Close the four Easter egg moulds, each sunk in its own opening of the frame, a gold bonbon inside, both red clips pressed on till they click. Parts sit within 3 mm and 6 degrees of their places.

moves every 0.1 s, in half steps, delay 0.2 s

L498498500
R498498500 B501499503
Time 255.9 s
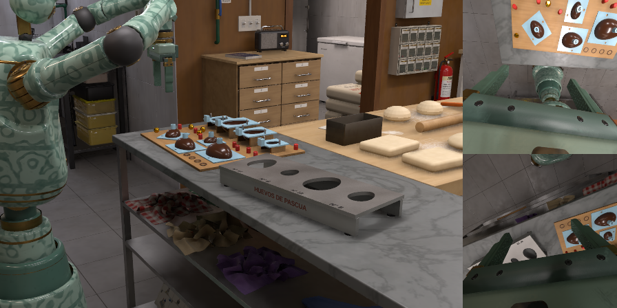C516 R448564648500600501463499593110e434527578 L428556760500600500536500407110e362521780

R498498500 B504496511
L500500500 B507493521
B511490531
B515487541
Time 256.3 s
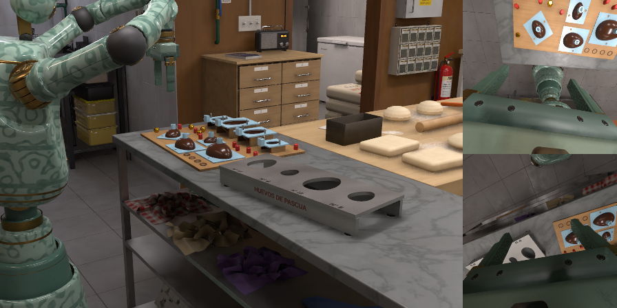C516 R450564651500600501460499592110e438527581 L427556762500600500539500408110e359521780

B518484549
B520482556
B522481561
B524479566
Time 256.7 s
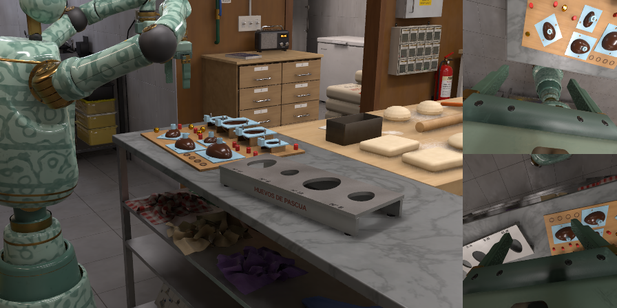C516 R460564666499600501447499585110e458527595 L420556772500600500553500415110e351521780

B525478569
B526478571
B525478569
B524479566
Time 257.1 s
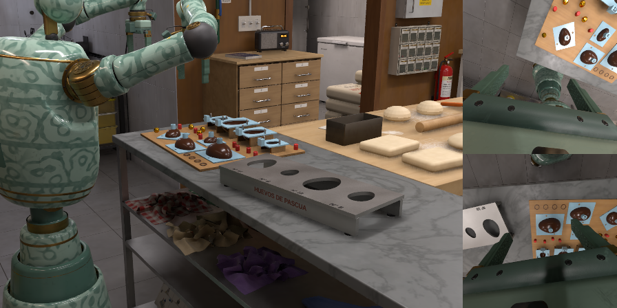C516 R470564689499600501430499571110e483527619 L408556785500600500569500428110e339521778

B523480563
B521482558
B519484551
B516486543
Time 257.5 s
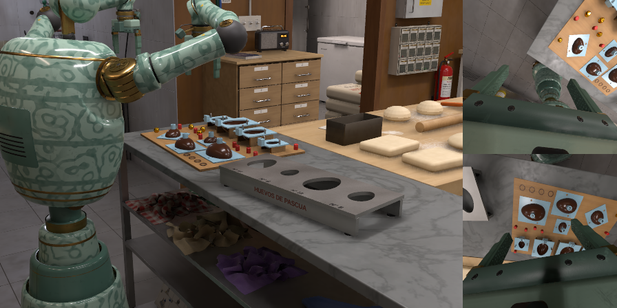C516 R474564712499600500417499556110e501527646 L395556794500600500582500443110e329521773

B512489534
B508492524
B504496514
hold
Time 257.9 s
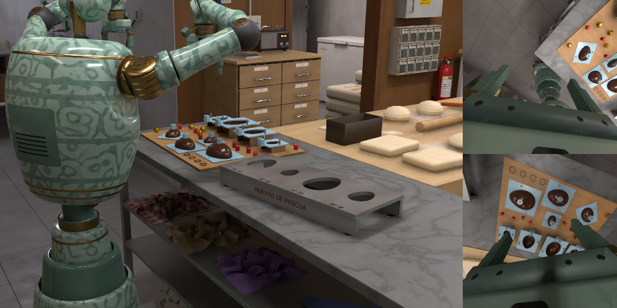C516 R475564725499600500412499547110e508527663 L387556798500600500588500452110e323521770

hold
hold
hold
hold
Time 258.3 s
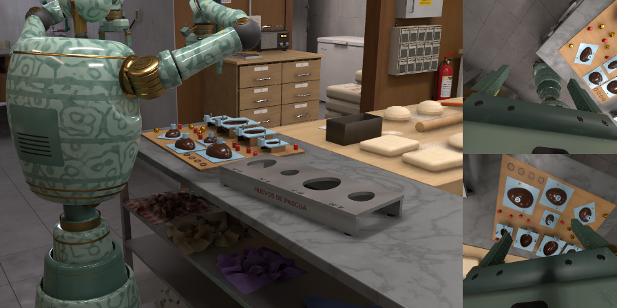C516 R474564726499600500411499546110e508527664 L386556798500600500588500453110e323521770

hold
R499504506500526500500 L483514486
R503512512500552500500 L465530472
R504516519500562500500 L450542464
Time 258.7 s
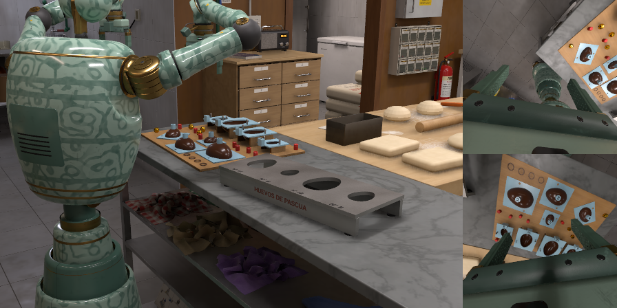C516 R475565727499600500415499553110e508528664 L385557797500600500588500453110e321522770

R504520523500564500493 L444550458
R503522525500564498500 L441552453
R505522525500564498492 L441552453
R505524527502564500500 L441552453
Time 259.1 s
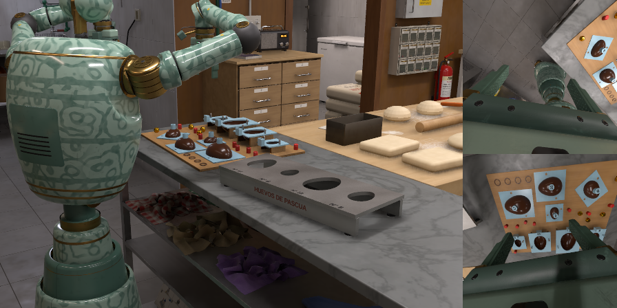C516 R476569732499600500451500587103e508531669 L373568788500600501588500453110e305528768

R505526529502566500490 L441554453
R507526529500566500500 L441554453
R507528529500566498490 L441552453498500502500
R507528531500564498500 L441552453
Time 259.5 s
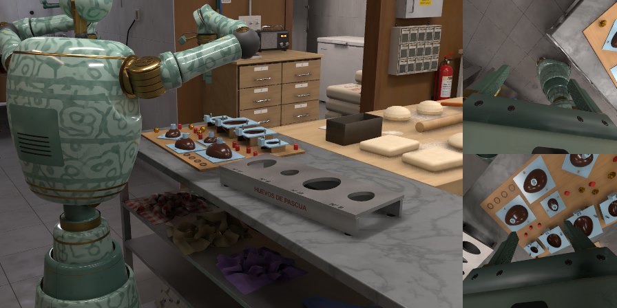C516 R477575738499600500499500600085e508535674 L360580778500600501588500453110e290537764

R507528531502564500490 L442550456
R507528531502566500500 L452542463498500500500
R507530531500566498491e493532525 L465532472
R507530533500564498500 L481516486
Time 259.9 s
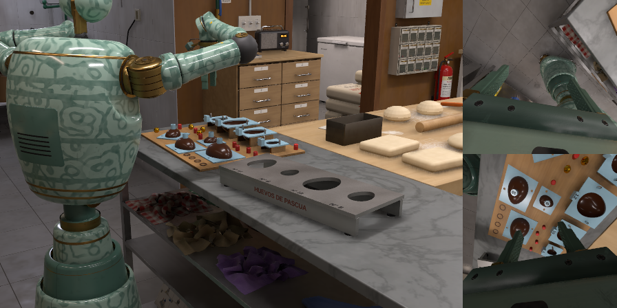C516 R479582745499600500548500588065e507541679 L348591769500600501588500453110e277545756

R507530533502566500492
R507528531502566500500
R507530529500566498495
R507530531500564498500
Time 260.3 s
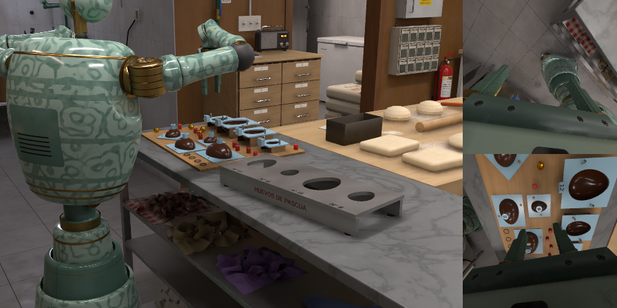C516 R480588752499600500585501553048e504547685 L346593767500600500588500453110e275547754

R507530533502564498497
R507530531502566498500
R507530529502566500500
R507528529502566500500
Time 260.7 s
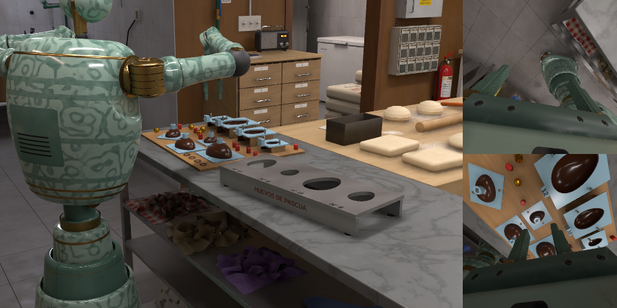C516 R482596759500600500600500505040e501552691 L345593767500600500588500453110e275547754

R505528529502564498500
R505528529500564498500e477532524
R505528527500566498500e478530522
R505528525502566498500e482516518
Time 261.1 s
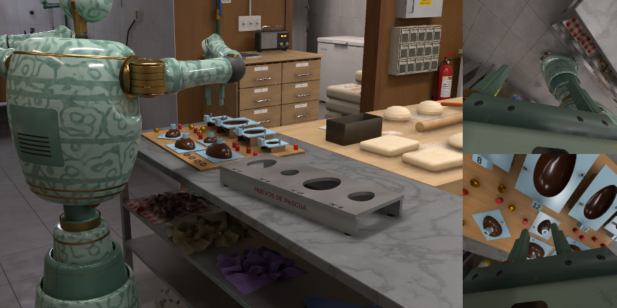C516 R483602766500600500590500456040e497559696 L346593767500600500588500453110e275547754

R506526523502564498500e484512514
R504524517502558500500e487512513
R503522512502548500500e491506509
R501512506500528500500
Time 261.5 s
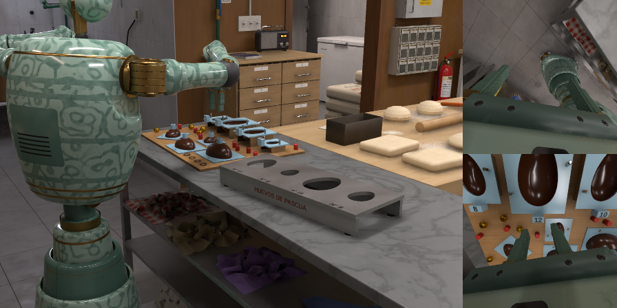C516 R485609771500600500559500419040e493562699 L346593767500600500588500453110e275547754

hold
hold
hold
hold
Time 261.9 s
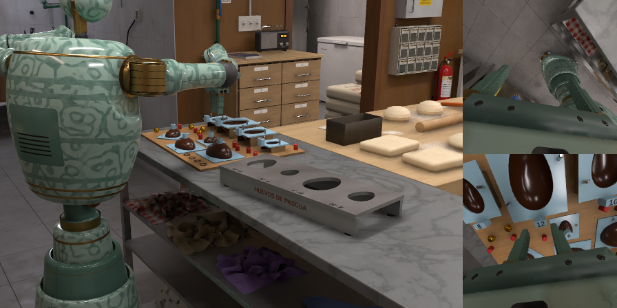C516 R485610772500600500548500412040e492562700 L346593767500600500588500453110e275547754

hold
R500498498
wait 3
R500510498502502500500
R502524496
R502532498 L500500498
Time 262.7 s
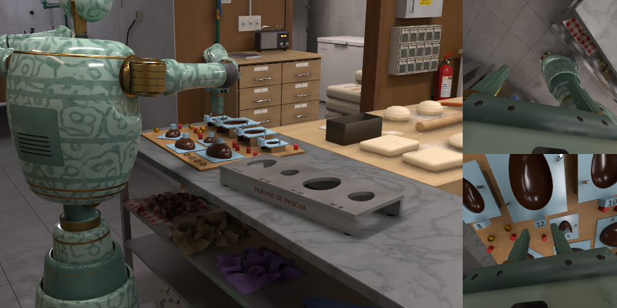C516 R485611772500600500548500412040e493563700 L345593767500600500588500453110e275547754

R500534498
R500532500
R500526498
R500514500
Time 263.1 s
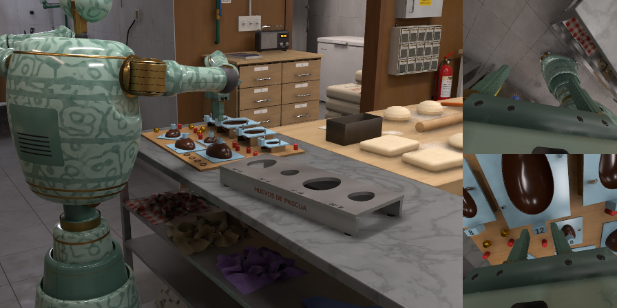C516 R485619772500600500547500412040e493567699 L346593767500600500588500453110e275547754

hold
hold
R498498498502500500460
hold
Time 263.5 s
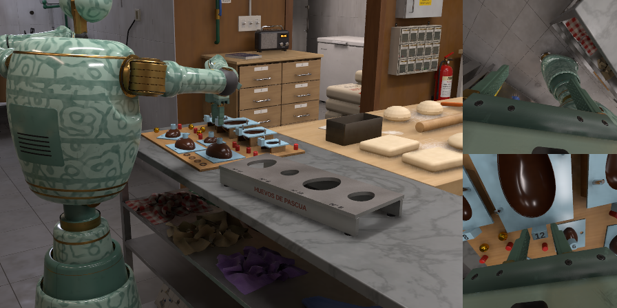C516 R485620772500600500547501412040e492568699 L346593767500600500588500453110e275547754

R500500498500500500500
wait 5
R500500500
hold
hold
R500472500
R500442500
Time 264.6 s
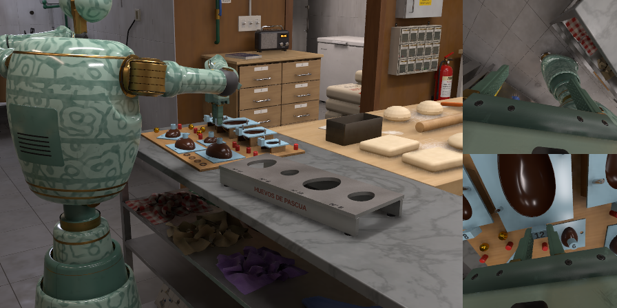C516 R485620772500600501547501412025e493568699 L345593767500600500588500453110e275547754

R502422496
R503418486
R513434451500498500500
R527456414500496500500
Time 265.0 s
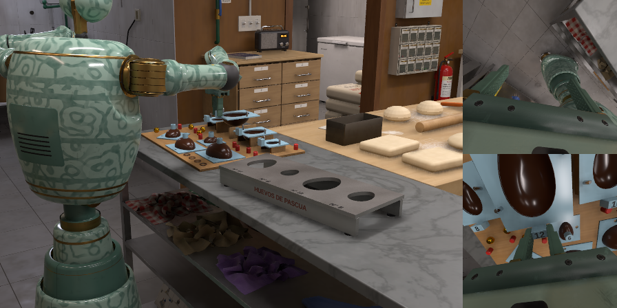C516 R485608771499600501548501412025e494559698 L345593767500600500588500453110e275547754

R536470387500496500500
R538478375498496500500
R538486373498496500500
R538490373498496502500
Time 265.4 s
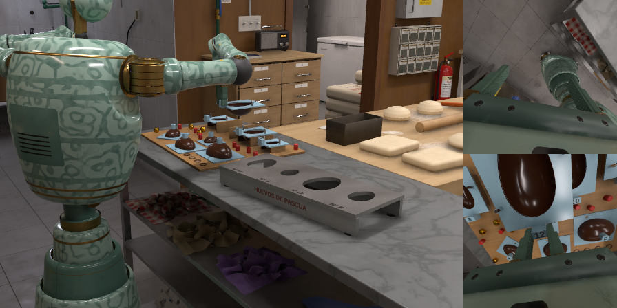C516 R492598752500600502550502413025e509557678 L346593767500600500588500453110e275547754

R538492371498496502500
R540492370498496500500
R540494372498496500500
R538496371498496500500
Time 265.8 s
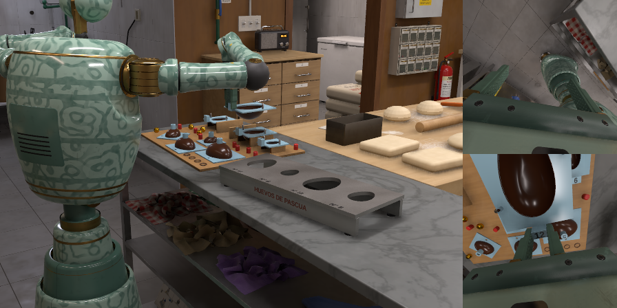C516 R500596724500600502552502415025e516556650 L346593767500600500588500453110e275547754

R538498371498496500500
R538498371
R538498371498498500500
R540500374498496500500
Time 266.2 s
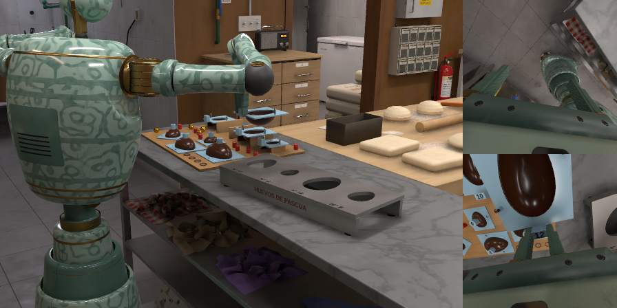C516 R509595696499600501555501416025e513555620 L346593767500600500588500453110e275547754

R540500374500496500500
R540502374500496500500
R540502374
R538502373498498498500
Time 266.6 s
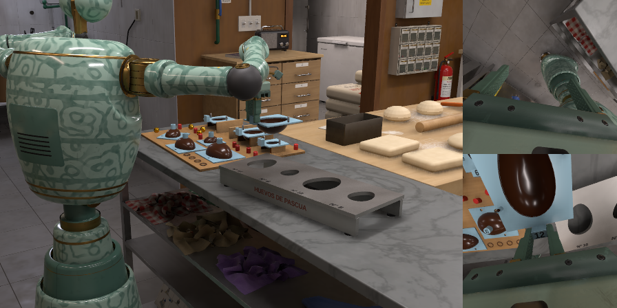C516 R518596667499600501557502418025e499552594 L346593767500600500588500453110e275547754

R538502373498496498500e423488433
R540504376e429490446
R540506376500498498500e434488457
R540508374500496500500e441486466
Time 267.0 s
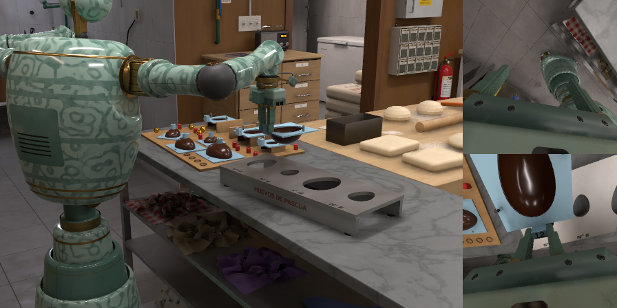C516 R526597639499600501559501420025e482549579 L345593767500600500588500453110e275547754

R540508374498496500500e456488477
R540510376498496498500e467490484
R539514378498496498500e477494489
R537516383498496498500e487498495
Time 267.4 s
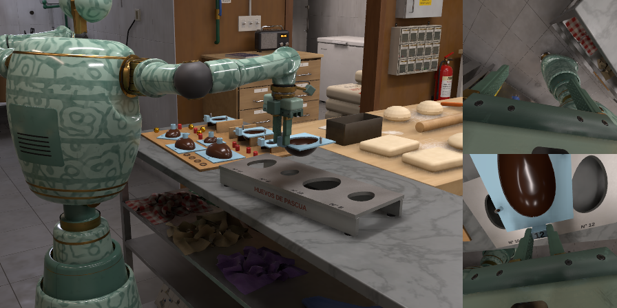C516 R535599612499600501562501421025e472546573 L346593767500600500588500453110e275547754

R530518409
R521520440498498498500
R511512473
hold
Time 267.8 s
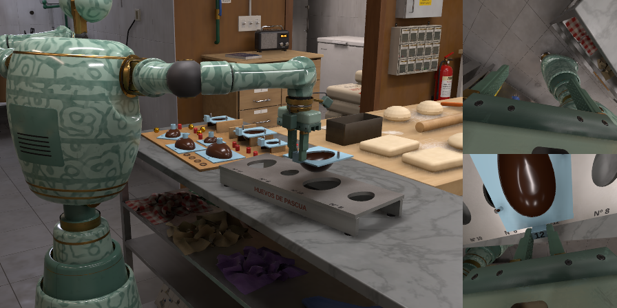C516 R541603589500600501563501423025e470546573 L346593767500600500588500453110e275547754

R500498500
hold
R500502500
R502512500
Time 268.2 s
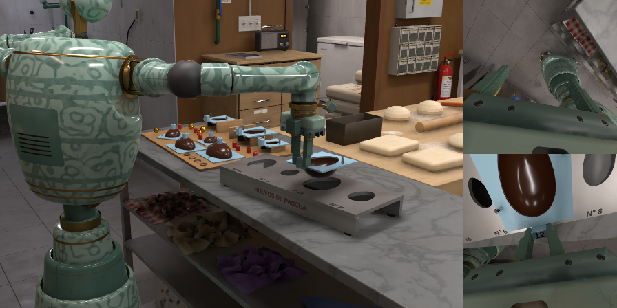C516 R542604587500600500564500423025e471546573 L346593767500600500588500453110e275547754

R504524498502500498500
R504532496
R504536496
R502536500502498498500
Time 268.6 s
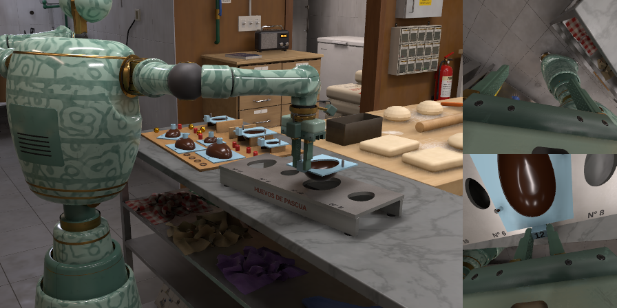C516 R543608587501600501564500423025e471549573 L346593767500600500588500453110e275547754

R500534500e500524498
R500530500e504520500
R500524500e502516500
R500512502
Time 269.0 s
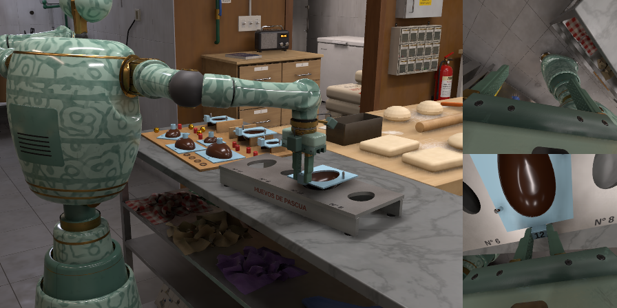C516 R543616586501600502564500424025e472553573 L346593767500600500588500453110e275547754

hold
hold
hold
R500500500500500500511
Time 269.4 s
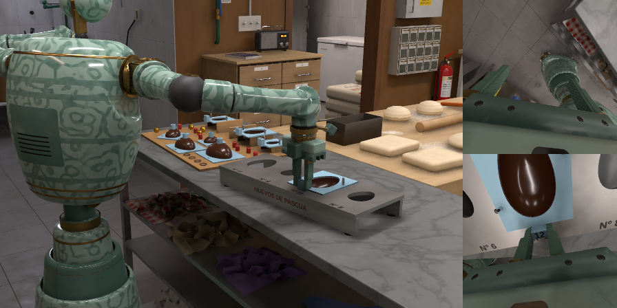C516 R543619586502600502564500423025e472555573 L346593767500600500588500453110e275547754

hold
hold
hold
hold
hold
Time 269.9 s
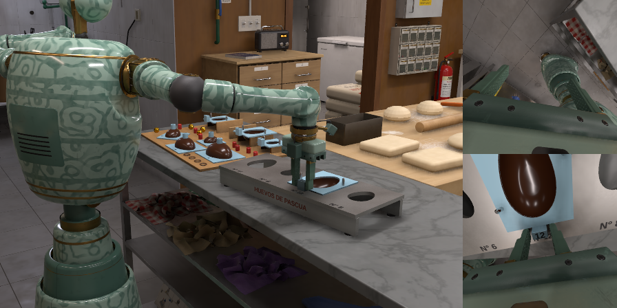C516 R543619586502600502564500423036e472555573 L346593767500600500588500453110e275547754

R500472500
R500446504
R493442527500502502500
R490450555500504502500e502484502
R487464581498504500500
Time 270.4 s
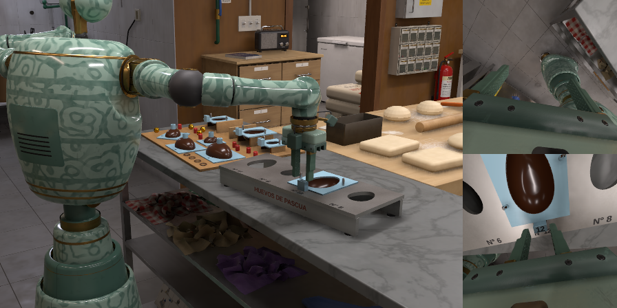C516 R543610589501600502563500423036e471550573 L345593767500600500588500453110e275547754

R486478597500504500500
R483488605500504502500
R482494609500506502500e534510518
R482496607e540516522
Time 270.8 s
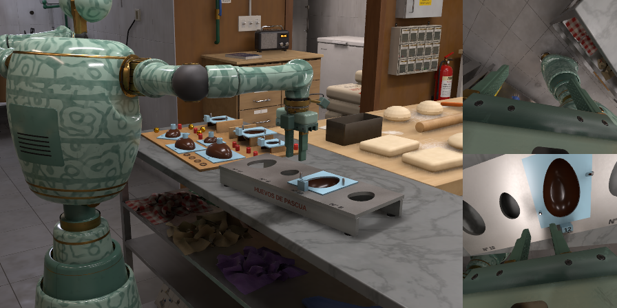C516 R540604609501600501561500421036e475548575 L345593767500600500588500453110e275547754

R485498605502504500503e543512527
R482500607500504500500e551514534
R482502607500504500500
R482504607502504500500
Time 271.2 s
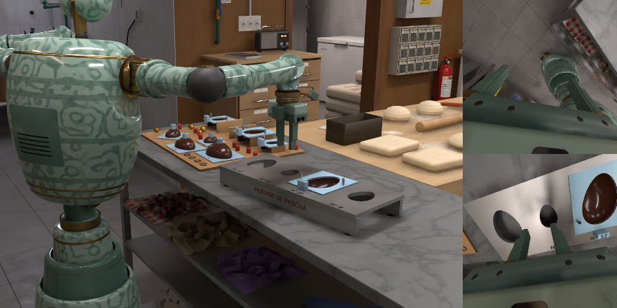C516 R536604633501600500558500419039e485551581 L346593767500600500588500453110e275547754

R485506605502504500500
R485506605500504500500
R483506605500504500500
R483508605502504500500
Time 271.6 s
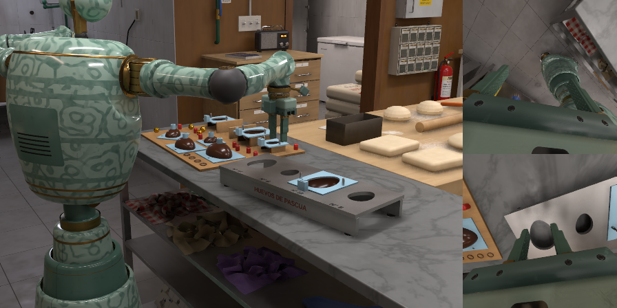C516 R532605657500600500555500417039e498553593 L346593767500600500588500453110e275547754

R483508605502504500500
R483510605500504500500
R485512605500504500500
R485514605500504500500
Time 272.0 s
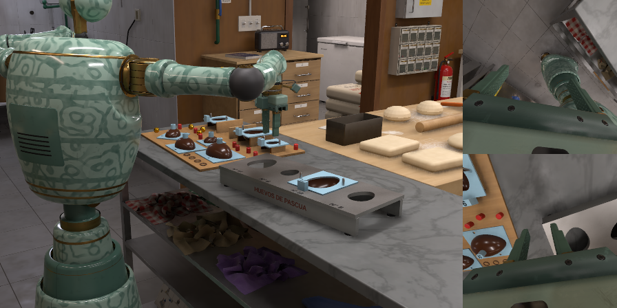C516 R528607681500600500553500415039e510555611 L346593767500600500588500453110e275547754

R483516605500504500500
R483518603502504498500
R485522599502504498500e512508592
R488526577502504500500
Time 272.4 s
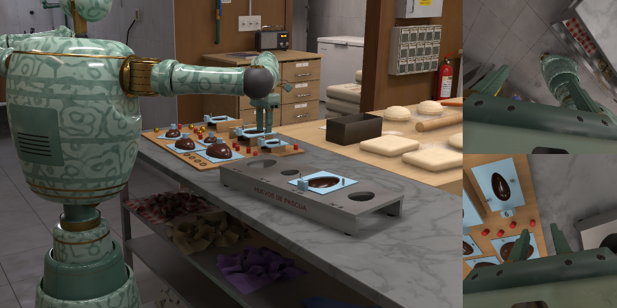C516 R525611705500600499550500413039e516558633 L346593767500600500588500453110e275547754

R492524551502504500500
R497516524
hold
hold
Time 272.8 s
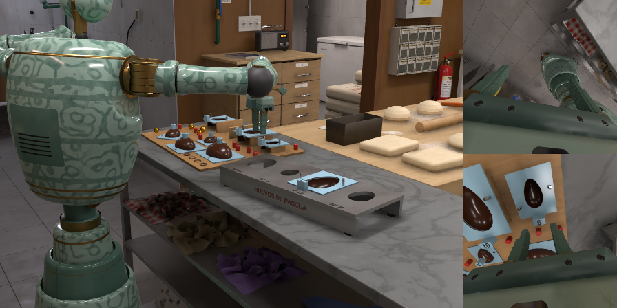C516 R523616718499600500547500412039e517560645 L346593767500600500588500453110e275547754

hold
R504508498
R508520497502498498500
R506528499
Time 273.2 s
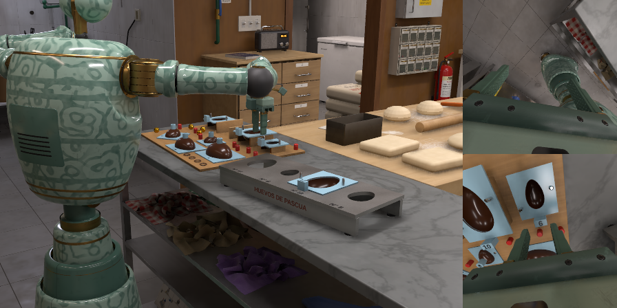C516 R523617717499600500547500412039e517560645 L345593767500600500588500453110e275547754

R502530498
R500530498
R500524500
R500514500
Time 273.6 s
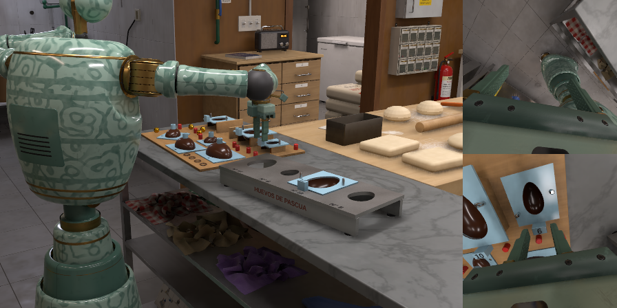C516 R524624717500600501548501412039e516563645 L346593767500600500588500453110e275547754

hold
hold
R498498500500500500461
hold
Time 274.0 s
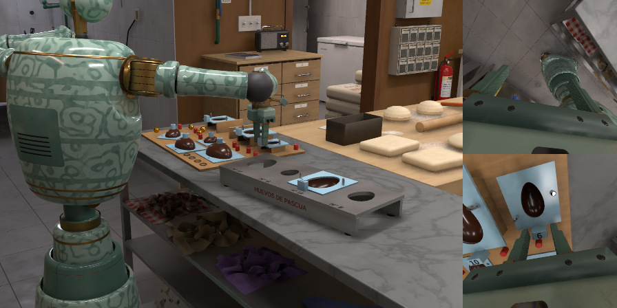C516 R524625717500600501548501412039e516563645 L346593767500600500588500453110e275547754

hold
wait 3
R500472498
R501446494
R501438476500498500500
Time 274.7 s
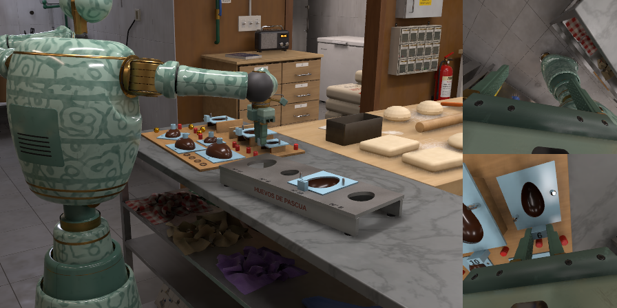C516 R524625717500600501548501412025e516563645 L346593767500600500588500453110e275547754

R503440452
R504452426500496500500
R504466406498494500500
R505476396498494502500
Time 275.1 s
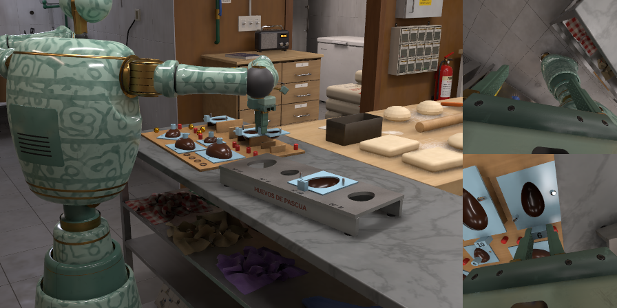C516 R525612710501600501549501413025e516558634 L346593767500600500588500453110e275547754

R505482396500494502500
R505486396
R505488394498496500500
R505492394498494500500
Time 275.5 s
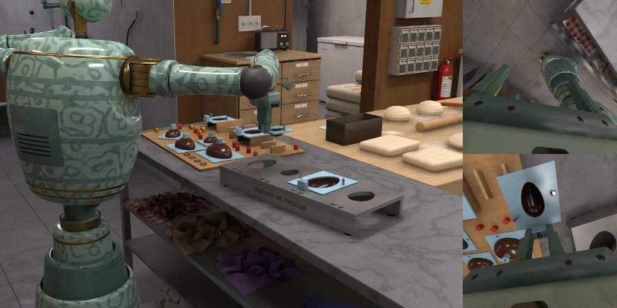C516 R526607688500600501553501415025e510555613 L346593767500600500588500453110e275547754

R505494394498494502500
R505496396498496502500e444494422
R505498396498496500500e441498429
R505500396498494500500e435494431
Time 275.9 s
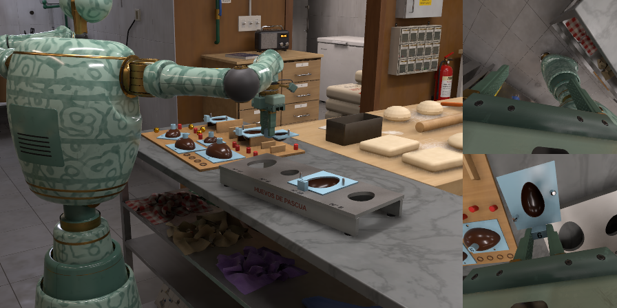C516 R527605664500600501556500417025e499554594 L346593767500600500588500453110e275547754

R505500396e434492439
R505502396500496500500
R505506396500494500500
R505510398498494500500
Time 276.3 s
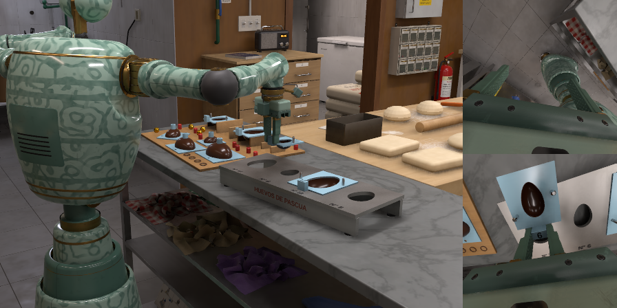C516 R528605641500600501559500419025e484552580 L346593767500600500588500453110e275547754

R504514404498494500500e445496470
R504520424e460504480
R503522450500498500500e473502487
R501514474e488502495
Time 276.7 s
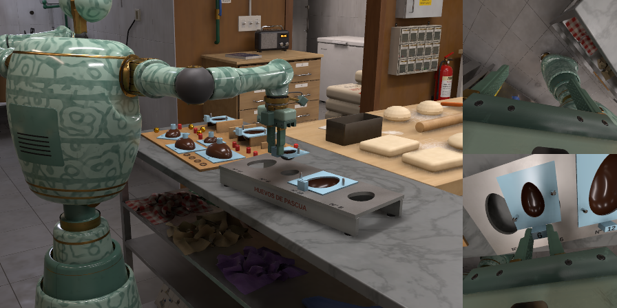C516 R529608619501600500563500422025e472551573 L345593767500600500588500453110e275547754

hold
hold
hold
hold
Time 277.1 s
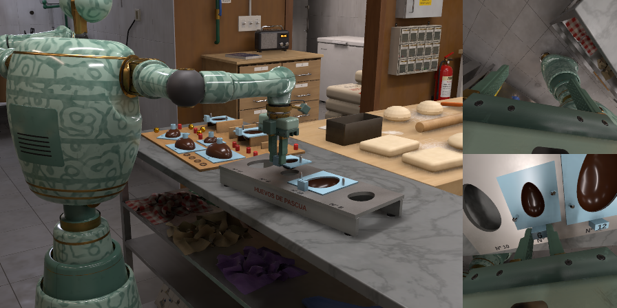C516 R530611614500600500563500423025e470551572 L346593767500600500588500453110e275547754

R500508502500498500500
R500518502502498498500
R500524502
R500528500
R500526500
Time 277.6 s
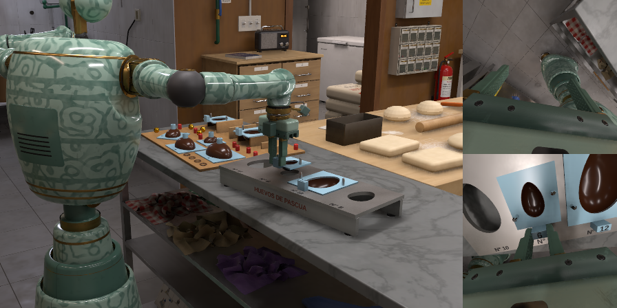C516 R530613614501600501564500423025e470553572 L346593767500600500588500453110e275547754

R500520500
R500510500
hold
hold
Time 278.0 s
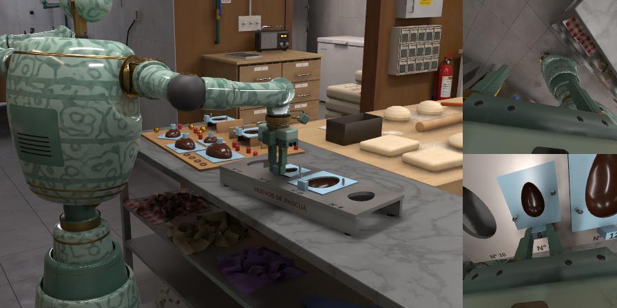C516 R530619614501600501564500423025e470554572 L346593767500600500588500453110e275547754

R500500500500498500511
hold
hold
hold
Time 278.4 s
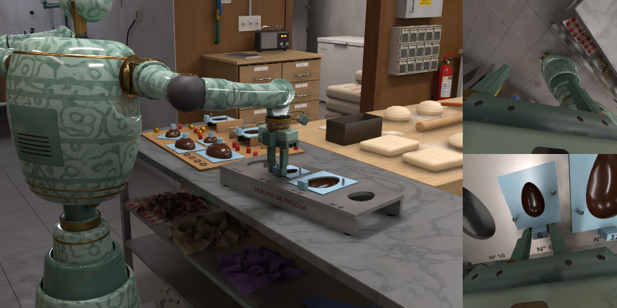C516 R530619614501600501565500424036e470554572 L346593767500600500588500453110e275547754

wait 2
R500472500e496496498
R498444504500502500500e498486500
R493440527
R488448559500504500500
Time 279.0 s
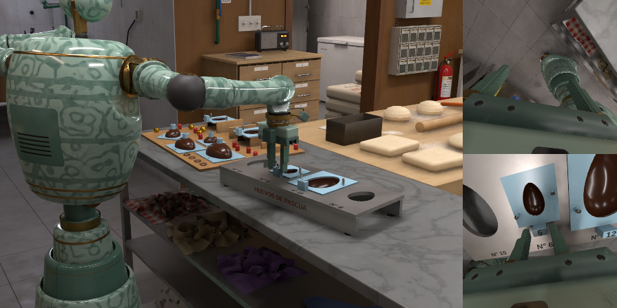C516 R530613615501600501564500423036e470553572 L346593767500600500588500453110e275547754

R484460595500506500500
R477474616500506500500e564504537
R476484626500506500500e577514549
R476490628500506500503e584512561
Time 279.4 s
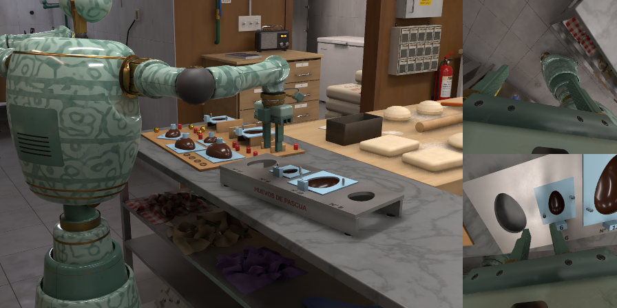C516 R526604634502600501561500421036e479551577 L345593767500600500588500453110e275547754

R476494628500506500500e586510576
R474498628e585510590
R476498630502504500500e580512597
R476500628502506500500
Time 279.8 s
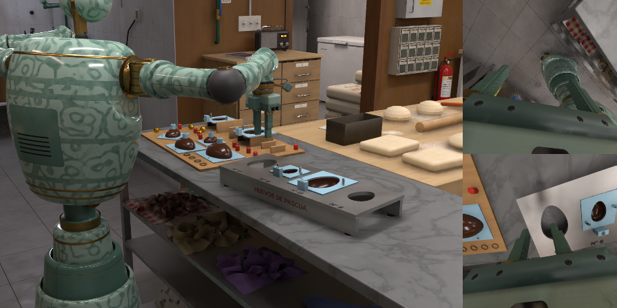C516 R520602663501600500558499419039e499553594 L346593767500600500588500453110e275547754

R476504628502506500500
R476508628502504500500
R476508630502504500500
R476508630500506500500
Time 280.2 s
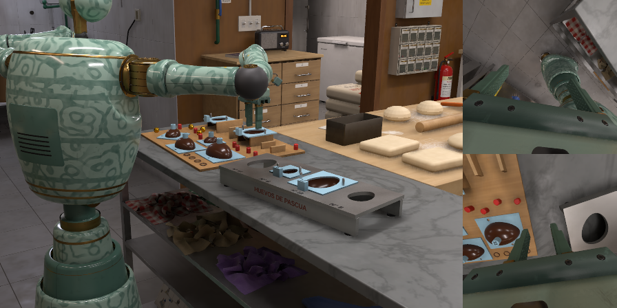C516 R515603692501600500555500416039e513555619 L346593767500600500588500453110e275547754

R478512628500506500500
R478516628502506500500
R479520624502506500500
R479522618502504498500
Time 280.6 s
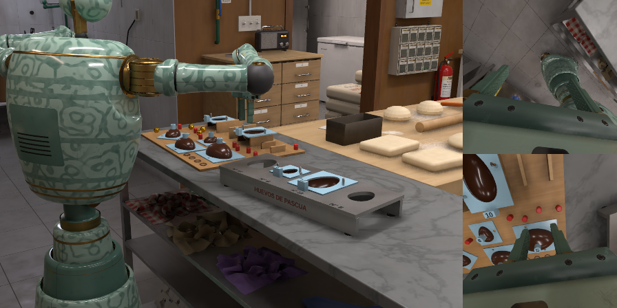C516 R509606721500600499551500414039e516558649 L346593767500600500588500453110e275547754

R484526589502504498500
R492526555
R499516526502502500500
R501506506
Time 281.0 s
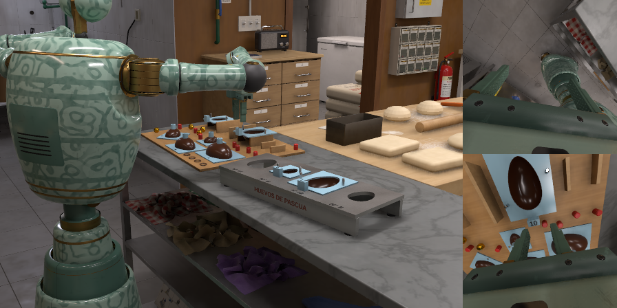C516 R505611741500600499548499412039e512560669 L345593768500600500588500453110e275547754

hold
hold
hold
hold
R500510498
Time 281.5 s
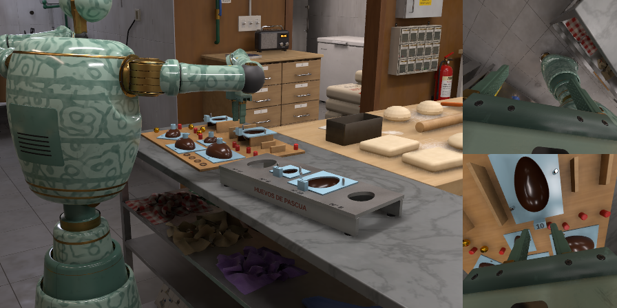C516 R505612742500600500547500412039e512561670 L346593767500600500588500453110e275547754

R498524498502500500500
R498532498
R498534498
R498530500
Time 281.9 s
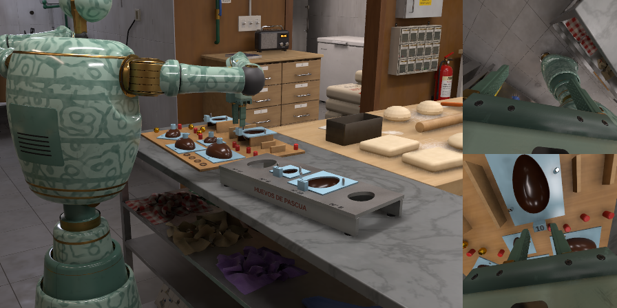C516 R505617742500600501547501412039e512563669 L346593767500600500588500453110e275547754

R498524500
R500514500
hold
hold
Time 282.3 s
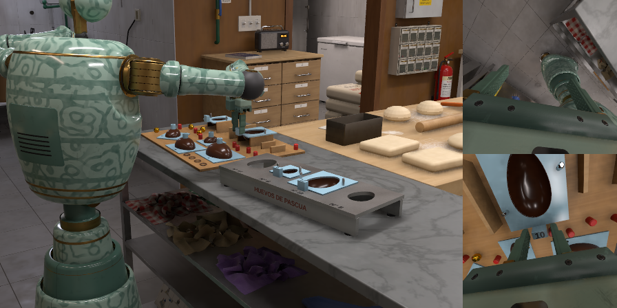C516 R505622742500600501547501412039e512566669 L346593767500600500588500453110e275547754

R500498498500500500461
hold
hold
hold
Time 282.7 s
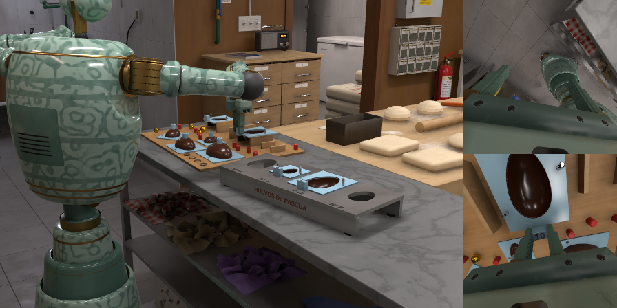C516 R505622742500600501547501412025e512566669 L346593767500600500588500453110e275547754

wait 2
R498470500
R500442498
R501428486500498500500
R506426466500496500500
R514438429500496500500
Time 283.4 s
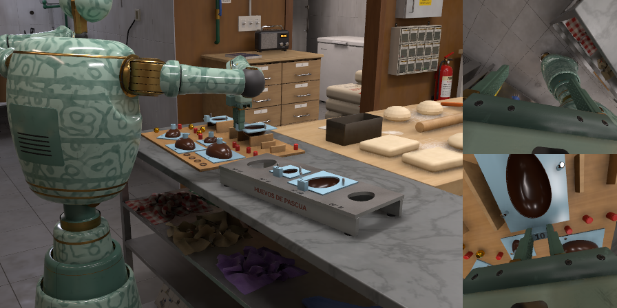C516 R505614741500600501548501412025e513561668 L346593767500600500588500453110e275547754

R520456393500494500500
R522472374498492500500
R520482369498494500500
R516490369498494500500
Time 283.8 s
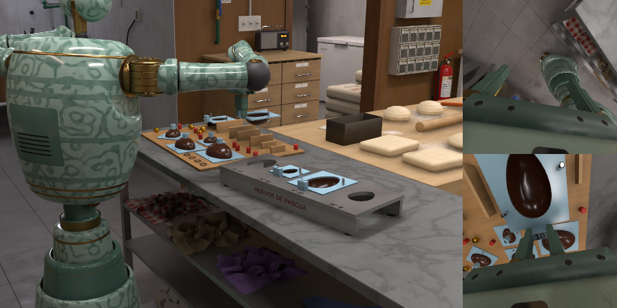C516 R509602724500600502551501414025e517556647 L346593767500600500588500453110e275547754

R510494368498494500500
R506496368498494500500
R502500367498494502500
R498502367498494502500
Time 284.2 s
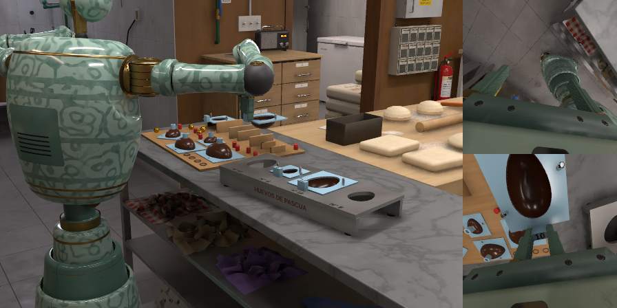C516 R512600695501600501555501417025e512555618 L346593767500600500588500453110e275547754

R494504367498494500500e427504377
R492506368498494500500
R488510370498494500500
R488514372498494500500
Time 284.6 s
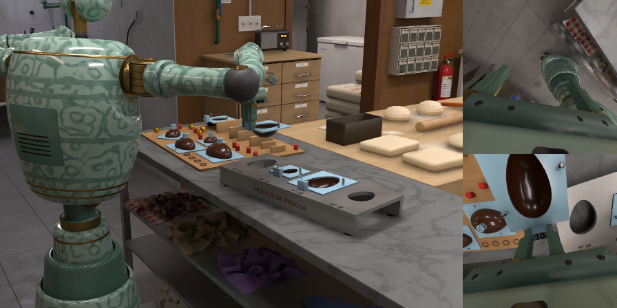C516 R511600665500600501559501419025e496555591 L346593767500600500588500453110e275547754

R487520380500494500500e384494419
R488524408500494500500e407500446
R492524441498496500500e441502470
R497514472
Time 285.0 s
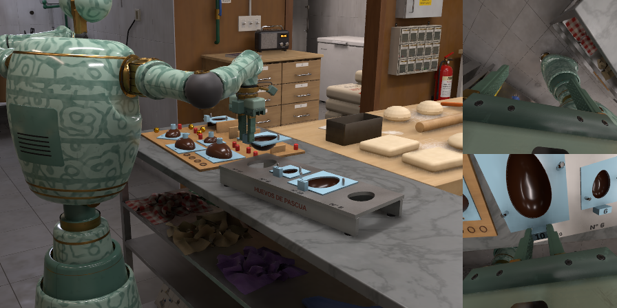C516 R509604639500600501563501422025e473554573 L345593767500600500588500453110e275547754

hold
hold
hold
R500514500
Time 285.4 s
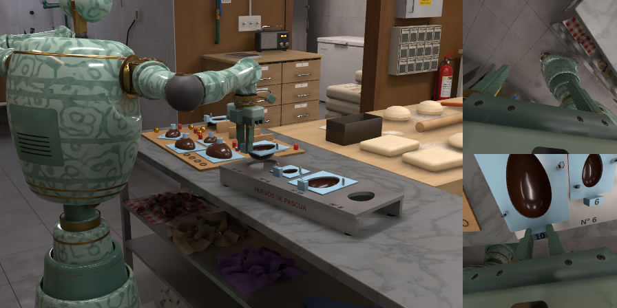C516 R508607633500600500564500423025e469554572 L346593767500600500588500453110e275547754

R500530500
R500536500
R500536500
R500534500
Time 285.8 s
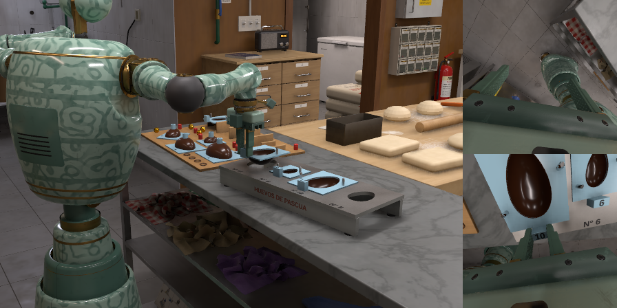C516 R508613633500600500564500423025e469555572 L346593767500600500588500453110e275547754

R500530500
R500516498e498512500
hold
R498500500500500500500
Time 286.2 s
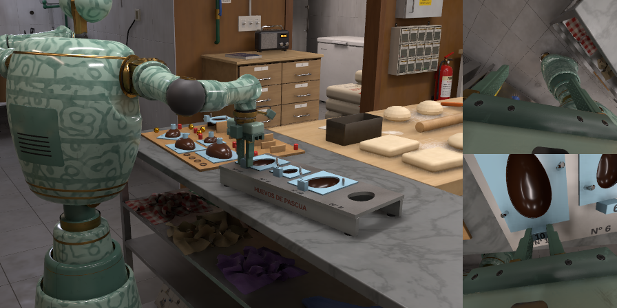C516 R508619633501600500564500423025e469557572 L346593767500600500588500453110e275547754

hold
R500498500
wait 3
R500500500500500500511
hold
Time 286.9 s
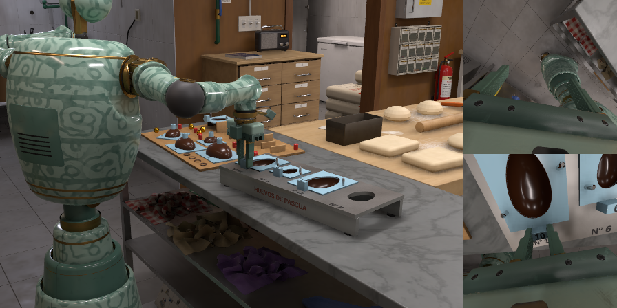C516 R508619633500600500564500423025e469558572 L346593767500600500588500453110e275547754

hold
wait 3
R500474500
R500452502
R500448520500506500500
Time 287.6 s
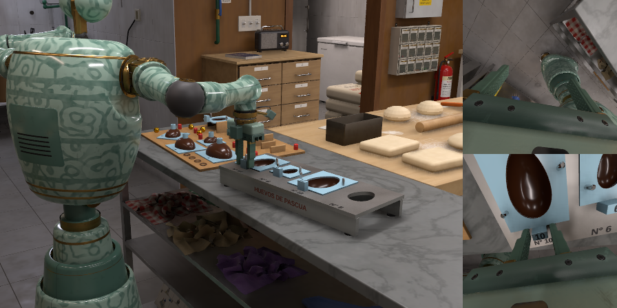C516 R508618633500600500564500423036e469557572 L346593767500600500588500453110e275547754

R505454545500514500500e546500521
R512468578500522500500e581510547
R515482606500526500500e605510568
R515490620500528500500e613510591
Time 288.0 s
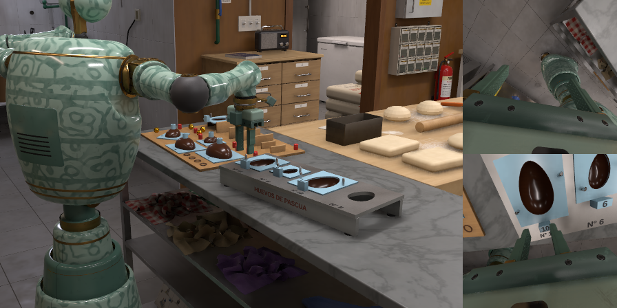C516 R509607640501600500558500418036e479556577 L345593767500600500588500453110e275547754

R513494622500526500500
R509498622500524500500
R505500621500524500497
R503502623502524498500
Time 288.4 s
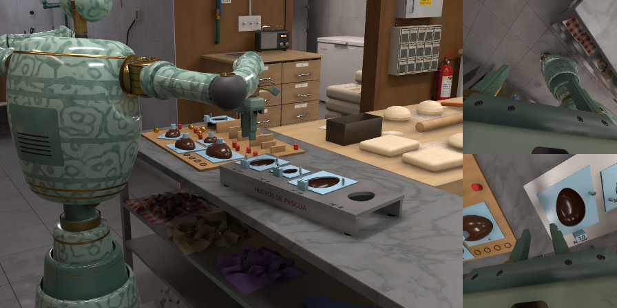C516 R512606667500600500540500408036e503556599 L346593767500600500588500453110e275547754

R499504623502522498500
R493506622502522498500
R487508621502524498500
R481510621502526500500
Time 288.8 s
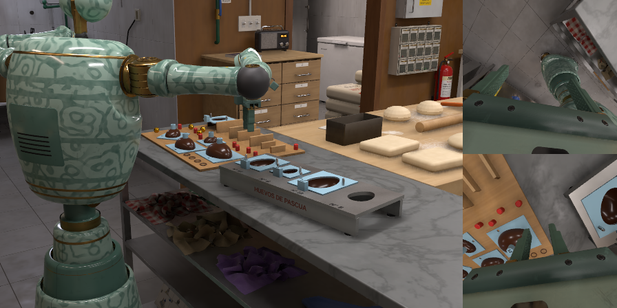C516 R512606694500600499523499403033e515555626 L346593767500600500588500453110e275547754

R473512618502524500500
R465512617502524498497e495502618
R458514614502526498500
R450514609502526498500
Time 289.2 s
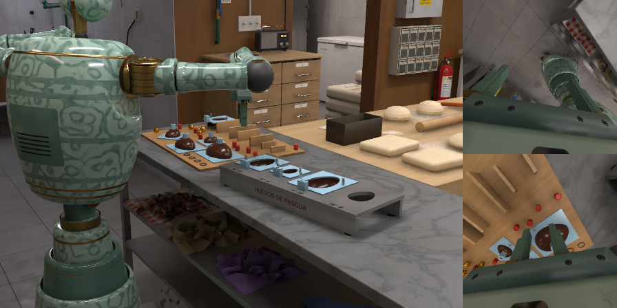C516 R506608721500600499504499400033e516555653 L346593767500600500588500453110e275547754

R442516606502526498500
R437518602502526500500
R431520599502526500500
R427522595502526498500
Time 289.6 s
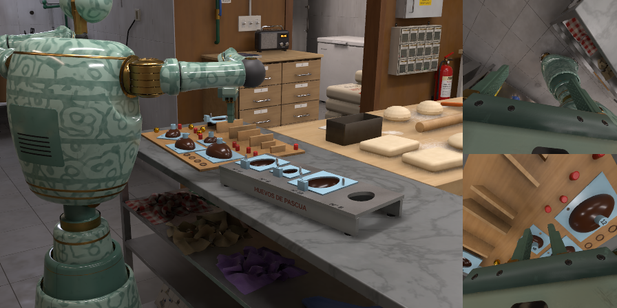C516 R494612746500600499483499401030e509558678 L346593767500600500588500453110e275547754

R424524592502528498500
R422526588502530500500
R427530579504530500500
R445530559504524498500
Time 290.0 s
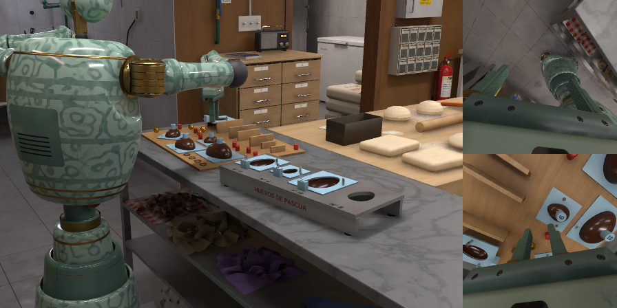C516 R477617767500600499463499407030e493562700 L346593767500600500588500453110e275547754

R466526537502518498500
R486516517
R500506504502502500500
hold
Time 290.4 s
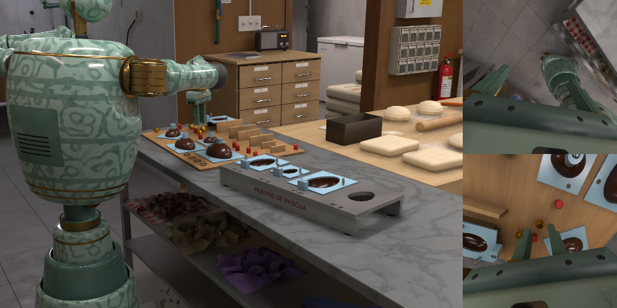C516 R466623778501600499448500415030e482565708 L345593767500600500588500453110e275547754

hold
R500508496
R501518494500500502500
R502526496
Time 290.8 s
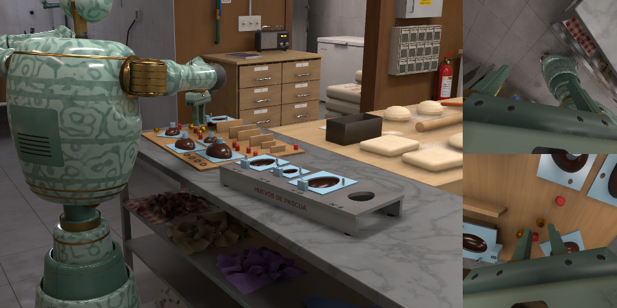C516 R467623779500600500447500415030e483566708 L346593767500600500588500453110e275547754

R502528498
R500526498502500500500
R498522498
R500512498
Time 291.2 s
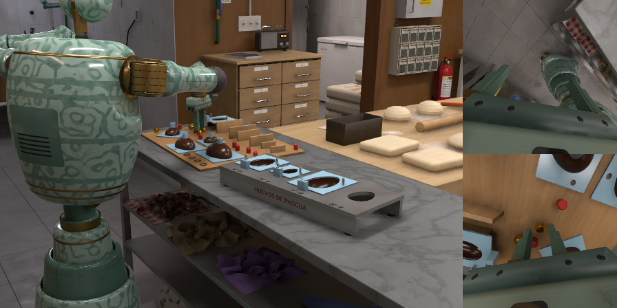C516 R467629778499600500447500415030e483570707 L346593767500600500588500453110e275547754

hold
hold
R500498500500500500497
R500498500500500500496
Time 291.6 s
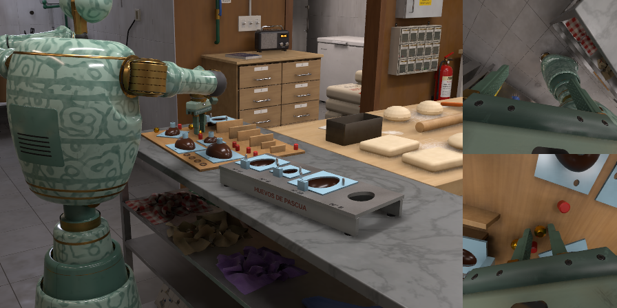C516 R467632778499600501447500415030e483571707 L345593767500600500588500453110e275547754

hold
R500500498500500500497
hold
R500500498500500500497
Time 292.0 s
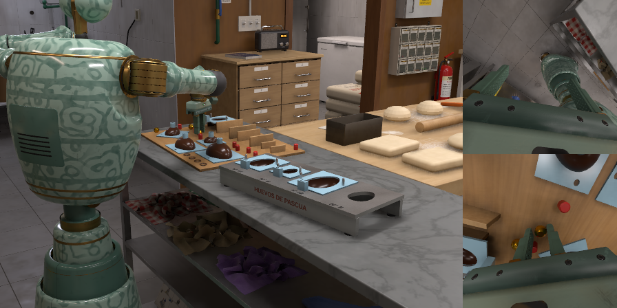C516 R467631778499600501447500415023e483571707 L346593767500600500588500453110e275547754

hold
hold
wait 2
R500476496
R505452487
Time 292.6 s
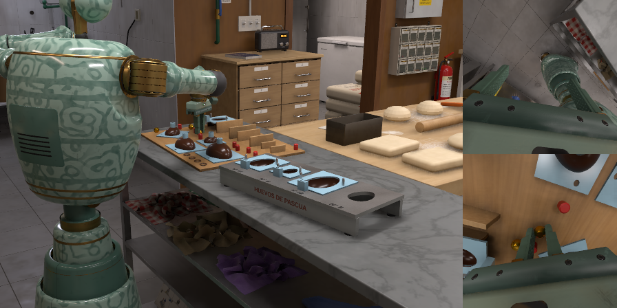C516 R467632778499600501447500415021e483571707 L346593767500600500588500453110e275547754

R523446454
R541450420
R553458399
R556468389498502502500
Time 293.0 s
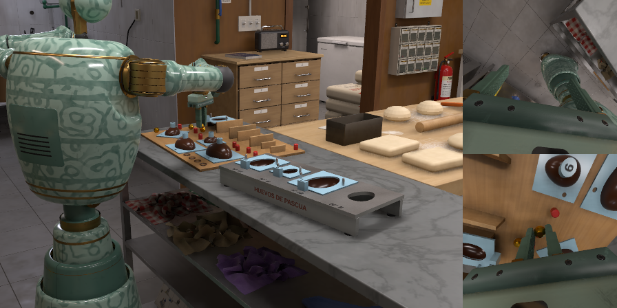C516 R472621768500600501447501415021e494565698 L345593767500600500588500453110e275547754

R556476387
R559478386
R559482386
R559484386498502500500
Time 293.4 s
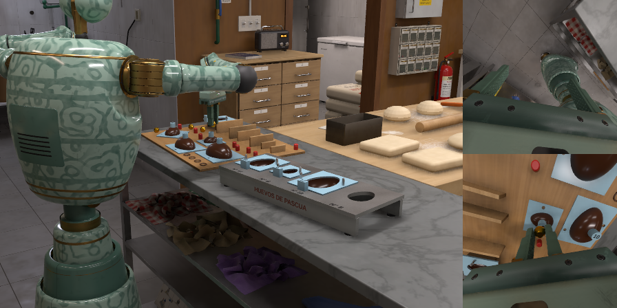C516 R485615744499600501446501416021e510562675 L345593767500600500588500453110e275547754

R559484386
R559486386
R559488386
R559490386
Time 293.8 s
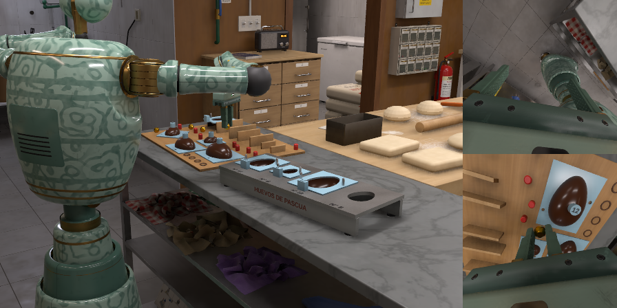C516 R498612719500600501446501416021e517560648 L346593767500600500588500453110e275547754

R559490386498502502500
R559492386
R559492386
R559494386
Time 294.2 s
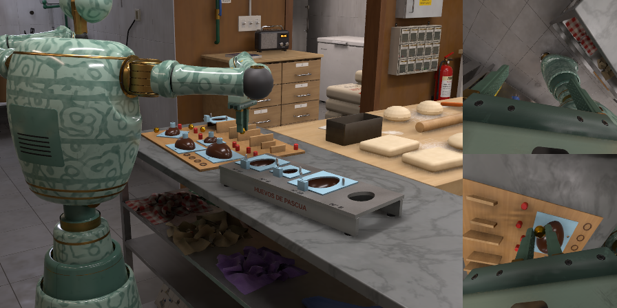C516 R511610694499600501445500417021e513557621 L346593767500600500588500453110e275547754

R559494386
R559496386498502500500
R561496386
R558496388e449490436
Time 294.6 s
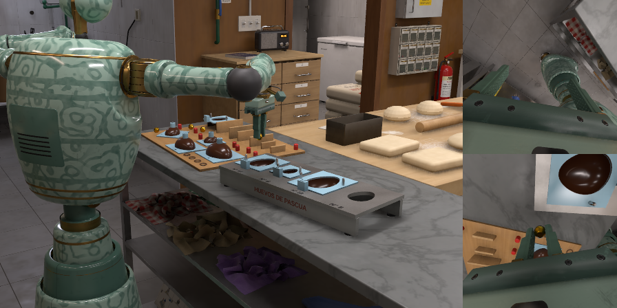C516 R524608668499600501444500417021e502553599 L346593767500600500588500453110e275547754

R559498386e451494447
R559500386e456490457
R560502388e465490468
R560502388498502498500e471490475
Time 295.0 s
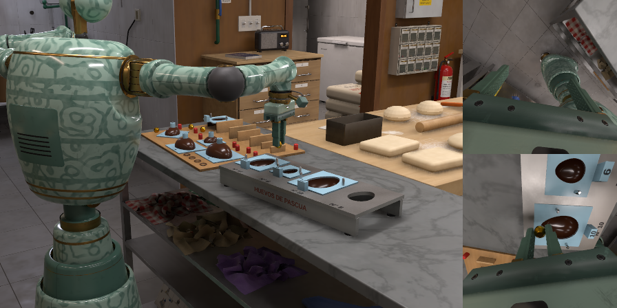C516 R537608643499600501444500417021e491551586 L345593767500600500588500453110e275547754

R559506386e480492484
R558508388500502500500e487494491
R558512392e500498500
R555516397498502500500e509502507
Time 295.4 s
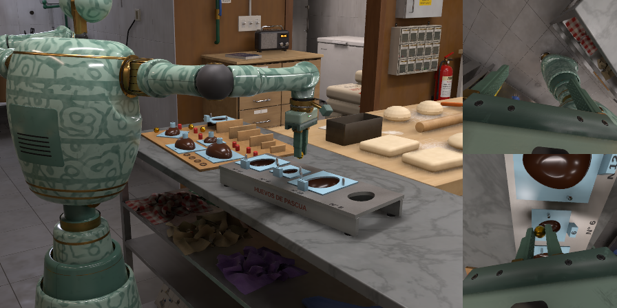C516 R550609618499600501443500418021e487549582 L345593767500600500588500453110e275547754

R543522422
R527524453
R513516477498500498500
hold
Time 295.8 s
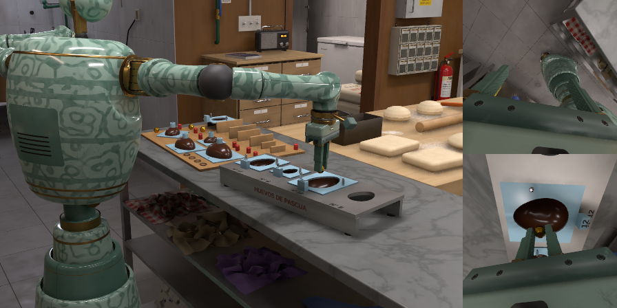C516 R559614600499600501443500418021e489550584 L346593767500600500588500453110e275547754

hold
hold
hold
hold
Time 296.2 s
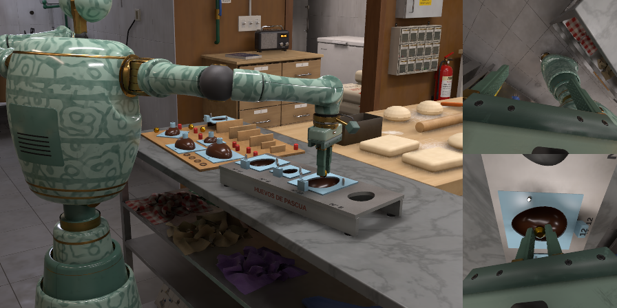C516 R559614600500600500442500418021e489551584 L346593767500600500588500453110e275547754

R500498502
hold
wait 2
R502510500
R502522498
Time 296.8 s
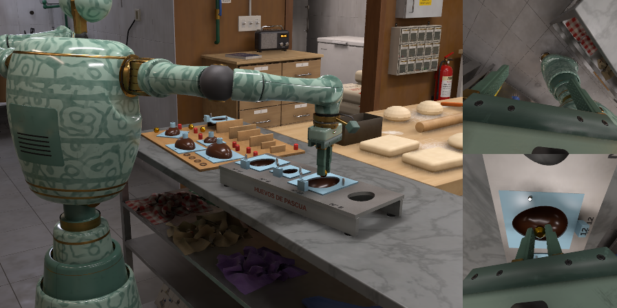C516 R559614600500600500442500418021e489550584 L346593767500600500588500453110e275547754

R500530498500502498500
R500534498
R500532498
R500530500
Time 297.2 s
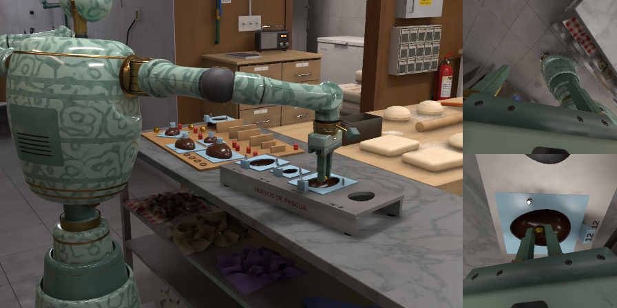C516 R560621599501600500442500419021e489553584 L346593767500600500588500453110e275547754

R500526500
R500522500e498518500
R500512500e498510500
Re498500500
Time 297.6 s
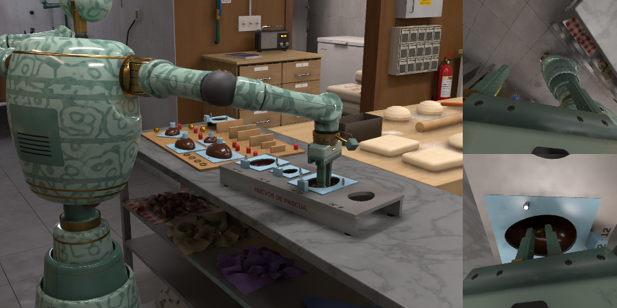C516 R560627600501600500442500419021e490556585 L346593767500600500588500453110e275547754

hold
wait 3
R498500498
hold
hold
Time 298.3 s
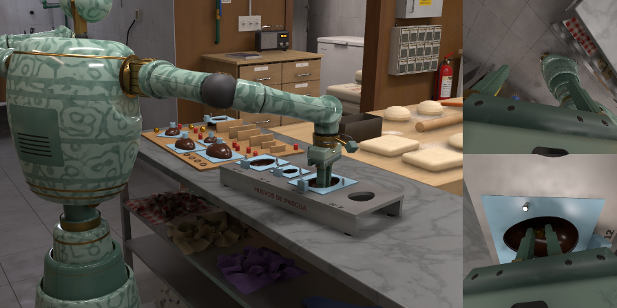C516 R560627600501600500442501419021e490556585 L346593767500600500588500453110e275547754

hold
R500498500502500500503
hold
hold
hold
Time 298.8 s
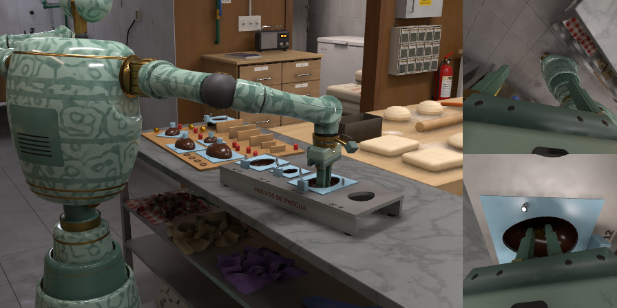C516 R560627599501600501442501419024e490556585 L346593767500600500588500453110e275547754

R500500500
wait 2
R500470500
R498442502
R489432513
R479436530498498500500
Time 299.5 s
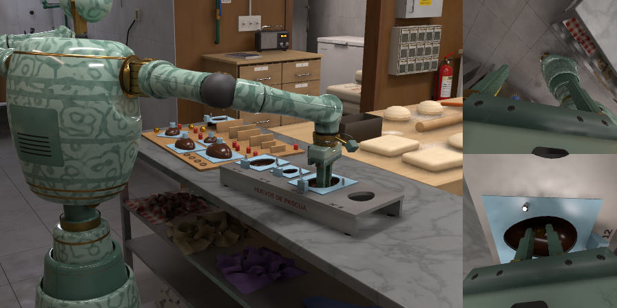C516 R560623599501600501442501419024e489553584 L346593767500600500588500453110e275547754

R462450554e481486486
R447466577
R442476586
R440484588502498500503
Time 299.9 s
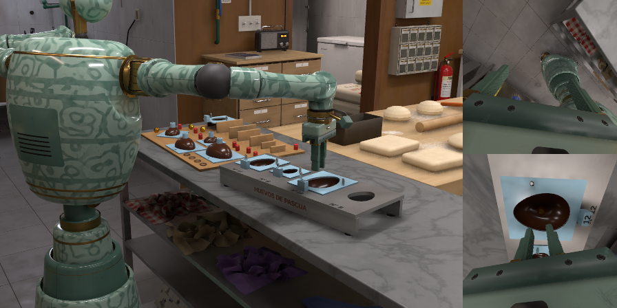C516 R553610609501600500442501418024e485549581 L346593767500600500588500453110e275547754

R438488590e500504500
R438490592500498502504e510510505
R438494592500498502500
R438496590
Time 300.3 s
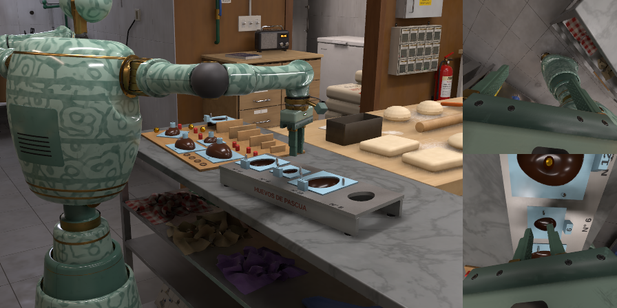C516 R540607628502600500443501418029e485549581 L345593767500600500588500453110e275547754

R438498592
R438498592502498502503
R438498592e542514539
R438500590500498500500e549516552
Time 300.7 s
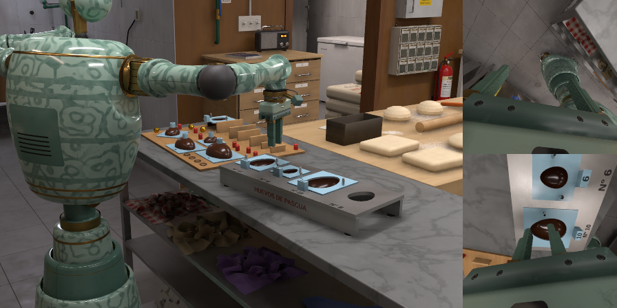C516 R527606649501600500444500417032e491550586 L346593767500600500588500453110e275547754

R440502592e554516562
R440502590
R438504590502498502500
R438506590502498502503
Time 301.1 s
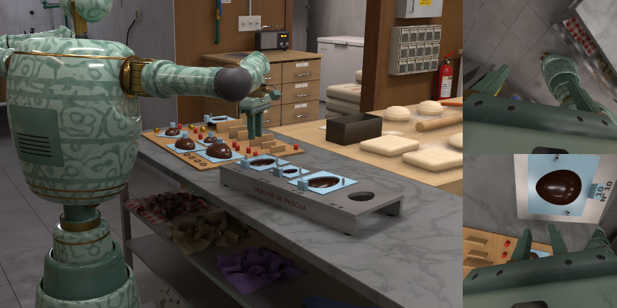C516 R513606669501600499445500416032e503554599 L346593767500600500588500453110e275547754

R440508590
R440508588500498500500
R440512588e533512606
R445516585502498500500
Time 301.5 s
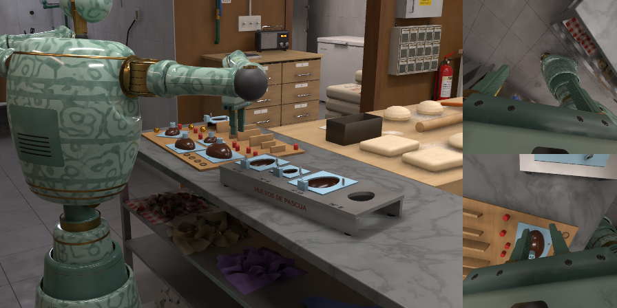C516 R500608689501600499446500416035e513557621 L346593767500600500588500453110e275547754

R455520566
R469524545
R486516523
R495504506
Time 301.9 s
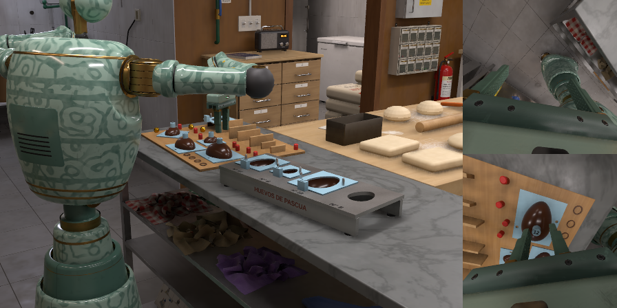C516 R488612705501600499447500415035e516560640 L345593767500600500588500453110e275547754

hold
hold
R502508500500498502500
R506518503502498502500
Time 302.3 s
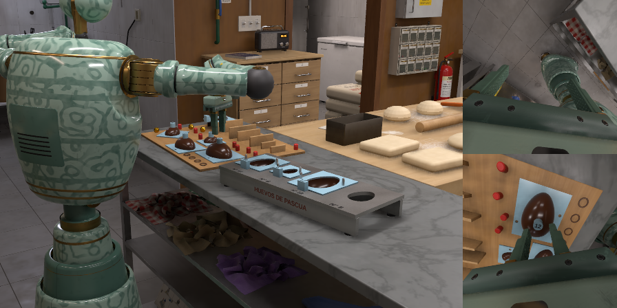C516 R487613707501600500447500415035e517560641 L346593767500600500588500453110e275547754

R504526502
R502528500
R500526500500498500500
R500520500
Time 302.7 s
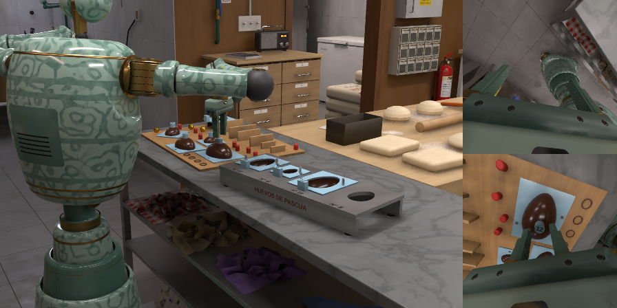C516 R488618708499600500447500415035e516562641 L346593767500600500588500453110e275547754

R500512498
hold
hold
R498498500500500500465
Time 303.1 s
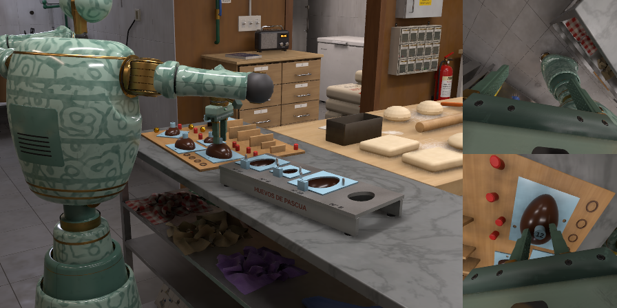C516 R488622708500600500448500414035e516563640 L346593767500600500588500453110e275547754

hold
hold
hold
hold
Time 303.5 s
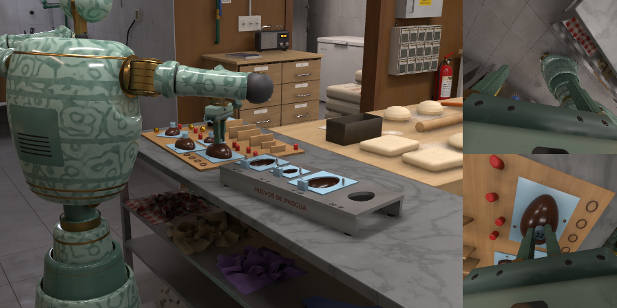C516 R488622708499600500448500414019e516563641 L346593767500600500588500453110e275547754

hold
R502474496500498500500
R509448487500492500500
R527438457500474500500
R548440427500456500500
R560450406500450500500
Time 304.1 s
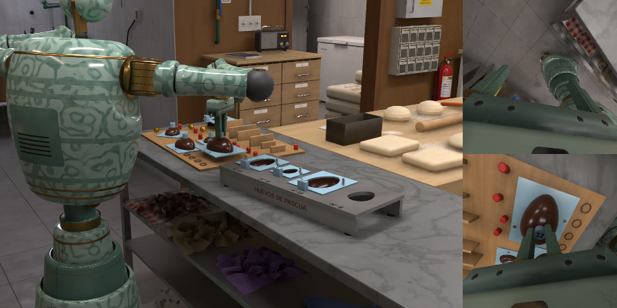C516 R491613704499600501457500410019e516559635 L345593768500600500588500453110e275547754

R565462398500452500500
R567468397498454500500
R567474397498454500500
R568478395498456500500e444492405
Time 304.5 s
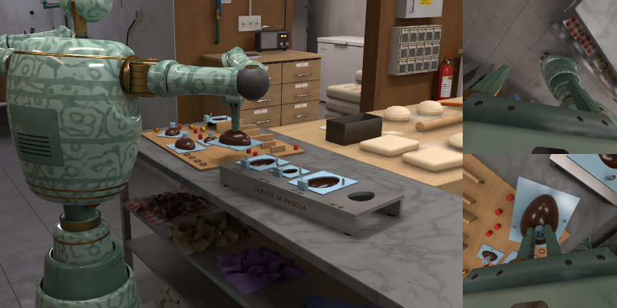C516 R505603682499600501493501400019e509555609 L346593767500600500588500453110e275547754

R570480393498456498500e441494415
R570484393500456498500
R570486393498458500500
R572486393498458500500
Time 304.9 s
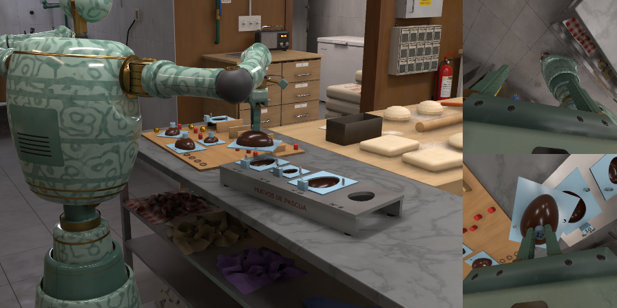C516 R520599659499600501527501404019e496553590 L346593767500600500588500453110e275547754

R572488393500456500500e457476465
R572490391498456498500e467480474
R572494391498456498500e476480483
R572496391498454500500e488478495
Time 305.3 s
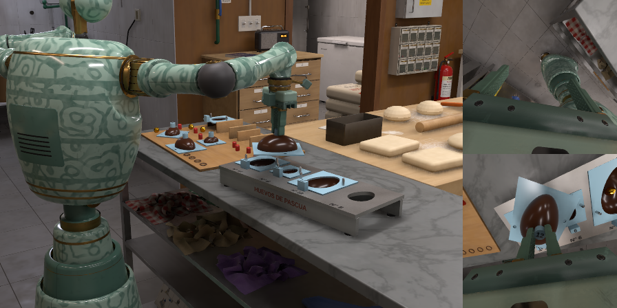C516 R536597635499600501557501418019e486547582 L346593767500600500588500453110e275547754

R572498391498454500500e496480502
R570502393500450498500e505484507
R567508399500450498500e515490514
R551514423498458498500e519498514
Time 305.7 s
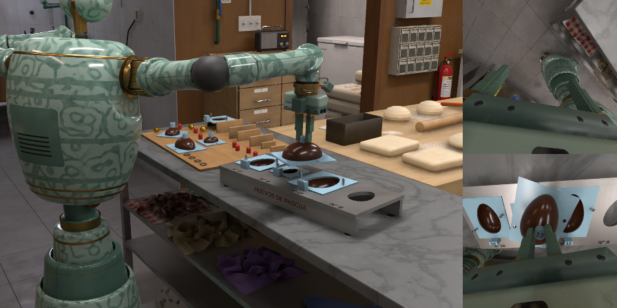C516 R551597612499600501583501444019e485543582 L346593767500600500588500453110e275547754

R532518449496468498500
R517512476498482498500
R505502492
hold
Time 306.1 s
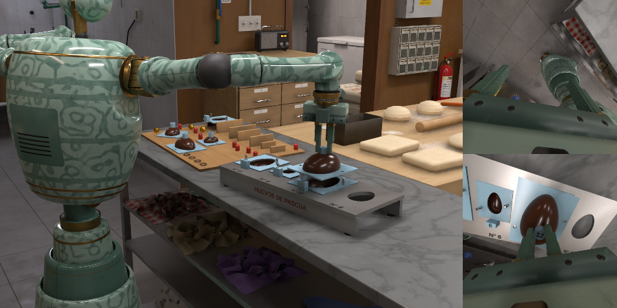C516 R559600600500600501594500465019e488544584 L346593767500600500588500453110e275547754

R500498498498500500500
hold
R498502500
R498510502
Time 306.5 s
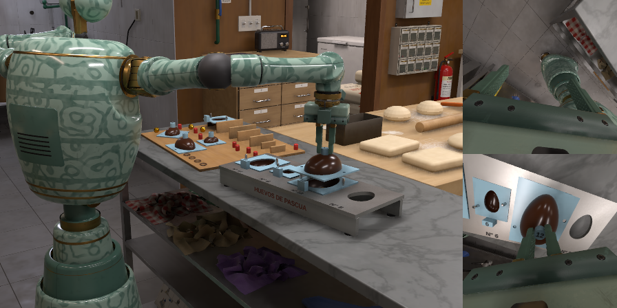C516 R559600599500600500594500465019e488543584 L346593767500600500588500453110e275547754

R500518502500498500500
R500522502
R500524502
R500524500
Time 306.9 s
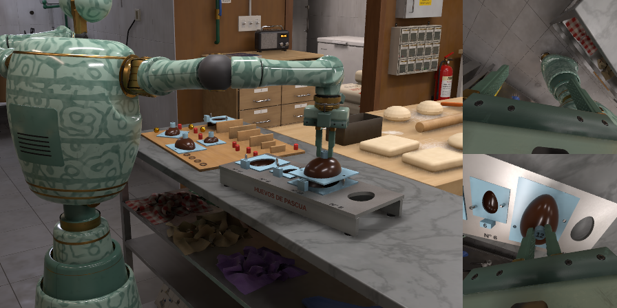C516 R559604600500600500594500466019e488545584 L346593767500600500588500453110e275547754

R500520500
R498510500
R498502500
hold
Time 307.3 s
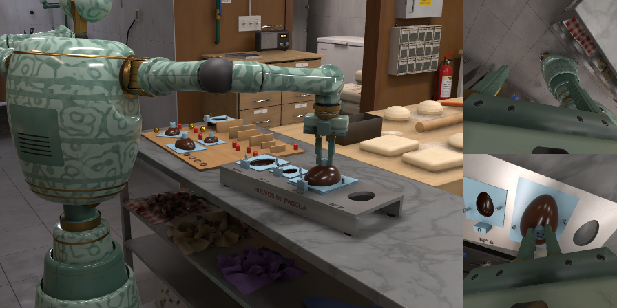C516 R559608600501600500594499466019e488546584 L346593767500600500588500453110e275547754

hold
R500500500500500500510
hold
hold
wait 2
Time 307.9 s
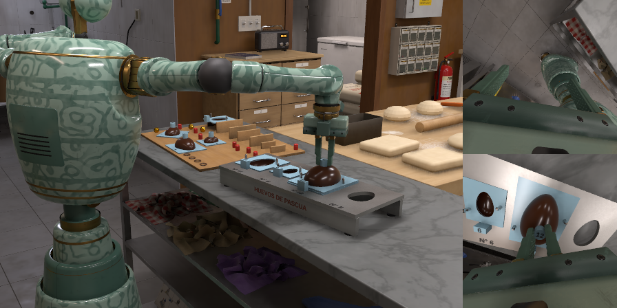C516 R559608600500600500594500466019e488546584 L346593767500600500588500453110e275547754

hold
hold
hold
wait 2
R500476498
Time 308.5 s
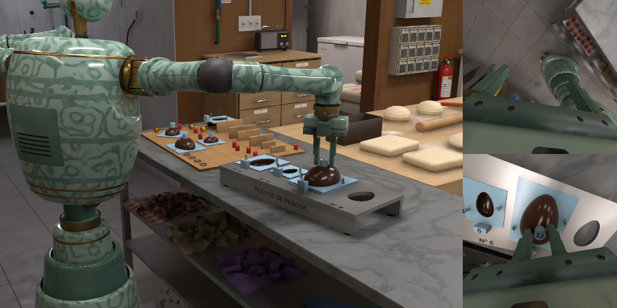C516 R559608600501600500594500466029e488546584 L346593767500600500588500453110e275547754

R498452504
R487452527500502500500e494486497
R476464556500504500500e492494495
R463478585500504500500e492498495
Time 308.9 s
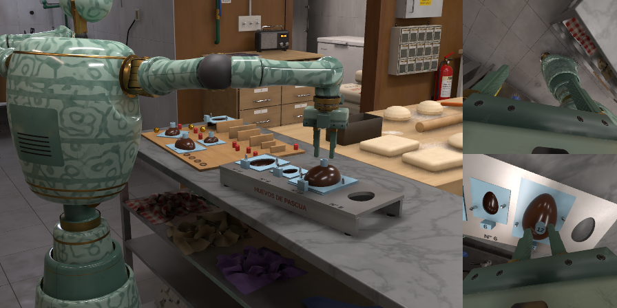C516 R558600602500600500594500466029e488543584 L346593767500600500588500453110e275547754

R452492606500504500500
R450500613502504500500
R449504615502504500500
R449508615500504500500e528518521
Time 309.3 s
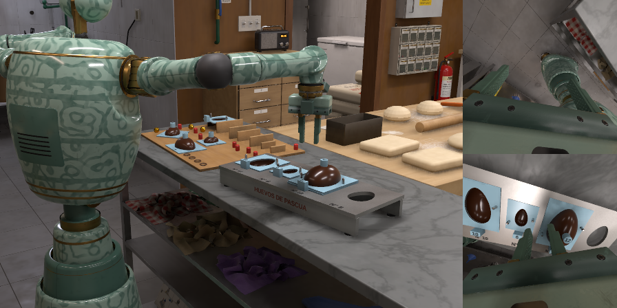C516 R549598624501600500593499463029e488544584 L345593767500600500588500453110e275547754

R449512617500504502500e537524530
R449512617502504502500e544520541
R449512615502504500500e547520549
R449514615e550524558
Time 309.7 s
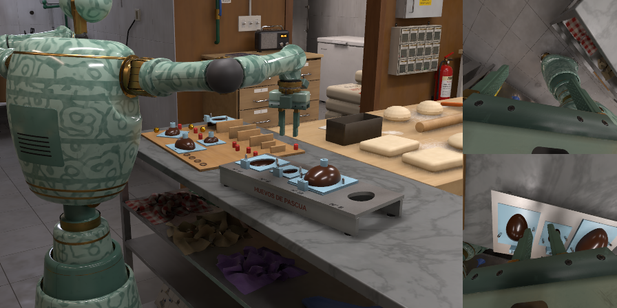C516 R537600650500600500591499460029e495547591 L346593767500600500588500453110e275547754

R449514615502502500500
R449514615502504500500
R450516613502504500500
R450516613500504500500
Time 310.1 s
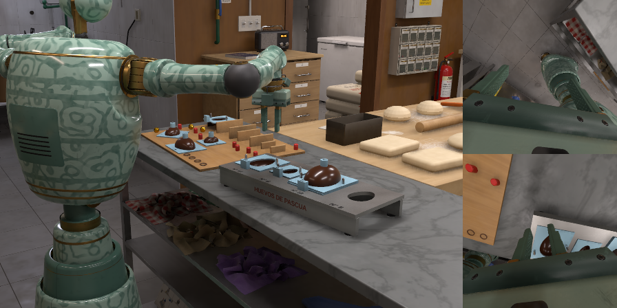C516 R526603676501600500590499457029e507553606 L346593767500600500588500453110e275547754

R450516613
R450518613502502500500
R450518613502504500500
R450518613502504500500
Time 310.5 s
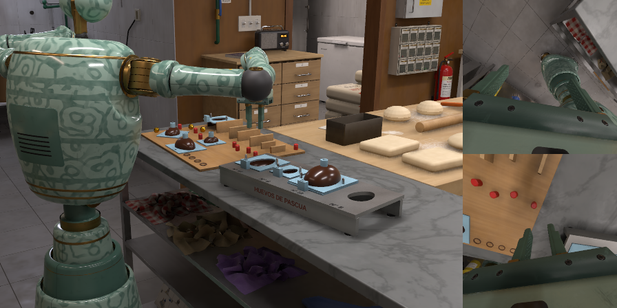C516 R515607701500600500589499455029e515560629 L346593767500600500588500453110e275547754

R452518613502504500500e500516617
R452518613e490514616
R452516613502502500500
R452518613502504500500
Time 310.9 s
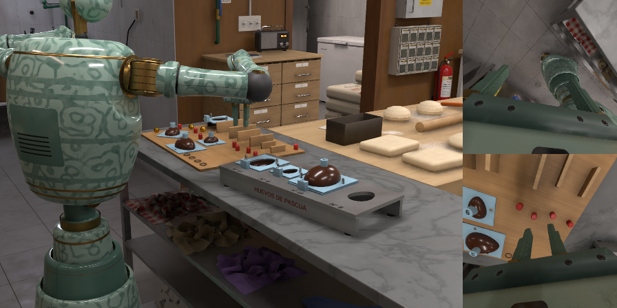C516 R504611727500600500588500452029e515564656 L346593767500600500588500453110e275547754

R452520613502504498500
R452520611502504498500
R456516606502504498500
R467512581502504500500
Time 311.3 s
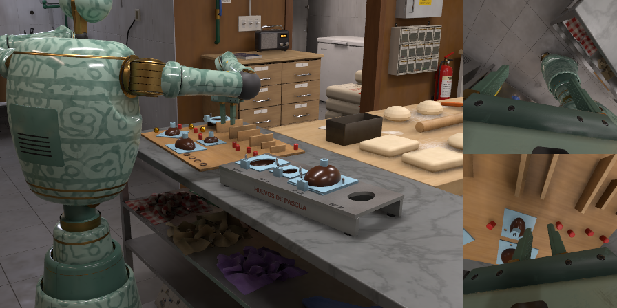C516 R492616752500600499586500450029e506567681 L346593767500600500588500453110e275547754

R478510554
R491504527
hold
hold
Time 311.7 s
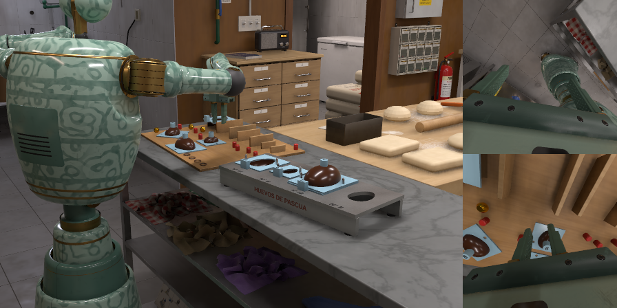C516 R487618765500600500585500448029e498568694 L345593767500600500588500453110e275547754

hold
hold
hold
R500500498500502500500 B501502500
B505509500
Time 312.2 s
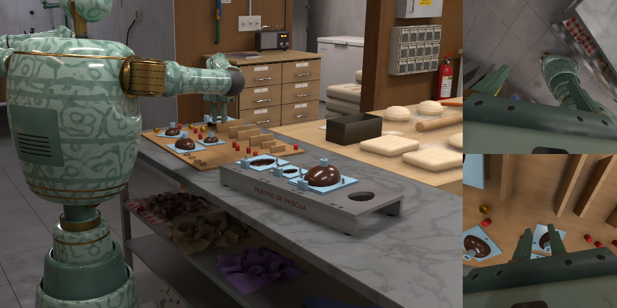C516 R487618765500600500585500448029e498568694 L346593767500600500588500453110e275547754

B511518500
B516527500
B520532500
B521535500
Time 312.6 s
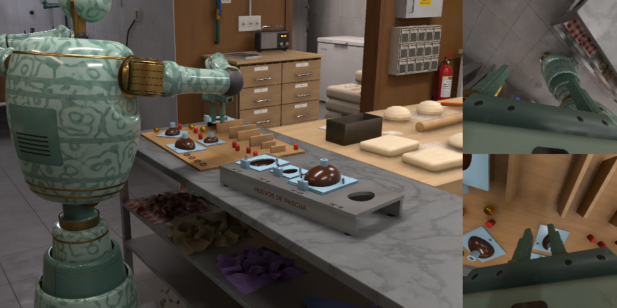C516 R484618770500600500585501447029e493568701 L342592772500600500588500453110e270547761

B521534500
B519531500
B515525500
B510516500
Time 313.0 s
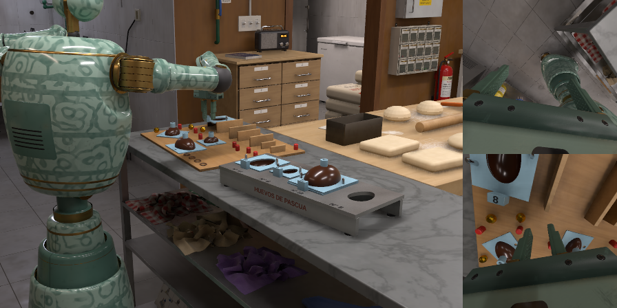C516 R474618786500600500585500447029e484568716 L333593788500600500588500453110e262547776

B504507500
hold
hold
hold
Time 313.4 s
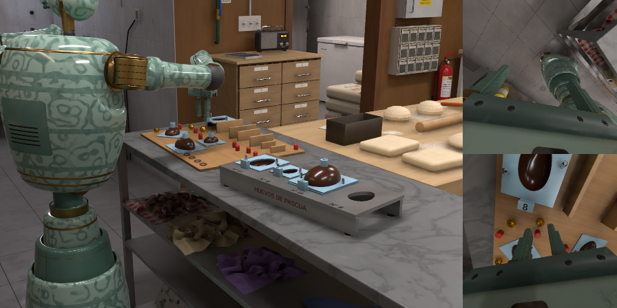C516 R471618792500600500585500447029e482568720 L329593794500600500588500453110e259547780

hold
hold
hold
R498514498
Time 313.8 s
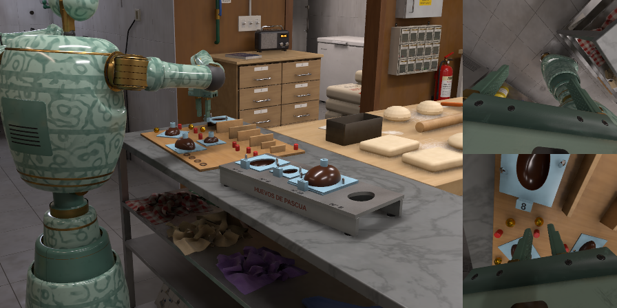C516 R471618792500600500585500447029e482568720 L329593794500600500588500453110e259547780

R494530497500500502500
R494540497500498502500
R496542498
R496540498
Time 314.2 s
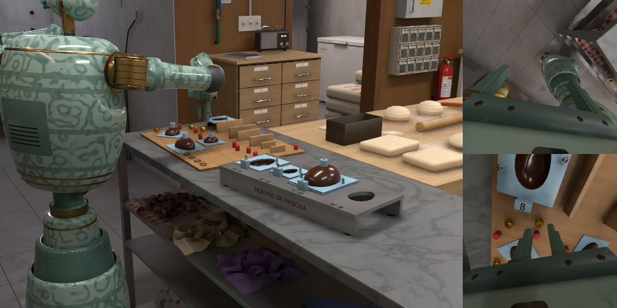C516 R470623792499600500585501447029e481571720 L329593794500600500588500453110e259547780

R498532498
R498518500
hold
hold
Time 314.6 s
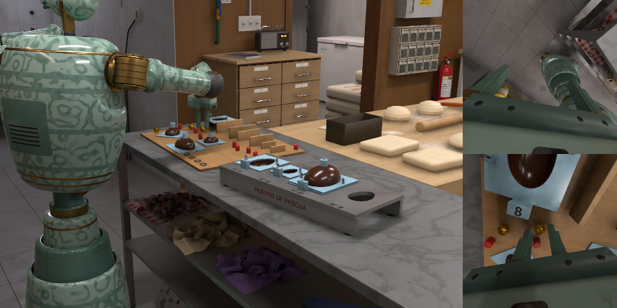C516 R470631791499600500585501448029e480575719 L329593794500600500588500453110e259547780

R500498498500500500497
R500498498500500500496
hold
R500500500500500500497
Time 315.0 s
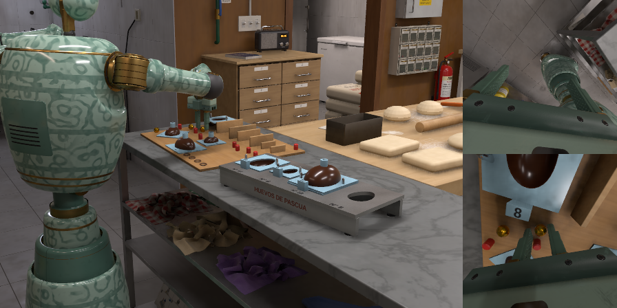C516 R469631791499600500585501448025e480575719 L329593794500600500588500453110e259547780

hold
R500498498500500500497
R500498498
hold
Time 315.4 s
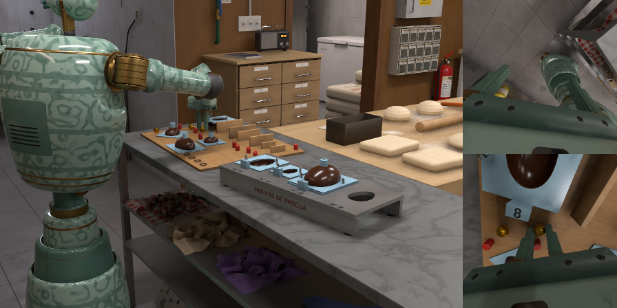C516 R469631791499600500585501448021e480575719 L329593794500600500588500453110e259547780

hold
hold
R500476500
R503452494
R511444469
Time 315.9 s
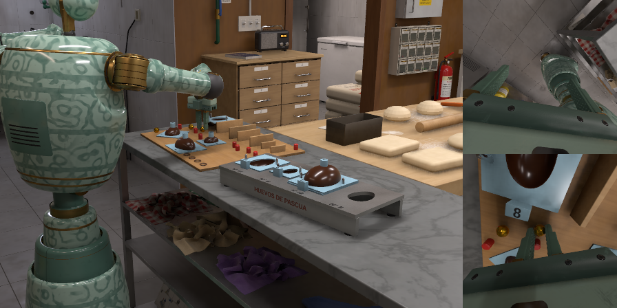C516 R470629791499600500585501448020e481574719 L329593794500600500588500453110e259547780

R525450438
R538460410500502502500
R546468390
R547476382
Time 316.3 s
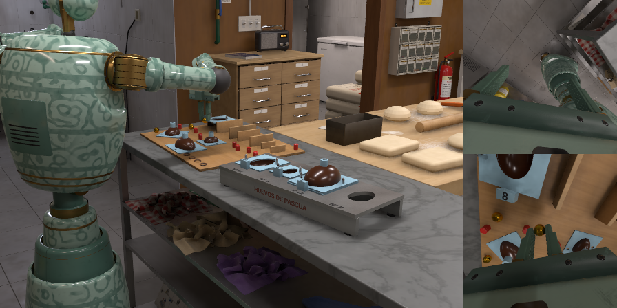C516 R475618779499600501585501448020e490568708 L329593794500600500588500453110e259547780

R547480380498502500500
R549482381
R549484381
R549486381498502502500
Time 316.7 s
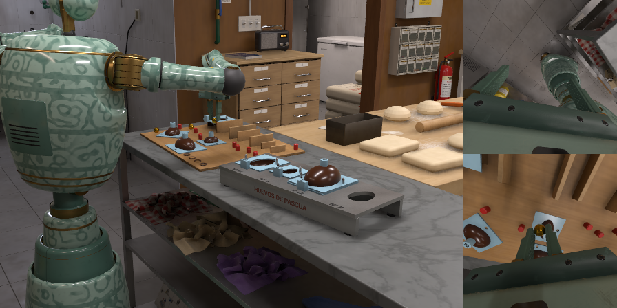C516 R485613754499600501585501447020e499565682 L329593794500600500588500453110e259547780

R549488381
R549490381
R547490380
R547490380498502500500
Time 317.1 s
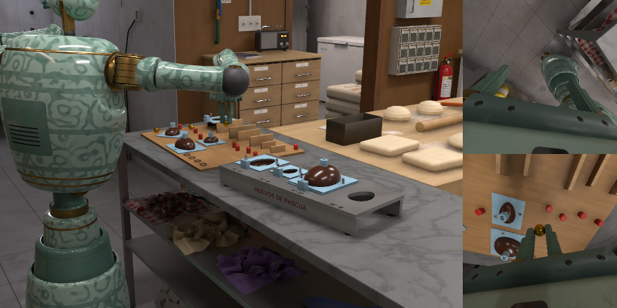C516 R496611728499600501584501446020e499560655 L329593794500600500588500453110e259547780

R549492383
R549492383
R547492382
R547494382500502500500
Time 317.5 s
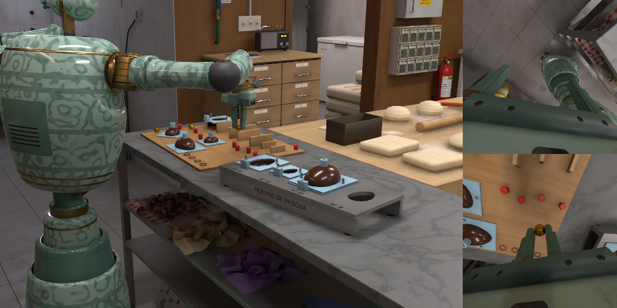C516 R507609701499600500584501445020e490552631 L329593794500600500588500453110e259547780

R549496383
R549496383498502500500
R549496385498502500500e454484457
R549498385
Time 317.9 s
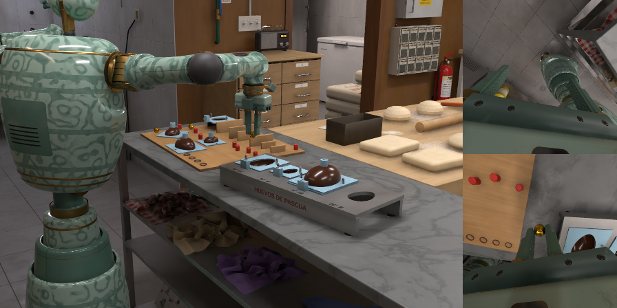C516 R518608675499600501583501444020e477545615 L329593794500600500588500453110e259547780

R549500383500502500500
R549502383
R549502385e483498488
R548506387498502500500e491506493
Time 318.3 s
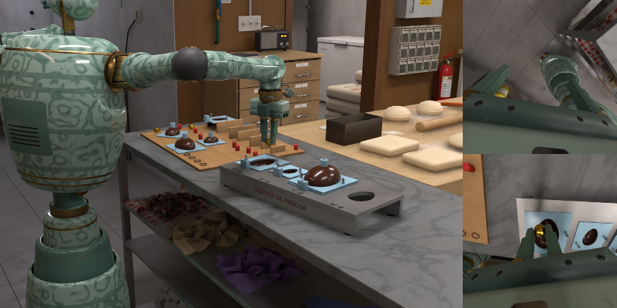C516 R529608649499600501582501443020e469542609 L329593794500600500588500453110e259547780

R546510394
R535516419
R524518448498500498500
R513510477
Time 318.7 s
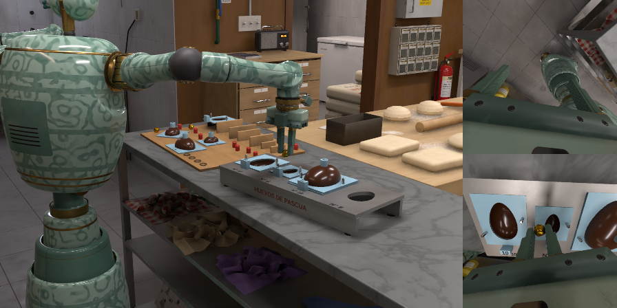C516 R538610626499600501582501443020e469543609 L329593794500600500588500453110e259547780

hold
hold
hold
R500500500
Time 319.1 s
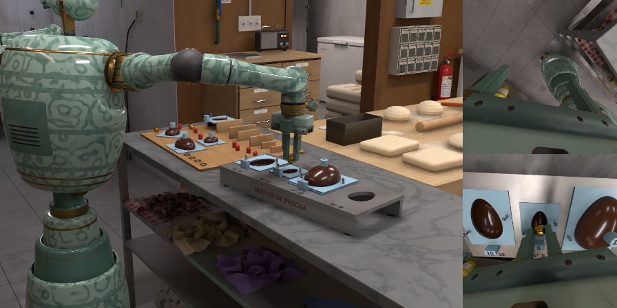C516 R540611623500600500582500443020e470544609 L329593794500600500588500453110e259547780

hold
R500500502
R500500502
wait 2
R500508500
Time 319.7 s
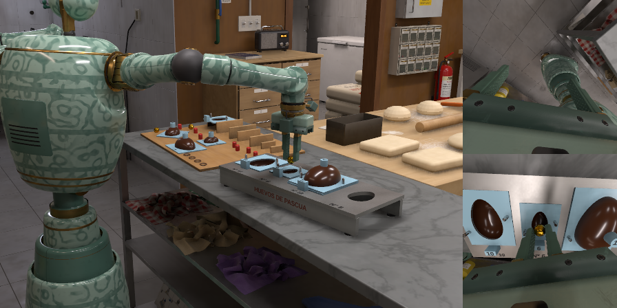C516 R540612623500600500582500443020e470544609 L329593794500600500588500453110e259547780

R498518500502502498500
R498526500
R498528498502500498500
R500524500
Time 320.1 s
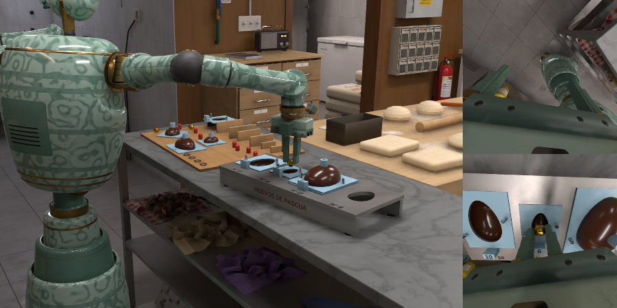C516 R540615623501600501581500442020e470545609 L329593794500600500588500453110e259547780

R500520500
hold
hold
hold
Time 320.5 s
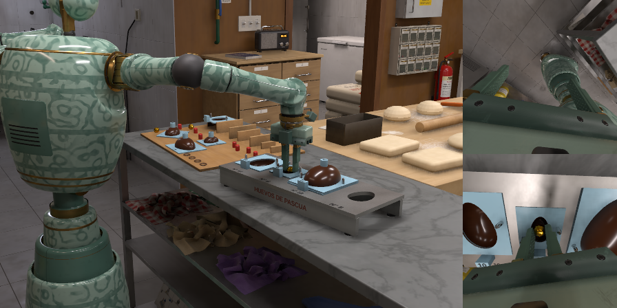C516 R540620623501600501582500442020e470547609 L329593794500600500588500453110e259547780

hold
R500500500500500500503
hold
hold
hold
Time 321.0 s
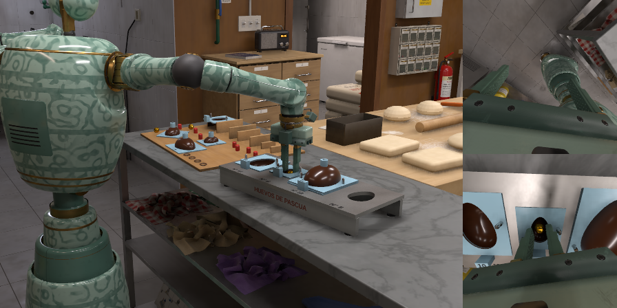C516 R540620623501600501582500442023e470547609 L329593794500600500588500453110e259547780

R500474500
R498450504e494484497
R486448523500492500500e487482493
R473458545500482500500e485480492
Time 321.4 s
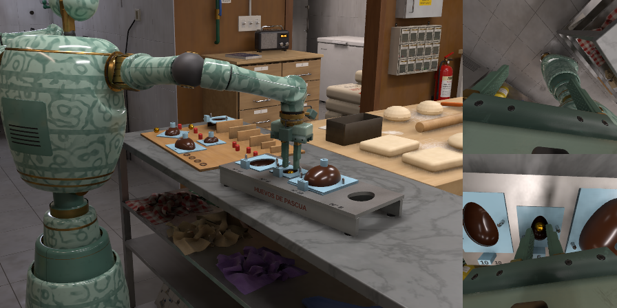C516 R540614624501600502581500442023e469545609 L330593794500600500588500453110e259547780

R458470574500474500500e485482492
R443480596498472500500e488488495
R438488606500472500500e494494497
R436494608500474502500e506498505
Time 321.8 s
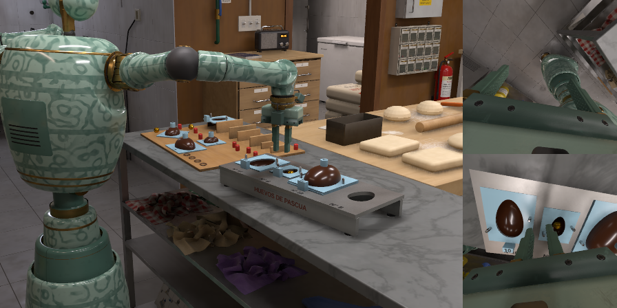C516 R531607639502600501590499457023e466541607 L329593794500600500588500453110e259547780

R436498608500474502500e515502510
R436500608502474502503e524506517
R436500608502476500500e532512522
R434502608502478500500
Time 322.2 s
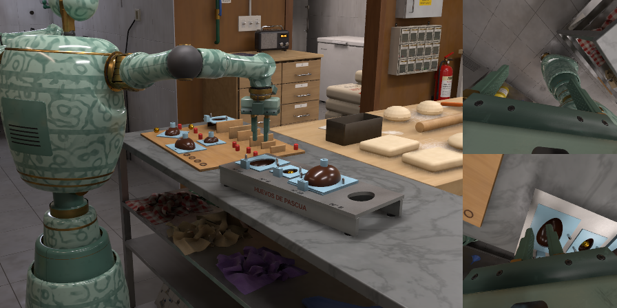C516 R517606663501600500597499477026e469541609 L329593794500600500588500453110e259547780

R434504608502478502500
R432504607500476502500
R432506605500476500500
R433506603502478500503
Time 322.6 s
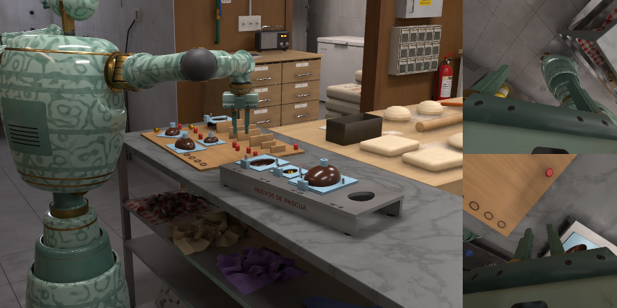C516 R502607687501600500600499494026e479545618 L329593794500600500588500453110e259547780

R431506603502478502500
R429508603500478502500
R429508603500478500500
R427508601502478500500e539554627
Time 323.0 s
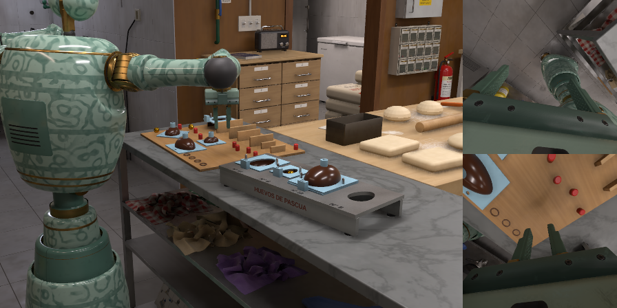C516 R487609710501600500599499511029e493554638 L329593794500600500588500453110e259547780

R427508599502478500500e526544630
R427508599500478500500e513540638
R425510599500478500500e502532635
R423510598502478502500
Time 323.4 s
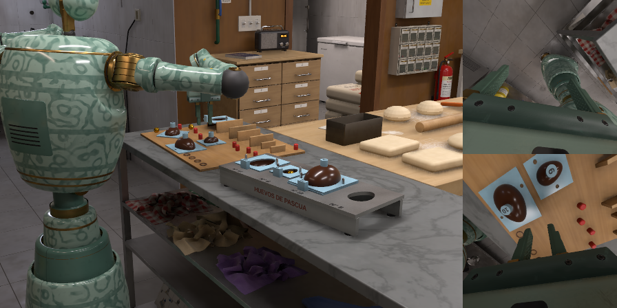C516 R470611732501600500596499528029e500565667 L329593794500600500588500453110e259547780

R421510596502476502500
R421512596502476500500
R421514596502476500500
R423514596502476500500
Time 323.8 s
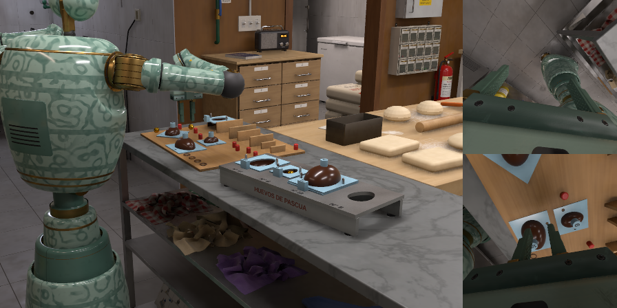C516 R453613754500600500590500545029e495569696 L329593794500600500588500453110e259547780

R421516594502476500500
R421518594502474502500
R424522592502472502500e425510584
R428522587502472500500e422510574
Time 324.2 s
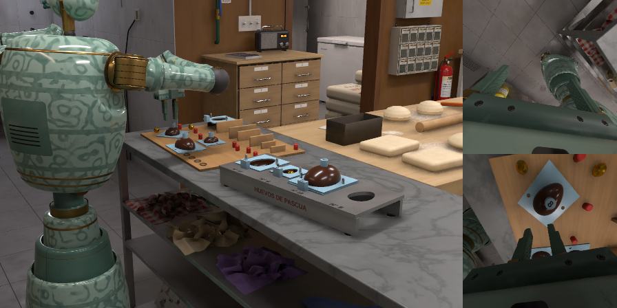C516 R435617775500600499580500561029e481570720 L329593794500600500588500453110e259547780

R447524565502476500500
R465522541502482502500
R486514519502490502500
hold
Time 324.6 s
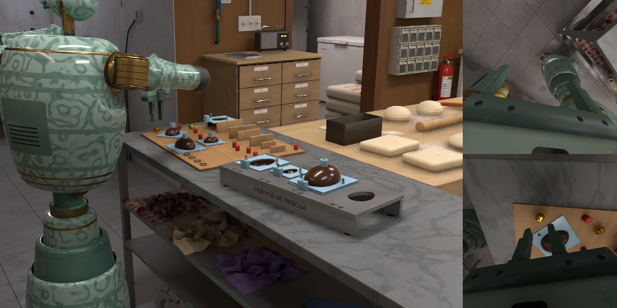C516 R423622790500600499567501574029e467571733 L329593794500600500588500453110e259547780

R500500500
hold
hold
hold
R502508498
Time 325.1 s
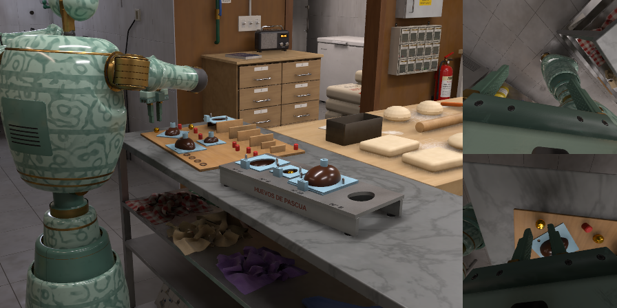C516 R422623791500600500566500575029e466572733 L329593794500600500588500453110e259547780

R504520498
R502526498
R502528498502502502500
R500526498
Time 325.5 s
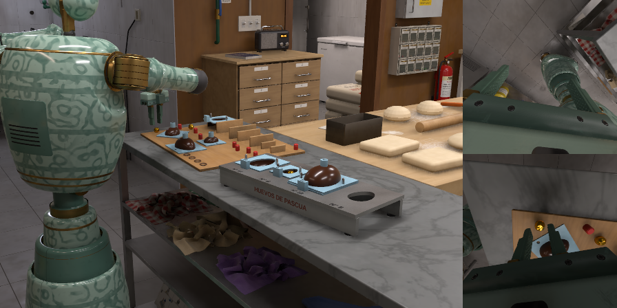C516 R423626791500600500566500575029e466574733 L329593794500600500588500453110e259547780

R500522498500500500500
hold
R500502500
R500500500500500500497
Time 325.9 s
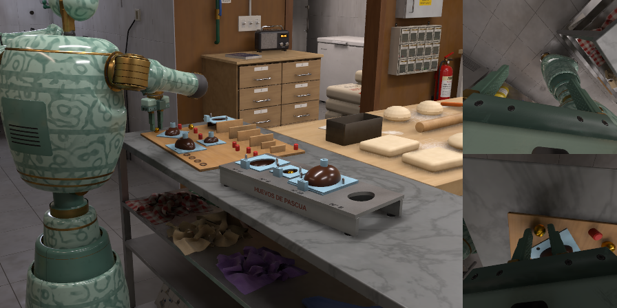C516 R423631791499600500567501574029e466577732 L329593794500600500588500453110e259547780

hold
hold
R498498498500500500497
hold
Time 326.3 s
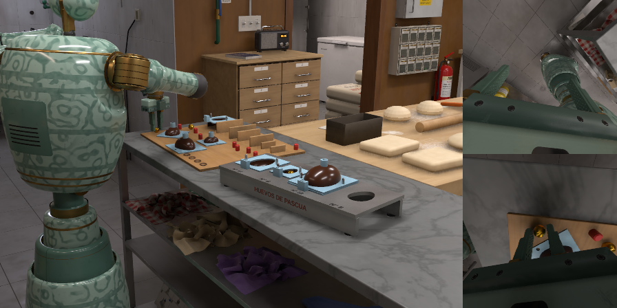C516 R423631791499600500567501574026e466577732 L329593794500600500588500453110e259547780

R500498500500500500497
hold
hold
hold
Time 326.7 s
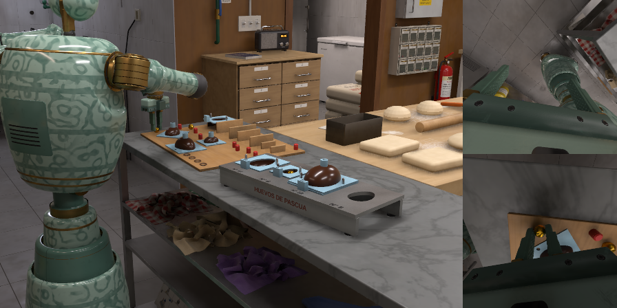C516 R423631791499600500567501574021e466577732 L329593794500600500588500453110e259547780

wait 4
R500498498
hold
hold
hold
R503474494
R509448487
R535440459500502500500
R562444428500504500500e573478441
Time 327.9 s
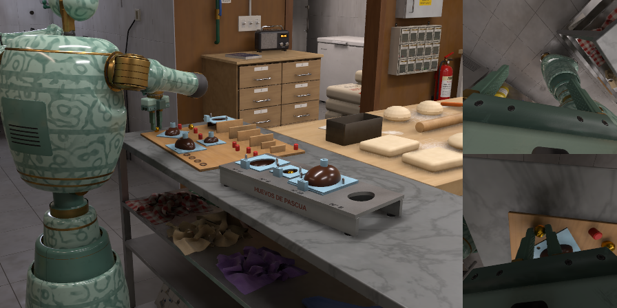C516 R423627790499600500567501574021e468573731 L329593794500600500588500453110e259547780

R578454410
R583466404498504500500
R583476402498504500500
R583480400
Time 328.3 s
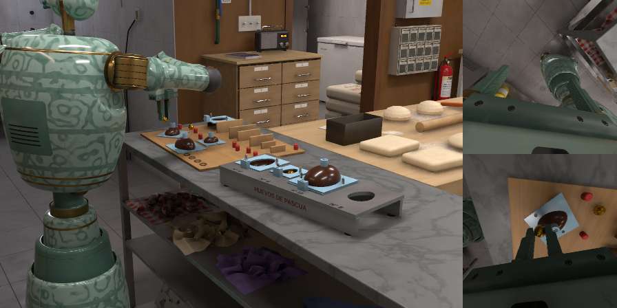C516 R437616774499600501568500573021e485568715 L330593794500600500588500453110e259547780

R582484396498502500500
R582486396498504500500e544490376
R582488396
R580492394496502500500
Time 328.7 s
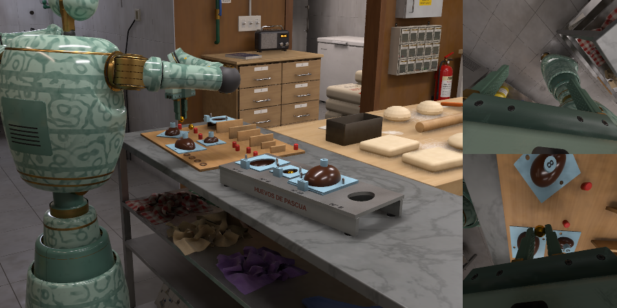C516 R456612752499600501570500571021e498565689 L329593794500600500588500453110e259547780

R576494393496504500500
R576494392
R574494391498502500500
R572496389
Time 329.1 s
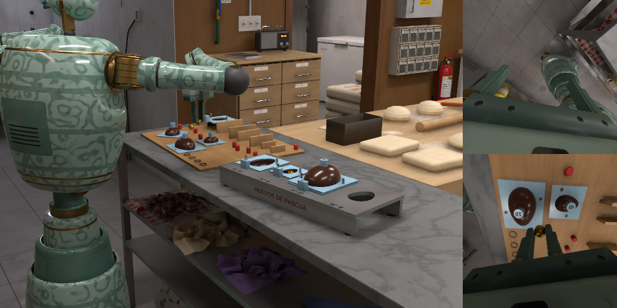C516 R473610729499600501572500570021e499560658 L329593794500600500588500453110e259547780

R570498389498504500500
R566498388
R564500388500502500500e432466398
R565502386500502500500e429470412
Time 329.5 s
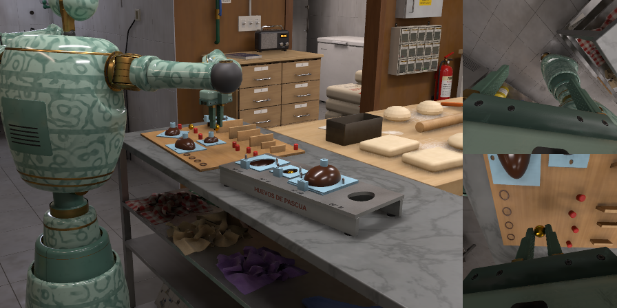C516 R489609705499600500573500568021e489552629 L329593794500600500588500453110e259547780

R565502386498504500500e431474426
R562504388498504500500e436480439
R560506388
R559508386498504500500
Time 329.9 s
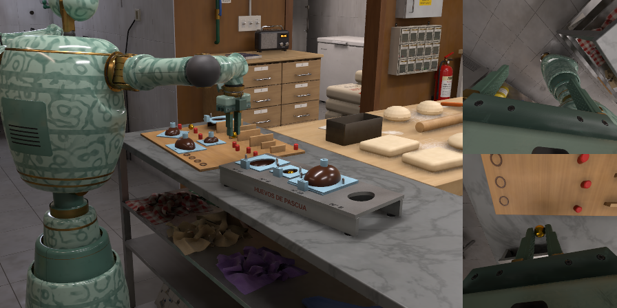C516 R504610679499600501574500567021e473546612 L329593794500600500588500453110e259547780

R558512388e461488474
R554516395500504498500e470498481
R541518418e481500488
R528520447498502500500e494504495
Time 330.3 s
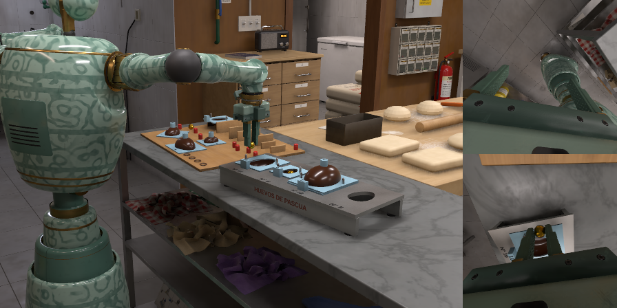C516 R516612654499600501576500565021e464543605 L329593794500600500588500453110e259547780

R515512475
hold
hold
hold
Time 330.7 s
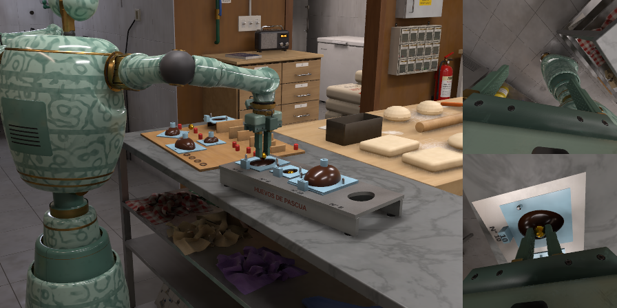C516 R522615644499600500577500564021e463544604 L329593794500600500588500453110e259547780

hold
R500500500
hold
R500500502
hold
R500500500
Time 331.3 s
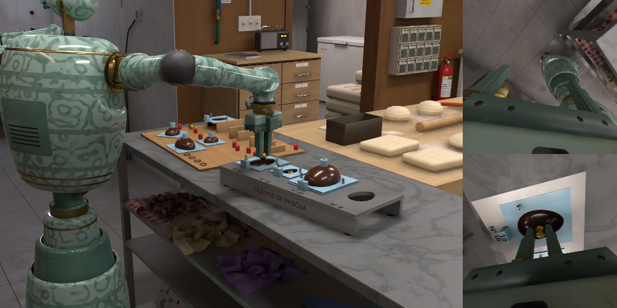C516 R522615644500600500577500564021e463544605 L329593794500600500588500453110e259547780

hold
hold
R498512500500500498500
R498526502
R500532502502500498500
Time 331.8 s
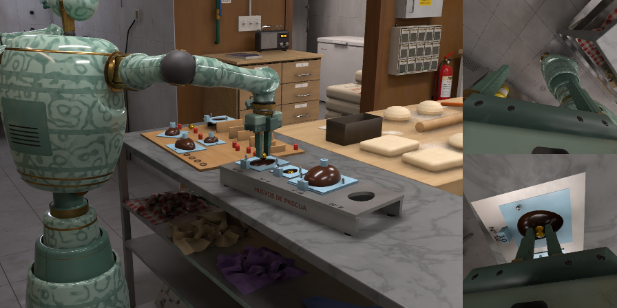C516 R521616644500600500577500564021e463544604 L329593794500600500588500453110e259547780

R500532502
R498528502
R498524502
R500514500
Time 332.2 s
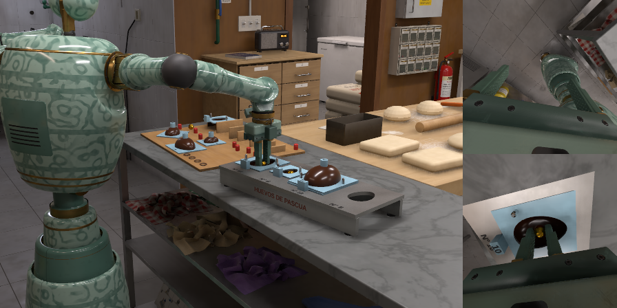C516 R521623645501600501577499564021e464547605 L329593794500600500588500453110e259547780

hold
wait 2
R500500500
R500500500500500500503
hold
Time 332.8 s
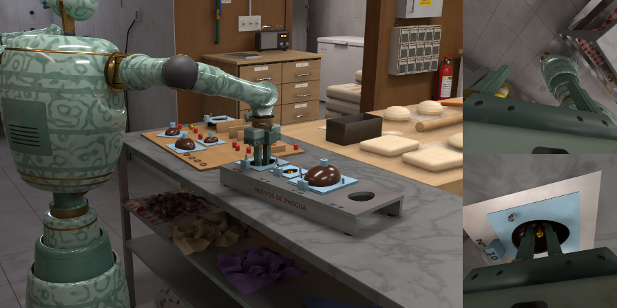C516 R521625645501600501577499564021e464547605 L329593794500600500588500453110e259547780

hold
hold
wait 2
R500472500e492496495
R498444504500502500500e488488495
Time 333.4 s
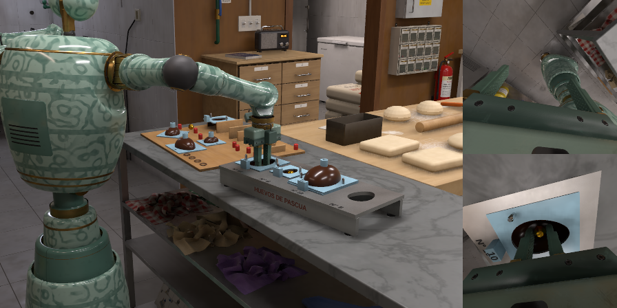C516 R521625645501600501577499564024e465547605 L329593794500600500588500453110e259547780

R489436523500518500500
R479442550500536500500
R467458583500548500500
R456474608500556502504e538514522
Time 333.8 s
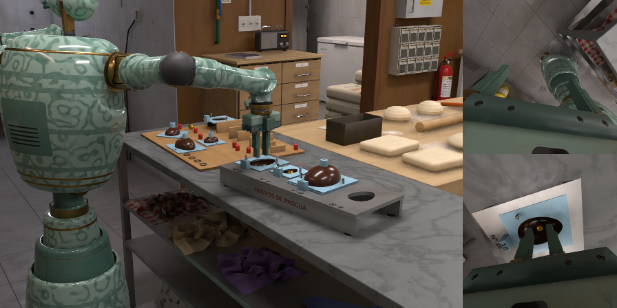C516 R519613651501600501585498553024e463544605 L329593794500600500588500453110e259547780

R451484619500558502500e553524534
R451490621500556500500e561524547
R451494619500552500500e566526557
R451498621502552500504e571530572
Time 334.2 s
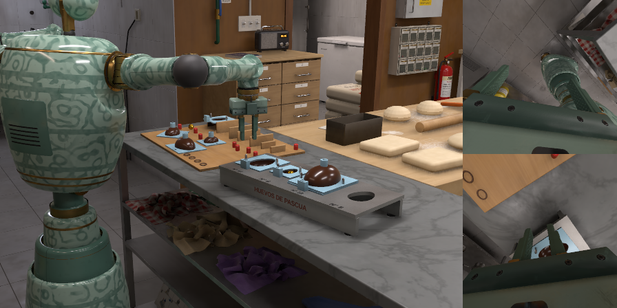C516 R509609676501600500599499512028e474548612 L329593794500600500588500453110e259547780

R451502621502552500500
R451504619502552500500
R451506619502552500500
R451508621500552500500
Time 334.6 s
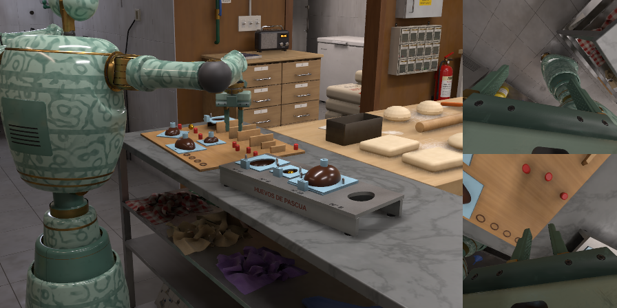C516 R498609703501600500596499473032e490554631 L329593794500600500588500453110e259547780

R451512619500554500500
R451516619502554500503
R453520618502556498500
R456524610502558498497
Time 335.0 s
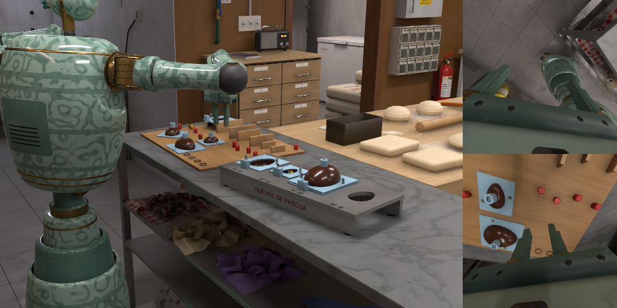C516 R487612730500600499578500437035e500560659 L329593794500600500588500453110e259547780

R465526583502550500500
R478526552502536500500e494516554
R491516523502518500500
R500506504502506500500
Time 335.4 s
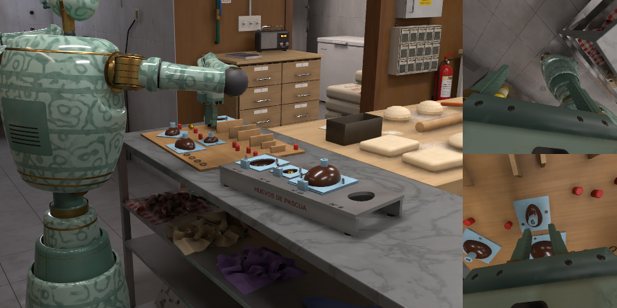C516 R479617749500600499550499413032e499565680 L329593794500600500588500453110e259547780

hold
R500498498502500500503
R500498500
R502502500
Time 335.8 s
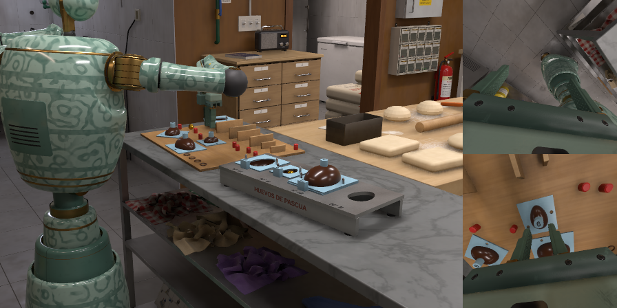C516 R479618750500600500547500412035e499566680 L329593794500600500588500453110e259547780

R504510502
R504518502500498500500
R504526502
R502528502
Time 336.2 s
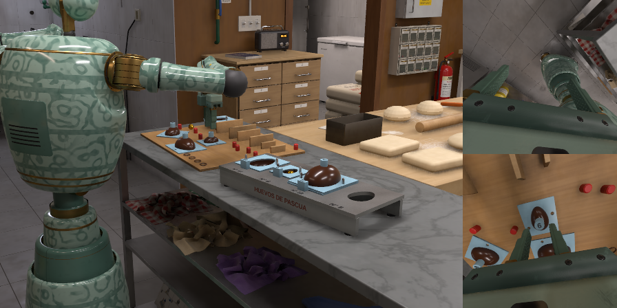C516 R479620750500600500548500412035e499567680 L329593794500600500588500453110e259547780

R500526500502500500500
R500522500
R500512498
hold
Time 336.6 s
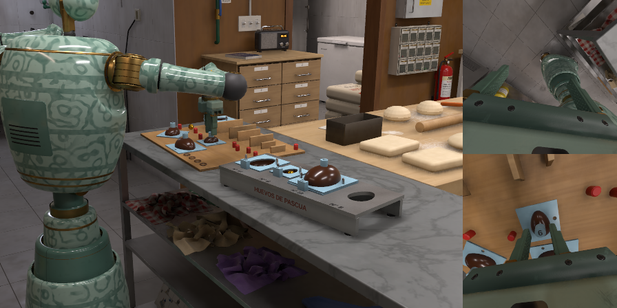C516 R480626751500600501548501412035e499569680 L329593794500600500588500453110e259547780

R500500500
R500500500500500500465
hold
hold
hold
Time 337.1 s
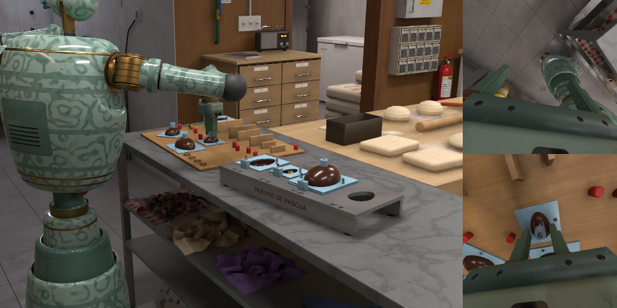C516 R480627751500600501548501412019e499570680 L329593794500600500588500453110e259547780

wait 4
R498498498
hold
hold
R500498500
hold
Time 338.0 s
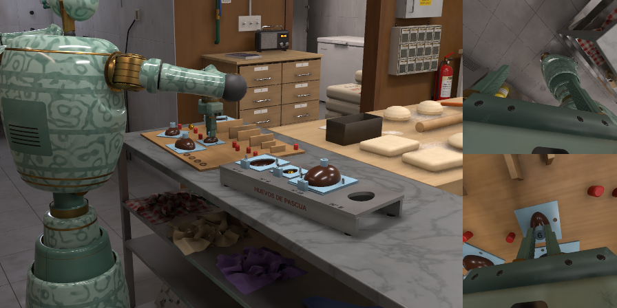C516 R480627751500600501548501412018e499570680 L329593794500600500588500453110e259547780

R500494500
R500476496
R505456487
R521448456500498500500
R536448423500494500500
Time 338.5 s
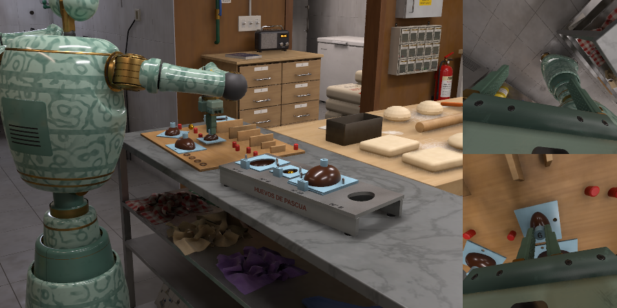C516 R480622749500600501548501412018e499567679 L329593794500600500588500453110e259547780

R545456400498494500500
R550466391498496500500
R552472389498496500500
R552476387498496500500
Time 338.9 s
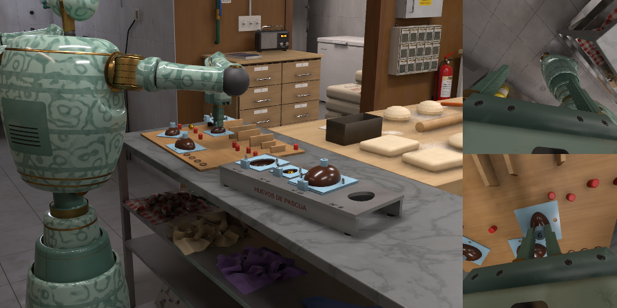C516 R490612729500600501551501414018e499560657 L329593794500600500588500453110e259547780

R552478387498496502500
R552480387498496502500
R552482387498496500500
R554484387500496500500
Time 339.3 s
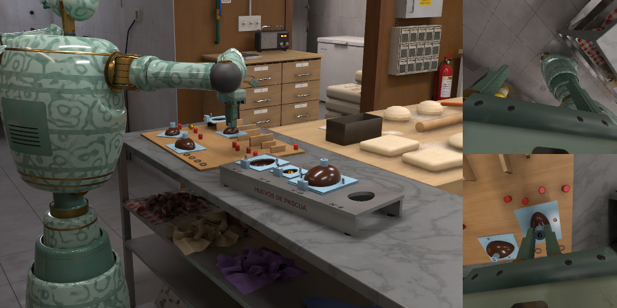C516 R501607705499600501554501416018e491553632 L329593794500600500588500453110e259547780

R554486387500496500500e443480430
R552486387498496500500e444484438
R552488387498496500500e449482450
R554490387498496500500e452480459
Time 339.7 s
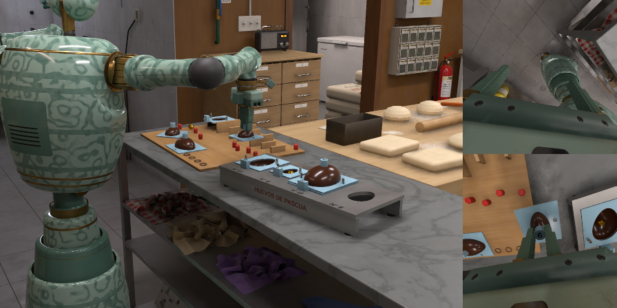C516 R513604679500600501557501418018e478548616 L329593794500600500588500453110e259547780

R554492387498496500500e459486467
R552492387498496500500
R554494387498496498500
R554496387498496498500
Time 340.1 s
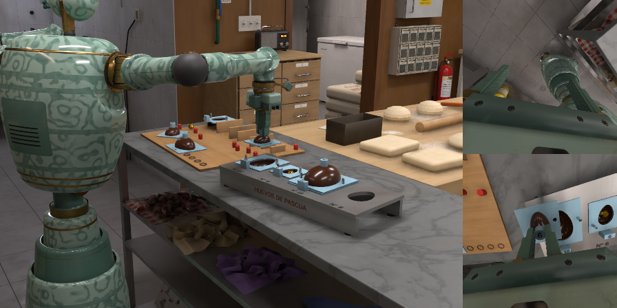C516 R525602654499600501560501420018e469545608 L329593794500600500588500453110e259547780

R554502389498494500500e494498497
R549506397498494500500
R539512422
R525516450498498500500
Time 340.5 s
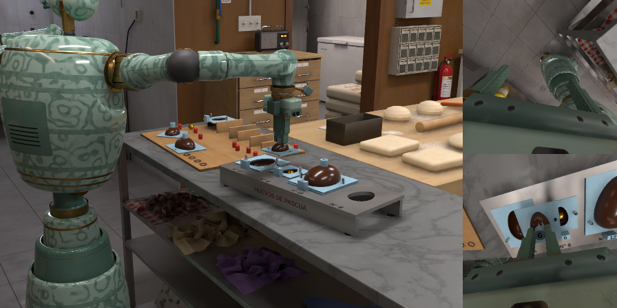C516 R537602630500600501563501422018e467543608 L329593794500600500588500453110e259547780

R513512477
R505504494
hold
hold
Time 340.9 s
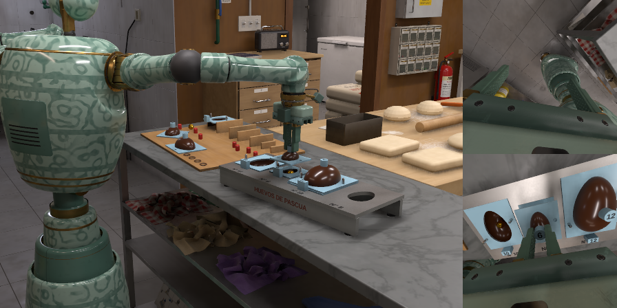C516 R540605623500600500564500423018e469544609 L329593794500600500588500453110e259547780

R498512502502498496500
R498524502505498494500
R500526502
R500524502
R500524500
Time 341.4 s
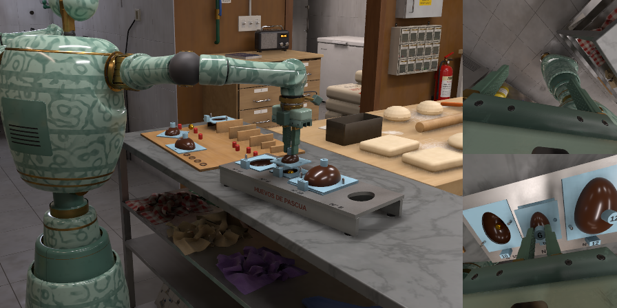C516 R540608623502600502564500423018e468546607 L329593794500600500588500453110e259547780

R500522500
R500514500
hold
hold
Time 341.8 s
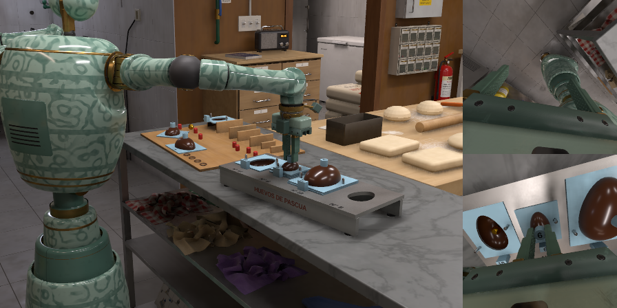C516 R540613623502600502564500423018e468548608 L329593794500600500588500453110e259547780

R500500500
hold
hold
hold
R500500500500500500500
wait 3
R500500500500500500510
hold
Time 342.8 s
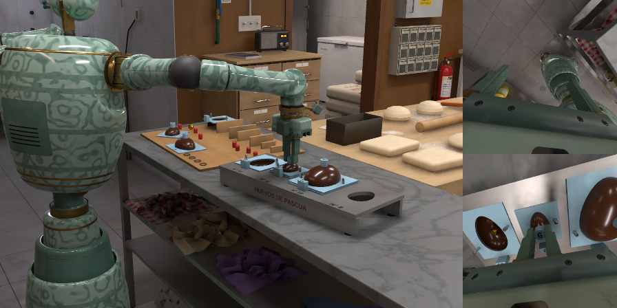C516 R540613623502600502564500423018e469548608 L329593794500600500588500453110e259547780

hold
hold
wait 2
R500474500
R498448504502502498500
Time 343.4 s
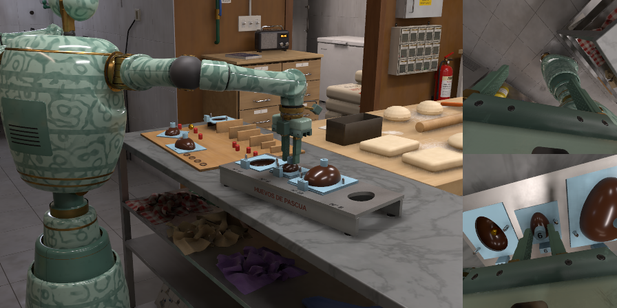C516 R540613623502600502564500423028e469548608 L329593794500600500588500453110e259547780

R492446533500510498500
R487456569500522500500
R481470601500528502500e511498509
R475482620500528502500e521510514
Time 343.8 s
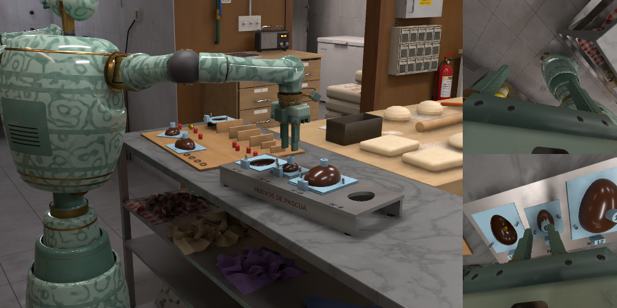C516 R538603631503600502557500418028e468543608 L329593794500600500588500453110e259547780

R468490625500528502500
R464496625502528500503
R456500624502528500500
R451504621500528502500
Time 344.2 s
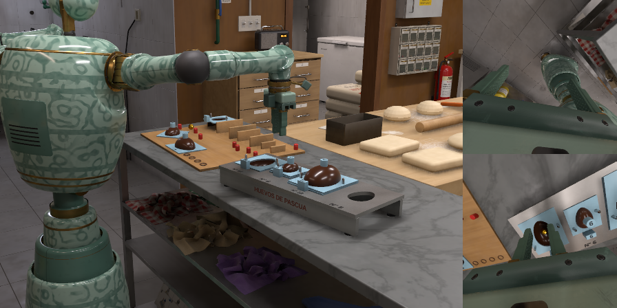C516 R532600658502600501538500408031e474545612 L329593794500600500588500453110e259547780

R441506616500526502500e540522539
R433508614502526500500e538526538
R424508607502526500500e538524542
R417510600502526502503
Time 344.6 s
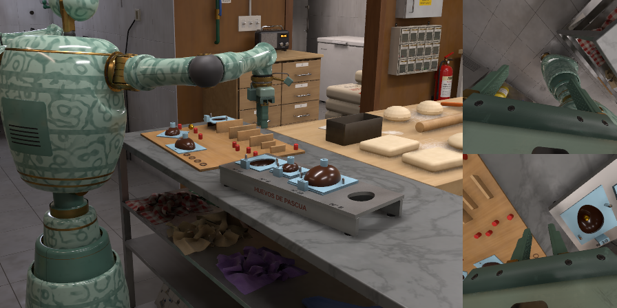C516 R519601685502600501519500402031e483549621 L330593794500600500588500453110e259547780

R409512595502524502500
R404512588502524500500
R399514582500526500500
R395516577500524502500
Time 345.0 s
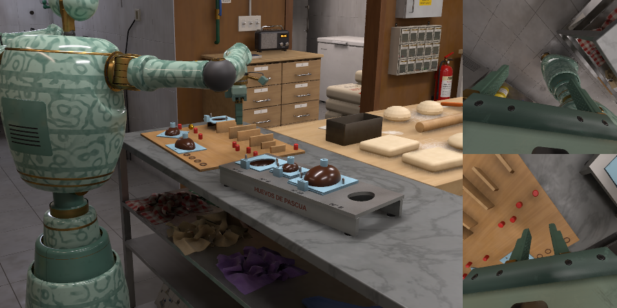C516 R499604706502600501500501400034e491553633 L329593794500600500588500453110e259547780

R390518573502524502500
R390522569502526502500
R390524565502526502500e520530613
R395526559502526502500
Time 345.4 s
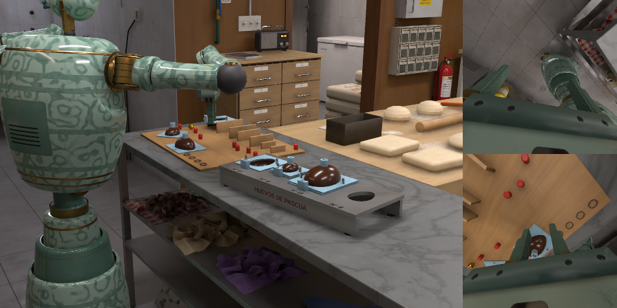C516 R475608723502600500480501402034e499560654 L329593794500600500588500453110e259547780

R419526544500524502500
R447526528500518502500
R474516513
hold
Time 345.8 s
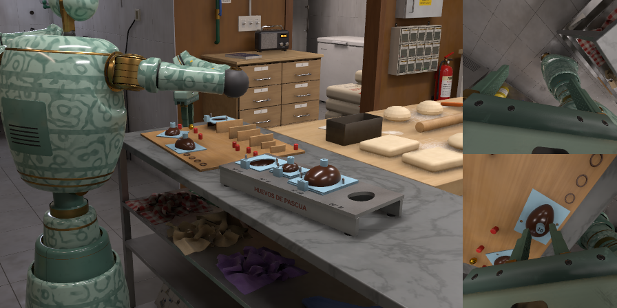C516 R457614733501600500463501407034e500566675 L329593794500600500588500453110e259547780

hold
hold
R502510500500500502500
R502522500
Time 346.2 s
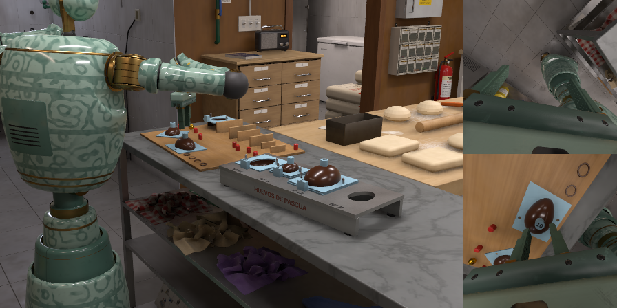C516 R456614733501600500463501407034e500567676 L329593794500600500588500453110e259547780

R500528498
R500530498502500502500
R500528498
R500522500
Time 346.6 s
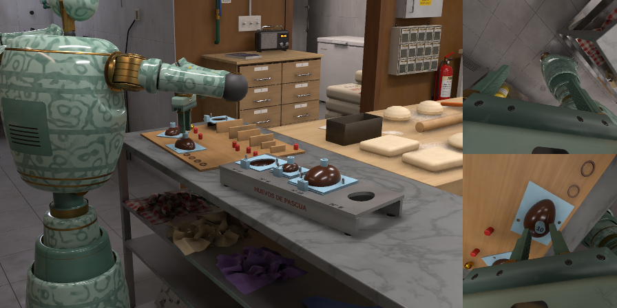C516 R457620733499600500463500407034e499569674 L329593794500600500588500453110e259547780

R500512500
hold
hold
R500498498500500500465
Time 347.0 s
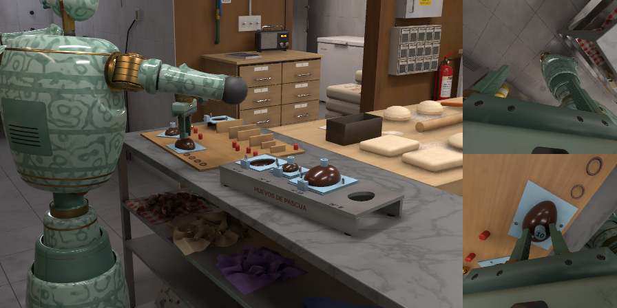C516 R457624733499600501463500407034e499571674 L329593794500600500588500453110e259547780

hold
hold
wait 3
R502476498
R511452493500494500500
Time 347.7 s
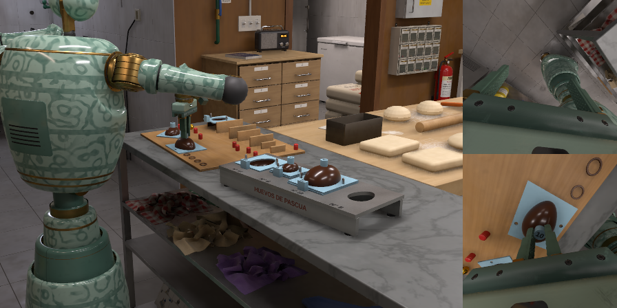C516 R457623733499600501463500407018e499571673 L329593794500600500588500453110e259547780

R543444474500472500500
R575446454498454500500
R593454442498448500500
R599462436500448498500
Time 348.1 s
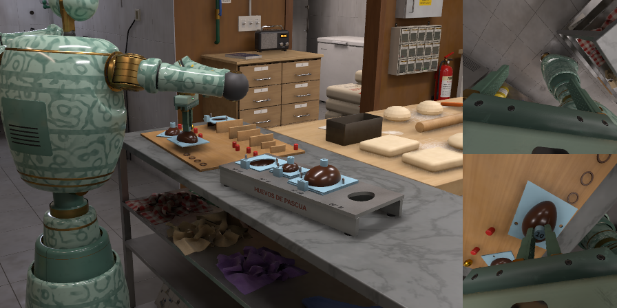C516 R464614729499600501477500403018e500563663 L329593794500600500588500453110e259547780

R600468430500450498500
R599472424498452500500
R595476418498452500500
R590478411498450498500
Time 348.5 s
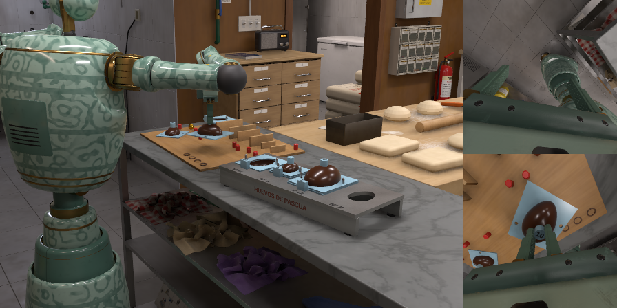C516 R485606715499600501516501401018e495555640 L329593794500600500588500453110e259547780

R581480404498450498500e454482423
R573482397500450500500
R564484392500448500500
R557486385498448500500
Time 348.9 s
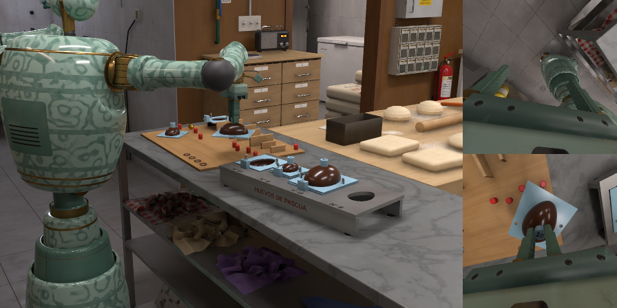C516 R504601694499600500551501414018e484551622 L329593794500600500588500453110e259547780

R547490382498446500500
R537492379498444500500e439472451
R529496378498444500500e442482458
R525502384500444500500
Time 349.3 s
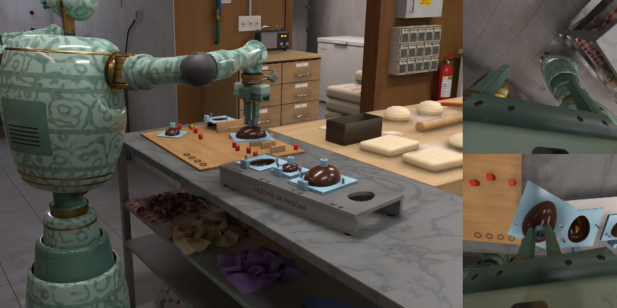C516 R516598669499600500581501442018e471544610 L329593794500600500588500453110e259547780

R517512413500452500500
R510518445498464500500
R505512474498480500500
hold
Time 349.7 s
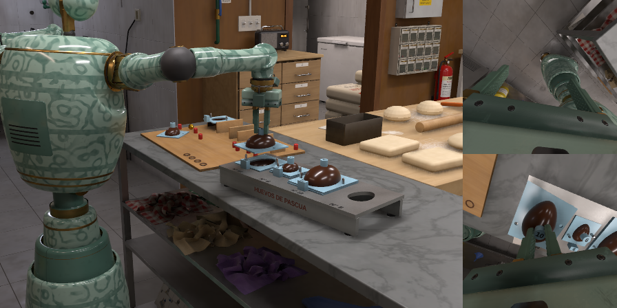C516 R521600647500600500597500477018e462541604 L329593794500600500588500453110e259547780

hold
hold
R500510500500498500500
R500522500
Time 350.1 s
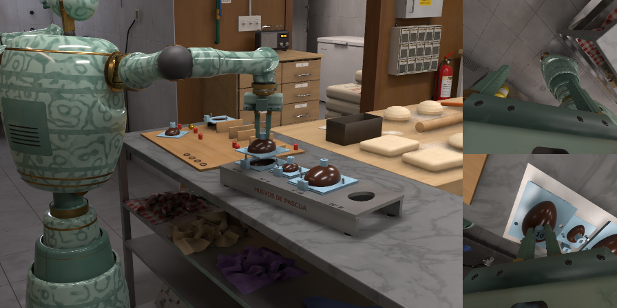C516 R521601645500600499598500482018e462541604 L329593794500600500588500453110e259547780

R500526500
R500526500
R500524500
R500522500
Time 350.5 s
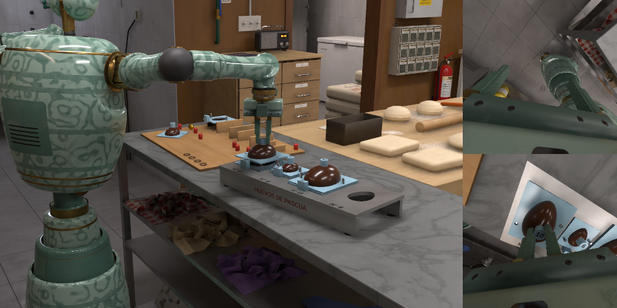C516 R521607645500600499599500483018e462543604 L329593794500600500588500453110e259547780

R498512500
hold
hold
hold
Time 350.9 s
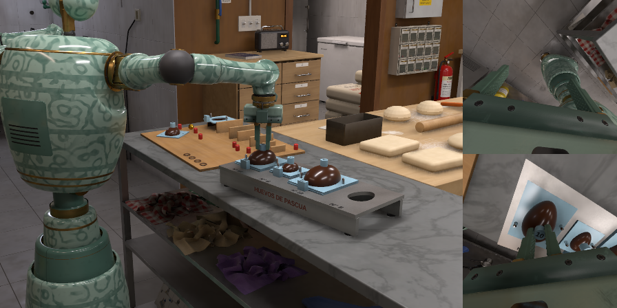C516 R521610645500600499599500483018e462544604 L329593794500600500588500453110e259547780

R500500500500500500510
hold
hold
hold
hold
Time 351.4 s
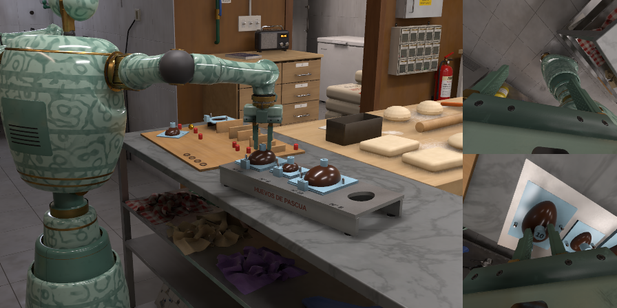C516 R521610645500600499599500483028e462544604 L329593794500600500588500453110e259547780

hold
R500474500e496498498
R498450504500498500500
R487450527500488500500
R476462558500480500500
R464476589500474500500
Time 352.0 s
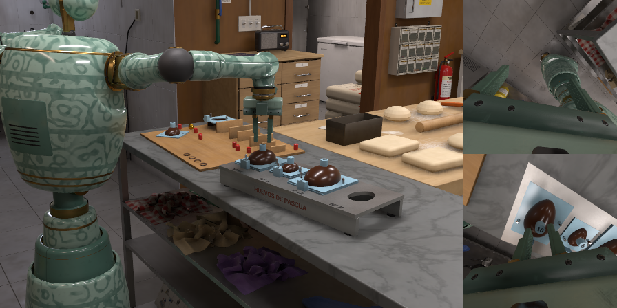C516 R520602647500600499599500487028e462541604 L329593794500600500588500453110e259547780

R454490610502470500500e539510526
R451500617502470500500e552520536
R451504619500472500500e562520545
R449508617500474502500e568522558
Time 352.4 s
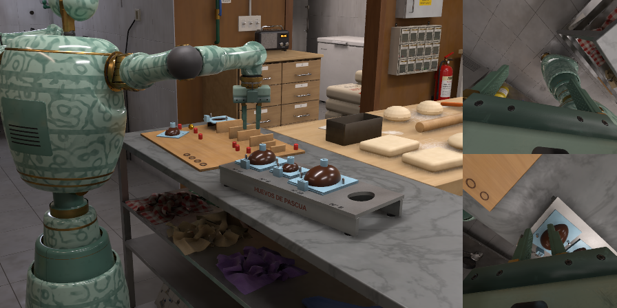C516 R511599670501600500600499508028e470542610 L329593794500600500588500453110e259547780

R449512617502474502500e571530570
R451512617502474500500
R451514617502476500500
R451516617502476500500
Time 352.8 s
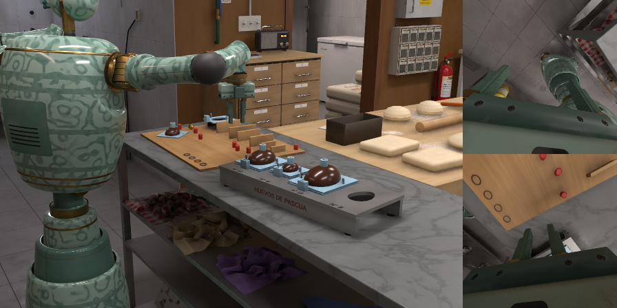C516 R500601697500600499596500529028e486548626 L329593794500600500588500453110e259547780

R451516617502476500500
R451516617502476500500
R451518617502476500500e526546630
R451520617502474500500e514532630
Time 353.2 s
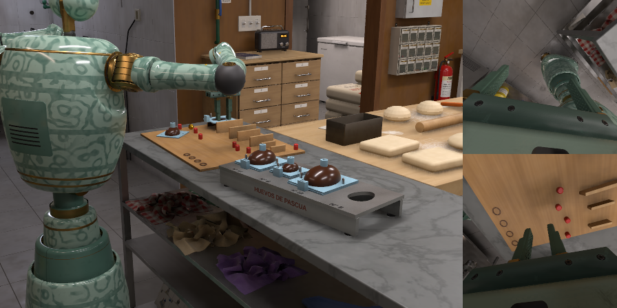C516 R489605723500600500589500546028e498561652 L329593794500600500588500453110e259547780

R451522615500474500500
R453524616500476498500
R453524618502474498500
R451524615502472500500
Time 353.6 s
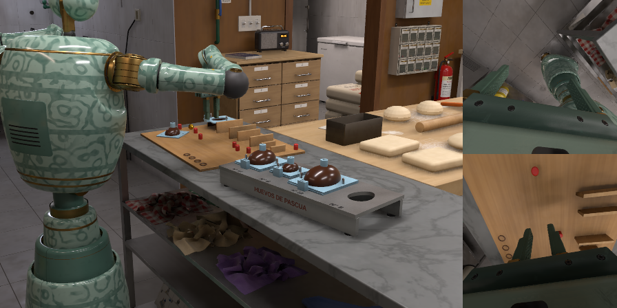C516 R478610749500600499579501562028e499567681 L329593794500600500588500453110e259547780

R452528613502472500500
R454532612504472500500
R459534604504472500500
R469532579502476498500
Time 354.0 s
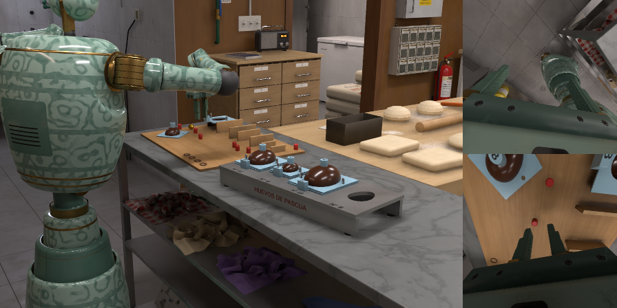C516 R467616775500600499564501577028e491569706 L329593794500600500588500453110e259547780

R481528550502482498500
R493518523502490500500
hold
hold
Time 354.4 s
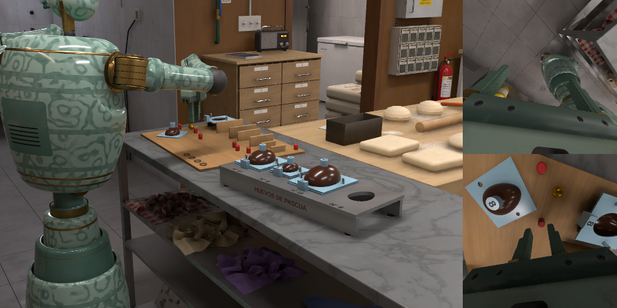C516 R462622787500600500552500585028e483571718 L329593794500600500588500453110e259547780

hold
hold
hold
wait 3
R502510498
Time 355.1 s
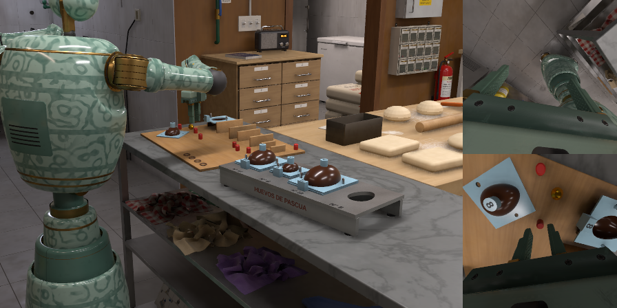C516 R462622787500600500552500585028e483571717 L329593794500600500588500453110e259547780

R502522498502500502500e496522496
R500530498
R498532498
R500530500
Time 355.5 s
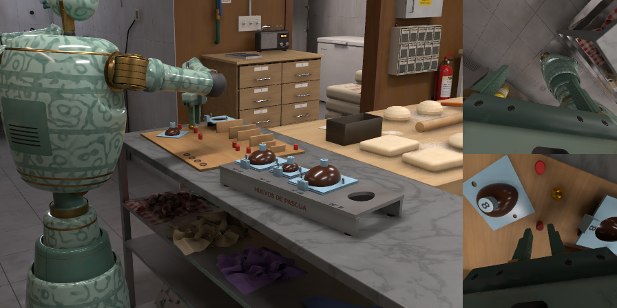C516 R462627787499600501552500585028e483575716 L329593794500600500588500453110e259547780

R500522502
R498512500
hold
R500500498
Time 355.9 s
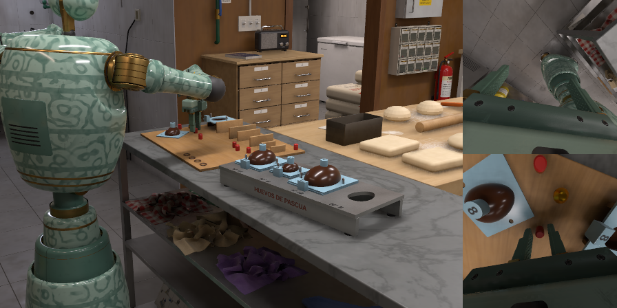C516 R462632787499600501553500585028e482577716 L329593794500600500588500453110e259547780

R500500498500500500471
hold
hold
hold
R500498500
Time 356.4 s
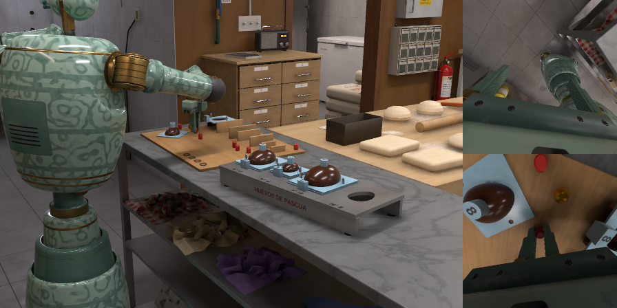C516 R462632787499600501553500585015e482577716 L329593794500600500588500453110e259547780

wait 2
R500476496
R504452484
R517446450500504500500
R529450415498508500500
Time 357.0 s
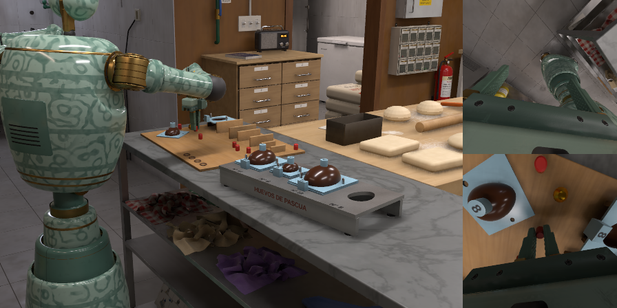C516 R463627786499600501552499585015e484574715 L329593794500600500588500453110e259547780

R536460393498508502500
R541466384498508502500e550490393
R541472380498508502500
R539478378498508500500
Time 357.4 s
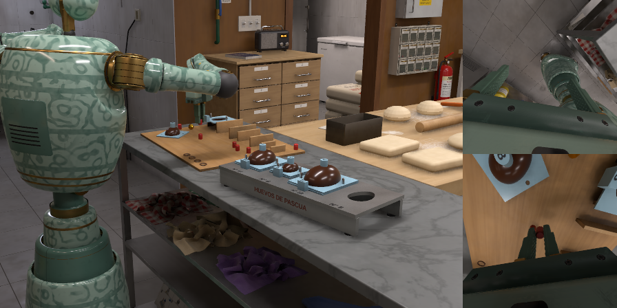C516 R470617764499600502557499582015e495571695 L329593794500600500588500453110e259547780

R542480376496508500500
R541482378496508502500
R541484378498508502500
R541484378498506500500
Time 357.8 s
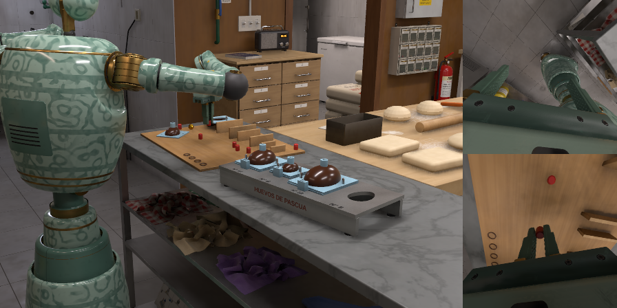C516 R480613738499600501562500578015e500566668 L329593794500600500588500453110e259547780

R542486376498506500500
R542488376498508500500
R539488378498508502500
R539490379498506502500
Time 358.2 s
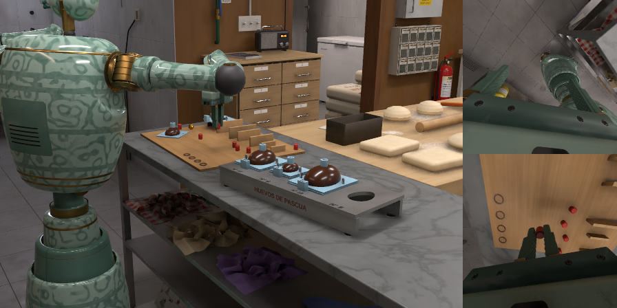C516 R489610710500600501566499575015e493554637 L329593794500600500588500453110e259547780

R541492380498508500500e420450399
R541492378498508500500e415460410
R541494380500508500500e415466427
R541498380500508500500e420470441
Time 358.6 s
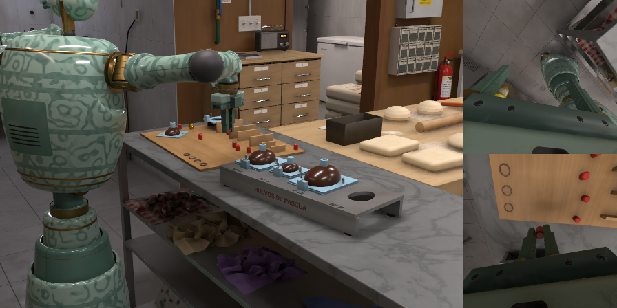C516 R498608684499600501570500571015e476543615 L329593794500600500588500453110e259548780

R541502382498508500500e428476454
R538506389498508500500e443484468
R529512415498508500500e462492480
R518516446e481498490
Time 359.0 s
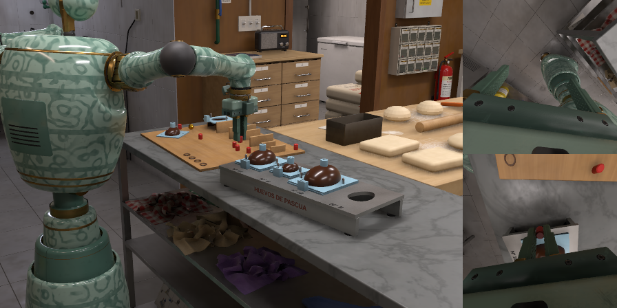C516 R507608657499600501575500567015e460538604 L329593794500600500588500453110e259547780

R509512475498502498500
hold
R500500500
hold
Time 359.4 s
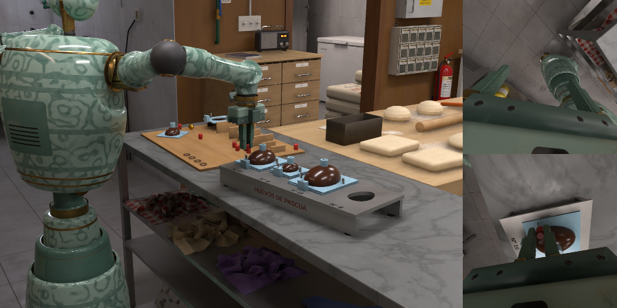C516 R509611650500600500576500565015e457538602 L329593794500600500588500453110e259547780

hold
hold
hold
R500498502
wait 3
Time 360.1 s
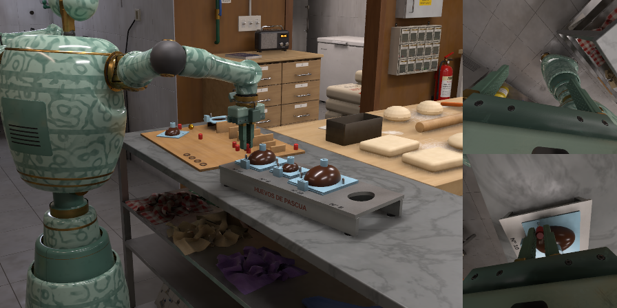C516 R509610650500600500576500565015e457538603 L329593794500600500588500453110e259547780

R496508500500502500500
R494518499502502500500
R496520500
R498520498
R500524500
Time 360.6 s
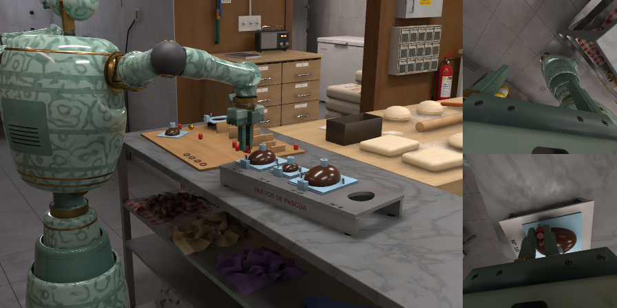C516 R509613650500600501577499564015e457539602 L329593794500600500588500453110e259547780

R500534500
R502538496
R502528498
R500524500
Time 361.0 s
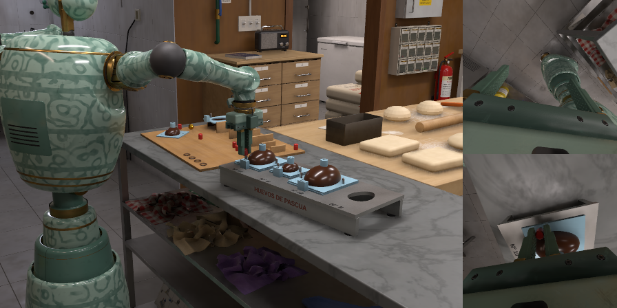C516 R508616650500600501577499564015e458540602 L329593794500600500588500453110e259547780

hold
hold
R500526500
R500528500
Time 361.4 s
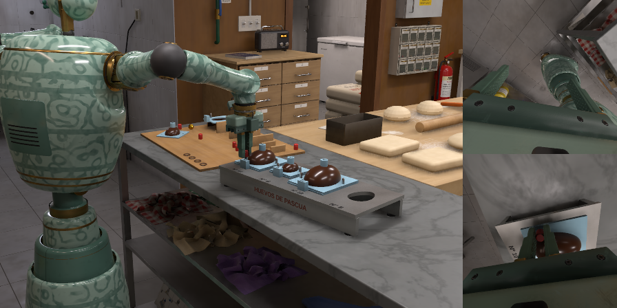C516 R508617650501600501577499564015e458540602 L329593794500600500588500453110e259547780

R500528500
hold
hold
R500508500e500512498
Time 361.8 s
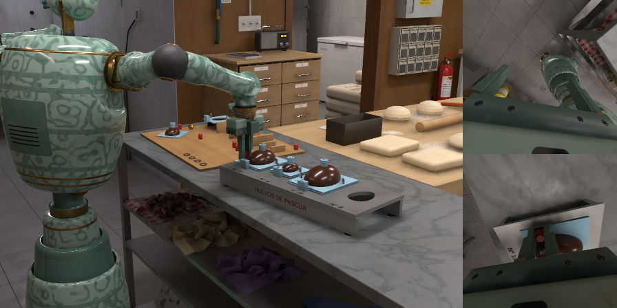C516 R509619650501600501577499564015e459540603 L329593794500600500588500453110e259547780

R500502500500500500510
R500500500500500500509
hold
hold
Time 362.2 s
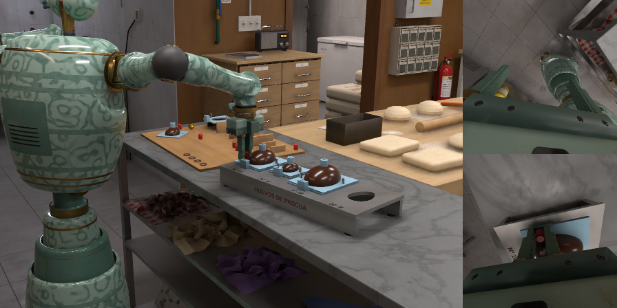C516 R509619650500600500577499564024e458541602 L329593794500600500588500453110e259547780

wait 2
R500486500
R500472498
R500468496
R502472498
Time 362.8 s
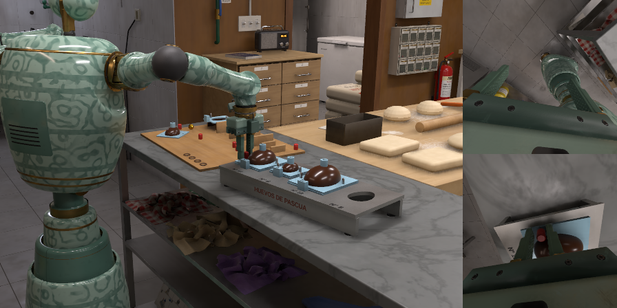C516 R509617650500600501577499564024e457540602 L329593794500600500588500453110e259547780

R502484498
hold
hold
R500500500502500502476
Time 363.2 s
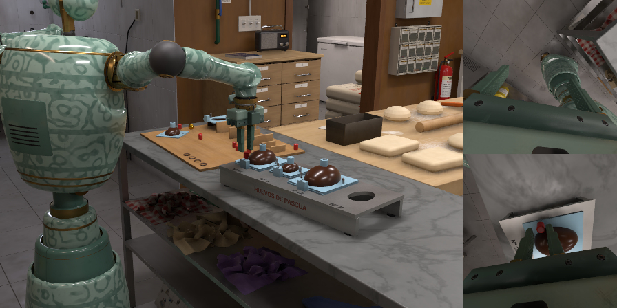C516 R509612649501600501577499564024e457538602 L329593794500600500588500453110e259547780

hold
R500500500500500500500
hold
R498500500
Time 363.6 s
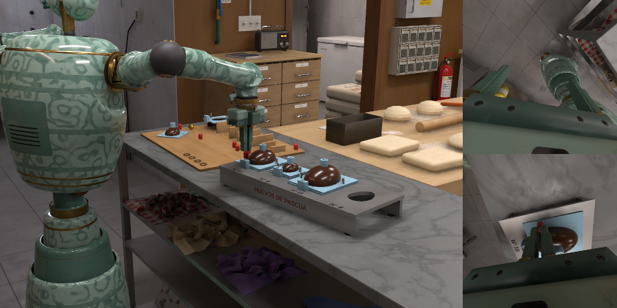C516 R509612650500600501577499564000e457538602 L329593794500600500588500453110e259547780

R498508500
R500516500
R502518500
R500522500
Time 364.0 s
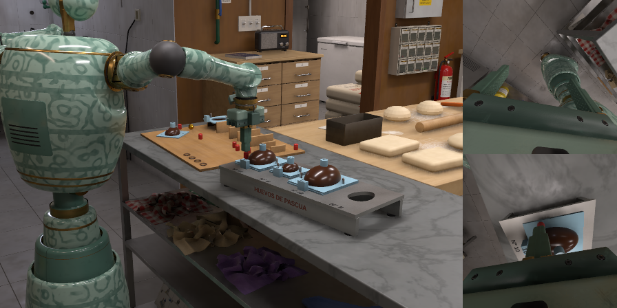C516 R509613649500600501577499564000e457538602 L329593794500600500588500453110e259547780

R502526500
R502530500
hold
R502528500
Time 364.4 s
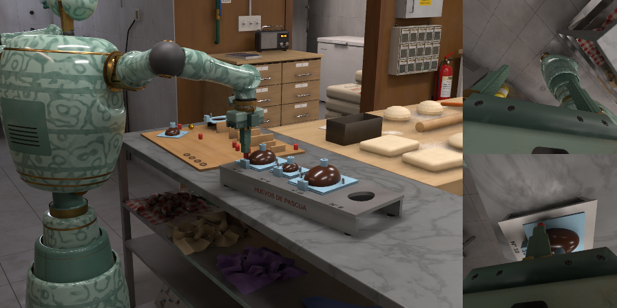C516 R509614649501600501577499564000e457538602 L329593794500600500588500453110e259547780

R502518500
R502508500e500508498
R502498500
R502490500
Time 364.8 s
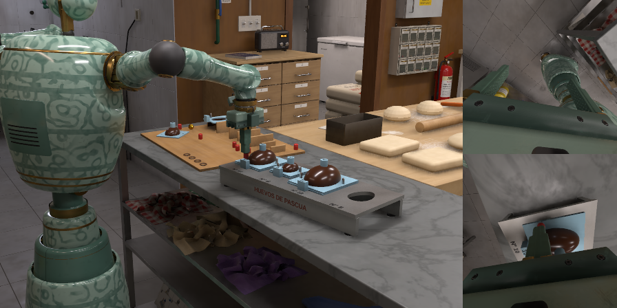C516 R509614649500600501577499564000e457539602 L329593794500600500588500453110e259547780

R500488500
hold
hold
hold
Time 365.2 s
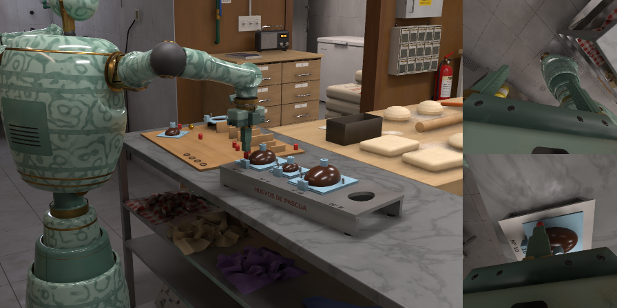C516 R509612650500600501577499564000e457538602 L329593794500600500588500453110e259547780

hold
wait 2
R498500498
hold
hold
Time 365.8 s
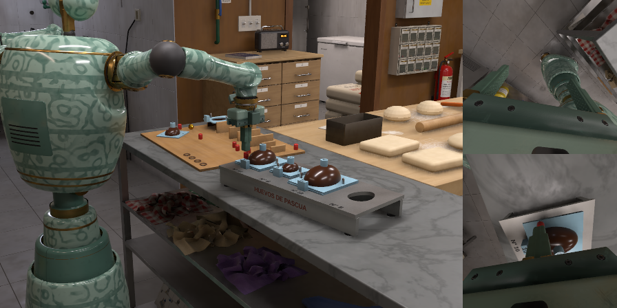C516 R509612649500600501577499564000e457538602 L329593794500600500588500453110e259547780

hold
R494482515500508500500
R488464535500516500500
R478466570498526500500
R467478603498536500510e552520524
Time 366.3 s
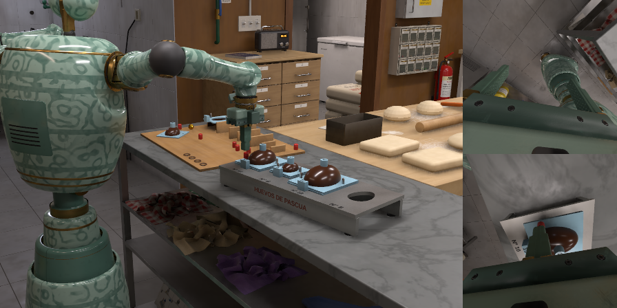C516 R508609652500600501580499561000e457537603 L329593794500600500588500453110e259547780

R461490621500538500507
R459496622500536500509
R459500622500536500500
R457502622502534500506
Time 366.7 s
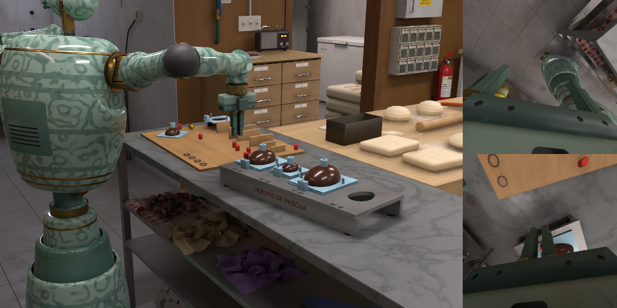C516 R500605675500600500592500538004e472542611 L329593794500600500588500453110e259547780

R457504622502532498500
R457506622502532498505
R455508622502532500500
R455508622500532500504
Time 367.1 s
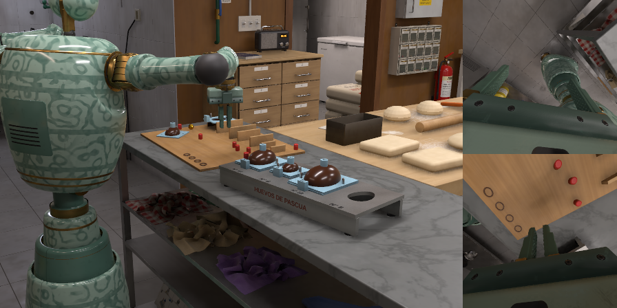C516 R491606702501600500599499513018e491552633 L329593794500600500588500453110e259547780

R453510622500530500500e539552639
R451512621502530500504
R449512619502530498500
R449512619502530498500
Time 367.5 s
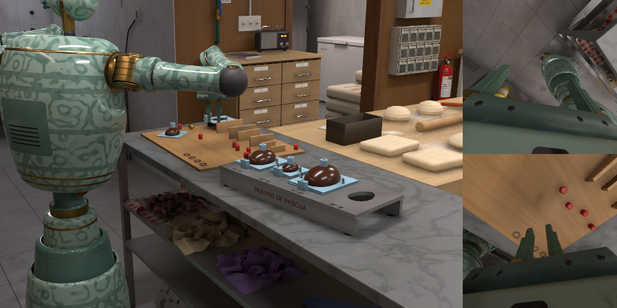C516 R481608729500600500599500489026e500564664 L330593794500600500588500453110e259548780

R447514619502530500500
R447516619502532500503
R447518617502532500500
R445520615502532498500e448506611
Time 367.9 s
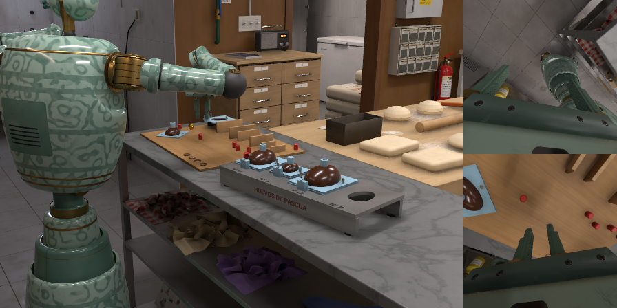C516 R469611756500600500594500466029e496570694 L329593794500600500588500453110e259547780

R445520615502532498500e440492608
R447522617502534498500e431494603
R447526615502536500500e421496596
R450528607504536500500e414498585
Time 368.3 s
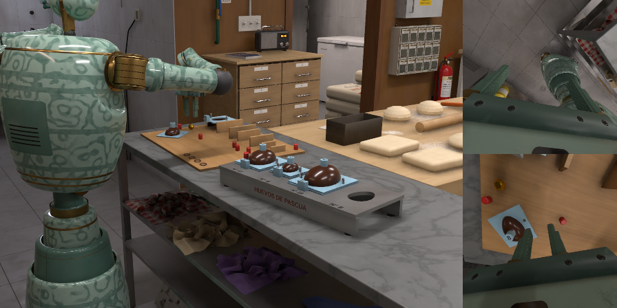C516 R456615782500600499582499443029e482569719 L329593794500600500588500453110e259547780

R463528583504532498500
R477526550504524498500
R491518523
R501506508502504500500
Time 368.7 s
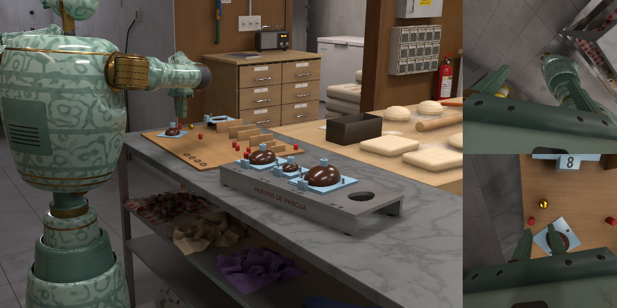C516 R446622803500600499565499424029e466570734 L329593794500600500588500453110e259547780

R504500500
hold
hold
hold
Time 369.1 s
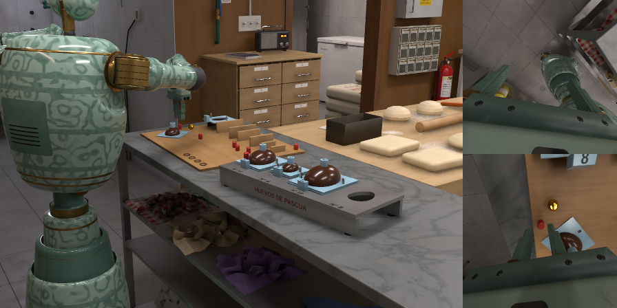C516 R446623804500600500562500421029e465570735 L329593794500600500588500453110e259547780

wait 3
R500508498
R500520498502498502500
R500528498
R500530498
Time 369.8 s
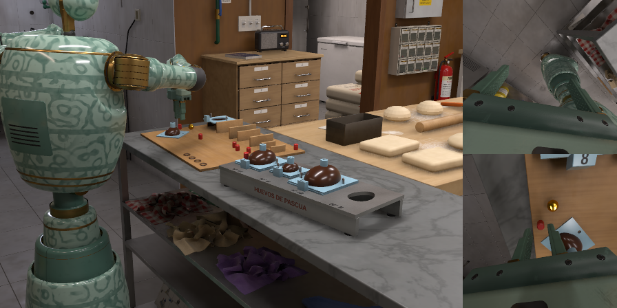C516 R446625804500600500562500422029e465572734 L329593794500600500588500453110e259547780

R500526498
R500520498
R500510498
R500502500
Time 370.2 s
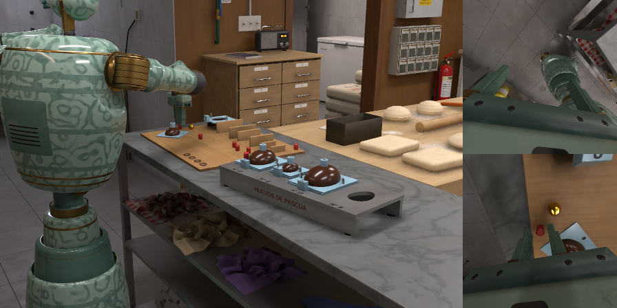C516 R446631804499600500563501422029e464575733 L329593794500600500588500453110e259547780

R500500500
R500500500500500500471
hold
hold
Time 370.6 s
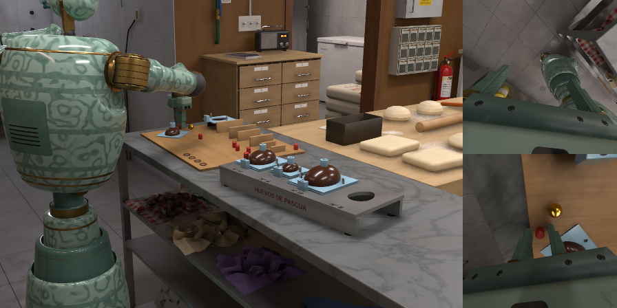C516 R446632804499600500563501422026e464576733 L329593794500600500588500453110e259547780

hold
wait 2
R500476496
R505454487500504500500
R523446458500516500500
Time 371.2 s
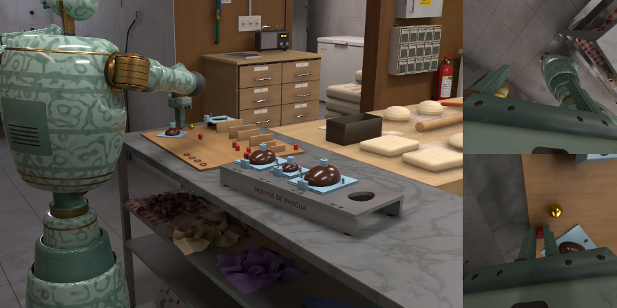C516 R446630804499600501563501422015e465574733 L329593794500600500588500453110e259547780

R538446428500526500500
R550448407498528502500
R553454397498528502500
R556458393498528502500
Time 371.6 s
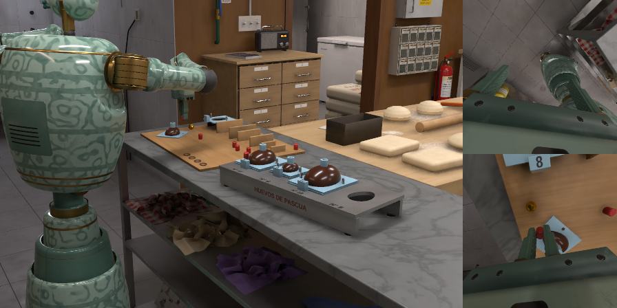C516 R454618790499600502549502413015e479570722 L329593794500600500588500453110e259547780

R556460393496526502500
R556464391496524500500
R556466391498524500500
R558468390498524502500
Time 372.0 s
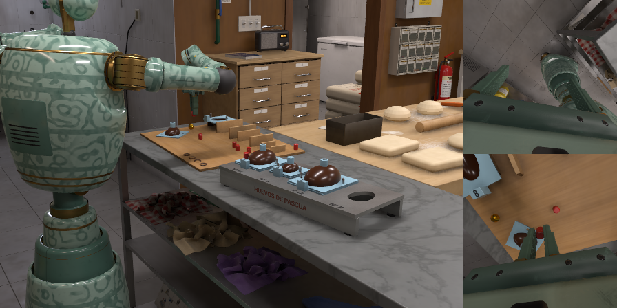C516 R466609767499600501531501405015e494567701 L329593794500600500588500453110e259547780

R558470390496524502500
R558470392498522500500
R558472392498522500500
R558474390498524500500
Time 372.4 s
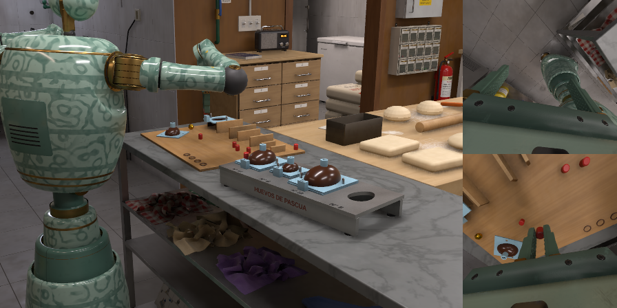C516 R479602743499600501514501401015e500563675 L329593794500600500588500453110e259547780

R558474390498524500500
R558476390498522500500
R558478390498522502500
R560478390498522502500
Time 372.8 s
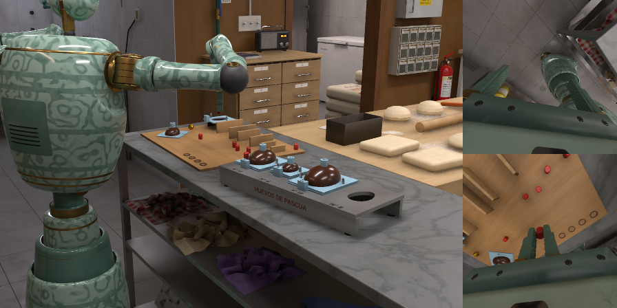C516 R492597719500600501496501400015e497557648 L329593794500600500588500453110e259547780

R560480390498522500500
R560482390498524500500
R558484390498524500500e444476424
R558486390498522500500e447484436
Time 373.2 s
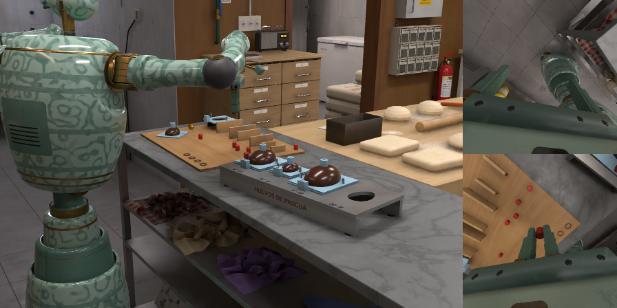C516 R505592695499600501479500402015e486549625 L329593794500600500588500453110e259547780

R560488390498522498500e449484446
R560492390498524498500e454484457
R560494390498524500500e459484465
R560498390498524500500e470488477
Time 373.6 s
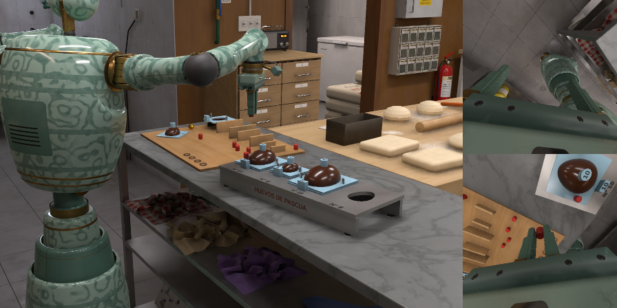C516 R518590670499600501462500408015e475545613 L329593794500600500588500453110e259547780

R560502390498524498500
R560510390498526498500
R560516390498526500500
R560524394498526500500
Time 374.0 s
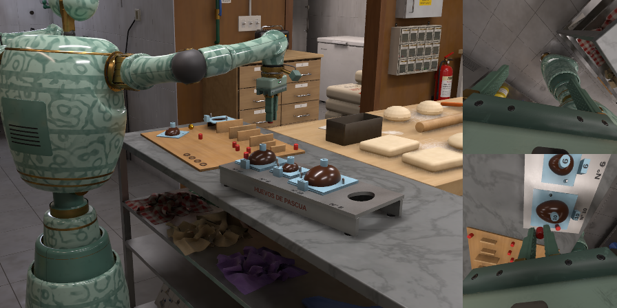C516 R531590646499600501445500417015e469543609 L329593794500600500588500453110e259547780

R557538398498528498500e515520508
R550558409498530498500
R542572428498526498500
R527568455496516498500
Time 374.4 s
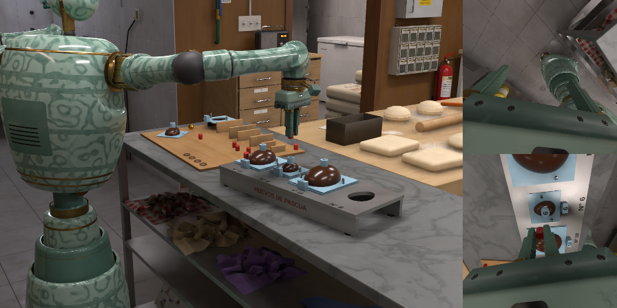C516 R543599623499600501428500430015e472546610 L329593794500600500588500453110e259547780

R512554481
R504530496
R502508500500500500500
R500500500
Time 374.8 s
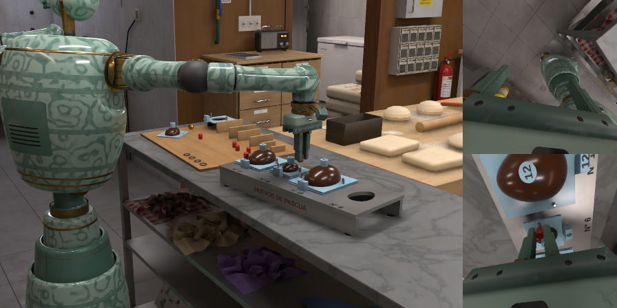C516 R547611617500600500424500436015e474551612 L329593794500600500588500453110e259547780

hold
hold
hold
R500508500500502498500
R498516500
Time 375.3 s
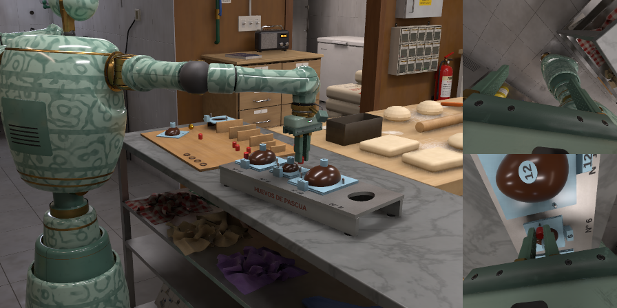C516 R547611617500600500423500436015e474551612 L329593794500600500588500453110e259547780

R498520500500500498500
R500520500
R500520500
R500520500
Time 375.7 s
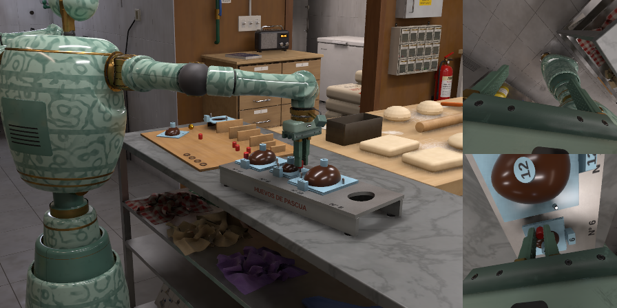C516 R547615617501600500423501436015e474553611 L329593794500600500588500453110e259547780

R500518500e502514500
R500520500e502516500
hold
R500520500
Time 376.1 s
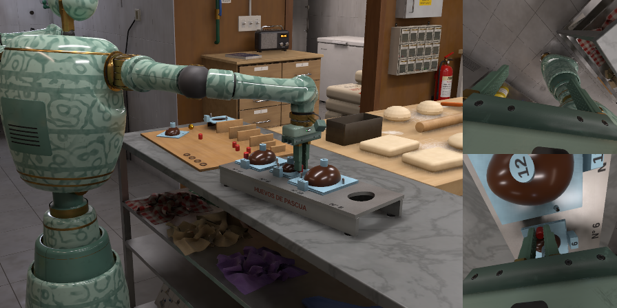C516 R546617617502600500423502436015e474555611 L329593794500600500588500453110e259547780

hold
hold
R500508500
R500500498500500500500
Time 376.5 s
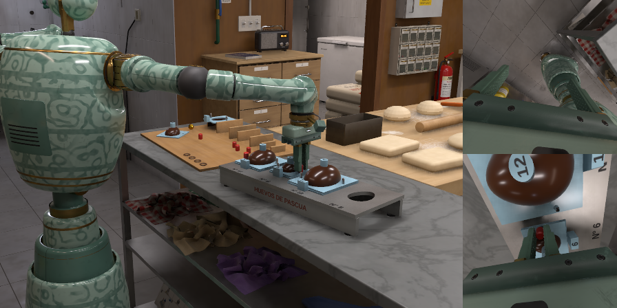C516 R546617617502600500423501436015e474555611 L329593794500600500588500453110e259547780

R498500498
hold
R498500498
R498500498500500500510
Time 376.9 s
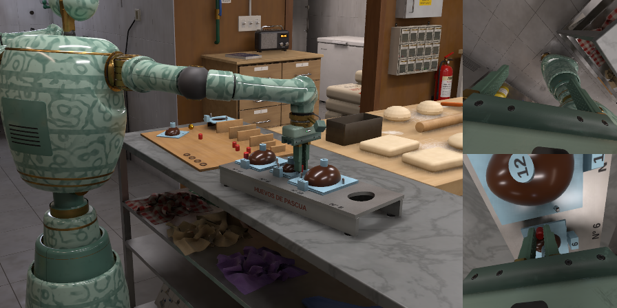C516 R546617617502600500423502436015e473555611 L329593794500600500588500453110e259547780

R498500498500500500509
hold
R500498500
hold
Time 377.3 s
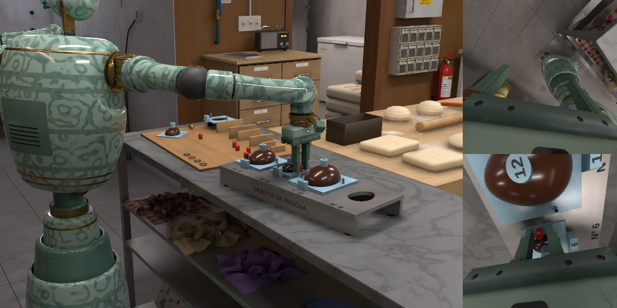C516 R546617617502600500423502436024e473555611 L329593794500600500588500453110e259547780

hold
R500472500
R500444504
R492440519498494500500
R481448542498486500500
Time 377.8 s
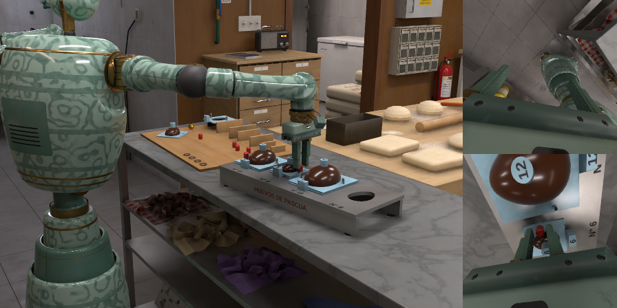C516 R546611617502600500423502436024e473552611 L330593794500600500588500453110e259547780

R470462577500478500500e487488491
R458476606500472502503e492496495
R453486620500470502500e502498502
R451492623502472502503e513504509
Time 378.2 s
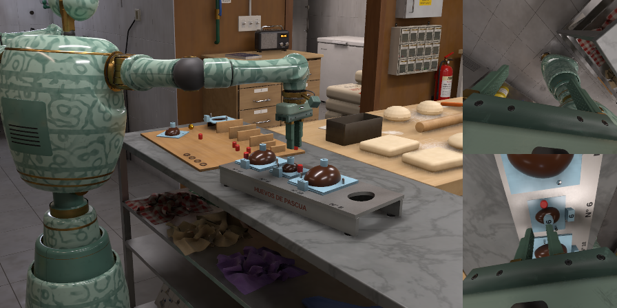C516 R540602633502600499434501425025e470548609 L329593794500600500588500453110e259547780

R451496623502474502500
R453498624502476500500
R452500626502476502500
R450500625500476502504
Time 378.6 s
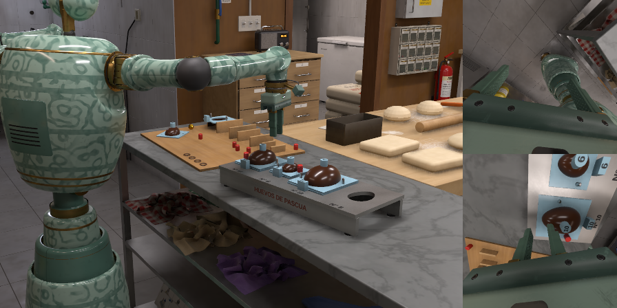C516 R529601660502600499450500413028e474549612 L329593794500600500588500453110e259547780

R451502623500476502500
R453502624502478502500
R453504624502478500500
R451504623502476500504
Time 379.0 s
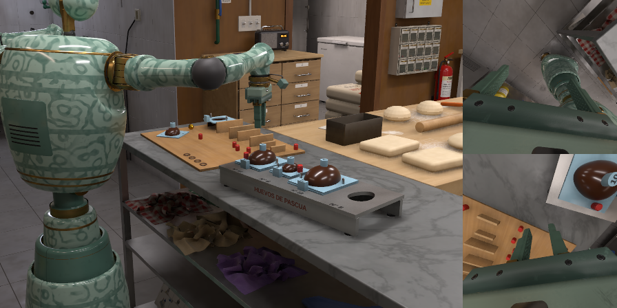C516 R519601688501600499467499406032e485551624 L329593794500600500588500453110e259547780

R453504624500478502500
R453506622500478502500
R453508622502476500500
R453506622502478500503e526518611
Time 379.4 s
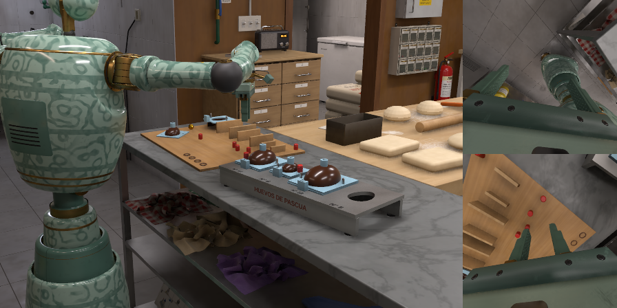C516 R508603715501600499484499401036e496556645 L329593794500600500588500453110e259547780

R453506622502478500500e517510619
R453508622502478500500
R453510622500478500500
R455510620500476500500
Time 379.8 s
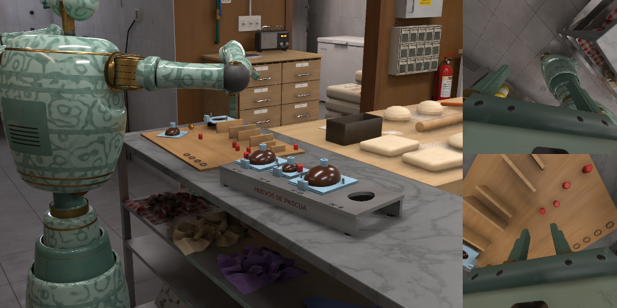C516 R497605743500600499501499400039e501560672 L329593794500600500588500453110e259548780

R455510622502476500500
R455512622502476500500
R455514622502474500500
R455516620502474500500
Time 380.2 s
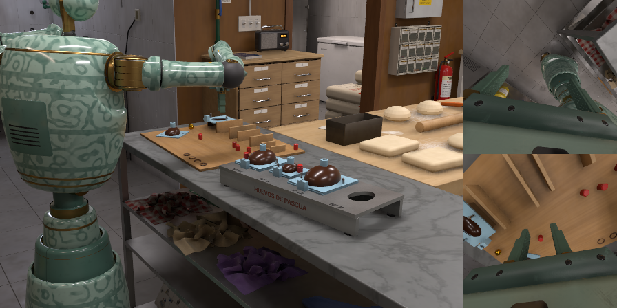C516 R487607770500600498519498402039e495561699 L329593794500600500588500453110e259547780

R455518618502472498500
R458522612502472498500
R469522587504476500500
R482522556504482500500
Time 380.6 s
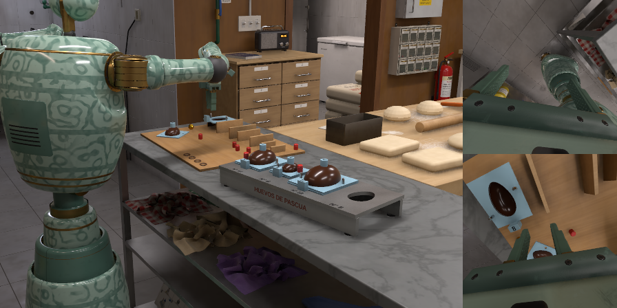C516 R476612796500600498540498408039e479561725 L329593794500600500588500453110e259547780

R495514526502490498500
R503504506
R504498500502500500500
hold
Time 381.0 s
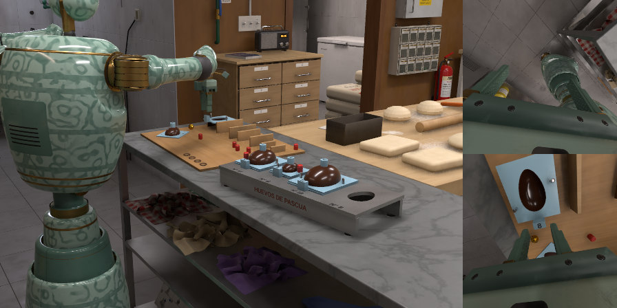C516 R473615804500600499548499412039e470561732 L329593794500600500588500453110e259547780

R502502498
R500510498502500500500
R500520498504500500500
R500528500
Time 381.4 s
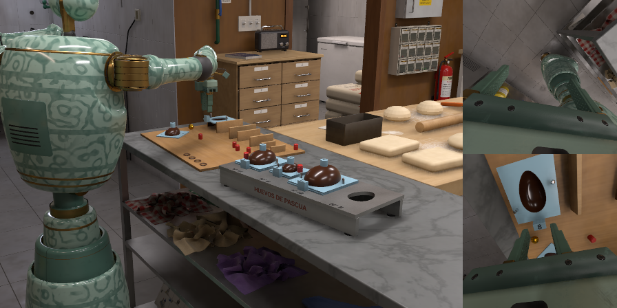C516 R474616804500600500548500412039e471562731 L329593794500600500588500453110e259547780

R500530500
R500528500
R498524498
R500514498
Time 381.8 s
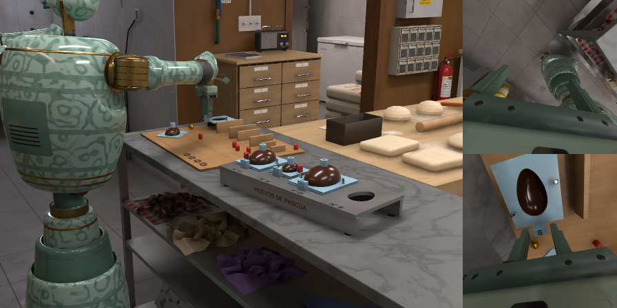C516 R474622804500600501547501412039e471566731 L329593794500600500588500453110e259548780

hold
hold
R498498500500498502461
hold
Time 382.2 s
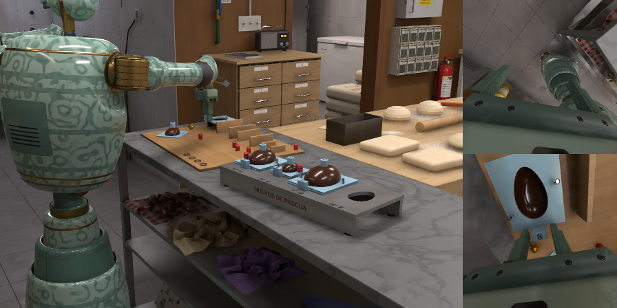C516 R474624804500600501547501412039e471567731 L329593794500600500588500453110e259547780

R500498500500500500500
hold
R500498498
hold
hold
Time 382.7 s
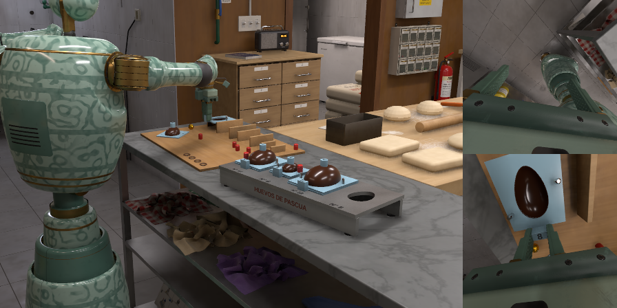C516 R474624804499600501548501412025e471567731 L329593794500600500588500453110e259548780

hold
R500472500
R500444498
R504436484
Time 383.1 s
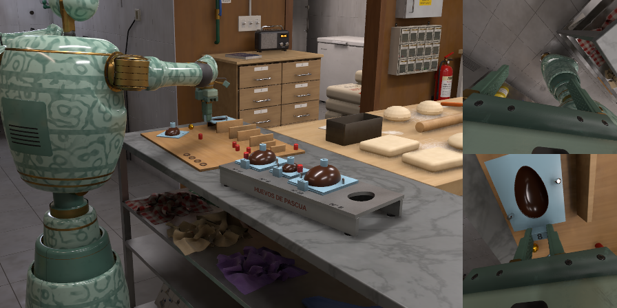C516 R474622804499600501548501412025e471565731 L329593794500600500588500453110e259548780

R510442463
R524452430500498500500
R535462399500496500500
R539470381498496502500
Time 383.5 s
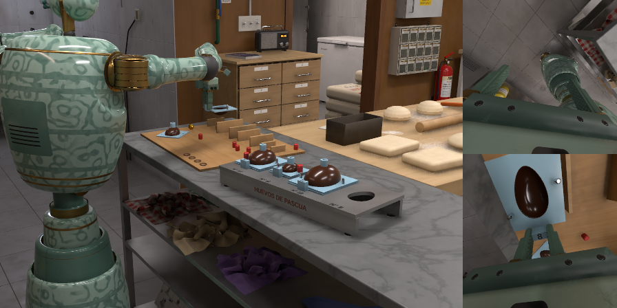C516 R476609796500600502549502413025e481559723 L329593794500600500588500453110e259548780

R539476379498496502500e564500390
R539480379
R541482378498496500500
R542484376
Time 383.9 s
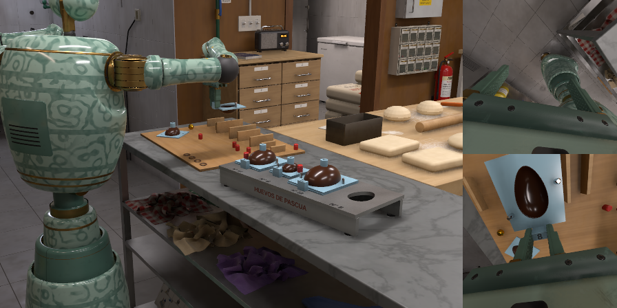C516 R485604770499600502551502414025e496558698 L329593794500600500588500453110e259547780

R540486376498498502500
R541486378498496502500
R541486380
R541488380498498500500
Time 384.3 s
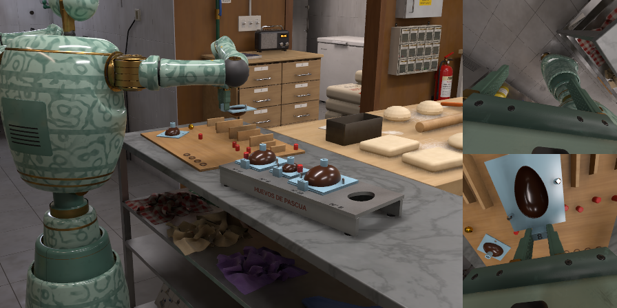C516 R494600743499600502553502415025e501557671 L329593794500600500588500453110e259547780

R541488378498496500500
R541488378
R541490378500498500500
R539490378498498500500
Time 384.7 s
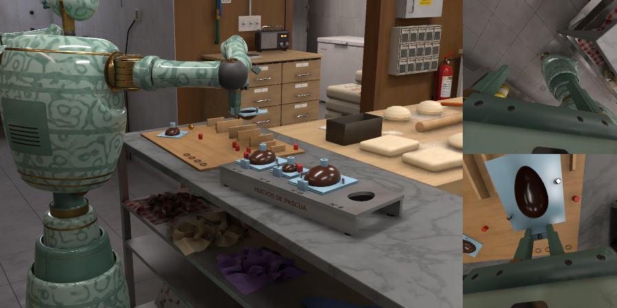C516 R503598717499600501555501417025e496555645 L329593794500600500588500453110e259547780

R539490378498496500500
R541490378
R543490378498498500500e442494423
R543492380498496500500e445496436
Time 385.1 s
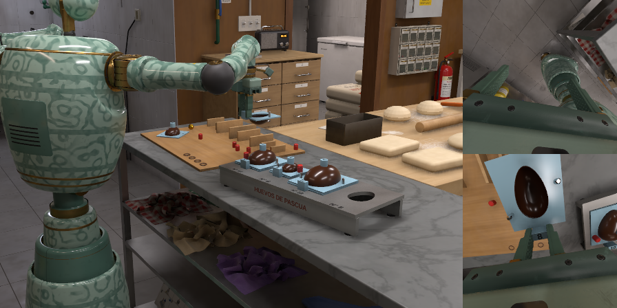C516 R512596690499600501557501418025e485553623 L329593794500600500588500453110e259547780

R543492378
R541492378498498500500
R541492378498496500500
R543492378e461486472
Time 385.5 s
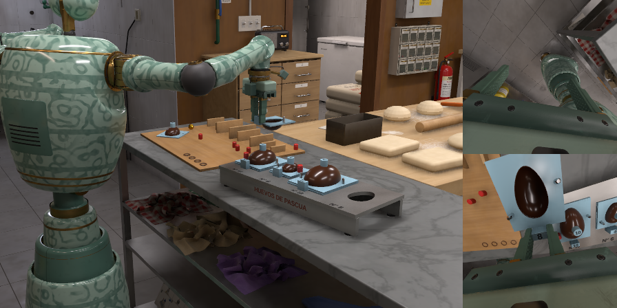C516 R521594663499600501559501419025e473551610 L329593794500600500588500453110e259547780

R543492378500498498500e468488478
R543492378500496498500e477484486
R541492378e490480495
R541494380498496500500e498486502
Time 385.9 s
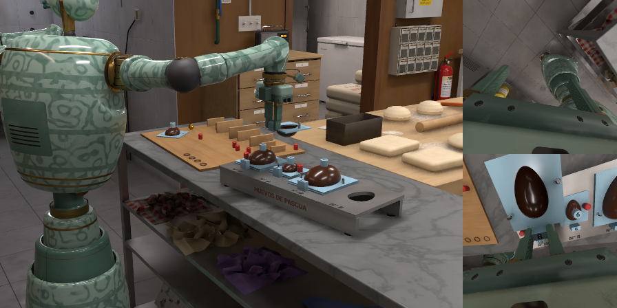C516 R531593636499600502561502421025e465548605 L329593794500600500588500453110e259547780

R540492386
R532494411498498498500
R521496440498498498500
R511498469
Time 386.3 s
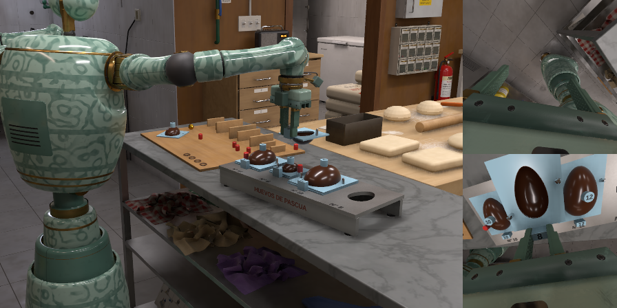C516 R538592612499600502563502422025e467544607 L330593794500600500588500453110e259547780

R505498490
hold
hold
hold
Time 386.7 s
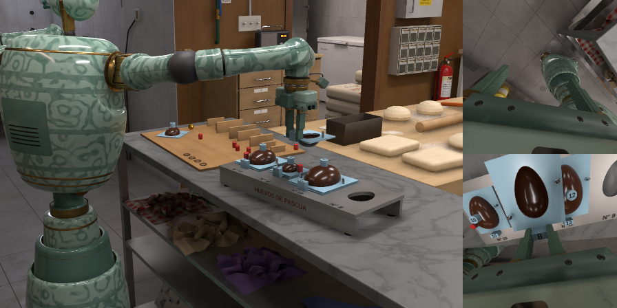C516 R540592608500600501563501422025e468544608 L329593794500600500588500453110e259547780

B498497500
B495491500
B491485500
B488480500
B485475500
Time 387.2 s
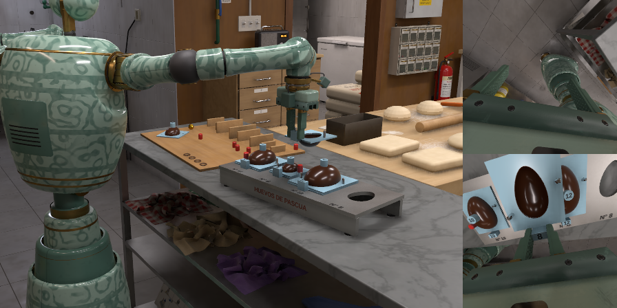C516 R542591605500600500563501422025e470544604 L331593790500600500588500453110e261547776

B482471500
B480468499
B479466499
B479465500
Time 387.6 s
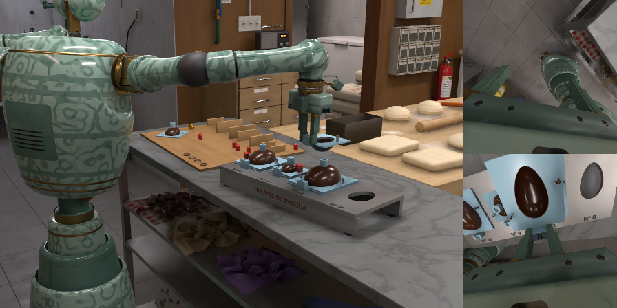C516 R550591592500600501563501422025e477544591 L339593778500600500588500453110e269547764

B479465500
B480466500
B481469500
B483472499
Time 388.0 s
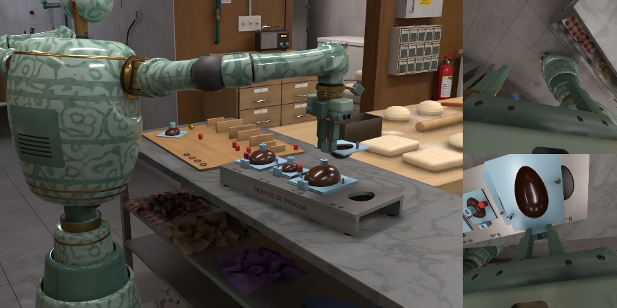C516 R559592576500600501563501422025e487544576 L349593762500600500588500453110e278547749

B486477499
B489482500
B492487500
B496493500
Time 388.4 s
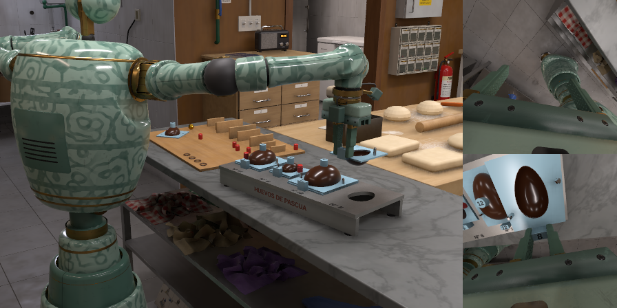C516 R565592565500600501563501422025e493544565 L355593751500600500588500453110e285547738

hold
hold
hold
hold
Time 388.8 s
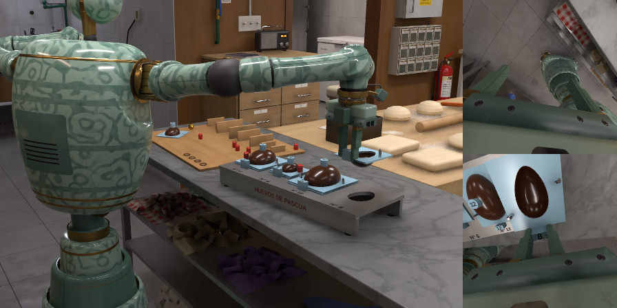C516 R566592564500600501563501422025e494544563 L356593750500600500588500453110e286547736

hold
R500514500
R502532504
R504554504502498500500
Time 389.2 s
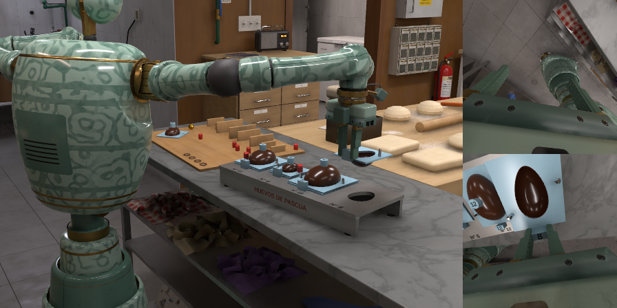C516 R566593564500600501563501422025e494544563 L356593750500600500588500453110e286547736

R504568504502498498500
R504570504
R502566504500498498500e504536498
R502554504e504532500
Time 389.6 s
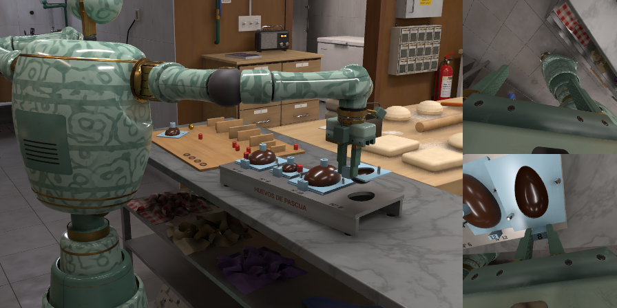C516 R567607565500600501563501423025e495551563 L356593750500600500588500453110e286547736

R502542502e502526500
R500534500
R498528498
R498514500
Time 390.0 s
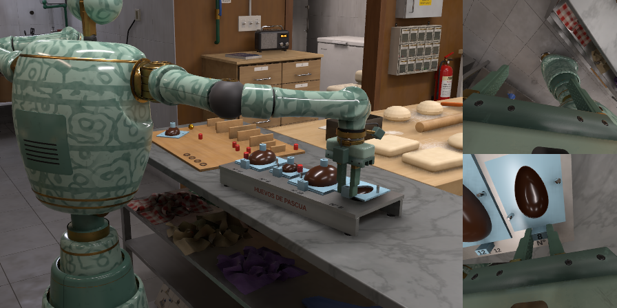C516 R568618565500600501564501423025e495557563 L356593750500600500588500453110e286547736

hold
R500506500
hold
R500504500
R500496500
R500486500
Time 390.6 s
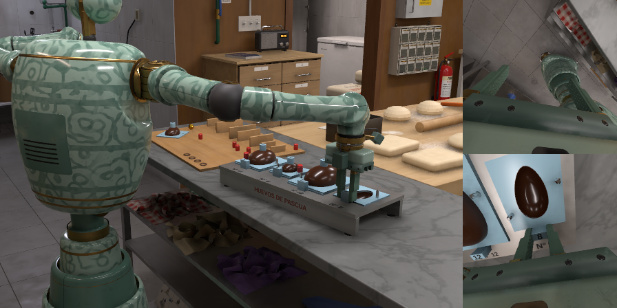C516 R568619565501600501564501423025e495558563 L356593750500600500588500453110e286547736

R500474498
R498468498
R498472498
R500478498500502500500
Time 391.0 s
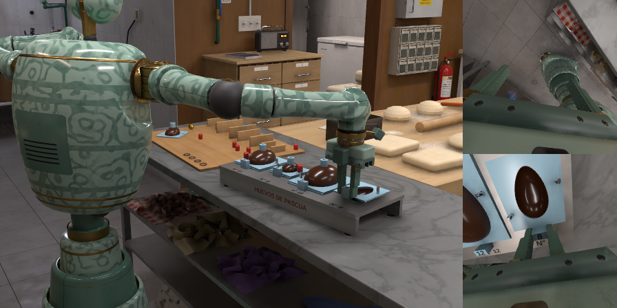C516 R568614565501600501564501423025e495555563 L356593750500600500588500453110e286547736

R500486500
hold
hold
hold
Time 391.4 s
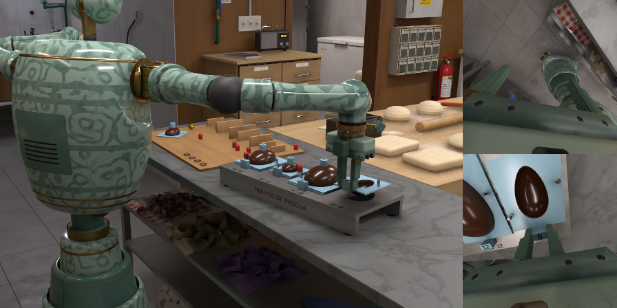C516 R568612565501600501563501423025e495554563 L356593750500600500588500453110e286547736

hold
R500508500
R500518498502498498500
R500522498
R500524500e502516500
R500522500e500518500
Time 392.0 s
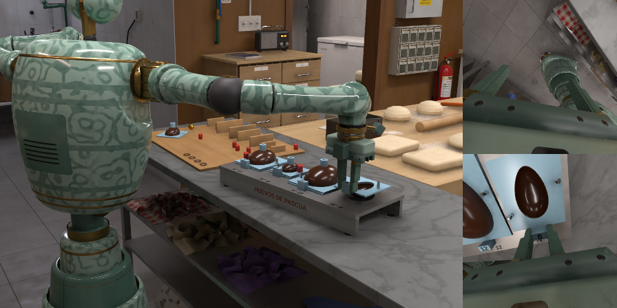C516 R568614565501600502564501423025e495555562 L356593750500600500588500453110e286547736

R500518500
R498510500
R500502500
R500502500
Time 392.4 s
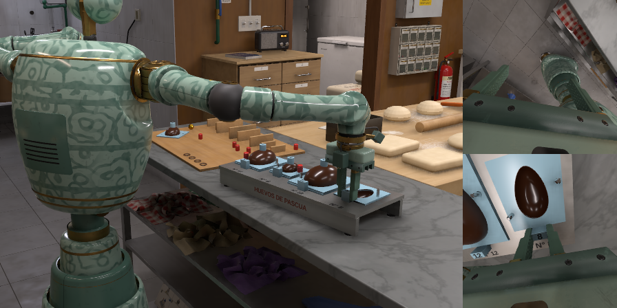C516 R568619565501600502564501423025e495558563 L356593750500600500588500453110e286547736

hold
R500500500
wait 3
R500500500500500500511
hold
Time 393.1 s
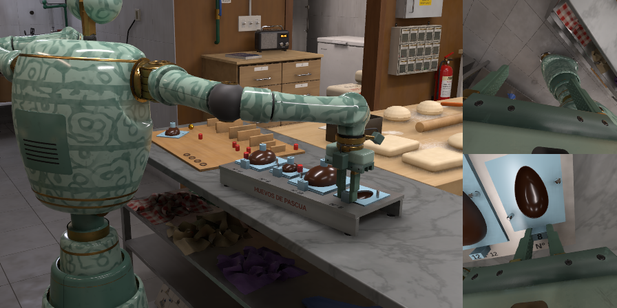C516 R568619565501600502564501423025e495558563 L356593750500600500588500453110e286547736

hold
hold
R500472500
R498444504
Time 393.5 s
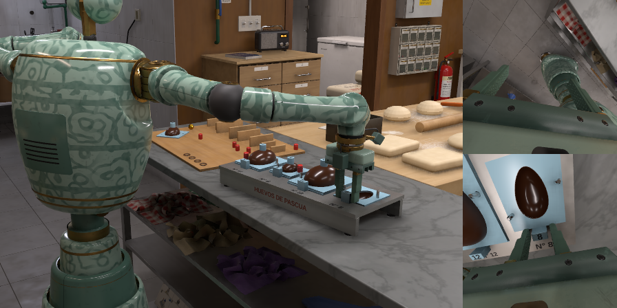C516 R568619565501600502564501423036e495558563 L356593750500600500588500453110e286547736

R485434527502498500500
R474434558504498498500e477478486
R461448586504498496500e470492481
R450468607504498496500e474504483
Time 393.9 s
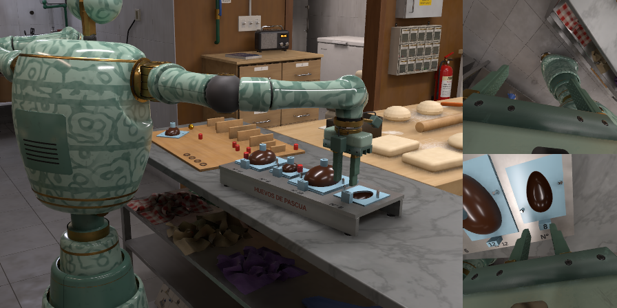C516 R565606571502600503565501424036e492552561 L356593750500600500588500453110e286547736

R445482617504498496500e481512488
R445490619506498497500e492516495
R445496619506498497500e504520502
R445500621506498497500e513522507
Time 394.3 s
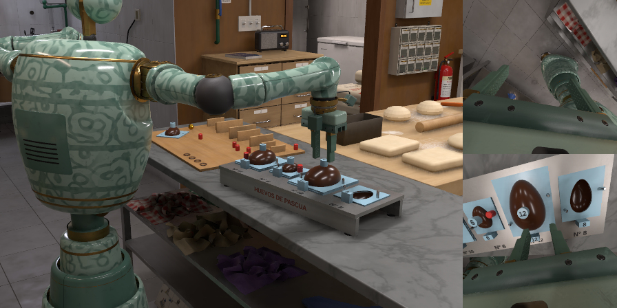C516 R554601596506600506566501425036e487554558 L356593750500600500588500453110e286547736

R445502621506496497500e525520515
R445504619504496498497e538518524
R445506621504498498500e547518531
R445506621506498497500e552512540
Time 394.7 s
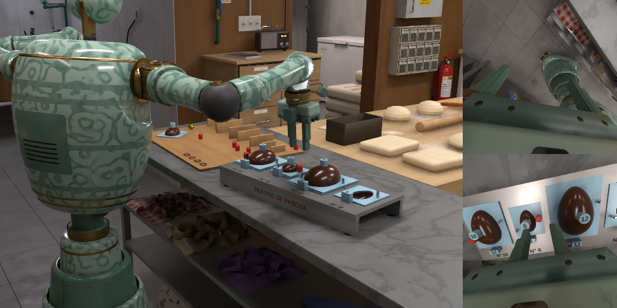C516 R542601622508599509568501426034e493558561 L356593750500600500588500453110e286547736

R445508619506498497500e559508551
R445510619504498496500e566502561
R445510619504498496500e572498576
R443510619506498499500
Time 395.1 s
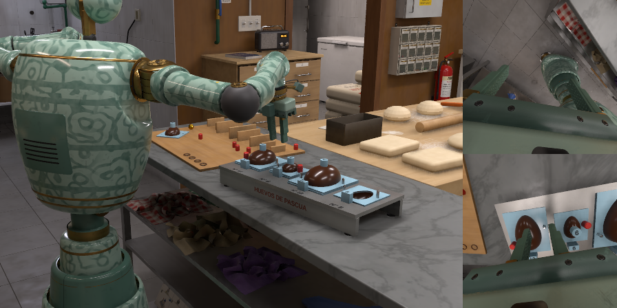C516 R530603648511599512569501427033e506559572 L356593750500600500588500453110e286547736

R445510619506496499500
R445512619504496496497
R445512619504498496500
R445512619506498497500
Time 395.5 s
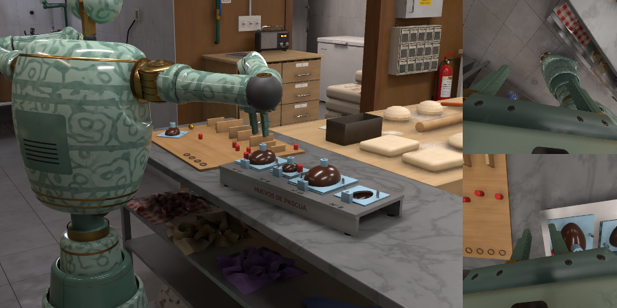C516 R518606674513598514570501429031e521556595 L356593750500600500588500453110e286547736

R445514619506498497500
R445514619504498496500
R445514619504498496500e501492637
R445516619506498497500e488494631
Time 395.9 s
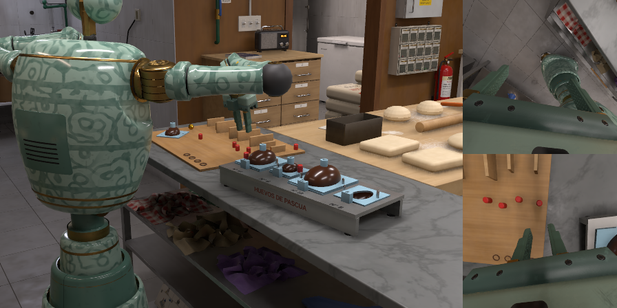C516 R506609700515597517571501429030e527553625 L356593750500600500588500453110e286547736

R445516619506496497500
R445516619504496496500
R447516619505498494500
R445516619507498495500
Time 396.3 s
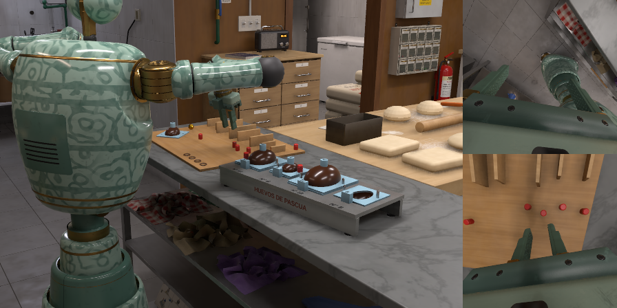C516 R494613726517596520572501431030e522553654 L356593750500600500588500453110e286547736

R445516619507498495500
R445516619507498495500
R445516619506496497500
R445516619507496495500
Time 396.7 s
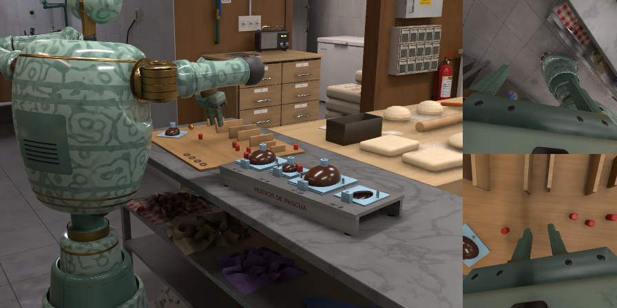C516 R482617752520595523573501432030e508556678 L356593750500600500588500453110e286547736

R447516617507498495500
R450514613507498495500
R460510588507496495500
R471506559507496495500
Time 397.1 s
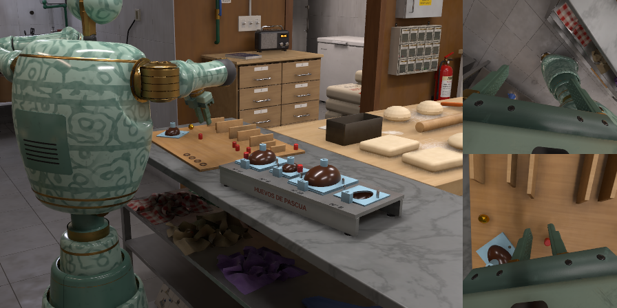C516 R471621778522594525574500433030e484561696 L356593750500600500588500453110e286547736

R487502531
hold
R502498502502500498500
hold
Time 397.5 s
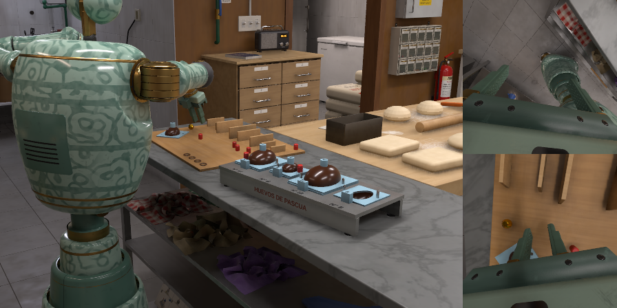C516 R467622786524593528575500434030e472563700 L356593750500600500588500453110e286547736

B500501500
B504506500
B509515500
B514524500
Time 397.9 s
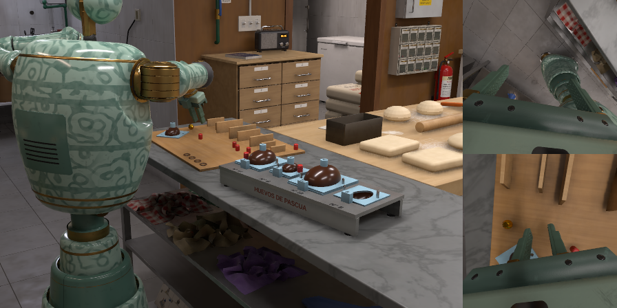C516 R467622786524593529575501434030e472563702 L356592750500600500588500453110e285547737

B518529500
B518530500
B515525500
B510517500
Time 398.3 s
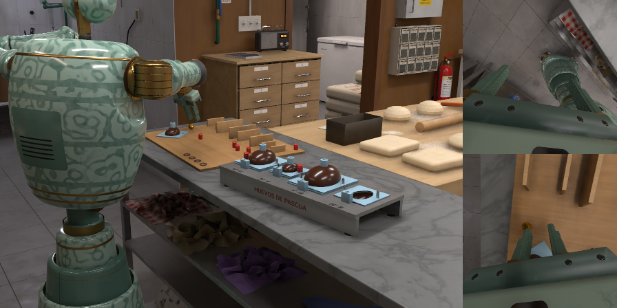C516 R459622799524593528575500434030e464563713 L348593763500600500588500453110e278547749

hold
hold
hold
hold
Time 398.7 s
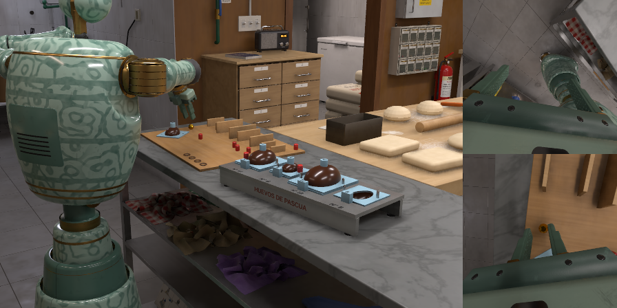C516 R456622803525593528575500434030e462562718 L346593767500600500588500453110e275547753

hold
hold
hold
hold
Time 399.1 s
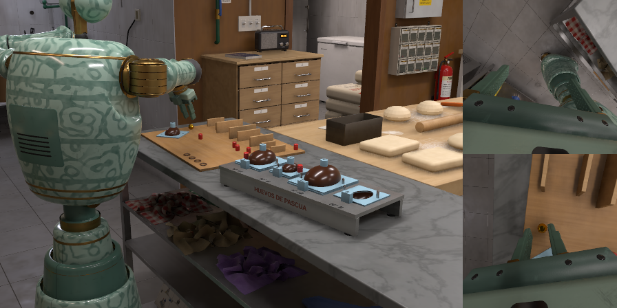C516 R456622803524593528575500434030e462563718 L346593767500600500588500453110e275547753

hold
R500500500
R500508498
R502520498
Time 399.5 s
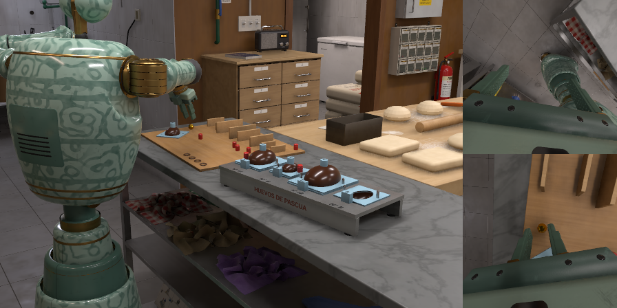C516 R457622803525593528575500434030e462563718 L346593767500600500588500453110e275547753

R502528498
R500530498500502500500
R500526500
R500520500
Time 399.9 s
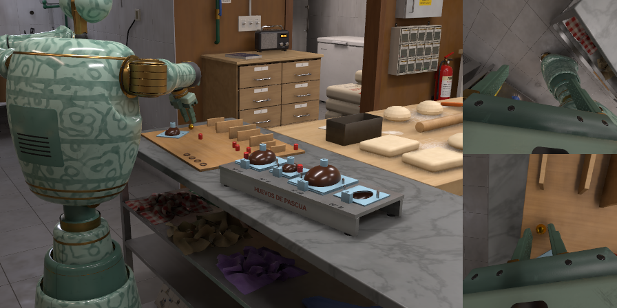C516 R457628803525593528575500434030e461566718 L346593767500600500588500453110e275547753

R500512498
hold
hold
R500498500500500500497
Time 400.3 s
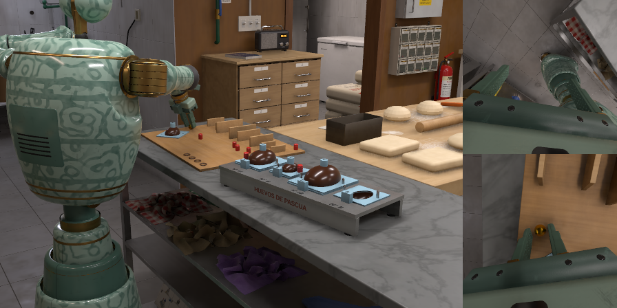C516 R457631803525593528575500434030e460568718 L346593767500600500588500453110e275547753

R500498500500500500496
hold
R500500498500500500497
hold
R500498498500500500497
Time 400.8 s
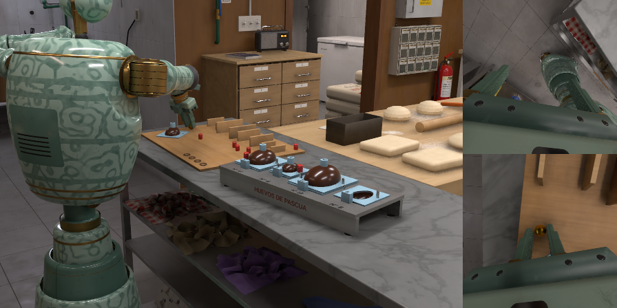C516 R457631803525593528575500434023e460568718 L346593767500600500588500453110e275547753

R500498500
hold
hold
hold
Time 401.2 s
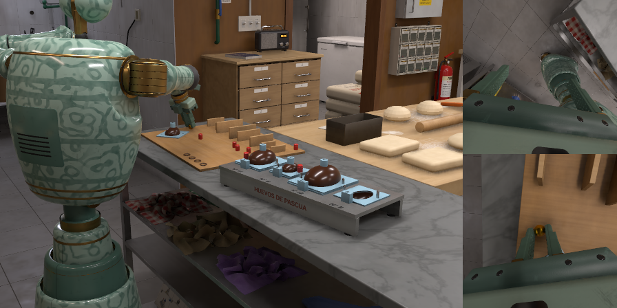C516 R457631803525593528575500433021e459568718 L346593767500600500588500453110e275547753

R503476494
R508456485500502500500
R525452452500514504500
R543454418497526508500
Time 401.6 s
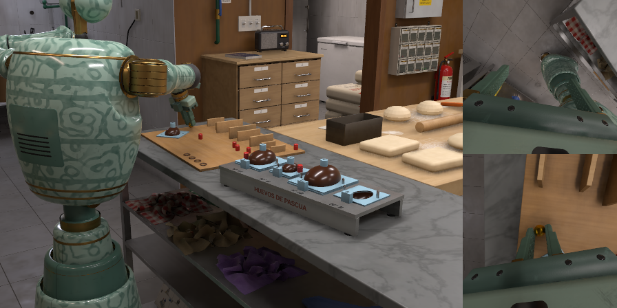C516 R458626802525593528574500433021e463565717 L346593767500600500588500453110e275547753

R555458397497530508500
R560464388497530508500
R561470384495528508500
R561472384495526506500
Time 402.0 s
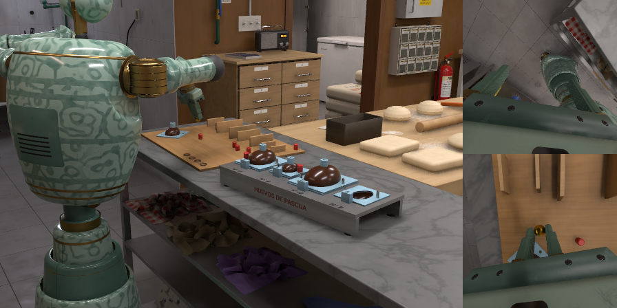C516 R469617781525594522559503419021e487557704 L346593767500600500588500453110e275547753

R563474384495526506500
R563476382495526506500
R561476382496524504500
R561478384496524504500
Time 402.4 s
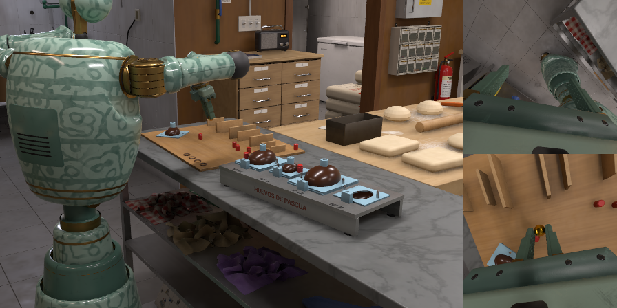C516 R482611756525596516542504410021e505552684 L346593767500600500588500453110e275547753

R563480384496524504500
R563480382496524504500
R563480382496522502500
R561482384496522502500
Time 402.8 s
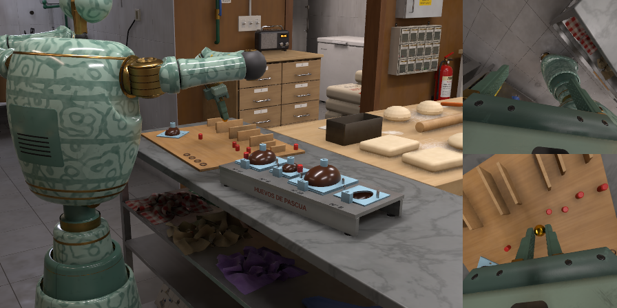C516 R496606730525596510526503403021e515550660 L346593767500600500588500453110e275547753

R561484384496524502500
R563484384496524502500
R563484384496522502500
R561486384496522502500
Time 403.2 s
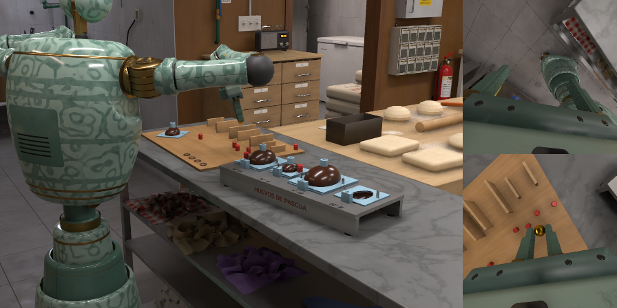C516 R510602705525597504509502400021e516551633 L346593767500600500588500453110e275547753

R563486384496522500500
R563486384496524500500
R563488384496524500500
R563490384496522498500
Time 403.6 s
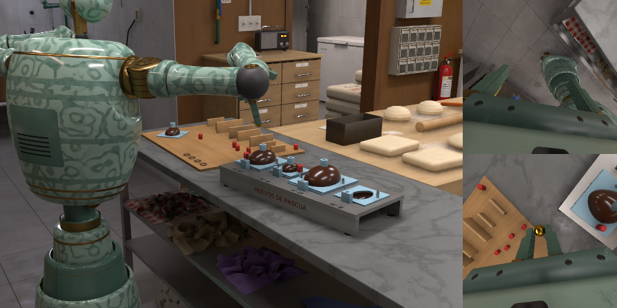C516 R523599679524597498492500400021e509556608 L346593767500600500588500453110e275547753

R565492382496522498500
R565492382496524498500
R565494382496524498500e452490445
R563494382496524498500e457478455
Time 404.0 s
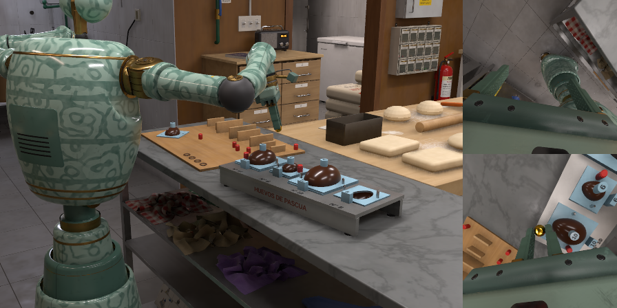C516 R537597654525597493475499403021e498560592 L346593767500600500588500453110e275547753

R563494382496524498500
R565498382496524496500
R565500380496524496500e474482477
R565502380496524496500
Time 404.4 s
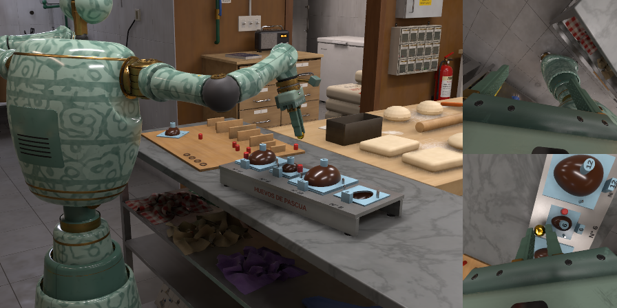C516 R551596628524596487458498409021e489557583 L346593767500600500588500453110e275548753

R565506382497524494500
R565512382497524494500
R563516382495526493500
R563524384495528493500
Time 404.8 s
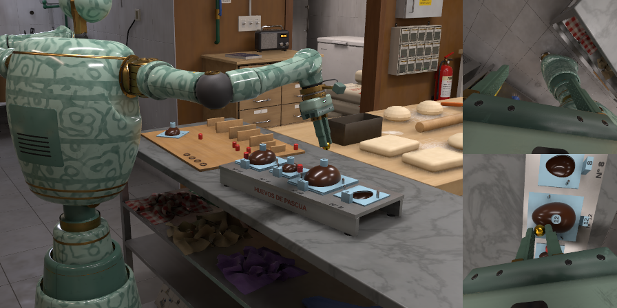C516 R565598603524595481443498418021e487554582 L346593767500600500588500453110e275547753

R560538390495530491500
R553550403495530489500
R535554433497520492500
R518548466498510496500
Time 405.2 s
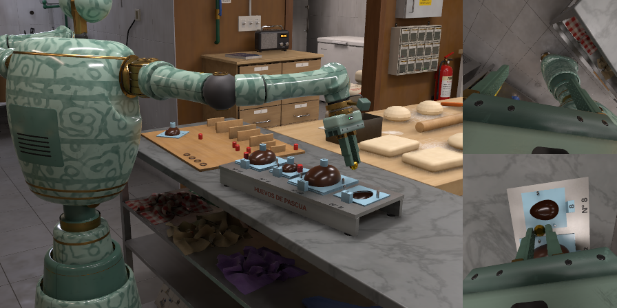C516 R578606579524593473426499433021e492557586 L346593767500600500588500453110e275547753

R505526487
hold
R500500498
hold
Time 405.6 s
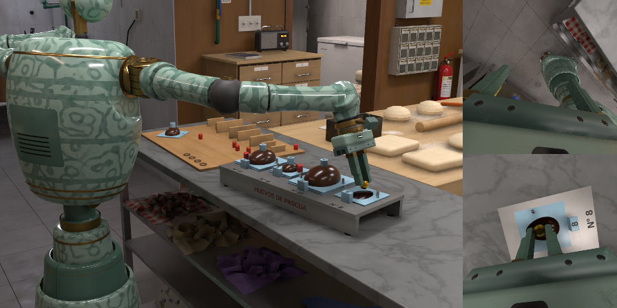C516 R580613575524593472423500436021e494559588 L346593767500600500588500453110e275547753

R500502500
R498512500
R496522500500500498500
R496530500
R498532498
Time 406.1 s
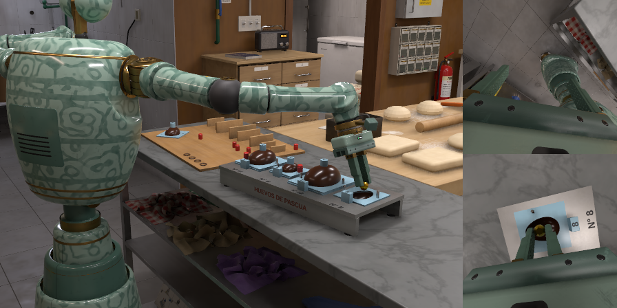C516 R580615575524593471423501436021e494560588 L346593767500600500588500453110e275547753

R498530500
R498524500
R500514500
hold
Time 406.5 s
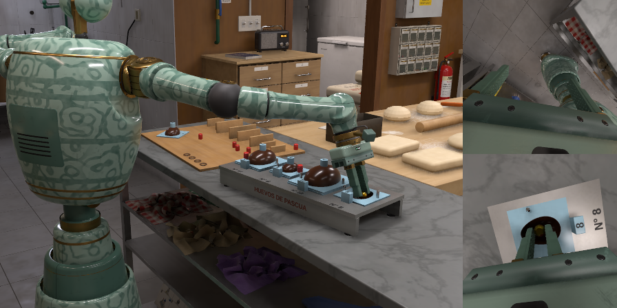C516 R579622575525593471423501436021e494562588 L346593767500600500588500453110e275547753

hold
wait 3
R498500498
hold
R498498500
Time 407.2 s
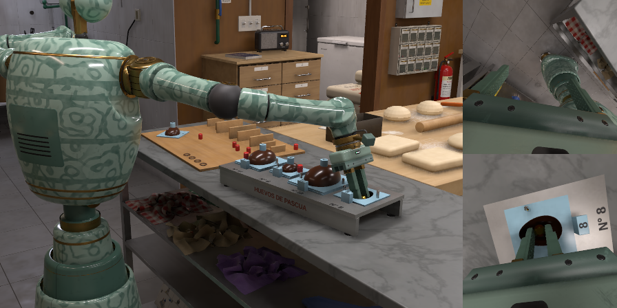C516 R580623575525593472423501436021e494562588 L346593767500600500588500453110e275547753

hold
hold
R500500500500500498503
hold
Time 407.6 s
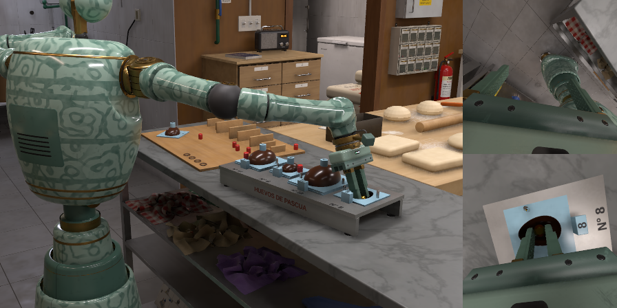C516 R579623574525593472423501436021e494562588 L346593767500600500588500453110e275547753

hold
hold
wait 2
R500474500e500500498
R500448504
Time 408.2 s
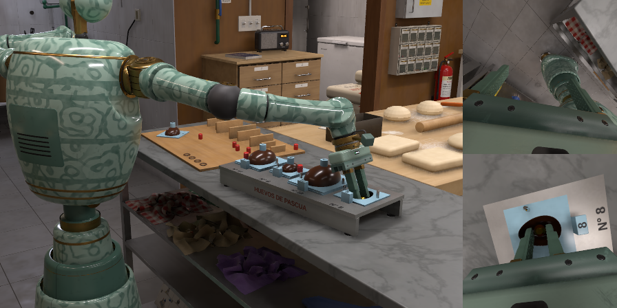C516 R579623574526592472423502436024e493562588 L346593767500600500588500453110e275547753

R495440528502502502500
R490444559504502504500
R486458591505500507500
R482472613507500507500
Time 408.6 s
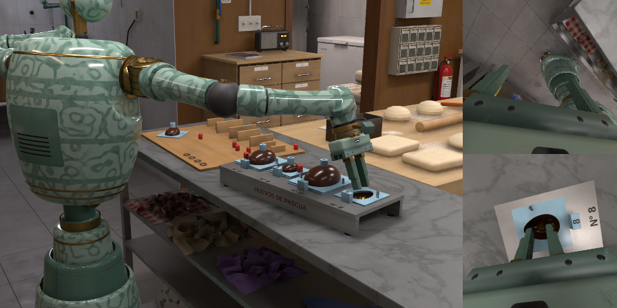C516 R579613579524593473423502437024e493558587 L346593767500600500588500453110e275547753

R481484623507500507500e520496520
R479492624507500507503e525502527
R480496627507500507500
R480498629507502507500
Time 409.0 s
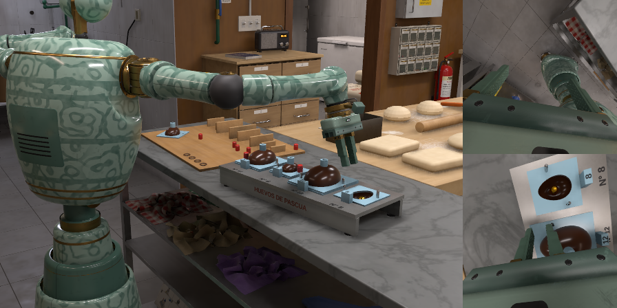C516 R575607604520595477423501437024e497557591 L346593767500600500588500453110e275548753

R478502626507502507500
R479504624507500507500
R481506625507500507500
R481506625508500505500
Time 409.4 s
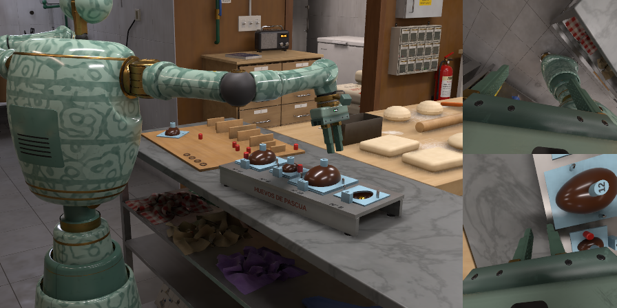C516 R570607632515597482422501437027e504556601 L346593767500600500588500453110e275548753

R481508623508500505500
R481510623508500505503
R481512623508500505500e530496578
R481512623506500505500
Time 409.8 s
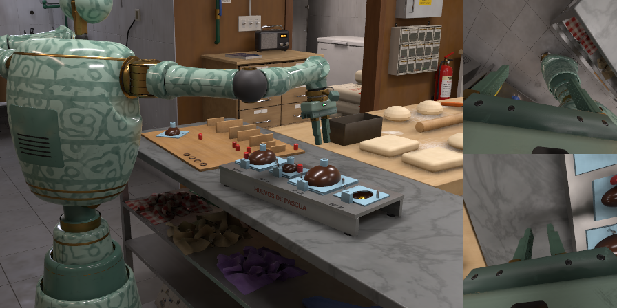C516 R566609660511598487422500438027e512557616 L346593767500600500588500453110e275548753

R481512623508500505500
R481518621507500507500
R481520621508500505500
R481522621508500505500
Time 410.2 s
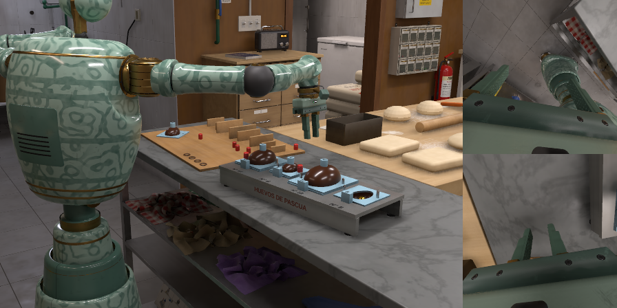C516 R562612687507599491422500438030e516557636 L346593767500600500588500453110e275547753

R481526617508500505500
R484530609510500505500
R487534579508500505500
R493532546506500503500
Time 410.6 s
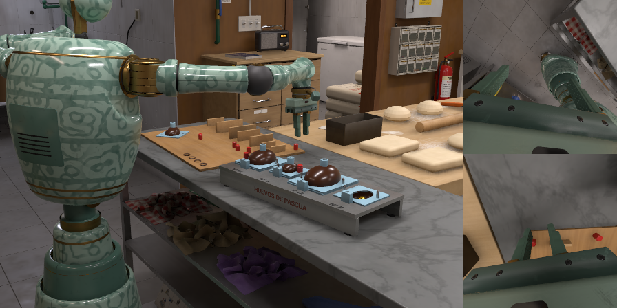C516 R558618714502600496422499438030e515561659 L346593767500600500588500453110e275547753

R498518520
hold
hold
hold
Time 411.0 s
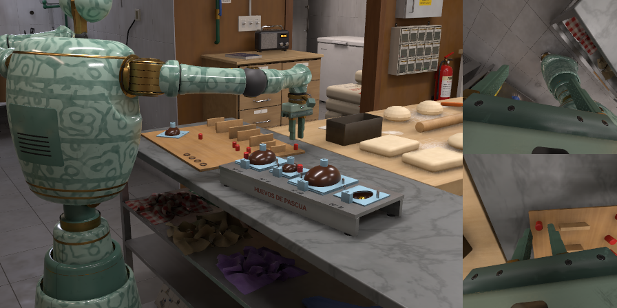C516 R556624724499600500421499438030e513563666 L346593767500600500588500453110e275547753

hold
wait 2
R502498500
hold
hold
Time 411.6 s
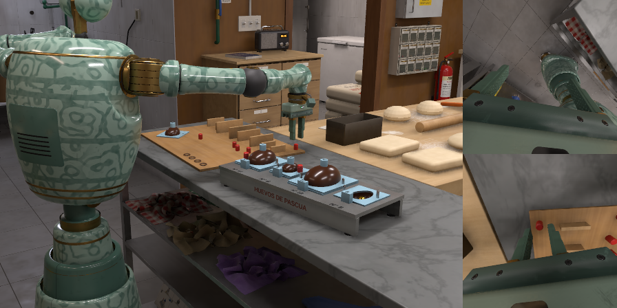C516 R556623724500600500421500438030e513563666 L346593767500600500588500453110e275547753

hold
R500508500
R498518500500498500500
R498526502
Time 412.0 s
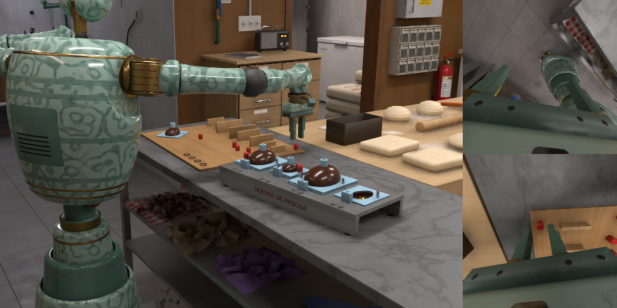C516 R557624724500600500421500438030e513563666 L346593767500600500588500453110e275547753

R500530500
R500526500
R498520500
R500510500
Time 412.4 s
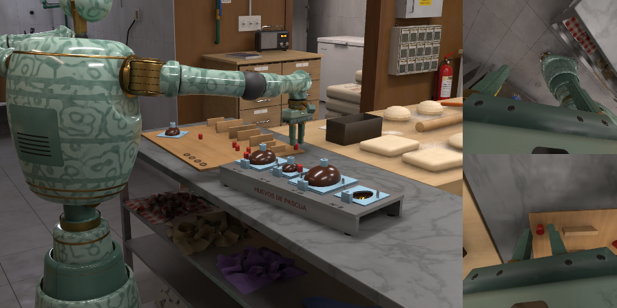C516 R556630724500600500422499438030e512566667 L346593767500600500588500453110e275547753

hold
hold
R498500498500500500470
hold
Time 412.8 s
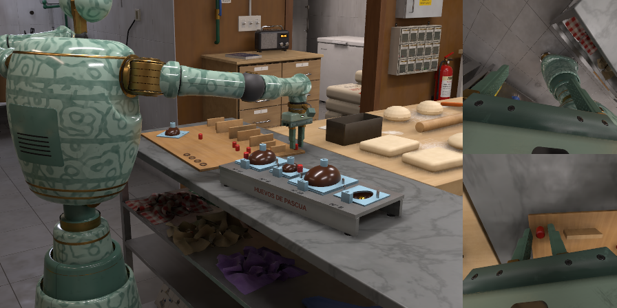C516 R556632724500600500422500438030e512567668 L346593767500600500588500453110e275547753

hold
R500498500
hold
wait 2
R501474494
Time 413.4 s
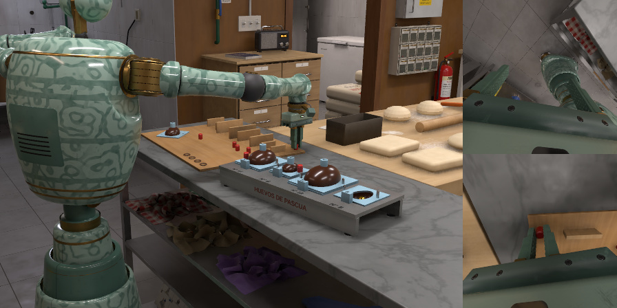C516 R556632724500600500422500438015e512567668 L346593767500600500588500453110e275547753

R502450482
R506442446
R510444407
R513452383
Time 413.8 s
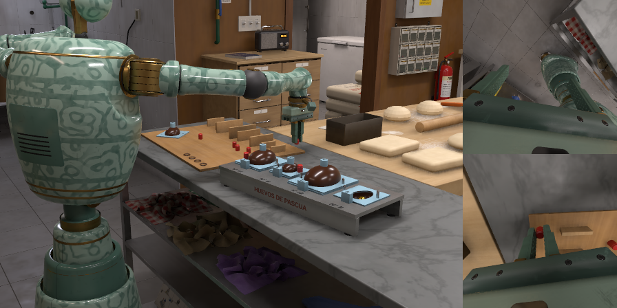C516 R557623719500600500422500437015e515563660 L346593767500600500588500453110e275547753

R513460375
R514466371500498502500
R514470371
R514472369
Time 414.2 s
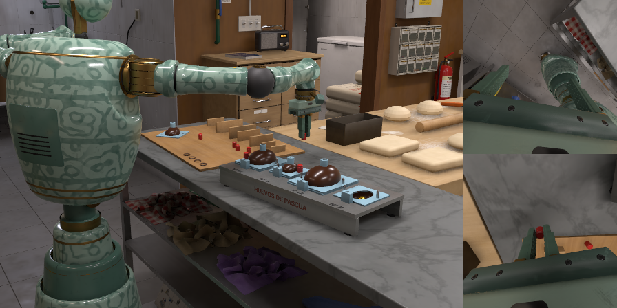C516 R560614692500600500422501437015e516558634 L346593767500600500588500453110e275547753

R514476369
R516478369
R516480369
R516482369e467498430
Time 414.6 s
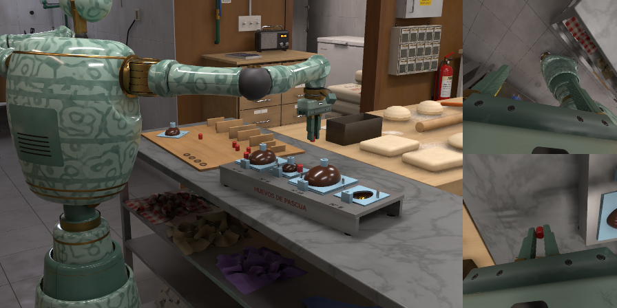C516 R564608663500600500423500437015e511555613 L346593767500600500588500453110e275547753

R516486369e470504440
R514488369e469504448
R514490371
R516494369
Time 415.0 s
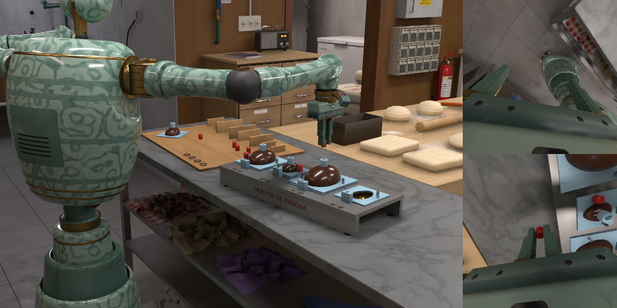C516 R567605634500600500423500437015e503555599 L346593767500600500588500453110e275547753

R516498371498498500500
R516508373
R515516381
R511526413
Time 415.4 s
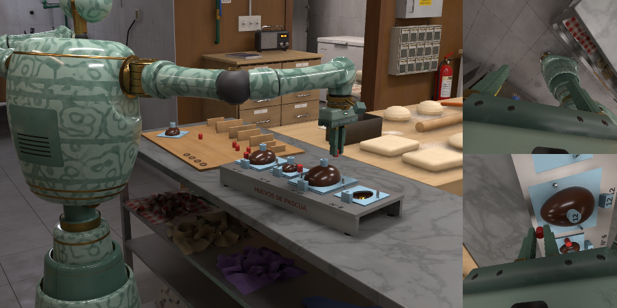C516 R570605605500600500423500436015e499554593 L346593767500600500588500453110e275547753

R508530449498500500500
R504520478
hold
R500500500
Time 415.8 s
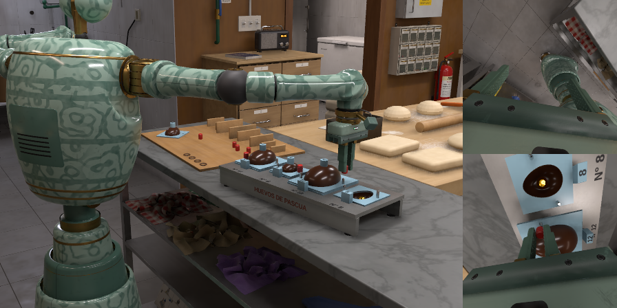C516 R572611591500600500423500436015e499555594 L346593767500600500588500453110e275547753

hold
hold
R498508502502500500500e498510498
R496516504
R496520502
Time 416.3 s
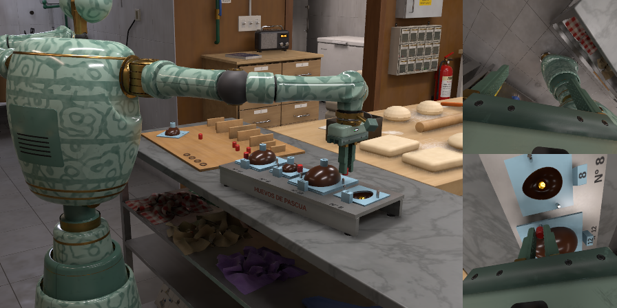C516 R572611591500600500423500436015e499555594 L346593767500600500588500453110e275547753

R498520500
R500522500
R500522500
R500520500
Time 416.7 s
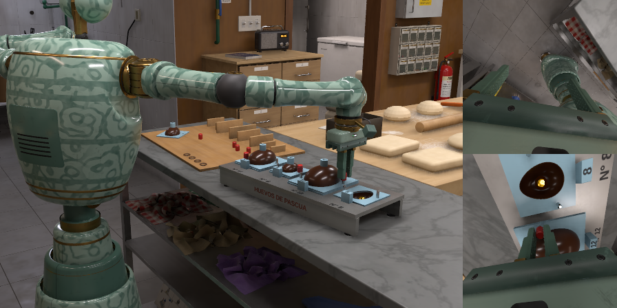C516 R571616592500600500423500436015e499557594 L346593767500600500588500453110e275548753

R500522500
R500524500
hold
hold
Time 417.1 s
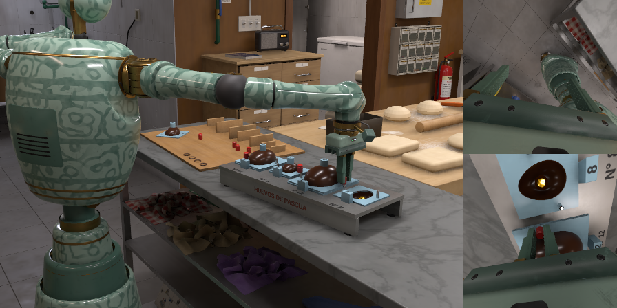C516 R571618592501600500423501436016e499558594 L345593767500600500588500453110e275547753

R502516498500500500500
hold
hold
R500508500
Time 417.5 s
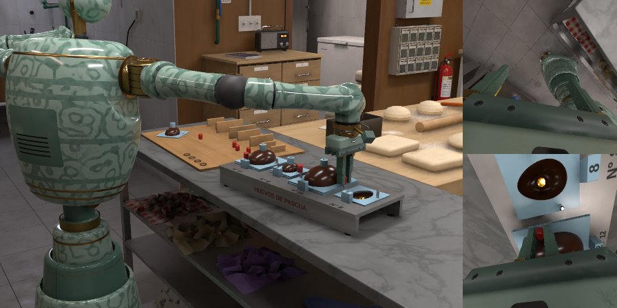C516 R571618592501600500423501436015e499558594 L345593767500600500588500453110e275548753

R500500500502500500510
R500500500502500500509
hold
hold
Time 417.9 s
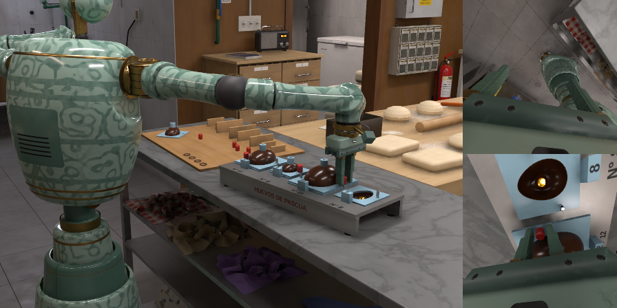C516 R571618592501600501423501436024e499558593 L346593767500600500588500453110e275548753

hold
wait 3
R498500500
R498500500
hold
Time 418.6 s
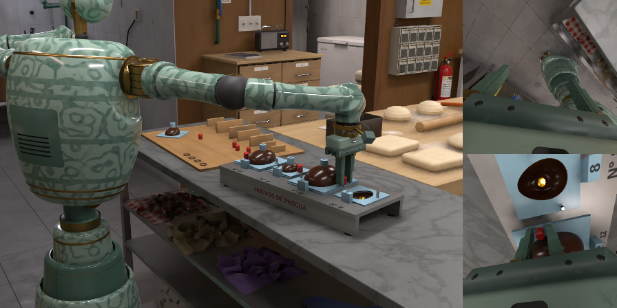C516 R571618592501600501423501436024e498558593 L346593767500600500588500453110e275548753

hold
R500472500
R498442502
R490424517e487482489
R480422538500498500500
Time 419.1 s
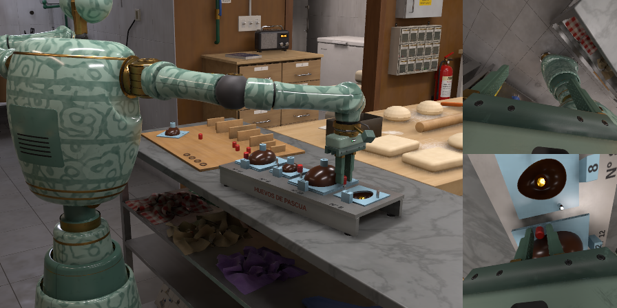C516 R571614592501600501423501436024e498555592 L346593767500600500588500453110e275548753

R462440568500496500500
R447462597500496500500
R440480610500496500500
R439494614500496502503e493512493
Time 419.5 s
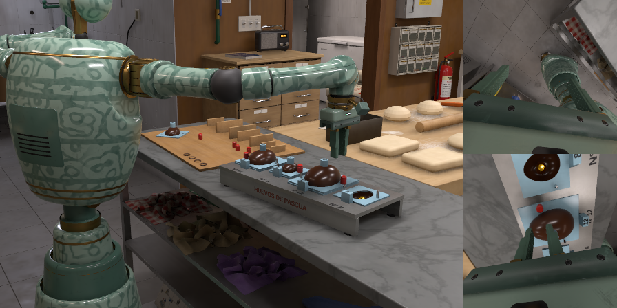C516 R565600604501600501424502435024e493552587 L346593767500600500588500453110e275547753

R439502614502496502500e504518502
R439506614502496502500e513514511
R437510614502496502500
R437514614502496500500
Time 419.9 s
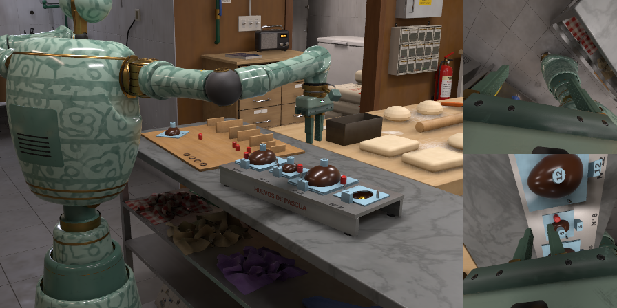C516 R552599628501600500426501433027e493555587 L346593767500600500588500453110e275547753

R437516614502496500500
R439518614500496502500
R440520612500496502500
R440522612502496500503
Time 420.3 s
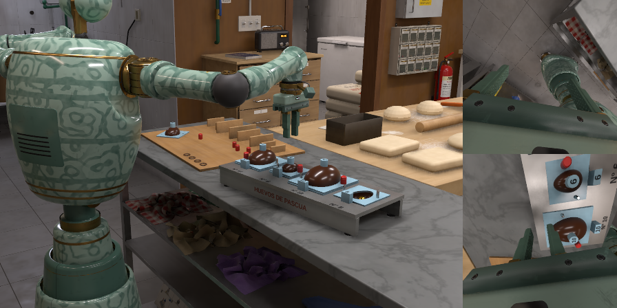C516 R539602653501600500428501430027e500556595 L346593767500600500588500453110e275547753

R438522612502496500500
R438524612
R440526612502496502500
R442528612
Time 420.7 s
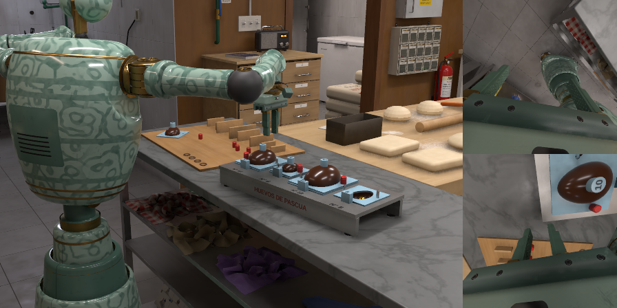C516 R526607678501600499430500429030e509556610 L346593767500600500588500453110e275547753

R440532610502496500500
R440534608502496500500e522502613
R442536606502496500500e512506612
R447536601502496500500e502514609
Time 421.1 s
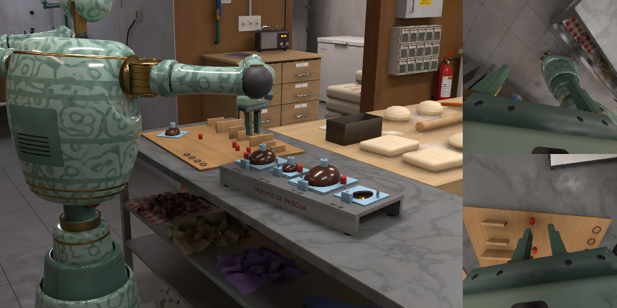C516 R513614702500600499432500427030e516556633 L346593767500600500588500453110e275548753

R458538574502496500500e497516584
R473532545
R487518523502498500500
hold
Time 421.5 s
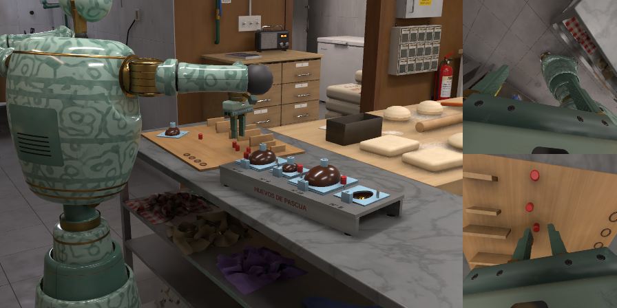C516 R503622721501600499434500425030e516559651 L346593767500600500588500453110e275547753

hold
R500498500
hold
hold
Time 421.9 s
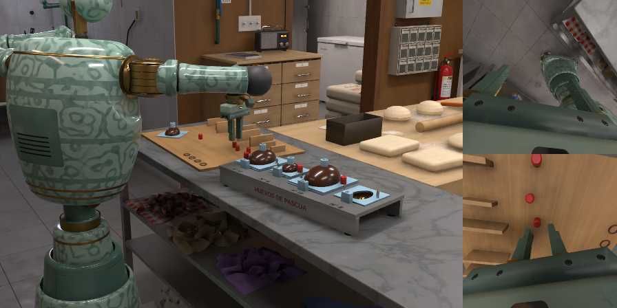C516 R502623723500600500435500424030e516560652 L346593767500600500588500453110e275547753

R500498500
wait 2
R504508502
R508518503
R506526501
R502528498
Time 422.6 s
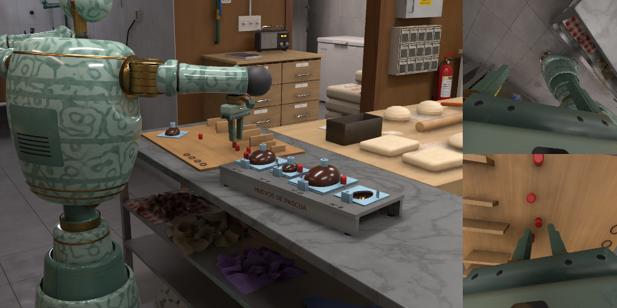C516 R503625724500600500435500424030e516561653 L346593767500600500588500453110e275547753

R500526500
R500522500
R500512498
hold
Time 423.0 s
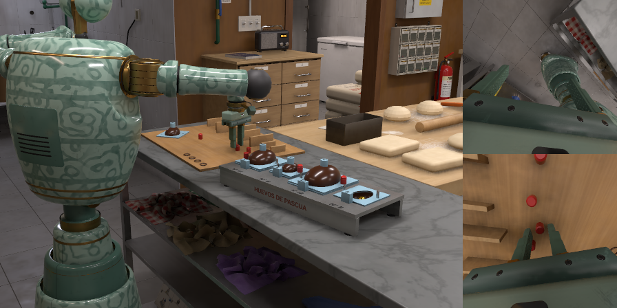C516 R503631724500600500434500424030e516563653 L346593767500600500588500453110e275547753

hold
R500498500500500500470
hold
hold
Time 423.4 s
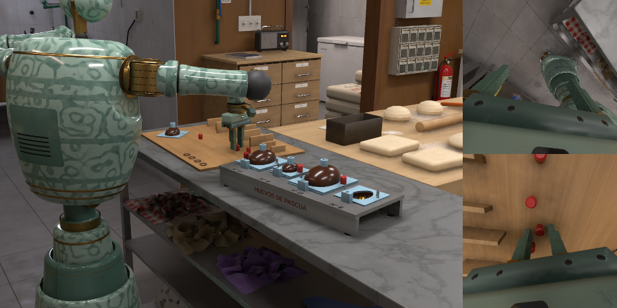C516 R503631723500600500434500424028e516563653 L346593767500600500588500453110e275547753

hold
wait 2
R500474496
R503446488
R515432457500502500500
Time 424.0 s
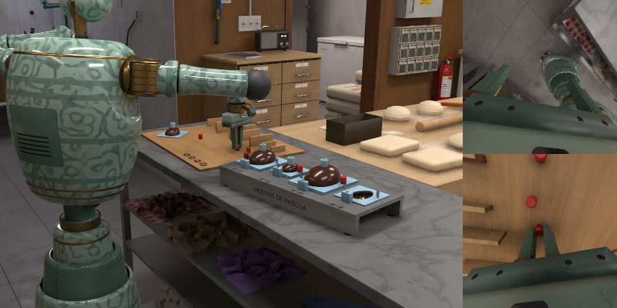C516 R503629723500600500434500424015e516563653 L346593767500600500588500453110e275547753

R526430422500504502500
R535440401500506502500
R538452389498506500500
R538462385498504500500
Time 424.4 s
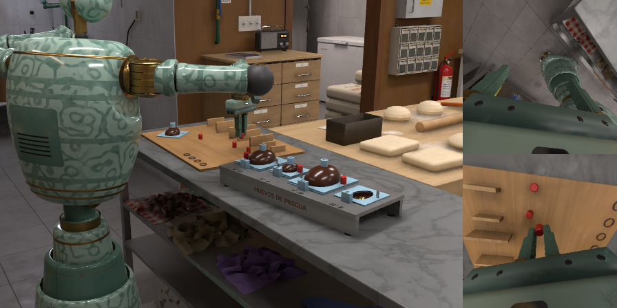C516 R509615709500600501432501426015e516557636 L346593767500600500588500453110e275547753

R539468383498504502500
R541474384498504502500
R541478382498504500500
R541480382498504500500e448510404
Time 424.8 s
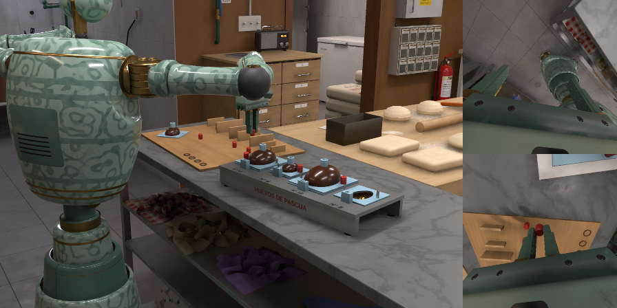C516 R517607683500600501430500428015e510556611 L346593767500600500588500453110e275547753

R541484380498504500500e443512415
R543488380498504500500
R543490380498504500500
R541492378498506500500
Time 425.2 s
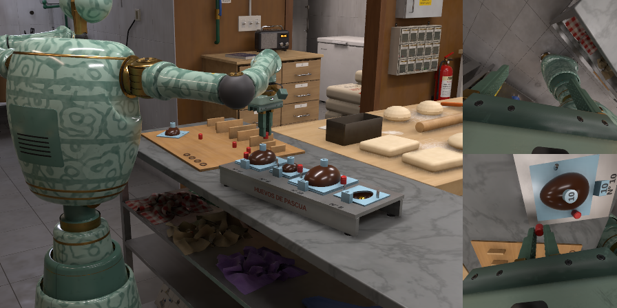C516 R527604657500600501428500431015e497557591 L346593767500600500588500453110e275547753

R543496378e443494450
R543502378498504500500e450496460
R543506380498506500500
R541514384
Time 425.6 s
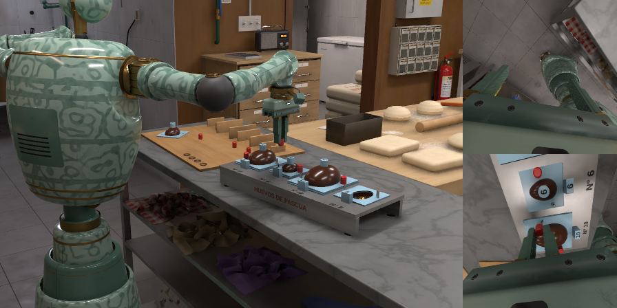C516 R536603630500600501426500433015e484556580 L346593767500600500588500453110e275548753

R538524391498504500500
R529532419498504500500
R517532454e492516495
R508522479498502498500
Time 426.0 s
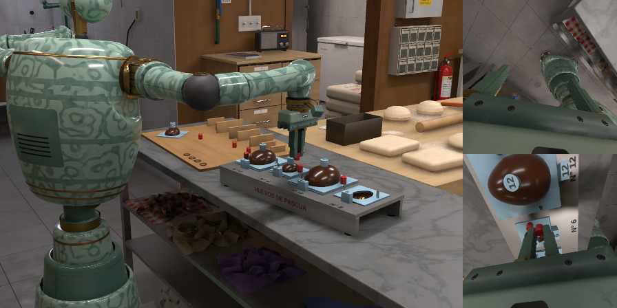C516 R543608608499600500424500436015e479555576 L346593767500600500588500453110e275548753

hold
hold
hold
R500508498
R500516496502500498500
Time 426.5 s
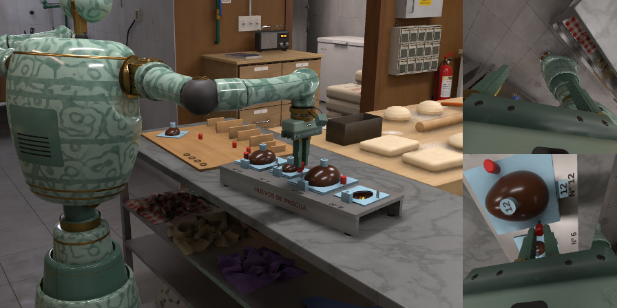C516 R545611606500600500423500436015e478557576 L346593767500600500588500453110e275547753

R500520498
R498520500
R500520500
R500522500
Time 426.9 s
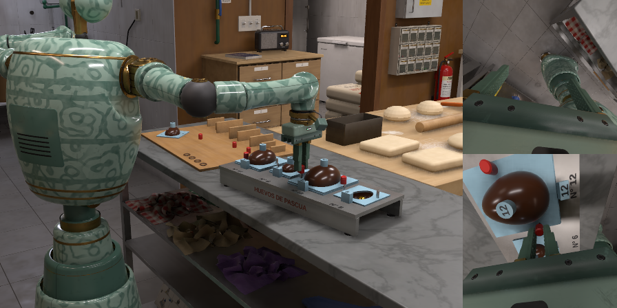C516 R545614605501600501423501436015e478559575 L346593767500600500588500453110e275547753

R500520500
R500524500
hold
hold
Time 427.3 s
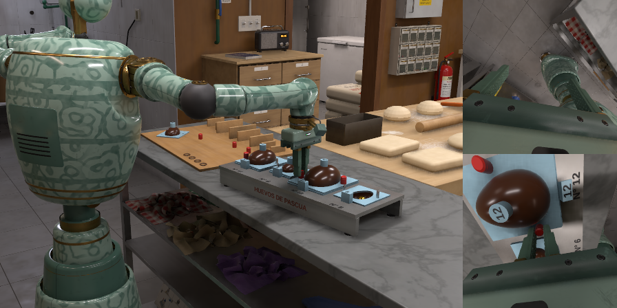C516 R545617605502600500423502436015e478560575 L345593767500600500588500453110e275547753

hold
hold
R500510500
R500502500500500500510
R500500500500500500509
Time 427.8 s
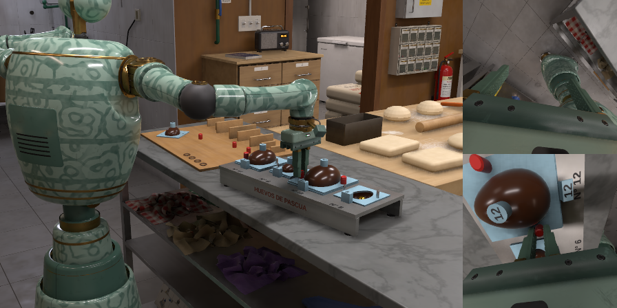C516 R544618605502600500423501436015e478560576 L345593767500600500588500453110e275547753

hold
hold
R498498500
hold
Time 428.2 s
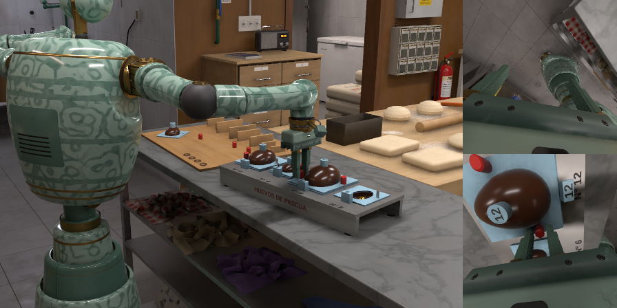C516 R545618605501600500423501436024e478560575 L346593767500600500588500453110e275547753

hold
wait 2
R500474500
R498448504e496484498
R487444525500496500500
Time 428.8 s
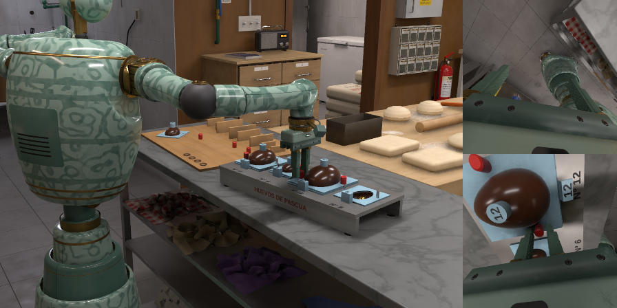C516 R544615605501600500423501436024e477559575 L346593767500600500588500453110e275547753

R474450552500494500500
R461462580500494500500
R451476601500494500500e517502510
R446486611500492500500e528510517
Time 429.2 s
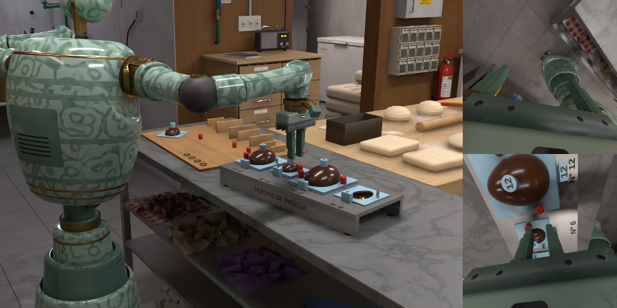C516 R539604616502600500425502434024e478555576 L346593767500600500588500453110e275547753

R446492611502492502500e539510526
R444498611502494502500e548510537
R444502613500494502503
R445502615502494500500
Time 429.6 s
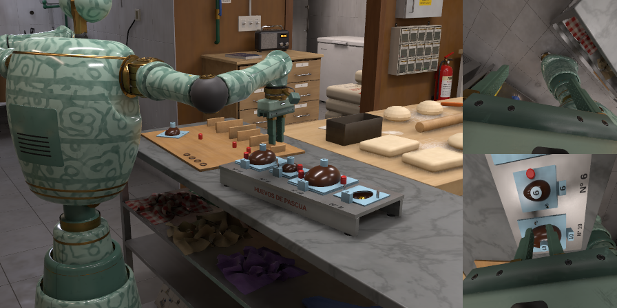C516 R527602641502600500429501430024e486557581 L346593767500600500588500453110e275547753

R446502613502494500500
R444506611502494502500
R446508613502494502500
R446508613502494500500
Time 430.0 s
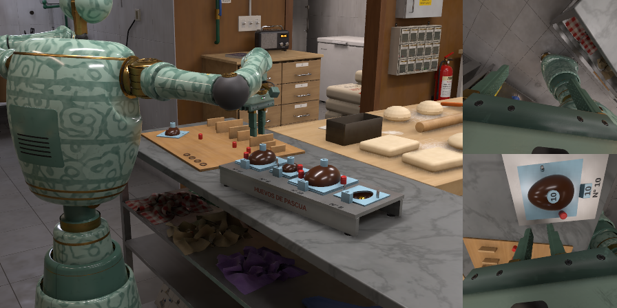C516 R515603666501600500432501426027e500557595 L346593767500600500588500453110e275548753

R446508613502494500500
R446510613502494500500
R446512613502494502500e537488627
R446514613502494502500e524486629
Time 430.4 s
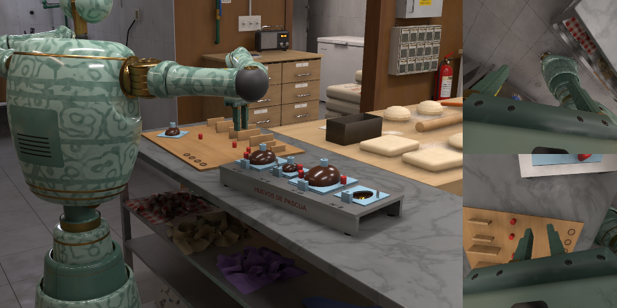C516 R503605691501600500436501423027e513556619 L346593767500600500588500453110e275548753

R446514613502494500503e514494628
R446516613502494500500e502502629
R448516613502494500500
R448518613502494500500
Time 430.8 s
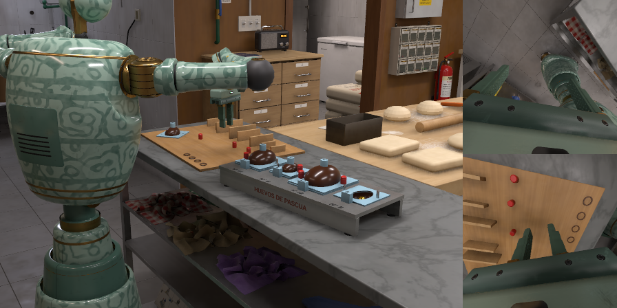C516 R491609716501600500440500420030e517554648 L346593767500600500588500453110e275547753

R446520611502494500500
R446522613502494500500
R448524613502492500500
R450530609502492498500
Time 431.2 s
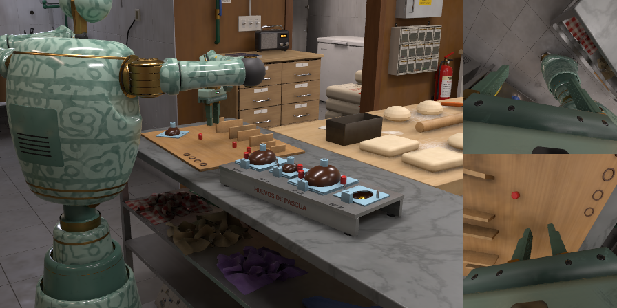C516 R479613740500600499443499418030e510556675 L346593767500600500588500453110e275547753

R453534600502492498500
R464534575502494500500
R479532546502496500500
R492518521
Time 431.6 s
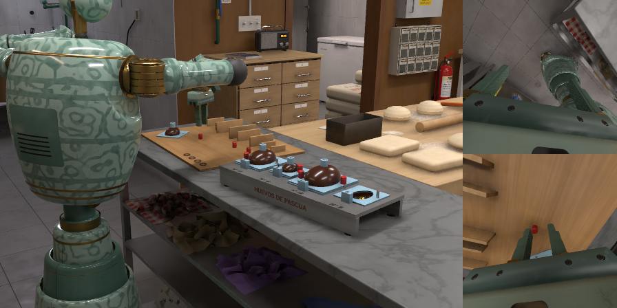C516 R468620761500600499448499415030e497560695 L346593767500600500588500453110e275547753

R499506506
hold
hold
R502510502502502500500
R502520502504502502500
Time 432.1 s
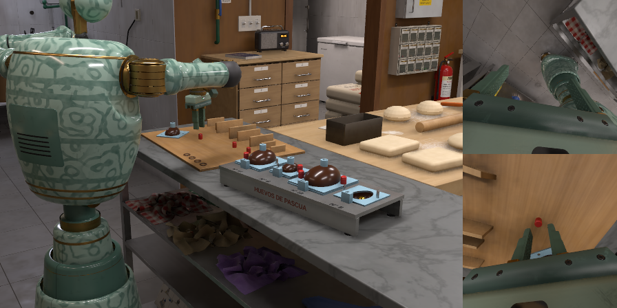C516 R467623764500600500449500414030e495562697 L346593767500600500588500453110e275547753

R502526502
R502530500
R502528500
R500524500
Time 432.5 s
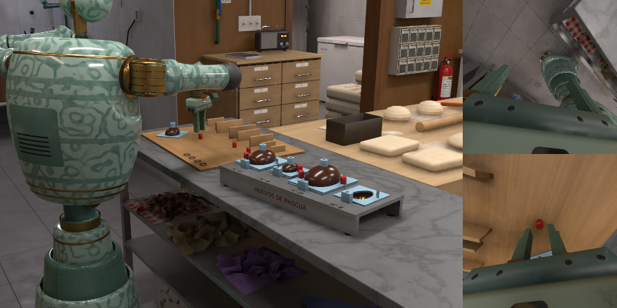C516 R468628764499600501448501415030e495565696 L346593767500600500588500453110e275547753

hold
R500502500
hold
R500500498500500500470
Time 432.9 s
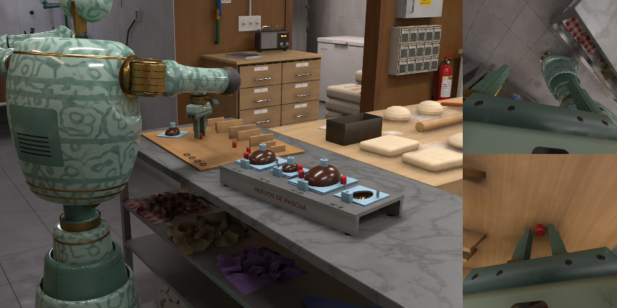C516 R468632764499600501448501415030e495567697 L346593767500600500588500453110e275547753

hold
hold
hold
hold
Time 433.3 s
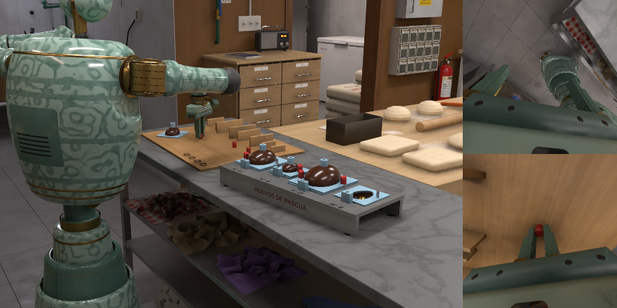C516 R468632764499600501448501415015e495567696 L346593767500600500588500453110e275547753

hold
R500476496
R505452487500502500500
R519442456500506500500
R534444423500508500500
R545448400500508502500
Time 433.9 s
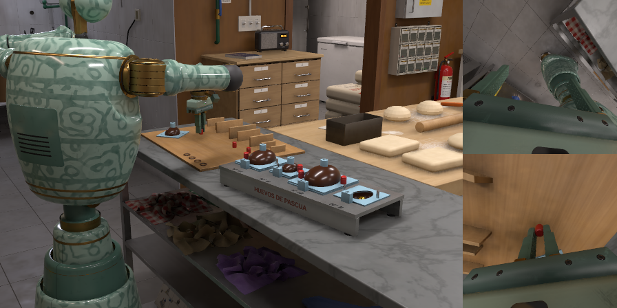C516 R470624760500600502446501416015e499563692 L346593767500600500588500453110e275547753

R548454391498508502500
R548460387496508500500
R548466387496508500500
R550470387498508502500
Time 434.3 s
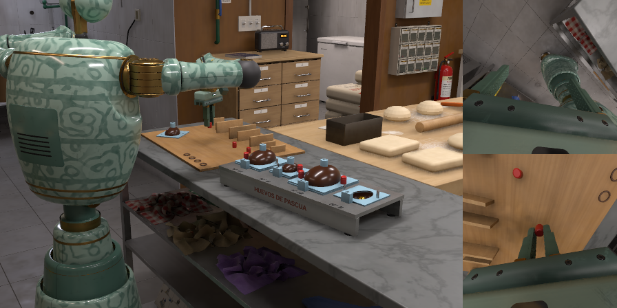C516 R480613737500600502441502419015e512557670 L346593767500600500588500453110e275547753

R551470385498506502500
R551472383498506500500
R551474385498508500500
R551478385498508500500
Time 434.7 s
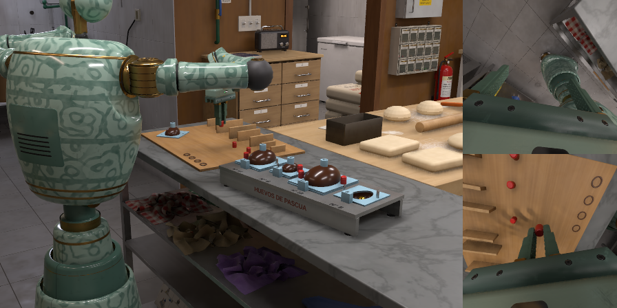C516 R492607712499600502437501422015e517555642 L346593767500600500588500453110e275547753

R551480385498506500500
R551482385498506500500
R551484385498506500500
R551486385498508500500e445518390
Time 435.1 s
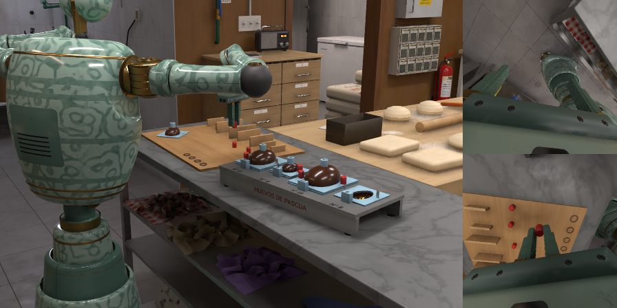C516 R503602687500600502433501426015e511555614 L346593767500600500588500453110e275547753

R553488383498508500500e436520403
R553492383498506500500
R553498381496508500500
R553504383498508500500
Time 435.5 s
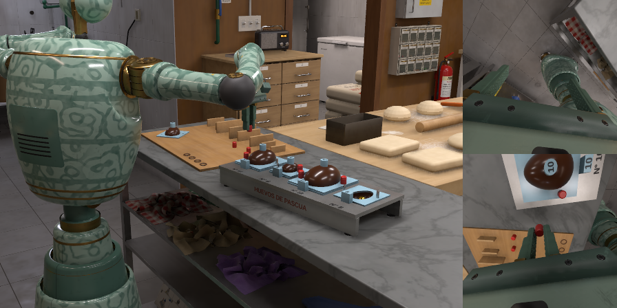C516 R515600661500600502429501430015e497558591 L346593767500600500588500453110e275548753

R553510383498508500500e434498445
R552524389498508498500e440504455
R545536400498508498500e451508467
R532544431498506500500
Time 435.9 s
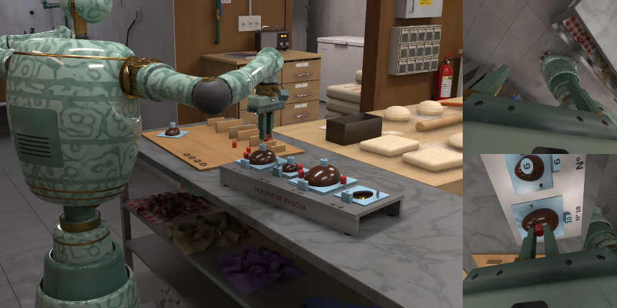C516 R526603636500600502425501434015e482558578 L346593767500600500588500453110e275548753

R516544464498504500500
R508528485
hold
hold
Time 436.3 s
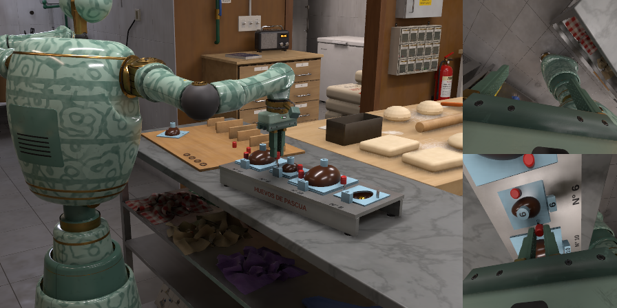C516 R530611626500600501422500437015e478560576 L346593767500600500588500453110e275547753

hold
R502508502500500498500
R502516504
R502518502500498498500
R500520500
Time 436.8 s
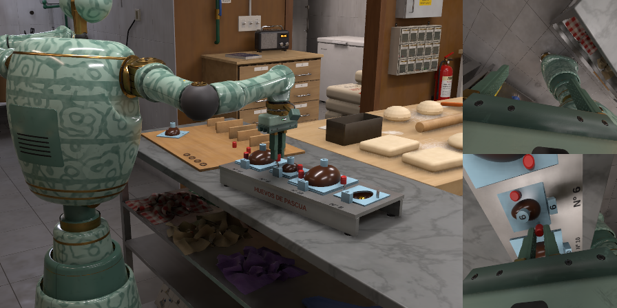C516 R531612626501600500422501437015e478561576 L346593767500600500588500453110e275547753

R500522500
R500520500
R500518500
R500524498
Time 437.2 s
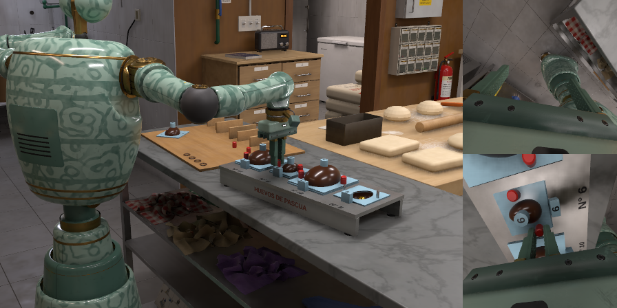C516 R531617626501600501423501436015e478562576 L346593767500600500588500453110e275547753

R500524498
R500522498
hold
hold
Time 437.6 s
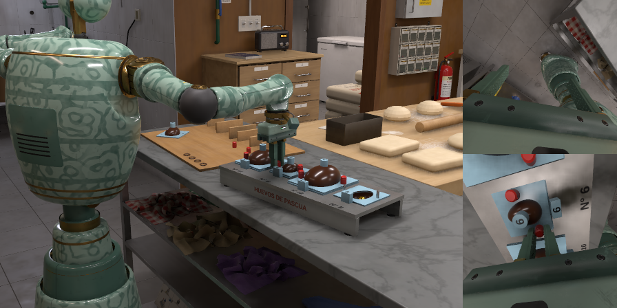C516 R531618626502600501423502436015e478562576 L345593767500600500588500453110e275547753

R500508500
R500502500500500500510e498508500
R500500500500500500509
hold
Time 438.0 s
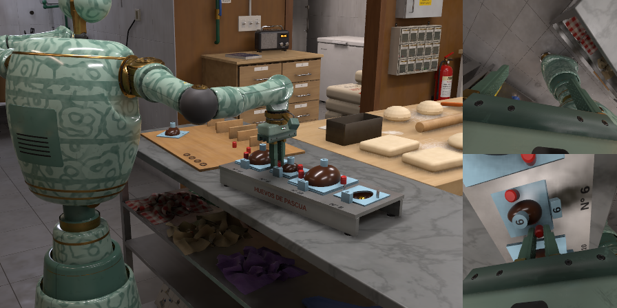C516 R531618626502600500423502436016e477563576 L346593767500600500588500453110e275547753

hold
hold
hold
R500486498
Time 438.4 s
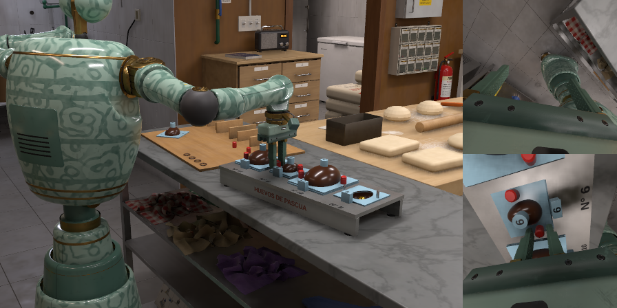C516 R531618626502600500423502436024e477563576 L346593767500600500588500453110e275547753

R500474498
R500472496500500502500
R502476496
R502486498
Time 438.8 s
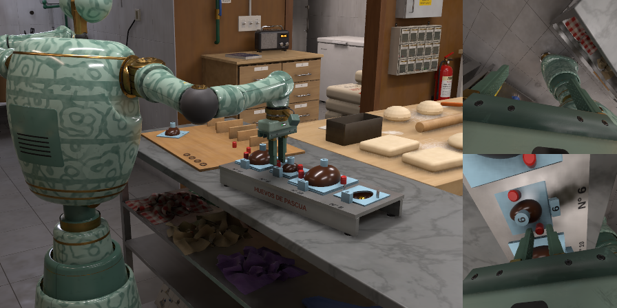C516 R531614626501600500423501436024e478561575 L346593767500600500588500453110e275547753

hold
hold
R500500500500500500476
hold
hold
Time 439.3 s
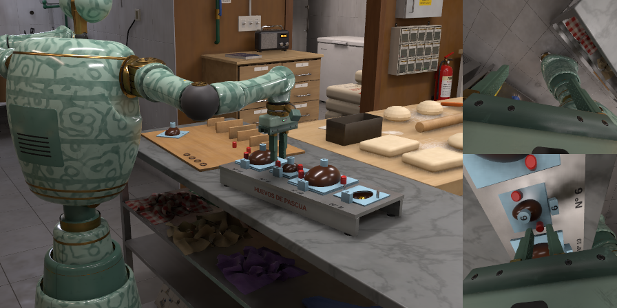C516 R531612626501600500423501436024e478560576 L346593767500600500588500453110e275547753

hold
hold
R500508498
R500516498
R500518500
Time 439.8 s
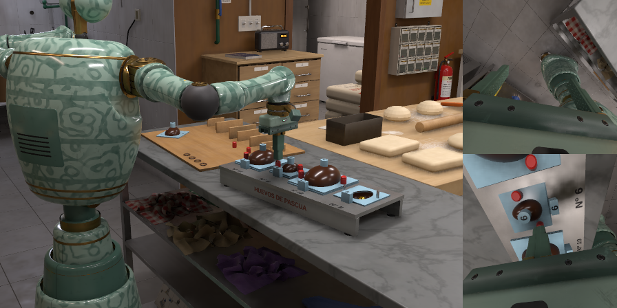C516 R531612626501600500423501436000e478561576 L346593767500600500588500453110e275547753

R500520500
R500524500500500502500
R500528500
hold
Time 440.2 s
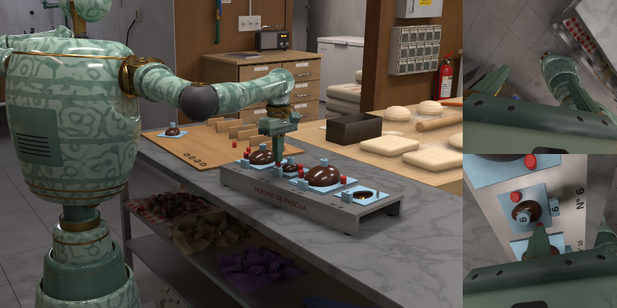C516 R531614626502600500423502436000e478561576 L345593767500600500588500453110e275547753

hold
R500516500
R500506500
R500496500e500502500
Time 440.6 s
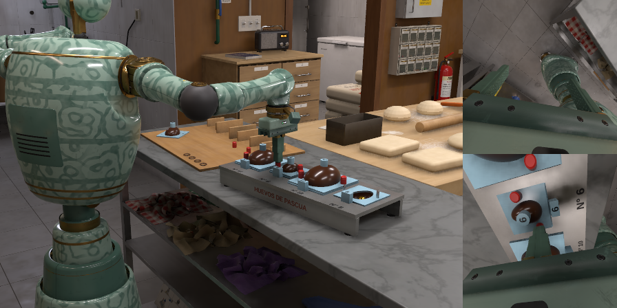C516 R531614626502600500423501436000e478561576 L345593767500600500588500453110e275547753

R500488500e500504500
R498488500
R498494500
hold
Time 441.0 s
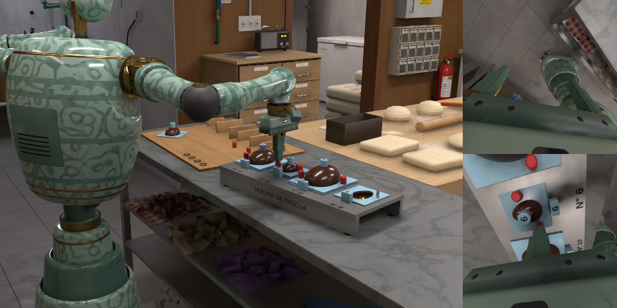C516 R531612626501600500423501436000e478561576 L346593767500600500588500453110e275547753

hold
R495476512500492500500
R487454529500482500500
R469454563500468500500
R454464596500456500510
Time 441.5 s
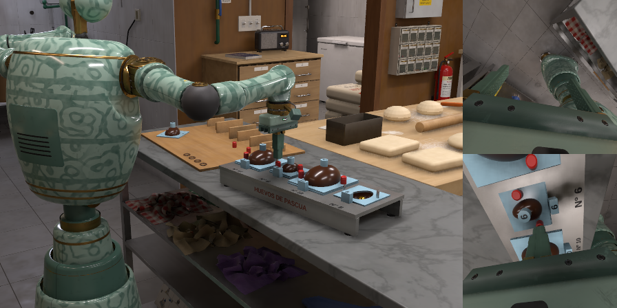C516 R530608628501600500426501433000e479558576 L346593767500600500588500453110e275547753

R448474611500452500507e559494547
R445484615500454502509e568502558
R443492617500458502500e573502568
R441494616500460500506
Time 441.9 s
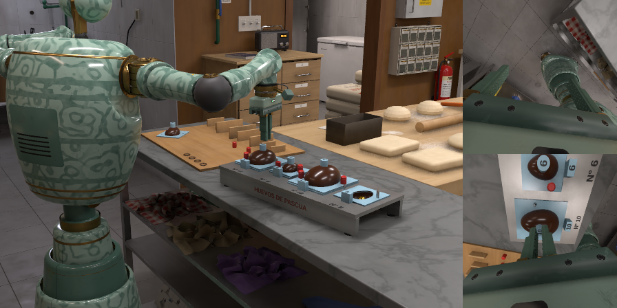C516 R520601649501600500451501413004e491556585 L346593767500600500588500453110e275548753

R439498616500460500500
R439502616502460500506
R441502616502462500500
R439504616502462502504
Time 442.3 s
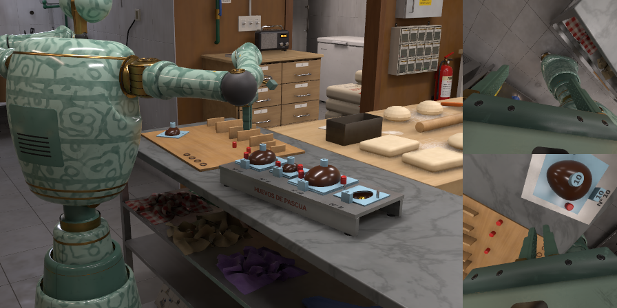C516 R507600675501600499481500402019e508555606 L346593767500600500588500453110e275547753

R437506616500462502500
R435506614500462500505e526494636
R435508614502462500500
R433510614502462500503
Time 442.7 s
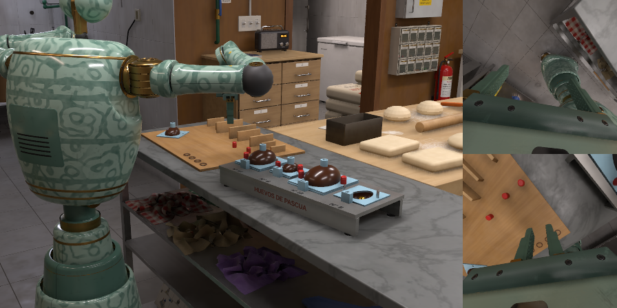C516 R494601700501600499510499401028e516554636 L346593767500600500588500453110e275547753

R431512613502462500500
R431512613502462500500
R432512611502462500500
R430514611502462500500
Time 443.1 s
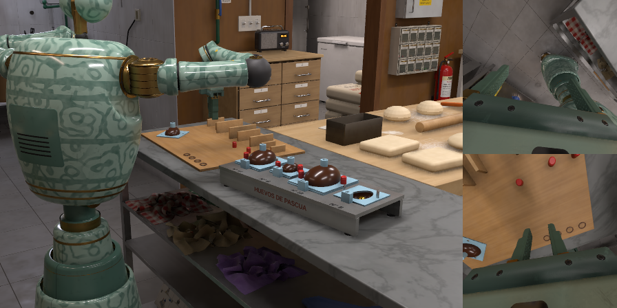C516 R479604725501600499539499408031e513554666 L346593767500600500588500453110e275547753

R430516609502462500500
R428518609502460500503
R428520609502458500500
R428520609502456500500
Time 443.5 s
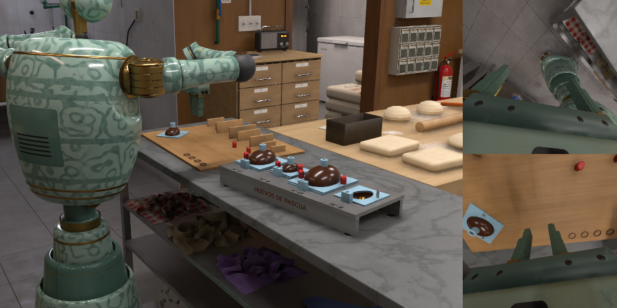C516 R463607750500600499564499423031e500554692 L346593767500600500588500453110e275547753

R430524605502454500500
R433526599502454500500
R450526575502462498500
R469524549502472498500
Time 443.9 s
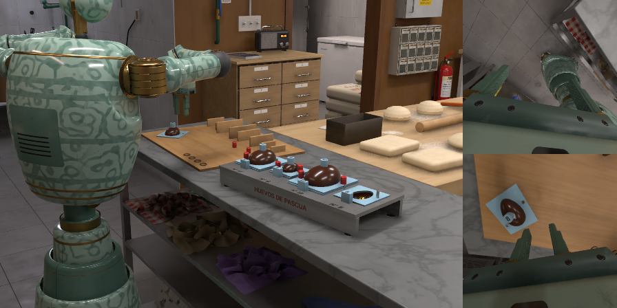C516 R447612773500600499586500449034e477555711 L346593767500600500588500453110e275547753

R487514525504484500500
R499504508
hold
hold
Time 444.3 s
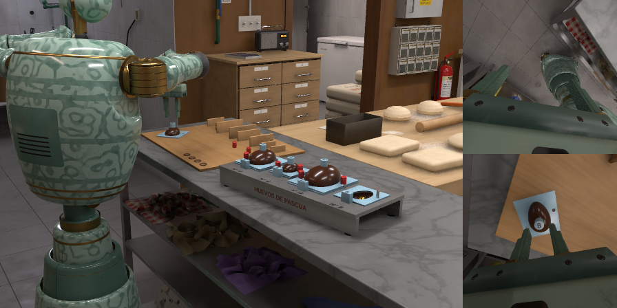C516 R440616782500600499594500465034e469557715 L346593767500600500588500453110e275547753

R500510500
R500522500502500500500
R500528500
R500528500
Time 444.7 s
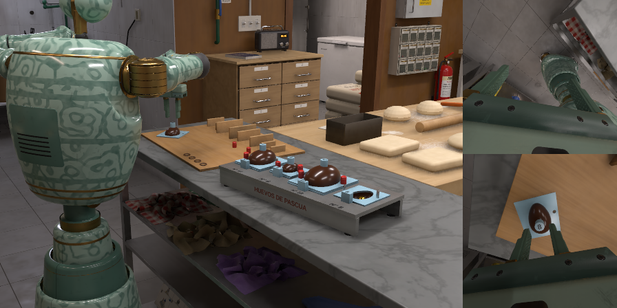C516 R440618782500600500594500465034e469558715 L346593767500600500588500453110e275547753

R498526500
R500522500
R500512498
hold
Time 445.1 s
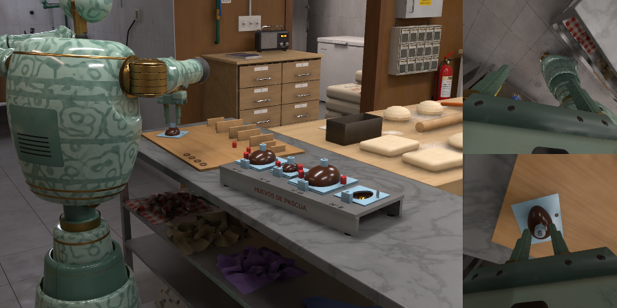C516 R440624782500600501594501465034e468562715 L346593767500600500588500453110e275547753

hold
R500498500500498500466
hold
hold
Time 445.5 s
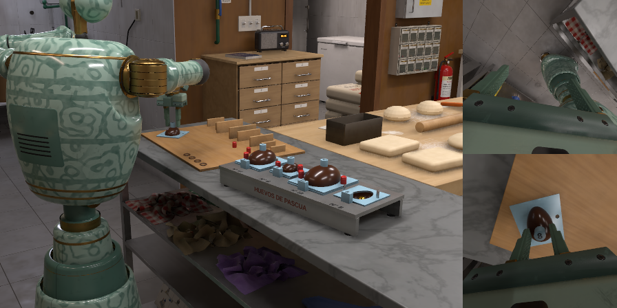C516 R440625782500600501594501465034e469562715 L346593767500600500588500453110e275547753

hold
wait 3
R502472496
R507444487500502500500
R527432457500506500500
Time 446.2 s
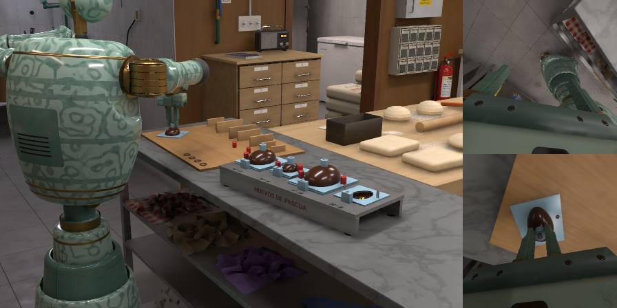C516 R441625782500600501594500466019e469561715 L346593767500600500588500453110e275547753

R548432425500510500500
R564442406500510500500
R569456397498510502500
R570466393496510502500
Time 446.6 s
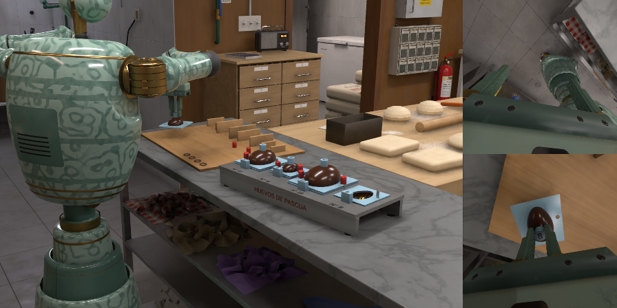C516 R448610771500600502592501461019e487552704 L346593767500600500588500453110e275547753

R570472393498508500500
R572476391498508500500
R572478391496508500500
R572480391496508500500
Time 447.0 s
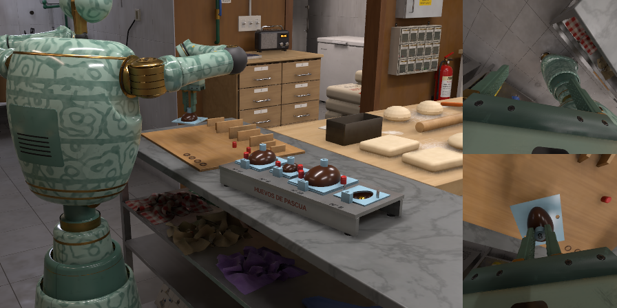C516 R464603748500600502589501455019e506549683 L346593767500600500588500453110e275547753

R570484391498508502500
R570486391498508502500
R572486391498508500500
R574488391498508500500
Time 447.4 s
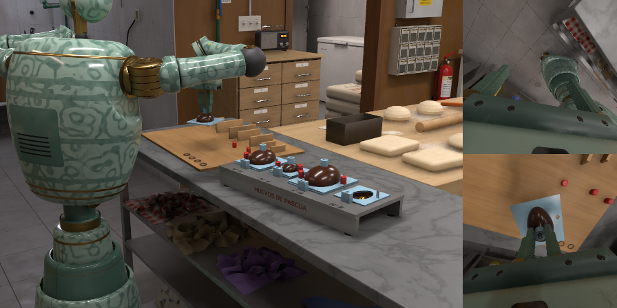C516 R479599724499600502586501450019e515548656 L346593767500600500588500453110e275547753

R572490391498508500500
R572490391498510500500
R572490391498508500500
R572492393498508500500
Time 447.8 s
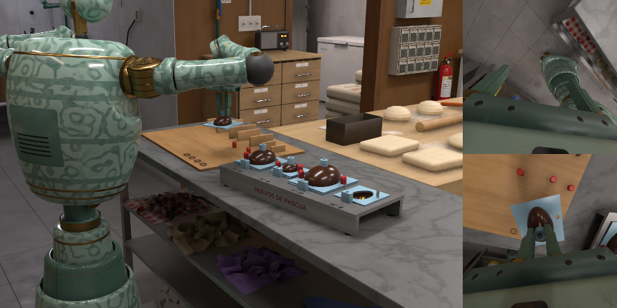C516 R496596700500600502583501444019e515551626 L346593767500600500588500453110e275547753

R572492393498508500500
R574492391498508500500
R574494391498508498500
R574494391498508498500
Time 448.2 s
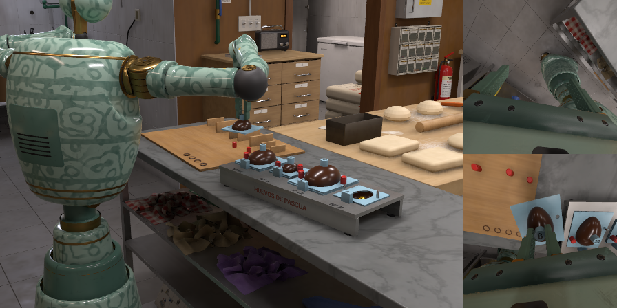C516 R511594676499600502579501439019e505557603 L346593767500600500588500453110e275547753

R574494391498508500500e454510443
R574496391498508500500e457506451
R574496391498508500500e460484458
R574496389496508500500
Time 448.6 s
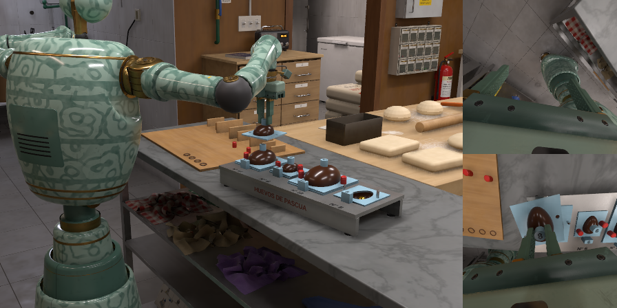C516 R528593653500600502576501435019e495560589 L346593767500600500588500453110e275547753

R574496389498510498500
R574498389498510498500
R576498390498508500500e496486498
R574496391498510500500e505490507
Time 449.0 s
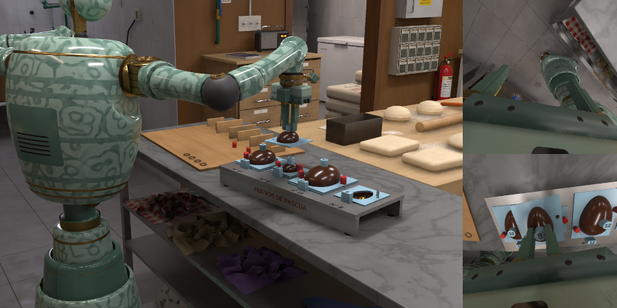C516 R544593629500600501571501429019e489555583 L346593767500600500588500453110e275547753

R569498397498510498500e511488511
R555498417496508498500e513488513
R536498444496508498500
R519498470498504498500
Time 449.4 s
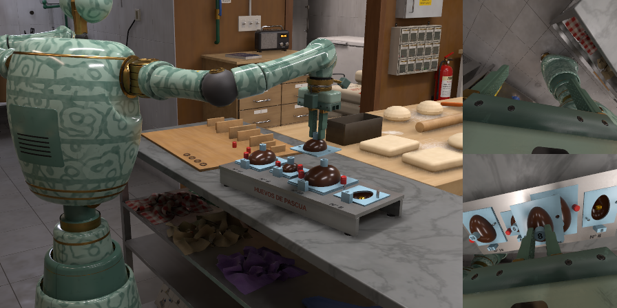C516 R559592606499600501566501425019e491552586 L346593767500600500588500453110e275547753

hold
hold
hold
B499498500
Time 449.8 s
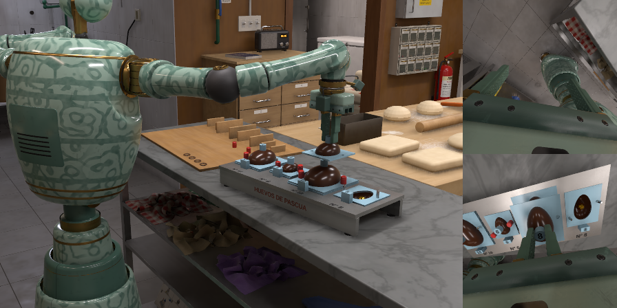C516 R562592601500600500564500423019e492552586 L346593767500600500588500453110e275547753

B495492500
B491485500
B487478500
B483472500
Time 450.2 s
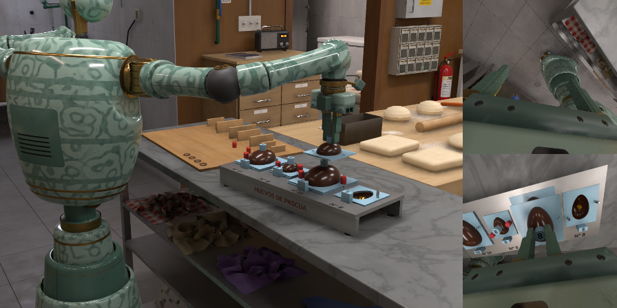C516 R564592598501600500564500423019e494552583 L348593764500600500588500453110e277547750

B481469500
R500500498 B481468500
B482469500
B484472500
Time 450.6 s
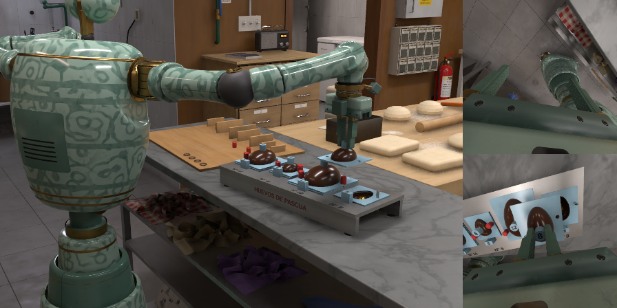C516 R572592584500600500564500423019e502552570 L356593750500600500588500453110e285547737

B487478500
B490485500
B495493500
hold
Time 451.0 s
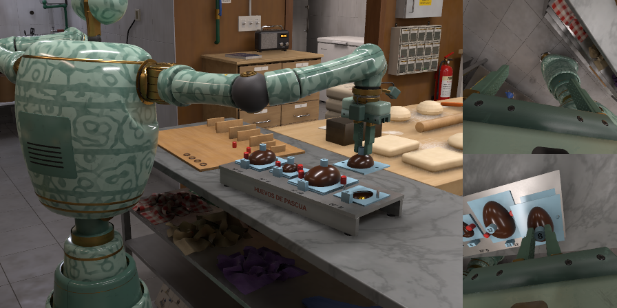C516 R579593574500600500564500423019e509552560 L362593740500600500588500453110e291547727

hold
hold
hold
hold
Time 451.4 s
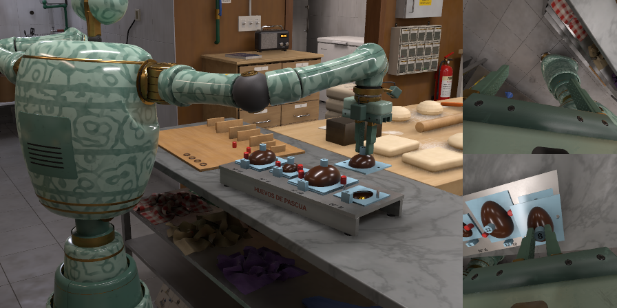C516 R579592574500600500564500423019e509552559 L362593740500600500588500453110e292547726

hold
hold
hold
hold
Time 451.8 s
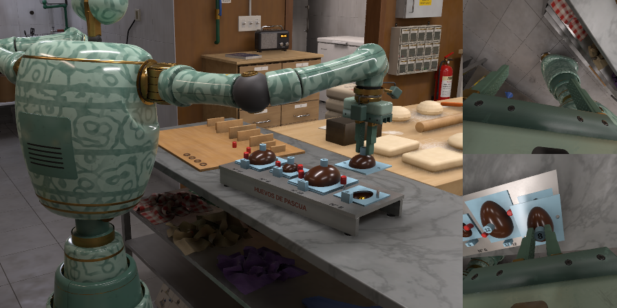C516 R579592574500600500564500423019e509552559 L362593740500600500588500453110e292547726

R502520504
R505540509502500498500
R505548507
R502544504
R500526502
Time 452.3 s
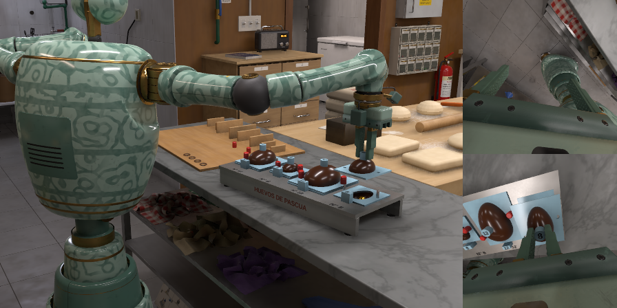C516 R579598575501600501564500423019e509555559 L362593740500600500588500453110e292547726

R500506500
hold
hold
R500510500500498500500
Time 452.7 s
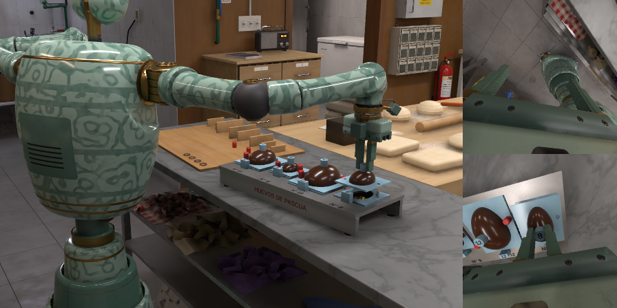C516 R580603575501600501564500423019e509556559 L362593740500600500588500453110e292547726

R500520500
R500524500
R500524500e498518500
R500524500
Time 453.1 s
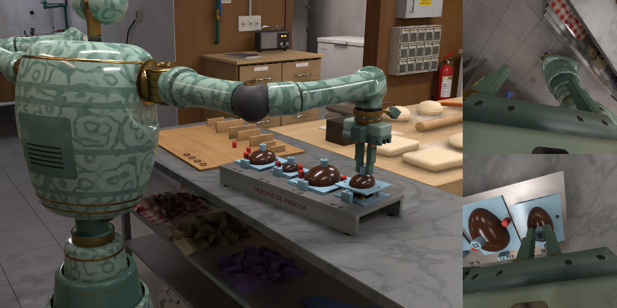C516 R580607575501600501564500423019e508557559 L362593740500600500588500453110e292547726

R498520500
R498512500
hold
hold
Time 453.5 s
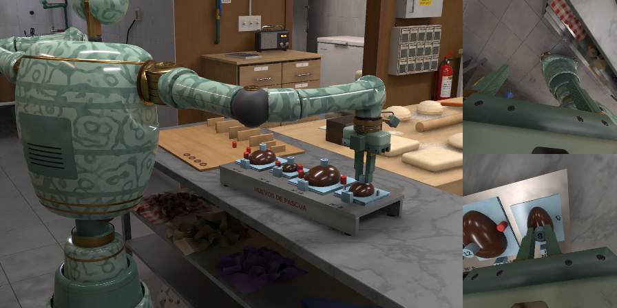C516 R580612575501600501564500423019e508560559 L362593740500600500588500453110e292547726

hold
R500500500500500500510
hold
hold
hold
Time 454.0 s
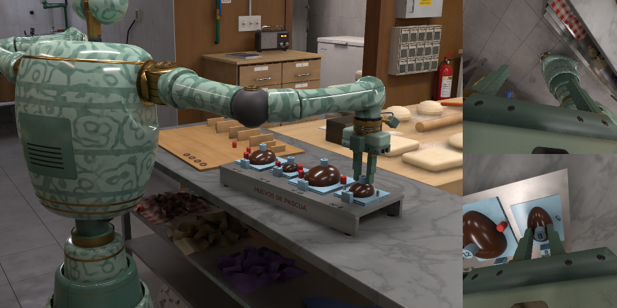C516 R580612575501600501564500423029e508560559 L362593740500600500588500453110e292547726

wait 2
R500474498
R498452502500498500500
R485450525500490500500
R472460551500480500500
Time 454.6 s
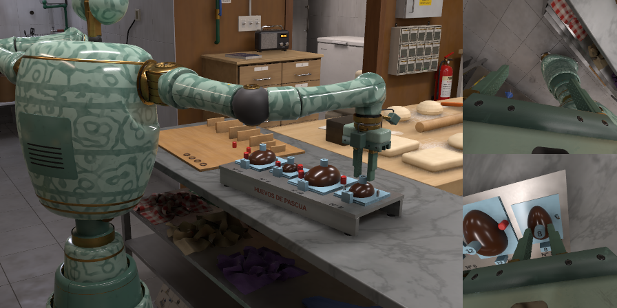C516 R580606575501600501565500424029e508558559 L362593740500600500588500453110e292547726

R461474578500474500500e496496496
R449488601500470500500e498506498
R444496611500470500500e507508507
R444500611500472502500e516506516
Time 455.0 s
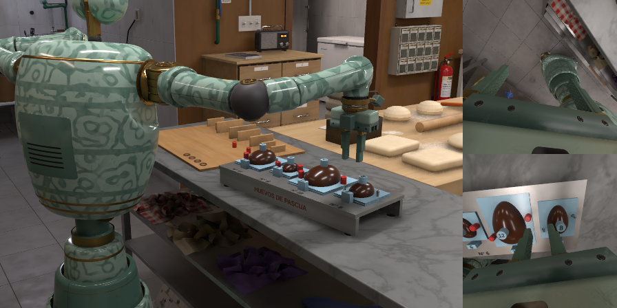C516 R571600592502600501578499437029e507557558 L362593740500600500588500453110e292547726

R444504613502472502500e524506523
R442506612502474500500e527506527
R442508610500474500500e532502536
R444510613500474502500e539500544
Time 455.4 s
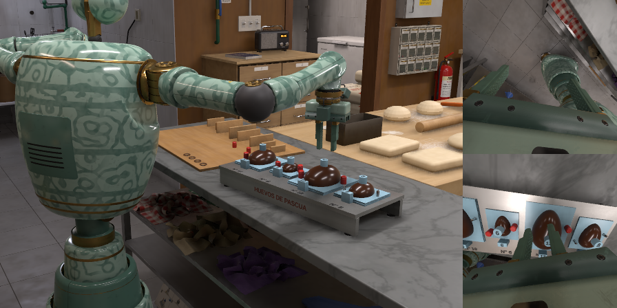C516 R559601617502600501589499455029e511558562 L362593740500600500588500453110e292547726

R443512615502476502500
R444510611502476500500
R442512608502476500500
R444512613502476502500
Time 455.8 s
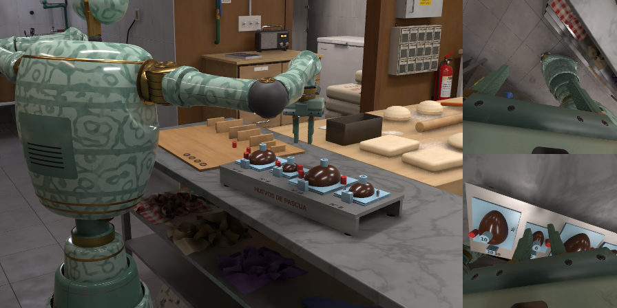C516 R547603641501600500596499473029e521557574 L362593740500600500588500453110e292547726

R444514613500476502500
R444516613500476500500
R444516611502476500500
R444516611502476500500
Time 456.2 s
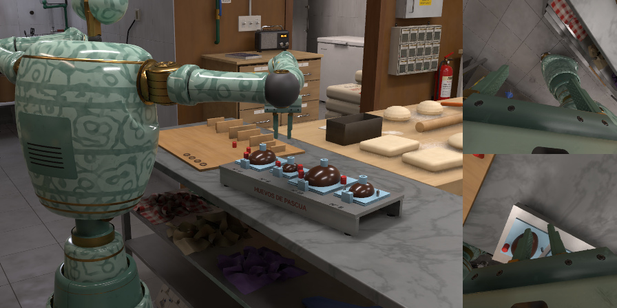C516 R534606666501600500600499491029e530555594 L362593740500600500588500453110e292547726

R444518611502476500500e514492614
R444520613502474500500
R446518613502474500500
R446520611502474500500
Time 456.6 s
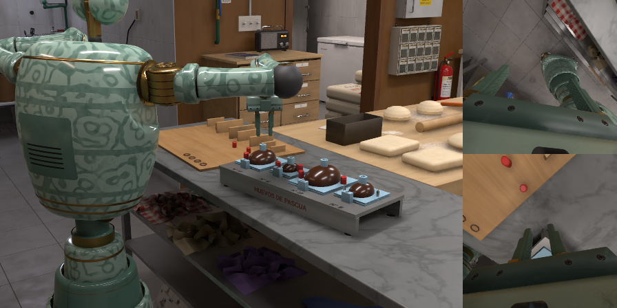C516 R522611690501600500599499510029e533554619 L362593740500600500588500453110e292548726

R446522611500474500500
R444524611500472500500
R446528609502470500500
R451530601502470500500
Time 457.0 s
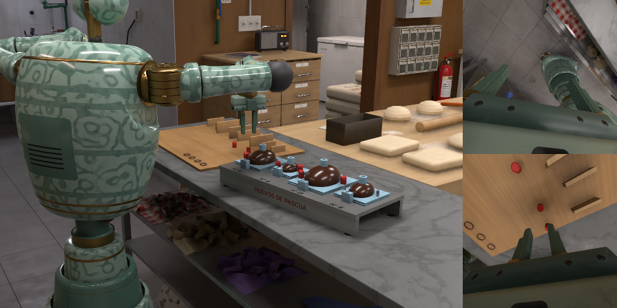C516 R509616715500600499595500530029e528555645 L362593740500600500588500453110e292548726

R462530576502476500500
R477524548502482500500
R489514523
hold
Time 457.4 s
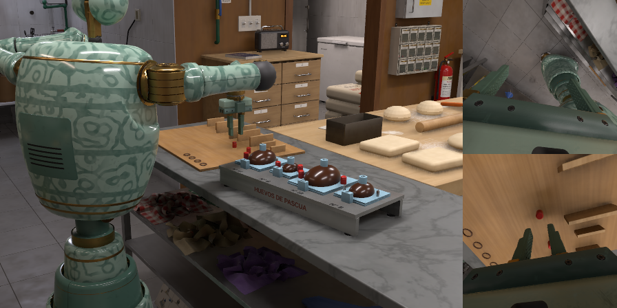C516 R501622731500600499588501547029e519558662 L362593740500600500588500453110e292548726

hold
hold
R502510502502500498500
R504520504
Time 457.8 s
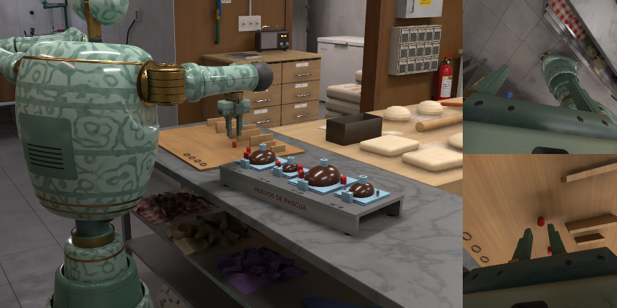C516 R501623732500600500588500548029e518558662 L362593740500600500588500453110e292548726

R504528502
R502530500
R500528500
R500522500
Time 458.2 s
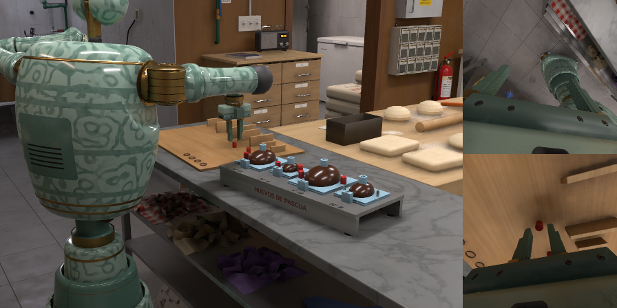C516 R501628733500600500588499548029e517562663 L362593740500600500588500453110e292548726

R500514500
hold
hold
R500498498500498500471
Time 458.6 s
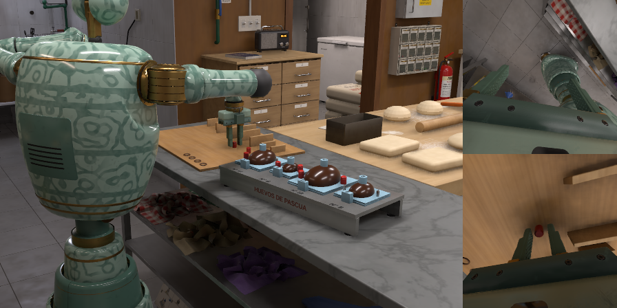C516 R501632733500600500588499548029e517564663 L362593740500600500588500453110e292548726

hold
hold
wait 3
R500474496
R503448488
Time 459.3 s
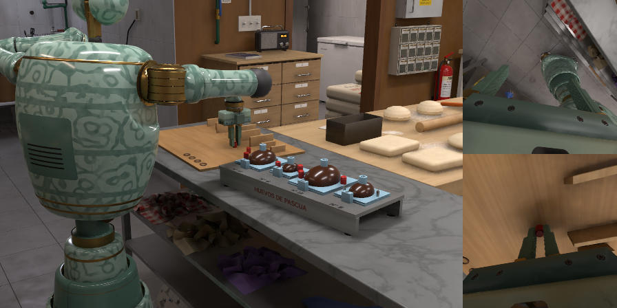C516 R501632733500600500587499549015e517563663 L362593740500600500588500453110e292548726

R510438461500498500500
R521438432500496500500
R527444416500496502500
R528452410498496502500
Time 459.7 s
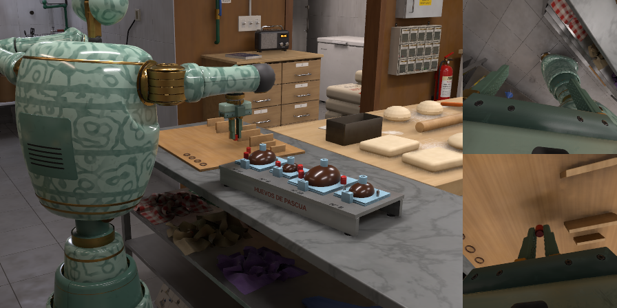C516 R503621727501600501587498550015e523556655 L362593740500600500588500453110e292548726

R526460408498496502500
R528464404498496502500
R529466402498496500500
R529468402498496500500
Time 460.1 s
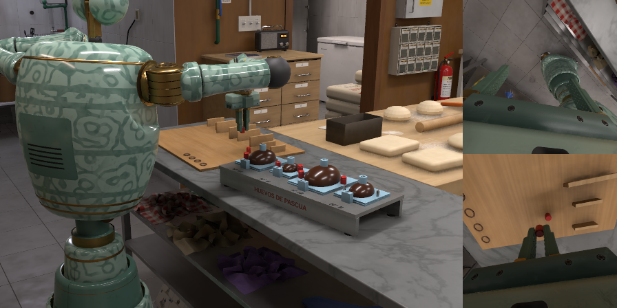C516 R509611708500600502585499553015e531551635 L362593740500600500588500453110e292548726

R531470403498496502500
R531474403498496502500
R531478403498496500500
R531482401498496500500
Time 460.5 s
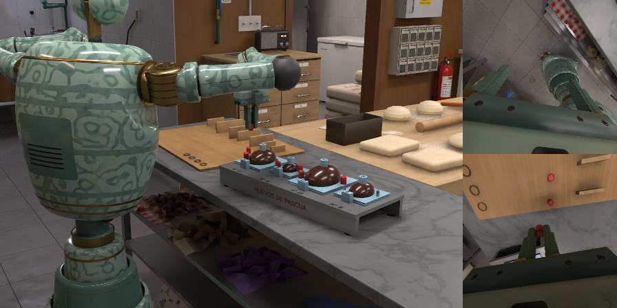C516 R516604687500600502583499555015e533550612 L362593740500600500588500453110e292548726

R529486399498496500500
R529490399498494502500
R531496401
R531506403498496500500
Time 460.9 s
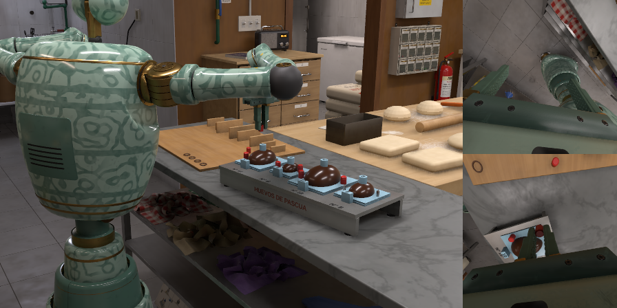C516 R523600665500600502581499558015e528554589 L362593740500600500588500453110e292548726

R530522405498494500500
R527538414498494500500
R518546442
R507544471
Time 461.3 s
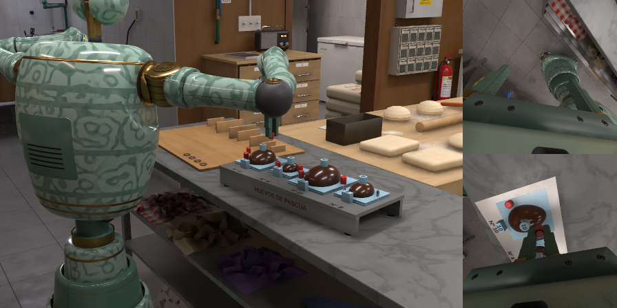C516 R530603644500600502579499561015e518561570 L362593740500600500588500453110e292548726

R503526490
R500508498500498500500
hold
hold
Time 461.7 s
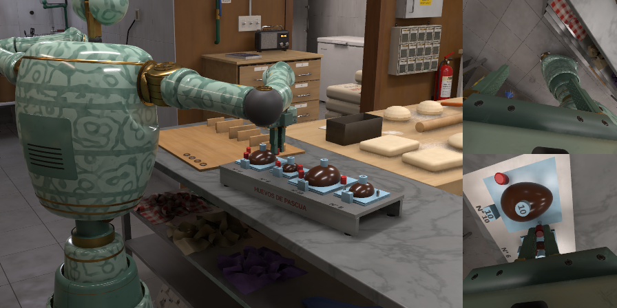C516 R531611638500600501578499562015e515562567 L362593740500600500588500453110e292548726

R500508500
R500518502
R500522502
R500522500
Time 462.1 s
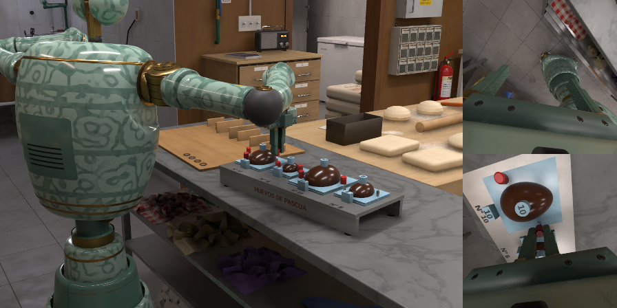C516 R531612638500600501578499563015e515562567 L362593740500600500588500453110e292548726

R500522500
R500520500
R498520500
R498526500
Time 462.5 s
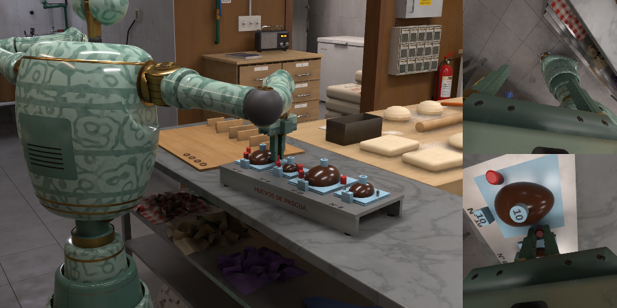C516 R532617638500600501578499563015e515562567 L362593740500600500588500453110e292548726

R498526500
R500520500500500502500
hold
hold
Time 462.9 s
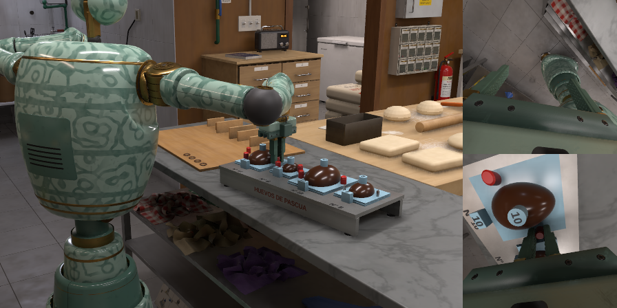C516 R532618638500600501578499563015e515562567 L362593740500600500588500453110e292548726

R500508498
R500500498500500500510
R500500500500500500509
hold
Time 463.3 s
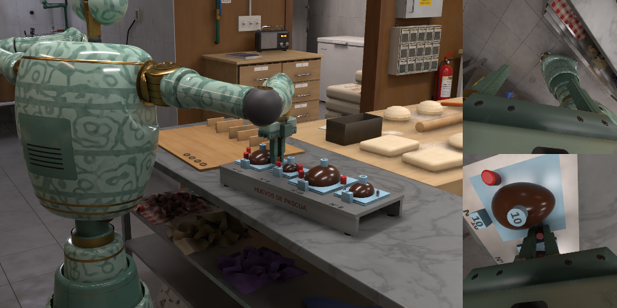C516 R532618638500600501578499563020e515562567 L362593740500600500588500453110e292548726

hold
hold
hold
R500470498e498502502
R500440502e502500500
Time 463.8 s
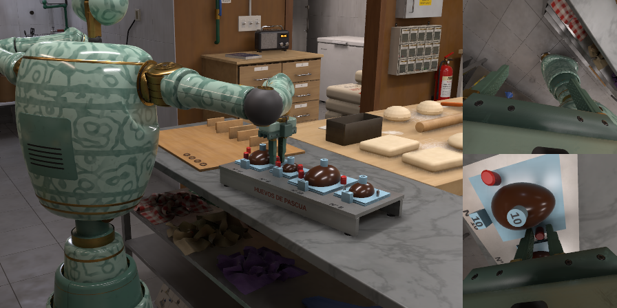C516 R532619638500600501578499563024e515562567 L362593740500600500588500453110e292548726

R494426517e516492520
R490428539
R484454571498500500500
R478482594498500500503
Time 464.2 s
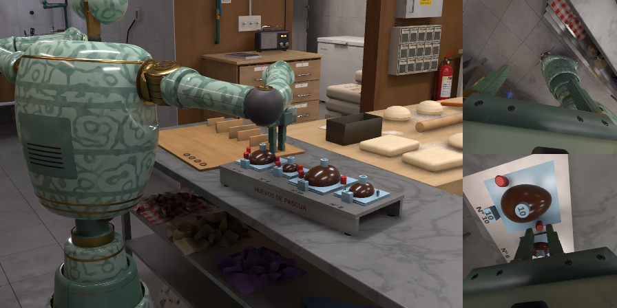C516 R531606641500600502578499563024e519560571 L362593740500600500588500453110e292547726

R475500604
R473512604500500500504
R473520602
R475524602
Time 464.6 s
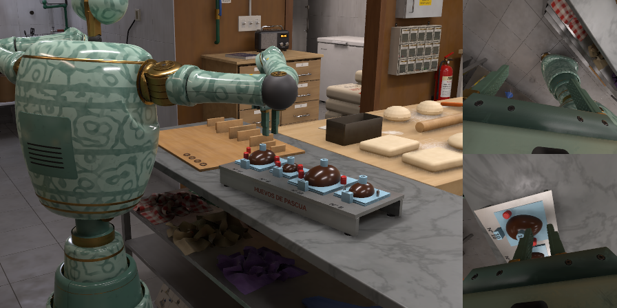C516 R526602662500600500578500563028e529553592 L362593740500600500588500453110e292547726

R475528602
R475532602
R475536600
R475538598e491504604
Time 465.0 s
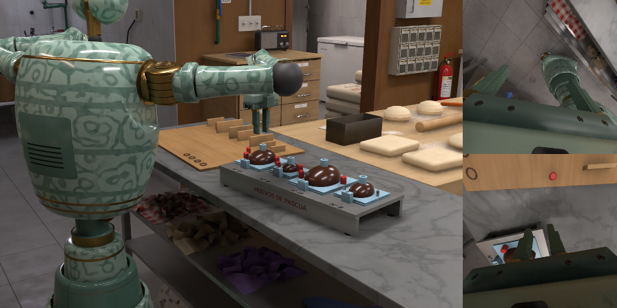C516 R520608684500600500578500563028e533551616 L362593740500600500588500453110e292547726

R477542598
R478544592
R482544573502500498500
R489538547
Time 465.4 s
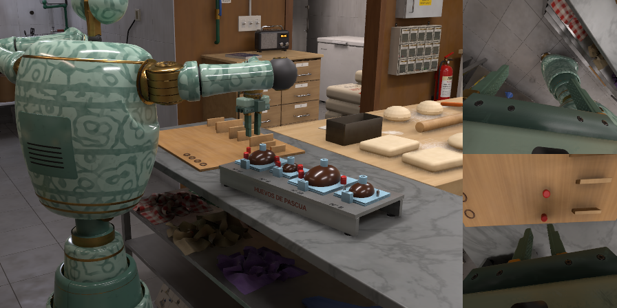C516 R515616706500600500578501563028e530554638 L362593740500600500588500453110e292547726

R496522522
R499508506
hold
R500500500500500500500
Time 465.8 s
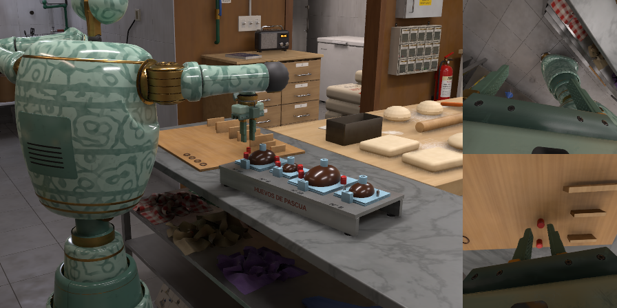C516 R513623715500600500578500563028e527556645 L362593740500600500588500453110e292547726

hold
R500502498
R500510498
R500518500
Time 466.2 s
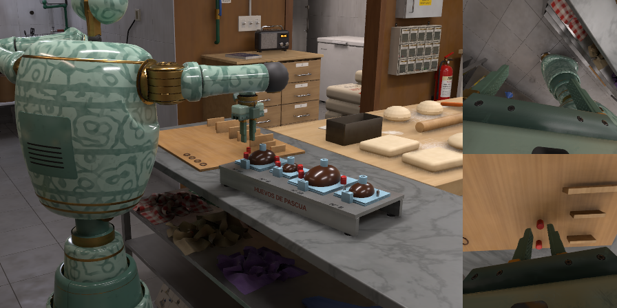C516 R513623715500600500578500563028e527556645 L362593740500600500588500453110e292547726

R500526500
R500530500500500502500
R500526500
R500522498
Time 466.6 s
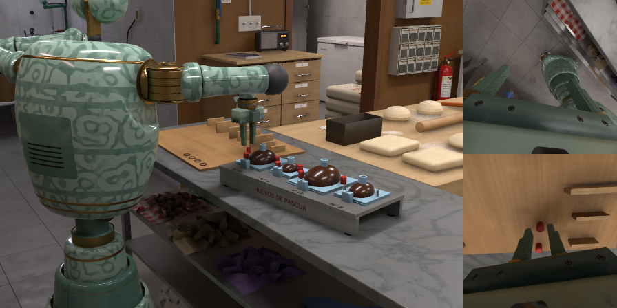C516 R513628715500600500578500563028e527559646 L362593740500600500588500453110e292547726

hold
R498502500
R498500500
R500500500500500500472
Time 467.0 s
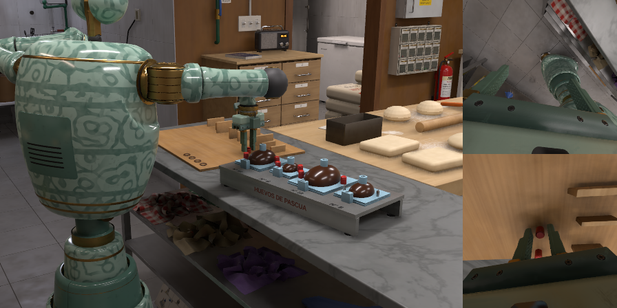C516 R513632715500600500578500563028e527561646 L362593740500600500588500453110e292547726

hold
hold
hold
hold
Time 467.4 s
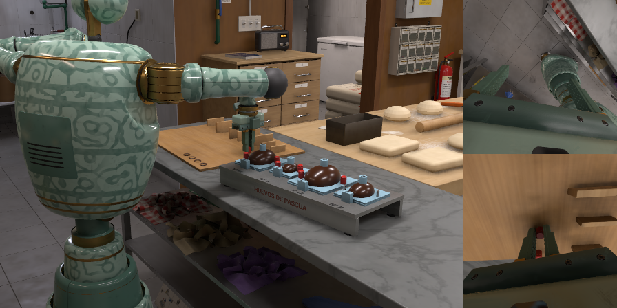C516 R513632716500600500578501563015e527561646 L362593740500600500588500453110e292547726

hold
R501476494
R503452486
R517442458
R530442425
R539446404
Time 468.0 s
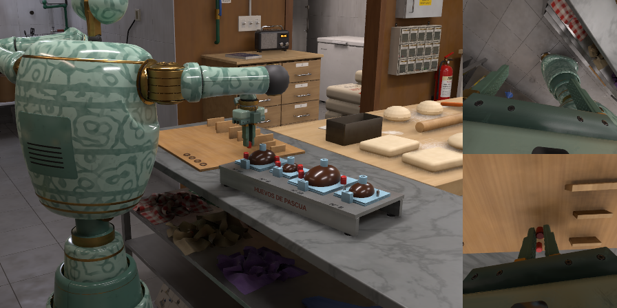C516 R514623711500600500578500563015e529556641 L362593740500600500588500453110e292547726

R544452394498498500500
R544458390
R544462388
R546466386
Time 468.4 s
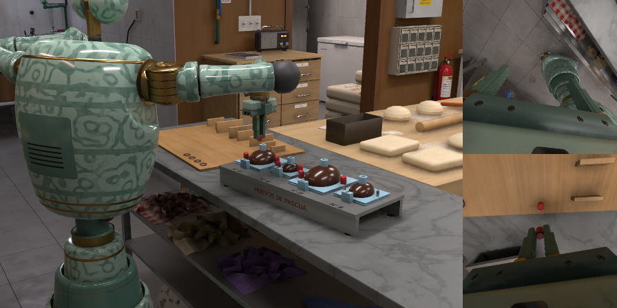C516 R524612689500600501577499563015e533552617 L362593740500600500588500453110e292547726

R546468386
R546470386
R546474386
R546476386
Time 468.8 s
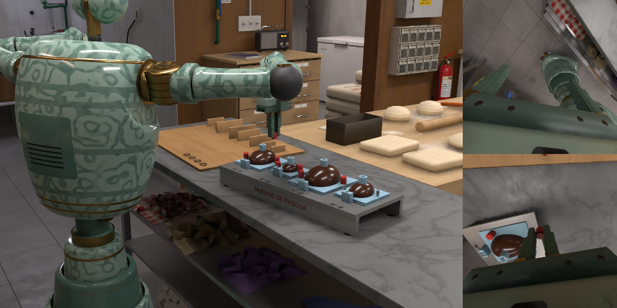C516 R534605664500600501577499563015e529554591 L362593740500600500588500453110e292547726

R548478387
R549480385498498502500e454526425
R549482385e455522433
R549486385498500500500e456514441
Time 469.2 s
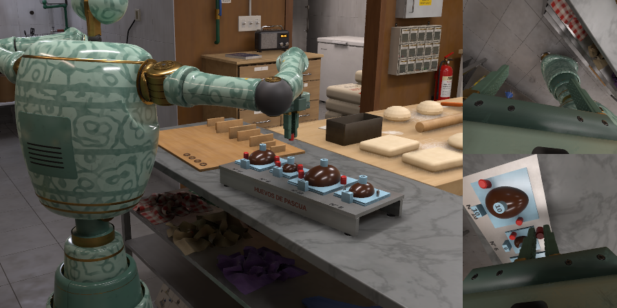C516 R544600639500600501577500564015e519559572 L362593740500600500588500453110e292547726

R549488383
R549492383
R551496383
R551504383e465492468
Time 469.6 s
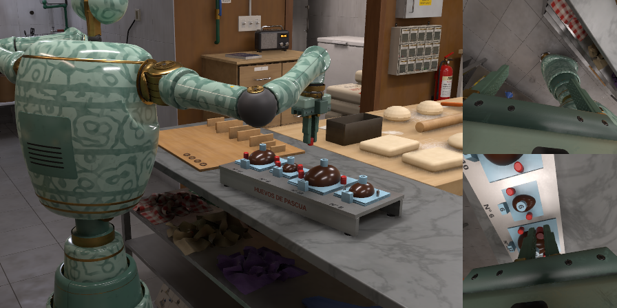C516 R555598613499600501577500564015e509560560 L362593740500600500588500453110e292547726

R549514385e471498475
R546530390e480504484
R541546404498498500500e483504488
R527550435e491500493
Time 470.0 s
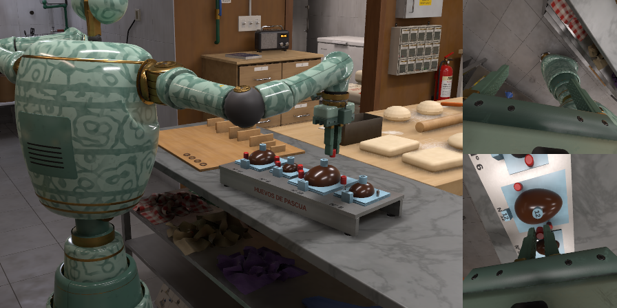C516 R565601589499600501577500564015e503560554 L362593740500600500588500453110e292547726

R514546467
R503528486
hold
R500500500
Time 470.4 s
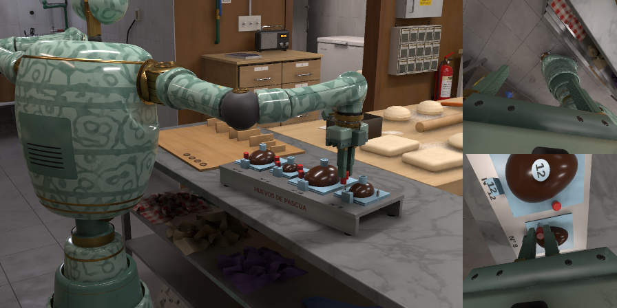C516 R569610580500600500576500565015e502561553 L362593740500600500588500453110e292547726

hold
hold
R498508500502502500500
R496518498
R496520498
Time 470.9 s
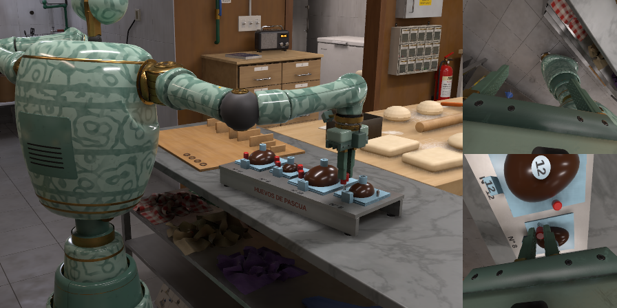C516 R569611580500600500577500564015e501561553 L362593740500600500588500453110e292547726

R498522500
R500522500
R500522500
R500520500
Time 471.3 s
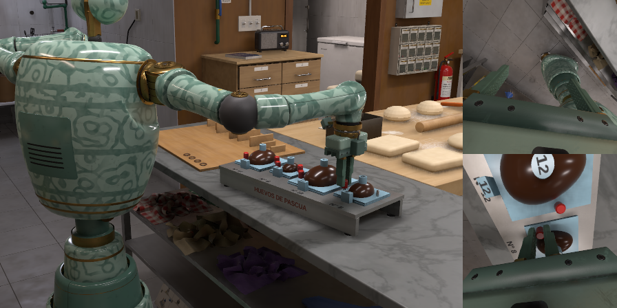C516 R569616579500600501577500564015e501563553 L362593740500600500588500453110e292547726

R500524500
R500526500
Re498516500
hold
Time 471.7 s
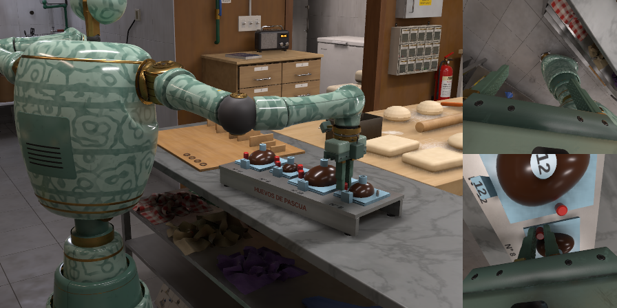C516 R568618579501600500577499564015e501564553 L362593740500600500588500453110e292547726

hold
R500508500
R500500500500500500510
R500500500500500500509
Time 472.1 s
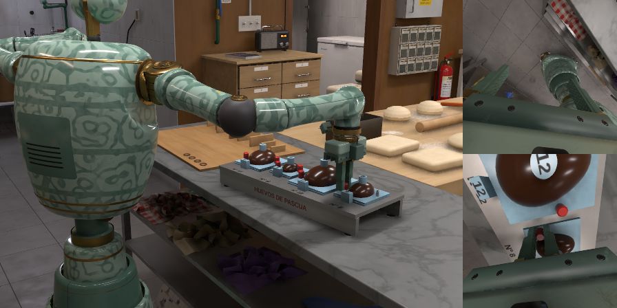C516 R568618579500600500577500564015e501564553 L362593740500600500588500453110e292547726

R500498500
hold
hold
hold
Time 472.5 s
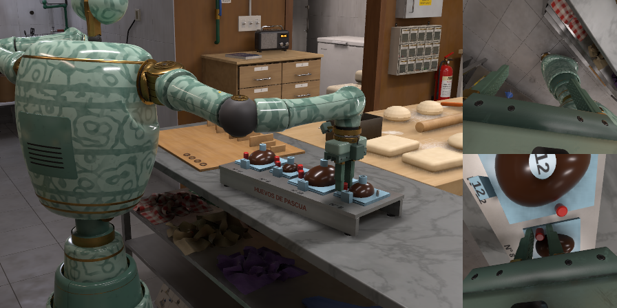C516 R569618580500600500577500564024e501564553 L362593740500600500588500453110e292547726

R500474500
R498446504500504500500
R489432525500520500500e502480500
R479432550500538500500e508488505
R469448581500550500500e513496509
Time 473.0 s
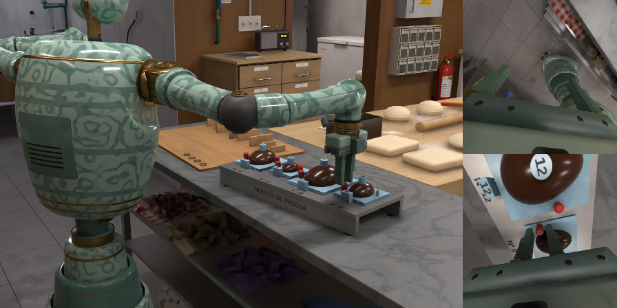C516 R568610581500600500579500561024e501561553 L362593740500600500588500453110e292547726

R459470602500556500500e520510516
R454486612500556500500e529512525
R454496614500554500503e533506530
R453504616500554500500
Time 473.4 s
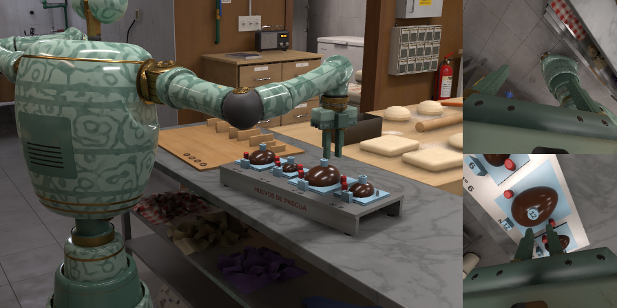C516 R561600600501600500596499527024e505561556 L362593740500600500588500453110e292547726

R453510616502552500500
R453512616502550500500
R454514614502548500500
R453518616502548500500
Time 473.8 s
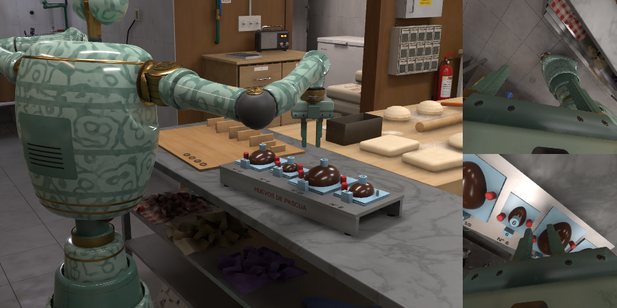C516 R551602625501600500599499487027e515562566 L362593740500600500588500453110e292547726

R453520616502550500503
R454522614502550500500
R454524612502548500500
R456526612502548500500e537462601
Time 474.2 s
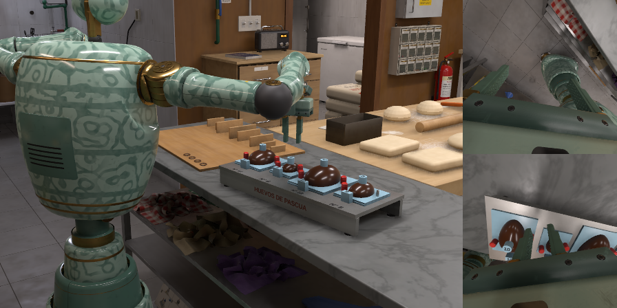C516 R540606651501600499587499451030e526557583 L362593740500600500588500453110e292547726

R456528612502550500500e529462608
R456530612502552498500
R456532612502554498500
R456538608504556500500
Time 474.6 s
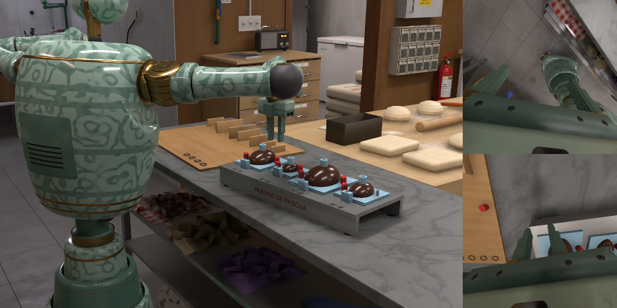C516 R530612675500600499563499422030e532549607 L362593740500600500588500453110e292547726

R461540598504556498500
R470538575502546498500
R481532548502532500500
R492518521502518500500
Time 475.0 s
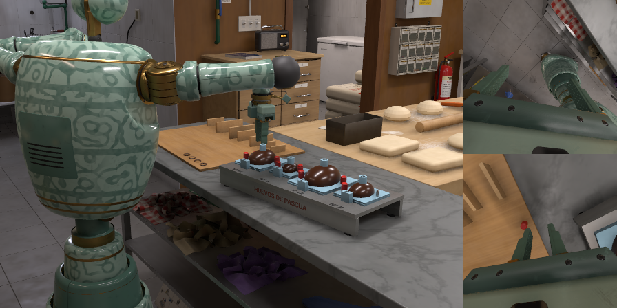C516 R521620698501600499526499404030e532551629 L362593740500600500588500453110e292547726

R499506506
hold
hold
R498508500502500500500
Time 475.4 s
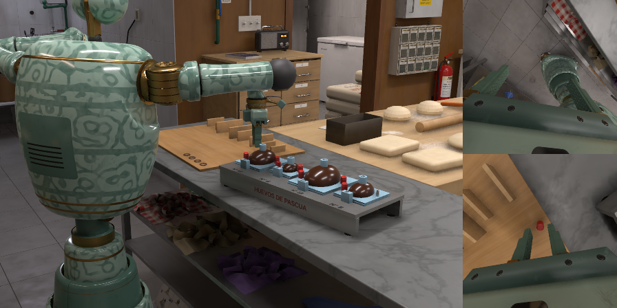C516 R520623702500600500515500401030e531553633 L362593740500600500588500453110e292547726

R498518498
R498524498
R498528500
R498526500
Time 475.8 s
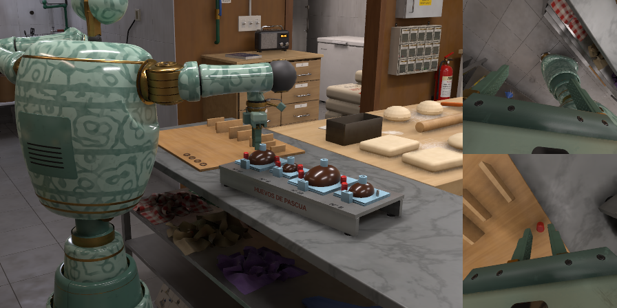C516 R519627702500600500515500401030e531555632 L362593740500600500588500453110e292547726

R500520498
R500510498
R500504500
hold
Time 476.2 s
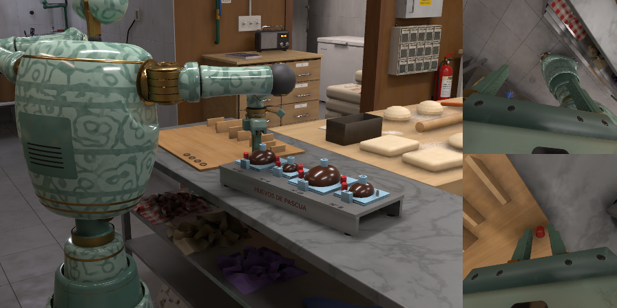C516 R519631702500600500515500401030e531557633 L362593740500600500588500453110e292547726

R500498500500500500470
hold
hold
hold
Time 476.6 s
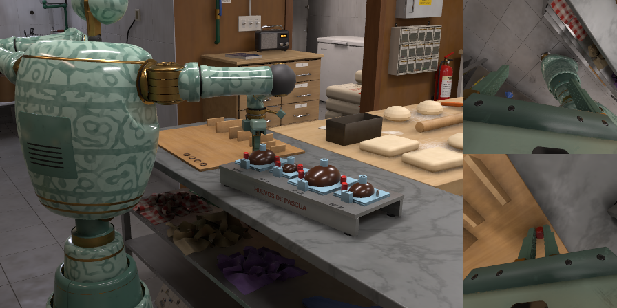C516 R519632702500600500515500401015e531557633 L362593740500600500588500453110e292547726

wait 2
R502476496500502500500
R505452487500504500500e504472480
R521440456500514500500
R536440423500522500500
R547446402500526502500
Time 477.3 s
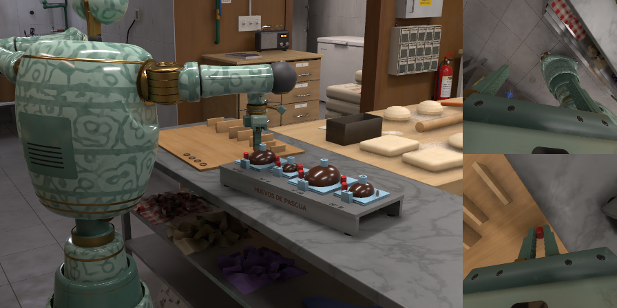C516 R521625700501600501512501401015e532552627 L362593740500600500588500453110e292547726

R552450395498526502500
R554456393498524500500
R554462391498522500500
R556464389498522500500
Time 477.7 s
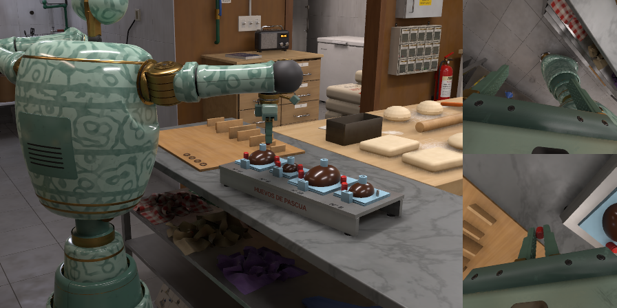C516 R531613679500600501493501400015e532552602 L362593740500600500588500453110e292547726

R556466389498522500500
R556470389498522500500
R558472388498522500500
R558474388498520500500e462528438
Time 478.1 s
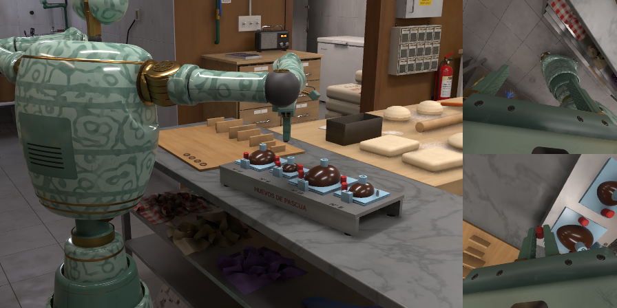C516 R544605654500600501476501403015e525557581 L362593740500600500588500453110e292547726

R558476388498522500500e465524448
R559478386498522500500
R559482384498522500500
R559486384496522500500e472484465 Le500500498
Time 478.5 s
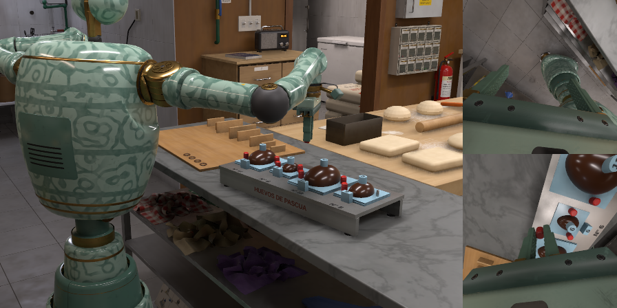C516 R556599630500600502460502408015e517562568 L362593740500600500588500453110e292547726

R561488384496522500500e475474471
R561492384498522498500
R561498386498524498500
R559506384498524500500
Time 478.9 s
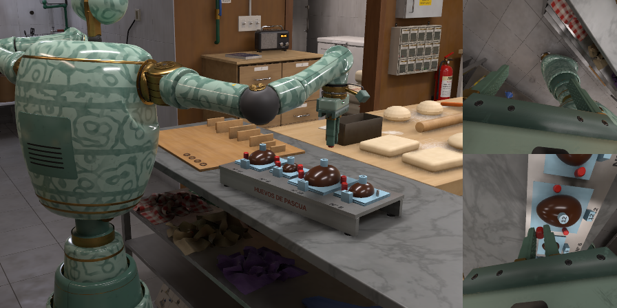C516 R569596604500600501446501416015e511558562 L362593740500600500588500453110e292547726

R559516386498524500500
R556534395498526498500
R548550409498526498500
R533556439498518498500
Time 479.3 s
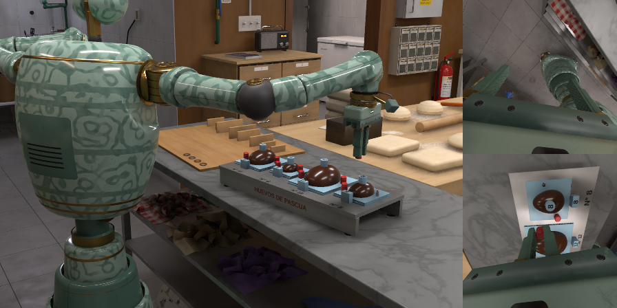C516 R582599579499600502431501428015e513557563 L362593740500600500588500453110e292547726

R515550469496510498500
R505528488
hold
hold
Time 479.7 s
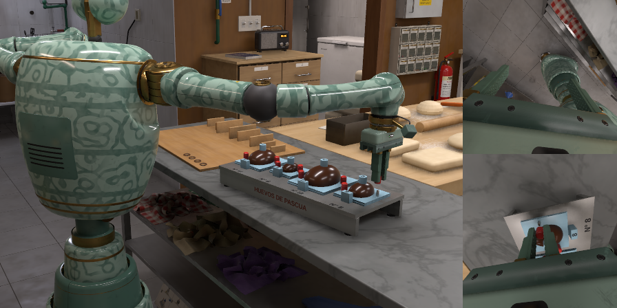C516 R587610568500600500423500436015e515559566 L362593740500600500588500453110e292547726

hold
R502508502
R502518502502500498500
R502520502
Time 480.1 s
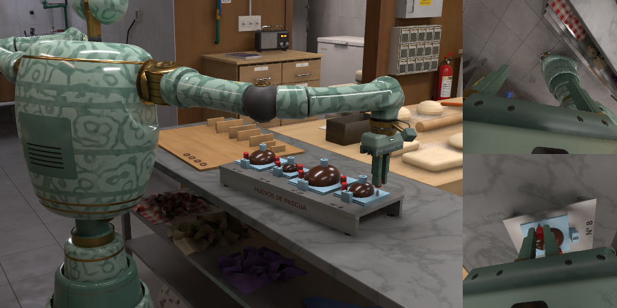C516 R588612568500600500423500436015e515559566 L362593740500600500588500453110e292547726

R500520500
R500522500
R500522500
R500520500
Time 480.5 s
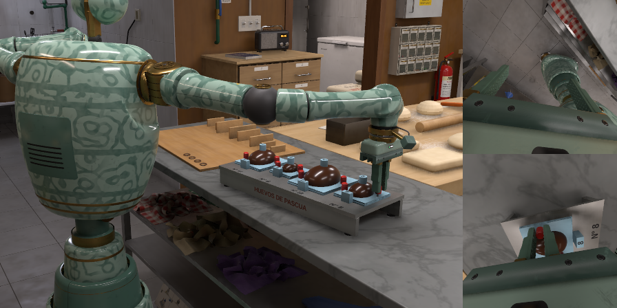C516 R588616568501600501423502437015e515561566 L362593740500600500588500453110e292547726

R500522500
R500524498
hold
R500518498
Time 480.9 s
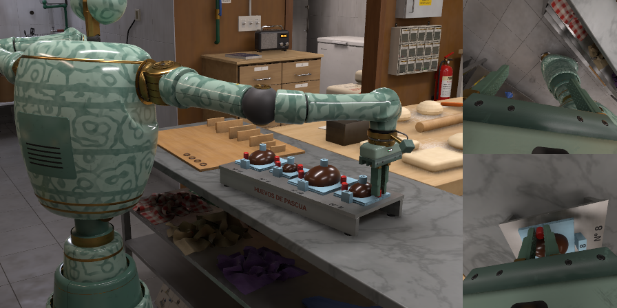C516 R588618569502600501423502437015e515561566 L362593740500600500588500453110e292547726

hold
R500516498
R500508500
R500502500500500500510
R500500500500500500509
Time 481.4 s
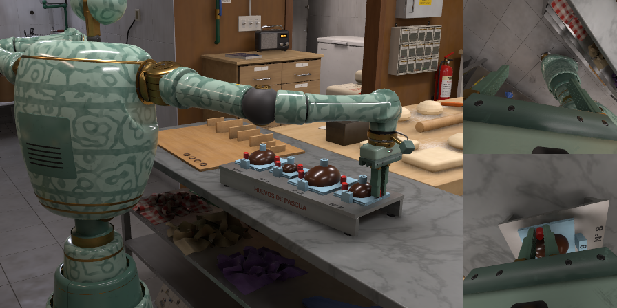C516 R588618569502600501423502437015e515561566 L362593740500600500588500453110e292547726

hold
hold
hold
hold
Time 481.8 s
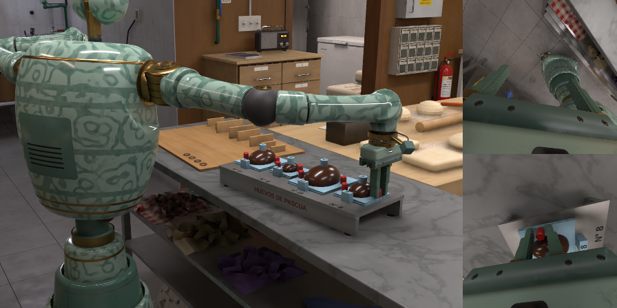C516 R588618569501600501423502437024e515561566 L362593740500600500588500453110e292547726

hold
hold
R498500500
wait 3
R500476500
R498450500e500488498
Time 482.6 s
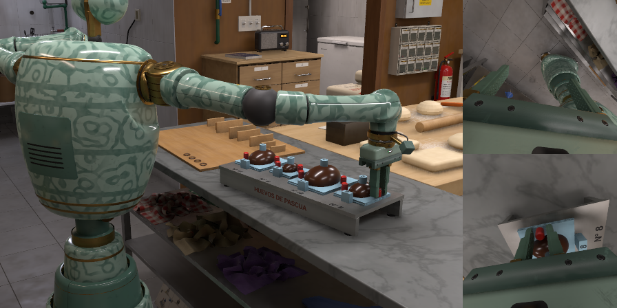C516 R588618569501600501423502437024e514561565 L362593740500600500588500453110e292547726

R490436503e493488491
R479430506500500500504
R463436510
R446448518500500502519
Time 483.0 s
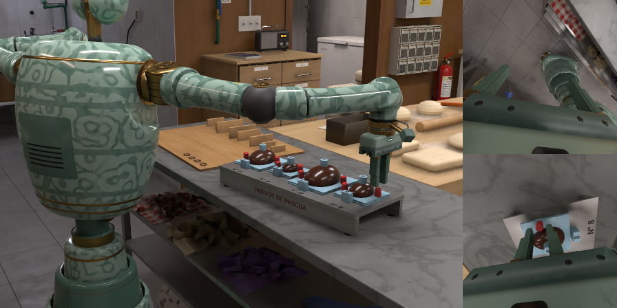C516 R586607569502600501423502436024e513558563 L362593740500600500588500453110e292547726

R435458521
R433464523500500502518
R431466523
R431466523500500502504
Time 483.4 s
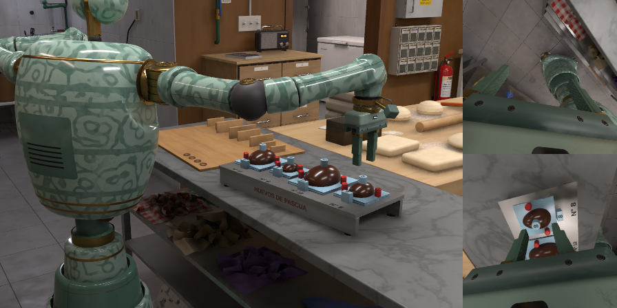C516 R575596573501600500423501436058e503555555 L362593740500600500588500453110e292547726

R442470520
R456478515
R475488509
hold
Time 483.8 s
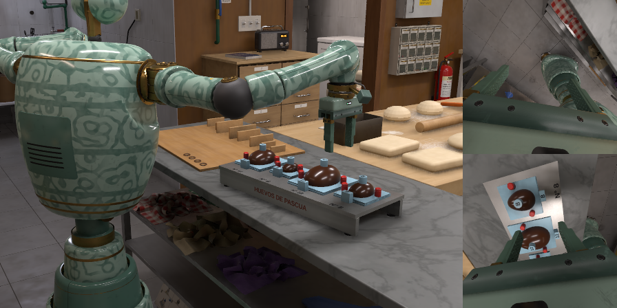C516 R561589578501600500423501436066e496553549 L362593740500600500588500453110e292547726

hold
hold
hold
hold
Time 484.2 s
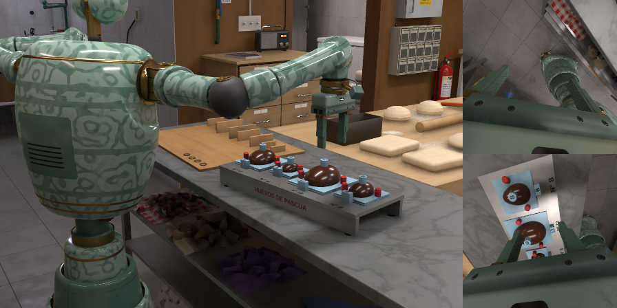C516 R559588578501600500423501436066e495552549 L362593740500600500588500453110e292547726

hold
hold
hold
hold
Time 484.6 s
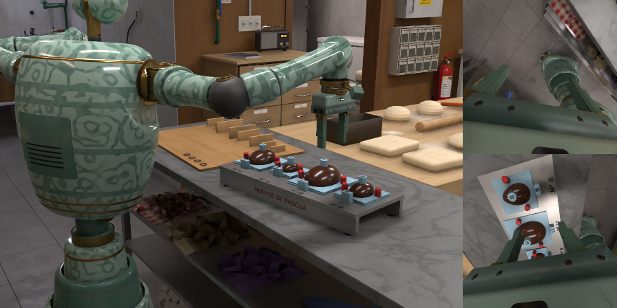C516 R559588578501600500423500436066e495552549 L362593740500600500588500453110e292547726

hold
hold
hold
hold
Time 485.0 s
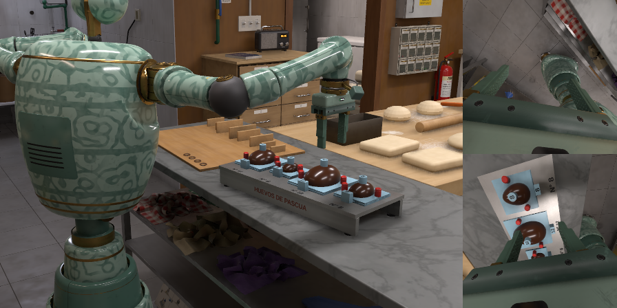C516 R559588578500600500423500436066e495552549 L362593740500600500588500453110e292547726

done
